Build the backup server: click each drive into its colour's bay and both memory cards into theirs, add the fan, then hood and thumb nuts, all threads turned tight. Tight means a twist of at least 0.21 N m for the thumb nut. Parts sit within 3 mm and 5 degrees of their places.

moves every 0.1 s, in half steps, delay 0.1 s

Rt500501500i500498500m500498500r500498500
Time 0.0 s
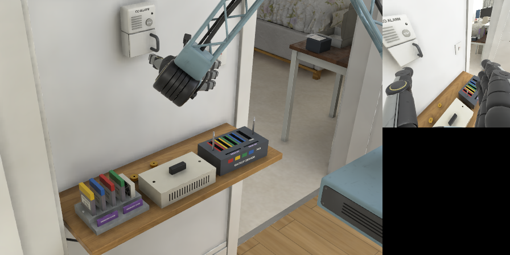C529 R493626558504525597597522490153t500408676i530590678m500590678r470590678e567524496

Rt500498497i500498499m500498499r500498499
Rt500512504i500498499m500498499r500498499
Rt500523507i500496499m500496499r500496499
Rt500526507i500494500m500494500r500493500
Rt500520505i500492501m500492501r500492501
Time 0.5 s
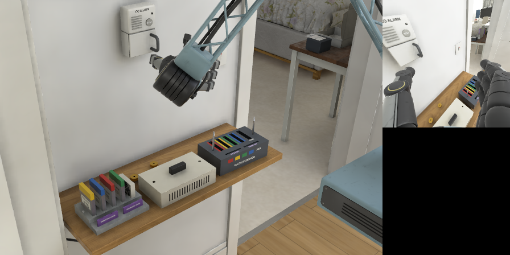C529 R493626558504525597597522490148t500416678i530587678m500587678r470587678e567524496

Rt500515502m500492501r500491501
Rt500512500m500495500r500491500
Rt500510500m500497500
Rt500510499i500499500
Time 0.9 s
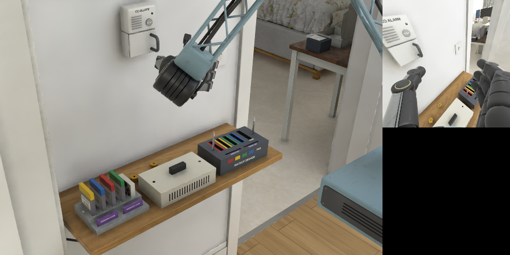C529 R493626558504525597597522490117t500438683i530579678m500577678r470576678e567524496

Rt500511498
Rt500510498
Rt500511497
Rt500511496
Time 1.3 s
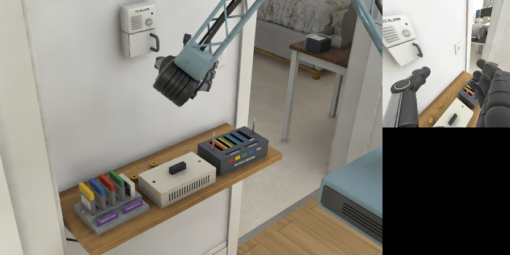C529 R493626558504525597597522490104t500450682i530578679m500577678r470572678e567524496

R492508499496492496500t500511496
R476520497493478489500t500509496
R462534498490466483500
R450544496486456478500
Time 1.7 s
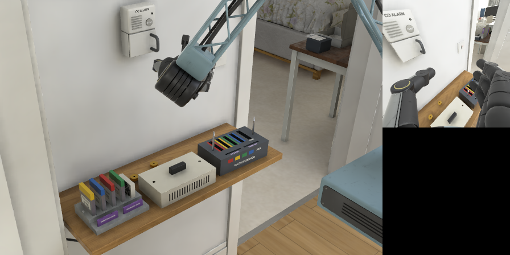C529 R489629557495528596599516500090t500463677i530578678m500577678r470572678e568523497

R443550492482450478500
R443554486480448478500
R444554482480446480500
R444556480480444480500
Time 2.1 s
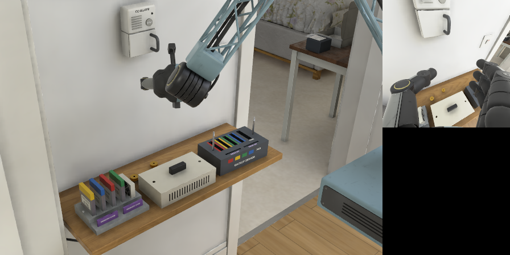C529 R478639556472539587596503529088t500465676i530578678m500577678r470572678e570523499

R444554478482442482500
R446554476482442484500
R449554472481442486500
R451554468481440488500
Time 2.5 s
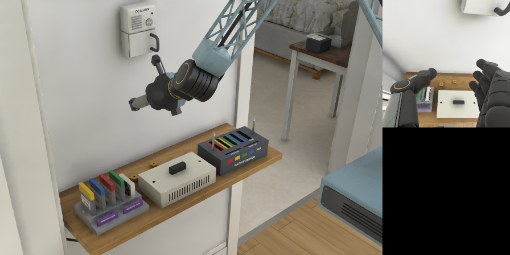C529 R463653549444556561572497569088t500465676i530578678m500577678r470572678e573523508

R455552467483442490500
R459546469487444492500
R461544469489444493500
R465542470491444495500
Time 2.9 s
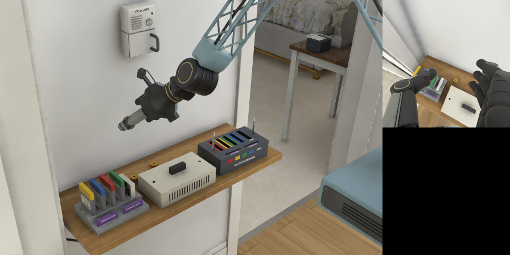C529 R453664541430566528537500593088t500465676i530578678m500577678r470572678e574530524

R467540472492444497500
R467540472494444497500
R469542472496442498500
R471544473500440498500
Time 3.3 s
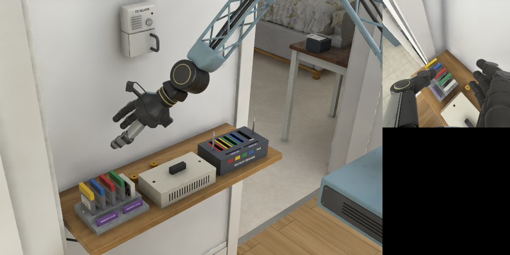C529 R447672535428569500503502600088t500465676i530578678m500577678r470572678e576541542

R475546475502440498500
R478546477504440496500
R482546480504442496500
R485538486504454496500
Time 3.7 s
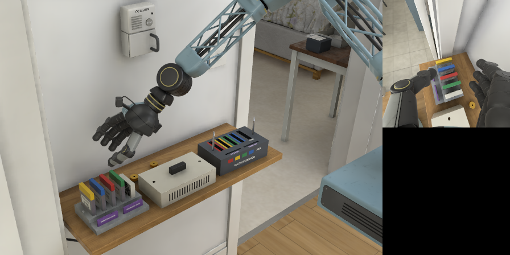C529 R441683527439573469455500589088t500465676i530578678m500577678r470572678e575567565

R491526493504468498500
R497510494502484500500
R500502498500494500500
hold
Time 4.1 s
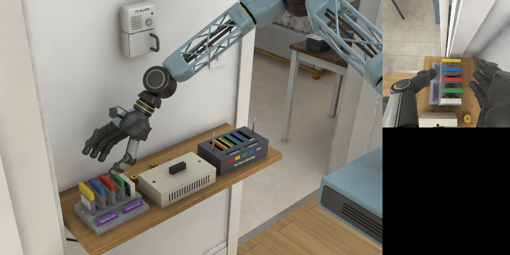C529 R439688526447574459438498578088t500465676i530578678m500577678r470572678e573574568

hold
R500500500
hold
hold
R504518500t500502499
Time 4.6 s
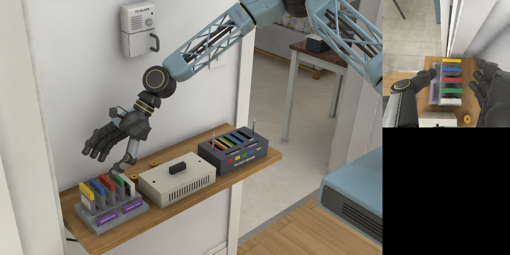C529 R439688526447574459437498578088t500465676i530578678m500577678r470572678e573575569

R508538503500502500500
R506546503
R504544500
R504546498
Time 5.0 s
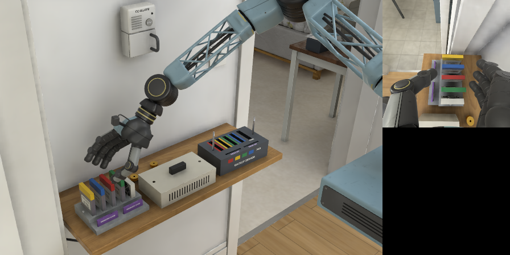C529 R441697526447574459438498578087t500467675i530578678m500577678r470572678e571580570

R502544500
R500538500
R500528500
R500514498
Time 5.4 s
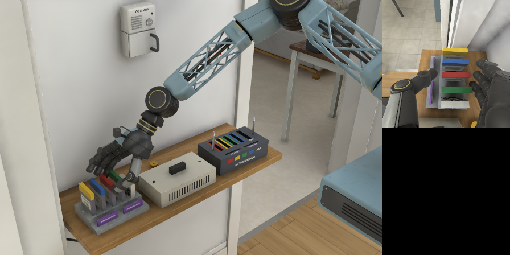C529 R441705526447574459438498578087t500467675i530578678m500577678r470572678e570585571

R500504500
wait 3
Rt500505502m500490502
hold
Rt500505502m500490502
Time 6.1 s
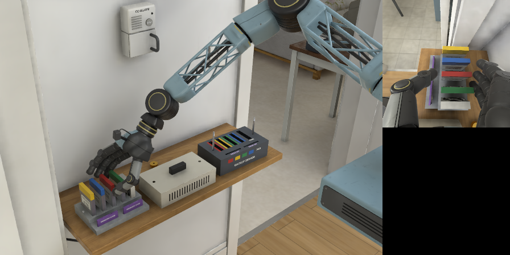C529 R441706526447574459438498578081t500469676i530578678m500572679r470572678e569586572

Rt500507501m500490501
Rt500508500m500490501
Rt500509500m500490501
Rt500509499m500490501
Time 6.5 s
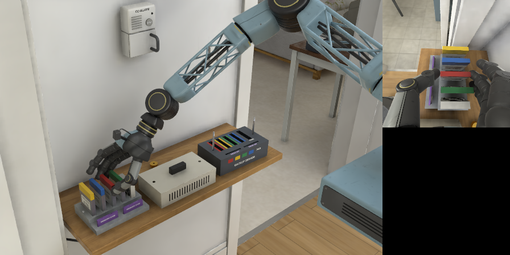C529 R441706526447574459438498578068t500474677i530578678m500565680r470572678e569586572

Rt500510498
Rt500512497
Rt500514496
Rt500514495
R500500500t500514495
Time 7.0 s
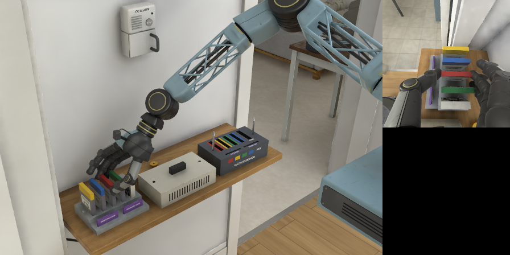C529 R441706526447574459438498578065t500479678i530578678m500567680r470572678e569586572

R500496500
R500480500
R500462500
R504446496
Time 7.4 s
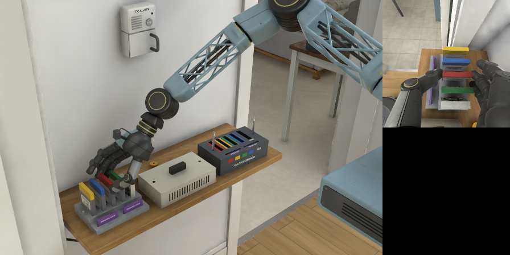C529 R441704526447574459438499578065t500482677i530578678m500570680r470572678e569585571

R509434493
R513414487
R520396484
R539392496500502500500
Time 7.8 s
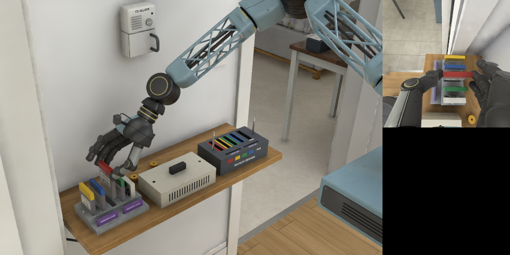C529 R443687524446574460438498579065t500482677i530578678m500570680r470572678e576569567

R563402513
R584432538
R598462555
R603484566498500500500e610490539
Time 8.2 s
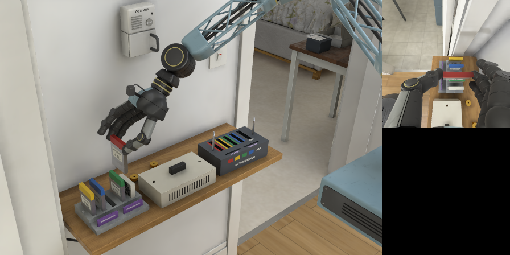C529 R458669528446574461439498579065t500482677i530578678m500570680r470572678e595555568

R605492570e612500539
R607494570500500500500e611500533
R605494570500500500500
R605494568
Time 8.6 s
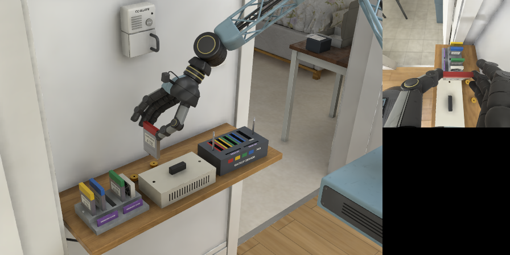C529 R481667543445574462440497580065t500482677i530578678m500570680r470572678e619554574

R605494570498500500500
R605496570
R605494570500502500500
R605494568
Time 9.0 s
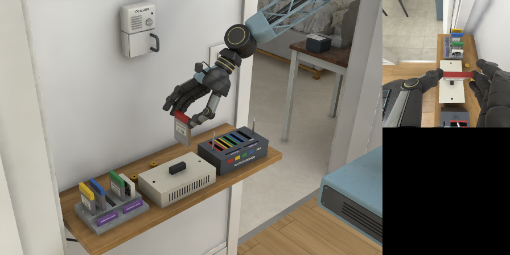C529 R503666558445574462440497580065t500482677i530578678m500570680r470572678e642554575

R605496570e601514495
R596508575
R581524582498500500500
R539554579
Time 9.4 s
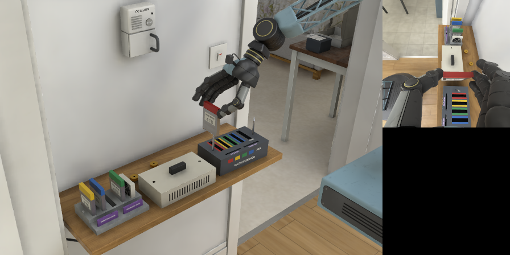C529 R525666574445574463441497581065t500482677i530578678m500570680r470572678e662558575

R500580570500502500500
R476584554
R474572535
R484554518e475542525
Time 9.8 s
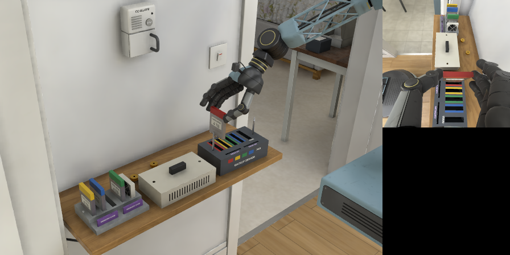C529 R526680587444574462442498581065t500482677i530578678m500570680r470572678e659569582

R491542507e486528517
R498522502e493512507
Re498500500
hold
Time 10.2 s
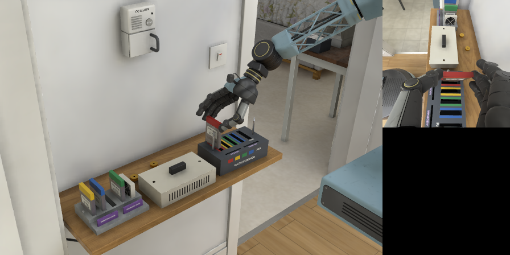C529 R524689589444574462442497581065t500482677i530578678m500570680r470572678e656576587

hold
hold
R502500500
R506500501
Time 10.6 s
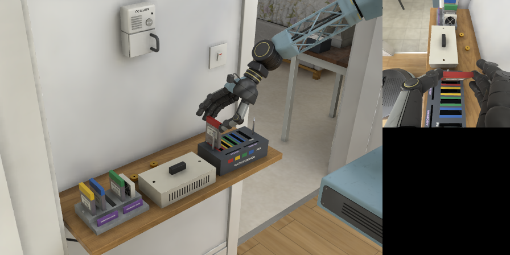C529 R524689589444574463442497581065t500482677i530578678m500570680r470572678e656576586

R510500501500502500500
R512500501
R510502501500502500500
R506506501
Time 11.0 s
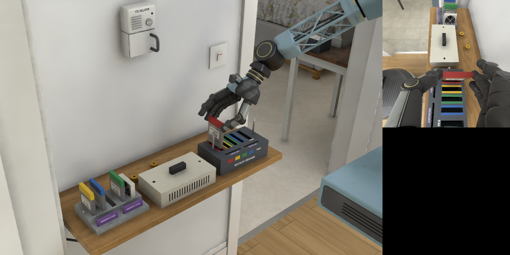C529 R526690590444574463443497582065t500482677i530578678m500570680r470572678e657575586

R502508500
R500510500
R500510500
R500510498
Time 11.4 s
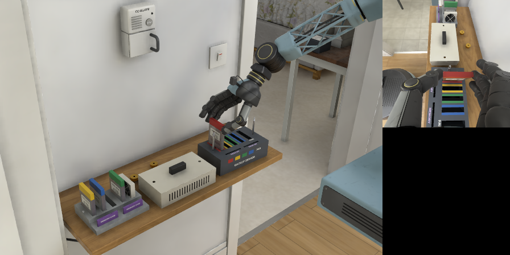C529 R526692590444574464443497582065t500482677i530578678m500570680r470572678e657577586

R500510498
R500510500
R500510500
R500510500
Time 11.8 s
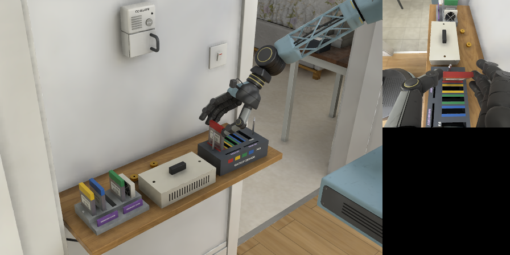C529 R526694590444574464443497582065t500482677i530578678m500570680r470572678e657578587

R500510500
R502510500
R502510500
R500510500
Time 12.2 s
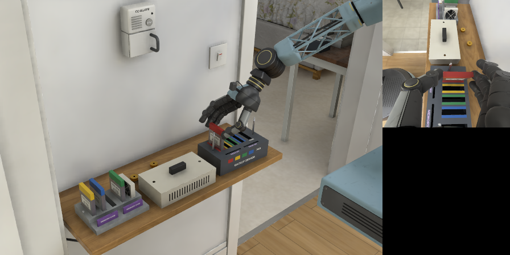C529 R527697590444574464443497582065t500482677i530578678m500570680r470572678e657580588

R500510500
R500510500
R500510500
R500510500
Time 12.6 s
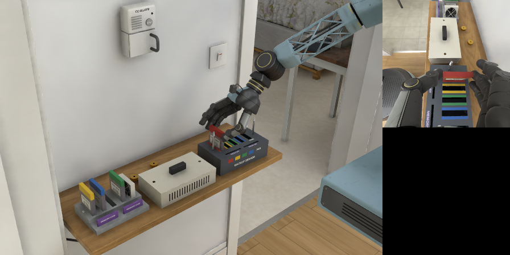C529 R526699590444574464443497582065t500482677i530578678m500570680r470572678e656581588

R500510500
R500510500
R500510500
R500510500
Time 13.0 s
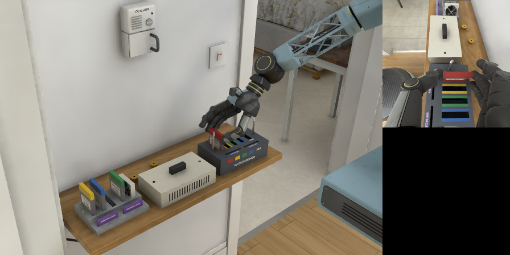C529 R526702590444574464443497582065t500482677i530578678m500570680r470572678e656583589

R502510500
R502510500
R500508500
hold
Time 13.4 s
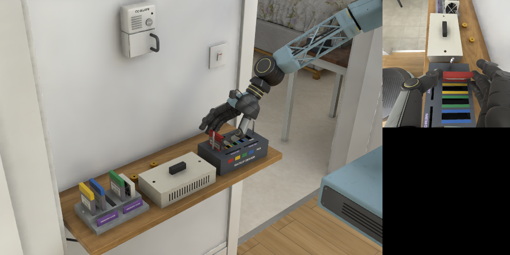C529 R527704590444574464443497582065t500482677i530578678m500570680r470572678e655584590

hold
hold
Rt500494499m500504500
Rt500495498
Rt500495498m500505499
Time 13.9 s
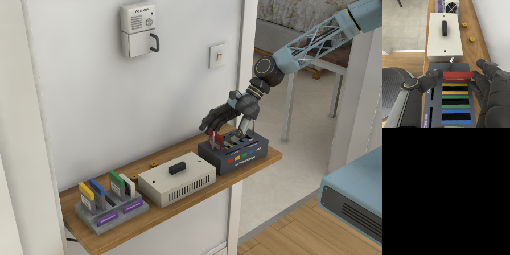C529 R526704590444574464443497582070t500480676i530578678m500573680r470572678e655585590

Rt500494498m500505499
Rt500491500m500503499
Rt500489501m500501499
Rt500490501
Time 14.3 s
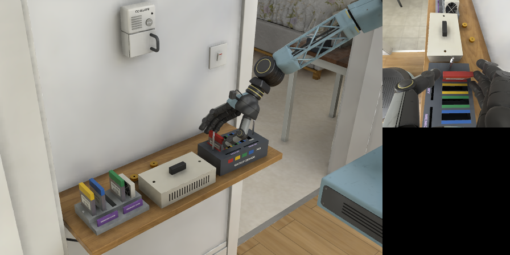C529 R526704590444574464443497582080t500473675i530578678m500576679r470572678e655584590

hold
Rt500497500
hold
hold
R500482500t500501500
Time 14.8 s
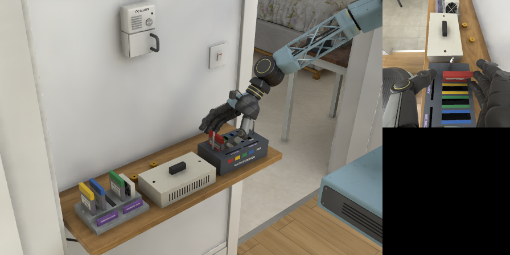C529 R526704590444574464443497582087t500466675i530578678m500576678r470572678e655585590

R500460496e509474489
R504442482e514458481
R508438465e517448476
R510458447e515456477
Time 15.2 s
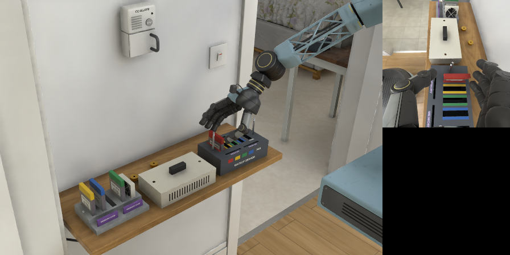C529 R527696588444574464443497582086t500467675i530578678m500576678r470572678e657579587

R513486441e512474485
R509506457498500500500e507492495
R504516478e500506502
R501520492e497514508
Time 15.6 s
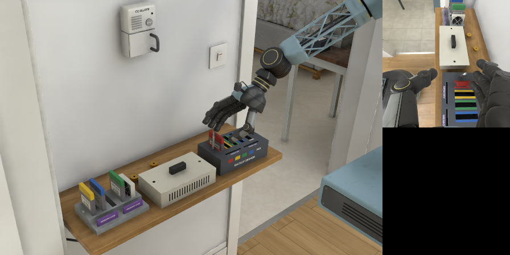C529 R529692577444574464444497583086t500467675i530578678m500576678r470572678e659573584

R500518498e497514508
R502522500e495516508
R500526500r500499501e495520509
hold
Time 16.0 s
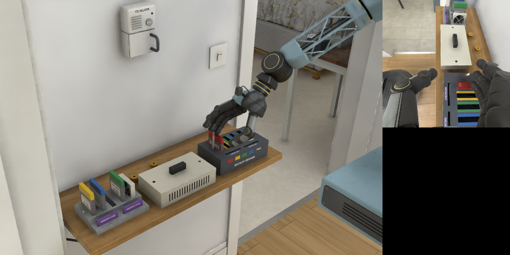C529 R529694577443574465443495582086t500467675i530578678m500576678r470573677e659574585

R498522502
hold
hold
R498496504r500500501
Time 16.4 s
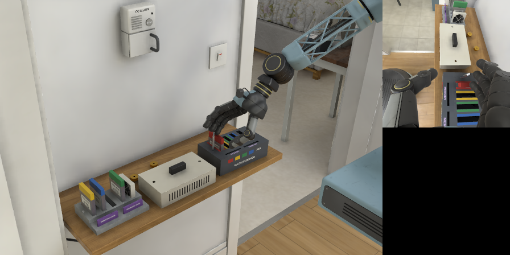C529 R529695576442575468444492582086t500467675i530578678m500576678r470573677e660573584

R498470504
R494438499
R487420490494498497500
R453440471
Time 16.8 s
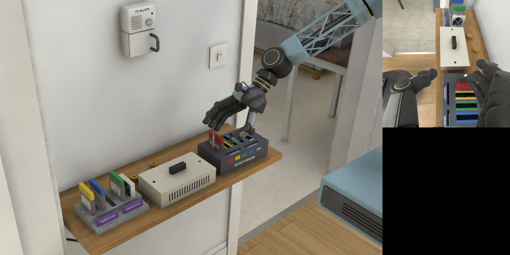C529 R529688577443574465444496582086t500467675i530578678m500576678r470573678e660569582

R413472450498498498500
R392498438498496498500e402498513
R391510435e396508514
R394516436
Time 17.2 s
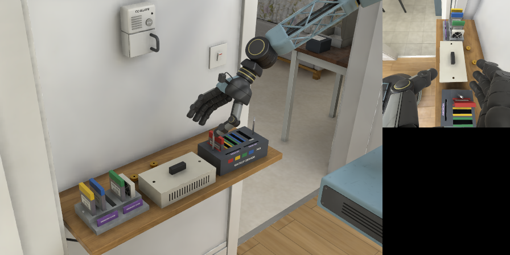C529 R510681565445575462441498581086t500467675i530578678m500576678r470573678e640564582

R393518436500498502500
R391518433
R394518436
R394518436502500500500
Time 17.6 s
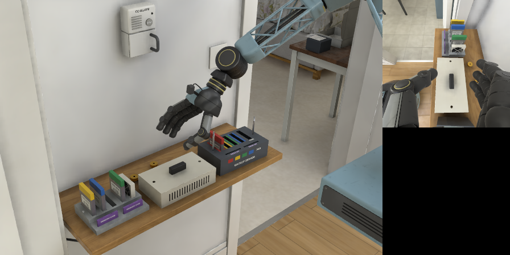C529 R489684553446574461440499580086t500467675i530578678m500576678r470573678e621566582

R393518436502498500500
R393518436
R394518438
R393516436502498500500
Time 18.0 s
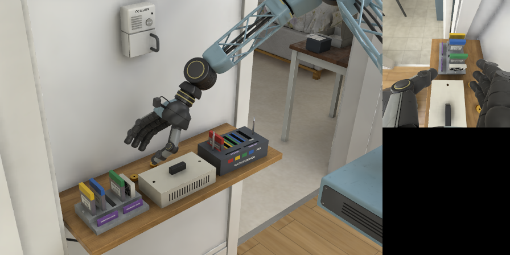C529 R463688537447574460439499579086t500467675i530578678m500576678r470573678e590570576

R393518436
R394518436e400530457
R398518438502500502500e408534456
R417522450
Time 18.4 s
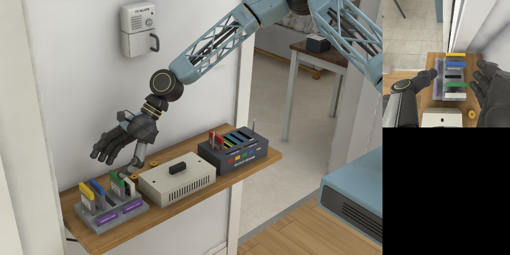C529 R442691524448575459438499578086t500467675i530578678m500576678r470573678e572574568

R438530463502500502500
R466542482
R488552497
R500548502
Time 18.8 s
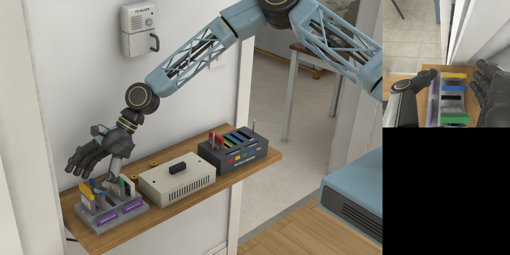C529 R428700516448575459437498578086t500467675i530578678m500576678r470573678e558584562

R502536500
R502520500
R502506500500500500500
hold
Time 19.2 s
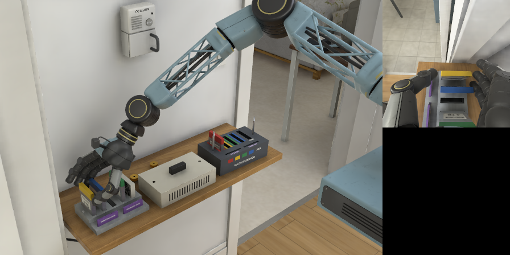C529 R428706516447574459438498578086t500467675i530578678m500576678r470573678e557588563

hold
hold
Rt500508500m500495501
Rt500505502m500490502
Rt500505502
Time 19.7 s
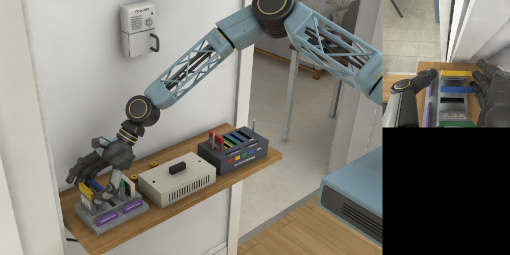C529 R428706516447574459437498578084t500468675i530578678m500575678r470573678e557588563

Rt500506502m500490502
Rt500508501m500492501
Rt500509500m500490501
Rt500510499m500490501
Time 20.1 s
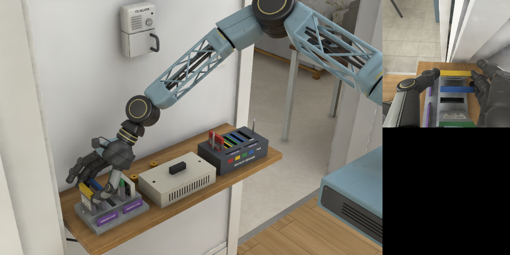C529 R428706516447574459437498578067t500475678i530578678m500565681r470573678e557588563

Rt500512497
Rt500514496
hold
Rt500514495
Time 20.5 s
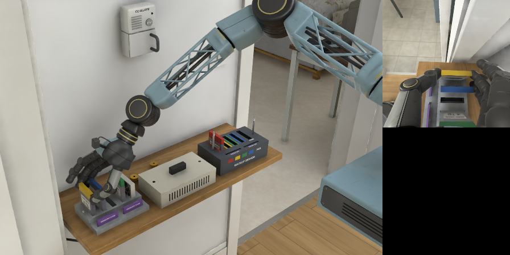C529 R428706516447574459437498578065t500479678i530578678m500567680r470573678e557588563

Rt500514495
R500496502
R500482502
R500464502
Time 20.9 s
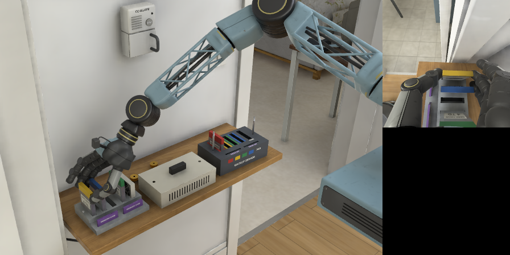C529 R428706516447575459437498578065t500481677i530578678m500569680r470573678e557588563

R500446502
R498434502
R498414500
R504396502
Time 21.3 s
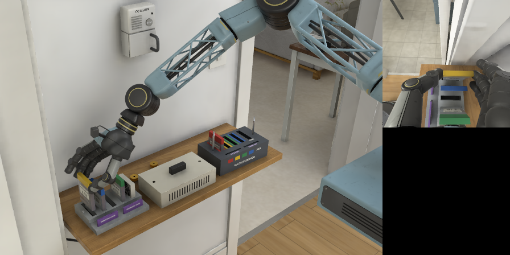C529 R428694516447574459438498578065t500483677i530578678m500571680r470573678e560577560

R522390517500502500500
R545402533500502500500
R569432552
R587462566500500500500e594470543
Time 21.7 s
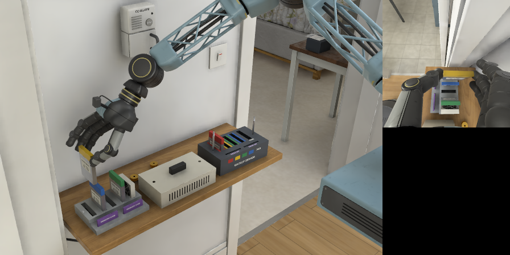C529 R432674519446575460439498579065t500483677i530578678m500571680r470573678e569564559

R596482573
R600492576498500500500
R598496573498500500500
R598496573
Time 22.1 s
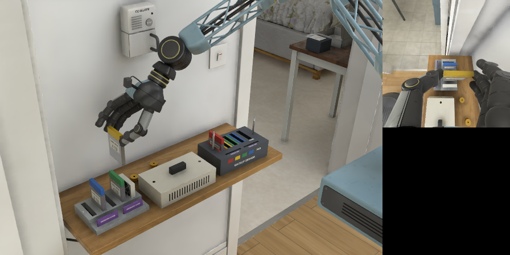C529 R455668536446575461439497579065t500483677i530578678m500571680r470573678e595558570

R598494573500500500500
R598496575500502500500
R598496573
R598496573e600506523
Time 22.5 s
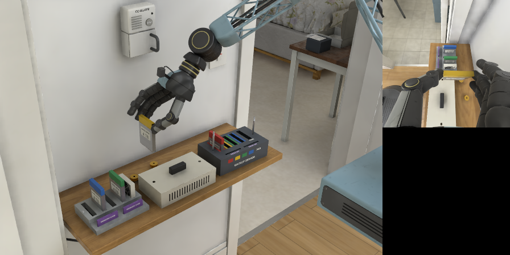C529 R474667550445575462440497580065t500483677i530578678m500571680r470573678e611556574

R596494573
R596496575500500500500
R596496573
R596494573500502500500
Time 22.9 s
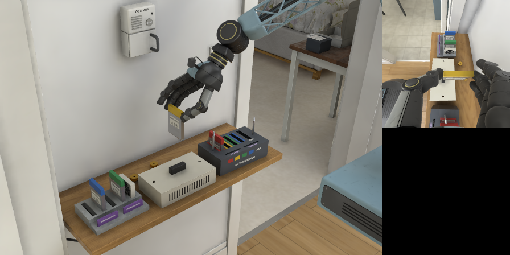C529 R498666569445574462441497580065t500483677i530578678m500571680r470573678e637557578

R596494573e589510500
R596496573
R596504573
R591516569
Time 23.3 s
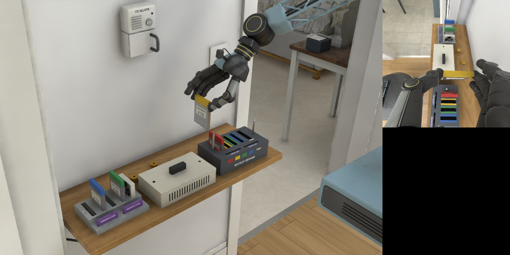C529 R516665583444574463442496581065t500483677i530578678m500571680r470573678e652559578

R571548552500502500500
R546580535
R520588516e507556529
R506576505e497548526
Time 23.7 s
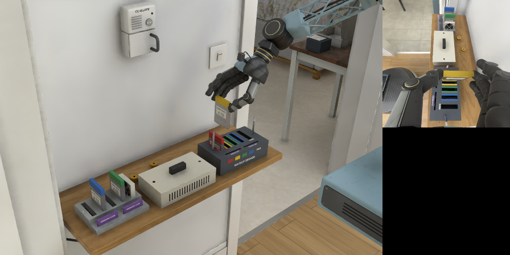C529 R532675594444574464442496582065t500483677i530578678m500571680r470573678e663566580

R500558498e492532519
R500540498e493518511
R500520500e495508506
R500504500e498500500
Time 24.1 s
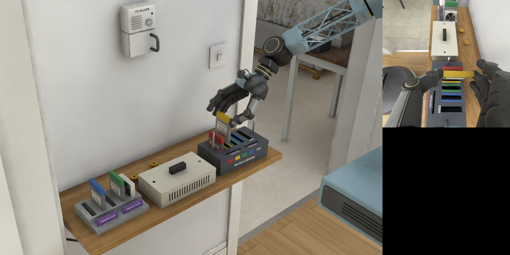C529 R533689595444574463442497582065t500483677i530578678m500571680r470573678e662575585

Re498500500
hold
hold
R500500500
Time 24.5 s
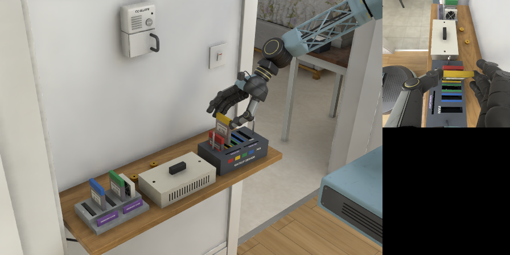C529 R533689595444574463442497582065t500483677i530578678m500571680r470573678e662575585

R502504498500502500500
R502508498
R502508498
R500510498
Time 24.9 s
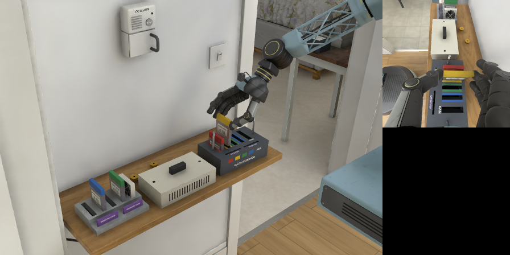C529 R533690595444575464443497582065t500483677i530578678m500571680r470573678e662575585

R500510498
R500510500
R500510500
R500510500
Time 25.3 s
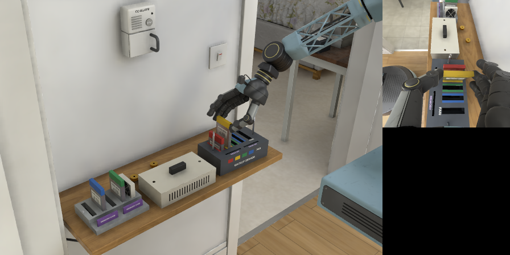C529 R533693595444574464443497582065t500483677i530578678m500571680r470573678e662577586

R500510500
R500510500
R500510500
R500510500
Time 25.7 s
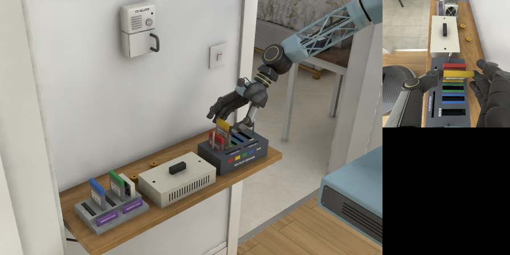C529 R533695595444574464443497582065t500483677i530578678m500571680r470573678e661579586

R500510500
R500510500
R500510498
R500510498
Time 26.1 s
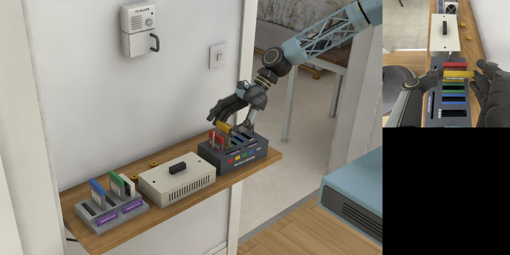C529 R533698595444574464443497582065t500483677i530578678m500571680r470573678e661580587

R500510498
R500510500
R500510500
R500510500
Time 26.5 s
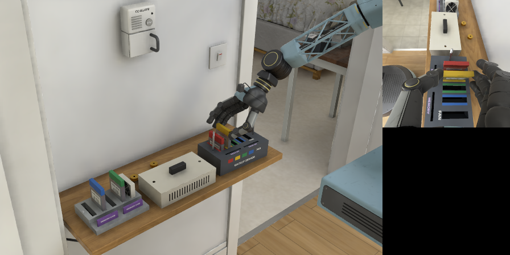C529 R533700595444574464443497582065t500483677i530578678m500571680r470573678e661582588

R502510500
R502510500
R500510500
R500510500
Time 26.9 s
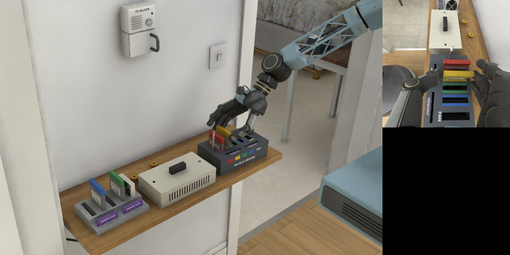C529 R533703595444574464443497582065t500483677i530578678m500571680r470573678e660583589

R500510498
R500508498
hold
R500502500
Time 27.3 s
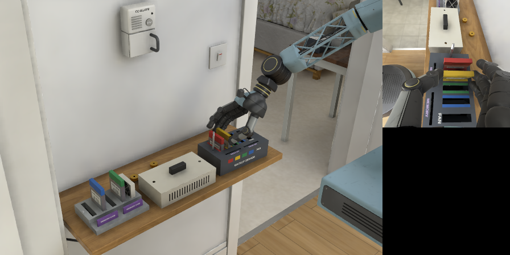C529 R533705595444574464443497582065t500483677i530578678m500571680r470573678e660585589

hold
hold
Rt500494499m500504500
Rt500495499
Rt500495499m500504500
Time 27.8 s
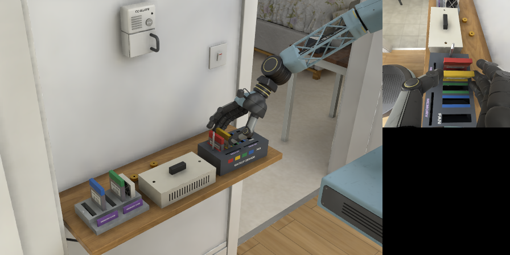C529 R533705595444574464443496582068t500482676i530578678m500573680r470573678e660585589

Rt500494498m500504499
Rt500492500m500502499
Rt500491501
Rt500489501m500500499
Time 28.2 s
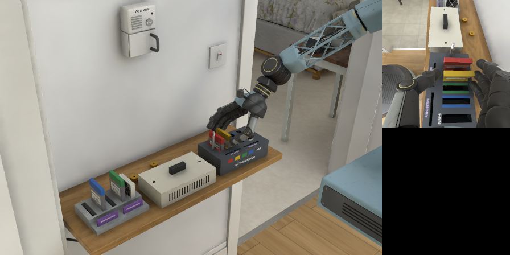C529 R533705595444574464443497582080t500474675i530578678m500577679r470573678e660585589

Rr500499500
hold
Rt500498500
hold
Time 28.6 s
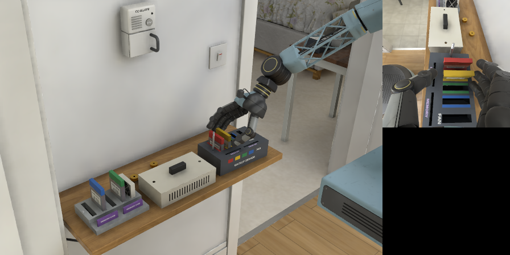C529 R533705595444574464443497582087t500466676i530578678m500576678r470573678e660585589

hold
R500480500
R500460498
R504442482
R506436464
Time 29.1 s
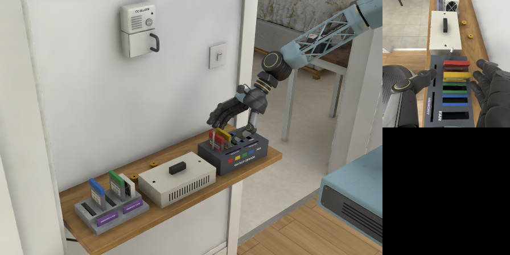C529 R534699594444575464443497582087t500466676i530578678m500577678r470573678e661582588

R510456447e521460476
R511484441
R509506457
R505516476
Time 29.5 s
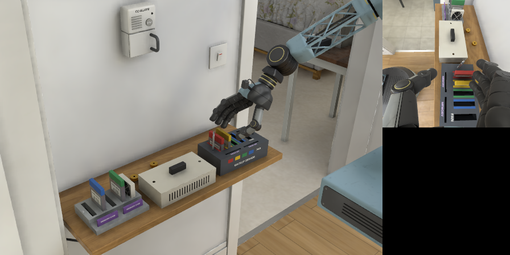C529 R536692582444575464443496582087t500466676i530578678m500577678r470573678e664572583

R501520492
R500520498
R502522498r500499501
R500526500t500501499
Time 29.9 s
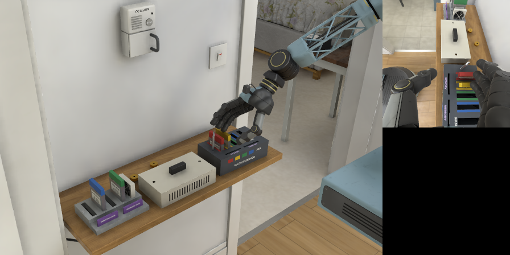C529 R536694581443575466443494582087t500466676i530578678m500577678r470575677e664573583

R500524502
Rr500499501
hold
hold
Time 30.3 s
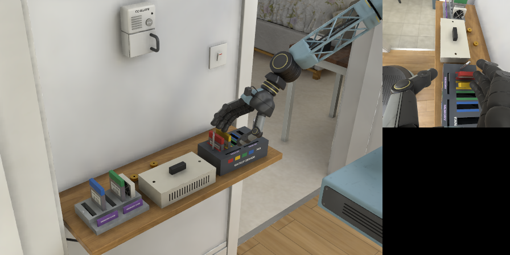C529 R536695581442575468443490582086t500467675i530578678m500577678r470573677e665573583

R498500502
R492478499
R471462489
R449454472
R424456459496498498500
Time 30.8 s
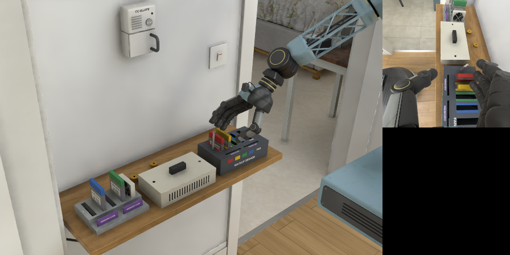C529 R532690579443575465443496582086t500467675i530578678m500577678r470573677e660569582

R409460452
R401466447498498500500
R400476442
R400492442500498500500e409500504
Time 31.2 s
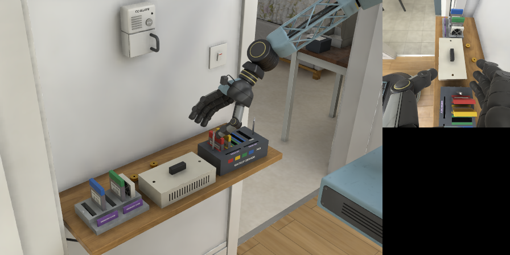C529 R512682568445575463442498581086t500467675i530578678m500577678r470573677e641563581

R398506442500498500500e405510505
R398516442500498502500e397514503
R398522444500498502500e394516498
R400524444500498500500e394520494
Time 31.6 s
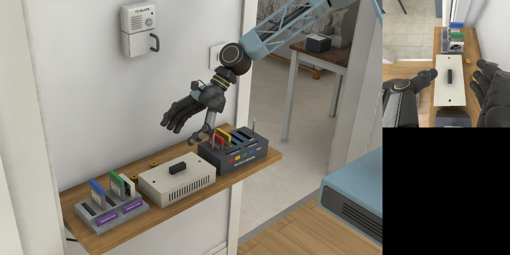C529 R492683557446574461440498580086t500467675i530578678m500577678r470573677e625565582

R400526444
R400526444502498500500
R400524444
R402524445
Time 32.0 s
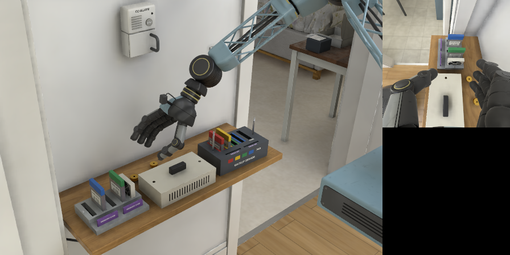C529 R470688545447575460439499579086t500467675i530578678m500577678r470573678e601570580

R409524450500500502500
R428528460500498502500
R453536475
R477546487
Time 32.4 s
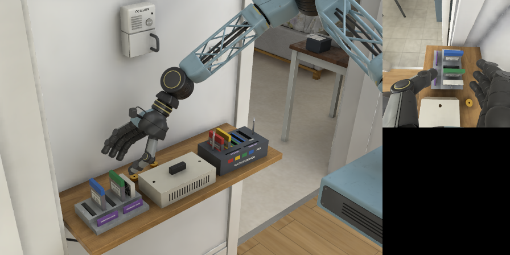C529 R450694534447574459437499578086t500467675i530578678m500577678r470573678e581576574

R494550495
R502544502
R502534502
R500518500
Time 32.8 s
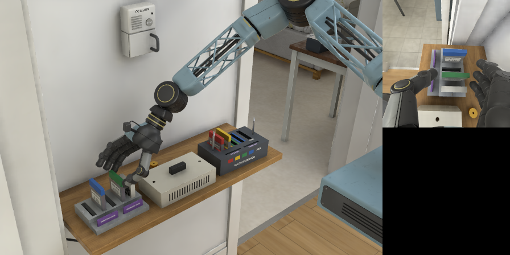C529 R447704532447574459437499578086t500467675i530578678m500577678r470573678e576583575

hold
hold
hold
hold
Rt500504503m500490502
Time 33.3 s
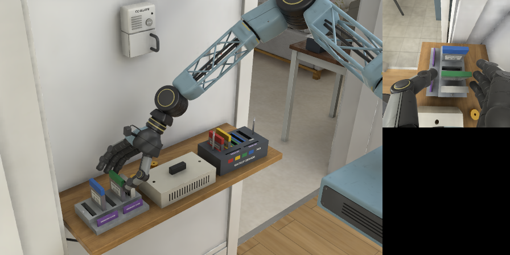C529 R447706532447574459438498578086t500467675i530578678m500577678r470573678e575585575

hold
Rt500505502m500490502
Rt500508500m500491501
Rt500509500m500491501
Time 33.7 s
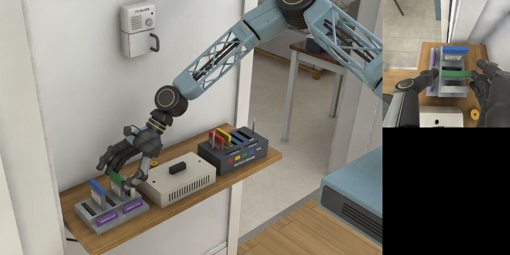C529 R447706532447574459438498578073t500471677i530578678m500567680r470573678e575585575

Rt500509499m500490501
Rt500510499m500490501
Rt500511498
Rt500513497
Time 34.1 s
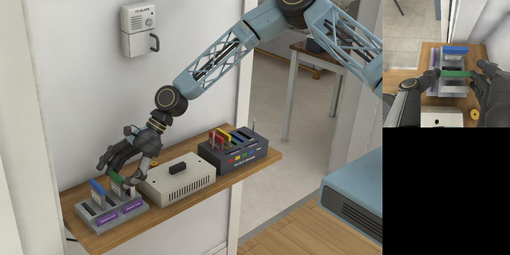C529 R447706532447574459438498578066t500477678i530578678m500566681r470573678e575585575

Rt500514495
Rt500514495
Rt500514495
R500496500
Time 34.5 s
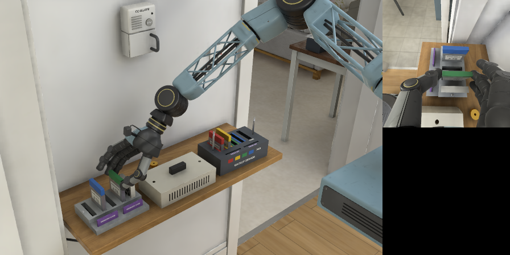C529 R447706532447574459438498578065t500481677i530578678m500569680r470573678e575585575

R500482502
R500462502
R500446502
R500434502
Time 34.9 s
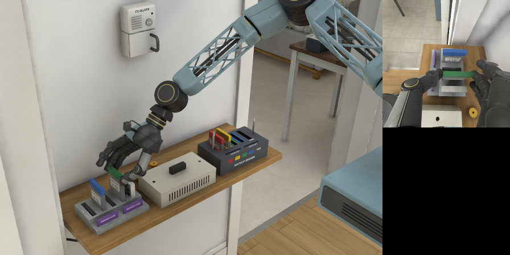C529 R447701532447574459438499578065t500482677i530578678m500570680r470573678e576582574

R509418507
R523404515500502500500e545434491
R550416536e570444506
R578442557e591460518
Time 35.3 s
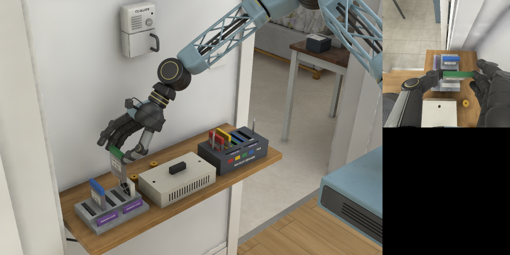C529 R451682534446574460439498579065t500483677i530578678m500571680r470573678e582570572

R593464571500500500500e602476527
R599476571
R599482571500500500500
R599484571
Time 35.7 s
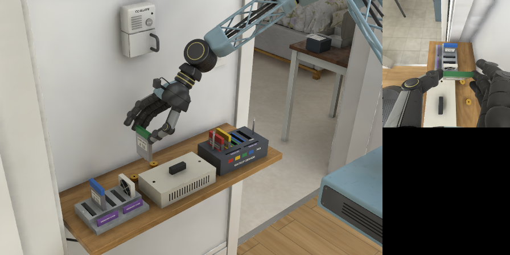C529 R473675551446575461439497579065t500483677i530578678m500571680r470573678e609561577

R598484573498502500500
R598484573
R598484573
R599484571500500500500e598502505
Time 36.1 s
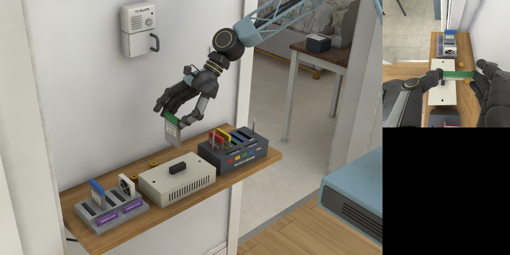C529 R495671567445574462440498580065t500483677i530578678m500571680r470573678e631560579

R599484571e597504501
R598484573e591502496
R596482573500500500500e587500492
R596484573500502500500e582502489
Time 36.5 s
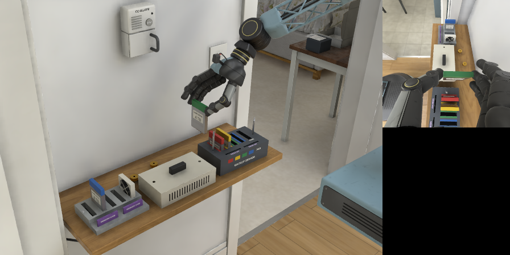C529 R517667583445574462441497581065t500483677i530578678m500571680r470573678e651560578

R599490571e578508491
R593502569
R574538555500502500500
R550574538
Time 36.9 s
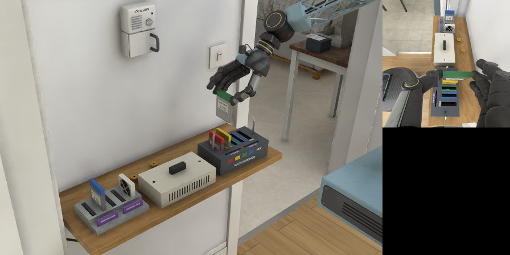C529 R536669597444574463442497581065t500483677i530578678m500571680r470573678e666563577

R524586517
R506578505
R500560498
R500540500
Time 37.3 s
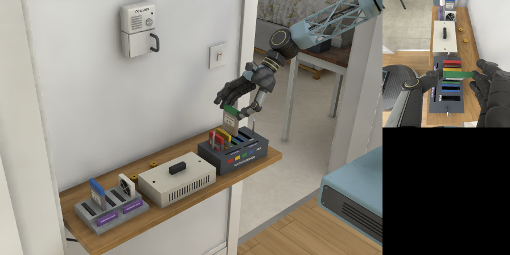C529 R539685599444574463442497581065t500483677i530578678m500571680r470573678e667572582

R500520500
hold
hold
hold
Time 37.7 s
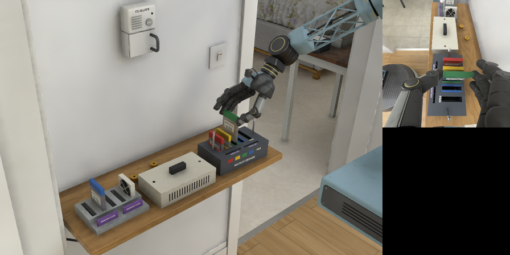C529 R539689599444574463442497582065t500483677i530578678m500571680r470573678e666575584

hold
R500500500
R502504498500502500500
R502508498
R502510500
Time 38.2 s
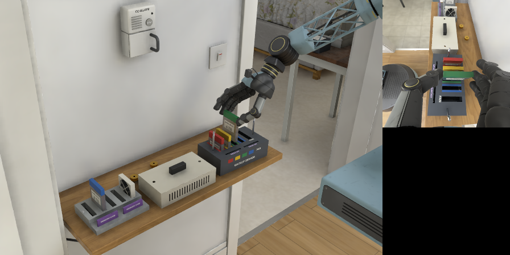C529 R539689599444574463443497582065t500483677i530578678m500571680r470573678e666574583

R500510500
R500510500e508516505
R502510500e508516505
R502512500e502510504
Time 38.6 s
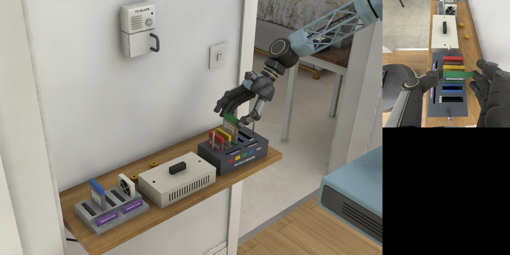C529 R539691599444574464443497582065t500483677i530578678m500571680r470573678e666577584

R500510500e498506504
R498510498e498508504
R500510500e500506502
R502510500e500506502
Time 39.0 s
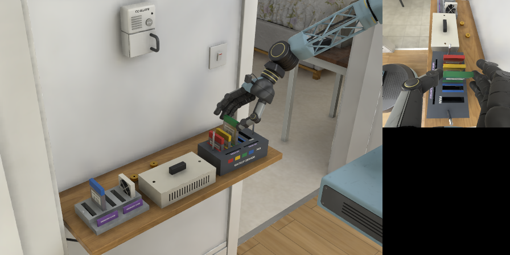C529 R540694599444574464443497582065t500483677i530578678m500571680r470573678e666579585

R500510500e500506502
R500510500e500508504
R500510500e500508504
R500510500e498506504
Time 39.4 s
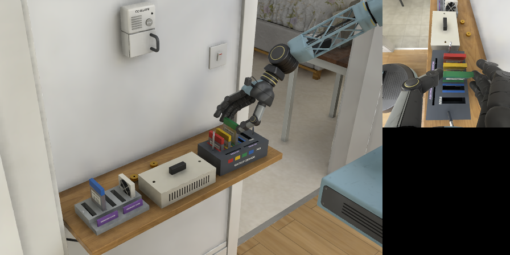C529 R540697600444574464443497582065t500483677i530578678m500571680r470573678e666581586

R500510500e498504502
R500510500e500506502
R500510500e500506502
R500510500e500508504
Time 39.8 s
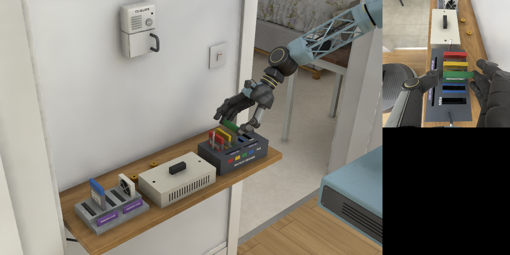C529 R540699599444574464443497582065t500483677i530578678m500571680r470573678e666582587

R500510500e500508504
R500510500e500506502
R500510500e498506502
R500510498e500506502
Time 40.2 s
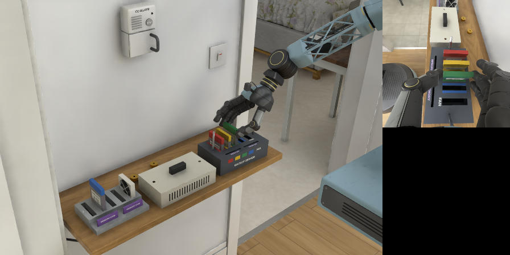C529 R540701600444574464443497582065t500483677i530578678m500571680r470573678e665584587

R502510498e500508504
R502510500e500508504
R500510500e498506502
Re498504502
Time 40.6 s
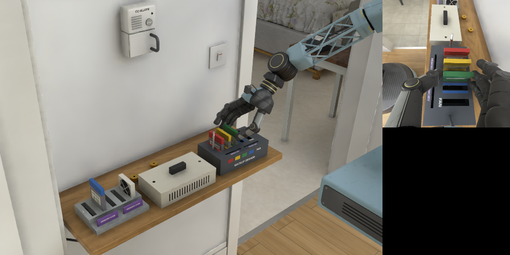C529 R540704600444574464443497582065t500483677i530578678m500571680r470573678e665585588

hold
hold
hold
hold
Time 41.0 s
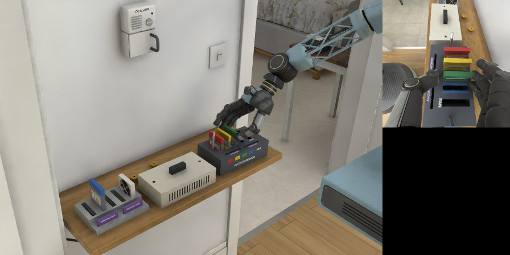C529 R540704599444574464443497582065t500483677i530578678m500571680r470573678e665586588

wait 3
Rt500494499m500504500
Rt500495499
Rm500505500
Rt500494499m500504500r500499501
Rt500492500m500502499
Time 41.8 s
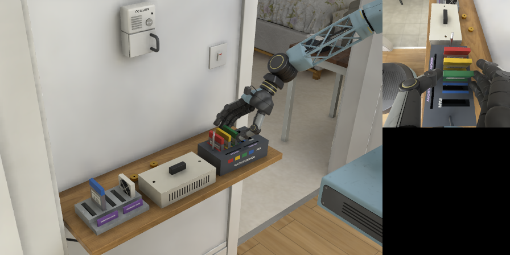C529 R540704600444574464443497582072t500479676i530578678m500575680r470573678e665586588

Rt500491500
Rt500490501m500501499
Rt500492500m500500499
hold
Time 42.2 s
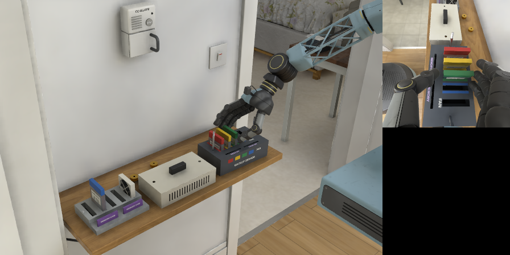C529 R540704599444574464443497582083t500471676i530578678m500577679r470572678e665586588

hold
Rt500499500
hold
Rt500501500
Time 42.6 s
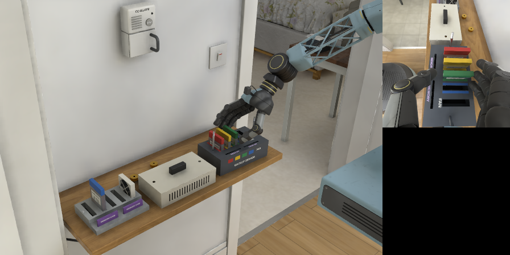C529 R540704600444574464443497582087t500466676i530578678m500576678r470572678e665586588

hold
R500492500
R500476500
R501456494
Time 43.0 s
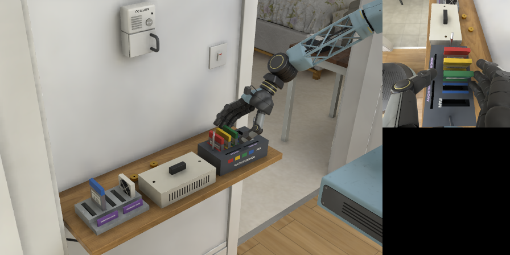C529 R540703600444574464443497582087t500467676i530578678m500576678r470572678e665584588

R505442476
R509444459
R510468443
R508494443498500502500
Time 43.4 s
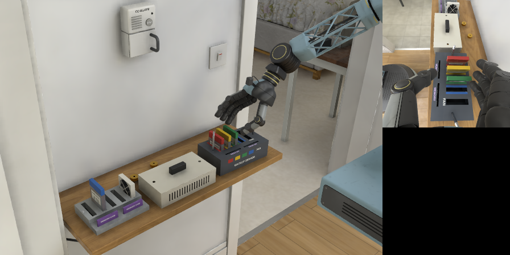C529 R541693595444575464443497582087t500467676i530578678m500576678r470572678e668576584

R506510464
R504516486
R501520494
R500520498r500499500
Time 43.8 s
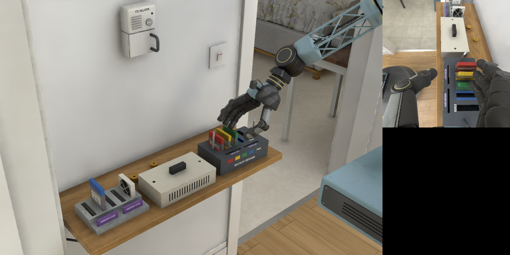C529 R542693587443574464443497582087t500467676i530578678m500576678r470573678e670574582

R500526500
R500528502
Rr500499501
R498522502
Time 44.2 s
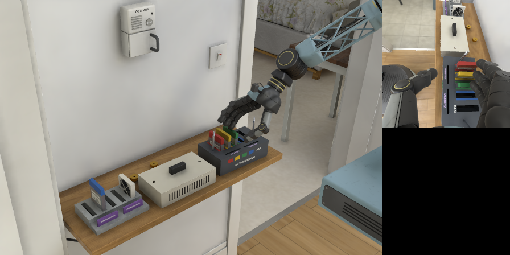C529 R542695586442574467443492582087t500467676i530578678m500576678r470573677e671575582

hold
Rr500500501
R498512502
R496492502
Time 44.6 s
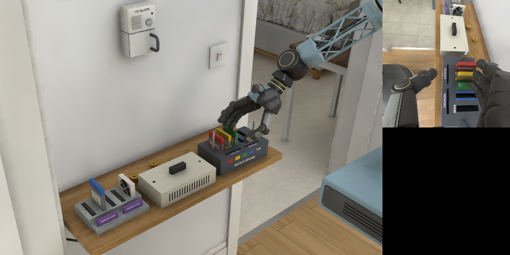C529 R542695586441574468443490582087t500467676i530578678m500576678r470573677e671574582

R484472496
R458458479
R432460458494498497500e445476502
R409472446e425480508
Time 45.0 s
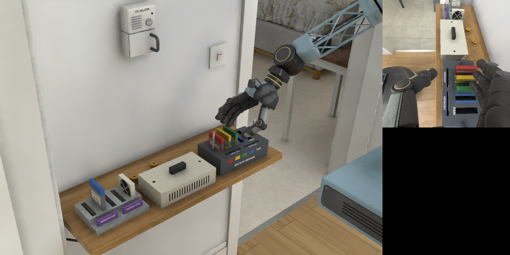C529 R536689583443574464443496582087t500467676i530578678m500576678r470573678e664570582

R398482440498498498500e410484510
R394494436
R395504434500498500500
R394510436
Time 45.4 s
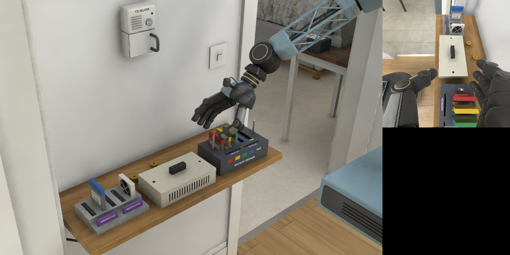C529 R517686571445574462442498581087t500467676i530578678m500576678r470573678e648567583

R394512438500498500500
R393512436
R394512436
R394510436502498502500
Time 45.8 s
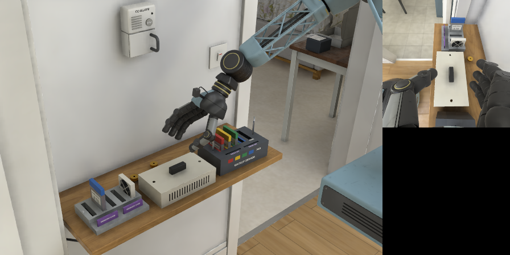C529 R493688557446574461440499580087t500467676i530578678m500576678r470573678e624568584

R394512438
R394514436
R394512436500500500500
R394510436500498500500
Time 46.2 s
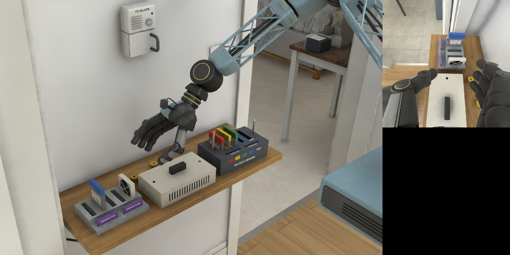C529 R470691543446574460439498579087t500467676i530578678m500576678r470573678e600570580

R394508438e399522465
R396508438e404522459
R404508441
R421512453502498502500
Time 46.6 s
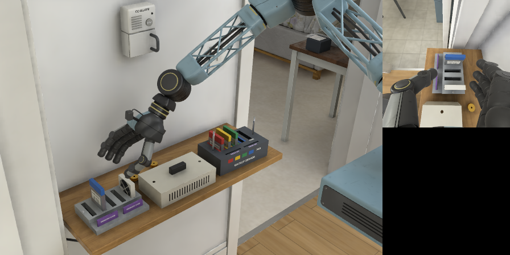C529 R447693529447574459438499579087t500467676i530578678m500576678r470573678e577575572

R445524470
R475542487
R494550495
R502544500
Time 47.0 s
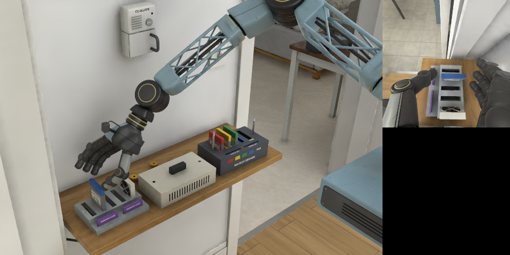C529 R434699521447574459437499578087t500467676i530578678m500576678r470573678e564581566

R502530502
R502514500
hold
R500500500
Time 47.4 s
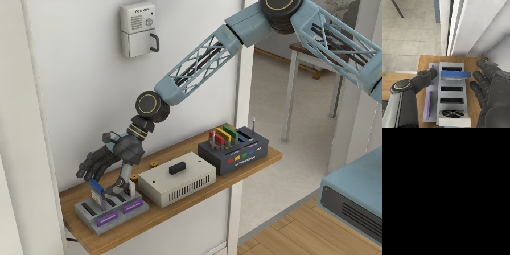C529 R434706521447574459437498578087t500467676i530578678m500576678r470573678e563586567

hold
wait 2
Rt500507501m500492502
Rt500506502m500490502
Rt500506502m500490502
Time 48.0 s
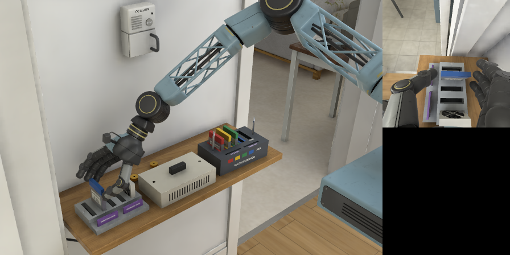C529 R434706521446574459438498578081t500469676i530578678m500573679r470573678e563586567

Rt500507501m500491501
Rt500509500m500493501
Rt500510499m500491501
Rt500511498m500490501
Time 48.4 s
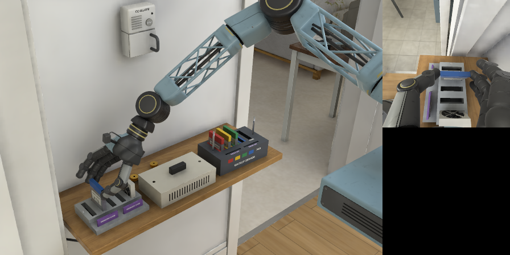C529 R434706521446574459438498578067t500476678i530578678m500565681r470573678e563586567

Rt500513497m500490501
Rt500514496
Rt500514495
Rt500514495
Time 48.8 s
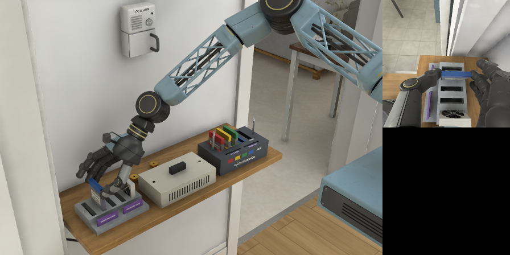C529 R434706521447574459438498578065t500479678i530578678m500567680r470573678e563586567

Rt500514495
R500496502
R500480502
R500462502
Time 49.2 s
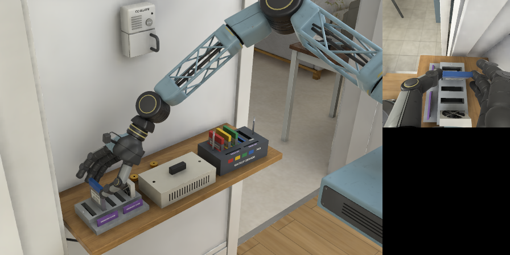C529 R434705521447574459438498578065t500482677i530578678m500570680r470573678e563586567

R500444502
R503434506
R528428521500502500500
R558428541
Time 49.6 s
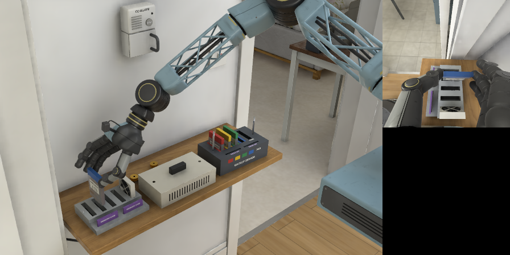C529 R435693522446574459438498578065t500483677i530578678m500571680r470573678e568575566

R582444561
R594464573500500500500
R600476574e606480544
R602478574500500500500e608486542
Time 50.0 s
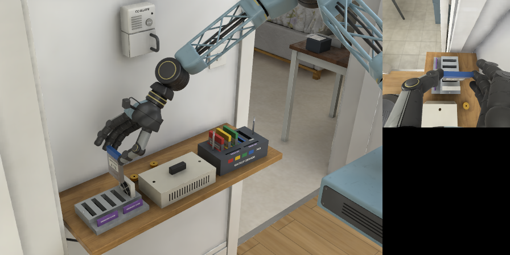C529 R453682535446574460439498579065t500483677i530578678m500571680r470573678e589566573

R602478576
R600478576498500500500
R600478574
R602478576500502500500
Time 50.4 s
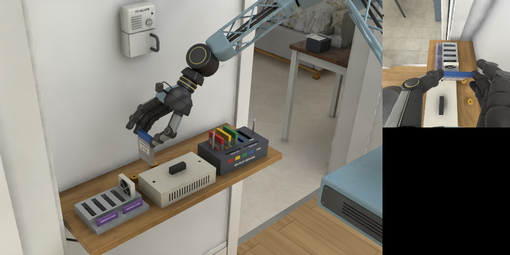C529 R475678552445574461440498580065t500483677i530578678m500571680r470573678e613563579

R602480576
R600478574
R600480576e602500503
R600478576e600502501
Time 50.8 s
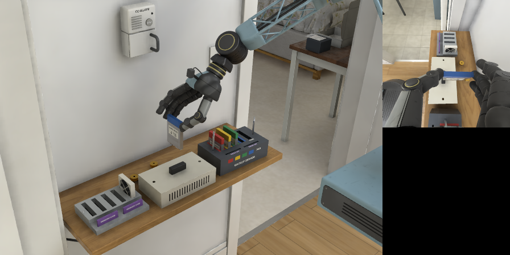C529 R494674566445574462440497580065t500483677i530578678m500571680r470573678e630561580

R600478576498502500500e595500495
R600478576e590500490
R598480575500500500500e586502487
R600480576e580502487
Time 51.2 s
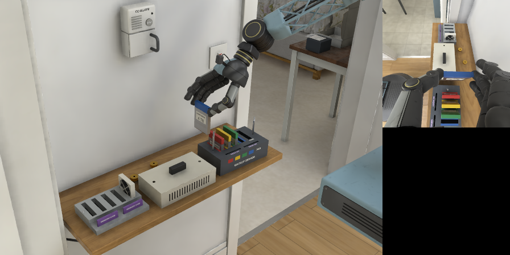C529 R519668584444574462441498581065t500483677i530578678m500571680r470573678e656561578

R600484576500500500500e574504486
R596494573500502500500e568512489
R580532559
R558568543
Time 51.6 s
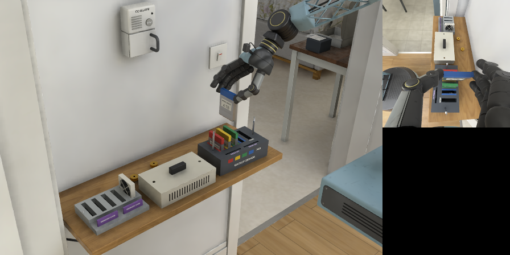C529 R541667600444574463442497582065t500483677i530578678m500571680r470573678e670564576

R528584523
R508580505
R500562496
R500542500
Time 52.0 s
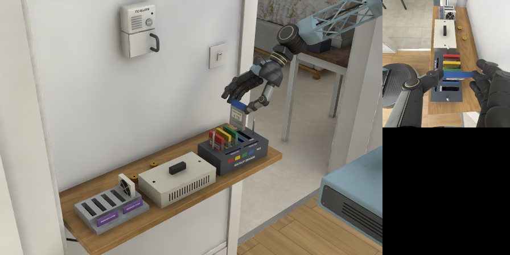C529 R546684604444574462442497581065t500483677i530578678m500571680r470573678e671574582

R502522500
hold
hold
hold
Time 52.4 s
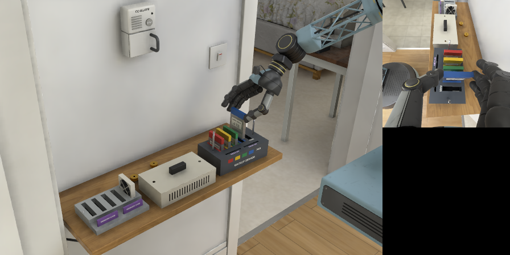C529 R546688604444574463442497582065t500483677i530578678m500571680r470573678e671575582

R498500500500502500500
hold
hold
hold
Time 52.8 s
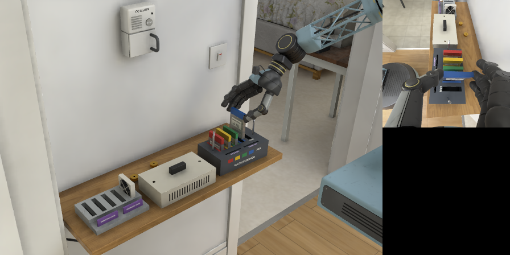C529 R546688604444574463443497582065t500483677i530578678m500571680r470573678e671575582

R500502500
R500506498502500500500
R500508498
R500508498
R498510498502502500500
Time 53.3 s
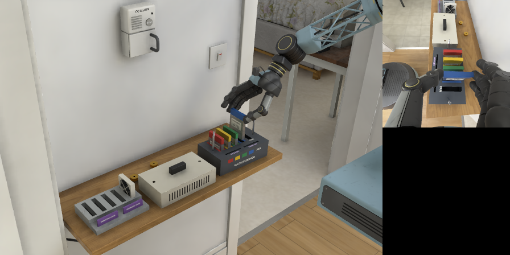C529 R546689604444574464443497582065t500483677i530578678m500571680r470573678e670576583

R500510498
R500510498
R500510500
R500510500
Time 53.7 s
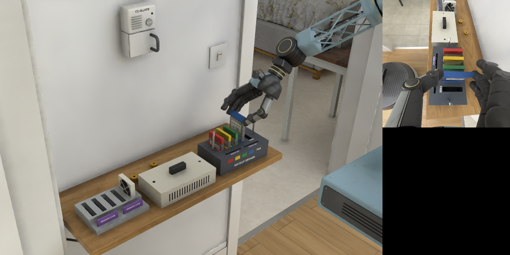C529 R546692604443574465444496583065t500483677i530578678m500571680r470573678e670576583

R500510500
R500510500e506516505
R500510500e506516505
R502510500e502510504
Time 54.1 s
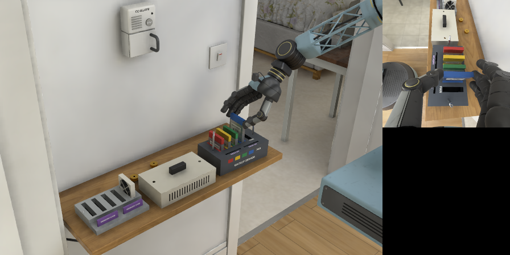C529 R546694604443574465444496582065t500483677i530578678m500571680r470573678e671580584

R500510500e498506504
R500510500e498508504
R500510500e498508504
R500508500e498508504
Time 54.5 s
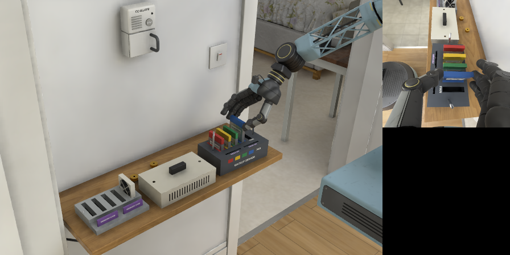C529 R546696604443574465444496582065t500483677i530578678m500571680r470573678e671581585

R500508500e498508504
R500510500e498508504
R500510500e498508504
R500510500e500506502
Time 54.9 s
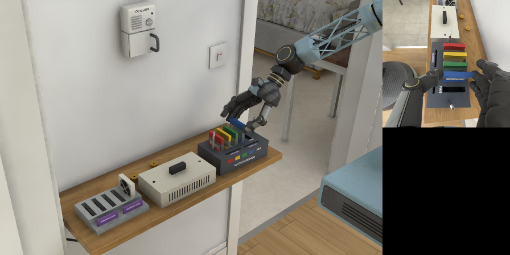C529 R546699604443574465444496582065t500483677i530578678m500571680r470573678e670583586

R502510500e500506502
R502510500e498508504
R500510500e498508504
R500510498e498508504
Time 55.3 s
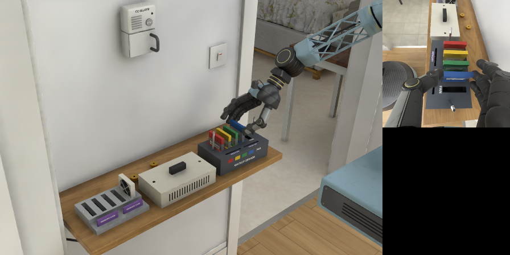C529 R546701604443574465444496582065t500483677i530578678m500571680r470573678e670584586

R500510498e502508502
R500510500e498508504
R500510500e498508504
R500506500e500506502
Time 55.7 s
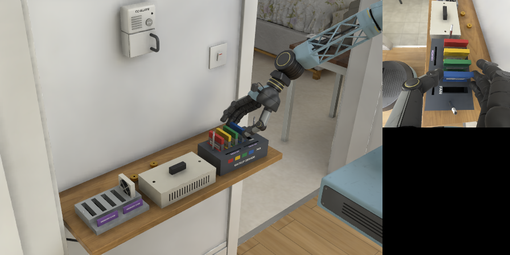C529 R546704604443574465444496582065t500483677i530578678m500571680r470573678e670586587

Re500502500
hold
hold
R500502500t500494499m500504500
Rt500495499
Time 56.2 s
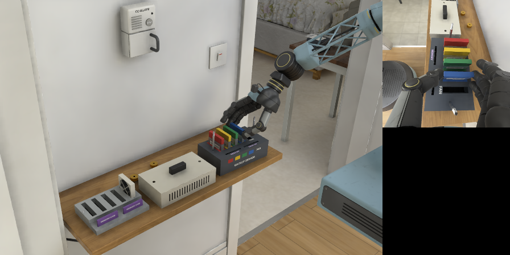C529 R546704604443574465444496582065t500484677i530578678m500572680r470573678e670586587

Rt500495499m500504500
Rt500494499m500504500
R500500500t500492500m500502499
Rt500491501
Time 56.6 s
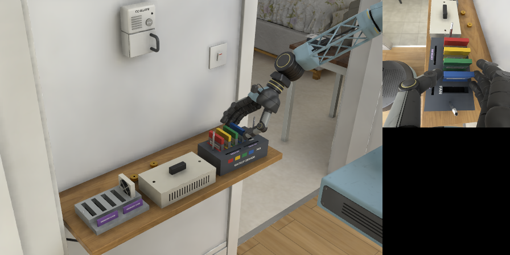C529 R546704604443574465444496583076t500478675i530578678m500577680r470573678e670586587

Rt500490501m500501499
Rt500491501m500500499
Rt500494500
hold
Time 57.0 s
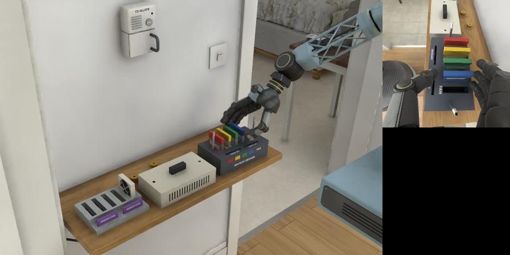C529 R546705604443574465444496583085t500469676i530578678m500577679r470573678e670586587

hold
Rt500500499
R500496500
R500480500
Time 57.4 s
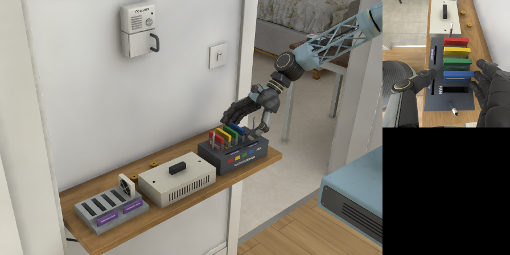C529 R546705604443574465444496583088t500466676i530578678m500577678r470573678e670586587

R500462496t500501500
R504446480
R508442463
R510460447
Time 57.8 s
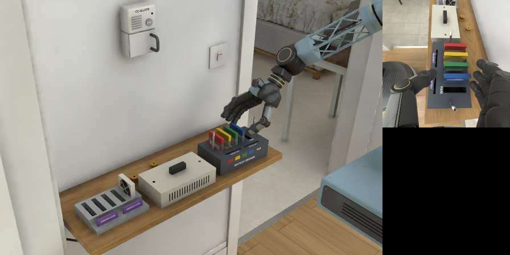C529 R546697602443575465444496583087t500467675i530578678m500577678r470573678e671580584

R511486441
R509506459
R504516480
R501520494
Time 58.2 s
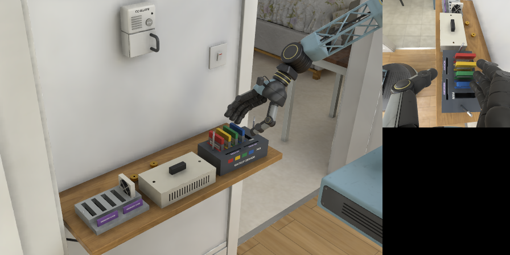C529 R549693591443575465444496583087t500467675i530578678m500577678r470573678e674574580

R500520498
R502524498496500500500
R500528500
R500526502
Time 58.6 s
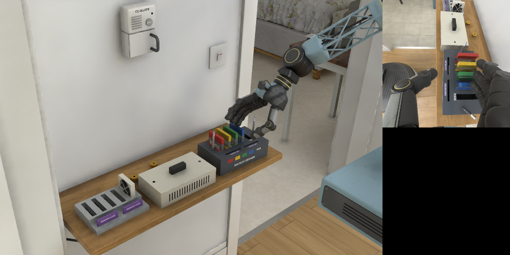C529 R549695591442574467444493582087t500467675i530578678m500577678r470575676e675575580

hold
hold
Rr500499501
R498518504
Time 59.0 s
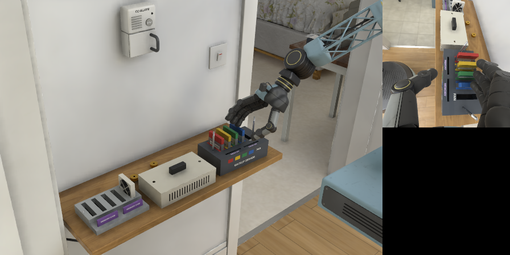C529 R549696590441574469444490582087t500467675i530578678m500577678r470575676e676575580

R498506504
R498490504
R498472502
R498458500
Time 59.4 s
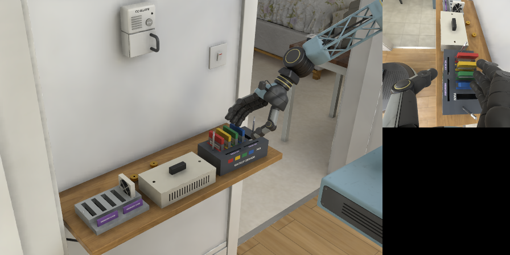C529 R549694591442574466444493582087t500467675i530578678m500577678r470574677e676574580

R500462500
R500474500
hold
R500496500
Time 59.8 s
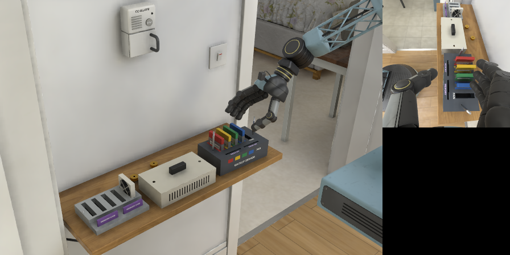C529 R549687591443574465444496583087t500467675i530578678m500577678r470574677e675570578

R500500500
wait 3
Rt500497501i500503499r500503500
Rt500483505i500515496m500504500r500516498
Rt500461506i500526491m500509500r500534491
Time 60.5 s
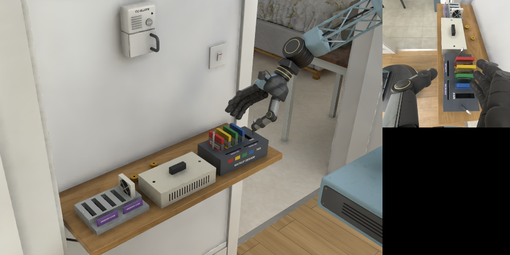C529 R549687591443574464444496582087t500467675i530579678m500577678r470574677e675570578

Rt500448501i500536484m500512500r500539486
Ri500529485m500509500r500534483
Rm500505500
Rt500485495i500507495r500510492
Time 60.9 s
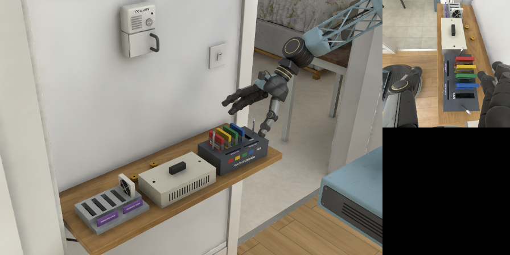C529 R549687591443574464444496582149t500418680i530617663m500590678r470619662e675570578

Ri500506496r500503497
Ri500505496
Rt500494496m500503498r500503497
Rt500505502i500503498m500490503r500503497
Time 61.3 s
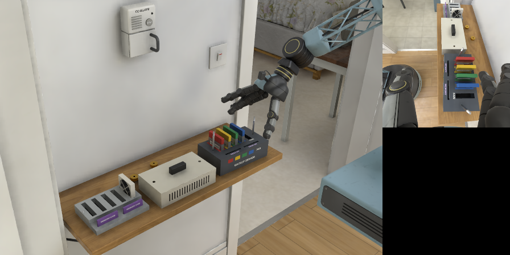C529 R549687591443574464444496582153t500408676i530624658m500591678r470622660e675570578

Rt500514506m500490504r500503497
Rt500514506r500503497
Rt500514505i500502498m500490503r500503497
Rt500514505m500490503r500503497
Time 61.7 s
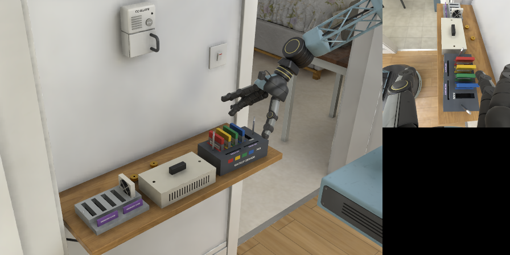C529 R549687591443574464444496582141t500418680i530626656m500582682r470621661e675570578

Rt500514504m500490502
Rt500515504m500490502r500503497
Rt500515503m500490502r500503497
Rt500515503m500490502r500503497
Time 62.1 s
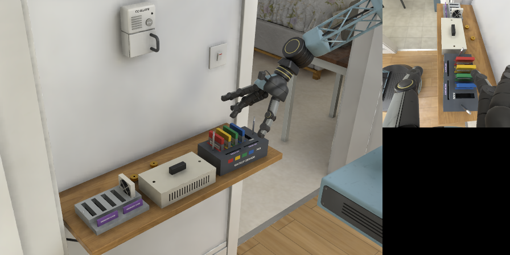C529 R549687591443574464444496582114t500433685i530628654m500570684r470619662e675570578

Rt500516502m500492501r500503497
Rt500517501r500503497
Rt500518501m500496500r500503497
R491502495508500505500t500523499i500499500m500495500r500504497
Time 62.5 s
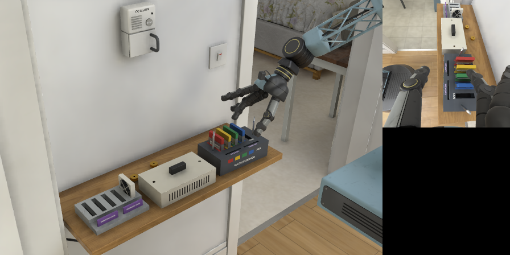C529 R549687591443574464444496582090t500448687i530628654m500561686r470617663e675570578

R474504485523502513500t500524498
R458506477534502518500t500522497i500501499m500496500
R447508470542504523500t500518496m500497499r500504497
R438510463542506523500t500513495i500504496m500497499r500504497
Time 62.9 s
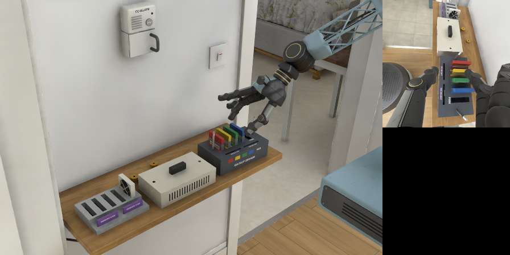C529 R544688588437574475445480581061t500472686i530624658m500557686r470620662e676569577

R429512454538506518500t500510495m500497499r500504496
R421512447535506514500t500509495m500496499r500504496
R420514445531508510500t500510494i500503497m500496499r500504496e378466510
R426514445528510505500t500510494m500496499r500504496e378482512
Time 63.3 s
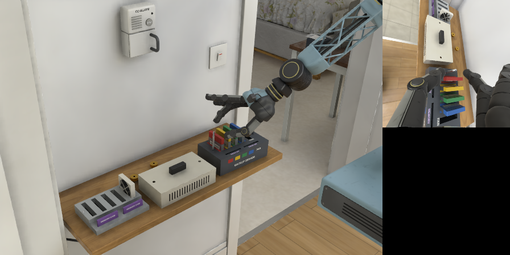C529 R526691578426567500453448572041t500488680i530625657m500552684r470621660e656563579

R426518443524510503500t500509494m500496499e383504517
R420520439522510500500t500509493m500496499e383526523
R417520432520510498500t500508493m500496499e382548527
R413522428517512494500t500507493m500496499e382566529
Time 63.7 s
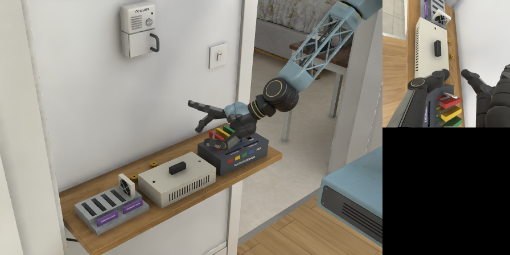C529 R509694566425564517460436565025t500499673i530627655m500547683r470621660e632568584

R412524426515512492500t500506493i500501499m500496499r500504496e380588529
R417524428511510489500m500496499e389592522
R427522435509510489500t500503497m500496499e385566503
R430520438507508489500m500496498r500504496e372534478
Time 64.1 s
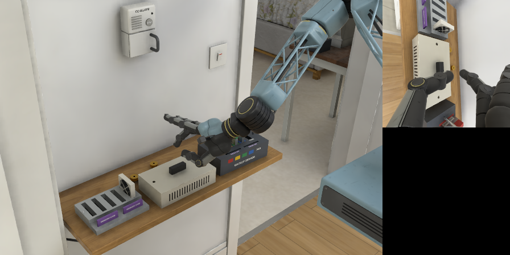C529 R493699553430566527461433562015t500505666i530627655m500543682r470621661e614582589

R429520436505508489500t500501499e368510461
R429520436505508489500m500497498r500504496e371506451
R429520436504508486500m500496498r500504496e375508444
R427522433504506484500m500496498r500504496e380510438
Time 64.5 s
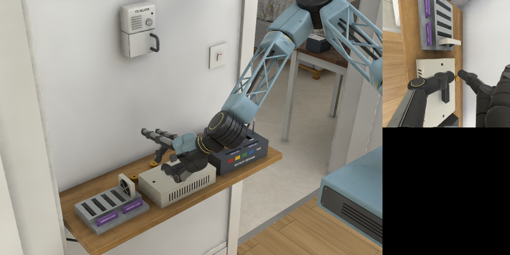C529 R478704539438571534459433562009t500507664i530627655m500538680r470620661e586587582

R425522431502506482500r500504496e385512433
R422524427502506480500r500504496e387518427
R420524425502506480500r500504496e390524421
R418524422502506480500r500504496e395532416
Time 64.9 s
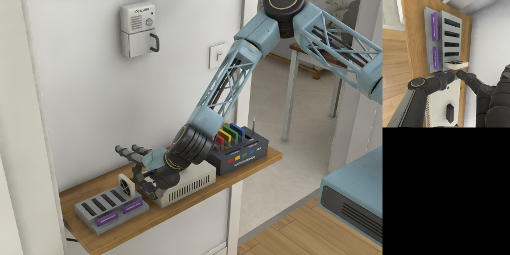C529 R461709524450577538453438563005t500507664i530627655m500535678r470619662e561590567

R420524425502506480500r500504496e405538417
R435528436502504482500r500504496
R453532454501502488500r500504497
R476532477501500494500
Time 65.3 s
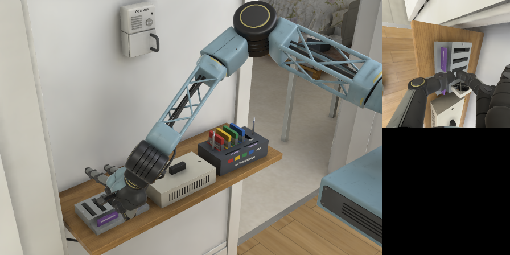C529 R445715508464584541447445565005t500507664i530627655m500535678r470617663e540598550

R493532493
R498518500r500504497
R500506500r500504496
hold
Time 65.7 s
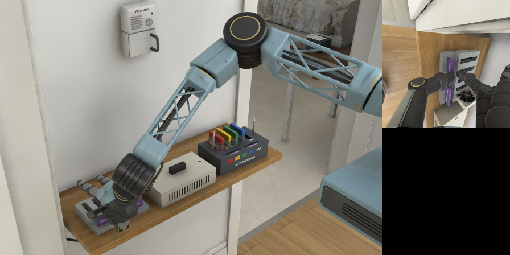C529 R441721505466585542446447565005t500507664i530627655m500535678r470621661e536603545

Rr500505495
hold
hold
R502508500498500502500
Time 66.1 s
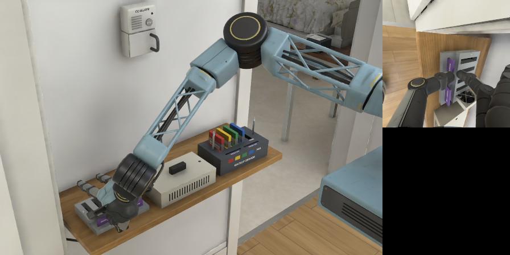C529 R441721505466584541446446565005t500507664i530627655m500535678r470625656e536603545

R502518502498502502500
R502522504
R500516502
R500508500
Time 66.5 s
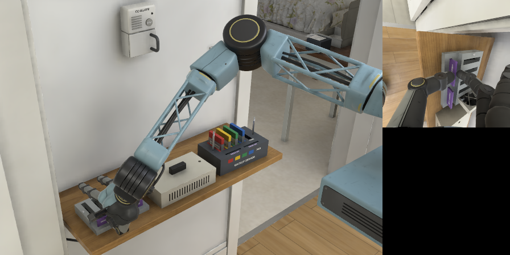C529 R442725505466585541447447566005t500507664i530627655m500535678r470626655e536605546

hold
hold
hold
Rt500503497m500495501
Rm500490498
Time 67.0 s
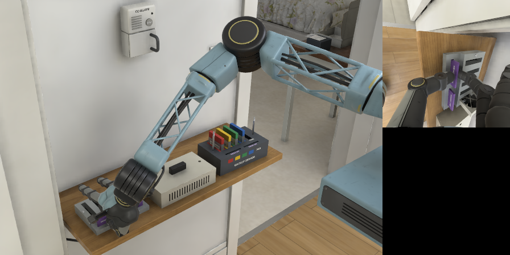C529 R442726505466585541447447566005t500507664i530627655m500535678r470626655e535606546

Rm500489498
Rm500489497
Rt500501501m500489497
Rt500501502m500489497
Rt500502502
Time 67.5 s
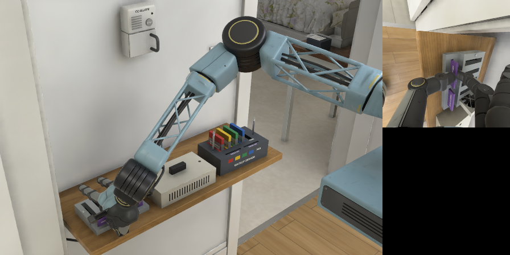C529 R441726506466585541447447566000t500508663i530627655m500528677r470626655e535606546

hold
Rt500502501
Rt500501501
hold
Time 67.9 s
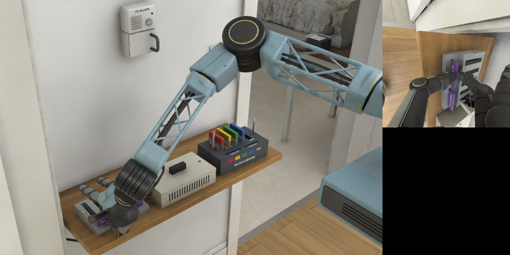C529 R442725505466585541447447566000t500510664i530627655m500529678r470626655e535606546

hold
R500486500e505498507
R500466500
R502448502
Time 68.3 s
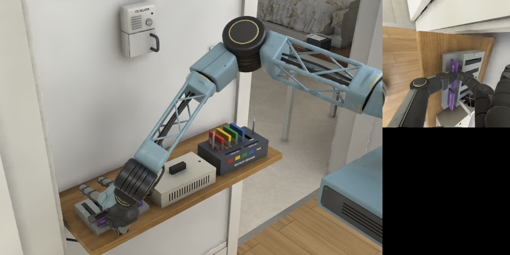C529 R442724505466585541447447566000t500510664i530627655m500529678r470626655e536604546

R506436505
R533436528
R564444554500502500500e561444551
R587460570e575452565
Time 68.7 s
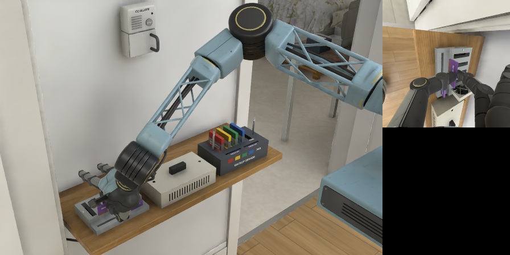C529 R444712508466584541447446565000t500510664i530627655m500529678r470626655e540596549

R594478575498504498500e579458565
R598488575e584460562
R598488577500502498500e586460556
R600488580e591462552
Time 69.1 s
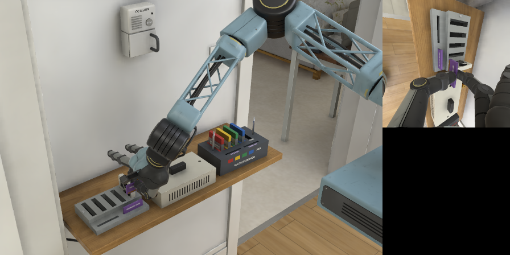C529 R464706523466585541448447567000t500510664i530627655m500529678r470626655e558586563

R598488577500502498500e593462549
R598490577e596464543
R598490577500504498500e598464537
R598488577e605464534
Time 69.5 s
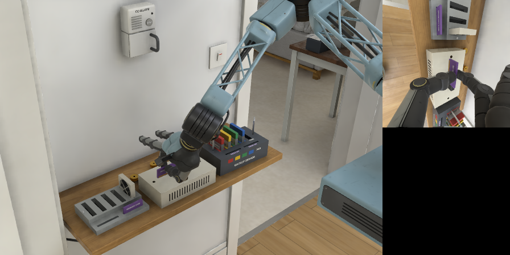C529 R488703542467585542448447567000t500510664i530627655m500529678r470626655e584575576

R596488575e608464528
R596488577500502500500e610466522
R596488577e611464514
R598488577e612460505
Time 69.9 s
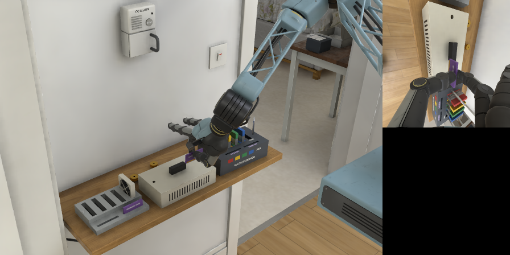C529 R507701557468584543449446567000t500510664i530627655m500529678r470626655e602570580

R598488575500502498500e613466501
R596492575500504498500e611472498
R588500572e601480497
R565522550500502500500
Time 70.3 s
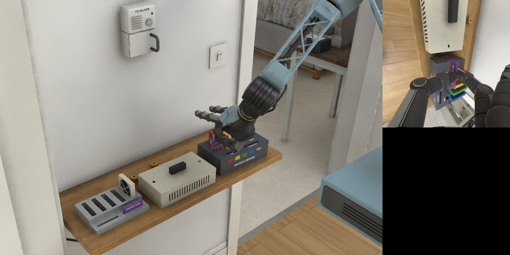C529 R531699576469585543450447568000t500510664i530627655m500529678r470626655e633562581

R537542528500502500500
R513546511
R504538504
R500522498e500526516
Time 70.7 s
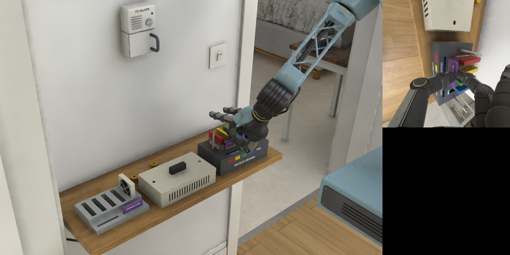C529 R538706582469585543450447569000t500510664i530627655m500529678r470626655e636567584

Re501512506
R500500500
hold
hold
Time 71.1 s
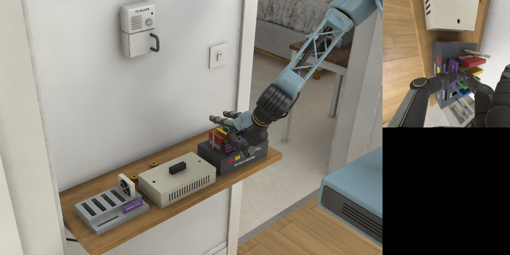C529 R538709582469585543451447569000t500510664i530627655m500529678r470626655e636570585

hold
R500502498
R502504498500498502500
R502508498
R502510500502498502500
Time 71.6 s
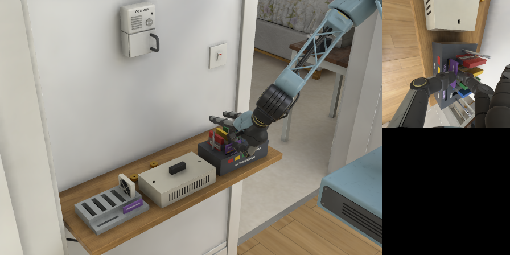C529 R538709582469585543450447568000t500510664i530627655m500529678r470626655e636571586

R500510500
R500508500
R500506500
R500504500
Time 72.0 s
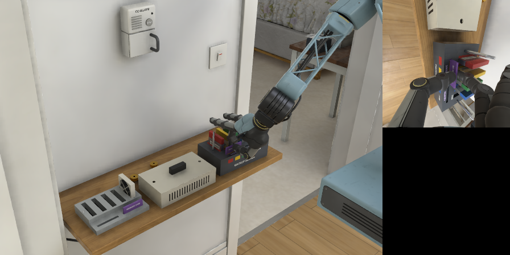C529 R539711582467584544450445567000t500510664i530627655m500529678r470626655e637573587

hold
hold
Rt500493501m500507500
Rt500492501
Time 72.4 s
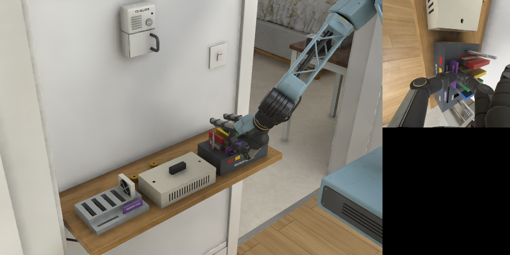C529 R539711582467584544450445567000t500510664i530627655m500529678r470626655e637573587

Rt500492501m500507500
Rm500508500
Rt500501499m500508500
Rt500504499m500508501
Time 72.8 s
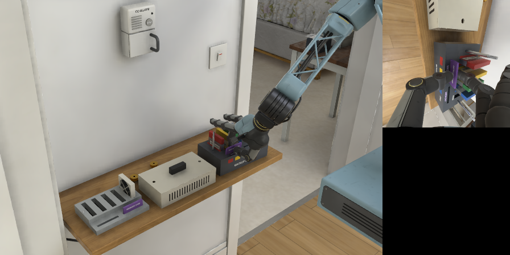C529 R539712581467584544450446568007t500502665i530627655m500533677r470626655e637574587

Rm500508502
Rm500505502
Rm500504502
Rm500502501
Rm500501501
Rm500501500
R498498502m500500499
R500484500498500500500m500500498
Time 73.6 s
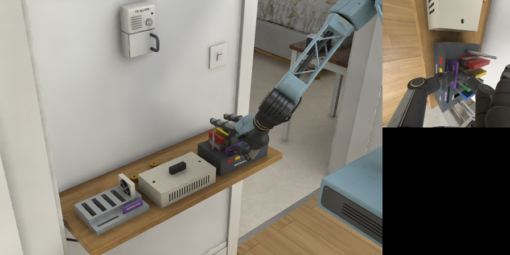C529 R539711581467584544450445567004t500506664i530627655m500533679r470626655e637574587

R502468498496500498500m500501498e506458481
R507468495487500489500m500501499e495438469
R511480491476500481500m500501501
R509488491472502481500m500501501
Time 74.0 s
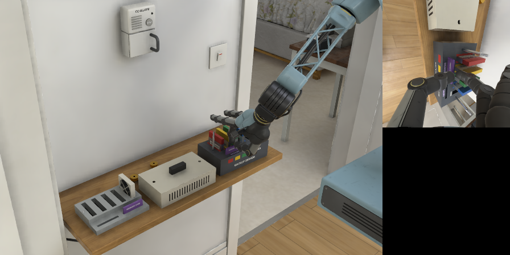C529 R540707581470587540449450570004t500507664i530627655m500533677r470626655e637566583

R507492491474502481500e479456471
R505496492476500481500e493488491
R502502498479500486500e498506504
R500508500485500490500
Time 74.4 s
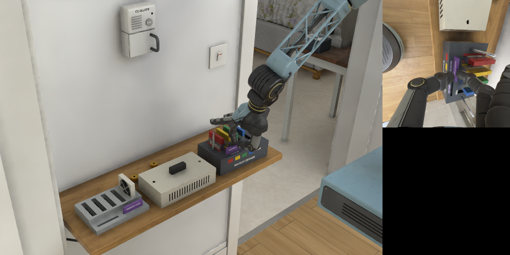C529 R541705578483596523444471577005t500507664i530627655m500534678r470626655e633557577

R500514500
R500518498m500500501
hold
hold
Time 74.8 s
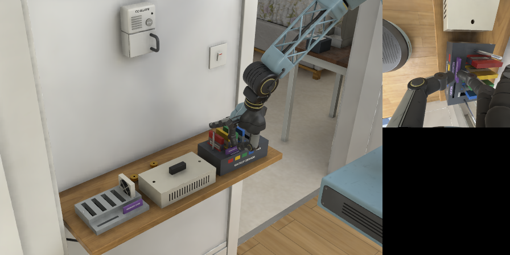C529 R541707578487598517443478579007t500507664i530627655m500536678r470626655e632558579

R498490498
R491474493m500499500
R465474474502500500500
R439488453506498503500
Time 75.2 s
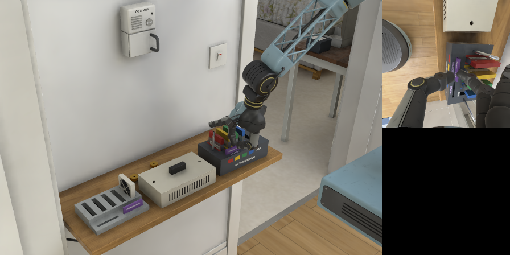C529 R540703577487598517443478579006t500507664i530627655m500535678r470626655e630556577

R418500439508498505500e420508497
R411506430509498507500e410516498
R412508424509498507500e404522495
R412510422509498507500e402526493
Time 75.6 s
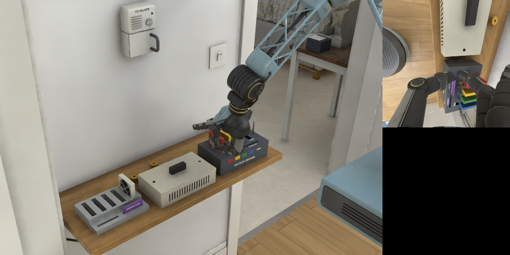C529 R524703565483596522443473577006t500507664i530627655m500536678r470626655e616557576

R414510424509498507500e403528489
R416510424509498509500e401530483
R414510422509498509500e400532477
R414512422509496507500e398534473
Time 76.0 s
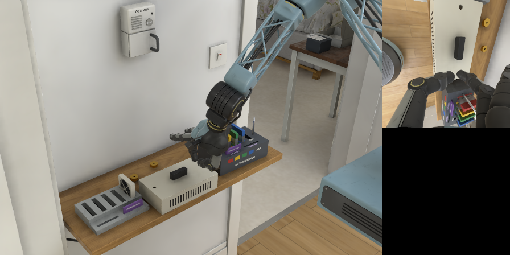C529 R503705547477593529444463574006t500507664i530627655m500536678r470626655e589565572

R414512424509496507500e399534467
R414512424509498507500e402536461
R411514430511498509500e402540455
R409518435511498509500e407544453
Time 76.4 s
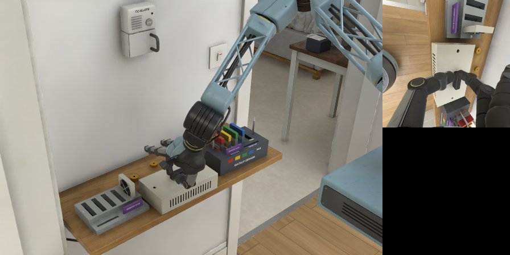C529 R486708532473590534444457571006t500507664i530627655m500536678r470626655e572571566

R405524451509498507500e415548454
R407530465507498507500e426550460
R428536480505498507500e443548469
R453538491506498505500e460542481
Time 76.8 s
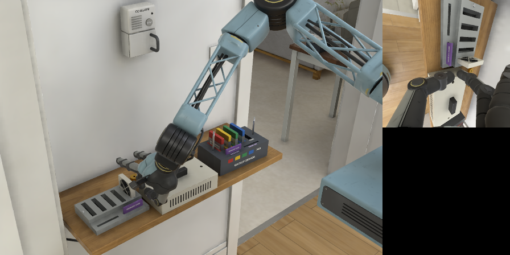C529 R463714520468586540446449567006t500507664i530627655m500536678r470626655e550584555

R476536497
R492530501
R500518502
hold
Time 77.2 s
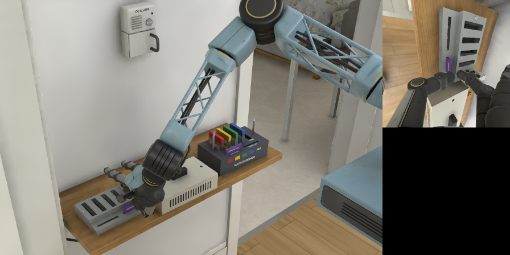C529 R458721519467585541446447566006t500507664i530627655m500536678r470626655e546590553

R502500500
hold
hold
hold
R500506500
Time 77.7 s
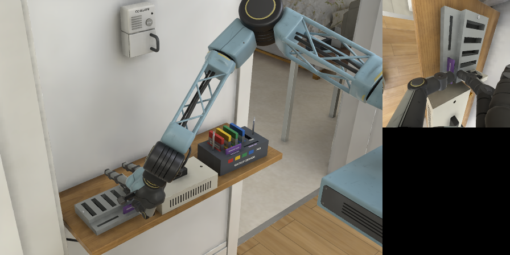C529 R459721519466585541446447566006t500507664i530627655m500536678r470626655e546590553

R500514502
R500516502498498500500
R500514500
R500512500500500502500
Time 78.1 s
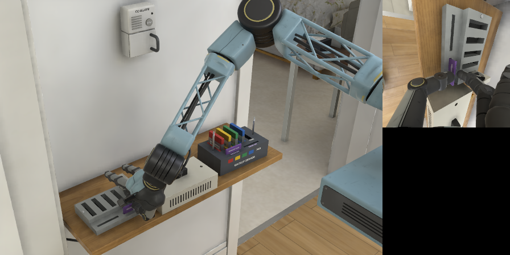C529 R458724520466585541446447565006t500507664i530627655m500536678r470626655e546591553

R500510500
R500506500
hold
hold
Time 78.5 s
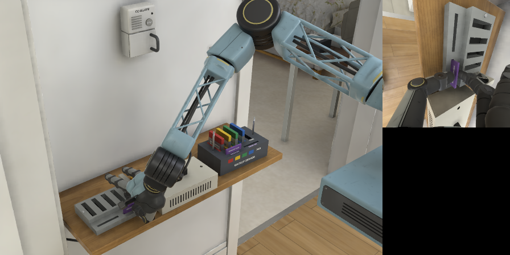C529 R458726520466585541446447565006t500507664i530627655m500536678r470626655e545593554

Rt500504498m500494501
Rt500504497m500490498
Rm500489498
Rm500489497
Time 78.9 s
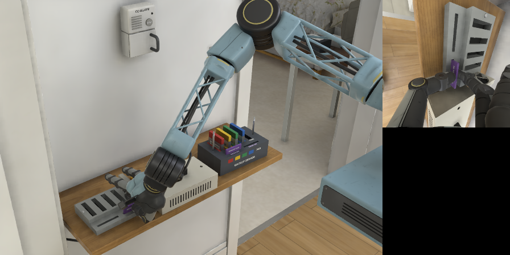C529 R458726520465585541446447565000t500509663i530627655m500530678r470626655e545593554

Rt500501500m500489497
Rt500500501m500489497
Rt500500502
Rt500500503
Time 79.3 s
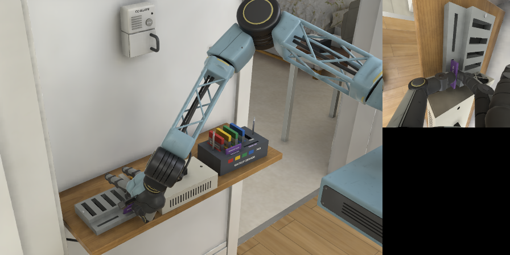C529 R458726520465585541446447565000t500508663i530627655m500528677r470626655e545593554

hold
hold
R502486500
R504468502
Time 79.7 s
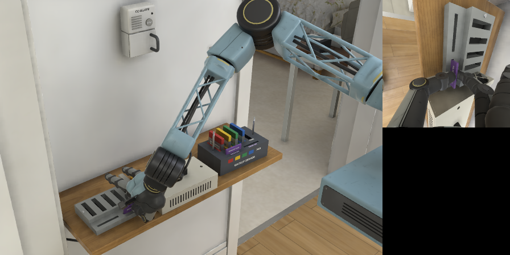C529 R458726520465585541446447565000t500509665i530627655m500529678r470626655e545593554

R511452509e523464509
R522440519e536454516
R537422530500502498500e552434520
R546406537e568416520
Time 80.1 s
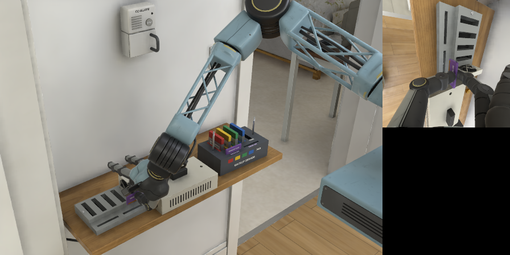C529 R462714522465585541446447565000t500509665i530627655m500528678r470626655e550585555

R559408547e582412521
R570420556500502500500e590418524
R581442565e596430527
R591464571498502498500e597444529
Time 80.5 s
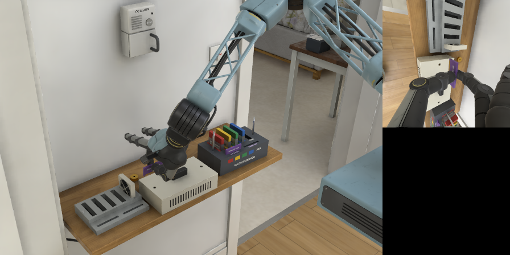C529 R478695535466584541447446566000t500509665i530627655m500528678r470626655e573563562

R596486575e595460531
R598500577500502498500e591472530
R598508575500504500500e591478528
R596508575e592480524
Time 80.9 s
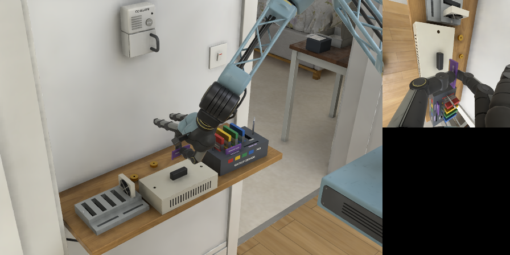C529 R499694551467585542448447567000t500509665i530627655m500528678r470626655e594556568

R596508575500502498500e594482523
R598508575e595482517
R598508575500502498500e597482513
R596508575e597486511
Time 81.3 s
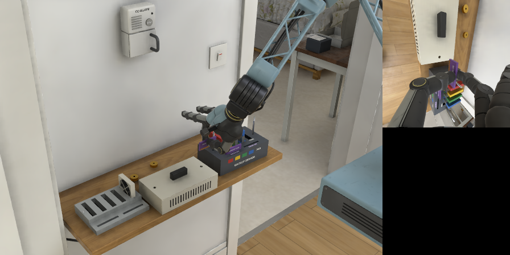C529 R521695568468585542448447567000t500509665i530627655m500528678r470626655e615552572

R596510575500502500500e596490507
R596514575500504500500e594492505
R594520573e592500506
R591524571e588510508
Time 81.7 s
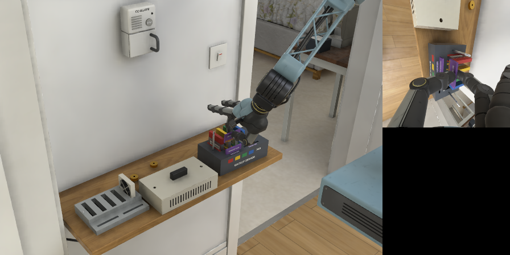C529 R539698582469585542449447568000t500509665i530627655m500528678r470626655e630551573

R578530559500502500500
R559534545
R531536526
R511534509
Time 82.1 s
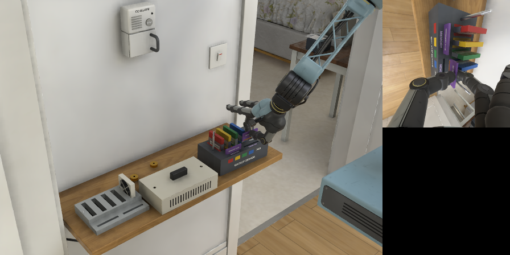C529 R555706595469585542450447568000t500509665i530627655m500528678r470626655e647556577

R502520502e506526517
R500506498e505512507
hold
hold
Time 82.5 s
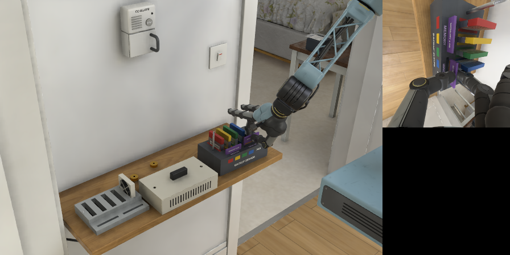C529 R555708595469585543450447569000t500509665i530627655m500528678r470626655e648560579

hold
hold
R500500500
R500504500498500498500
R500508498496500498500
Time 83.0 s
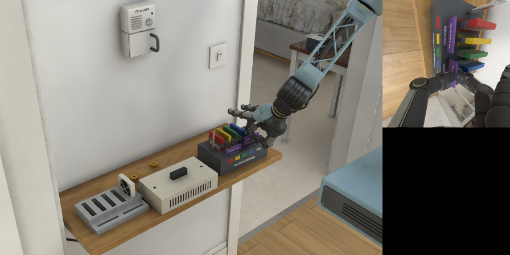C529 R555708595469585543450447568000t500509665i530627655m500528678r470626655e648560579

R500508496
R502510498
R502510500
R500510500
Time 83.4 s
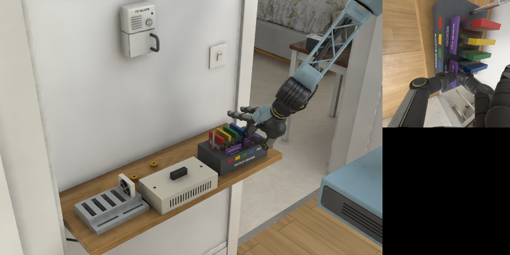C529 R555711594470586541449449569000t500509665i530627655m500528678r470626655e647561580

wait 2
R500502500
hold
Rt500497499m500507500
Rt500493500
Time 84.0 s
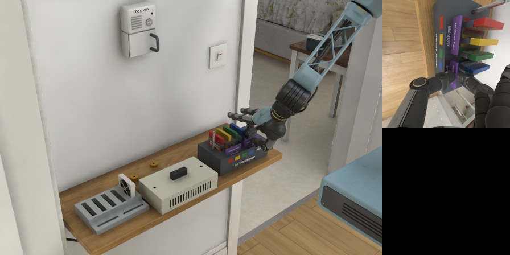C529 R555711594470586541449449569000t500509665i530627655m500529678r470626655e647562580

Rt500492500
Rt500493501m500507499
Rt500501500m500508500
Rt500504499m500509500
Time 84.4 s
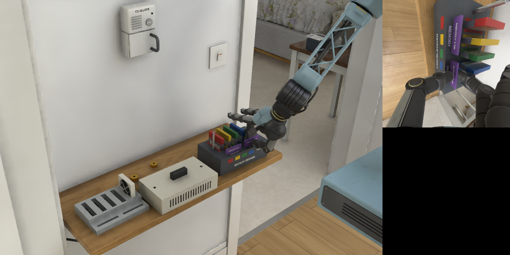C529 R555712594470586541449449569007t500502665i530627655m500532677r470626655e647562580

Rt500505499m500511502
Rm500510502
Rm500508502
Rm500508502
Rm500507502
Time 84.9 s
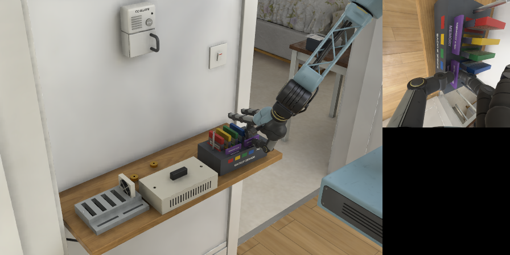C529 R556712594470586541450449570006t500506664i530627655m500535678r470626655e647562580

Rm500506501
hold
R498496502m500505499
R498482502m500505499
R500468500498498498500m500504498
R507470493489498491500m500501499e470434458
R511480489480500484500m500497500e442422447
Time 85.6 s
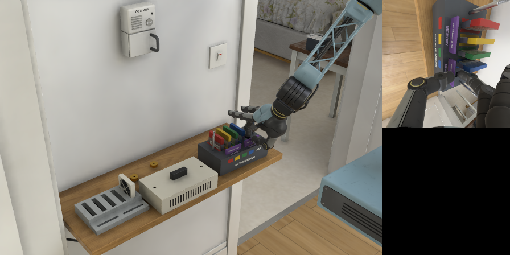C529 R556707594471587540448450570009t500507664i530627655m500538677r470626655e645554575

R509488491478500483500
R505492494481500486500m500497501
R504494496483502488500
R504494496485502490500e462476476
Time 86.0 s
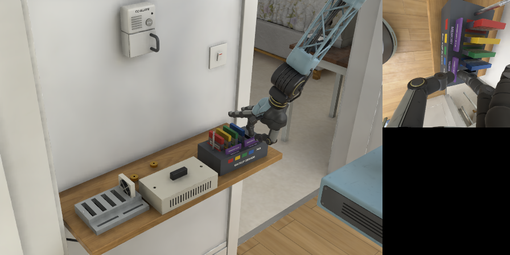C529 R558705592480594527444467576006t500507664i530627654m500535678r470626655e631541565

R500498496487500490500
R500506498487500490500
R498514500491500493500
R500516500e493512511
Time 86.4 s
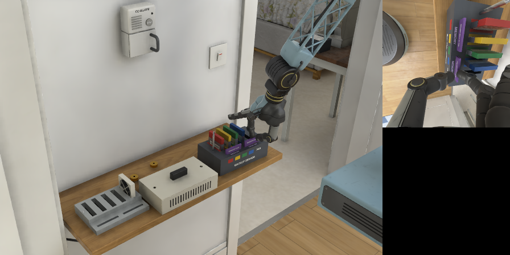C529 R558705591486597519443477579006t500507664i530627654m500535678r470626655e629541565

R502516498m500498501e491508507
Re497508506
Rm500498501
hold
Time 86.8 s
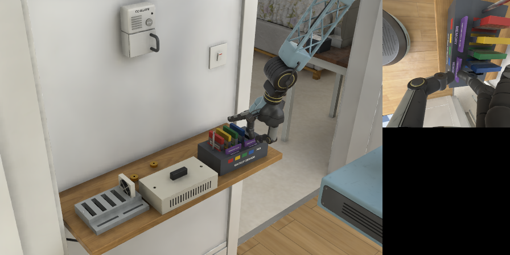C529 R558707591487598518443478579007t500507664i530627654m500536678r470626655e628542566

R500508498i500499501
R500494498
R500476498
R491462493
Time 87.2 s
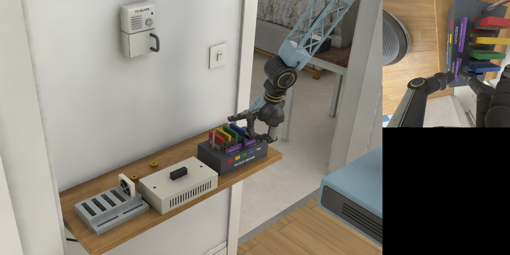C529 R558705591487598517442479579006t500507664i530626655m500535678r470626655e629541564

R477456487
R470470485
R469486486
R481496490
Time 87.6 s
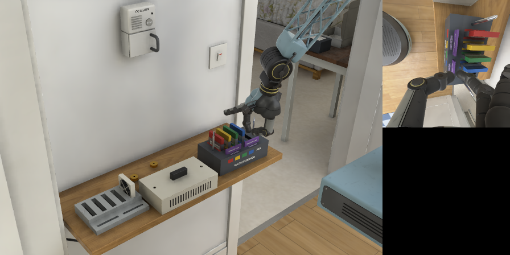C529 R553698588488598517442479579005t500507664i530626655m500535678r470626655e629538561

hold
R500500500
hold
Rt500493505i500498502m500505500r500498502
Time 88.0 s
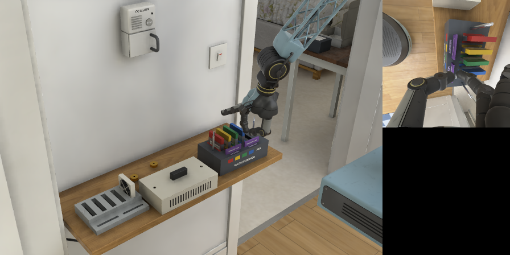C529 R552698587488598517442479579005t500507664i530626655m500535678r470626655e628538561

Rt500469512i500488510m500524501r500484513
Rt500468511i500480516m500526501r500477517
Rt500469508i500484512m500526500r500477516
Rt500478503i500488508m500522498r500483510
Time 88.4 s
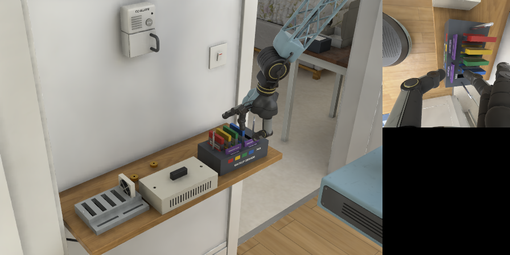C529 R552698588488598517442479579051t500482674i530614666m500556680r470610668e628538562

Ri500497501m500517498r500488506
Ri500506496r500491503
Rr500492502
Rm500502500r500493502
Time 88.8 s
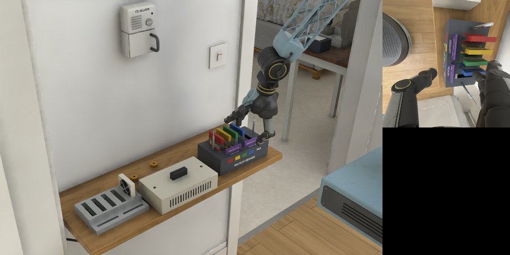C529 R552698588488598517442479579086t500466676i530604673m500575678r470594676e628538562

Ri500504497r500492502
Rr500491501
Rr500492501
Ri500504497r500492500
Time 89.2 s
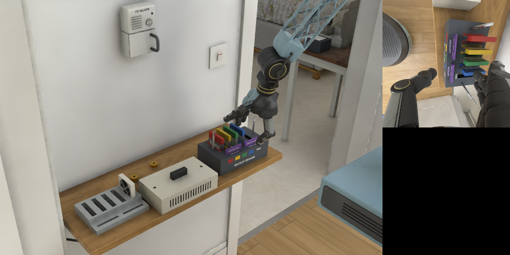C529 R552698588488598517442479579088t500465676i530606672m500576678r470583678e628538562

Rr500491500
R487496494499500508500r500492500
R467490486496498518500t500499500
R444482476495498524500
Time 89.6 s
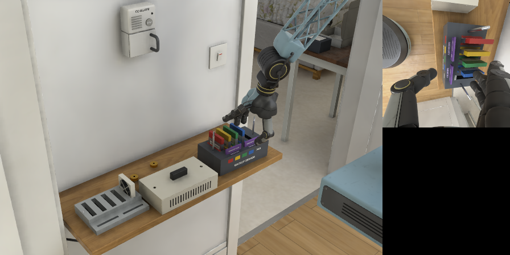C529 R549697587484597516443477579088t500466676i530606672m500576678r470574678e628538561

R421478465495498530500t500501499
R404476455490496531500e484500498
R397478450489494527500t500501500e481510510
R395482450488494521500e479526524
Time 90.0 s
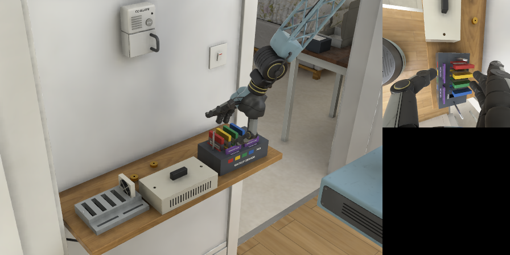C529 R531692578464593510446470579087t500466675i530606672m500576678r470573678e627537561

R391486448486494517500
R391490446487492511500
R394494444487492507500
R392500442485494504500e453564543
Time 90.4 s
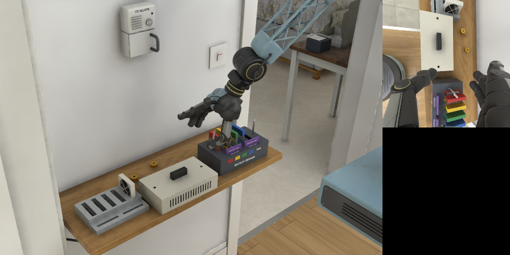C529 R508689567455589500445473579087t500466676i530606672m500576678r470573678e622545568

R392506442486494502500e441570540
R392510442486494498500e433576537
R394514444484494496500e426582532
R394520442484494496500e419584525
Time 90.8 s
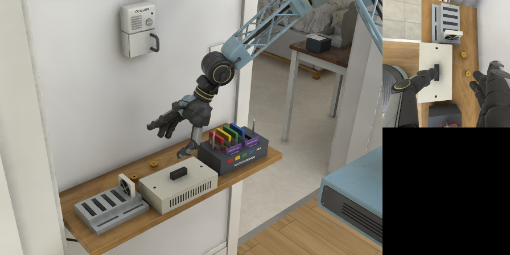C529 R481691552457589486441484579087t500466676i530606672m500576678r470573678e605565579

R396524442484494496500e414586516
R403526447487496494500
R415528454489498495500
R436524465490498497500
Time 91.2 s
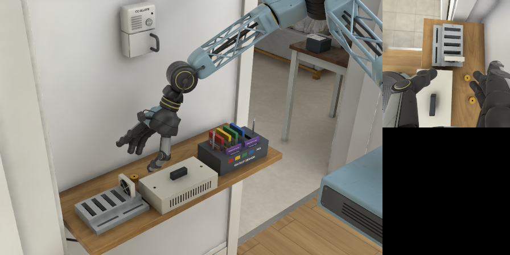C529 R460697540462589475438495578087t500466676i530606672m500576678r470573678e587583581

R458516477494498499500
R479508490498500502500
hold
hold
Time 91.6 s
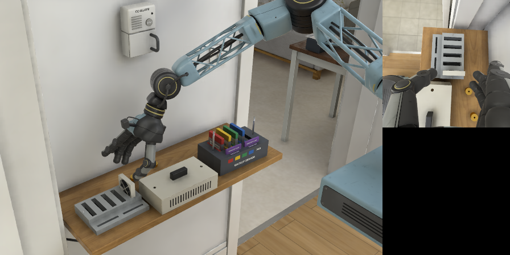C529 R454700537462588472437498578087t500466676i530606672m500576678r470573678e582589580

R502498502500500500500
hold
R500500500
hold
hold
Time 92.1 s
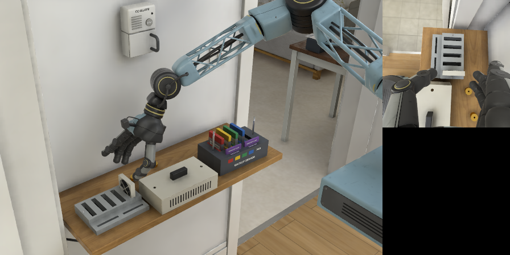C529 R454700537462588472437498578087t500466676i530606672m500576678r470573678e582589580

hold
Ri500504497
Ri500505497
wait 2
Ri500502498
hold
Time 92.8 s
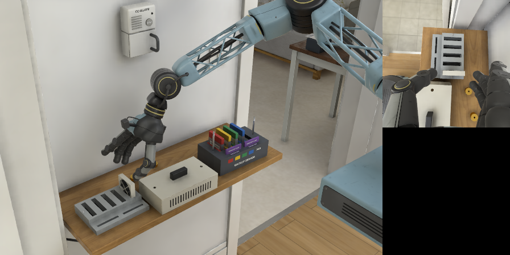C529 R454700537462588472437498578087t500466676i530609670m500576678r470573678e582589580

hold
Ri500505496
hold
hold
Ri500507495
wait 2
Ri500510493
hold
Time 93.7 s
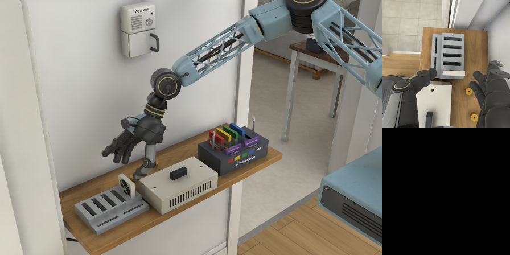C529 R454700537462588472437498578087t500466676i530605672m500576678r470573678e582589580

Ri500509493
Ri500509493
hold
hold
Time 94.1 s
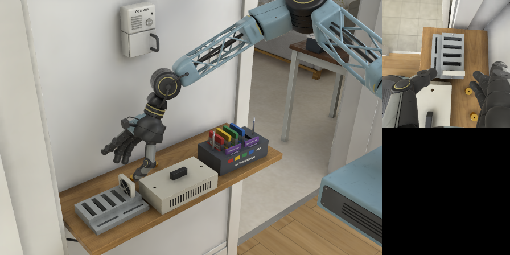C529 R454700537462588472437498578087t500466676i530612668m500576678r470573678e582589580

hold
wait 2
Ri500498501
Ri500496503
Ri500498501
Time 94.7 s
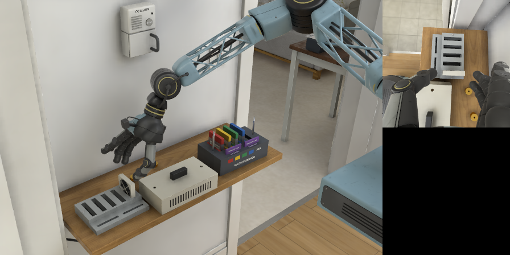C529 R454700537462588472437498578087t500466676i530611668m500576678r470573678e582589580

Ri500501499
hold
Ri500504497
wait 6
Ri500501499
Ri500505496
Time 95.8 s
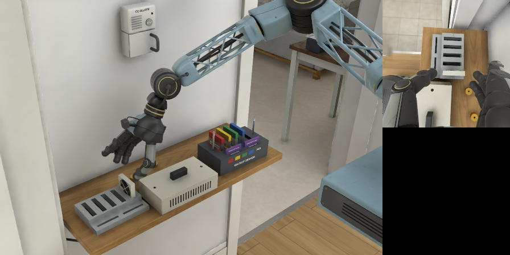C529 R454700537462588472437498578087t500466676i530606672m500576678r470573678e582589580

hold
hold
hold
Ri500507495
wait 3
Ri500506496
hold
hold
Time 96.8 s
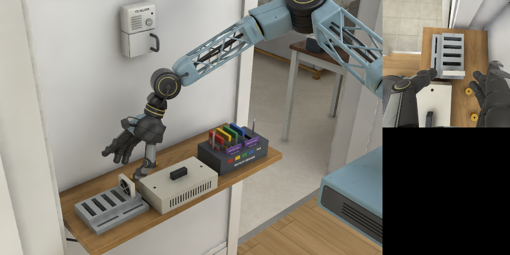C529 R454700537462588472437498578087t500466676i530606672m500576678r470573678e582589580

Ri500509493
Ri500509493
Ri500509493
Ri500509493
hold
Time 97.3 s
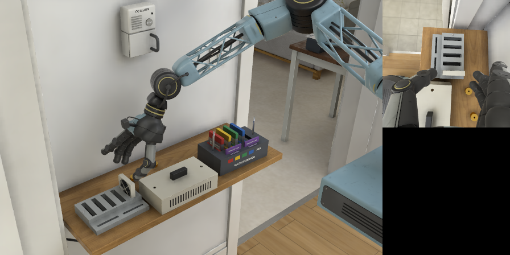C529 R454700537462588472437498578087t500466676i530612667m500576678r470573678e582589580

hold
hold
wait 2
Ri500497502
Ri500493505
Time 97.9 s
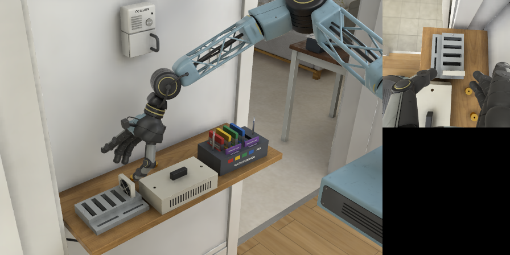C529 R454700537462588472437498578087t500466676i530614666m500576678r470573678e582589580

Ri500496503
hold
Ri500502498
Ri500501499
hold
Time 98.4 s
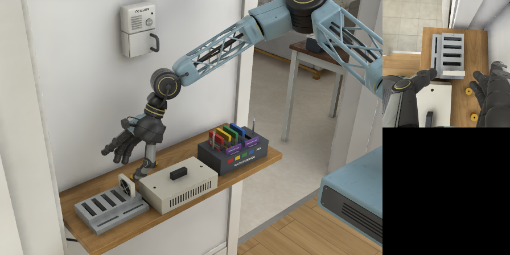C529 R454700537462588472437498578087t500466676i530608670m500576678r470573678e582589580

Ri500504497
hold
Ri500506496
hold
hold
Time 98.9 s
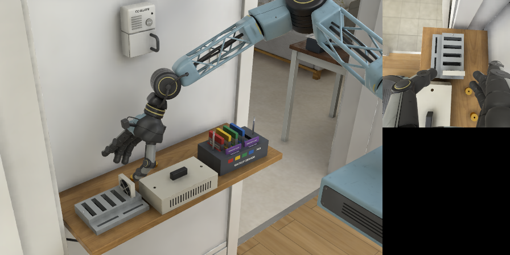C529 R454700537462588472437498578087t500466676i530607671m500576678r470573678e582589580

Ri500503498
hold
Ri500501499
Ri500499500
Ri500500499
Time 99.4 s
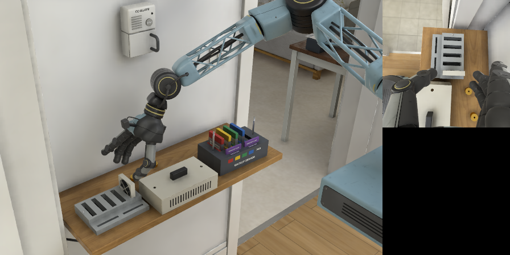C529 R454700537462588472437498578087t500466676i530608670m500576678r470573678e582589580

Ri500504497
Ri500507495
Ri500507496
Ri500506496
Ri500504497
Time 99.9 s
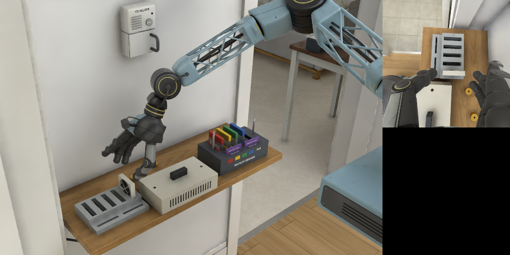C529 R454700537462588472437498578087t500466676i530606672m500576678r470573678e582589580

Ri500498501
Ri500494503
Ri500493504
Ri500493503
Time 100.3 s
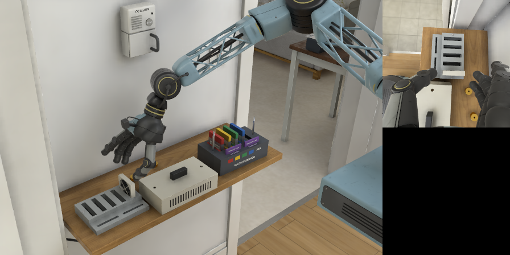C529 R454700537462588472437498578087t500466676i530605671m500576678r470573678e582589580

Ri500493503
Ri500493502
Ri500492502
Ri500492502
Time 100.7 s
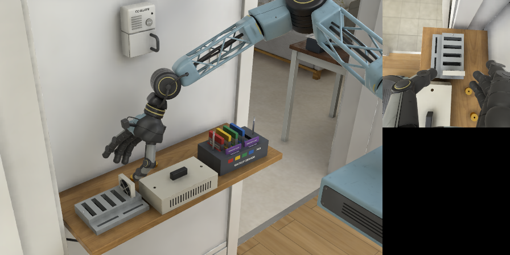C529 R454700537462588472437498578087t500466676i530598675m500576678r470573678e582589580

Rt500499500i500491502
Ri500490502
Ri500491502
Ri500492501
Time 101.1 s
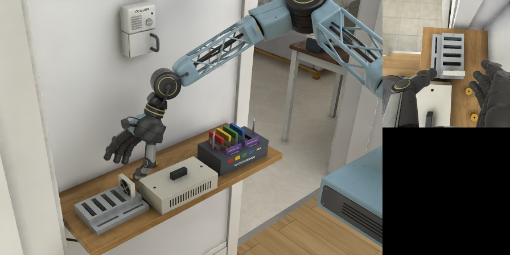C529 R454700537462588472437498578088t500466676i530587677m500576678r470573678e582589580

hold
hold
R500518500t500503499
R500536500t500502499e488514499
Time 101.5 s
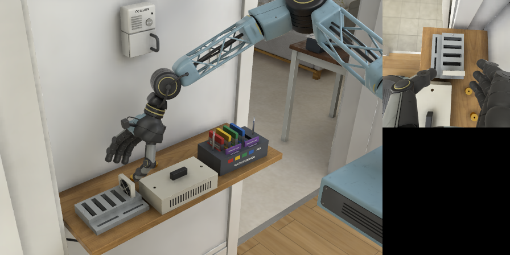C529 R454700537462588472437498578088t500465676i530579678m500576678r470573678e582590581

R500546500
R500544498
R502536498
R500526500
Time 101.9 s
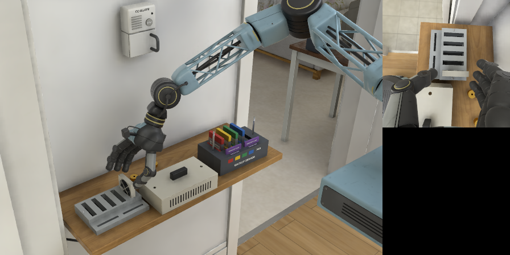C529 R454709537463588472437498578086t500467675i530579678m500576678r470573678e579595581

R500514500
hold
hold
hold
hold
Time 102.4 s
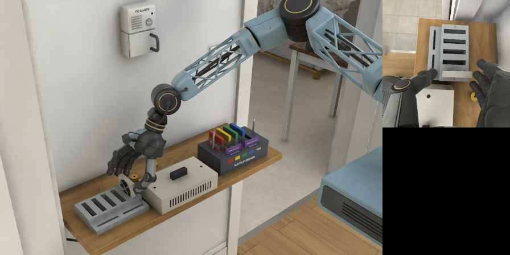C529 R454712537462588472437498578086t500467675i530579678m500576678r470573678e579596581

Rt500508500m500494501
Rt500505503m500490502
Rt500505502
Rt500506501m500490501
Rt500508500m500490501
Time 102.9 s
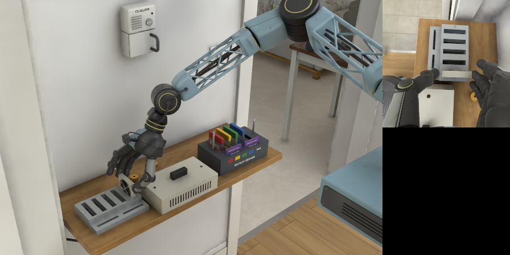C529 R454712537462588472437498578074t500472677i530579678m500569680r470573678e579596581

Rt500509500m500490501
Rt500509500m500490501
Rt500510499
Rt500512497
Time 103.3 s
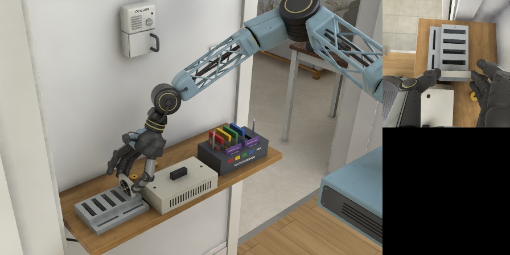C529 R454712537462588472437498578066t500478678i530579678m500567680r470573678e579596581

Rt500514495
Rt500514495
Rt500514495
R500496500t500514494
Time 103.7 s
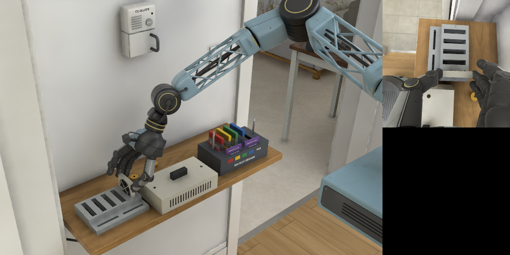C529 R454712537462588472437498578065t500482677i530579678m500570679r470573678e579596581

R500482500
R500464500
R507450493e515462496
R515444488e519452494
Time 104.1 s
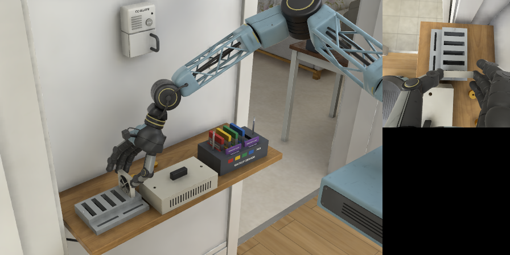C529 R454707537462588472437498578065t500484676i530579678m500572679r470573678e580594581

R540436488e540440498
R565432497500502500500e562434503
R588446520e589444514
R602466542e604464524
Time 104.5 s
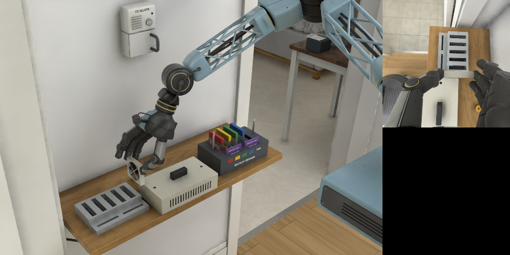C529 R465693535462588473438497578065t500485676i530579678m500572679r470573678e588581580

R609480554498500500500e614480527
R608484556e616488525
R608486556e616492521
R606486558
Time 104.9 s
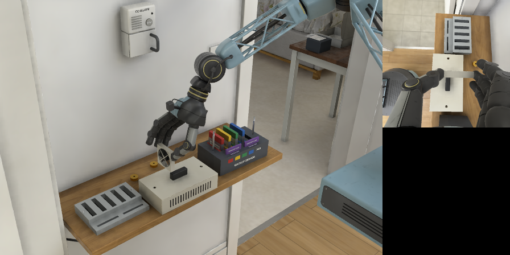C529 R488689547461588473438497579065t500485676i530579678m500573679r470573678e612574585

R606486558500502500500
R606486558e620500503
R608486558e619502497
R606486558498500498500e618506493
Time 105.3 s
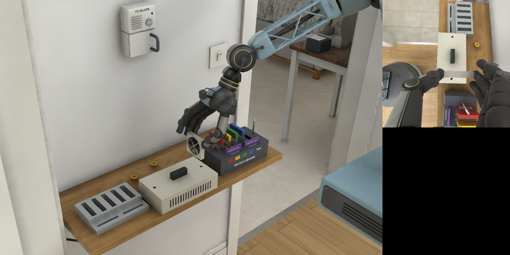C529 R514685561460588474439496579065t500485676i530579678m500573679r470573678e645572586

R606486558e616510487
R606486556e617510481
R606486556500502500500
R604486558
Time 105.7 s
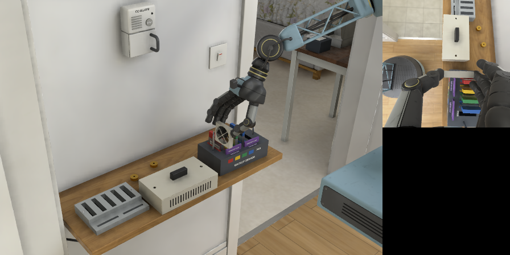C529 R538682573460588474440496580065t500485676i530579678m500573679r470573678e670574582

R604488558e602518469
R602490562e592516466
R586498574e573524476
R561510587500502500500
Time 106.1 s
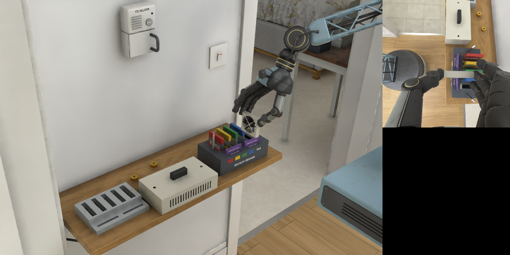C529 R557680585460588474440496580065t500485676i530579678m500573679r470573678e687577576

R510532594
R466546589500502498500
R448550573e436542547
R456546551e444532536
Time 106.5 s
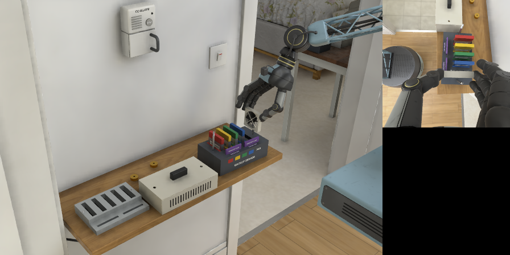C529 R557689606460588474441497581065t500485676i530579678m500573679r470573678e686590582

R475540527e467526522
R487534511e485518512
R494520501e493508505
R498508500e500500500
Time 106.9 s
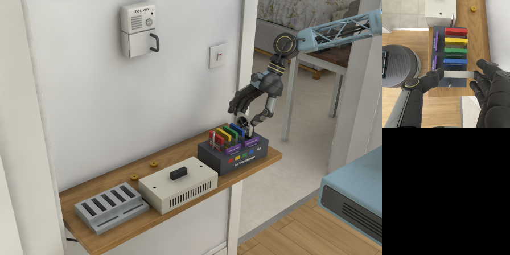C529 R553695609460588474441497581065t500485676i530579678m500573679r470573678e681595586

Re502496498
hold
hold
R500502500
R502506500500502500500
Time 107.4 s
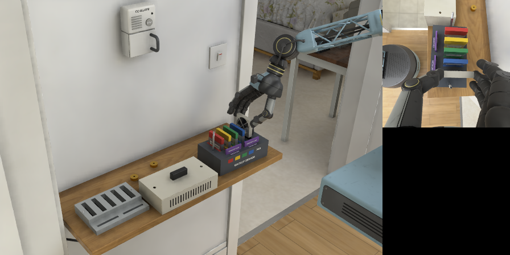C529 R553696609460588475442496581065t500485676i530579678m500573679r470573678e681595586

R502508498
R502510498500502502500
R500510500
R500510500
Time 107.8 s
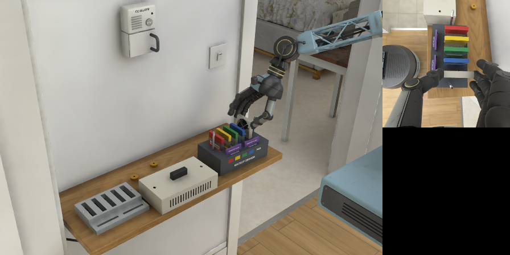C529 R553698609459588475443496582065t500485676i530579678m500573679r470573678e682596586

R498510500
R498512500
R500512500
R500510500
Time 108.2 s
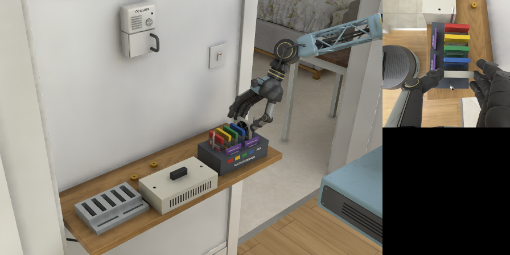C529 R553700609459588475443496582065t500485676i530579678m500572679r470573678e682597586

R500510500
R500512500
R500512500
R500510500
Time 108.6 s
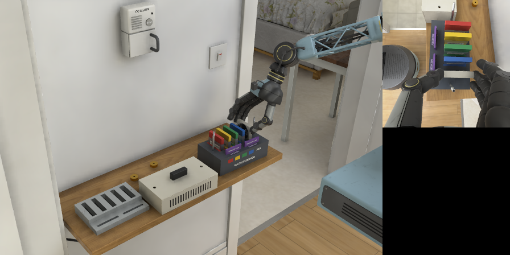C529 R553703609459588475443496582065t500485676i530579678m500573679r470573678e681599587

R500508500
R500510500
R500510500
R500510500
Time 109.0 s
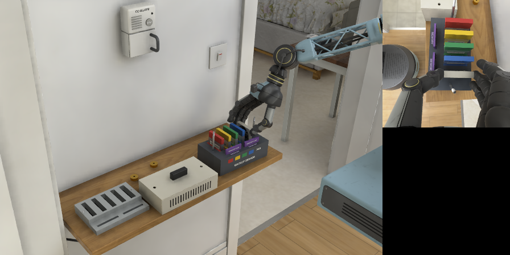C529 R553705609459588475443496582065t500485676i530579678m500573679r470573678e681600587

R500508500
hold
R500500500
hold
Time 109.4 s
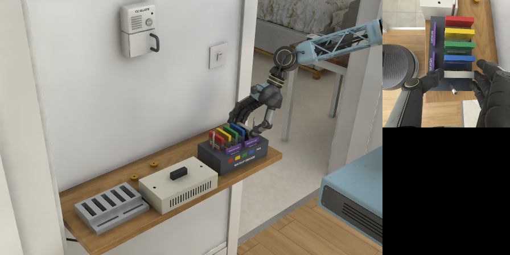C529 R554706609459588476443496582065t500485675i530579678m500573679r470573678e681601587

hold
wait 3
R500490500
R500480500
R500476500
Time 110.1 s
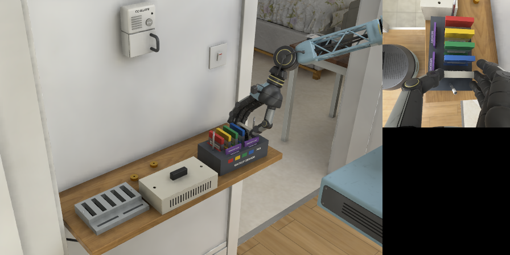C529 R554705609459588475443496582065t500485675i530579678m500573679r470573678e682601587

R500478500
R500478500
R500476500
R498478500
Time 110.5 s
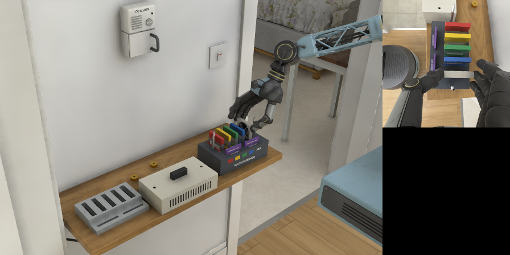C529 R554700609459588475443496582065t500485675i530579678m500573679r470573678e682598586

R498482500498500500500
R500488498
R500496498
hold
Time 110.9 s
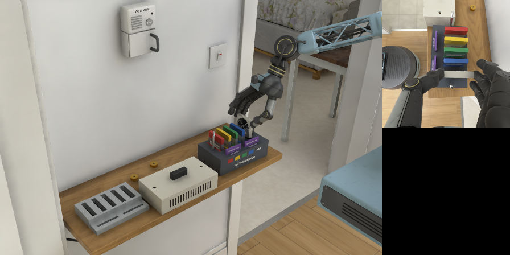C529 R554696609459588475443497582065t500485675i530579678m500573679r470573678e683596586

hold
hold
hold
R500502500502500498500
R500506500504500496500
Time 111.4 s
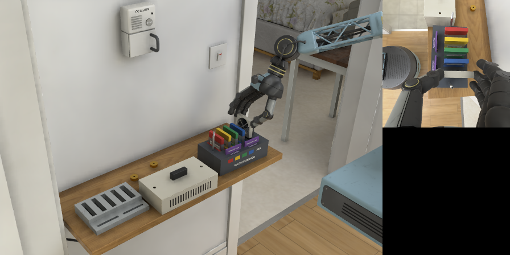C529 R553696609459588475443497582065t500485675i530579678m500573679r470573678e682597586

R500508500
R500510500502498498500
R500510500
R500510500
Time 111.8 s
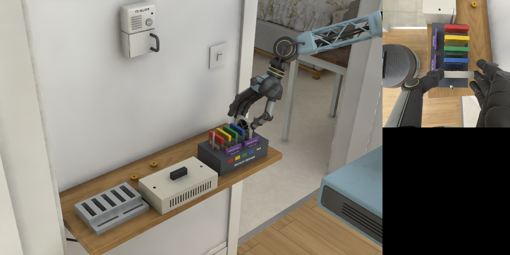C529 R553698609461589476442496582065t500485675i530579678m500573679r470573678e681596586

R500510500
R500512500
R500512500
R500510500e494496501
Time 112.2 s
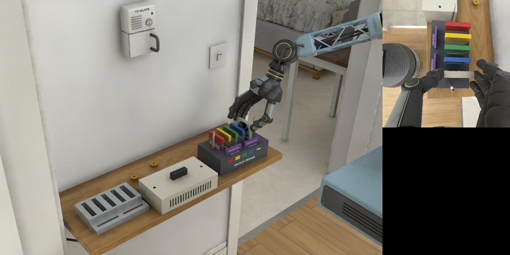C529 R553701609461589476442496581065t500485675i530579678m500573679r470573678e681597587

R500510500e494496501
R500510500e498502502
R500510500e500506502
R500510500e498506502
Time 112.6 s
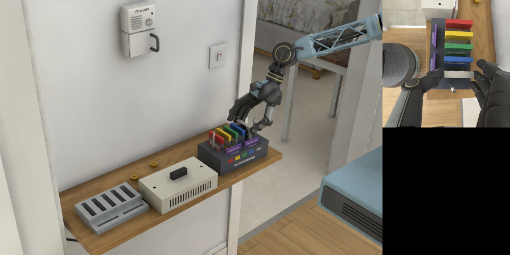C529 R553703609461589476442496581065t500485675i530579678m500573679r470573678e680597587

R500512498e498506502
R500510498e498506502
R500510500
R500510500
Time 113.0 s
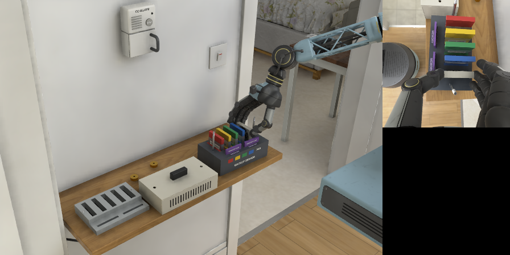C529 R553705609461589476442496581065t500485675i530579678m500573679r470573678e680599587

R500500500
hold
hold
hold
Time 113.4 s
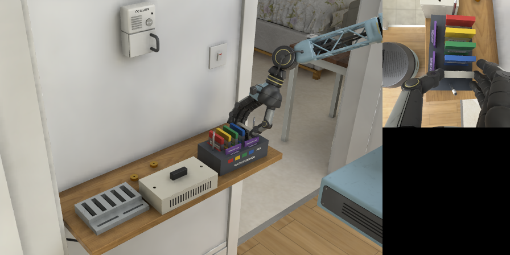C529 R553706609461589477442496581065t500486675i530579678m500573679r470573678e680599587

hold
R500500500
hold
R500492500
R500484500500502498500
R500478500
R500478498
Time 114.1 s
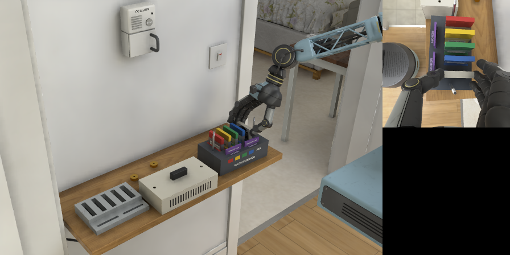C529 R554704609461589477443496582065t500486675i530579678m500573679r470573678e680598587

R500478500
R500476500
R500478500
R500482500
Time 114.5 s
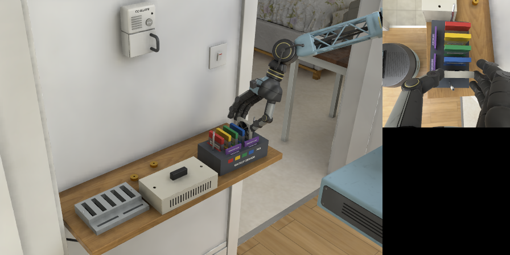C529 R553699609462589477443496582065t500486675i530579678m500573679r470573678e680595586

R500488500
hold
hold
hold
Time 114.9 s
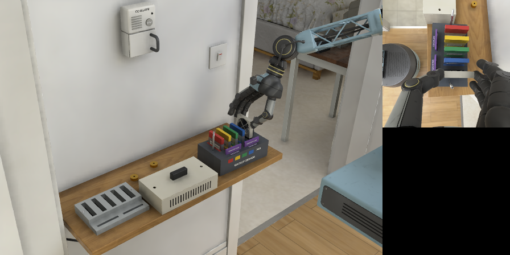C529 R553697609462589477443497582065t500486675i530579678m500573679r470573678e681594586

hold
R500500500498500502500
R500504502498500504500
R500508502498500504500
R500510502
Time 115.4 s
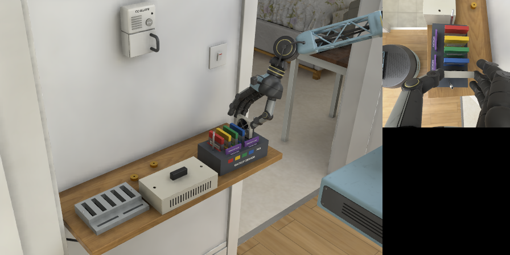C529 R553698609460588476443497582065t500486675i530579678m500573679r470573678e682596586

R498510500
R498512500
R500512500
R500510502
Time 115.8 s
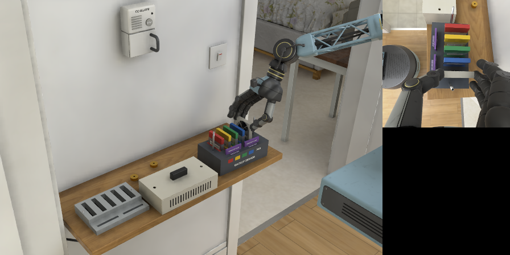C529 R553700609460588475443497582065t500486675i530579678m500573679r470573678e681598586

R500510502
R500510500
R500510500e496500502
R500510500e496500502
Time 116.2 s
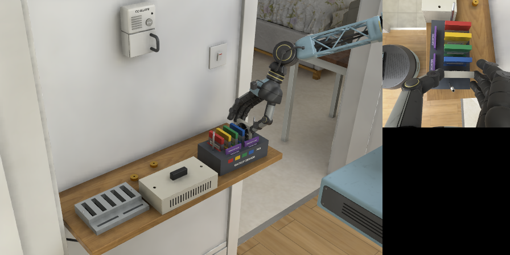C529 R553702609460588475443497582065t500486675i530579678m500573679r470573678e681599587

R500510500e498504502
R500510500e498506502
R500510500e498504502
R498510500
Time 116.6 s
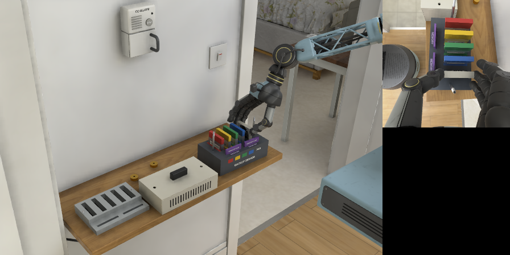C529 R553705609460588475443497582065t500486675i530579678m500573679r470573678e681600587

R500510500
R500512500
R500510500
R500498502
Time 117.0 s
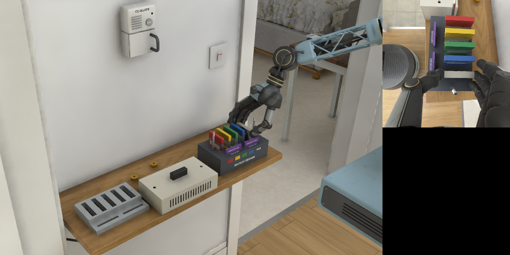C529 R553706609459588476443496582065t500486675i530579678m500573678r470573678e681601587

hold
R498500500
hold
hold
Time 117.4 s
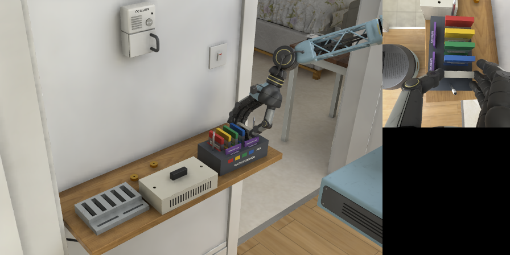C529 R553706609460588476443497582065t500485675i530579678m500573679r470573678e681601587

hold
R500492502
R500482502
R498476500
R498476500
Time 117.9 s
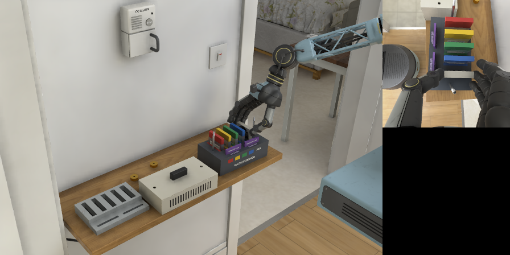C529 R553703609460588475443497582065t500485675i530579678m500573679r470573678e681599587

R500478502
R500478502
R500478502
R500480500
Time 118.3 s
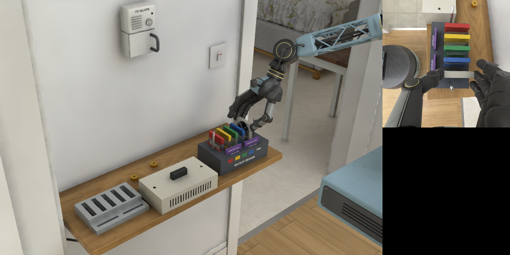C529 R553699609460588475443497582065t500485675i530579678m500573679r470573678e682597586

hold
hold
R498500500
hold
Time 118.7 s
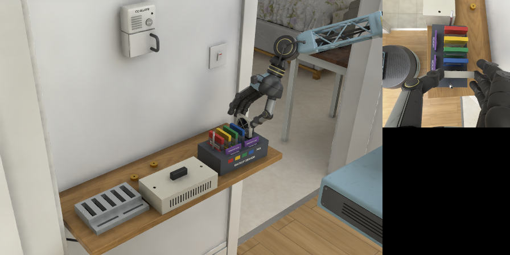C529 R553697609460588475443497582065t500485675i530579678m500573679r470573678e682596586

hold
hold
R502502498
R502506496500500502500
R502508498
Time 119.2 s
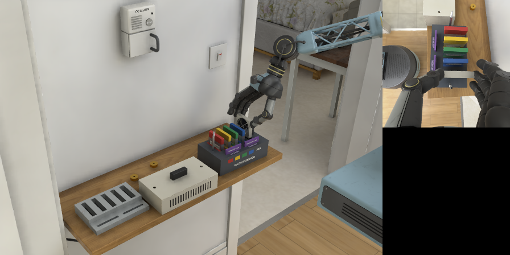C529 R553697609460588475443497582065t500485675i530579678m500573679r470573678e682597586

R500510498
R500510498
R500510498
R500510500
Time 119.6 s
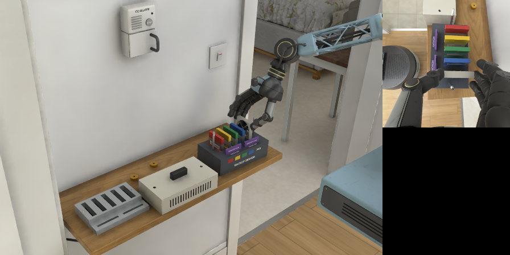C529 R553699609459588475443496582065t500485675i530579678m500573679r470573678e683598586

R500510500
R500510500e496500502
R500510500e496500502
R498510500e498504502
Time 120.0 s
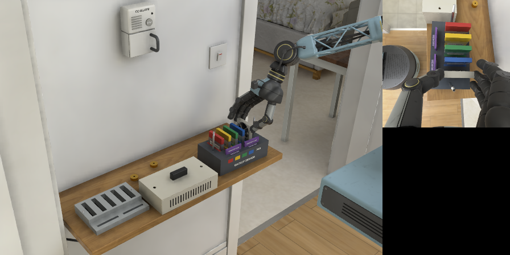C529 R554701609459588475443497582065t500485675i530579678m500573679r470573678e682599586

R500510500e500506502
R502510500e500506502
R500510500e500506502
R500510500e498506502
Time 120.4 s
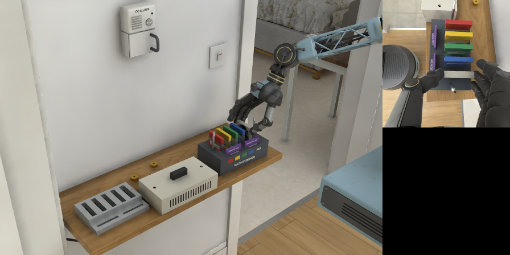C529 R553704609459588475443496582065t500485675i530579678m500573679r470573678e682600587

R500510500e498506502
R500510498e498506502
R500510498e498506502
R500508500e498504502
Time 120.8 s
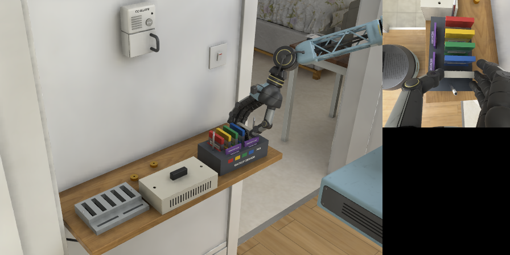C529 R553706609459588475443496582065t500486675i530579678m500573678r470573678e682601587

R500500500
hold
hold
R500500500
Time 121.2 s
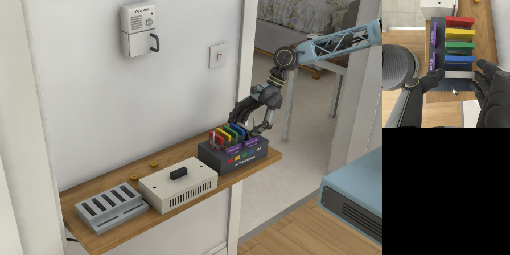C529 R553706609459588476443496582065t500486675i530579678m500574678r470573678e682601587

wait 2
Rt500490501m500503500
Rt500491501
Rt500491501m500504500
Rt500491501
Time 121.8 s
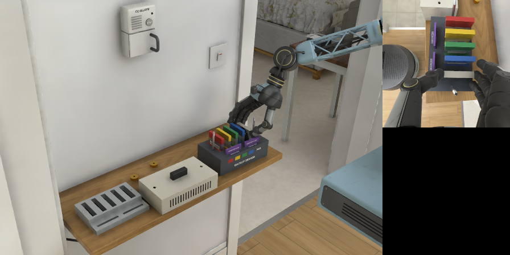C529 R553706609459588475443496582073t500480676i530579678m500576679r470573678e682601587

Rt500492501m500501500
Rt500492501m500499500
Rt500495501
Rt500498501
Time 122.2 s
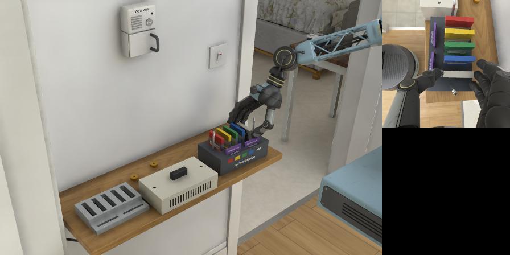C529 R553706609459588475443496582078t500476676i530579678m500577679r470573678e681601587

Rt500501500m500499500
Rt500504500
Rt500506499
Rt500507499
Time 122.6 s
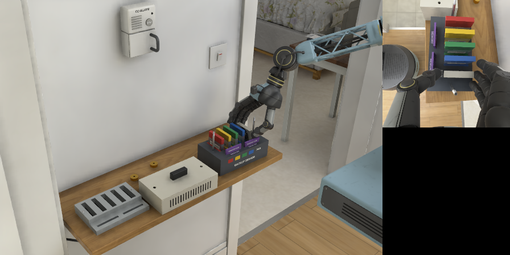C529 R553706609459588475443496582075t500477675i530579678m500576679r470573678e681601587

Rt500505499
R500496500t500499501
R500478500
R498456500
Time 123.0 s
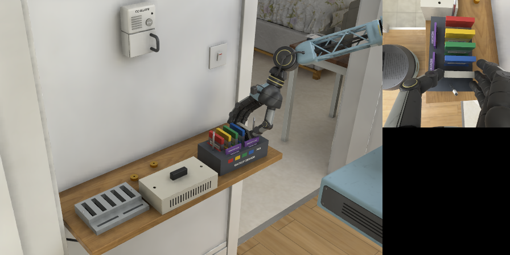C529 R553705609459588475443496582071t500482675i530579678m500576679r470573678e682600587

R487442489m500501500
R476442479
R472456477t500501500
R478472481
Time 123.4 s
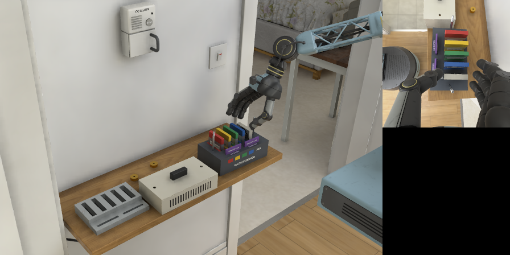C529 R551695607459588476443496582073t500481676i530579678m500576679r470573678e681595586

R487486490
hold
hold
hold
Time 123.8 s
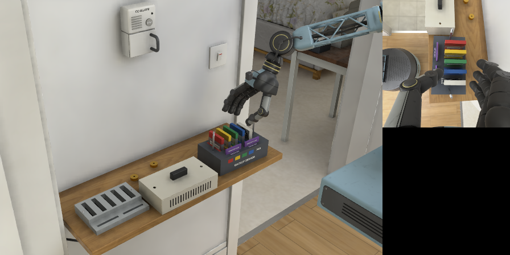C529 R548691604459588476443496582072t500481676i530579678m500577679r470573678e679592586

Rt500492500i500485501m500484501r500481501
Ri500481502m500474503r500474502
Ri500481502m500474502r500474501
Ri500485500m500474500r500475498
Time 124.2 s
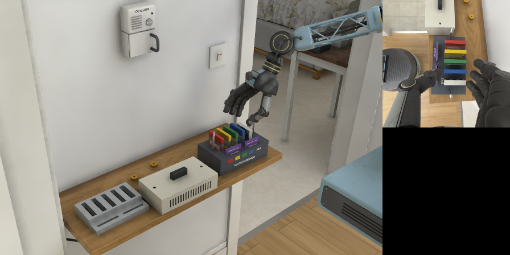C529 R548691604459588475443496582064t500477676i530568679m500564680r470559679e680593586

Ri500489498m500478498r500475497
Ri500492498m500484497r500475495
Rr500476493
Rr500477492
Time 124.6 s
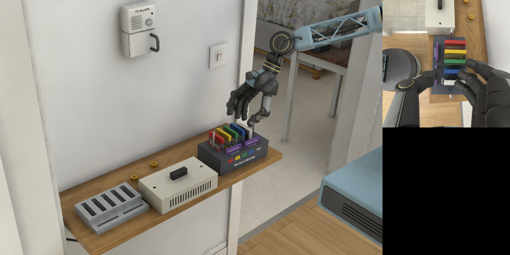C529 R548691604459588475443496582038t500474676i530551678m500535679r470525676e680593586

Rr500478490
Rr500479489
Rr500480487
Rr500481486
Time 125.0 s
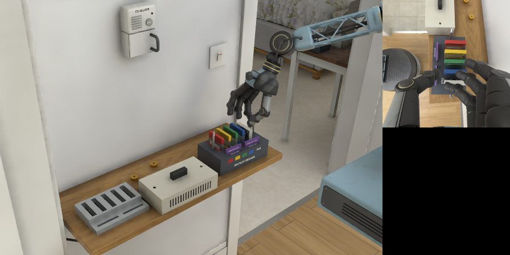C529 R548691604459588475443496582037t500474676i530551678m500533678r470499664e680593586

R498498498r500483485
R487488489r500484484e492488499
R471478475498498502500r500489486e480482502
R449468456498498504500r500494488
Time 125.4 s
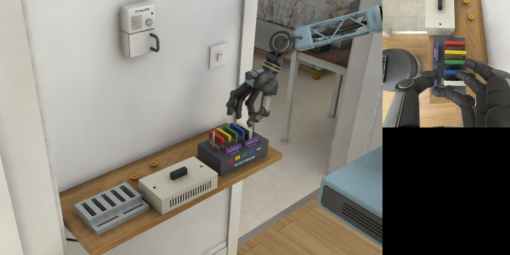C529 R547690603459588475443496582037t500474676i530551678m500533678r470480648e679592586

R432462444r500497491
R421466433498500504500r500499492
R414478424497498506500r500499492e438480511
R412500422497498506500r500500492e426486514
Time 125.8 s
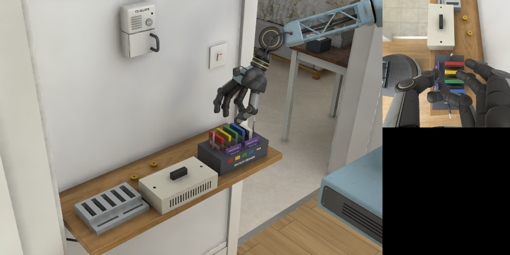C529 R533683592457586474442496582037t500474676i530551678m500533678r470474635e670587587

R410516422r500500492e420496517
R412532424497500506500r500501492e416506517
R414540426497500506500r500501492e412508514
R418546426497500506500r500501494e408516514
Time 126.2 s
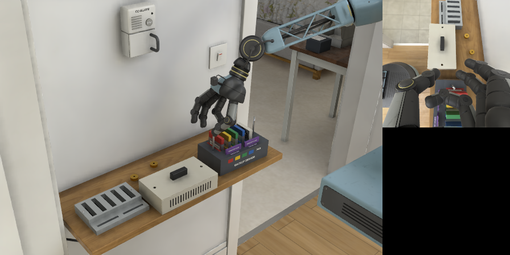C529 R511687573454584471442496581037t500474676i530551678m500533678r470474624e647586591

R419548429497498506500e408516510
R429546438
R441542449500500504500
R460530465
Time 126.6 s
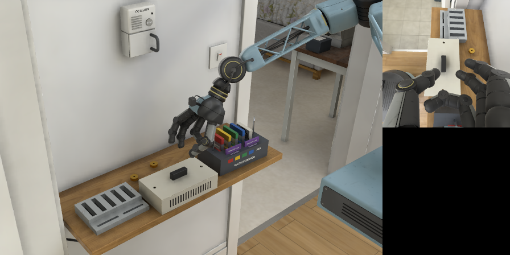C529 R496696559453583469441496580037t500474676i530551678m500533678r470475619e632588593

R476518481
R491508491500500502500
hold
hold
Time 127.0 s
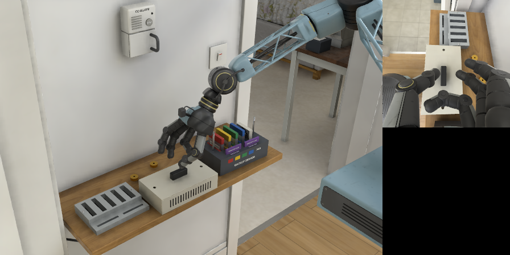C529 R489700554451582469441495580037t500474676i530551678m500533678r470475619e624590593

hold
hold
R504518498
R508534497
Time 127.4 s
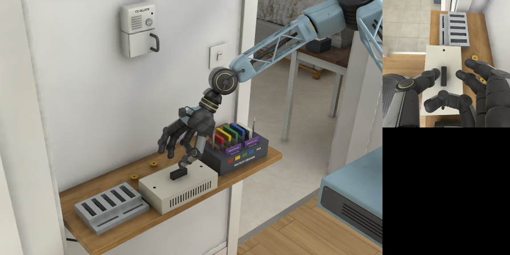C529 R489701554451581469441495580037t500474676i530551678m500533678r470475619e624591593

R508538497500502500500e490506501
R504532498e490504501
R502526498e490508501
R502524500e490508501
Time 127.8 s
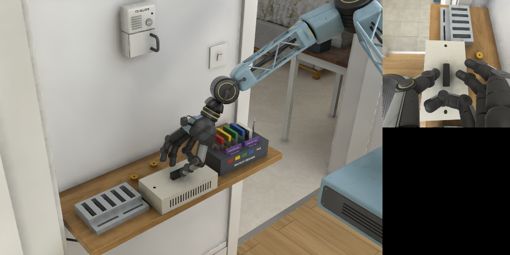C529 R491709553451581469441495581037t500474676i530551678m500533678r470475619e622594594

R500514502
R500504500
hold
hold
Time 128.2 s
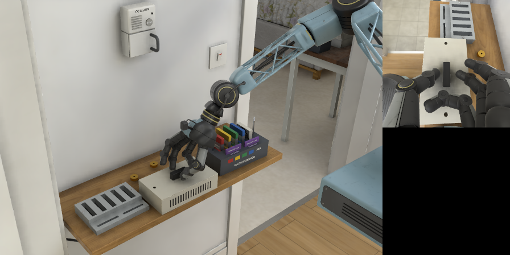C529 R491711553451581469441495581037t500474676i530551678m500533678r470475619e621594594

Rt500508500m500490500
Rm500485496
Rm500485496
Rm500485495
Rm500488497
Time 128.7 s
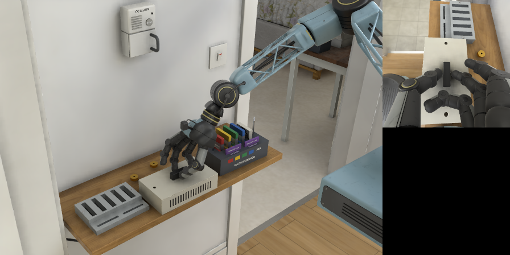C529 R491711553451582469441495581018t500480676i530551678m500521675r470475619e621594594

Rt500502500m500488497
Rt500504500m500487496
Rt500506499m500487495
Rt500508498
Rt500510496
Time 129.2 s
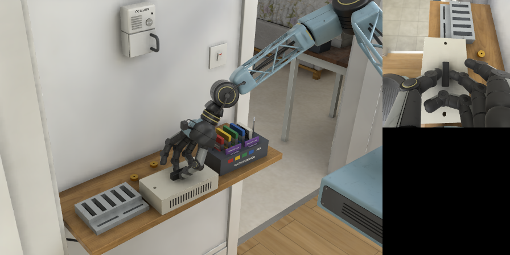C529 R491711553451582469441495581014t500479677i530551678m500516675r470475619e621594594

Rt500512495
hold
R500498500
R502480500
R504458500
R516436498
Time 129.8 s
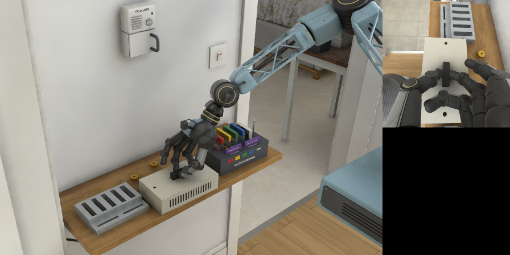C529 R491710553451582469441495581013t500480676i530551678m500516675r470475619e622593593

R529422493e544450487
R546408489e560440483
R557398492e577440478
R565398511
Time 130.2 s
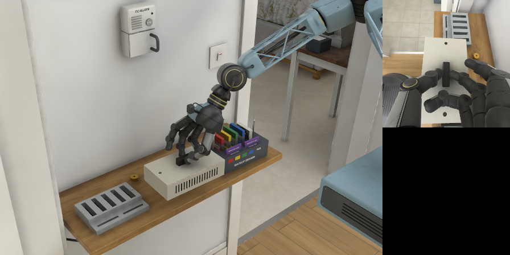C529 R498691552451582470442495581013t500480676i530551678m500516675r470475619e636579589

R569406534498500500500
R565426564e606506492
R563446586498500500500e595524495
R557460601e585538499
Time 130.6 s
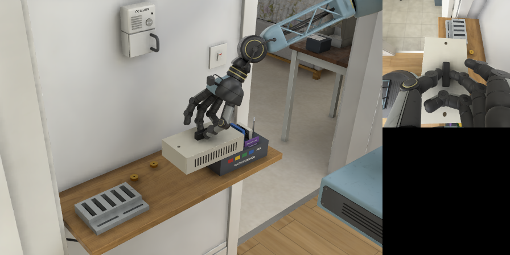C529 R511674558451582470442495581013t500480676i530551678m500516675r470475619e653576587

R556468609e572542500
R556474613e563538499
R556482611498502500500e553536498
R557494605e547536497
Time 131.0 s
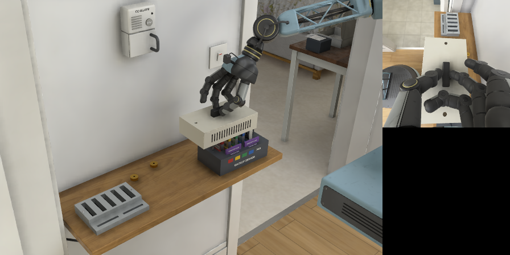C529 R524667581451582470442495581013t500480676i530551678m500516675r470475619e670583586

R560510595e540538498
R549528570e530538501
R534544542e518534504
R514554518e507530507
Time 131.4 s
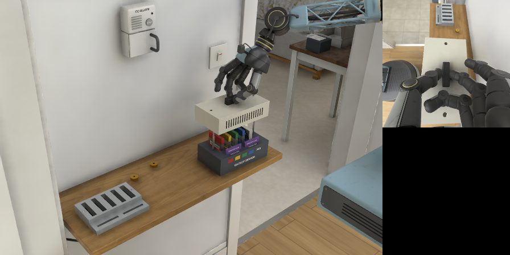C529 R536668601450581470443496582013t500480676i530551678m500516675r470475619e679592586

R503554506e499526508
R502550500e499522506
R500542498e497520506
R500534498e495516506
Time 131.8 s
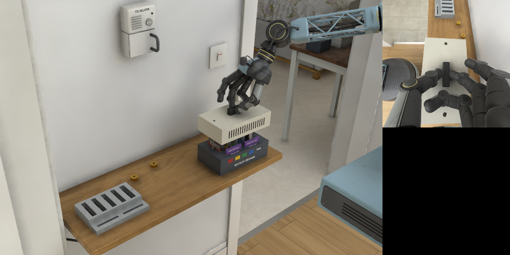C529 R538681603450581470443496582013t500480676i530551678m500516675r470475619e679600588

R500528500e498514504
R500516500e500508502
hold
hold
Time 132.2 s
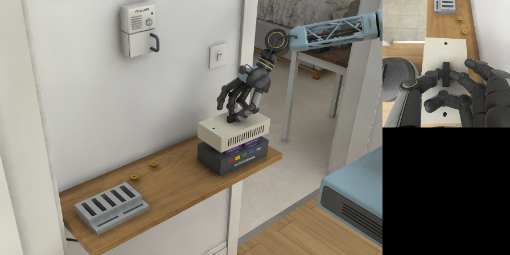C529 R538687603451581470443496582013t500480676i530551678m500516675r470475619e679602588

hold
hold
R502500500
R502504498
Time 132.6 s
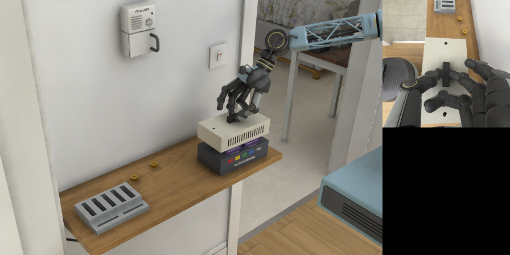C529 R538687603451582470443496582013t500480676i530551678m500516675r470475619e679602588

R502508498
R502508498
R500508500500502502500
R500508500
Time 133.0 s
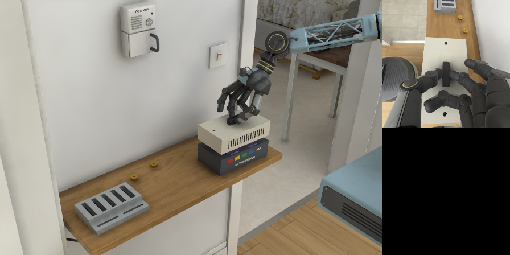C529 R538689603450581470443495582013t500480676i530551678m500516675r470475619e679603589

R500508500500500500500
R500508500
R500508498
R500508500
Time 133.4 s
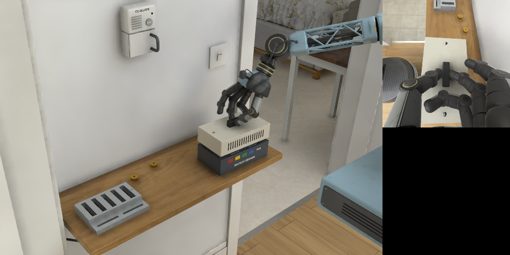C529 R539691603450581470443496582013t500480676i530551678m500516675r470475619e679604589

R500508500
R500508500
R502508500
R502510500
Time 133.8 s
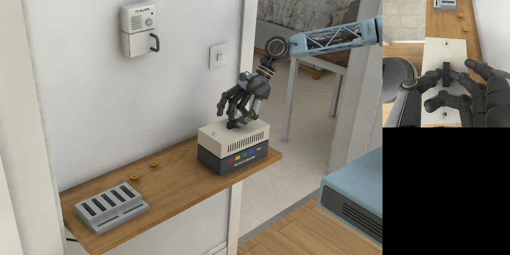C529 R539693603450581470443495582013t500480676i530551678m500516675r470475619e679606589

R500496500
R500494500t500501500
Rt500502499
hold
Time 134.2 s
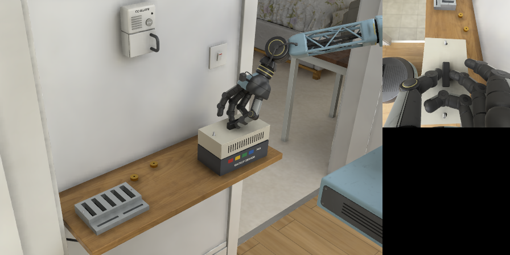C529 R539693603450581470443496582014t500479677i530551678m500516675r470475619e679605589

Rt500507497
Rt500511496
R500494500t500514495
R500484500
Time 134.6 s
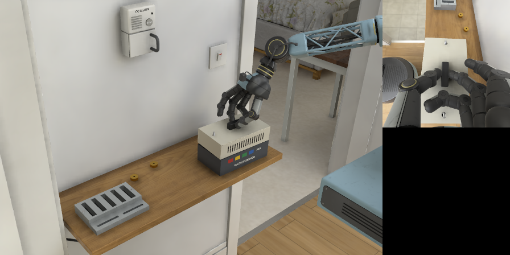C529 R539692603450581470443495582013t500478677i530551678m500515675r470475619e679605589

R500474498
R500472498
R500476498t500502499
Rt500504499
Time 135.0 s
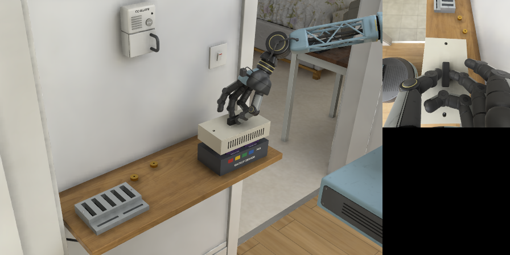C529 R539688603450581470443495582013t500480676i530551678m500516675r470475619e680603588

R500496500498500500500t500505498
R500498500t500509497
Rt500513496
Rt500515494
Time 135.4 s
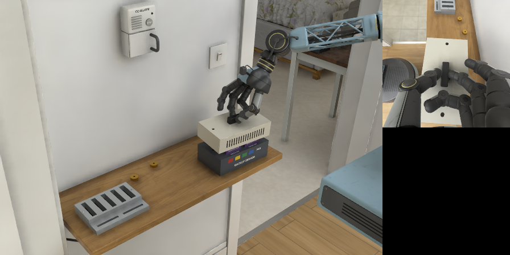C529 R539687603450581470443496582013t500478677i530551678m500514674r470475619e680603588

hold
hold
R500498500500498500500
R500502504496496498500
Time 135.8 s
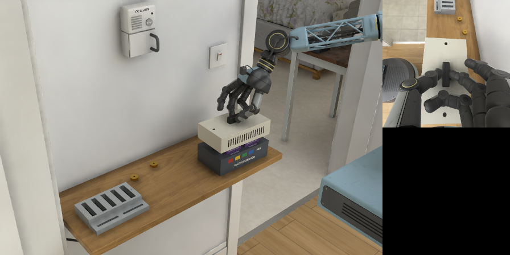C529 R539687603450581469443496582013t500480676i530551678m500516675r470475619e680603588

R497506506492494495500
R498508504492494497500
R498508502
R500506500
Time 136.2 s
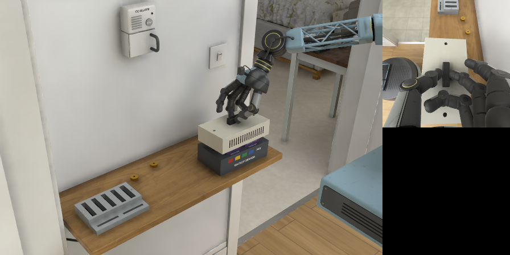C529 R538689604453581464440501580013t500480676i530551678m500516675r470475619e677606590

R500508500500500498500
R500508500
R500508500
R502510500
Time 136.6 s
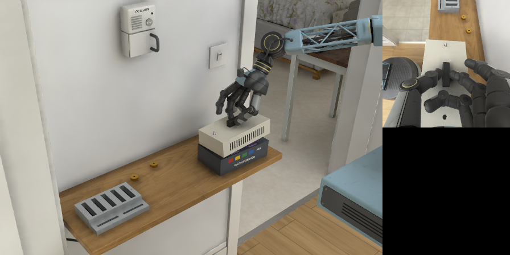C529 R538690603454581464440501580013t500480676i530551678m500516675r470475619e676607591

R500498500
Rt500501500
hold
R502498500t500502501
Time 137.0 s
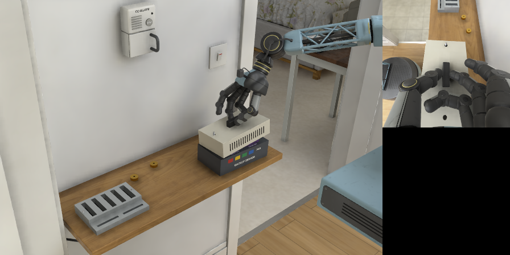C529 R538690604454581464440501580014t500479677i530551678m500515675r470475619e676608591

Rt500506499
Rt500510498
Rt500513496
R502496500
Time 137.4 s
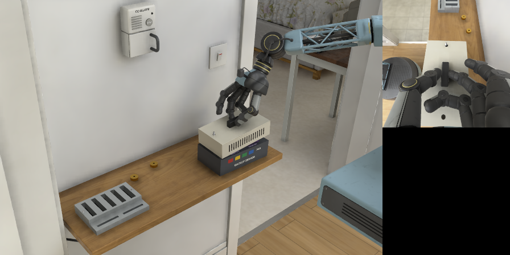C529 R538690604454581464440501580013t500478677i530551678m500514675r470475619e676608591

R502490500
R502484500
R502480498
R502484500
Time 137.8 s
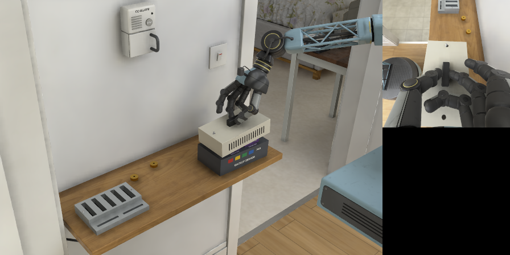C529 R538688603454581464440501580013t500480677i530551678m500516675r470475619e676607590

R500492500
hold
R500498500498500500500
hold
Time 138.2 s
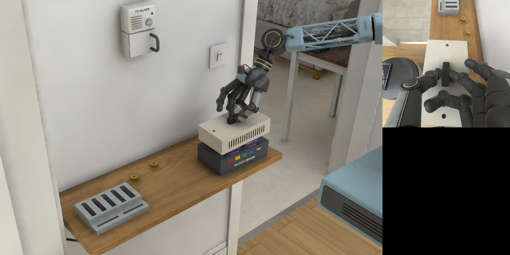C529 R538687603454581464440501580013t500480677i530551678m500516675r470475619e677606590

hold
hold
R500500500498502504500
R500506500493502509500e520550500
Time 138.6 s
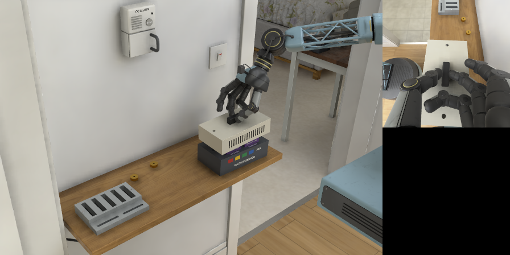C529 R538687603453580463440502580013t500480677i530551678m500516675r470475619e677607590

R502508500493502509500
R502510500e514546500
R500508498498500502500
R498510498
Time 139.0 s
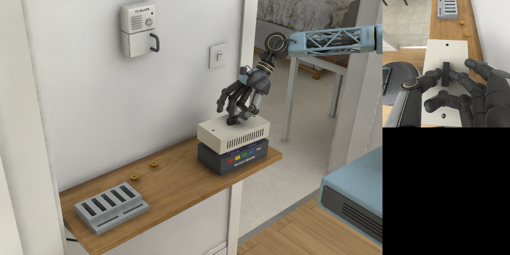C529 R538689603449577461441502581013t500480677i530551678m500516675r470475619e680616590

R500510500t500502498
R500510498t500503497
R500510500t500505495
R500510500t500509494
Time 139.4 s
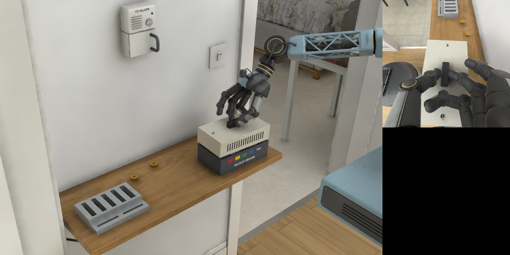C529 R538692603449576460441503581014t500477677i530551678m500514674r470475619e680619590

R500510500t500513494
R500508498t500517494
R500506498
hold
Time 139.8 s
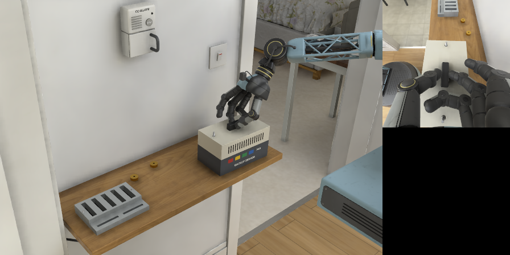C529 R538694603449576460441502581013t500479675i530551678m500515674r470475619e680620590

R500498500t500503501
Rt500504502
Rt500506502
R500500500t500510500
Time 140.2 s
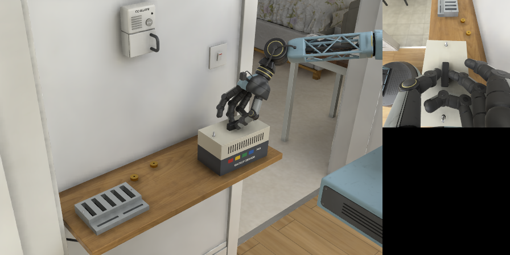C529 R538694603449576460441502581014t500478677i530551678m500514674r470475619e680620590

Rt500513497
Rt500515493
Rt500492498i500487500m500507499r500502508
Rt500489497r500506511
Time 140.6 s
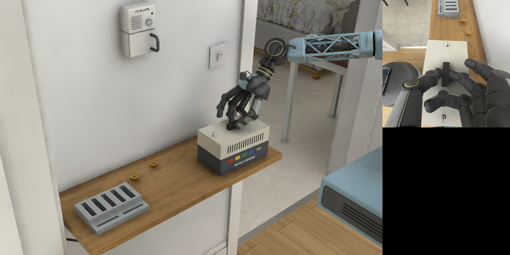C529 R538694603449576460441503581013t500480678i530550678m500516675r470475619e680620590

Rt500489497i500487500m500507498r500506511
R500500500t500484499i500488500m500509499r500506511
Rt500493500m500514502r500504508
Rt500499501m500513504r500502507
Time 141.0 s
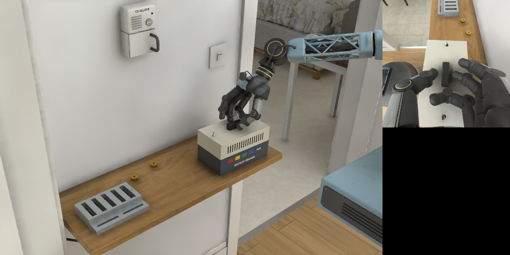C529 R538694603449576460441503581039t500465676i530533678m500527673r470482634e680620590

Rt500504500i500498500m500508503r500502506
Rt500504500m500505503r500501505
Rm500502502r500501505
Rr500501505
Rt500501500r500501505
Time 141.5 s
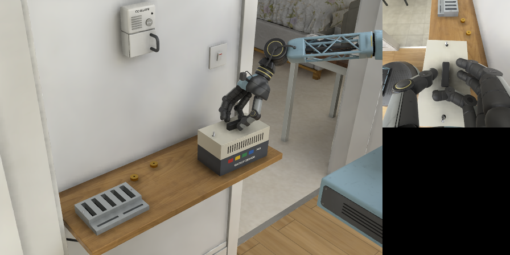C529 R538694603449576460441503581045t500468676i530531678m500537678r470483642e680620590

Rr500501505
Rr500501505
R500496500r500503508
R500478500r500503508
R496460496502500498500r500504508
R488450483505498494500r500504508
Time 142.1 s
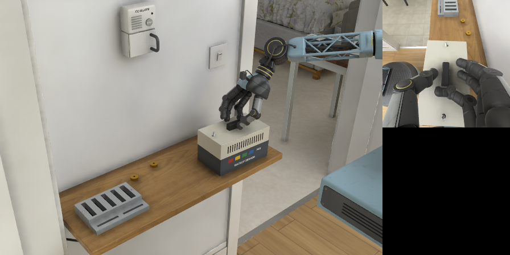C529 R538692603449576460441503581045t500469676i530531678m500537678r470486652e680619590

R474452465509496491500r500504507
R450464444516496482500r500503505e444446512
R432476428523494474500r500501502e413448518
R423490431525494471500e391462522
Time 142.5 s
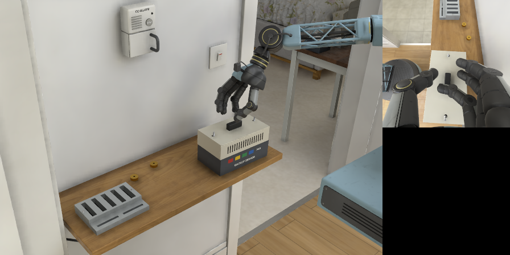C529 R533682596456583465439501580045t500469676i530531678m500537678r470491661e674608591

R422500439525494471500e377484522
R425508447525494473500e363478515
R426514458525494475500e361456503
R426518461523496476500
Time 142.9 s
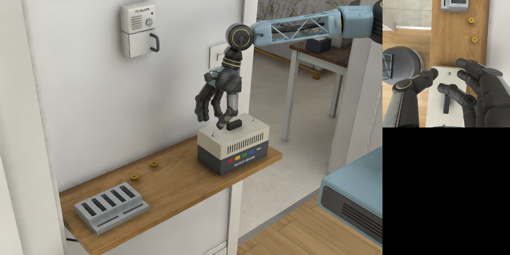C529 R517682583477595480436500577045t500469676i530531678m500537678r470491662e647602596

R426524463521496478500
R421532469518496480500
R415536470516494482500
R409544472514494485500
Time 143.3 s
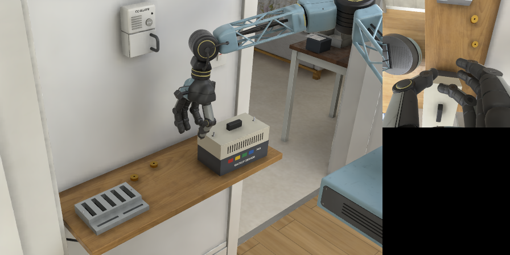C529 R500688575494600494434500575045t500469676i530531678m500537678r470491662e617594593

R402552473511494489500
R400558477509496493500
R402562481506496497500
R403564485502496502500
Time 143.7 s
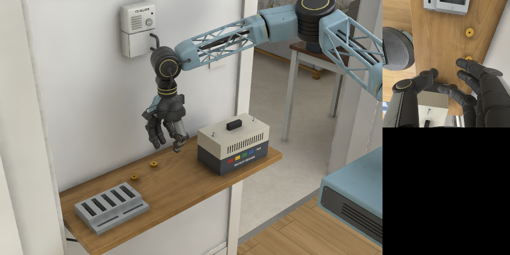C529 R477700569504600503431501572045t500469676i530531678m500537678r470491662e581602584

R407564488499496506500
R418560493499496508500
R434552495497496508500
R456536499
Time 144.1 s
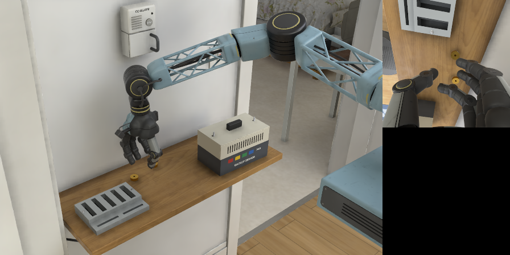C529 R459712567502600502429500570045t500469676i530531678m500537678r470491662e568612578

R472524501
R486512500500500504500
R498504502
hold
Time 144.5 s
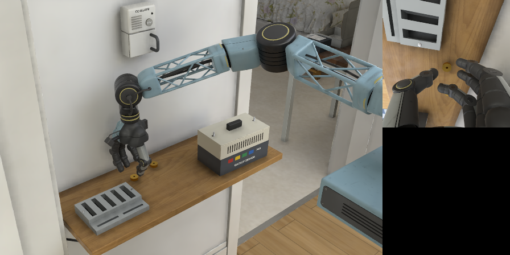C529 R452718566500600501428499570045t500469676i530531678m500537678r470491662e563618575

hold
hold
R502516500500498502500
R502532500
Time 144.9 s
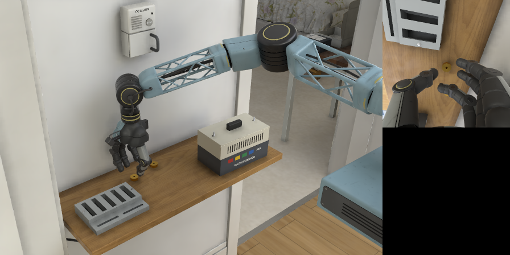C529 R452718567500600501428499570045t500469676i530531678m500537678r470491662e563618575

R502536500e500526502
R500528500e502526502
R502516500e498512500
Re500500500
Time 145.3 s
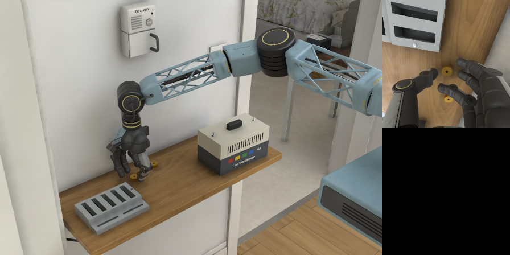C529 R452724567499600501428499569045t500469676i530531678m500537678r470491662e563623576

hold
hold
R500502500
R500502500
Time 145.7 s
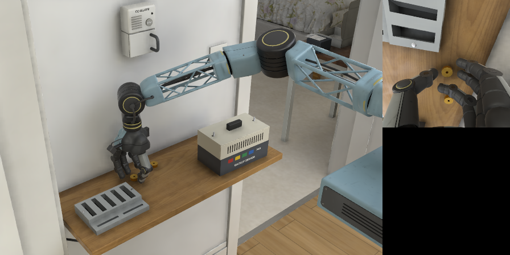C529 R452725567499600501428498569045t500469676i530531678m500537678r470491662e563623576

R500504500
R500504500
R500506500
R500506500
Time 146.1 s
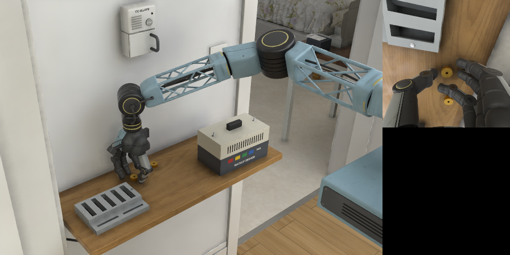C529 R452726567499600501428498569045t500469676i530531678m500537678r470491662e563623576

R500506500
R500500500
Rt500501500
hold
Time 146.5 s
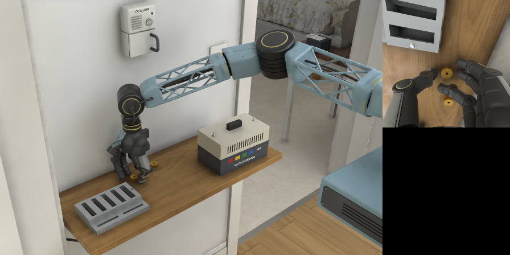C529 R452726567499600501428499569044t500469676i530531678m500537678r470491662e563623576

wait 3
Rt500500501
R500498500
Rt500499500
hold
hold
Rt500507500m500497501
Rm500495500
Rt500507500m500495500
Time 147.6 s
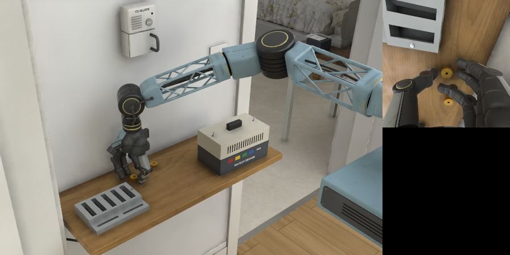C529 R452726567499600501428498569041t500471676i530531678m500535679r470491662e563623576

Rt500506500m500494500
Rm500494500
Rm500494500
Rm500494499
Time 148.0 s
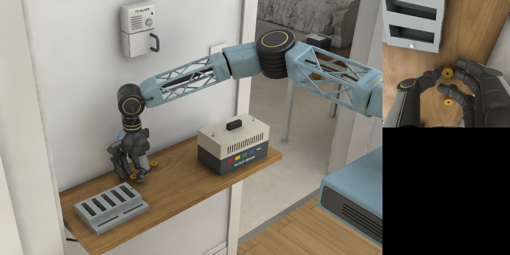C529 R452726567499600501428498569029t500477676i530531678m500529678r470491662e563623576

Rm500494499
Rt500503499m500493498
Rt500504499
Rt500505499
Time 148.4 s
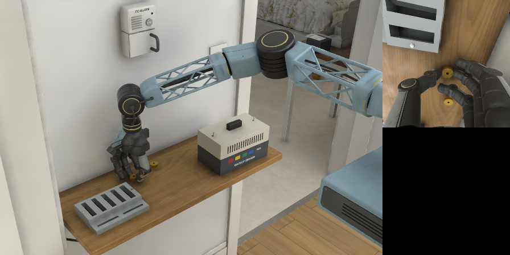C529 R452726567499600501428498569025t500478676i530531678m500526678r470491662e563623576

Rt500506498m500495499
R502498500t500507497
R502482500t500508497
R504466500
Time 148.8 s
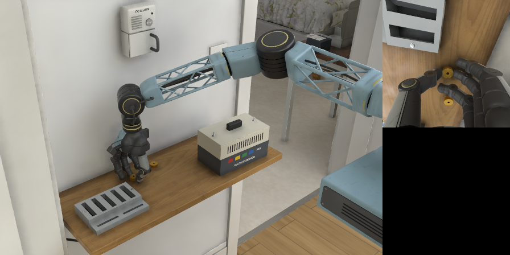C529 R452726567499600501428499569024t500479676i530531678m500526678r470491662e563623576

R523460496
R543462495
R569458498
R588452504
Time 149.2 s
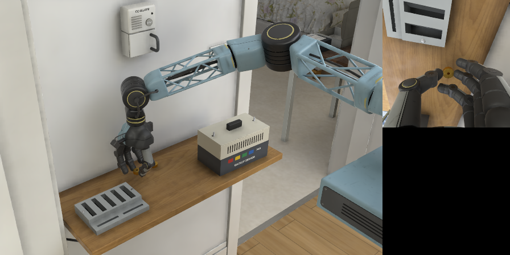C529 R457718566499600501428498569024t500481675i530531678m500527679r470491662e568617579

R599448517
R597444529498498500500
R594442539
R592440542e596460527
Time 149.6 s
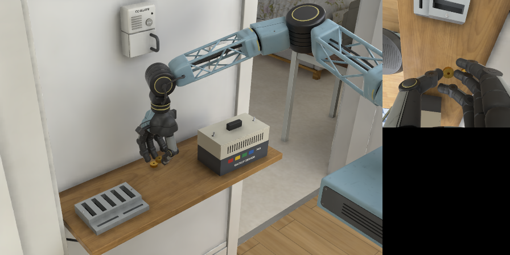C529 R479706570497600502427497568024t500481675i530531678m500528679r470491662e593603589

R592440544
R591442546498498498500
R593444547
R594450543
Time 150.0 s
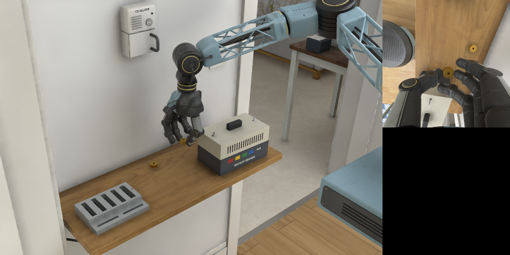C529 R497695579498600501426497568024t500481675i530531678m500528679r470491662e609596592

R588462538
R577476531
R556488522498498498500
R535496514e534502502
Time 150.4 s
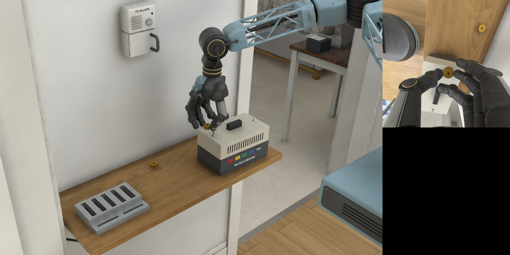C529 R518686587498600501426498567024t500481675i530531678m500528679r470491662e632588593

R515500508500500498500
hold
R500498498
hold
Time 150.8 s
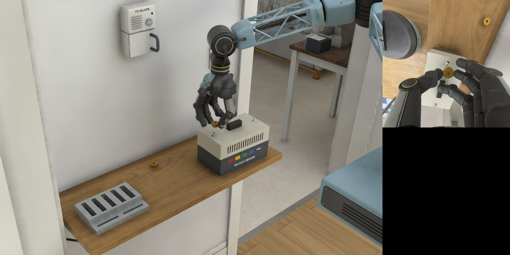C529 R521686589499600501426498567024t500481675i530531678m500528679r470491662e634589593

hold
hold
R497506494504500504500
R495512487507500507500
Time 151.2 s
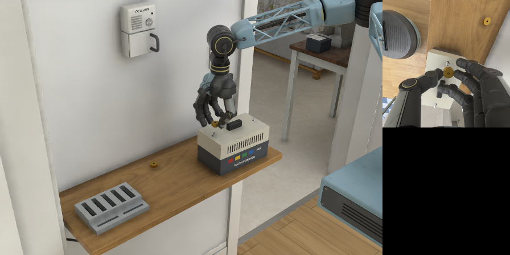C529 R521686589498600501426498567024t500481675i530531678m500528679r470491662e634588593

R497514488507500507500
R497512494
R498508498
hold
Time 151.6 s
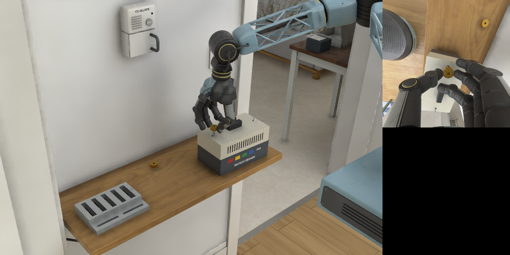C529 R520689587495600505426493567024t500481675i530531678m500528679r470491662e634588593

hold
hold
R502502500
R502506498
R502508498
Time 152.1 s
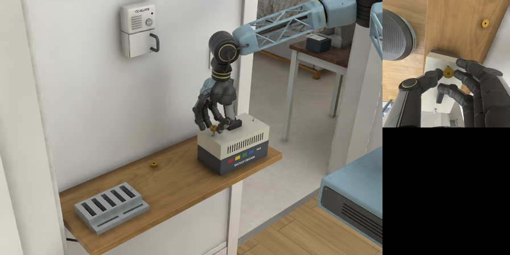C529 R520690587495600505426493567024t500481675i530531678m500528679r470491662e634589593

R502510500
R500510500
R500510500
R500510500
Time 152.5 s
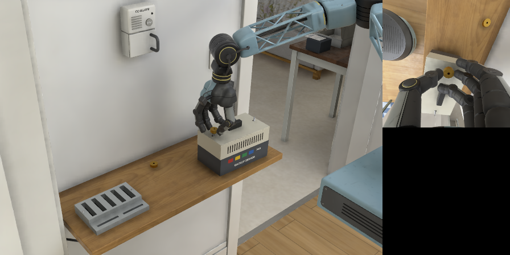C529 R520692586495600505426493567024t500481675i530531678m500528679r470491662e634590593

R500508500
R500506500
hold
hold
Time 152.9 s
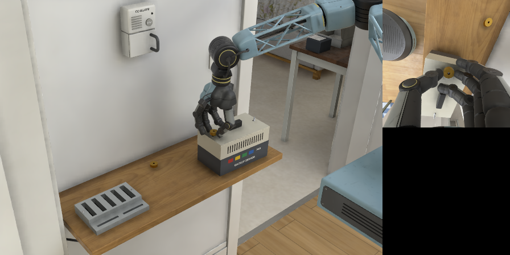C529 R520693587495600505426493567024t500482675i530531678m500528679r470491662e634591593

Rt500493500m500499500r500506504
Rt500495498
Rr500507504
Rt500494500r500507504
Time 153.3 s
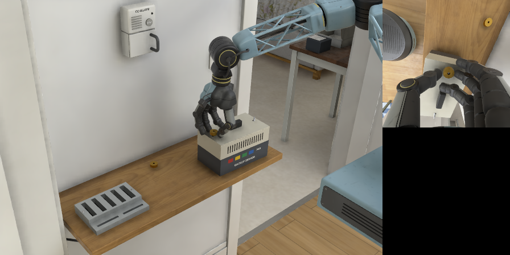C529 R520693587495600505426493567028t500478674i530531678m500529679r470496665e634590593

Rt500490501r500507504
Rm500497499r500507504
Rt500494501r500507504
Rm500496499r500507504
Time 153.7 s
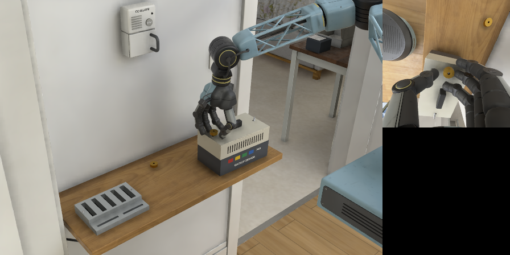C529 R520693587495600505426493567037t500469675i530531678m500529679r470504670e634591593

Rr500507503
Rm500495499r500507503
Rr500508503
Rm500494499r500508503
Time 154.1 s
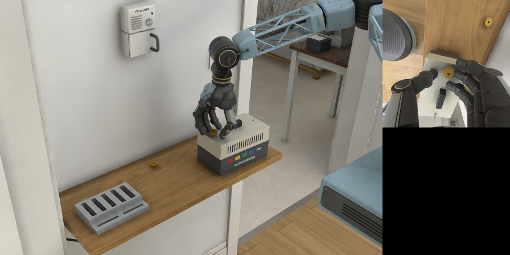C529 R520694587495600505426493567037t500468675i530531678m500528679r470511673e634591593

Rr500508503
Rr500508503
R502500498r500507502
Rr500507501
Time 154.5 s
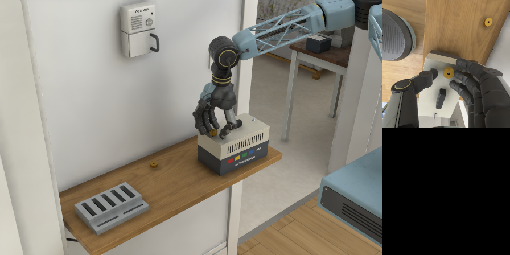C529 R520694587495600505426493567037t500468675i530531678m500528679r470522677e634591593

Rr500506501
Rm500495498r500506501
Rr500505500
Rm500496498
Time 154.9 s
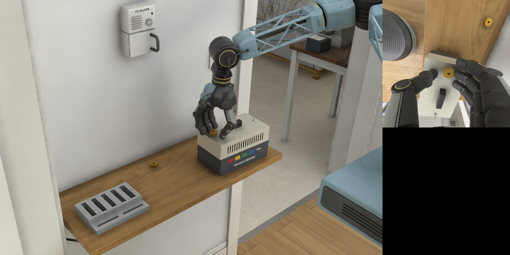C529 R520694587494600505426492567037t500468675i530531678m500528679r470529678e634591593

Rm500496499r500502500
R500500498
Rm500495500
hold
Rm500496500
Rm500496500
Rt500497501
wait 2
Rm500496499
hold
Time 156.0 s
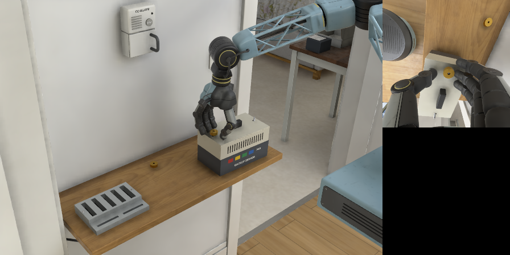C529 R520694587495600505426493567040t500466676i530531678m500529679r470531678e634591593

hold
Rm500497499
Rm500498499
hold
Rm500498499
hold
Rm500497499
hold
R498500496m500496499
R482498482494500495500m500495499
R466498464489498489500
R457500455m500494500
R463500456m500501500
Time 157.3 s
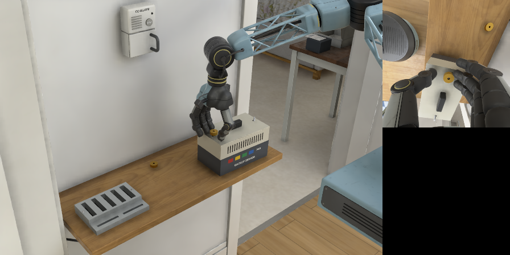C529 R515693581499600500425499566036t500466676i530531678m500525678r470531678e624592593

R490498465m500505500
R517498478e512500501
R532498506m500504500
R539500531498500500500
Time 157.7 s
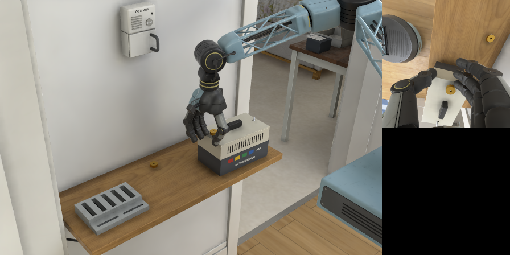C529 R513693575500600501425499567039t500466676i530531678m500528678r470531678e623591593

R545502547
R549502550r500491499
R545500545
R547502548m500494499
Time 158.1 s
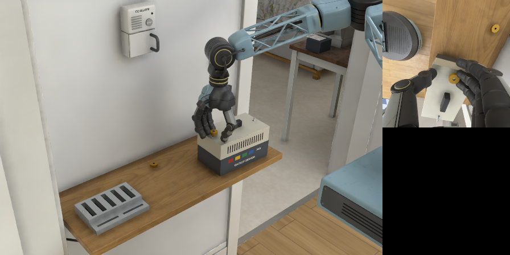C529 R521693582499600500424499566050t500466676i530531678m500539680r470534679e632591594

R547500546
R543500545
R516502534i500491499
R482500516
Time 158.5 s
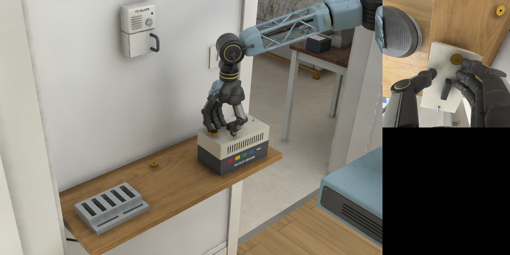C529 R530693592499600500425500566044t500466676i530539679m500533679r470531679e641591594

R457500487e461510504
R452500460
R452500446
R448498442
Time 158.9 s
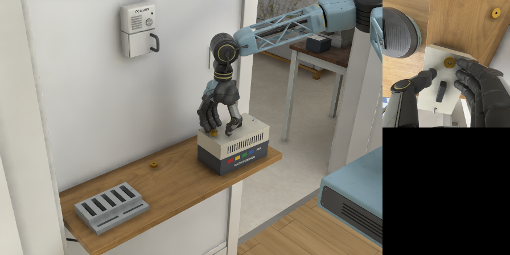C529 R523693590500600499425500567044t500466676i530533679m500533679r470531679e634593594

R450500440
R458500443
R485500458
R513500477
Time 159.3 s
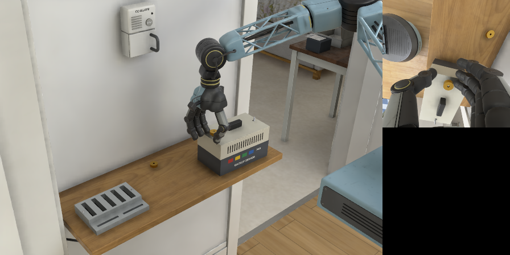C529 R512693576500600500425500566044t500466676i530533679m500533679r470531679e622591593

R531498508
R539498533
R543500547e550506506
R549500550r500492499
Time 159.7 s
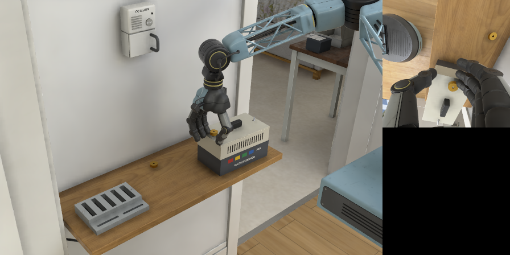C529 R516693577499600500425500566044t500466676i530532679m500533679r470540680e627591593

R545500545
R545502545
R545502545
R543502547m500496499
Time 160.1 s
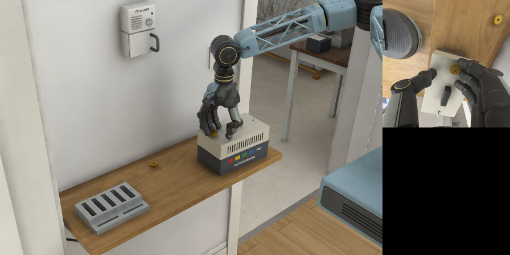C529 R526693588499600500425499566047t500466676i530540680m500535679r470533679e639591594

R516502534i500492499
R482500516
R457500487
R452500460
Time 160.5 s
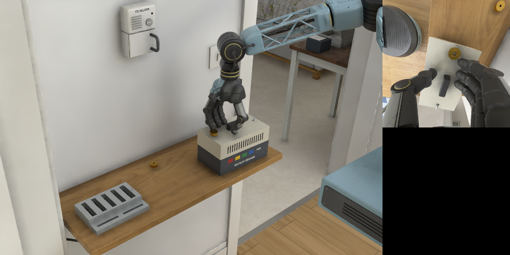C529 R527693594500600499425500567045t500466676i530534679m500533679r470533679e637592594

R452498444e450504500
R450498442
R450500442
R458500445
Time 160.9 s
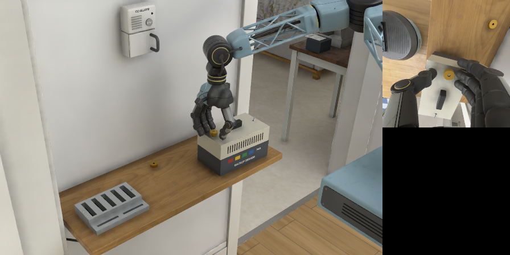C529 R518693584500600500425500567045t500466676i530534679m500533679r470533679e628593594

R485500456
R513500475
R531498508
R537498532
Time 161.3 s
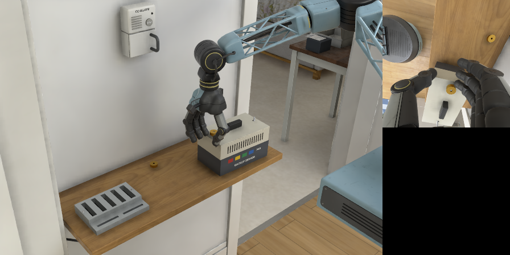C529 R514693575500600500425500566045t500466676i530534679m500533679r470534679e625591593

R543500547
R549500550
R547500546r500492499
R547502548r500498499
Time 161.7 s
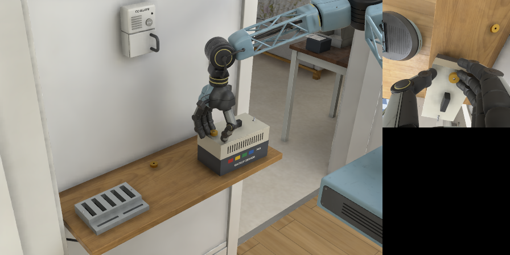C529 R521693582499600500425500566051t500466676i530534679m500540680r470535679e632591594

R545502547m500492499e544508501
R541500547
R514500534
R480500516i500495499
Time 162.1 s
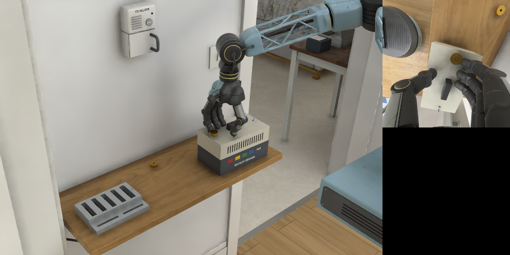C529 R530693592499600500425500566046t500466676i530540680m500535679r470533678e641592594

R457502485
R454500459
R452498446
R448498442
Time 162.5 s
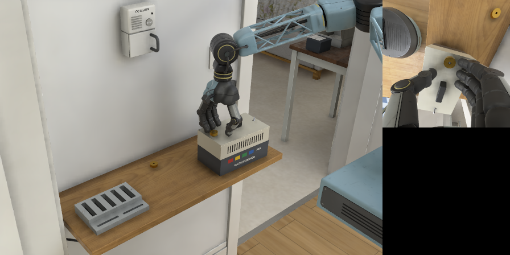C529 R523693590500600499425500566046t500466676i530534679m500534679r470533678e634592594

R450500442
R458500445
R476500465e472506499
R491500489
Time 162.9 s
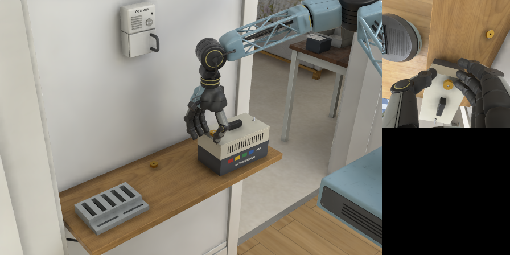C529 R513693578500600500425500567046t500466676i530534679m500534679r470533678e622591593

hold
hold
R511500489
R524500483
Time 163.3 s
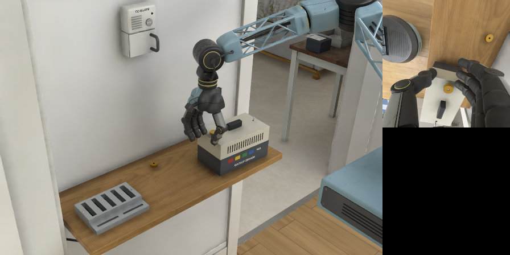C529 R511693576500600500425500567046t500466676i530534679m500534679r470533678e621592593

R536498504
R539498531
R545500549r500495499
R549502550r500491499
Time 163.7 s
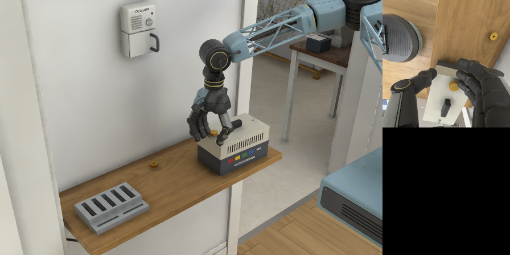C529 R517693577499600500425499566046t500466676i530535679m500534679r470543680e627591593

R545500545
R547502548m500493499
R547500546e544506501
R541500545i500494499
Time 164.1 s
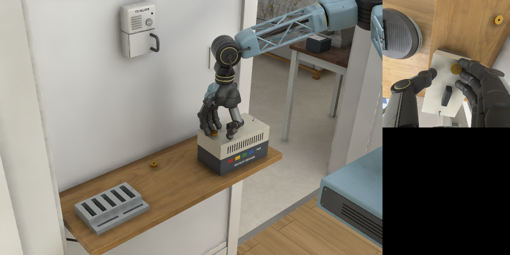C529 R526693587499600500425499566051t500466676i530540679m500539679r470534679e637591593

R514502534i500491499m500499500
R480500516
R457500487
R452500460
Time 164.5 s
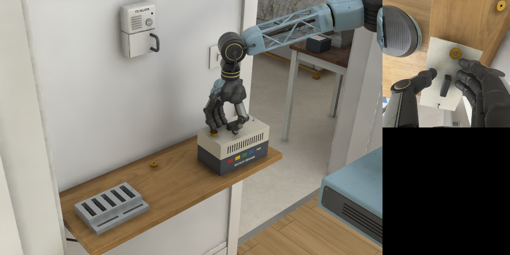C529 R529693594499600499425500567047t500466676i530536679m500536679r470534679e640592594

R452500444
R450500440
R450500442
R458498445
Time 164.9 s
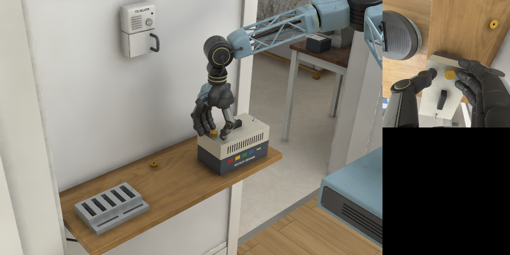C529 R517693582500600500425500567047t500466676i530536679m500536679r470534679e625592593

R485498458
R513500477e510500501
R531500508e532502504
R539500533e544502505
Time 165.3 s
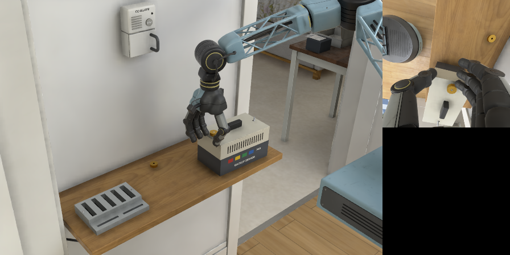C529 R515693574500600500425500566047t500466676i530536679m500536679r470535679e625591593

R545500547e550502504
R549500548r500492499
R545500545
R545502547m500493499
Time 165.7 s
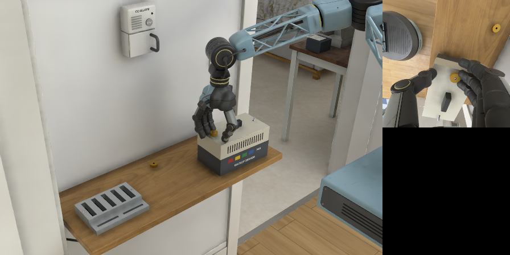C529 R522693582499600500425500566054t500466676i530536679m500543680r470537679e632591594

R547502548
R541500547
R514502534i500492499m500499500
R482500516
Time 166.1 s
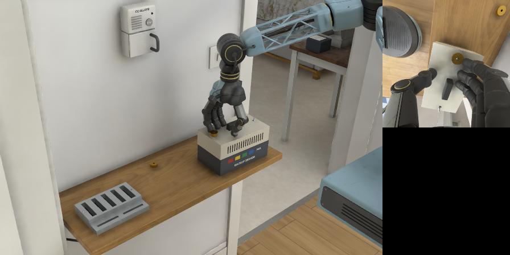C529 R530693592499600500425500566048t500466676i530542680m500537679r470535679e642591593

R459500487
R452500460i500499500
R450500444e448502500
R448498440e448504500
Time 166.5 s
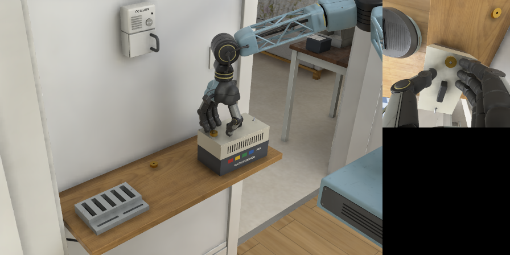C529 R522693588500600500425500567048t500466676i530537679m500536679r470535679e632592594

R450500442
R458500445
R485500458
R513498477
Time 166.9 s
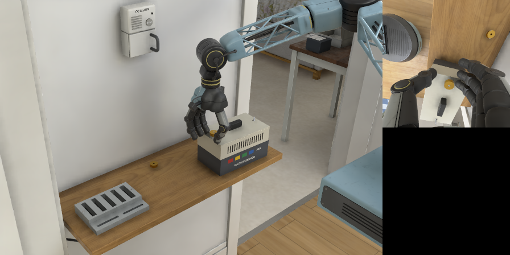C529 R512693576500600500425500566048t500466676i530537679m500536679r470535679e622592593

R531498508
R539500531
R545502547r500496500
R549500550r500491499
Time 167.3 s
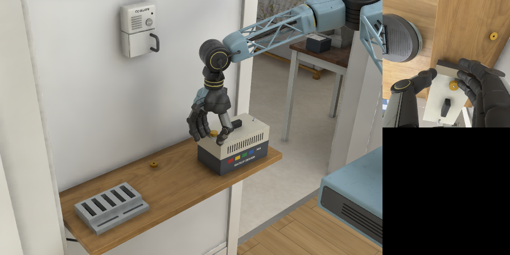C529 R517693577499600500425499566048t500466676i530537679m500536679r470543679e627591593

R545500547r500492499
R545502547
R547502548e546506501
R543500547e540506500
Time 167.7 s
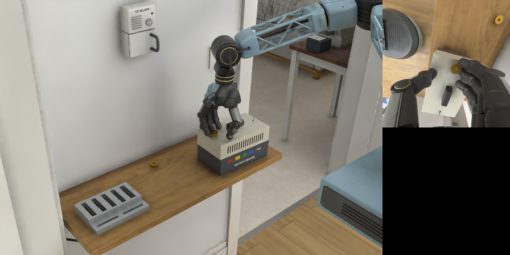C529 R526693587499600499424499565050t500466676i530542680m500539679r470535679e639591594

R518502538i500494500
R482500516
R457500485
R454500463
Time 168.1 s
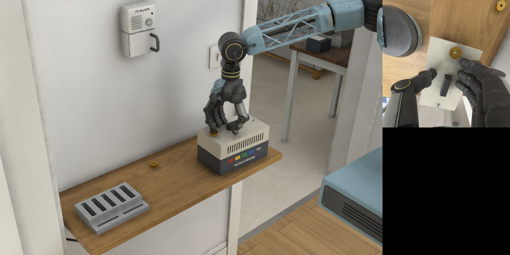C529 R528693594500600499425500567048t500466676i530539680m500537679r470535679e638592594

R464500460
R473500469
R488500485
hold
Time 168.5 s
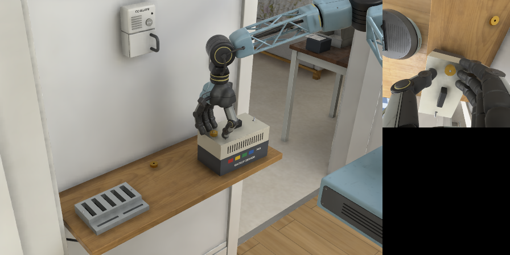C529 R520693586500600500425500567048t500466676i530539680m500537679r470535679e631592594

hold
hold
R498500500
hold
hold
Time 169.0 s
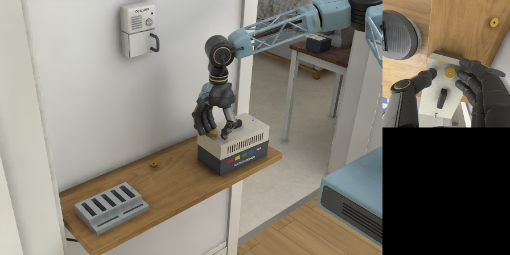C529 R520693586500600500425500567048t500466676i530539680m500537679r470535679e631592594

hold
R500480498500496500500t500489495i500572488m500506494r500574490
R500462496502488502500t500493490i500586477m500503489r500589478
R502462496502480502500t500498485m500499485
R502476498502472502500t500505485m500494486
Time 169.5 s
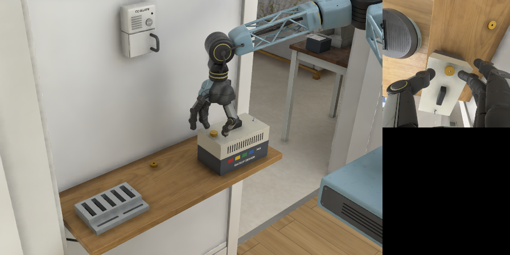C529 R520689586499600500423499563055t500460672i530593677m500539674r470592677e632590593

R500488502502468504500t500507490m500491491
R498496502502466504500m500497496e515518506
R498504504502466504500t500503498m500497499
R497512506502470504500t500500503
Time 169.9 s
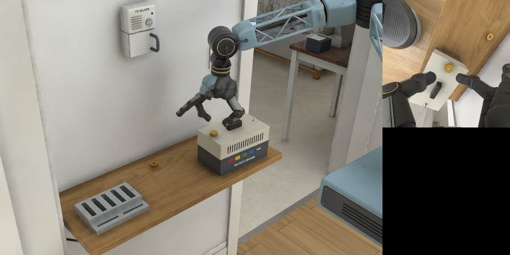C529 R520686586496600501409496541040t500468657i530624657m500531660r470624657e635592594

R496518504502478504500t500498507i500497503m500487496r500498503
R496524502502488502500t500493505i500501500m500499500r500501500
R496528504500494500500t500499499
R498528504500496500500t500506495i500500499m500500501r500501500
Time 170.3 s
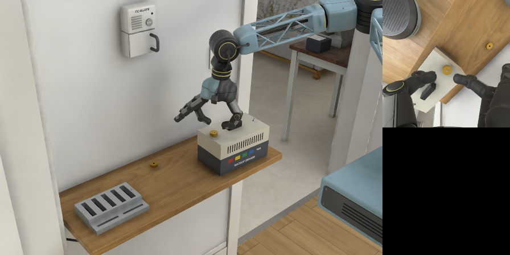C529 R519690587494600502404493527037t500465662i530624657m500525659r470624657e635595595

R498528502t500517491i500497503m500484492r500496503
R498528502500498502500t500502498i500501499m500497499r500499500
R498526502t500498501i500505496m500506502r500502498
R498522502502498500500i500503497r500503497
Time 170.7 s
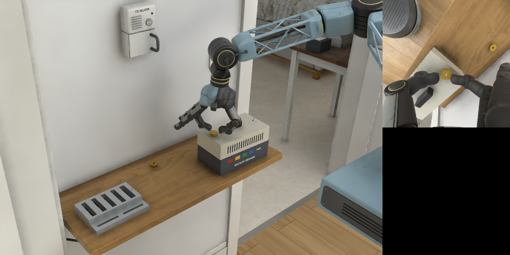C529 R518697587493600501403493525023t500473656i530622659m500519656r470619662e635599596

R500514500r500503497
Rt500499500i500501499m500511506r500505496
Rm500513508r500503497
Ri500504496m500515509
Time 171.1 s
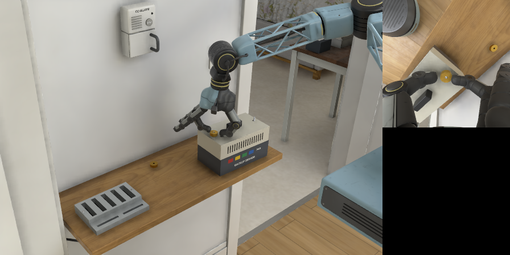C529 R518698587493600502403492524029t500469658i530622660m500521654r470619662e635599596

Ri500503497m500517510r500505496
Rm500518511r500505496
Rm500520511
R494504501498500498500m500522512r500504496
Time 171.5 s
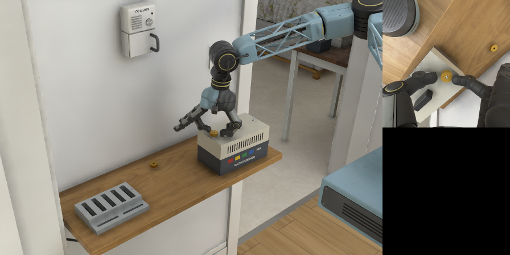C529 R519698587492600502403492524030t500469658i530622659m500522655r470622659e635599596

R492498501496500498500m500523512r500502498
R494498501m500509504
Rm500492496
Rm500487494
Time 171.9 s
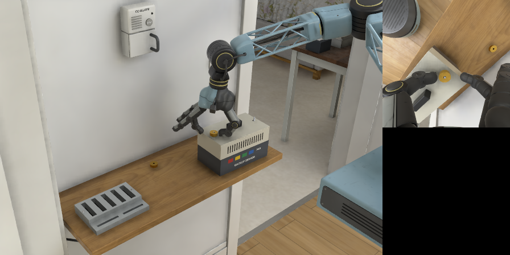C529 R518697587493600501403493524050t500469658i530622659m500542666r470624657e634599596

hold
hold
hold
hold
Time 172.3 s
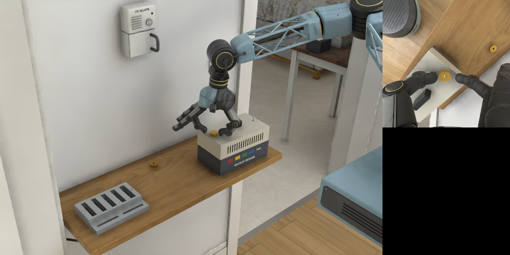C529 R518697587493600501403493524038t500469658i530622659m500530661r470625657e634599596

R504508500
R506516501502498500500
R504512500
hold
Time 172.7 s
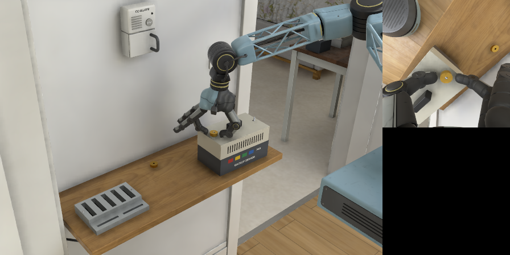C529 R519699588493600501403493523037t500469658i530622659m500529660r470625657e634599596

hold
Rt500505500i500502498m500498499
Rt500508500m500494499
Rm500491500
Rt500507500i500503497m500489500
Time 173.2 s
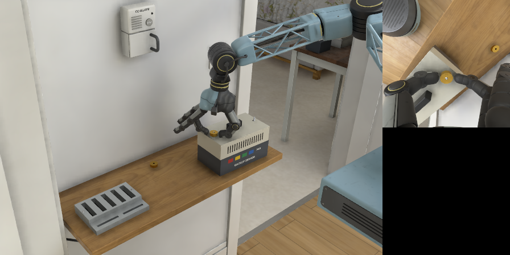C529 R518699588493600501403493523030t500474658i530622660m500526660r470625657e634600596

Rt500497500m500501500
Rt500506496i500501499m500486492r500496503
Rt500516490i500498501m500472481r500493506
Rt500524485i500495504m500463473r500493506
Rt500522487i500493505m500465475r500492506
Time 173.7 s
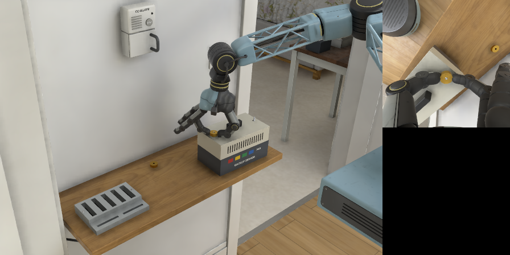C529 R518699588493600501403493523022t500476657i530619662m500521659r470621660e634600596

Rt500524486i500495504m500463474r500492506
Ri500497502m500463475r500492506
Ri500499500r500492505
Rr500492505
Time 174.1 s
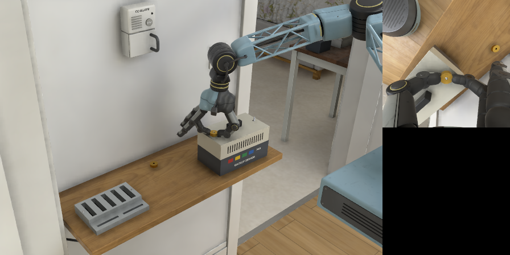C529 R518699588493600501403493523020t500478656i530609670m500521658r470612667e634600596

R500498498i500509493m500463474r500509493
Ri500510493r500519485
hold
Ri500509493
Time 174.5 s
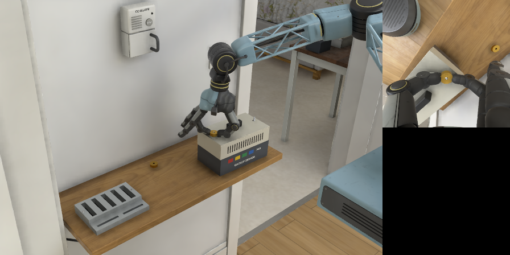C529 R519699588493600501403493523020t500478656i530608670m500521659r470615664e634600596

Ri500509493
Ri500509493
Ri500509493
hold
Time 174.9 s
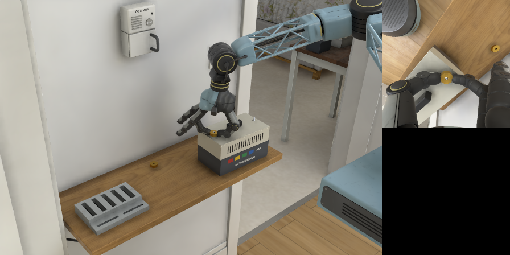C529 R519699588493600501403493523020t500478656i530613666m500521659r470626655e634600596

hold
hold
R500498498500516500500
R500498498500530500500
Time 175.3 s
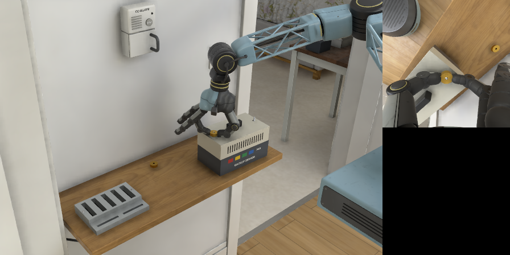C529 R519699588493600501403493523020t500478656i530618663m500521659r470626655e634600596

R500498498500534500500e496492498
R500498496500536500500
R498498496502536500500
R498498498502536500500
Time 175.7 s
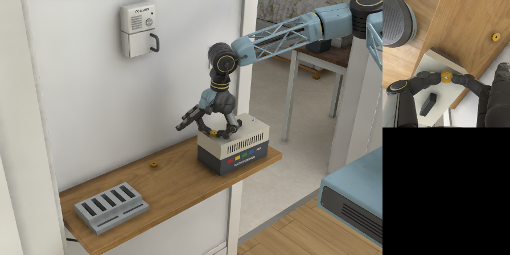C529 R519699588494600503413493549019t500478656i530618663m500520658r470626655e633597595

R498498498500536500500e492496499
R500498498500536500500
R500498500500536500500
R500498500500536498500
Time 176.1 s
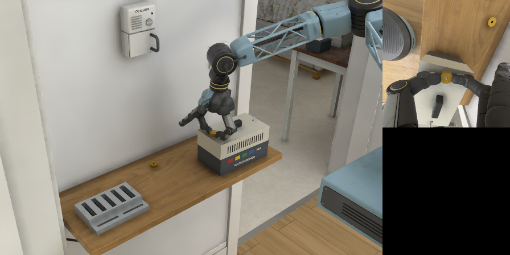C529 R519699588495600504427493568019t500478656i530618663m500520658r470626655e632596595

R500498500500536498500
R500498500502536500500
R500498500502536500500
R500498500500536500500
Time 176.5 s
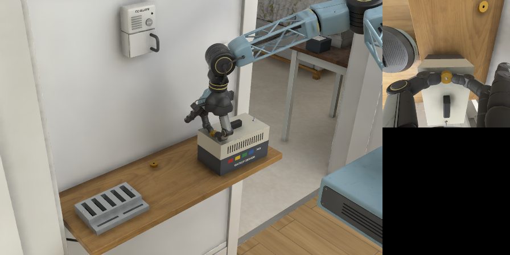C529 R519699588496600506448493585019t500478656i530618663m500520658r470626655e630594594

R500498500500536500500
R500498500500536500500e494498499
R500498500500536500500
R500498502500534500500
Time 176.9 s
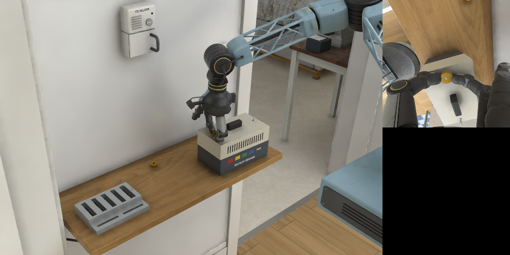C529 R519699588498600507476493597019t500478656i530618663m500520658r470626655e628592594

R500498502500534500500
R500498502500536500500
R502498502500536500500
R502498502500534498500
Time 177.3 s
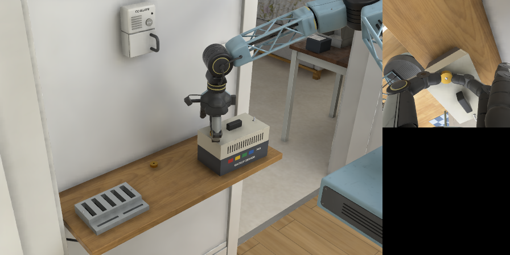C529 R519699588500600507498493600019t500478656i530618663m500520658r470626655e627590593

R500498502500526498500
R500498502500518500500
R500498502500514500500
R500498502500512500500
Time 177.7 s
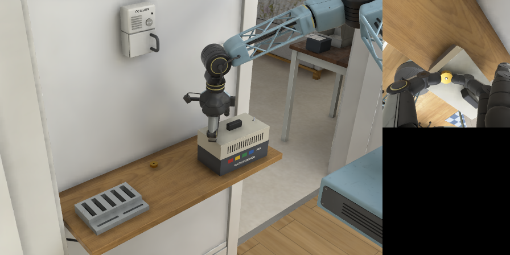C529 R519699587501600507519493598018t500478656i530618663m500520658r470626655e625589592

R500498502500512500500
R502498502500514500500
R502498502500514500500
R500498502500514500500
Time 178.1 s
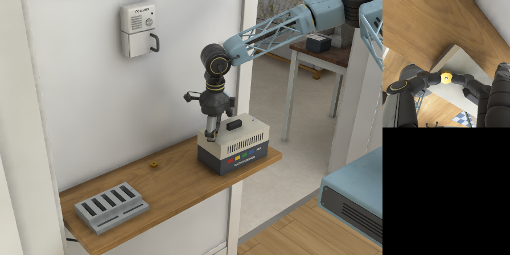C529 R519699587502600506526493596019t500478656i530618663m500520658r470626655e625588592

R500498502500514500500e500502500
R502498502500512500500
R502498502500512500500
R502498502500512500500
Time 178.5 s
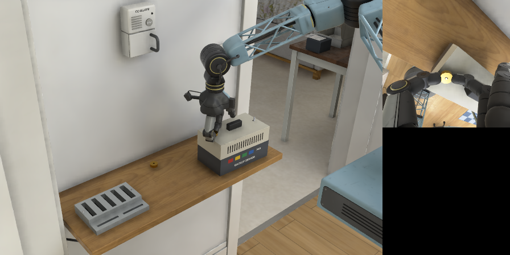C529 R519699587502600506535493593019t500478656i530618663m500520658r470626655e624588592

R500500500500496500500
hold
hold
hold
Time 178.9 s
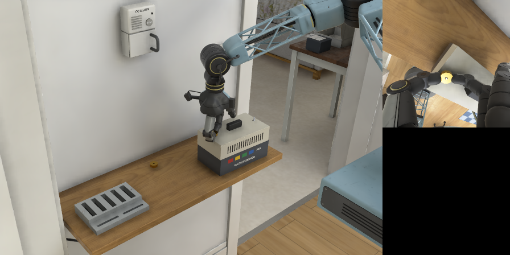C529 R519699587502600506534493594019t500478656i530618663m500520658r470626655e624588592

hold
Rt500514492i500505496m500476486
Rt500503499i500501499m500495499
Rt500499500i500499500m500499500
Ri500498502m500499500
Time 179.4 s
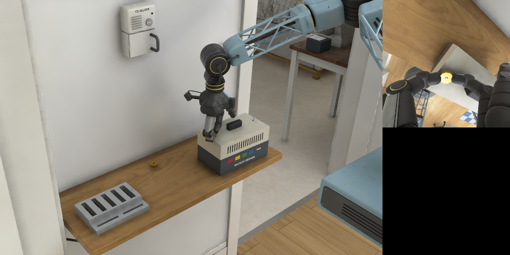C529 R519699587502600506534493594020t500477656i530620661m500521659r470626655e624588592

Rt500500499i500499501m500499499
Rt500500499i500497502m500500499
Rt500497499i500499501m500503499
Rt500492500i500503497m500508500r500500501
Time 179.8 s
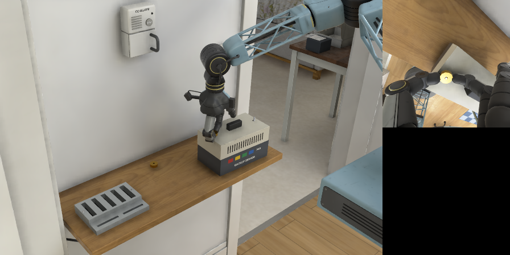C529 R519699587502600506535493594024t500476656i530617664m500522659r470626655e624588592

Rt500490502i500506495m500509501r500499501
Rt500493502i500505496m500506501
Rt500498501i500505496m500502501
Ri500505496
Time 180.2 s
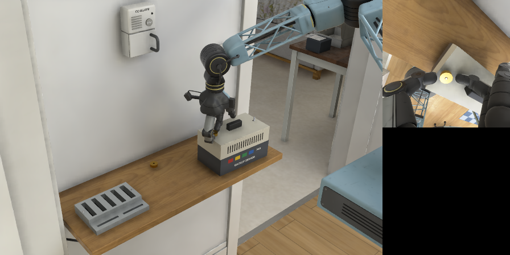C529 R519699587502600506535493594039t500468657i530622660m500530660r470624657e624588592

R500492500500498500500t500500501i500503497
R500476500500492500500
R500458500500490500500
R502446500500498500500
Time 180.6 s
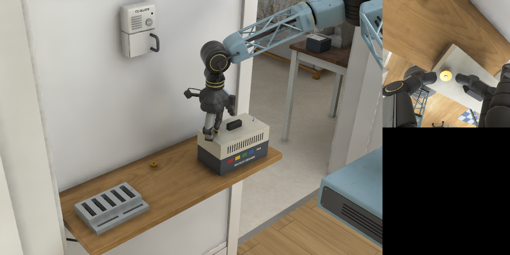C529 R519696587502600506531493595039t500468658i530624657m500530660r470625656e625587592

R502446500500506500500
R500454500500508500500
R498470500
R498486500500502500500
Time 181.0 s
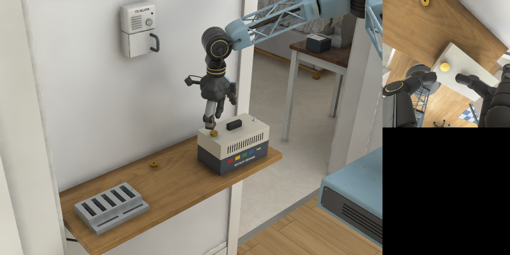C529 R519685587502600506534493594039t500468658i530625657m500530660r470625656e627580589

hold
hold
Rt500500504i500496503m500492503r500496504
Rt500514505i500482513m500490504r500482513
Rt500514505i500477516m500491504r500477516
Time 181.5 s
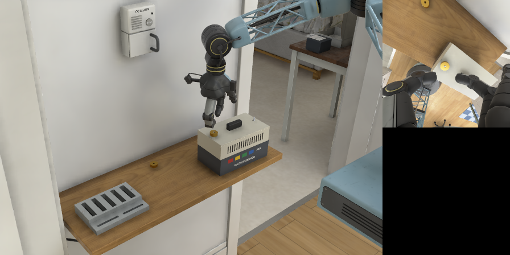C529 R519684587502600506535493594036t500468660i530622659m500527662r470623658e627579589

Rt500512504i500477515m500497505r500478514
Ri500475513m500502505r500475512
Rt500501502i500474511m500504505r500474511
Rt500500502i500474509m500505505r500474509
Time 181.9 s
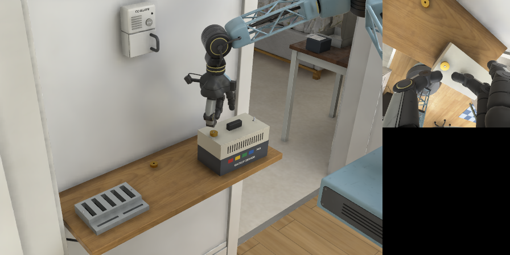C529 R519684587502600506535493594019t500480665i530598675m500522667r470598674e627579589

Rt500499502i500473507m500506505r500473507
Rt500499502i500474505m500506505r500473505
Rt500499502i500479502m500506504r500473503
Rt500497503i500485500m500506504r500473501
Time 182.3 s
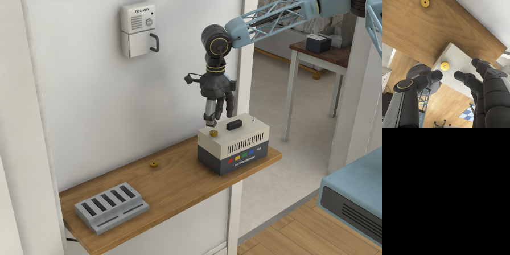C529 R519684587502600506535493594027t500479668i530565685m500529673r470565685e627579589

Rt500491506i500489499m500505503r500473499
Ri500490498r500473497
Ri500491498r500474495
Ri500491498r500474493
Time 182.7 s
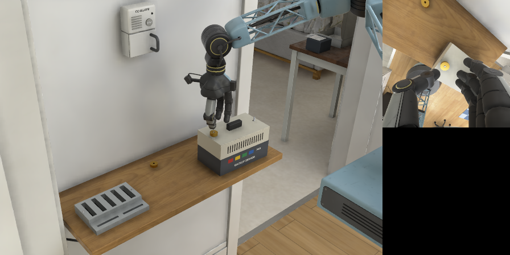C529 R519684587502600506535493594041t500472674i530548685m500536677r470533685e627579589

Ri500492497r500477492
Ri500492497r500483492
Ri500493497r500489493
Ri500493497r500492494
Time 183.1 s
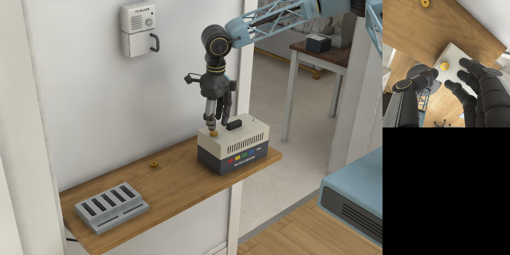C529 R519684587502600506535493594044t500469676i530536681m500536678r470503675e627579589

Rr500494494
Ri500497498r500494493
Rr500495494
Rr500496493
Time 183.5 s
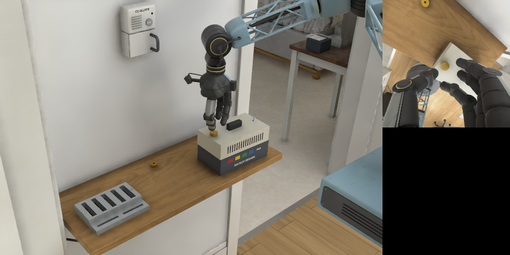C529 R519684587502600506535493594044t500469676i530531679m500536678r470495668e627579589

hold
hold
R507488493
R514476483
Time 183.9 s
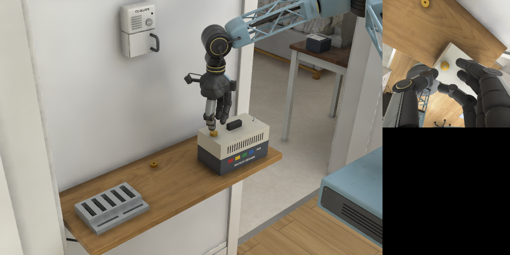C529 R519684587502600506535493594044t500469676i530530678m500536678r470491661e628579589

R521460476e523476491
R525452471e527472489
R526452469
R523458472
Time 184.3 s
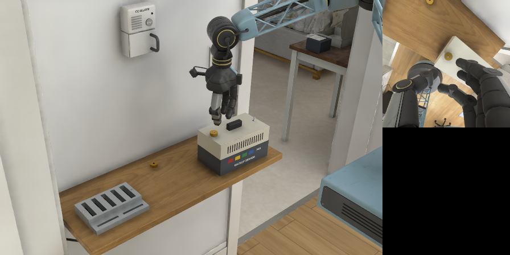C529 R524675582502600507535493594044t500469676i530530678m500536678r470491661e632574587

R516470482
R509482489
R505490494
hold
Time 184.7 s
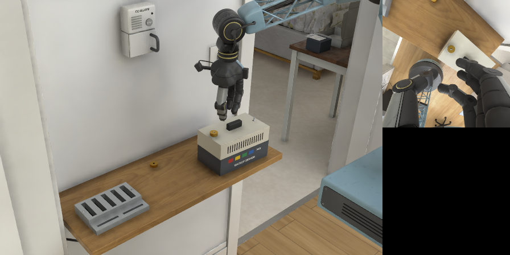C529 R527669578502600507535493594044t500469676i530530678m500536678r470491661e636569585

R500500500
hold
hold
hold
R496504502500502500500
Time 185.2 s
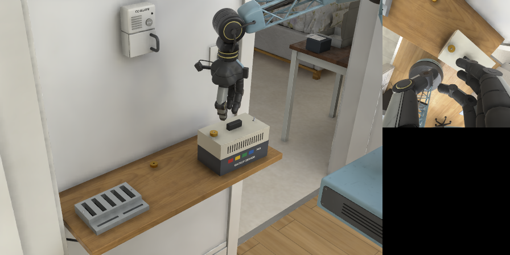C529 R527669578502600506535493594044t500469676i530530678m500536678r470491661e636569584

R489508505502504500500
R485512506504504502500
R481514508506504505500
R477518507507506507500e480494496
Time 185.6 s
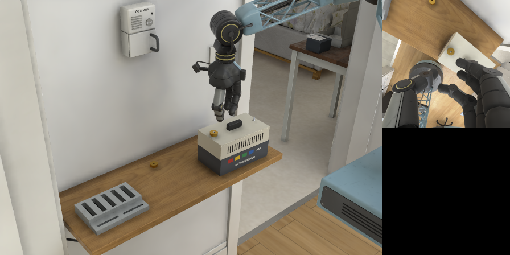C529 R524671579501600508537492593044t500469676i530530678m500536678r470491661e634569585

R473522509507506507500e475490493
R469524511509508507500e470494495
R464526514511508509500e468496494
R460530514511508511500e466494494
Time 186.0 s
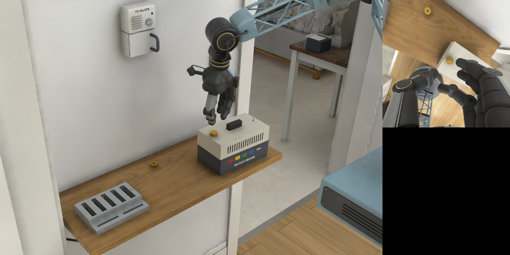C529 R518676581497599514543488590044t500469676i530530678m500536678r470491661e629568584

R456530513511510513500e463492492
R452530513511510513500e459492491
R450532513510508515500e457494489
R448532512512506517500e457492487
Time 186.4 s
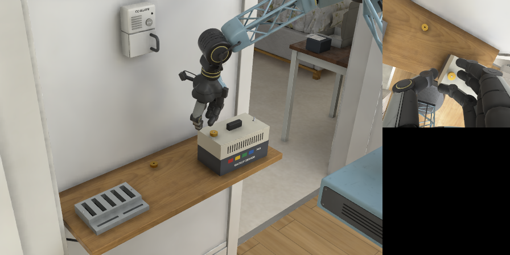C529 R506684585488597523551486585044t500469676i530530678m500536678r470491661e618567582

R446530512512506519500e455492487
R443530508510506519500e449490484
R441530505508504519500e448490482
R441530501508502521500e450490480
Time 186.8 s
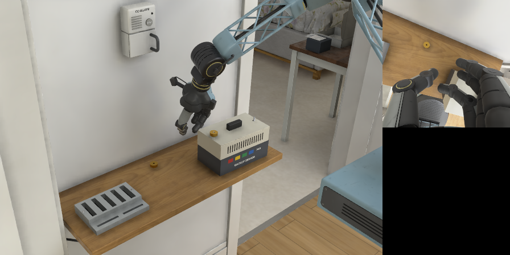C529 R495690587478593530555487582044t500469676i530530678m500536678r470491661e610566580

R444528498506500521500e448488476
R444526494504500521500e447488474
R445524490502498520500e447488472
R447524486500496520500e447490472
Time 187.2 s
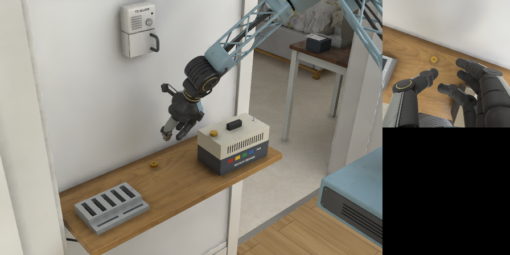C529 R482696587465588533557492582044t500469676i530530678m500536678r470491661e598564575

R450522480498494518500e449488470
R455520475494492515500e449488466
R459520471492492513500e450488464
R463520470493492511500e452488464
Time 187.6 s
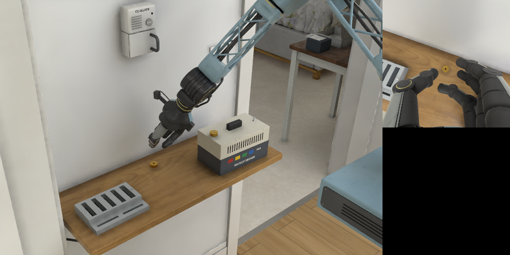C529 R470702581452583527553503585044t500469676i530530678m500536678r470491661e583561566

R469518468491490509500e454490465
R477518469489488505500e458490465
R485522474492488501500e458492465
R490526481494486499500e458496465
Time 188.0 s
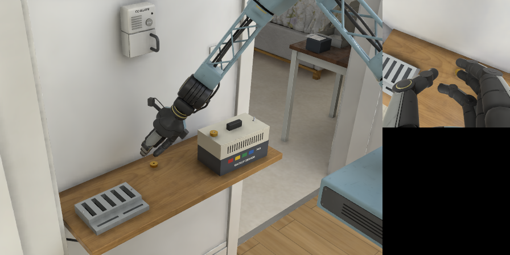C529 R465705575447583519547510588044t500469676i530530678m500536678r470491661e576559560

R496526485496484496500e458498465
R503524490497486494500e460496463
R509522491497486492500
R515522494497486488500
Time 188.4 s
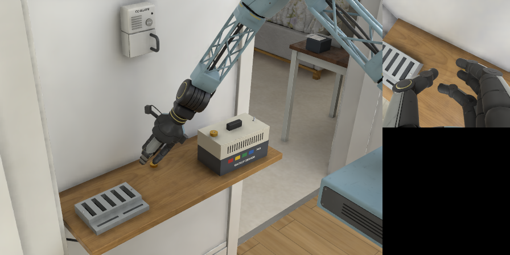C529 R465712571449585509536511593044t500469676i530530678m500536678r470491661e566559552

R519520496498488486500
R520516498498490484500e464494460
R524514501500492484500e468496462
R528512505502492484500e472496465
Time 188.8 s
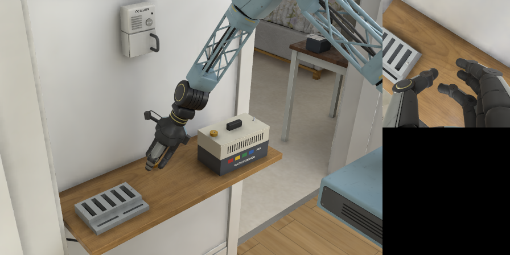C529 R469716571458591504529509595044t500469676i530530678m500536678r470491661e559558544

R527510507502494484500e474496465
R525506509502496482500e476498467
R525504509502496484500e477498469
R525502511502496486500e479498471
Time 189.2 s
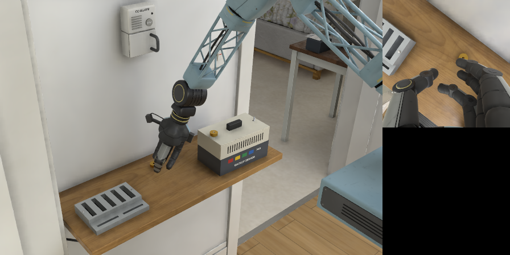C529 R475718573469595504526505596044t500469676i530530678m500536678r470491661e554557538

R523500513504498486500e483498476
R519500510503498488500
R517498510503498490500
R513498508503498492500
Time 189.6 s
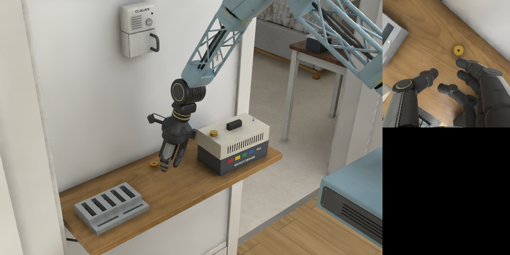C529 R480718575476597505525501597044t500469676i530530678m500536678r470491661e552557535

R509498505503500492500
R506500505e495500493
R504500502
hold
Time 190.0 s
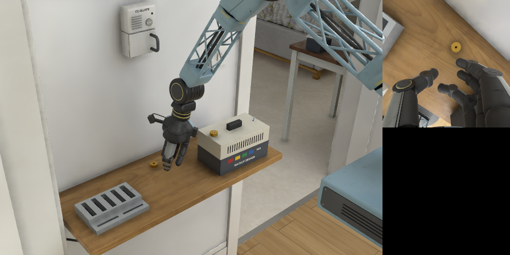C529 R482718576480598506525499597044t500469676i530530678m500536678r470491661e551556533

hold
hold
R491500511
R479500524
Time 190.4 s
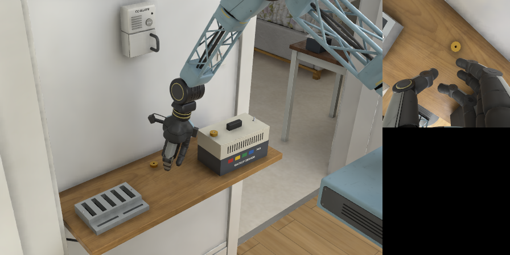C529 R481718577480598506525499597044t500469676i530530678m500536678r470491661e550557533

R470500535
R467500539
R474498531
R484500520500500498500
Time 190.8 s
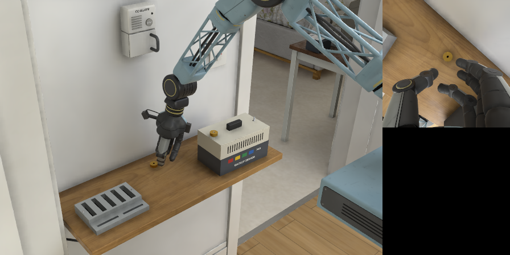C529 R475718584480598506525499597044t500469676i530530678m500536678r470491661e549561535

R491500509
hold
hold
hold
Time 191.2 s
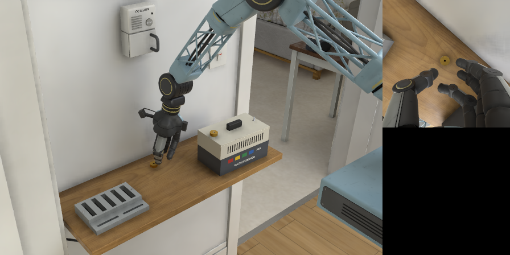C529 R473718585481598506524499597044t500469676i530530678m500536678r470491661e547563535

hold
R488508501500498502500
R476516501
R472522501
R472522499
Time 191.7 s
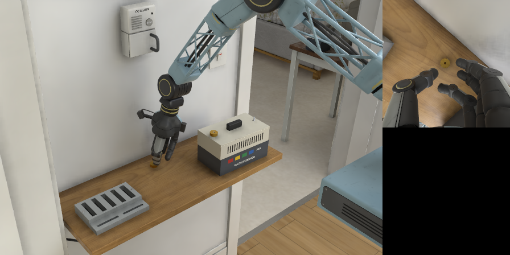C529 R471719586480598506524499597044t500469676i530530678m500536678r470491661e546565536

R482522500
R494522501
R498514502
hold
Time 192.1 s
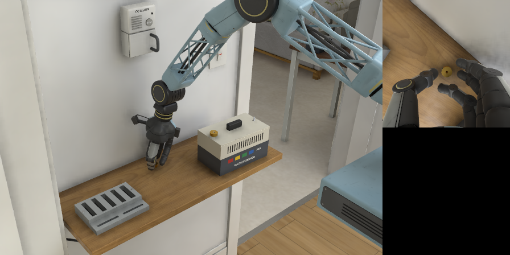C529 R467724585480598506524499597044t500469676i530530678m500536678r470491661e543571536

hold
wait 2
R500502500
R500504500
R500506500
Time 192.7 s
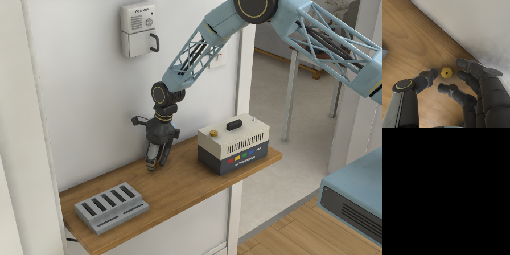C529 R467725585480598506524499597044t500469676i530530678m500536678r470491661e542571536

R500506500
R502506500
R500500500
hold
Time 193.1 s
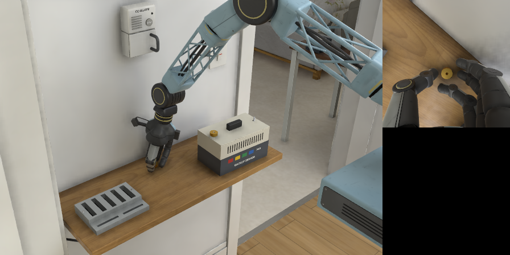C529 R467726585480598506524499597044t500469676i530530678m500536678r470491661e542572537

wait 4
R502500500t500501501
hold
hold
R500500500
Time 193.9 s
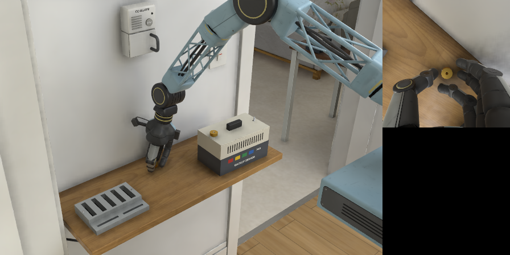C529 R467726585480598506524499597044t500470677i530530678m500536678r470491661e542572536

Rt500500499
hold
Rt500499498
hold
R500498500t500499500
hold
Rt500500501
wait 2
Rt500506501m500497501
Rt500507501m500496501
Rt500507500m500496500
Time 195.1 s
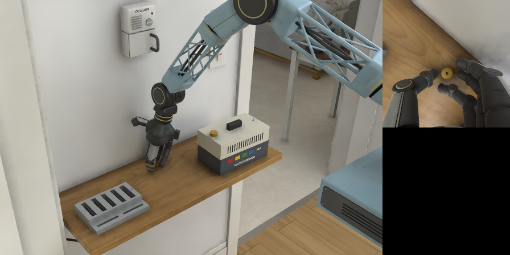C529 R467726585480598506524499597043t500470676i530530678m500536678r470491661e542572536

Rt500507500m500494500
Rm500494500
hold
Rm500494499
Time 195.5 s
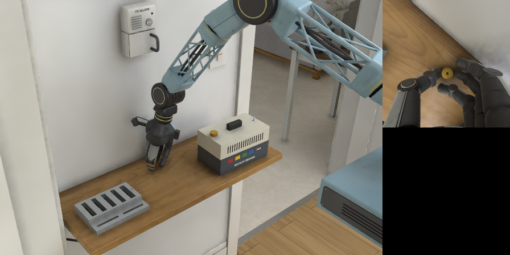C529 R467726585480598506524499597029t500478676i530530678m500530678r470491661e542572536

Rm500494499
Rt500501499m500494499
Rt500502498m500494499
Rm500494499
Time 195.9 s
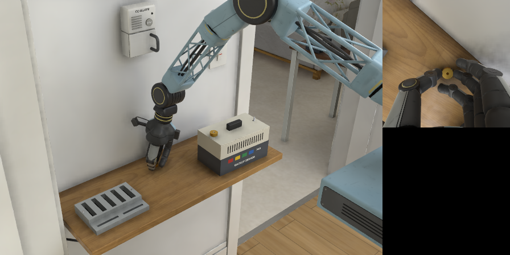C529 R467726585480598506524499597024t500478677i530530678m500526678r470491661e542572536

Rt500504497
Rt500505498
Rt500506498
hold
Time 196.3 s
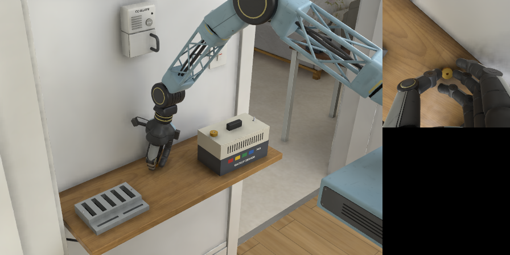C529 R467726585480598506524499597023t500479675i530530678m500525678r470491661e542572536

hold
R508482499
R514464498
R526452499500496502500
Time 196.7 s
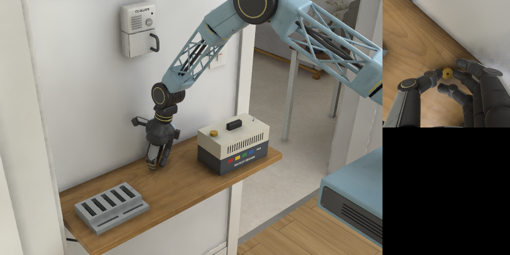C529 R467723585480598506524499597023t500480675i530530678m500525679r470491661e544568536

R540450502500492500500
R560440507500488500500
R576428506498484500500
R587420510498480500500
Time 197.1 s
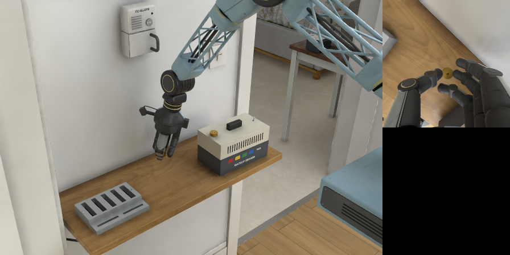C529 R476713586479598506518498598023t500480675i530530678m500525679r470491661e551559537

R591418512498478500500
R593424516498478498500
R596430523498480498500
R599440535498480500500
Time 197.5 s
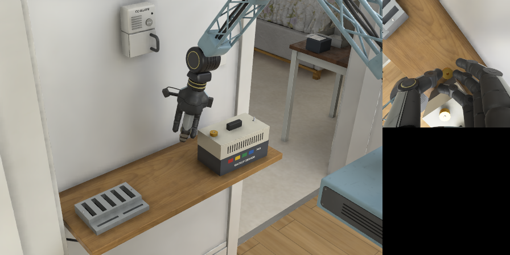C529 R498694589478598502501498600023t500480675i530530678m500525679r470491661e575540540

R602448544498478500500
R603458552498478500500
R603468554498478498500
R607478554498480498500
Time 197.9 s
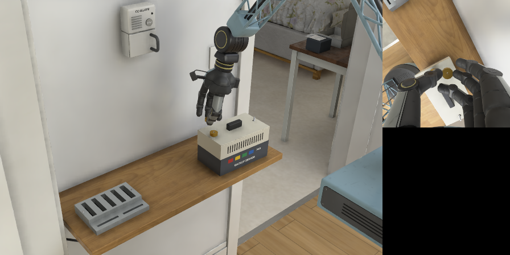C529 R520684599478598499485498599023t500480675i530530678m500525679r470491661e595533545

R609488552498480500500
R611500549498478500500
R610510543500480500500
R599516535500482500500
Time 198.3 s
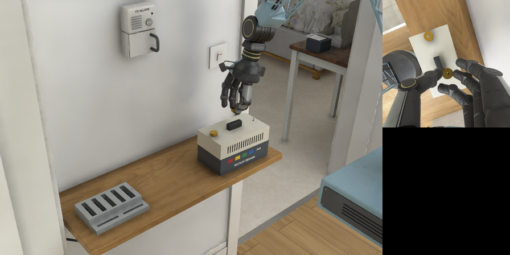C529 R541682608479598495471499596023t500480675i530530678m500525679r470491661e607532550

R583516529500484500500
R558512521500490498500
R535508510498494498500
R516504504
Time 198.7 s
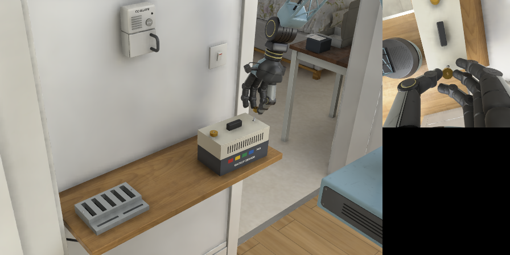C529 R559685615480598493461498592023t500480675i530530678m500525679r470491661e618533555

hold
hold
hold
hold
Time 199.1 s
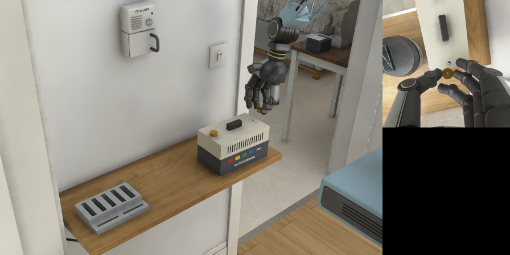C529 R561686616481598492459499591023t500480675i530530678m500525679r470491661e619534556

hold
R492502497506500503500
R485506494509500505500
R481508492509500505500
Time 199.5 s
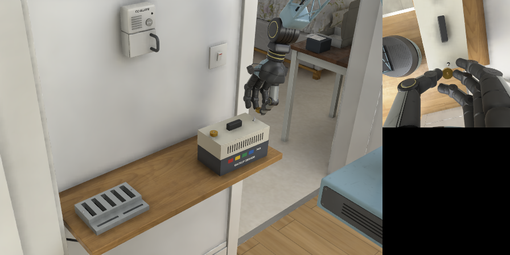C529 R560686615479598496459495591023t500480675i530530678m500526679r470491661e618533555

R483510494509500505500
R488510497508500503500
R494510497
hold
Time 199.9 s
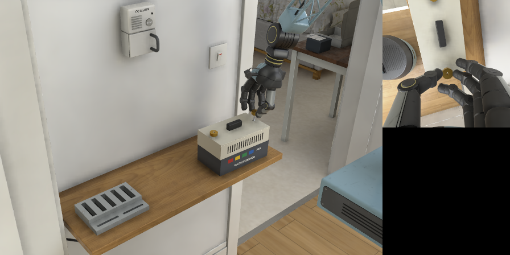C529 R557688614477597501460490591023t500480675i530530678m500526679r470491661e618533554

hold
R500500500
hold
hold
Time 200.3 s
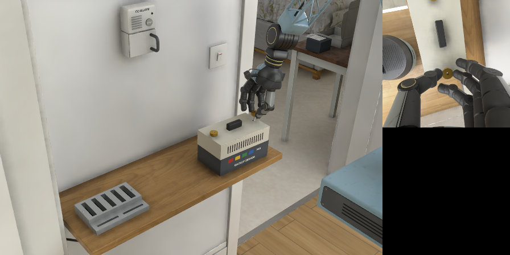C529 R557689614477597501460490591023t500480675i530530678m500526679r470491661e617533555

R500504500
R502508498
R500510500
R500508500
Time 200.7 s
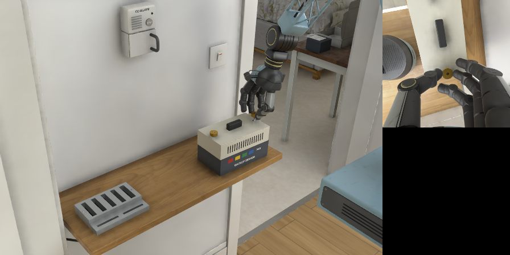C529 R557691614477597500460490591023t500480675i530530678m500526679r470491661e617534556

R500508500
R500508500
R500510500
R500510500
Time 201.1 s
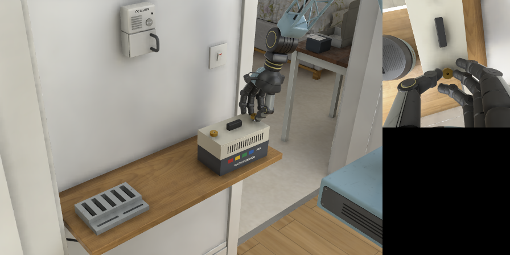C529 R557692614477597501460490591023t500480675i530530678m500526679r470491661e617535557

hold
hold
Rt500493500m500505500
Rt500494499
Rt500496498
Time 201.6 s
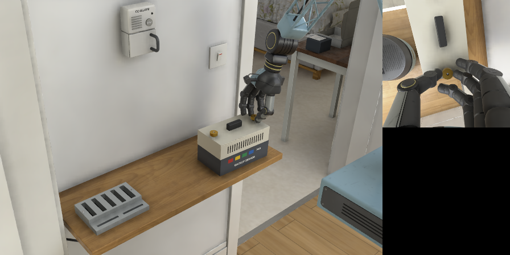C529 R557693614477597501460490591029t500476675i530530678m500528678r470491661e617536557

Rt500493500m500503500
Rt500490501
Rt500491502
hold
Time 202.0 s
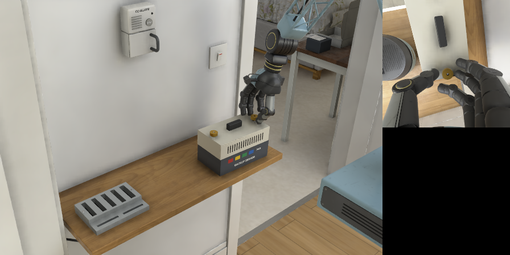C529 R557693614477597501460490591040t500468675i530530678m500531679r470491661e617536557

hold
hold
R500484498
R496468498e506484483
R481468490499500490500e478484477
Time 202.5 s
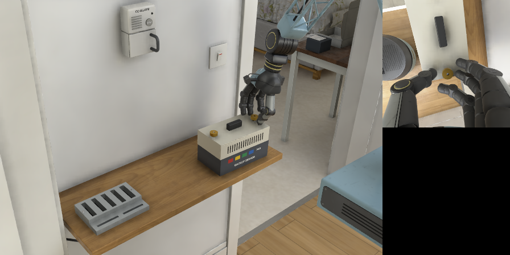C529 R557692614477597500460490591042t500466676i530530678m500531679r470491661e617535557

R464480484500500480500e444492476
R450492480501500474500e424500475
R450496478499502474500e422508481
R464504484500502478500e435512489
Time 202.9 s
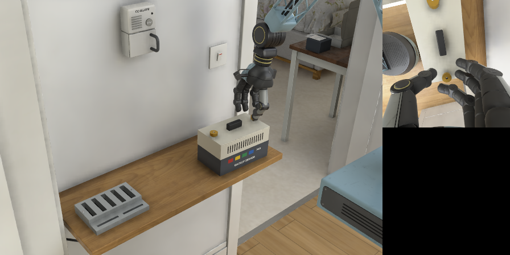C529 R550688611488599500459495591042t500466676i530530678m500531679r470491661e608533552

R477514489502500486500e452514495
R489510495
R498502500500500498500
hold
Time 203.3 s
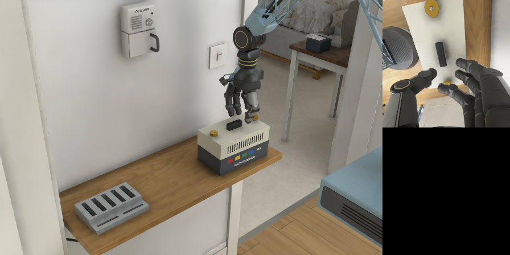C529 R544689609499600501459499591042t500466676i530530678m500531679r470491661e598535550

hold
Rr500508508
Rr500521512
Rr500522511
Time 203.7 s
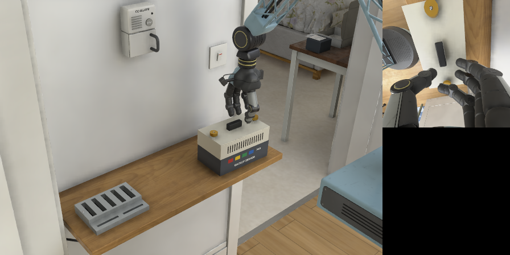C529 R545689609499600500459499591042t500466676i530530678m500531679r470492663e598535550

Rr500522509
Rr500522506
Rr500518504
hold
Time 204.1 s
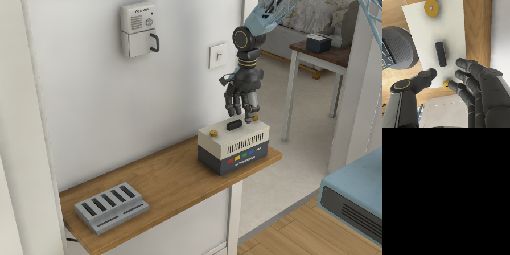C529 R545689609499600500459499591042t500466676i530530678m500531679r470519676e598535550

Rr500505501
hold
hold
R500512500
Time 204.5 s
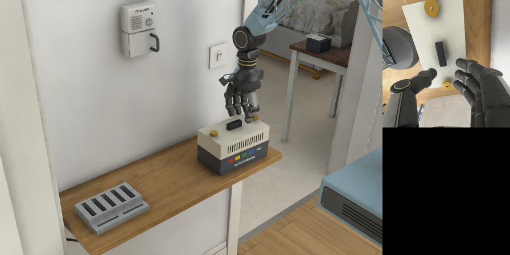C529 R545689609499600500459499591042t500466676i530530678m500531679r470530678e598535550

R500524496
R506522485
R515510477
R533502492
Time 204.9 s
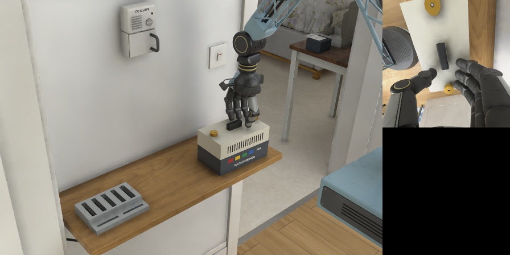C529 R545693607499600500459499591042t500466676i530530678m500531679r470530678e597537551

R547500513
R560502525
R566502523r500493499
R560500521
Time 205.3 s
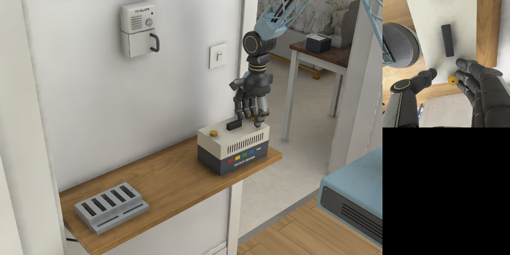C529 R556693610499600501458499591049t500466676i530530678m500538680r470533679e603535552

R562500523
R562500523m500493498
R558500523m500498499
R528502523i500492499
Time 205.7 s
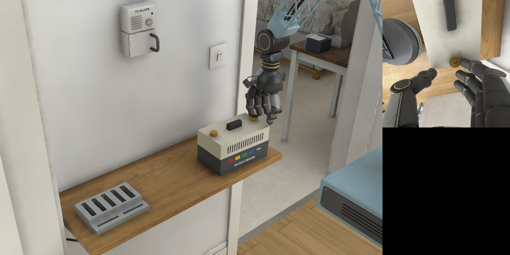C529 R566693615499600501459499591044t500466676i530539679m500533678r470532678e608535554

R490500521
R457500505
R441500483
R433498470
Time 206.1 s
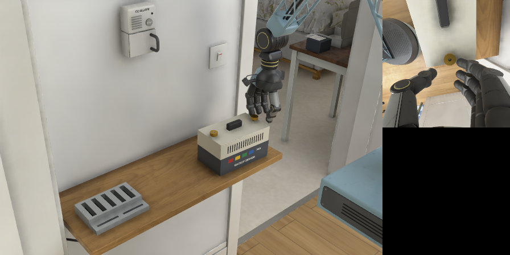C529 R561693616499600500459499591045t500466676i530532678m500533678r470532678e605537555

R429498468
R431500466e465504490
R439500467
R469500468
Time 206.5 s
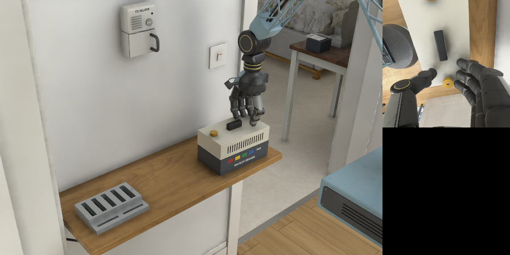C529 R548693610500600500459499591045t500466676i530532678m500533678r470532678e599537553

R501500472
R531500493
R547500515
R560502525
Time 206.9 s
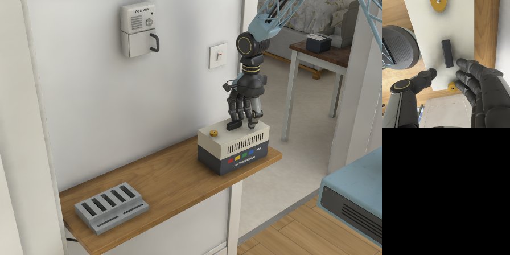C529 R548693607499600501459499591045t500466676i530532678m500533678r470537679e598536550

R564500523
R560498521r500493499
R560500523
R560500523m500494499
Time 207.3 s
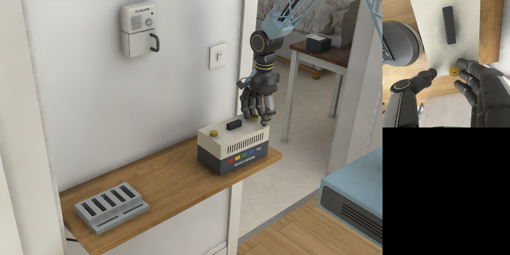C529 R562693612499600501459499591049t500466676i530536679m500537679r470532679e606535553

R558500525m500498500
R529502525i500492499
R489500523
R455500505
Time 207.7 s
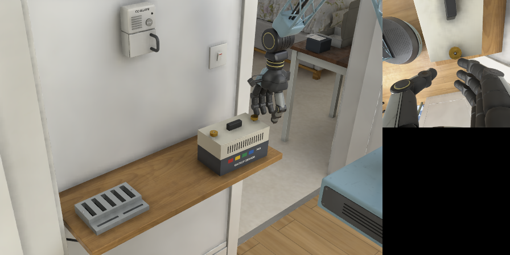C529 R567693618499600500459499591047t500466676i530533679m500536679r470532679e609536556

R440500481
R433500470
R429500468
R431500468
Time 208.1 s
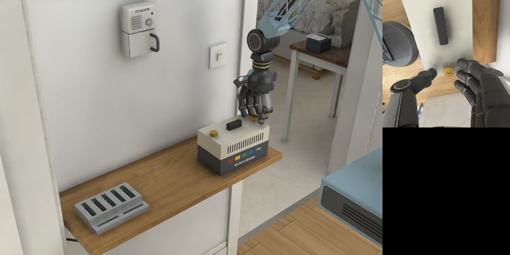C529 R553693613499600500459499591047t500466676i530533679m500536679r470532679e601537553

R441498467
R470498466
R501500472
R531500493e524492503
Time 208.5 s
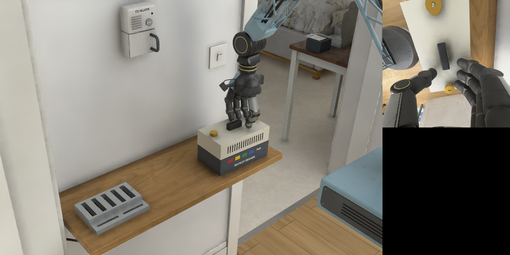C529 R545693606500600501459499591047t500466676i530533679m500536679r470532679e596537551

R547500515
R562502525
R564502523
R558500523r500494499
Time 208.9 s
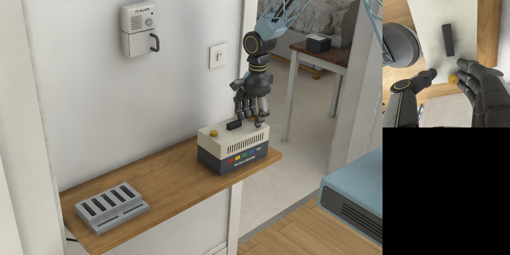C529 R555693609499600501459499591049t500466676i530533679m500537679r470537679e601535552

R560500523m500496499
R560500523m500495499
R556500524i500495499m500499499
R527500525i500491499
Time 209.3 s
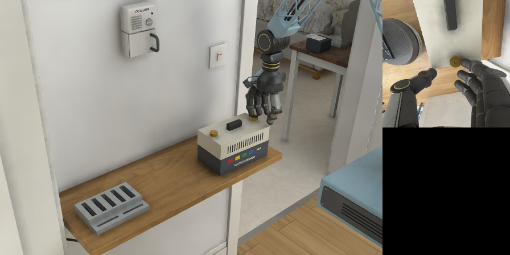C529 R568693615499600501459499591048t500466676i530539679m500537678r470533679e610535554

R489498523i500495499m500501500
R455500503
R440500481
R433498470
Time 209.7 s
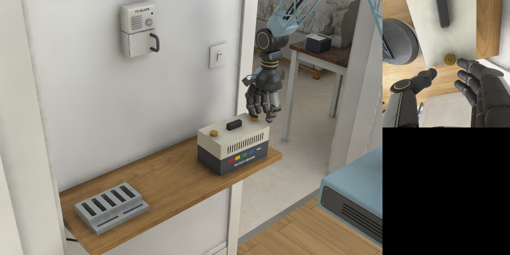C529 R563693617499600500459500591049t500466676i530533679m500537678r470533679e608536556

R429498468
R431500468
R439500469
R464500480
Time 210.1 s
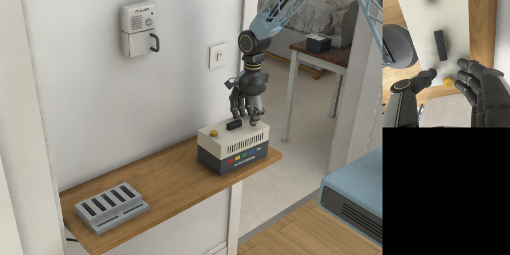C529 R548693610500600500459499591049t500466676i530534679m500538678r470533679e599537552

hold
R500500502
hold
hold
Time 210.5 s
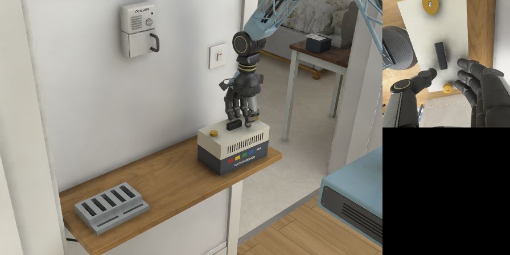C529 R545693608499600500459499591049t500466676i530534679m500538678r470533679e596537551

hold
Ri500497500m500493499r500497499
hold
Rm500494500
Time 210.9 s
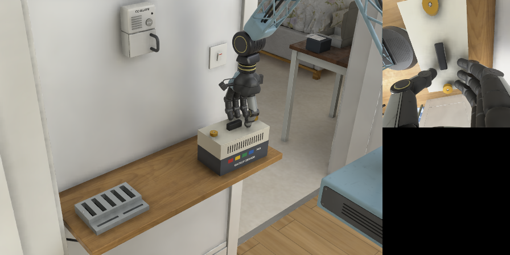C529 R544693608499600500459499591044t500466676i530532679m500533678r470531678e596537551

Rr500499500
hold
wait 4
R508500487
R515500477
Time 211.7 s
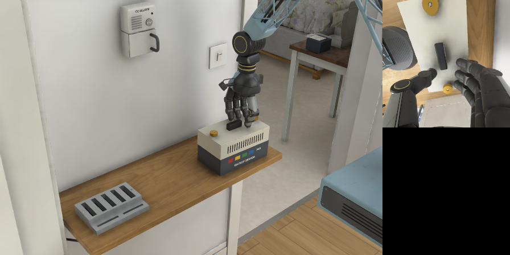C529 R545693608499600500459499591042t500466676i530531678m500531678r470531678e596537551

R531498491
R547500513
R562502525
R566502523r500493499
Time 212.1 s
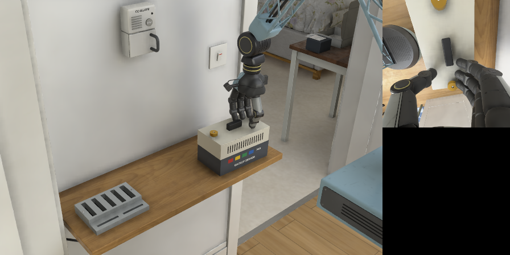C529 R551693608499600501458499591042t500466676i530531678m500531678r470540679e601535551

R560500521e539500514
R562502523m500494499r500498500
R562502523
R556502522i500495499m500496499
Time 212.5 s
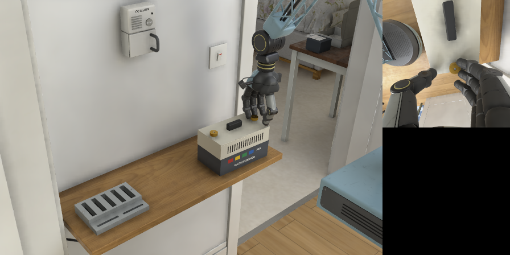C529 R562693613499600501459499591047t500466676i530536679m500536679r470532678e607535553

R526502523i500492498
R490500521i500494499
R455500503
R440500481
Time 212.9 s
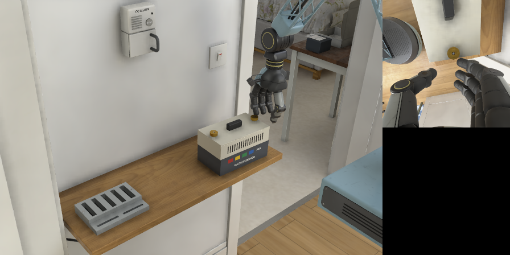C529 R568693618499600501460499591043t500466676i530532678m500532678r470532678e610536556

R433500472
R429500468
R431500466
R439498467
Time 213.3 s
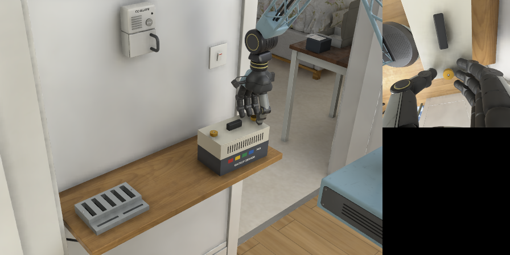C529 R551693612499600500459499591043t500466676i530532679m500532678r470532678e599537552

R469500468
R501500474
R531500493
R549500514
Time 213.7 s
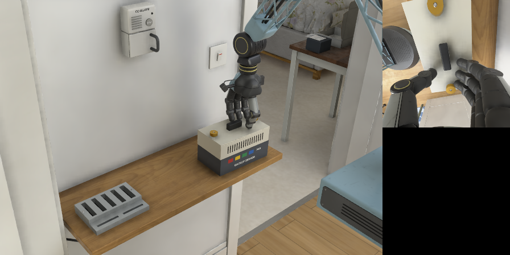C529 R547693606499600501459499591043t500466676i530532679m500532678r470532678e597536550

R560502525r500497499
R566502523r500492499
R562500523r500492499
R562500523m500494499
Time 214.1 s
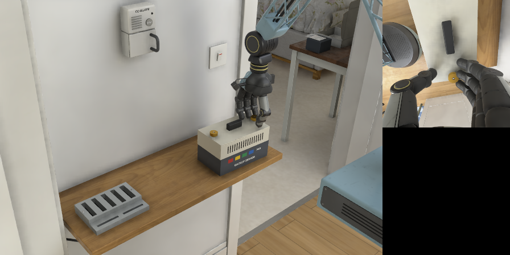C529 R556693610499600501458499591049t500466676i530532679m500538679r470534679e602535552

R562502523m500492499e539500514
R558502525
R530502523
R488500521i500494499
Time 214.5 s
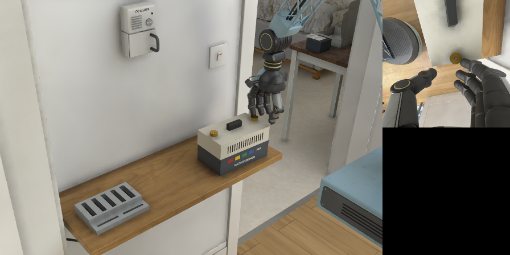C529 R568693615499600501459499591044t500466676i530538679m500533678r470532679e610535554

R453500503
R439500483
R435498473
R429500468
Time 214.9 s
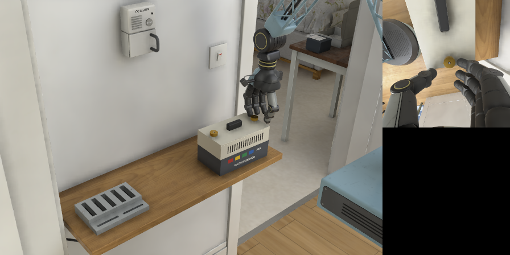C529 R561693616499600500459499591044t500466676i530533679m500533678r470532678e606537555

R429500466
R439500467
R469498468
R503500474
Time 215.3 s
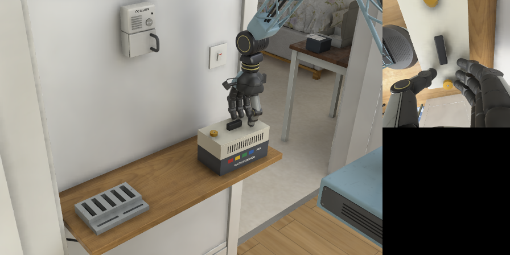C529 R545693608500600501459499591044t500466676i530533679m500533678r470532678e596537551

R533500494
R549500514
R560502523r500497499
R564502523
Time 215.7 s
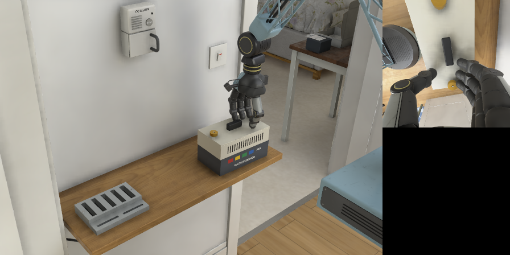C529 R551693608499600501458499591044t500466676i530533679m500533678r470540680e601535551

R560500523r500492499
R562502523
R562502523
R558502525
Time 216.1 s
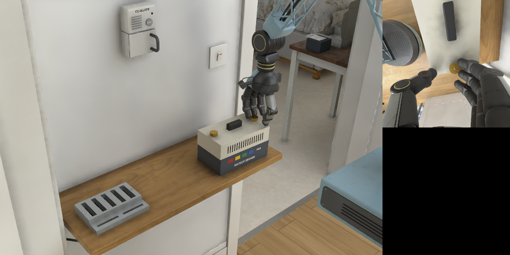C529 R562693612499600501459499591048t500466676i530536679m500537679r470532678e606535553

R527504525i500493499m500499500
R489502523
R457500505e483510506
R444500482
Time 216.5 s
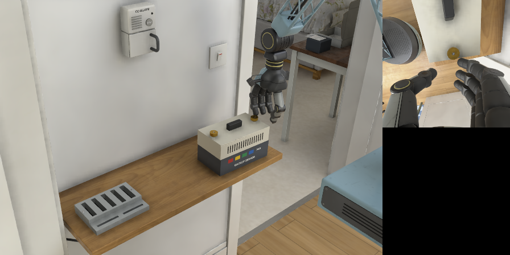C529 R567693618499600501459499591044t500466676i530534679m500533678r470532679e609536555

R450498478
R464498484
R481500492
hold
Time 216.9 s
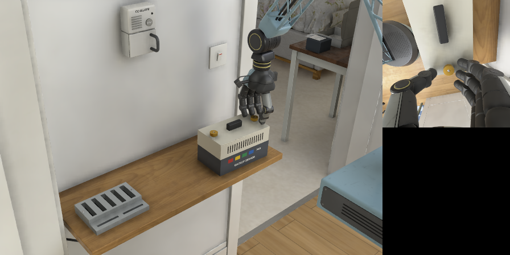C529 R557693614500600501459499591044t500466676i530533678m500533678r470532679e604537554

hold
hold
hold
R504482496500486500500t500489495i500574491m500510494r500576491
R509466495500472500500t500493490i500591478m500506489r500593478
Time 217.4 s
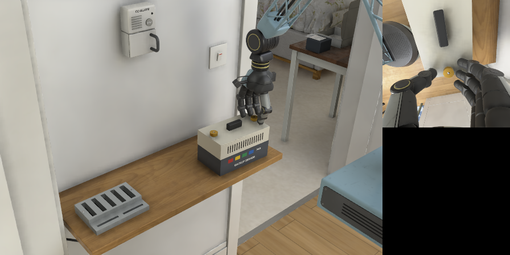C529 R556693614499600500458499591045t500466676i530535679m500533678r470533679e603537554

R508468497500466502500t500498485m500502485
R504482498500464502500t500505486m500495487
R502492500500464500500t500507490i500511492m500492492
R500492500502464500500m500497496
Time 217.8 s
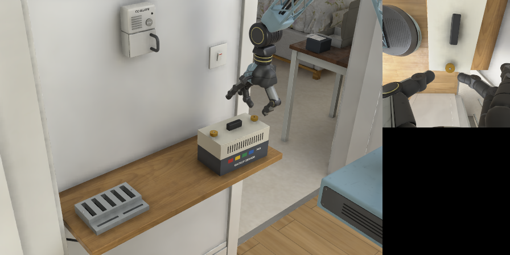C529 R558687613498600501436498577047t500464661i530623658m500534662r470623658e609534553

R500494500502466502500t500503498m500498499
R500496500502466502500t500501503i500499501m500495499r500500501
R500498500500464502500t500503506i500496503m500481493r500496504
R498498500500464502500t500495503i500499500m500498500r500500501
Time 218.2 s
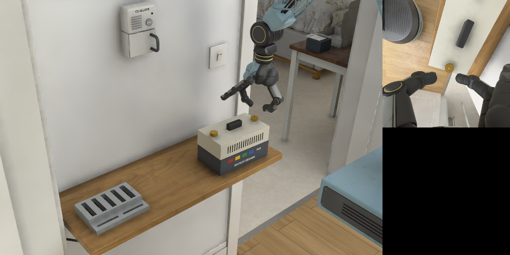C529 R558686613497600502416497554034t500468659i530624658m500526659r470624657e614533554

R500500502500466502500t500499499i500501499
R500502502500466502500t500502497m500507503r500502498
R500502502502464502500t500502498m500505501
R498504502502464504500
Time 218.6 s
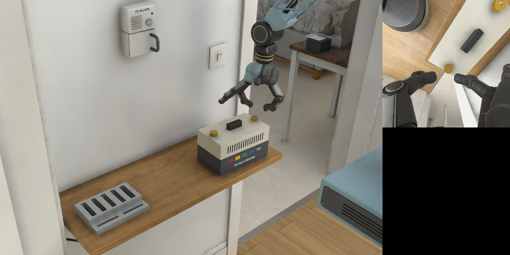C529 R557686614495600501404495529035t500469658i530625657m500527660r470623659e618535556

R498506502500464504500r500503497
R498508504500466502500
R498512504500470502500
R498516502500474502500
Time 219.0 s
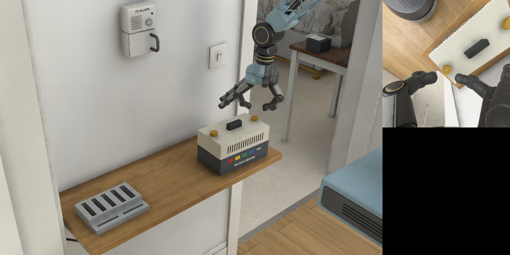C529 R557688614494600500400494504037t500469658i530625657m500529660r470622659e622537560

R498522504500482502500
R496528504500486500500
R494528501500488500500
R496524502500492502500
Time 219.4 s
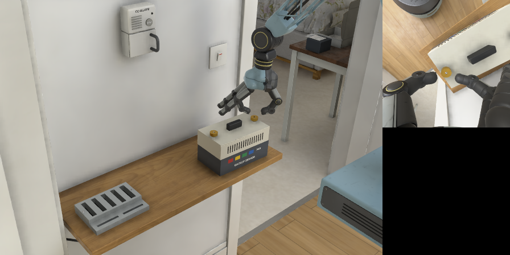C529 R556694615493600499401493491037t500469658i530625657m500529660r470622659e622542564

R498514502
R500504500502498500500
hold
hold
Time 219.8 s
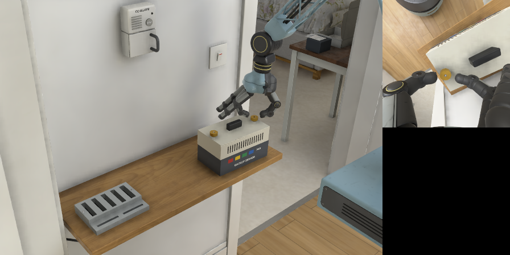C529 R555695615493600499401493489038t500469658i530625657m500529660r470622659e622543565

R500508502
R500516502e503512512
R500518500
R502514500
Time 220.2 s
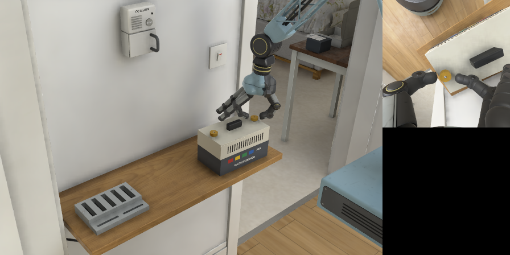C529 R556698615493600499401493489038t500469658i530625657m500529660r470622659e622545567

R500508498
hold
hold
hold
Rt500504500m500497500r500502498
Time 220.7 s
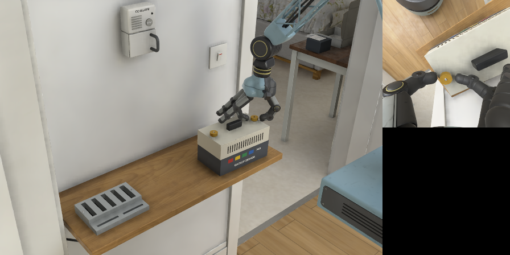C529 R556699615493600499401493489037t500469658i530625657m500529660r470622659e622545567

Rt500507500m500493500
Rt500511500m500490500
Rt500507500r500503497
Rt500504498i500497503m500492496r500502498
Rt500511493i500494505m500479487r500499501
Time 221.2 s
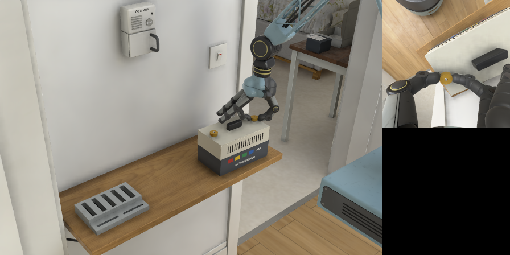C529 R556699615493600499401493489023t500476658i530625657m500522660r470621660e622545567

Rt500520486i500493506m500467475r500496503
Rt500522485i500493506m500466474r500493505
Rt500525485i500492506m500464474r500492506
Rt500524486i500492506m500464475r500492506
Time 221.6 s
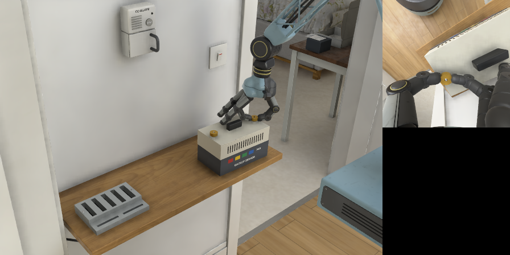C529 R556700615493600499401493489019t500478656i530618663m500520658r470615665e622545568

Ri500492506r500492505
Ri500492505r500493505
hold
Ri500514489r500517487
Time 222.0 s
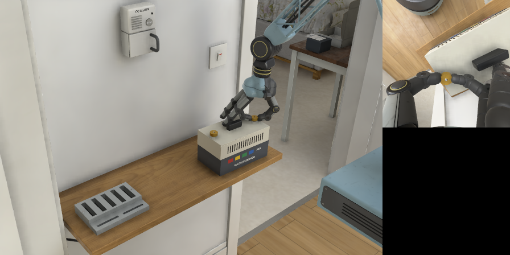C529 R556699615493600499401493489019t500478657i530609669m500520658r470607671e622545568

Ri500518485r500514489
Ri500519484
Ri500511489r500509492
Ri500503497
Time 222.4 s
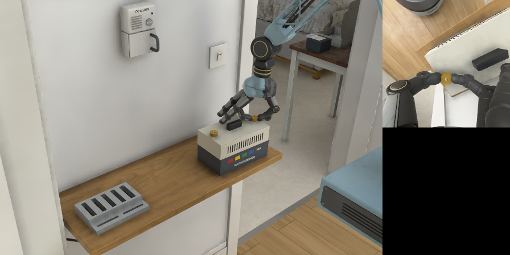C529 R556699615493600499401493489019t500478657i530624657m500520658r470619661e622545568

Ri500499501
hold
hold
hold
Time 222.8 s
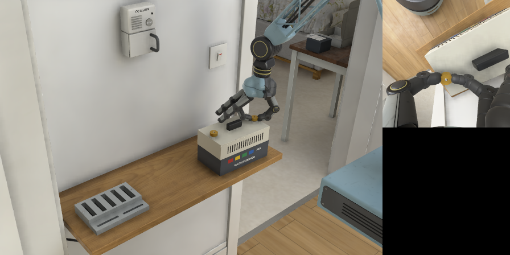C529 R556699615493600499401493489019t500478657i530627654m500520658r470626656e622545568

hold
R498498500500516500500
R498498500500532500500
R500498502500536500500
R500498502500536500500
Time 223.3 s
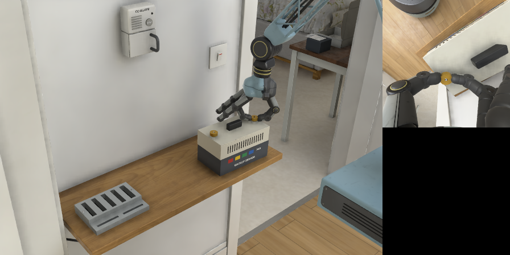C529 R556699615493600500400493500019t500478657i530627655m500520658r470626656e620544566

R500498502500536500500
R500498502500538500500
R500498502500538500500
R500498502500536500500
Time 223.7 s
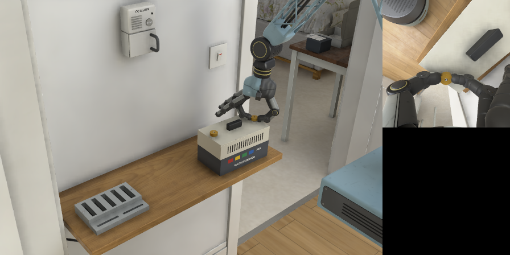C529 R556699615493600502404492527019t500478657i530627655m500520658r470626656e616542564

R500498502500536500500
R502498502500538498500
R502498502500538498500
R502498502500536500500
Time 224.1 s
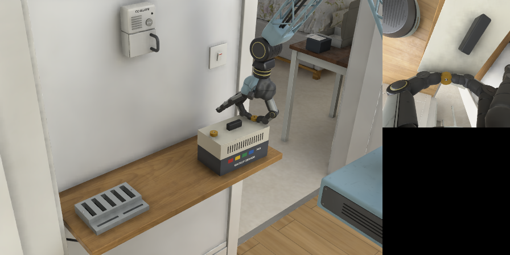C529 R555699615494600504416493554019t500478657i530627655m500520658r470626656e609540560

R502496502500538500500
R502496502500536500500
R502498502500528500500
R502498502500520500500
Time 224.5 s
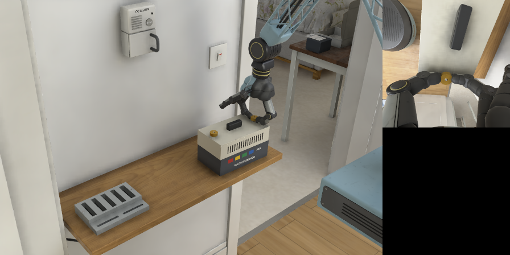C529 R555699615495600505431493572019t500478657i530627655m500520659r470626656e605539558

R500500500500498500500
hold
hold
hold
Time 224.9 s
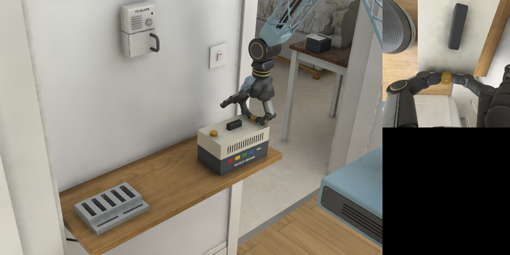C529 R555700615495600505432493573019t500478657i530627655m500520659r470626656e605539558

hold
Rt500520489m500469481
Rt500508496m500487494
Rt500499500m500499500
hold
Rt500499500m500499500
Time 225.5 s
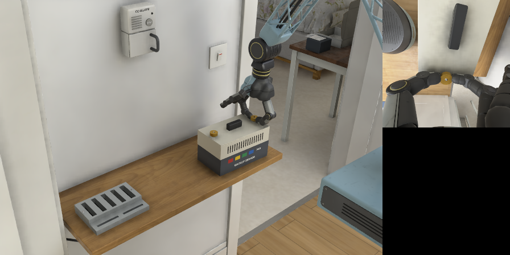C529 R555699615495600505433493574021t500477657i530627655m500521659r470626656e605539558

Rm500500499
Rt500498499m500501499
Rt500494500m500506500
Rt500491500i500499501m500509500r500499501
Rt500490502m500508501
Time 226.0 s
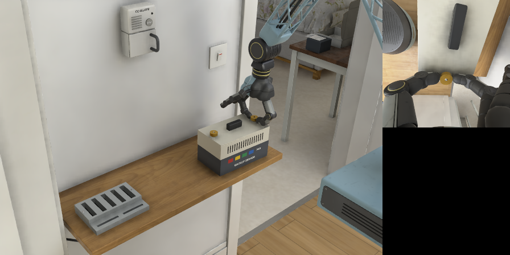C529 R555699615495600505433493574032t500472656i530627655m500526659r470626656e605539558

Rt500492502i500498502m500504501
Rt500494502m500500501
R502500500
R502490500500496500500
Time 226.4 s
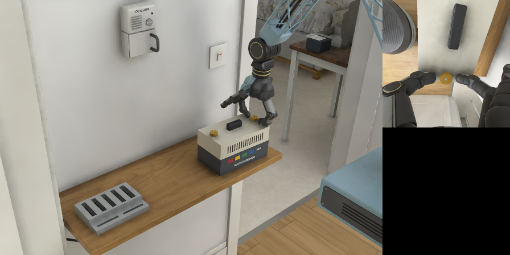C529 R555699615495600505433493574042t500465657i530625657m500530660r470625657e605539558

R500476500500490500500
R500472500500490500500t500502501
R500476500500492500500t500504500
R500486500
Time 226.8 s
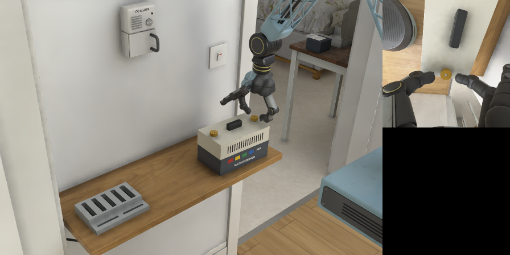C529 R556695615495600504429493570042t500464659i530625657m500530660r470625657e607537556

R500494500
hold
hold
R512492483506496505500t500498500m500503500
R528480465513492510500t500494502m500507502
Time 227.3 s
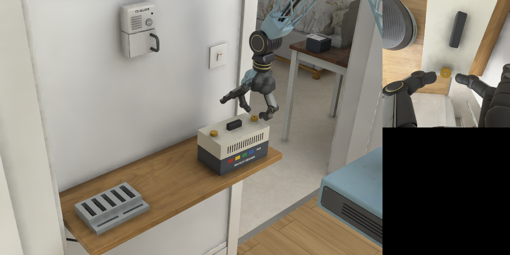C529 R556693615495600504428493569039t500467658i530625657m500530660r470625657e608536556

R546466445521488514500t500491508m500510508
R556460432524484517500t500489513m500511513
R558460430526482517500t500489515m500510515
R554462434524484517500t500490510m500511510
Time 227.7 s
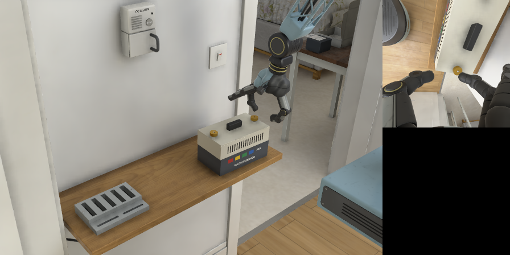C529 R566686603482596520423474558061t500457668i530625657m500542671r470625657e620521539

R540474450517488512500t500490505m500511505
R525484471509492507500t500490502m500511502
R509494489504496504500t500491500m500509500
hold
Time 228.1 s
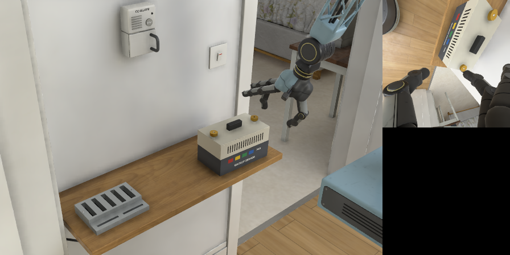C529 R573681594473592530421461548087t500444676i530625657m500555678r470625657e627516531

Rt500496500
R500500500t500498500m500501500
Rt500499500
hold
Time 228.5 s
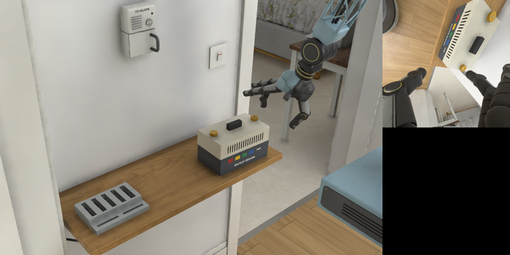C529 R573681594472591529421461548096t500439676i530625657m500559678r470625657e628516531

hold
hold
hold
hold
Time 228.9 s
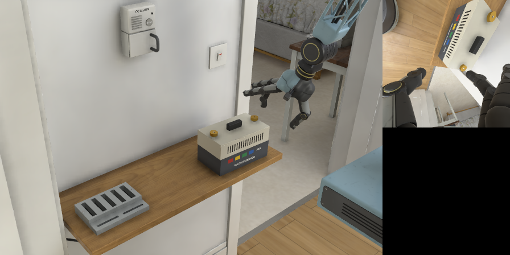C529 R573681594472591529421461548096t500439676i530625657m500559678r470625657e628516531

hold
hold
hold
hold
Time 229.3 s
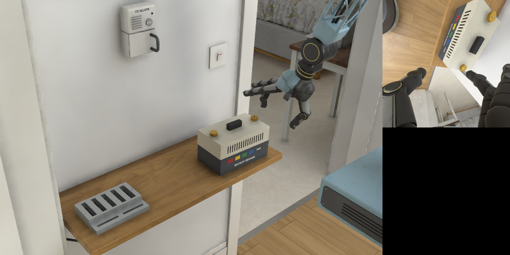C529 R573681594472591529421461548096t500439676i530625657m500559678r470625657e628516531

done
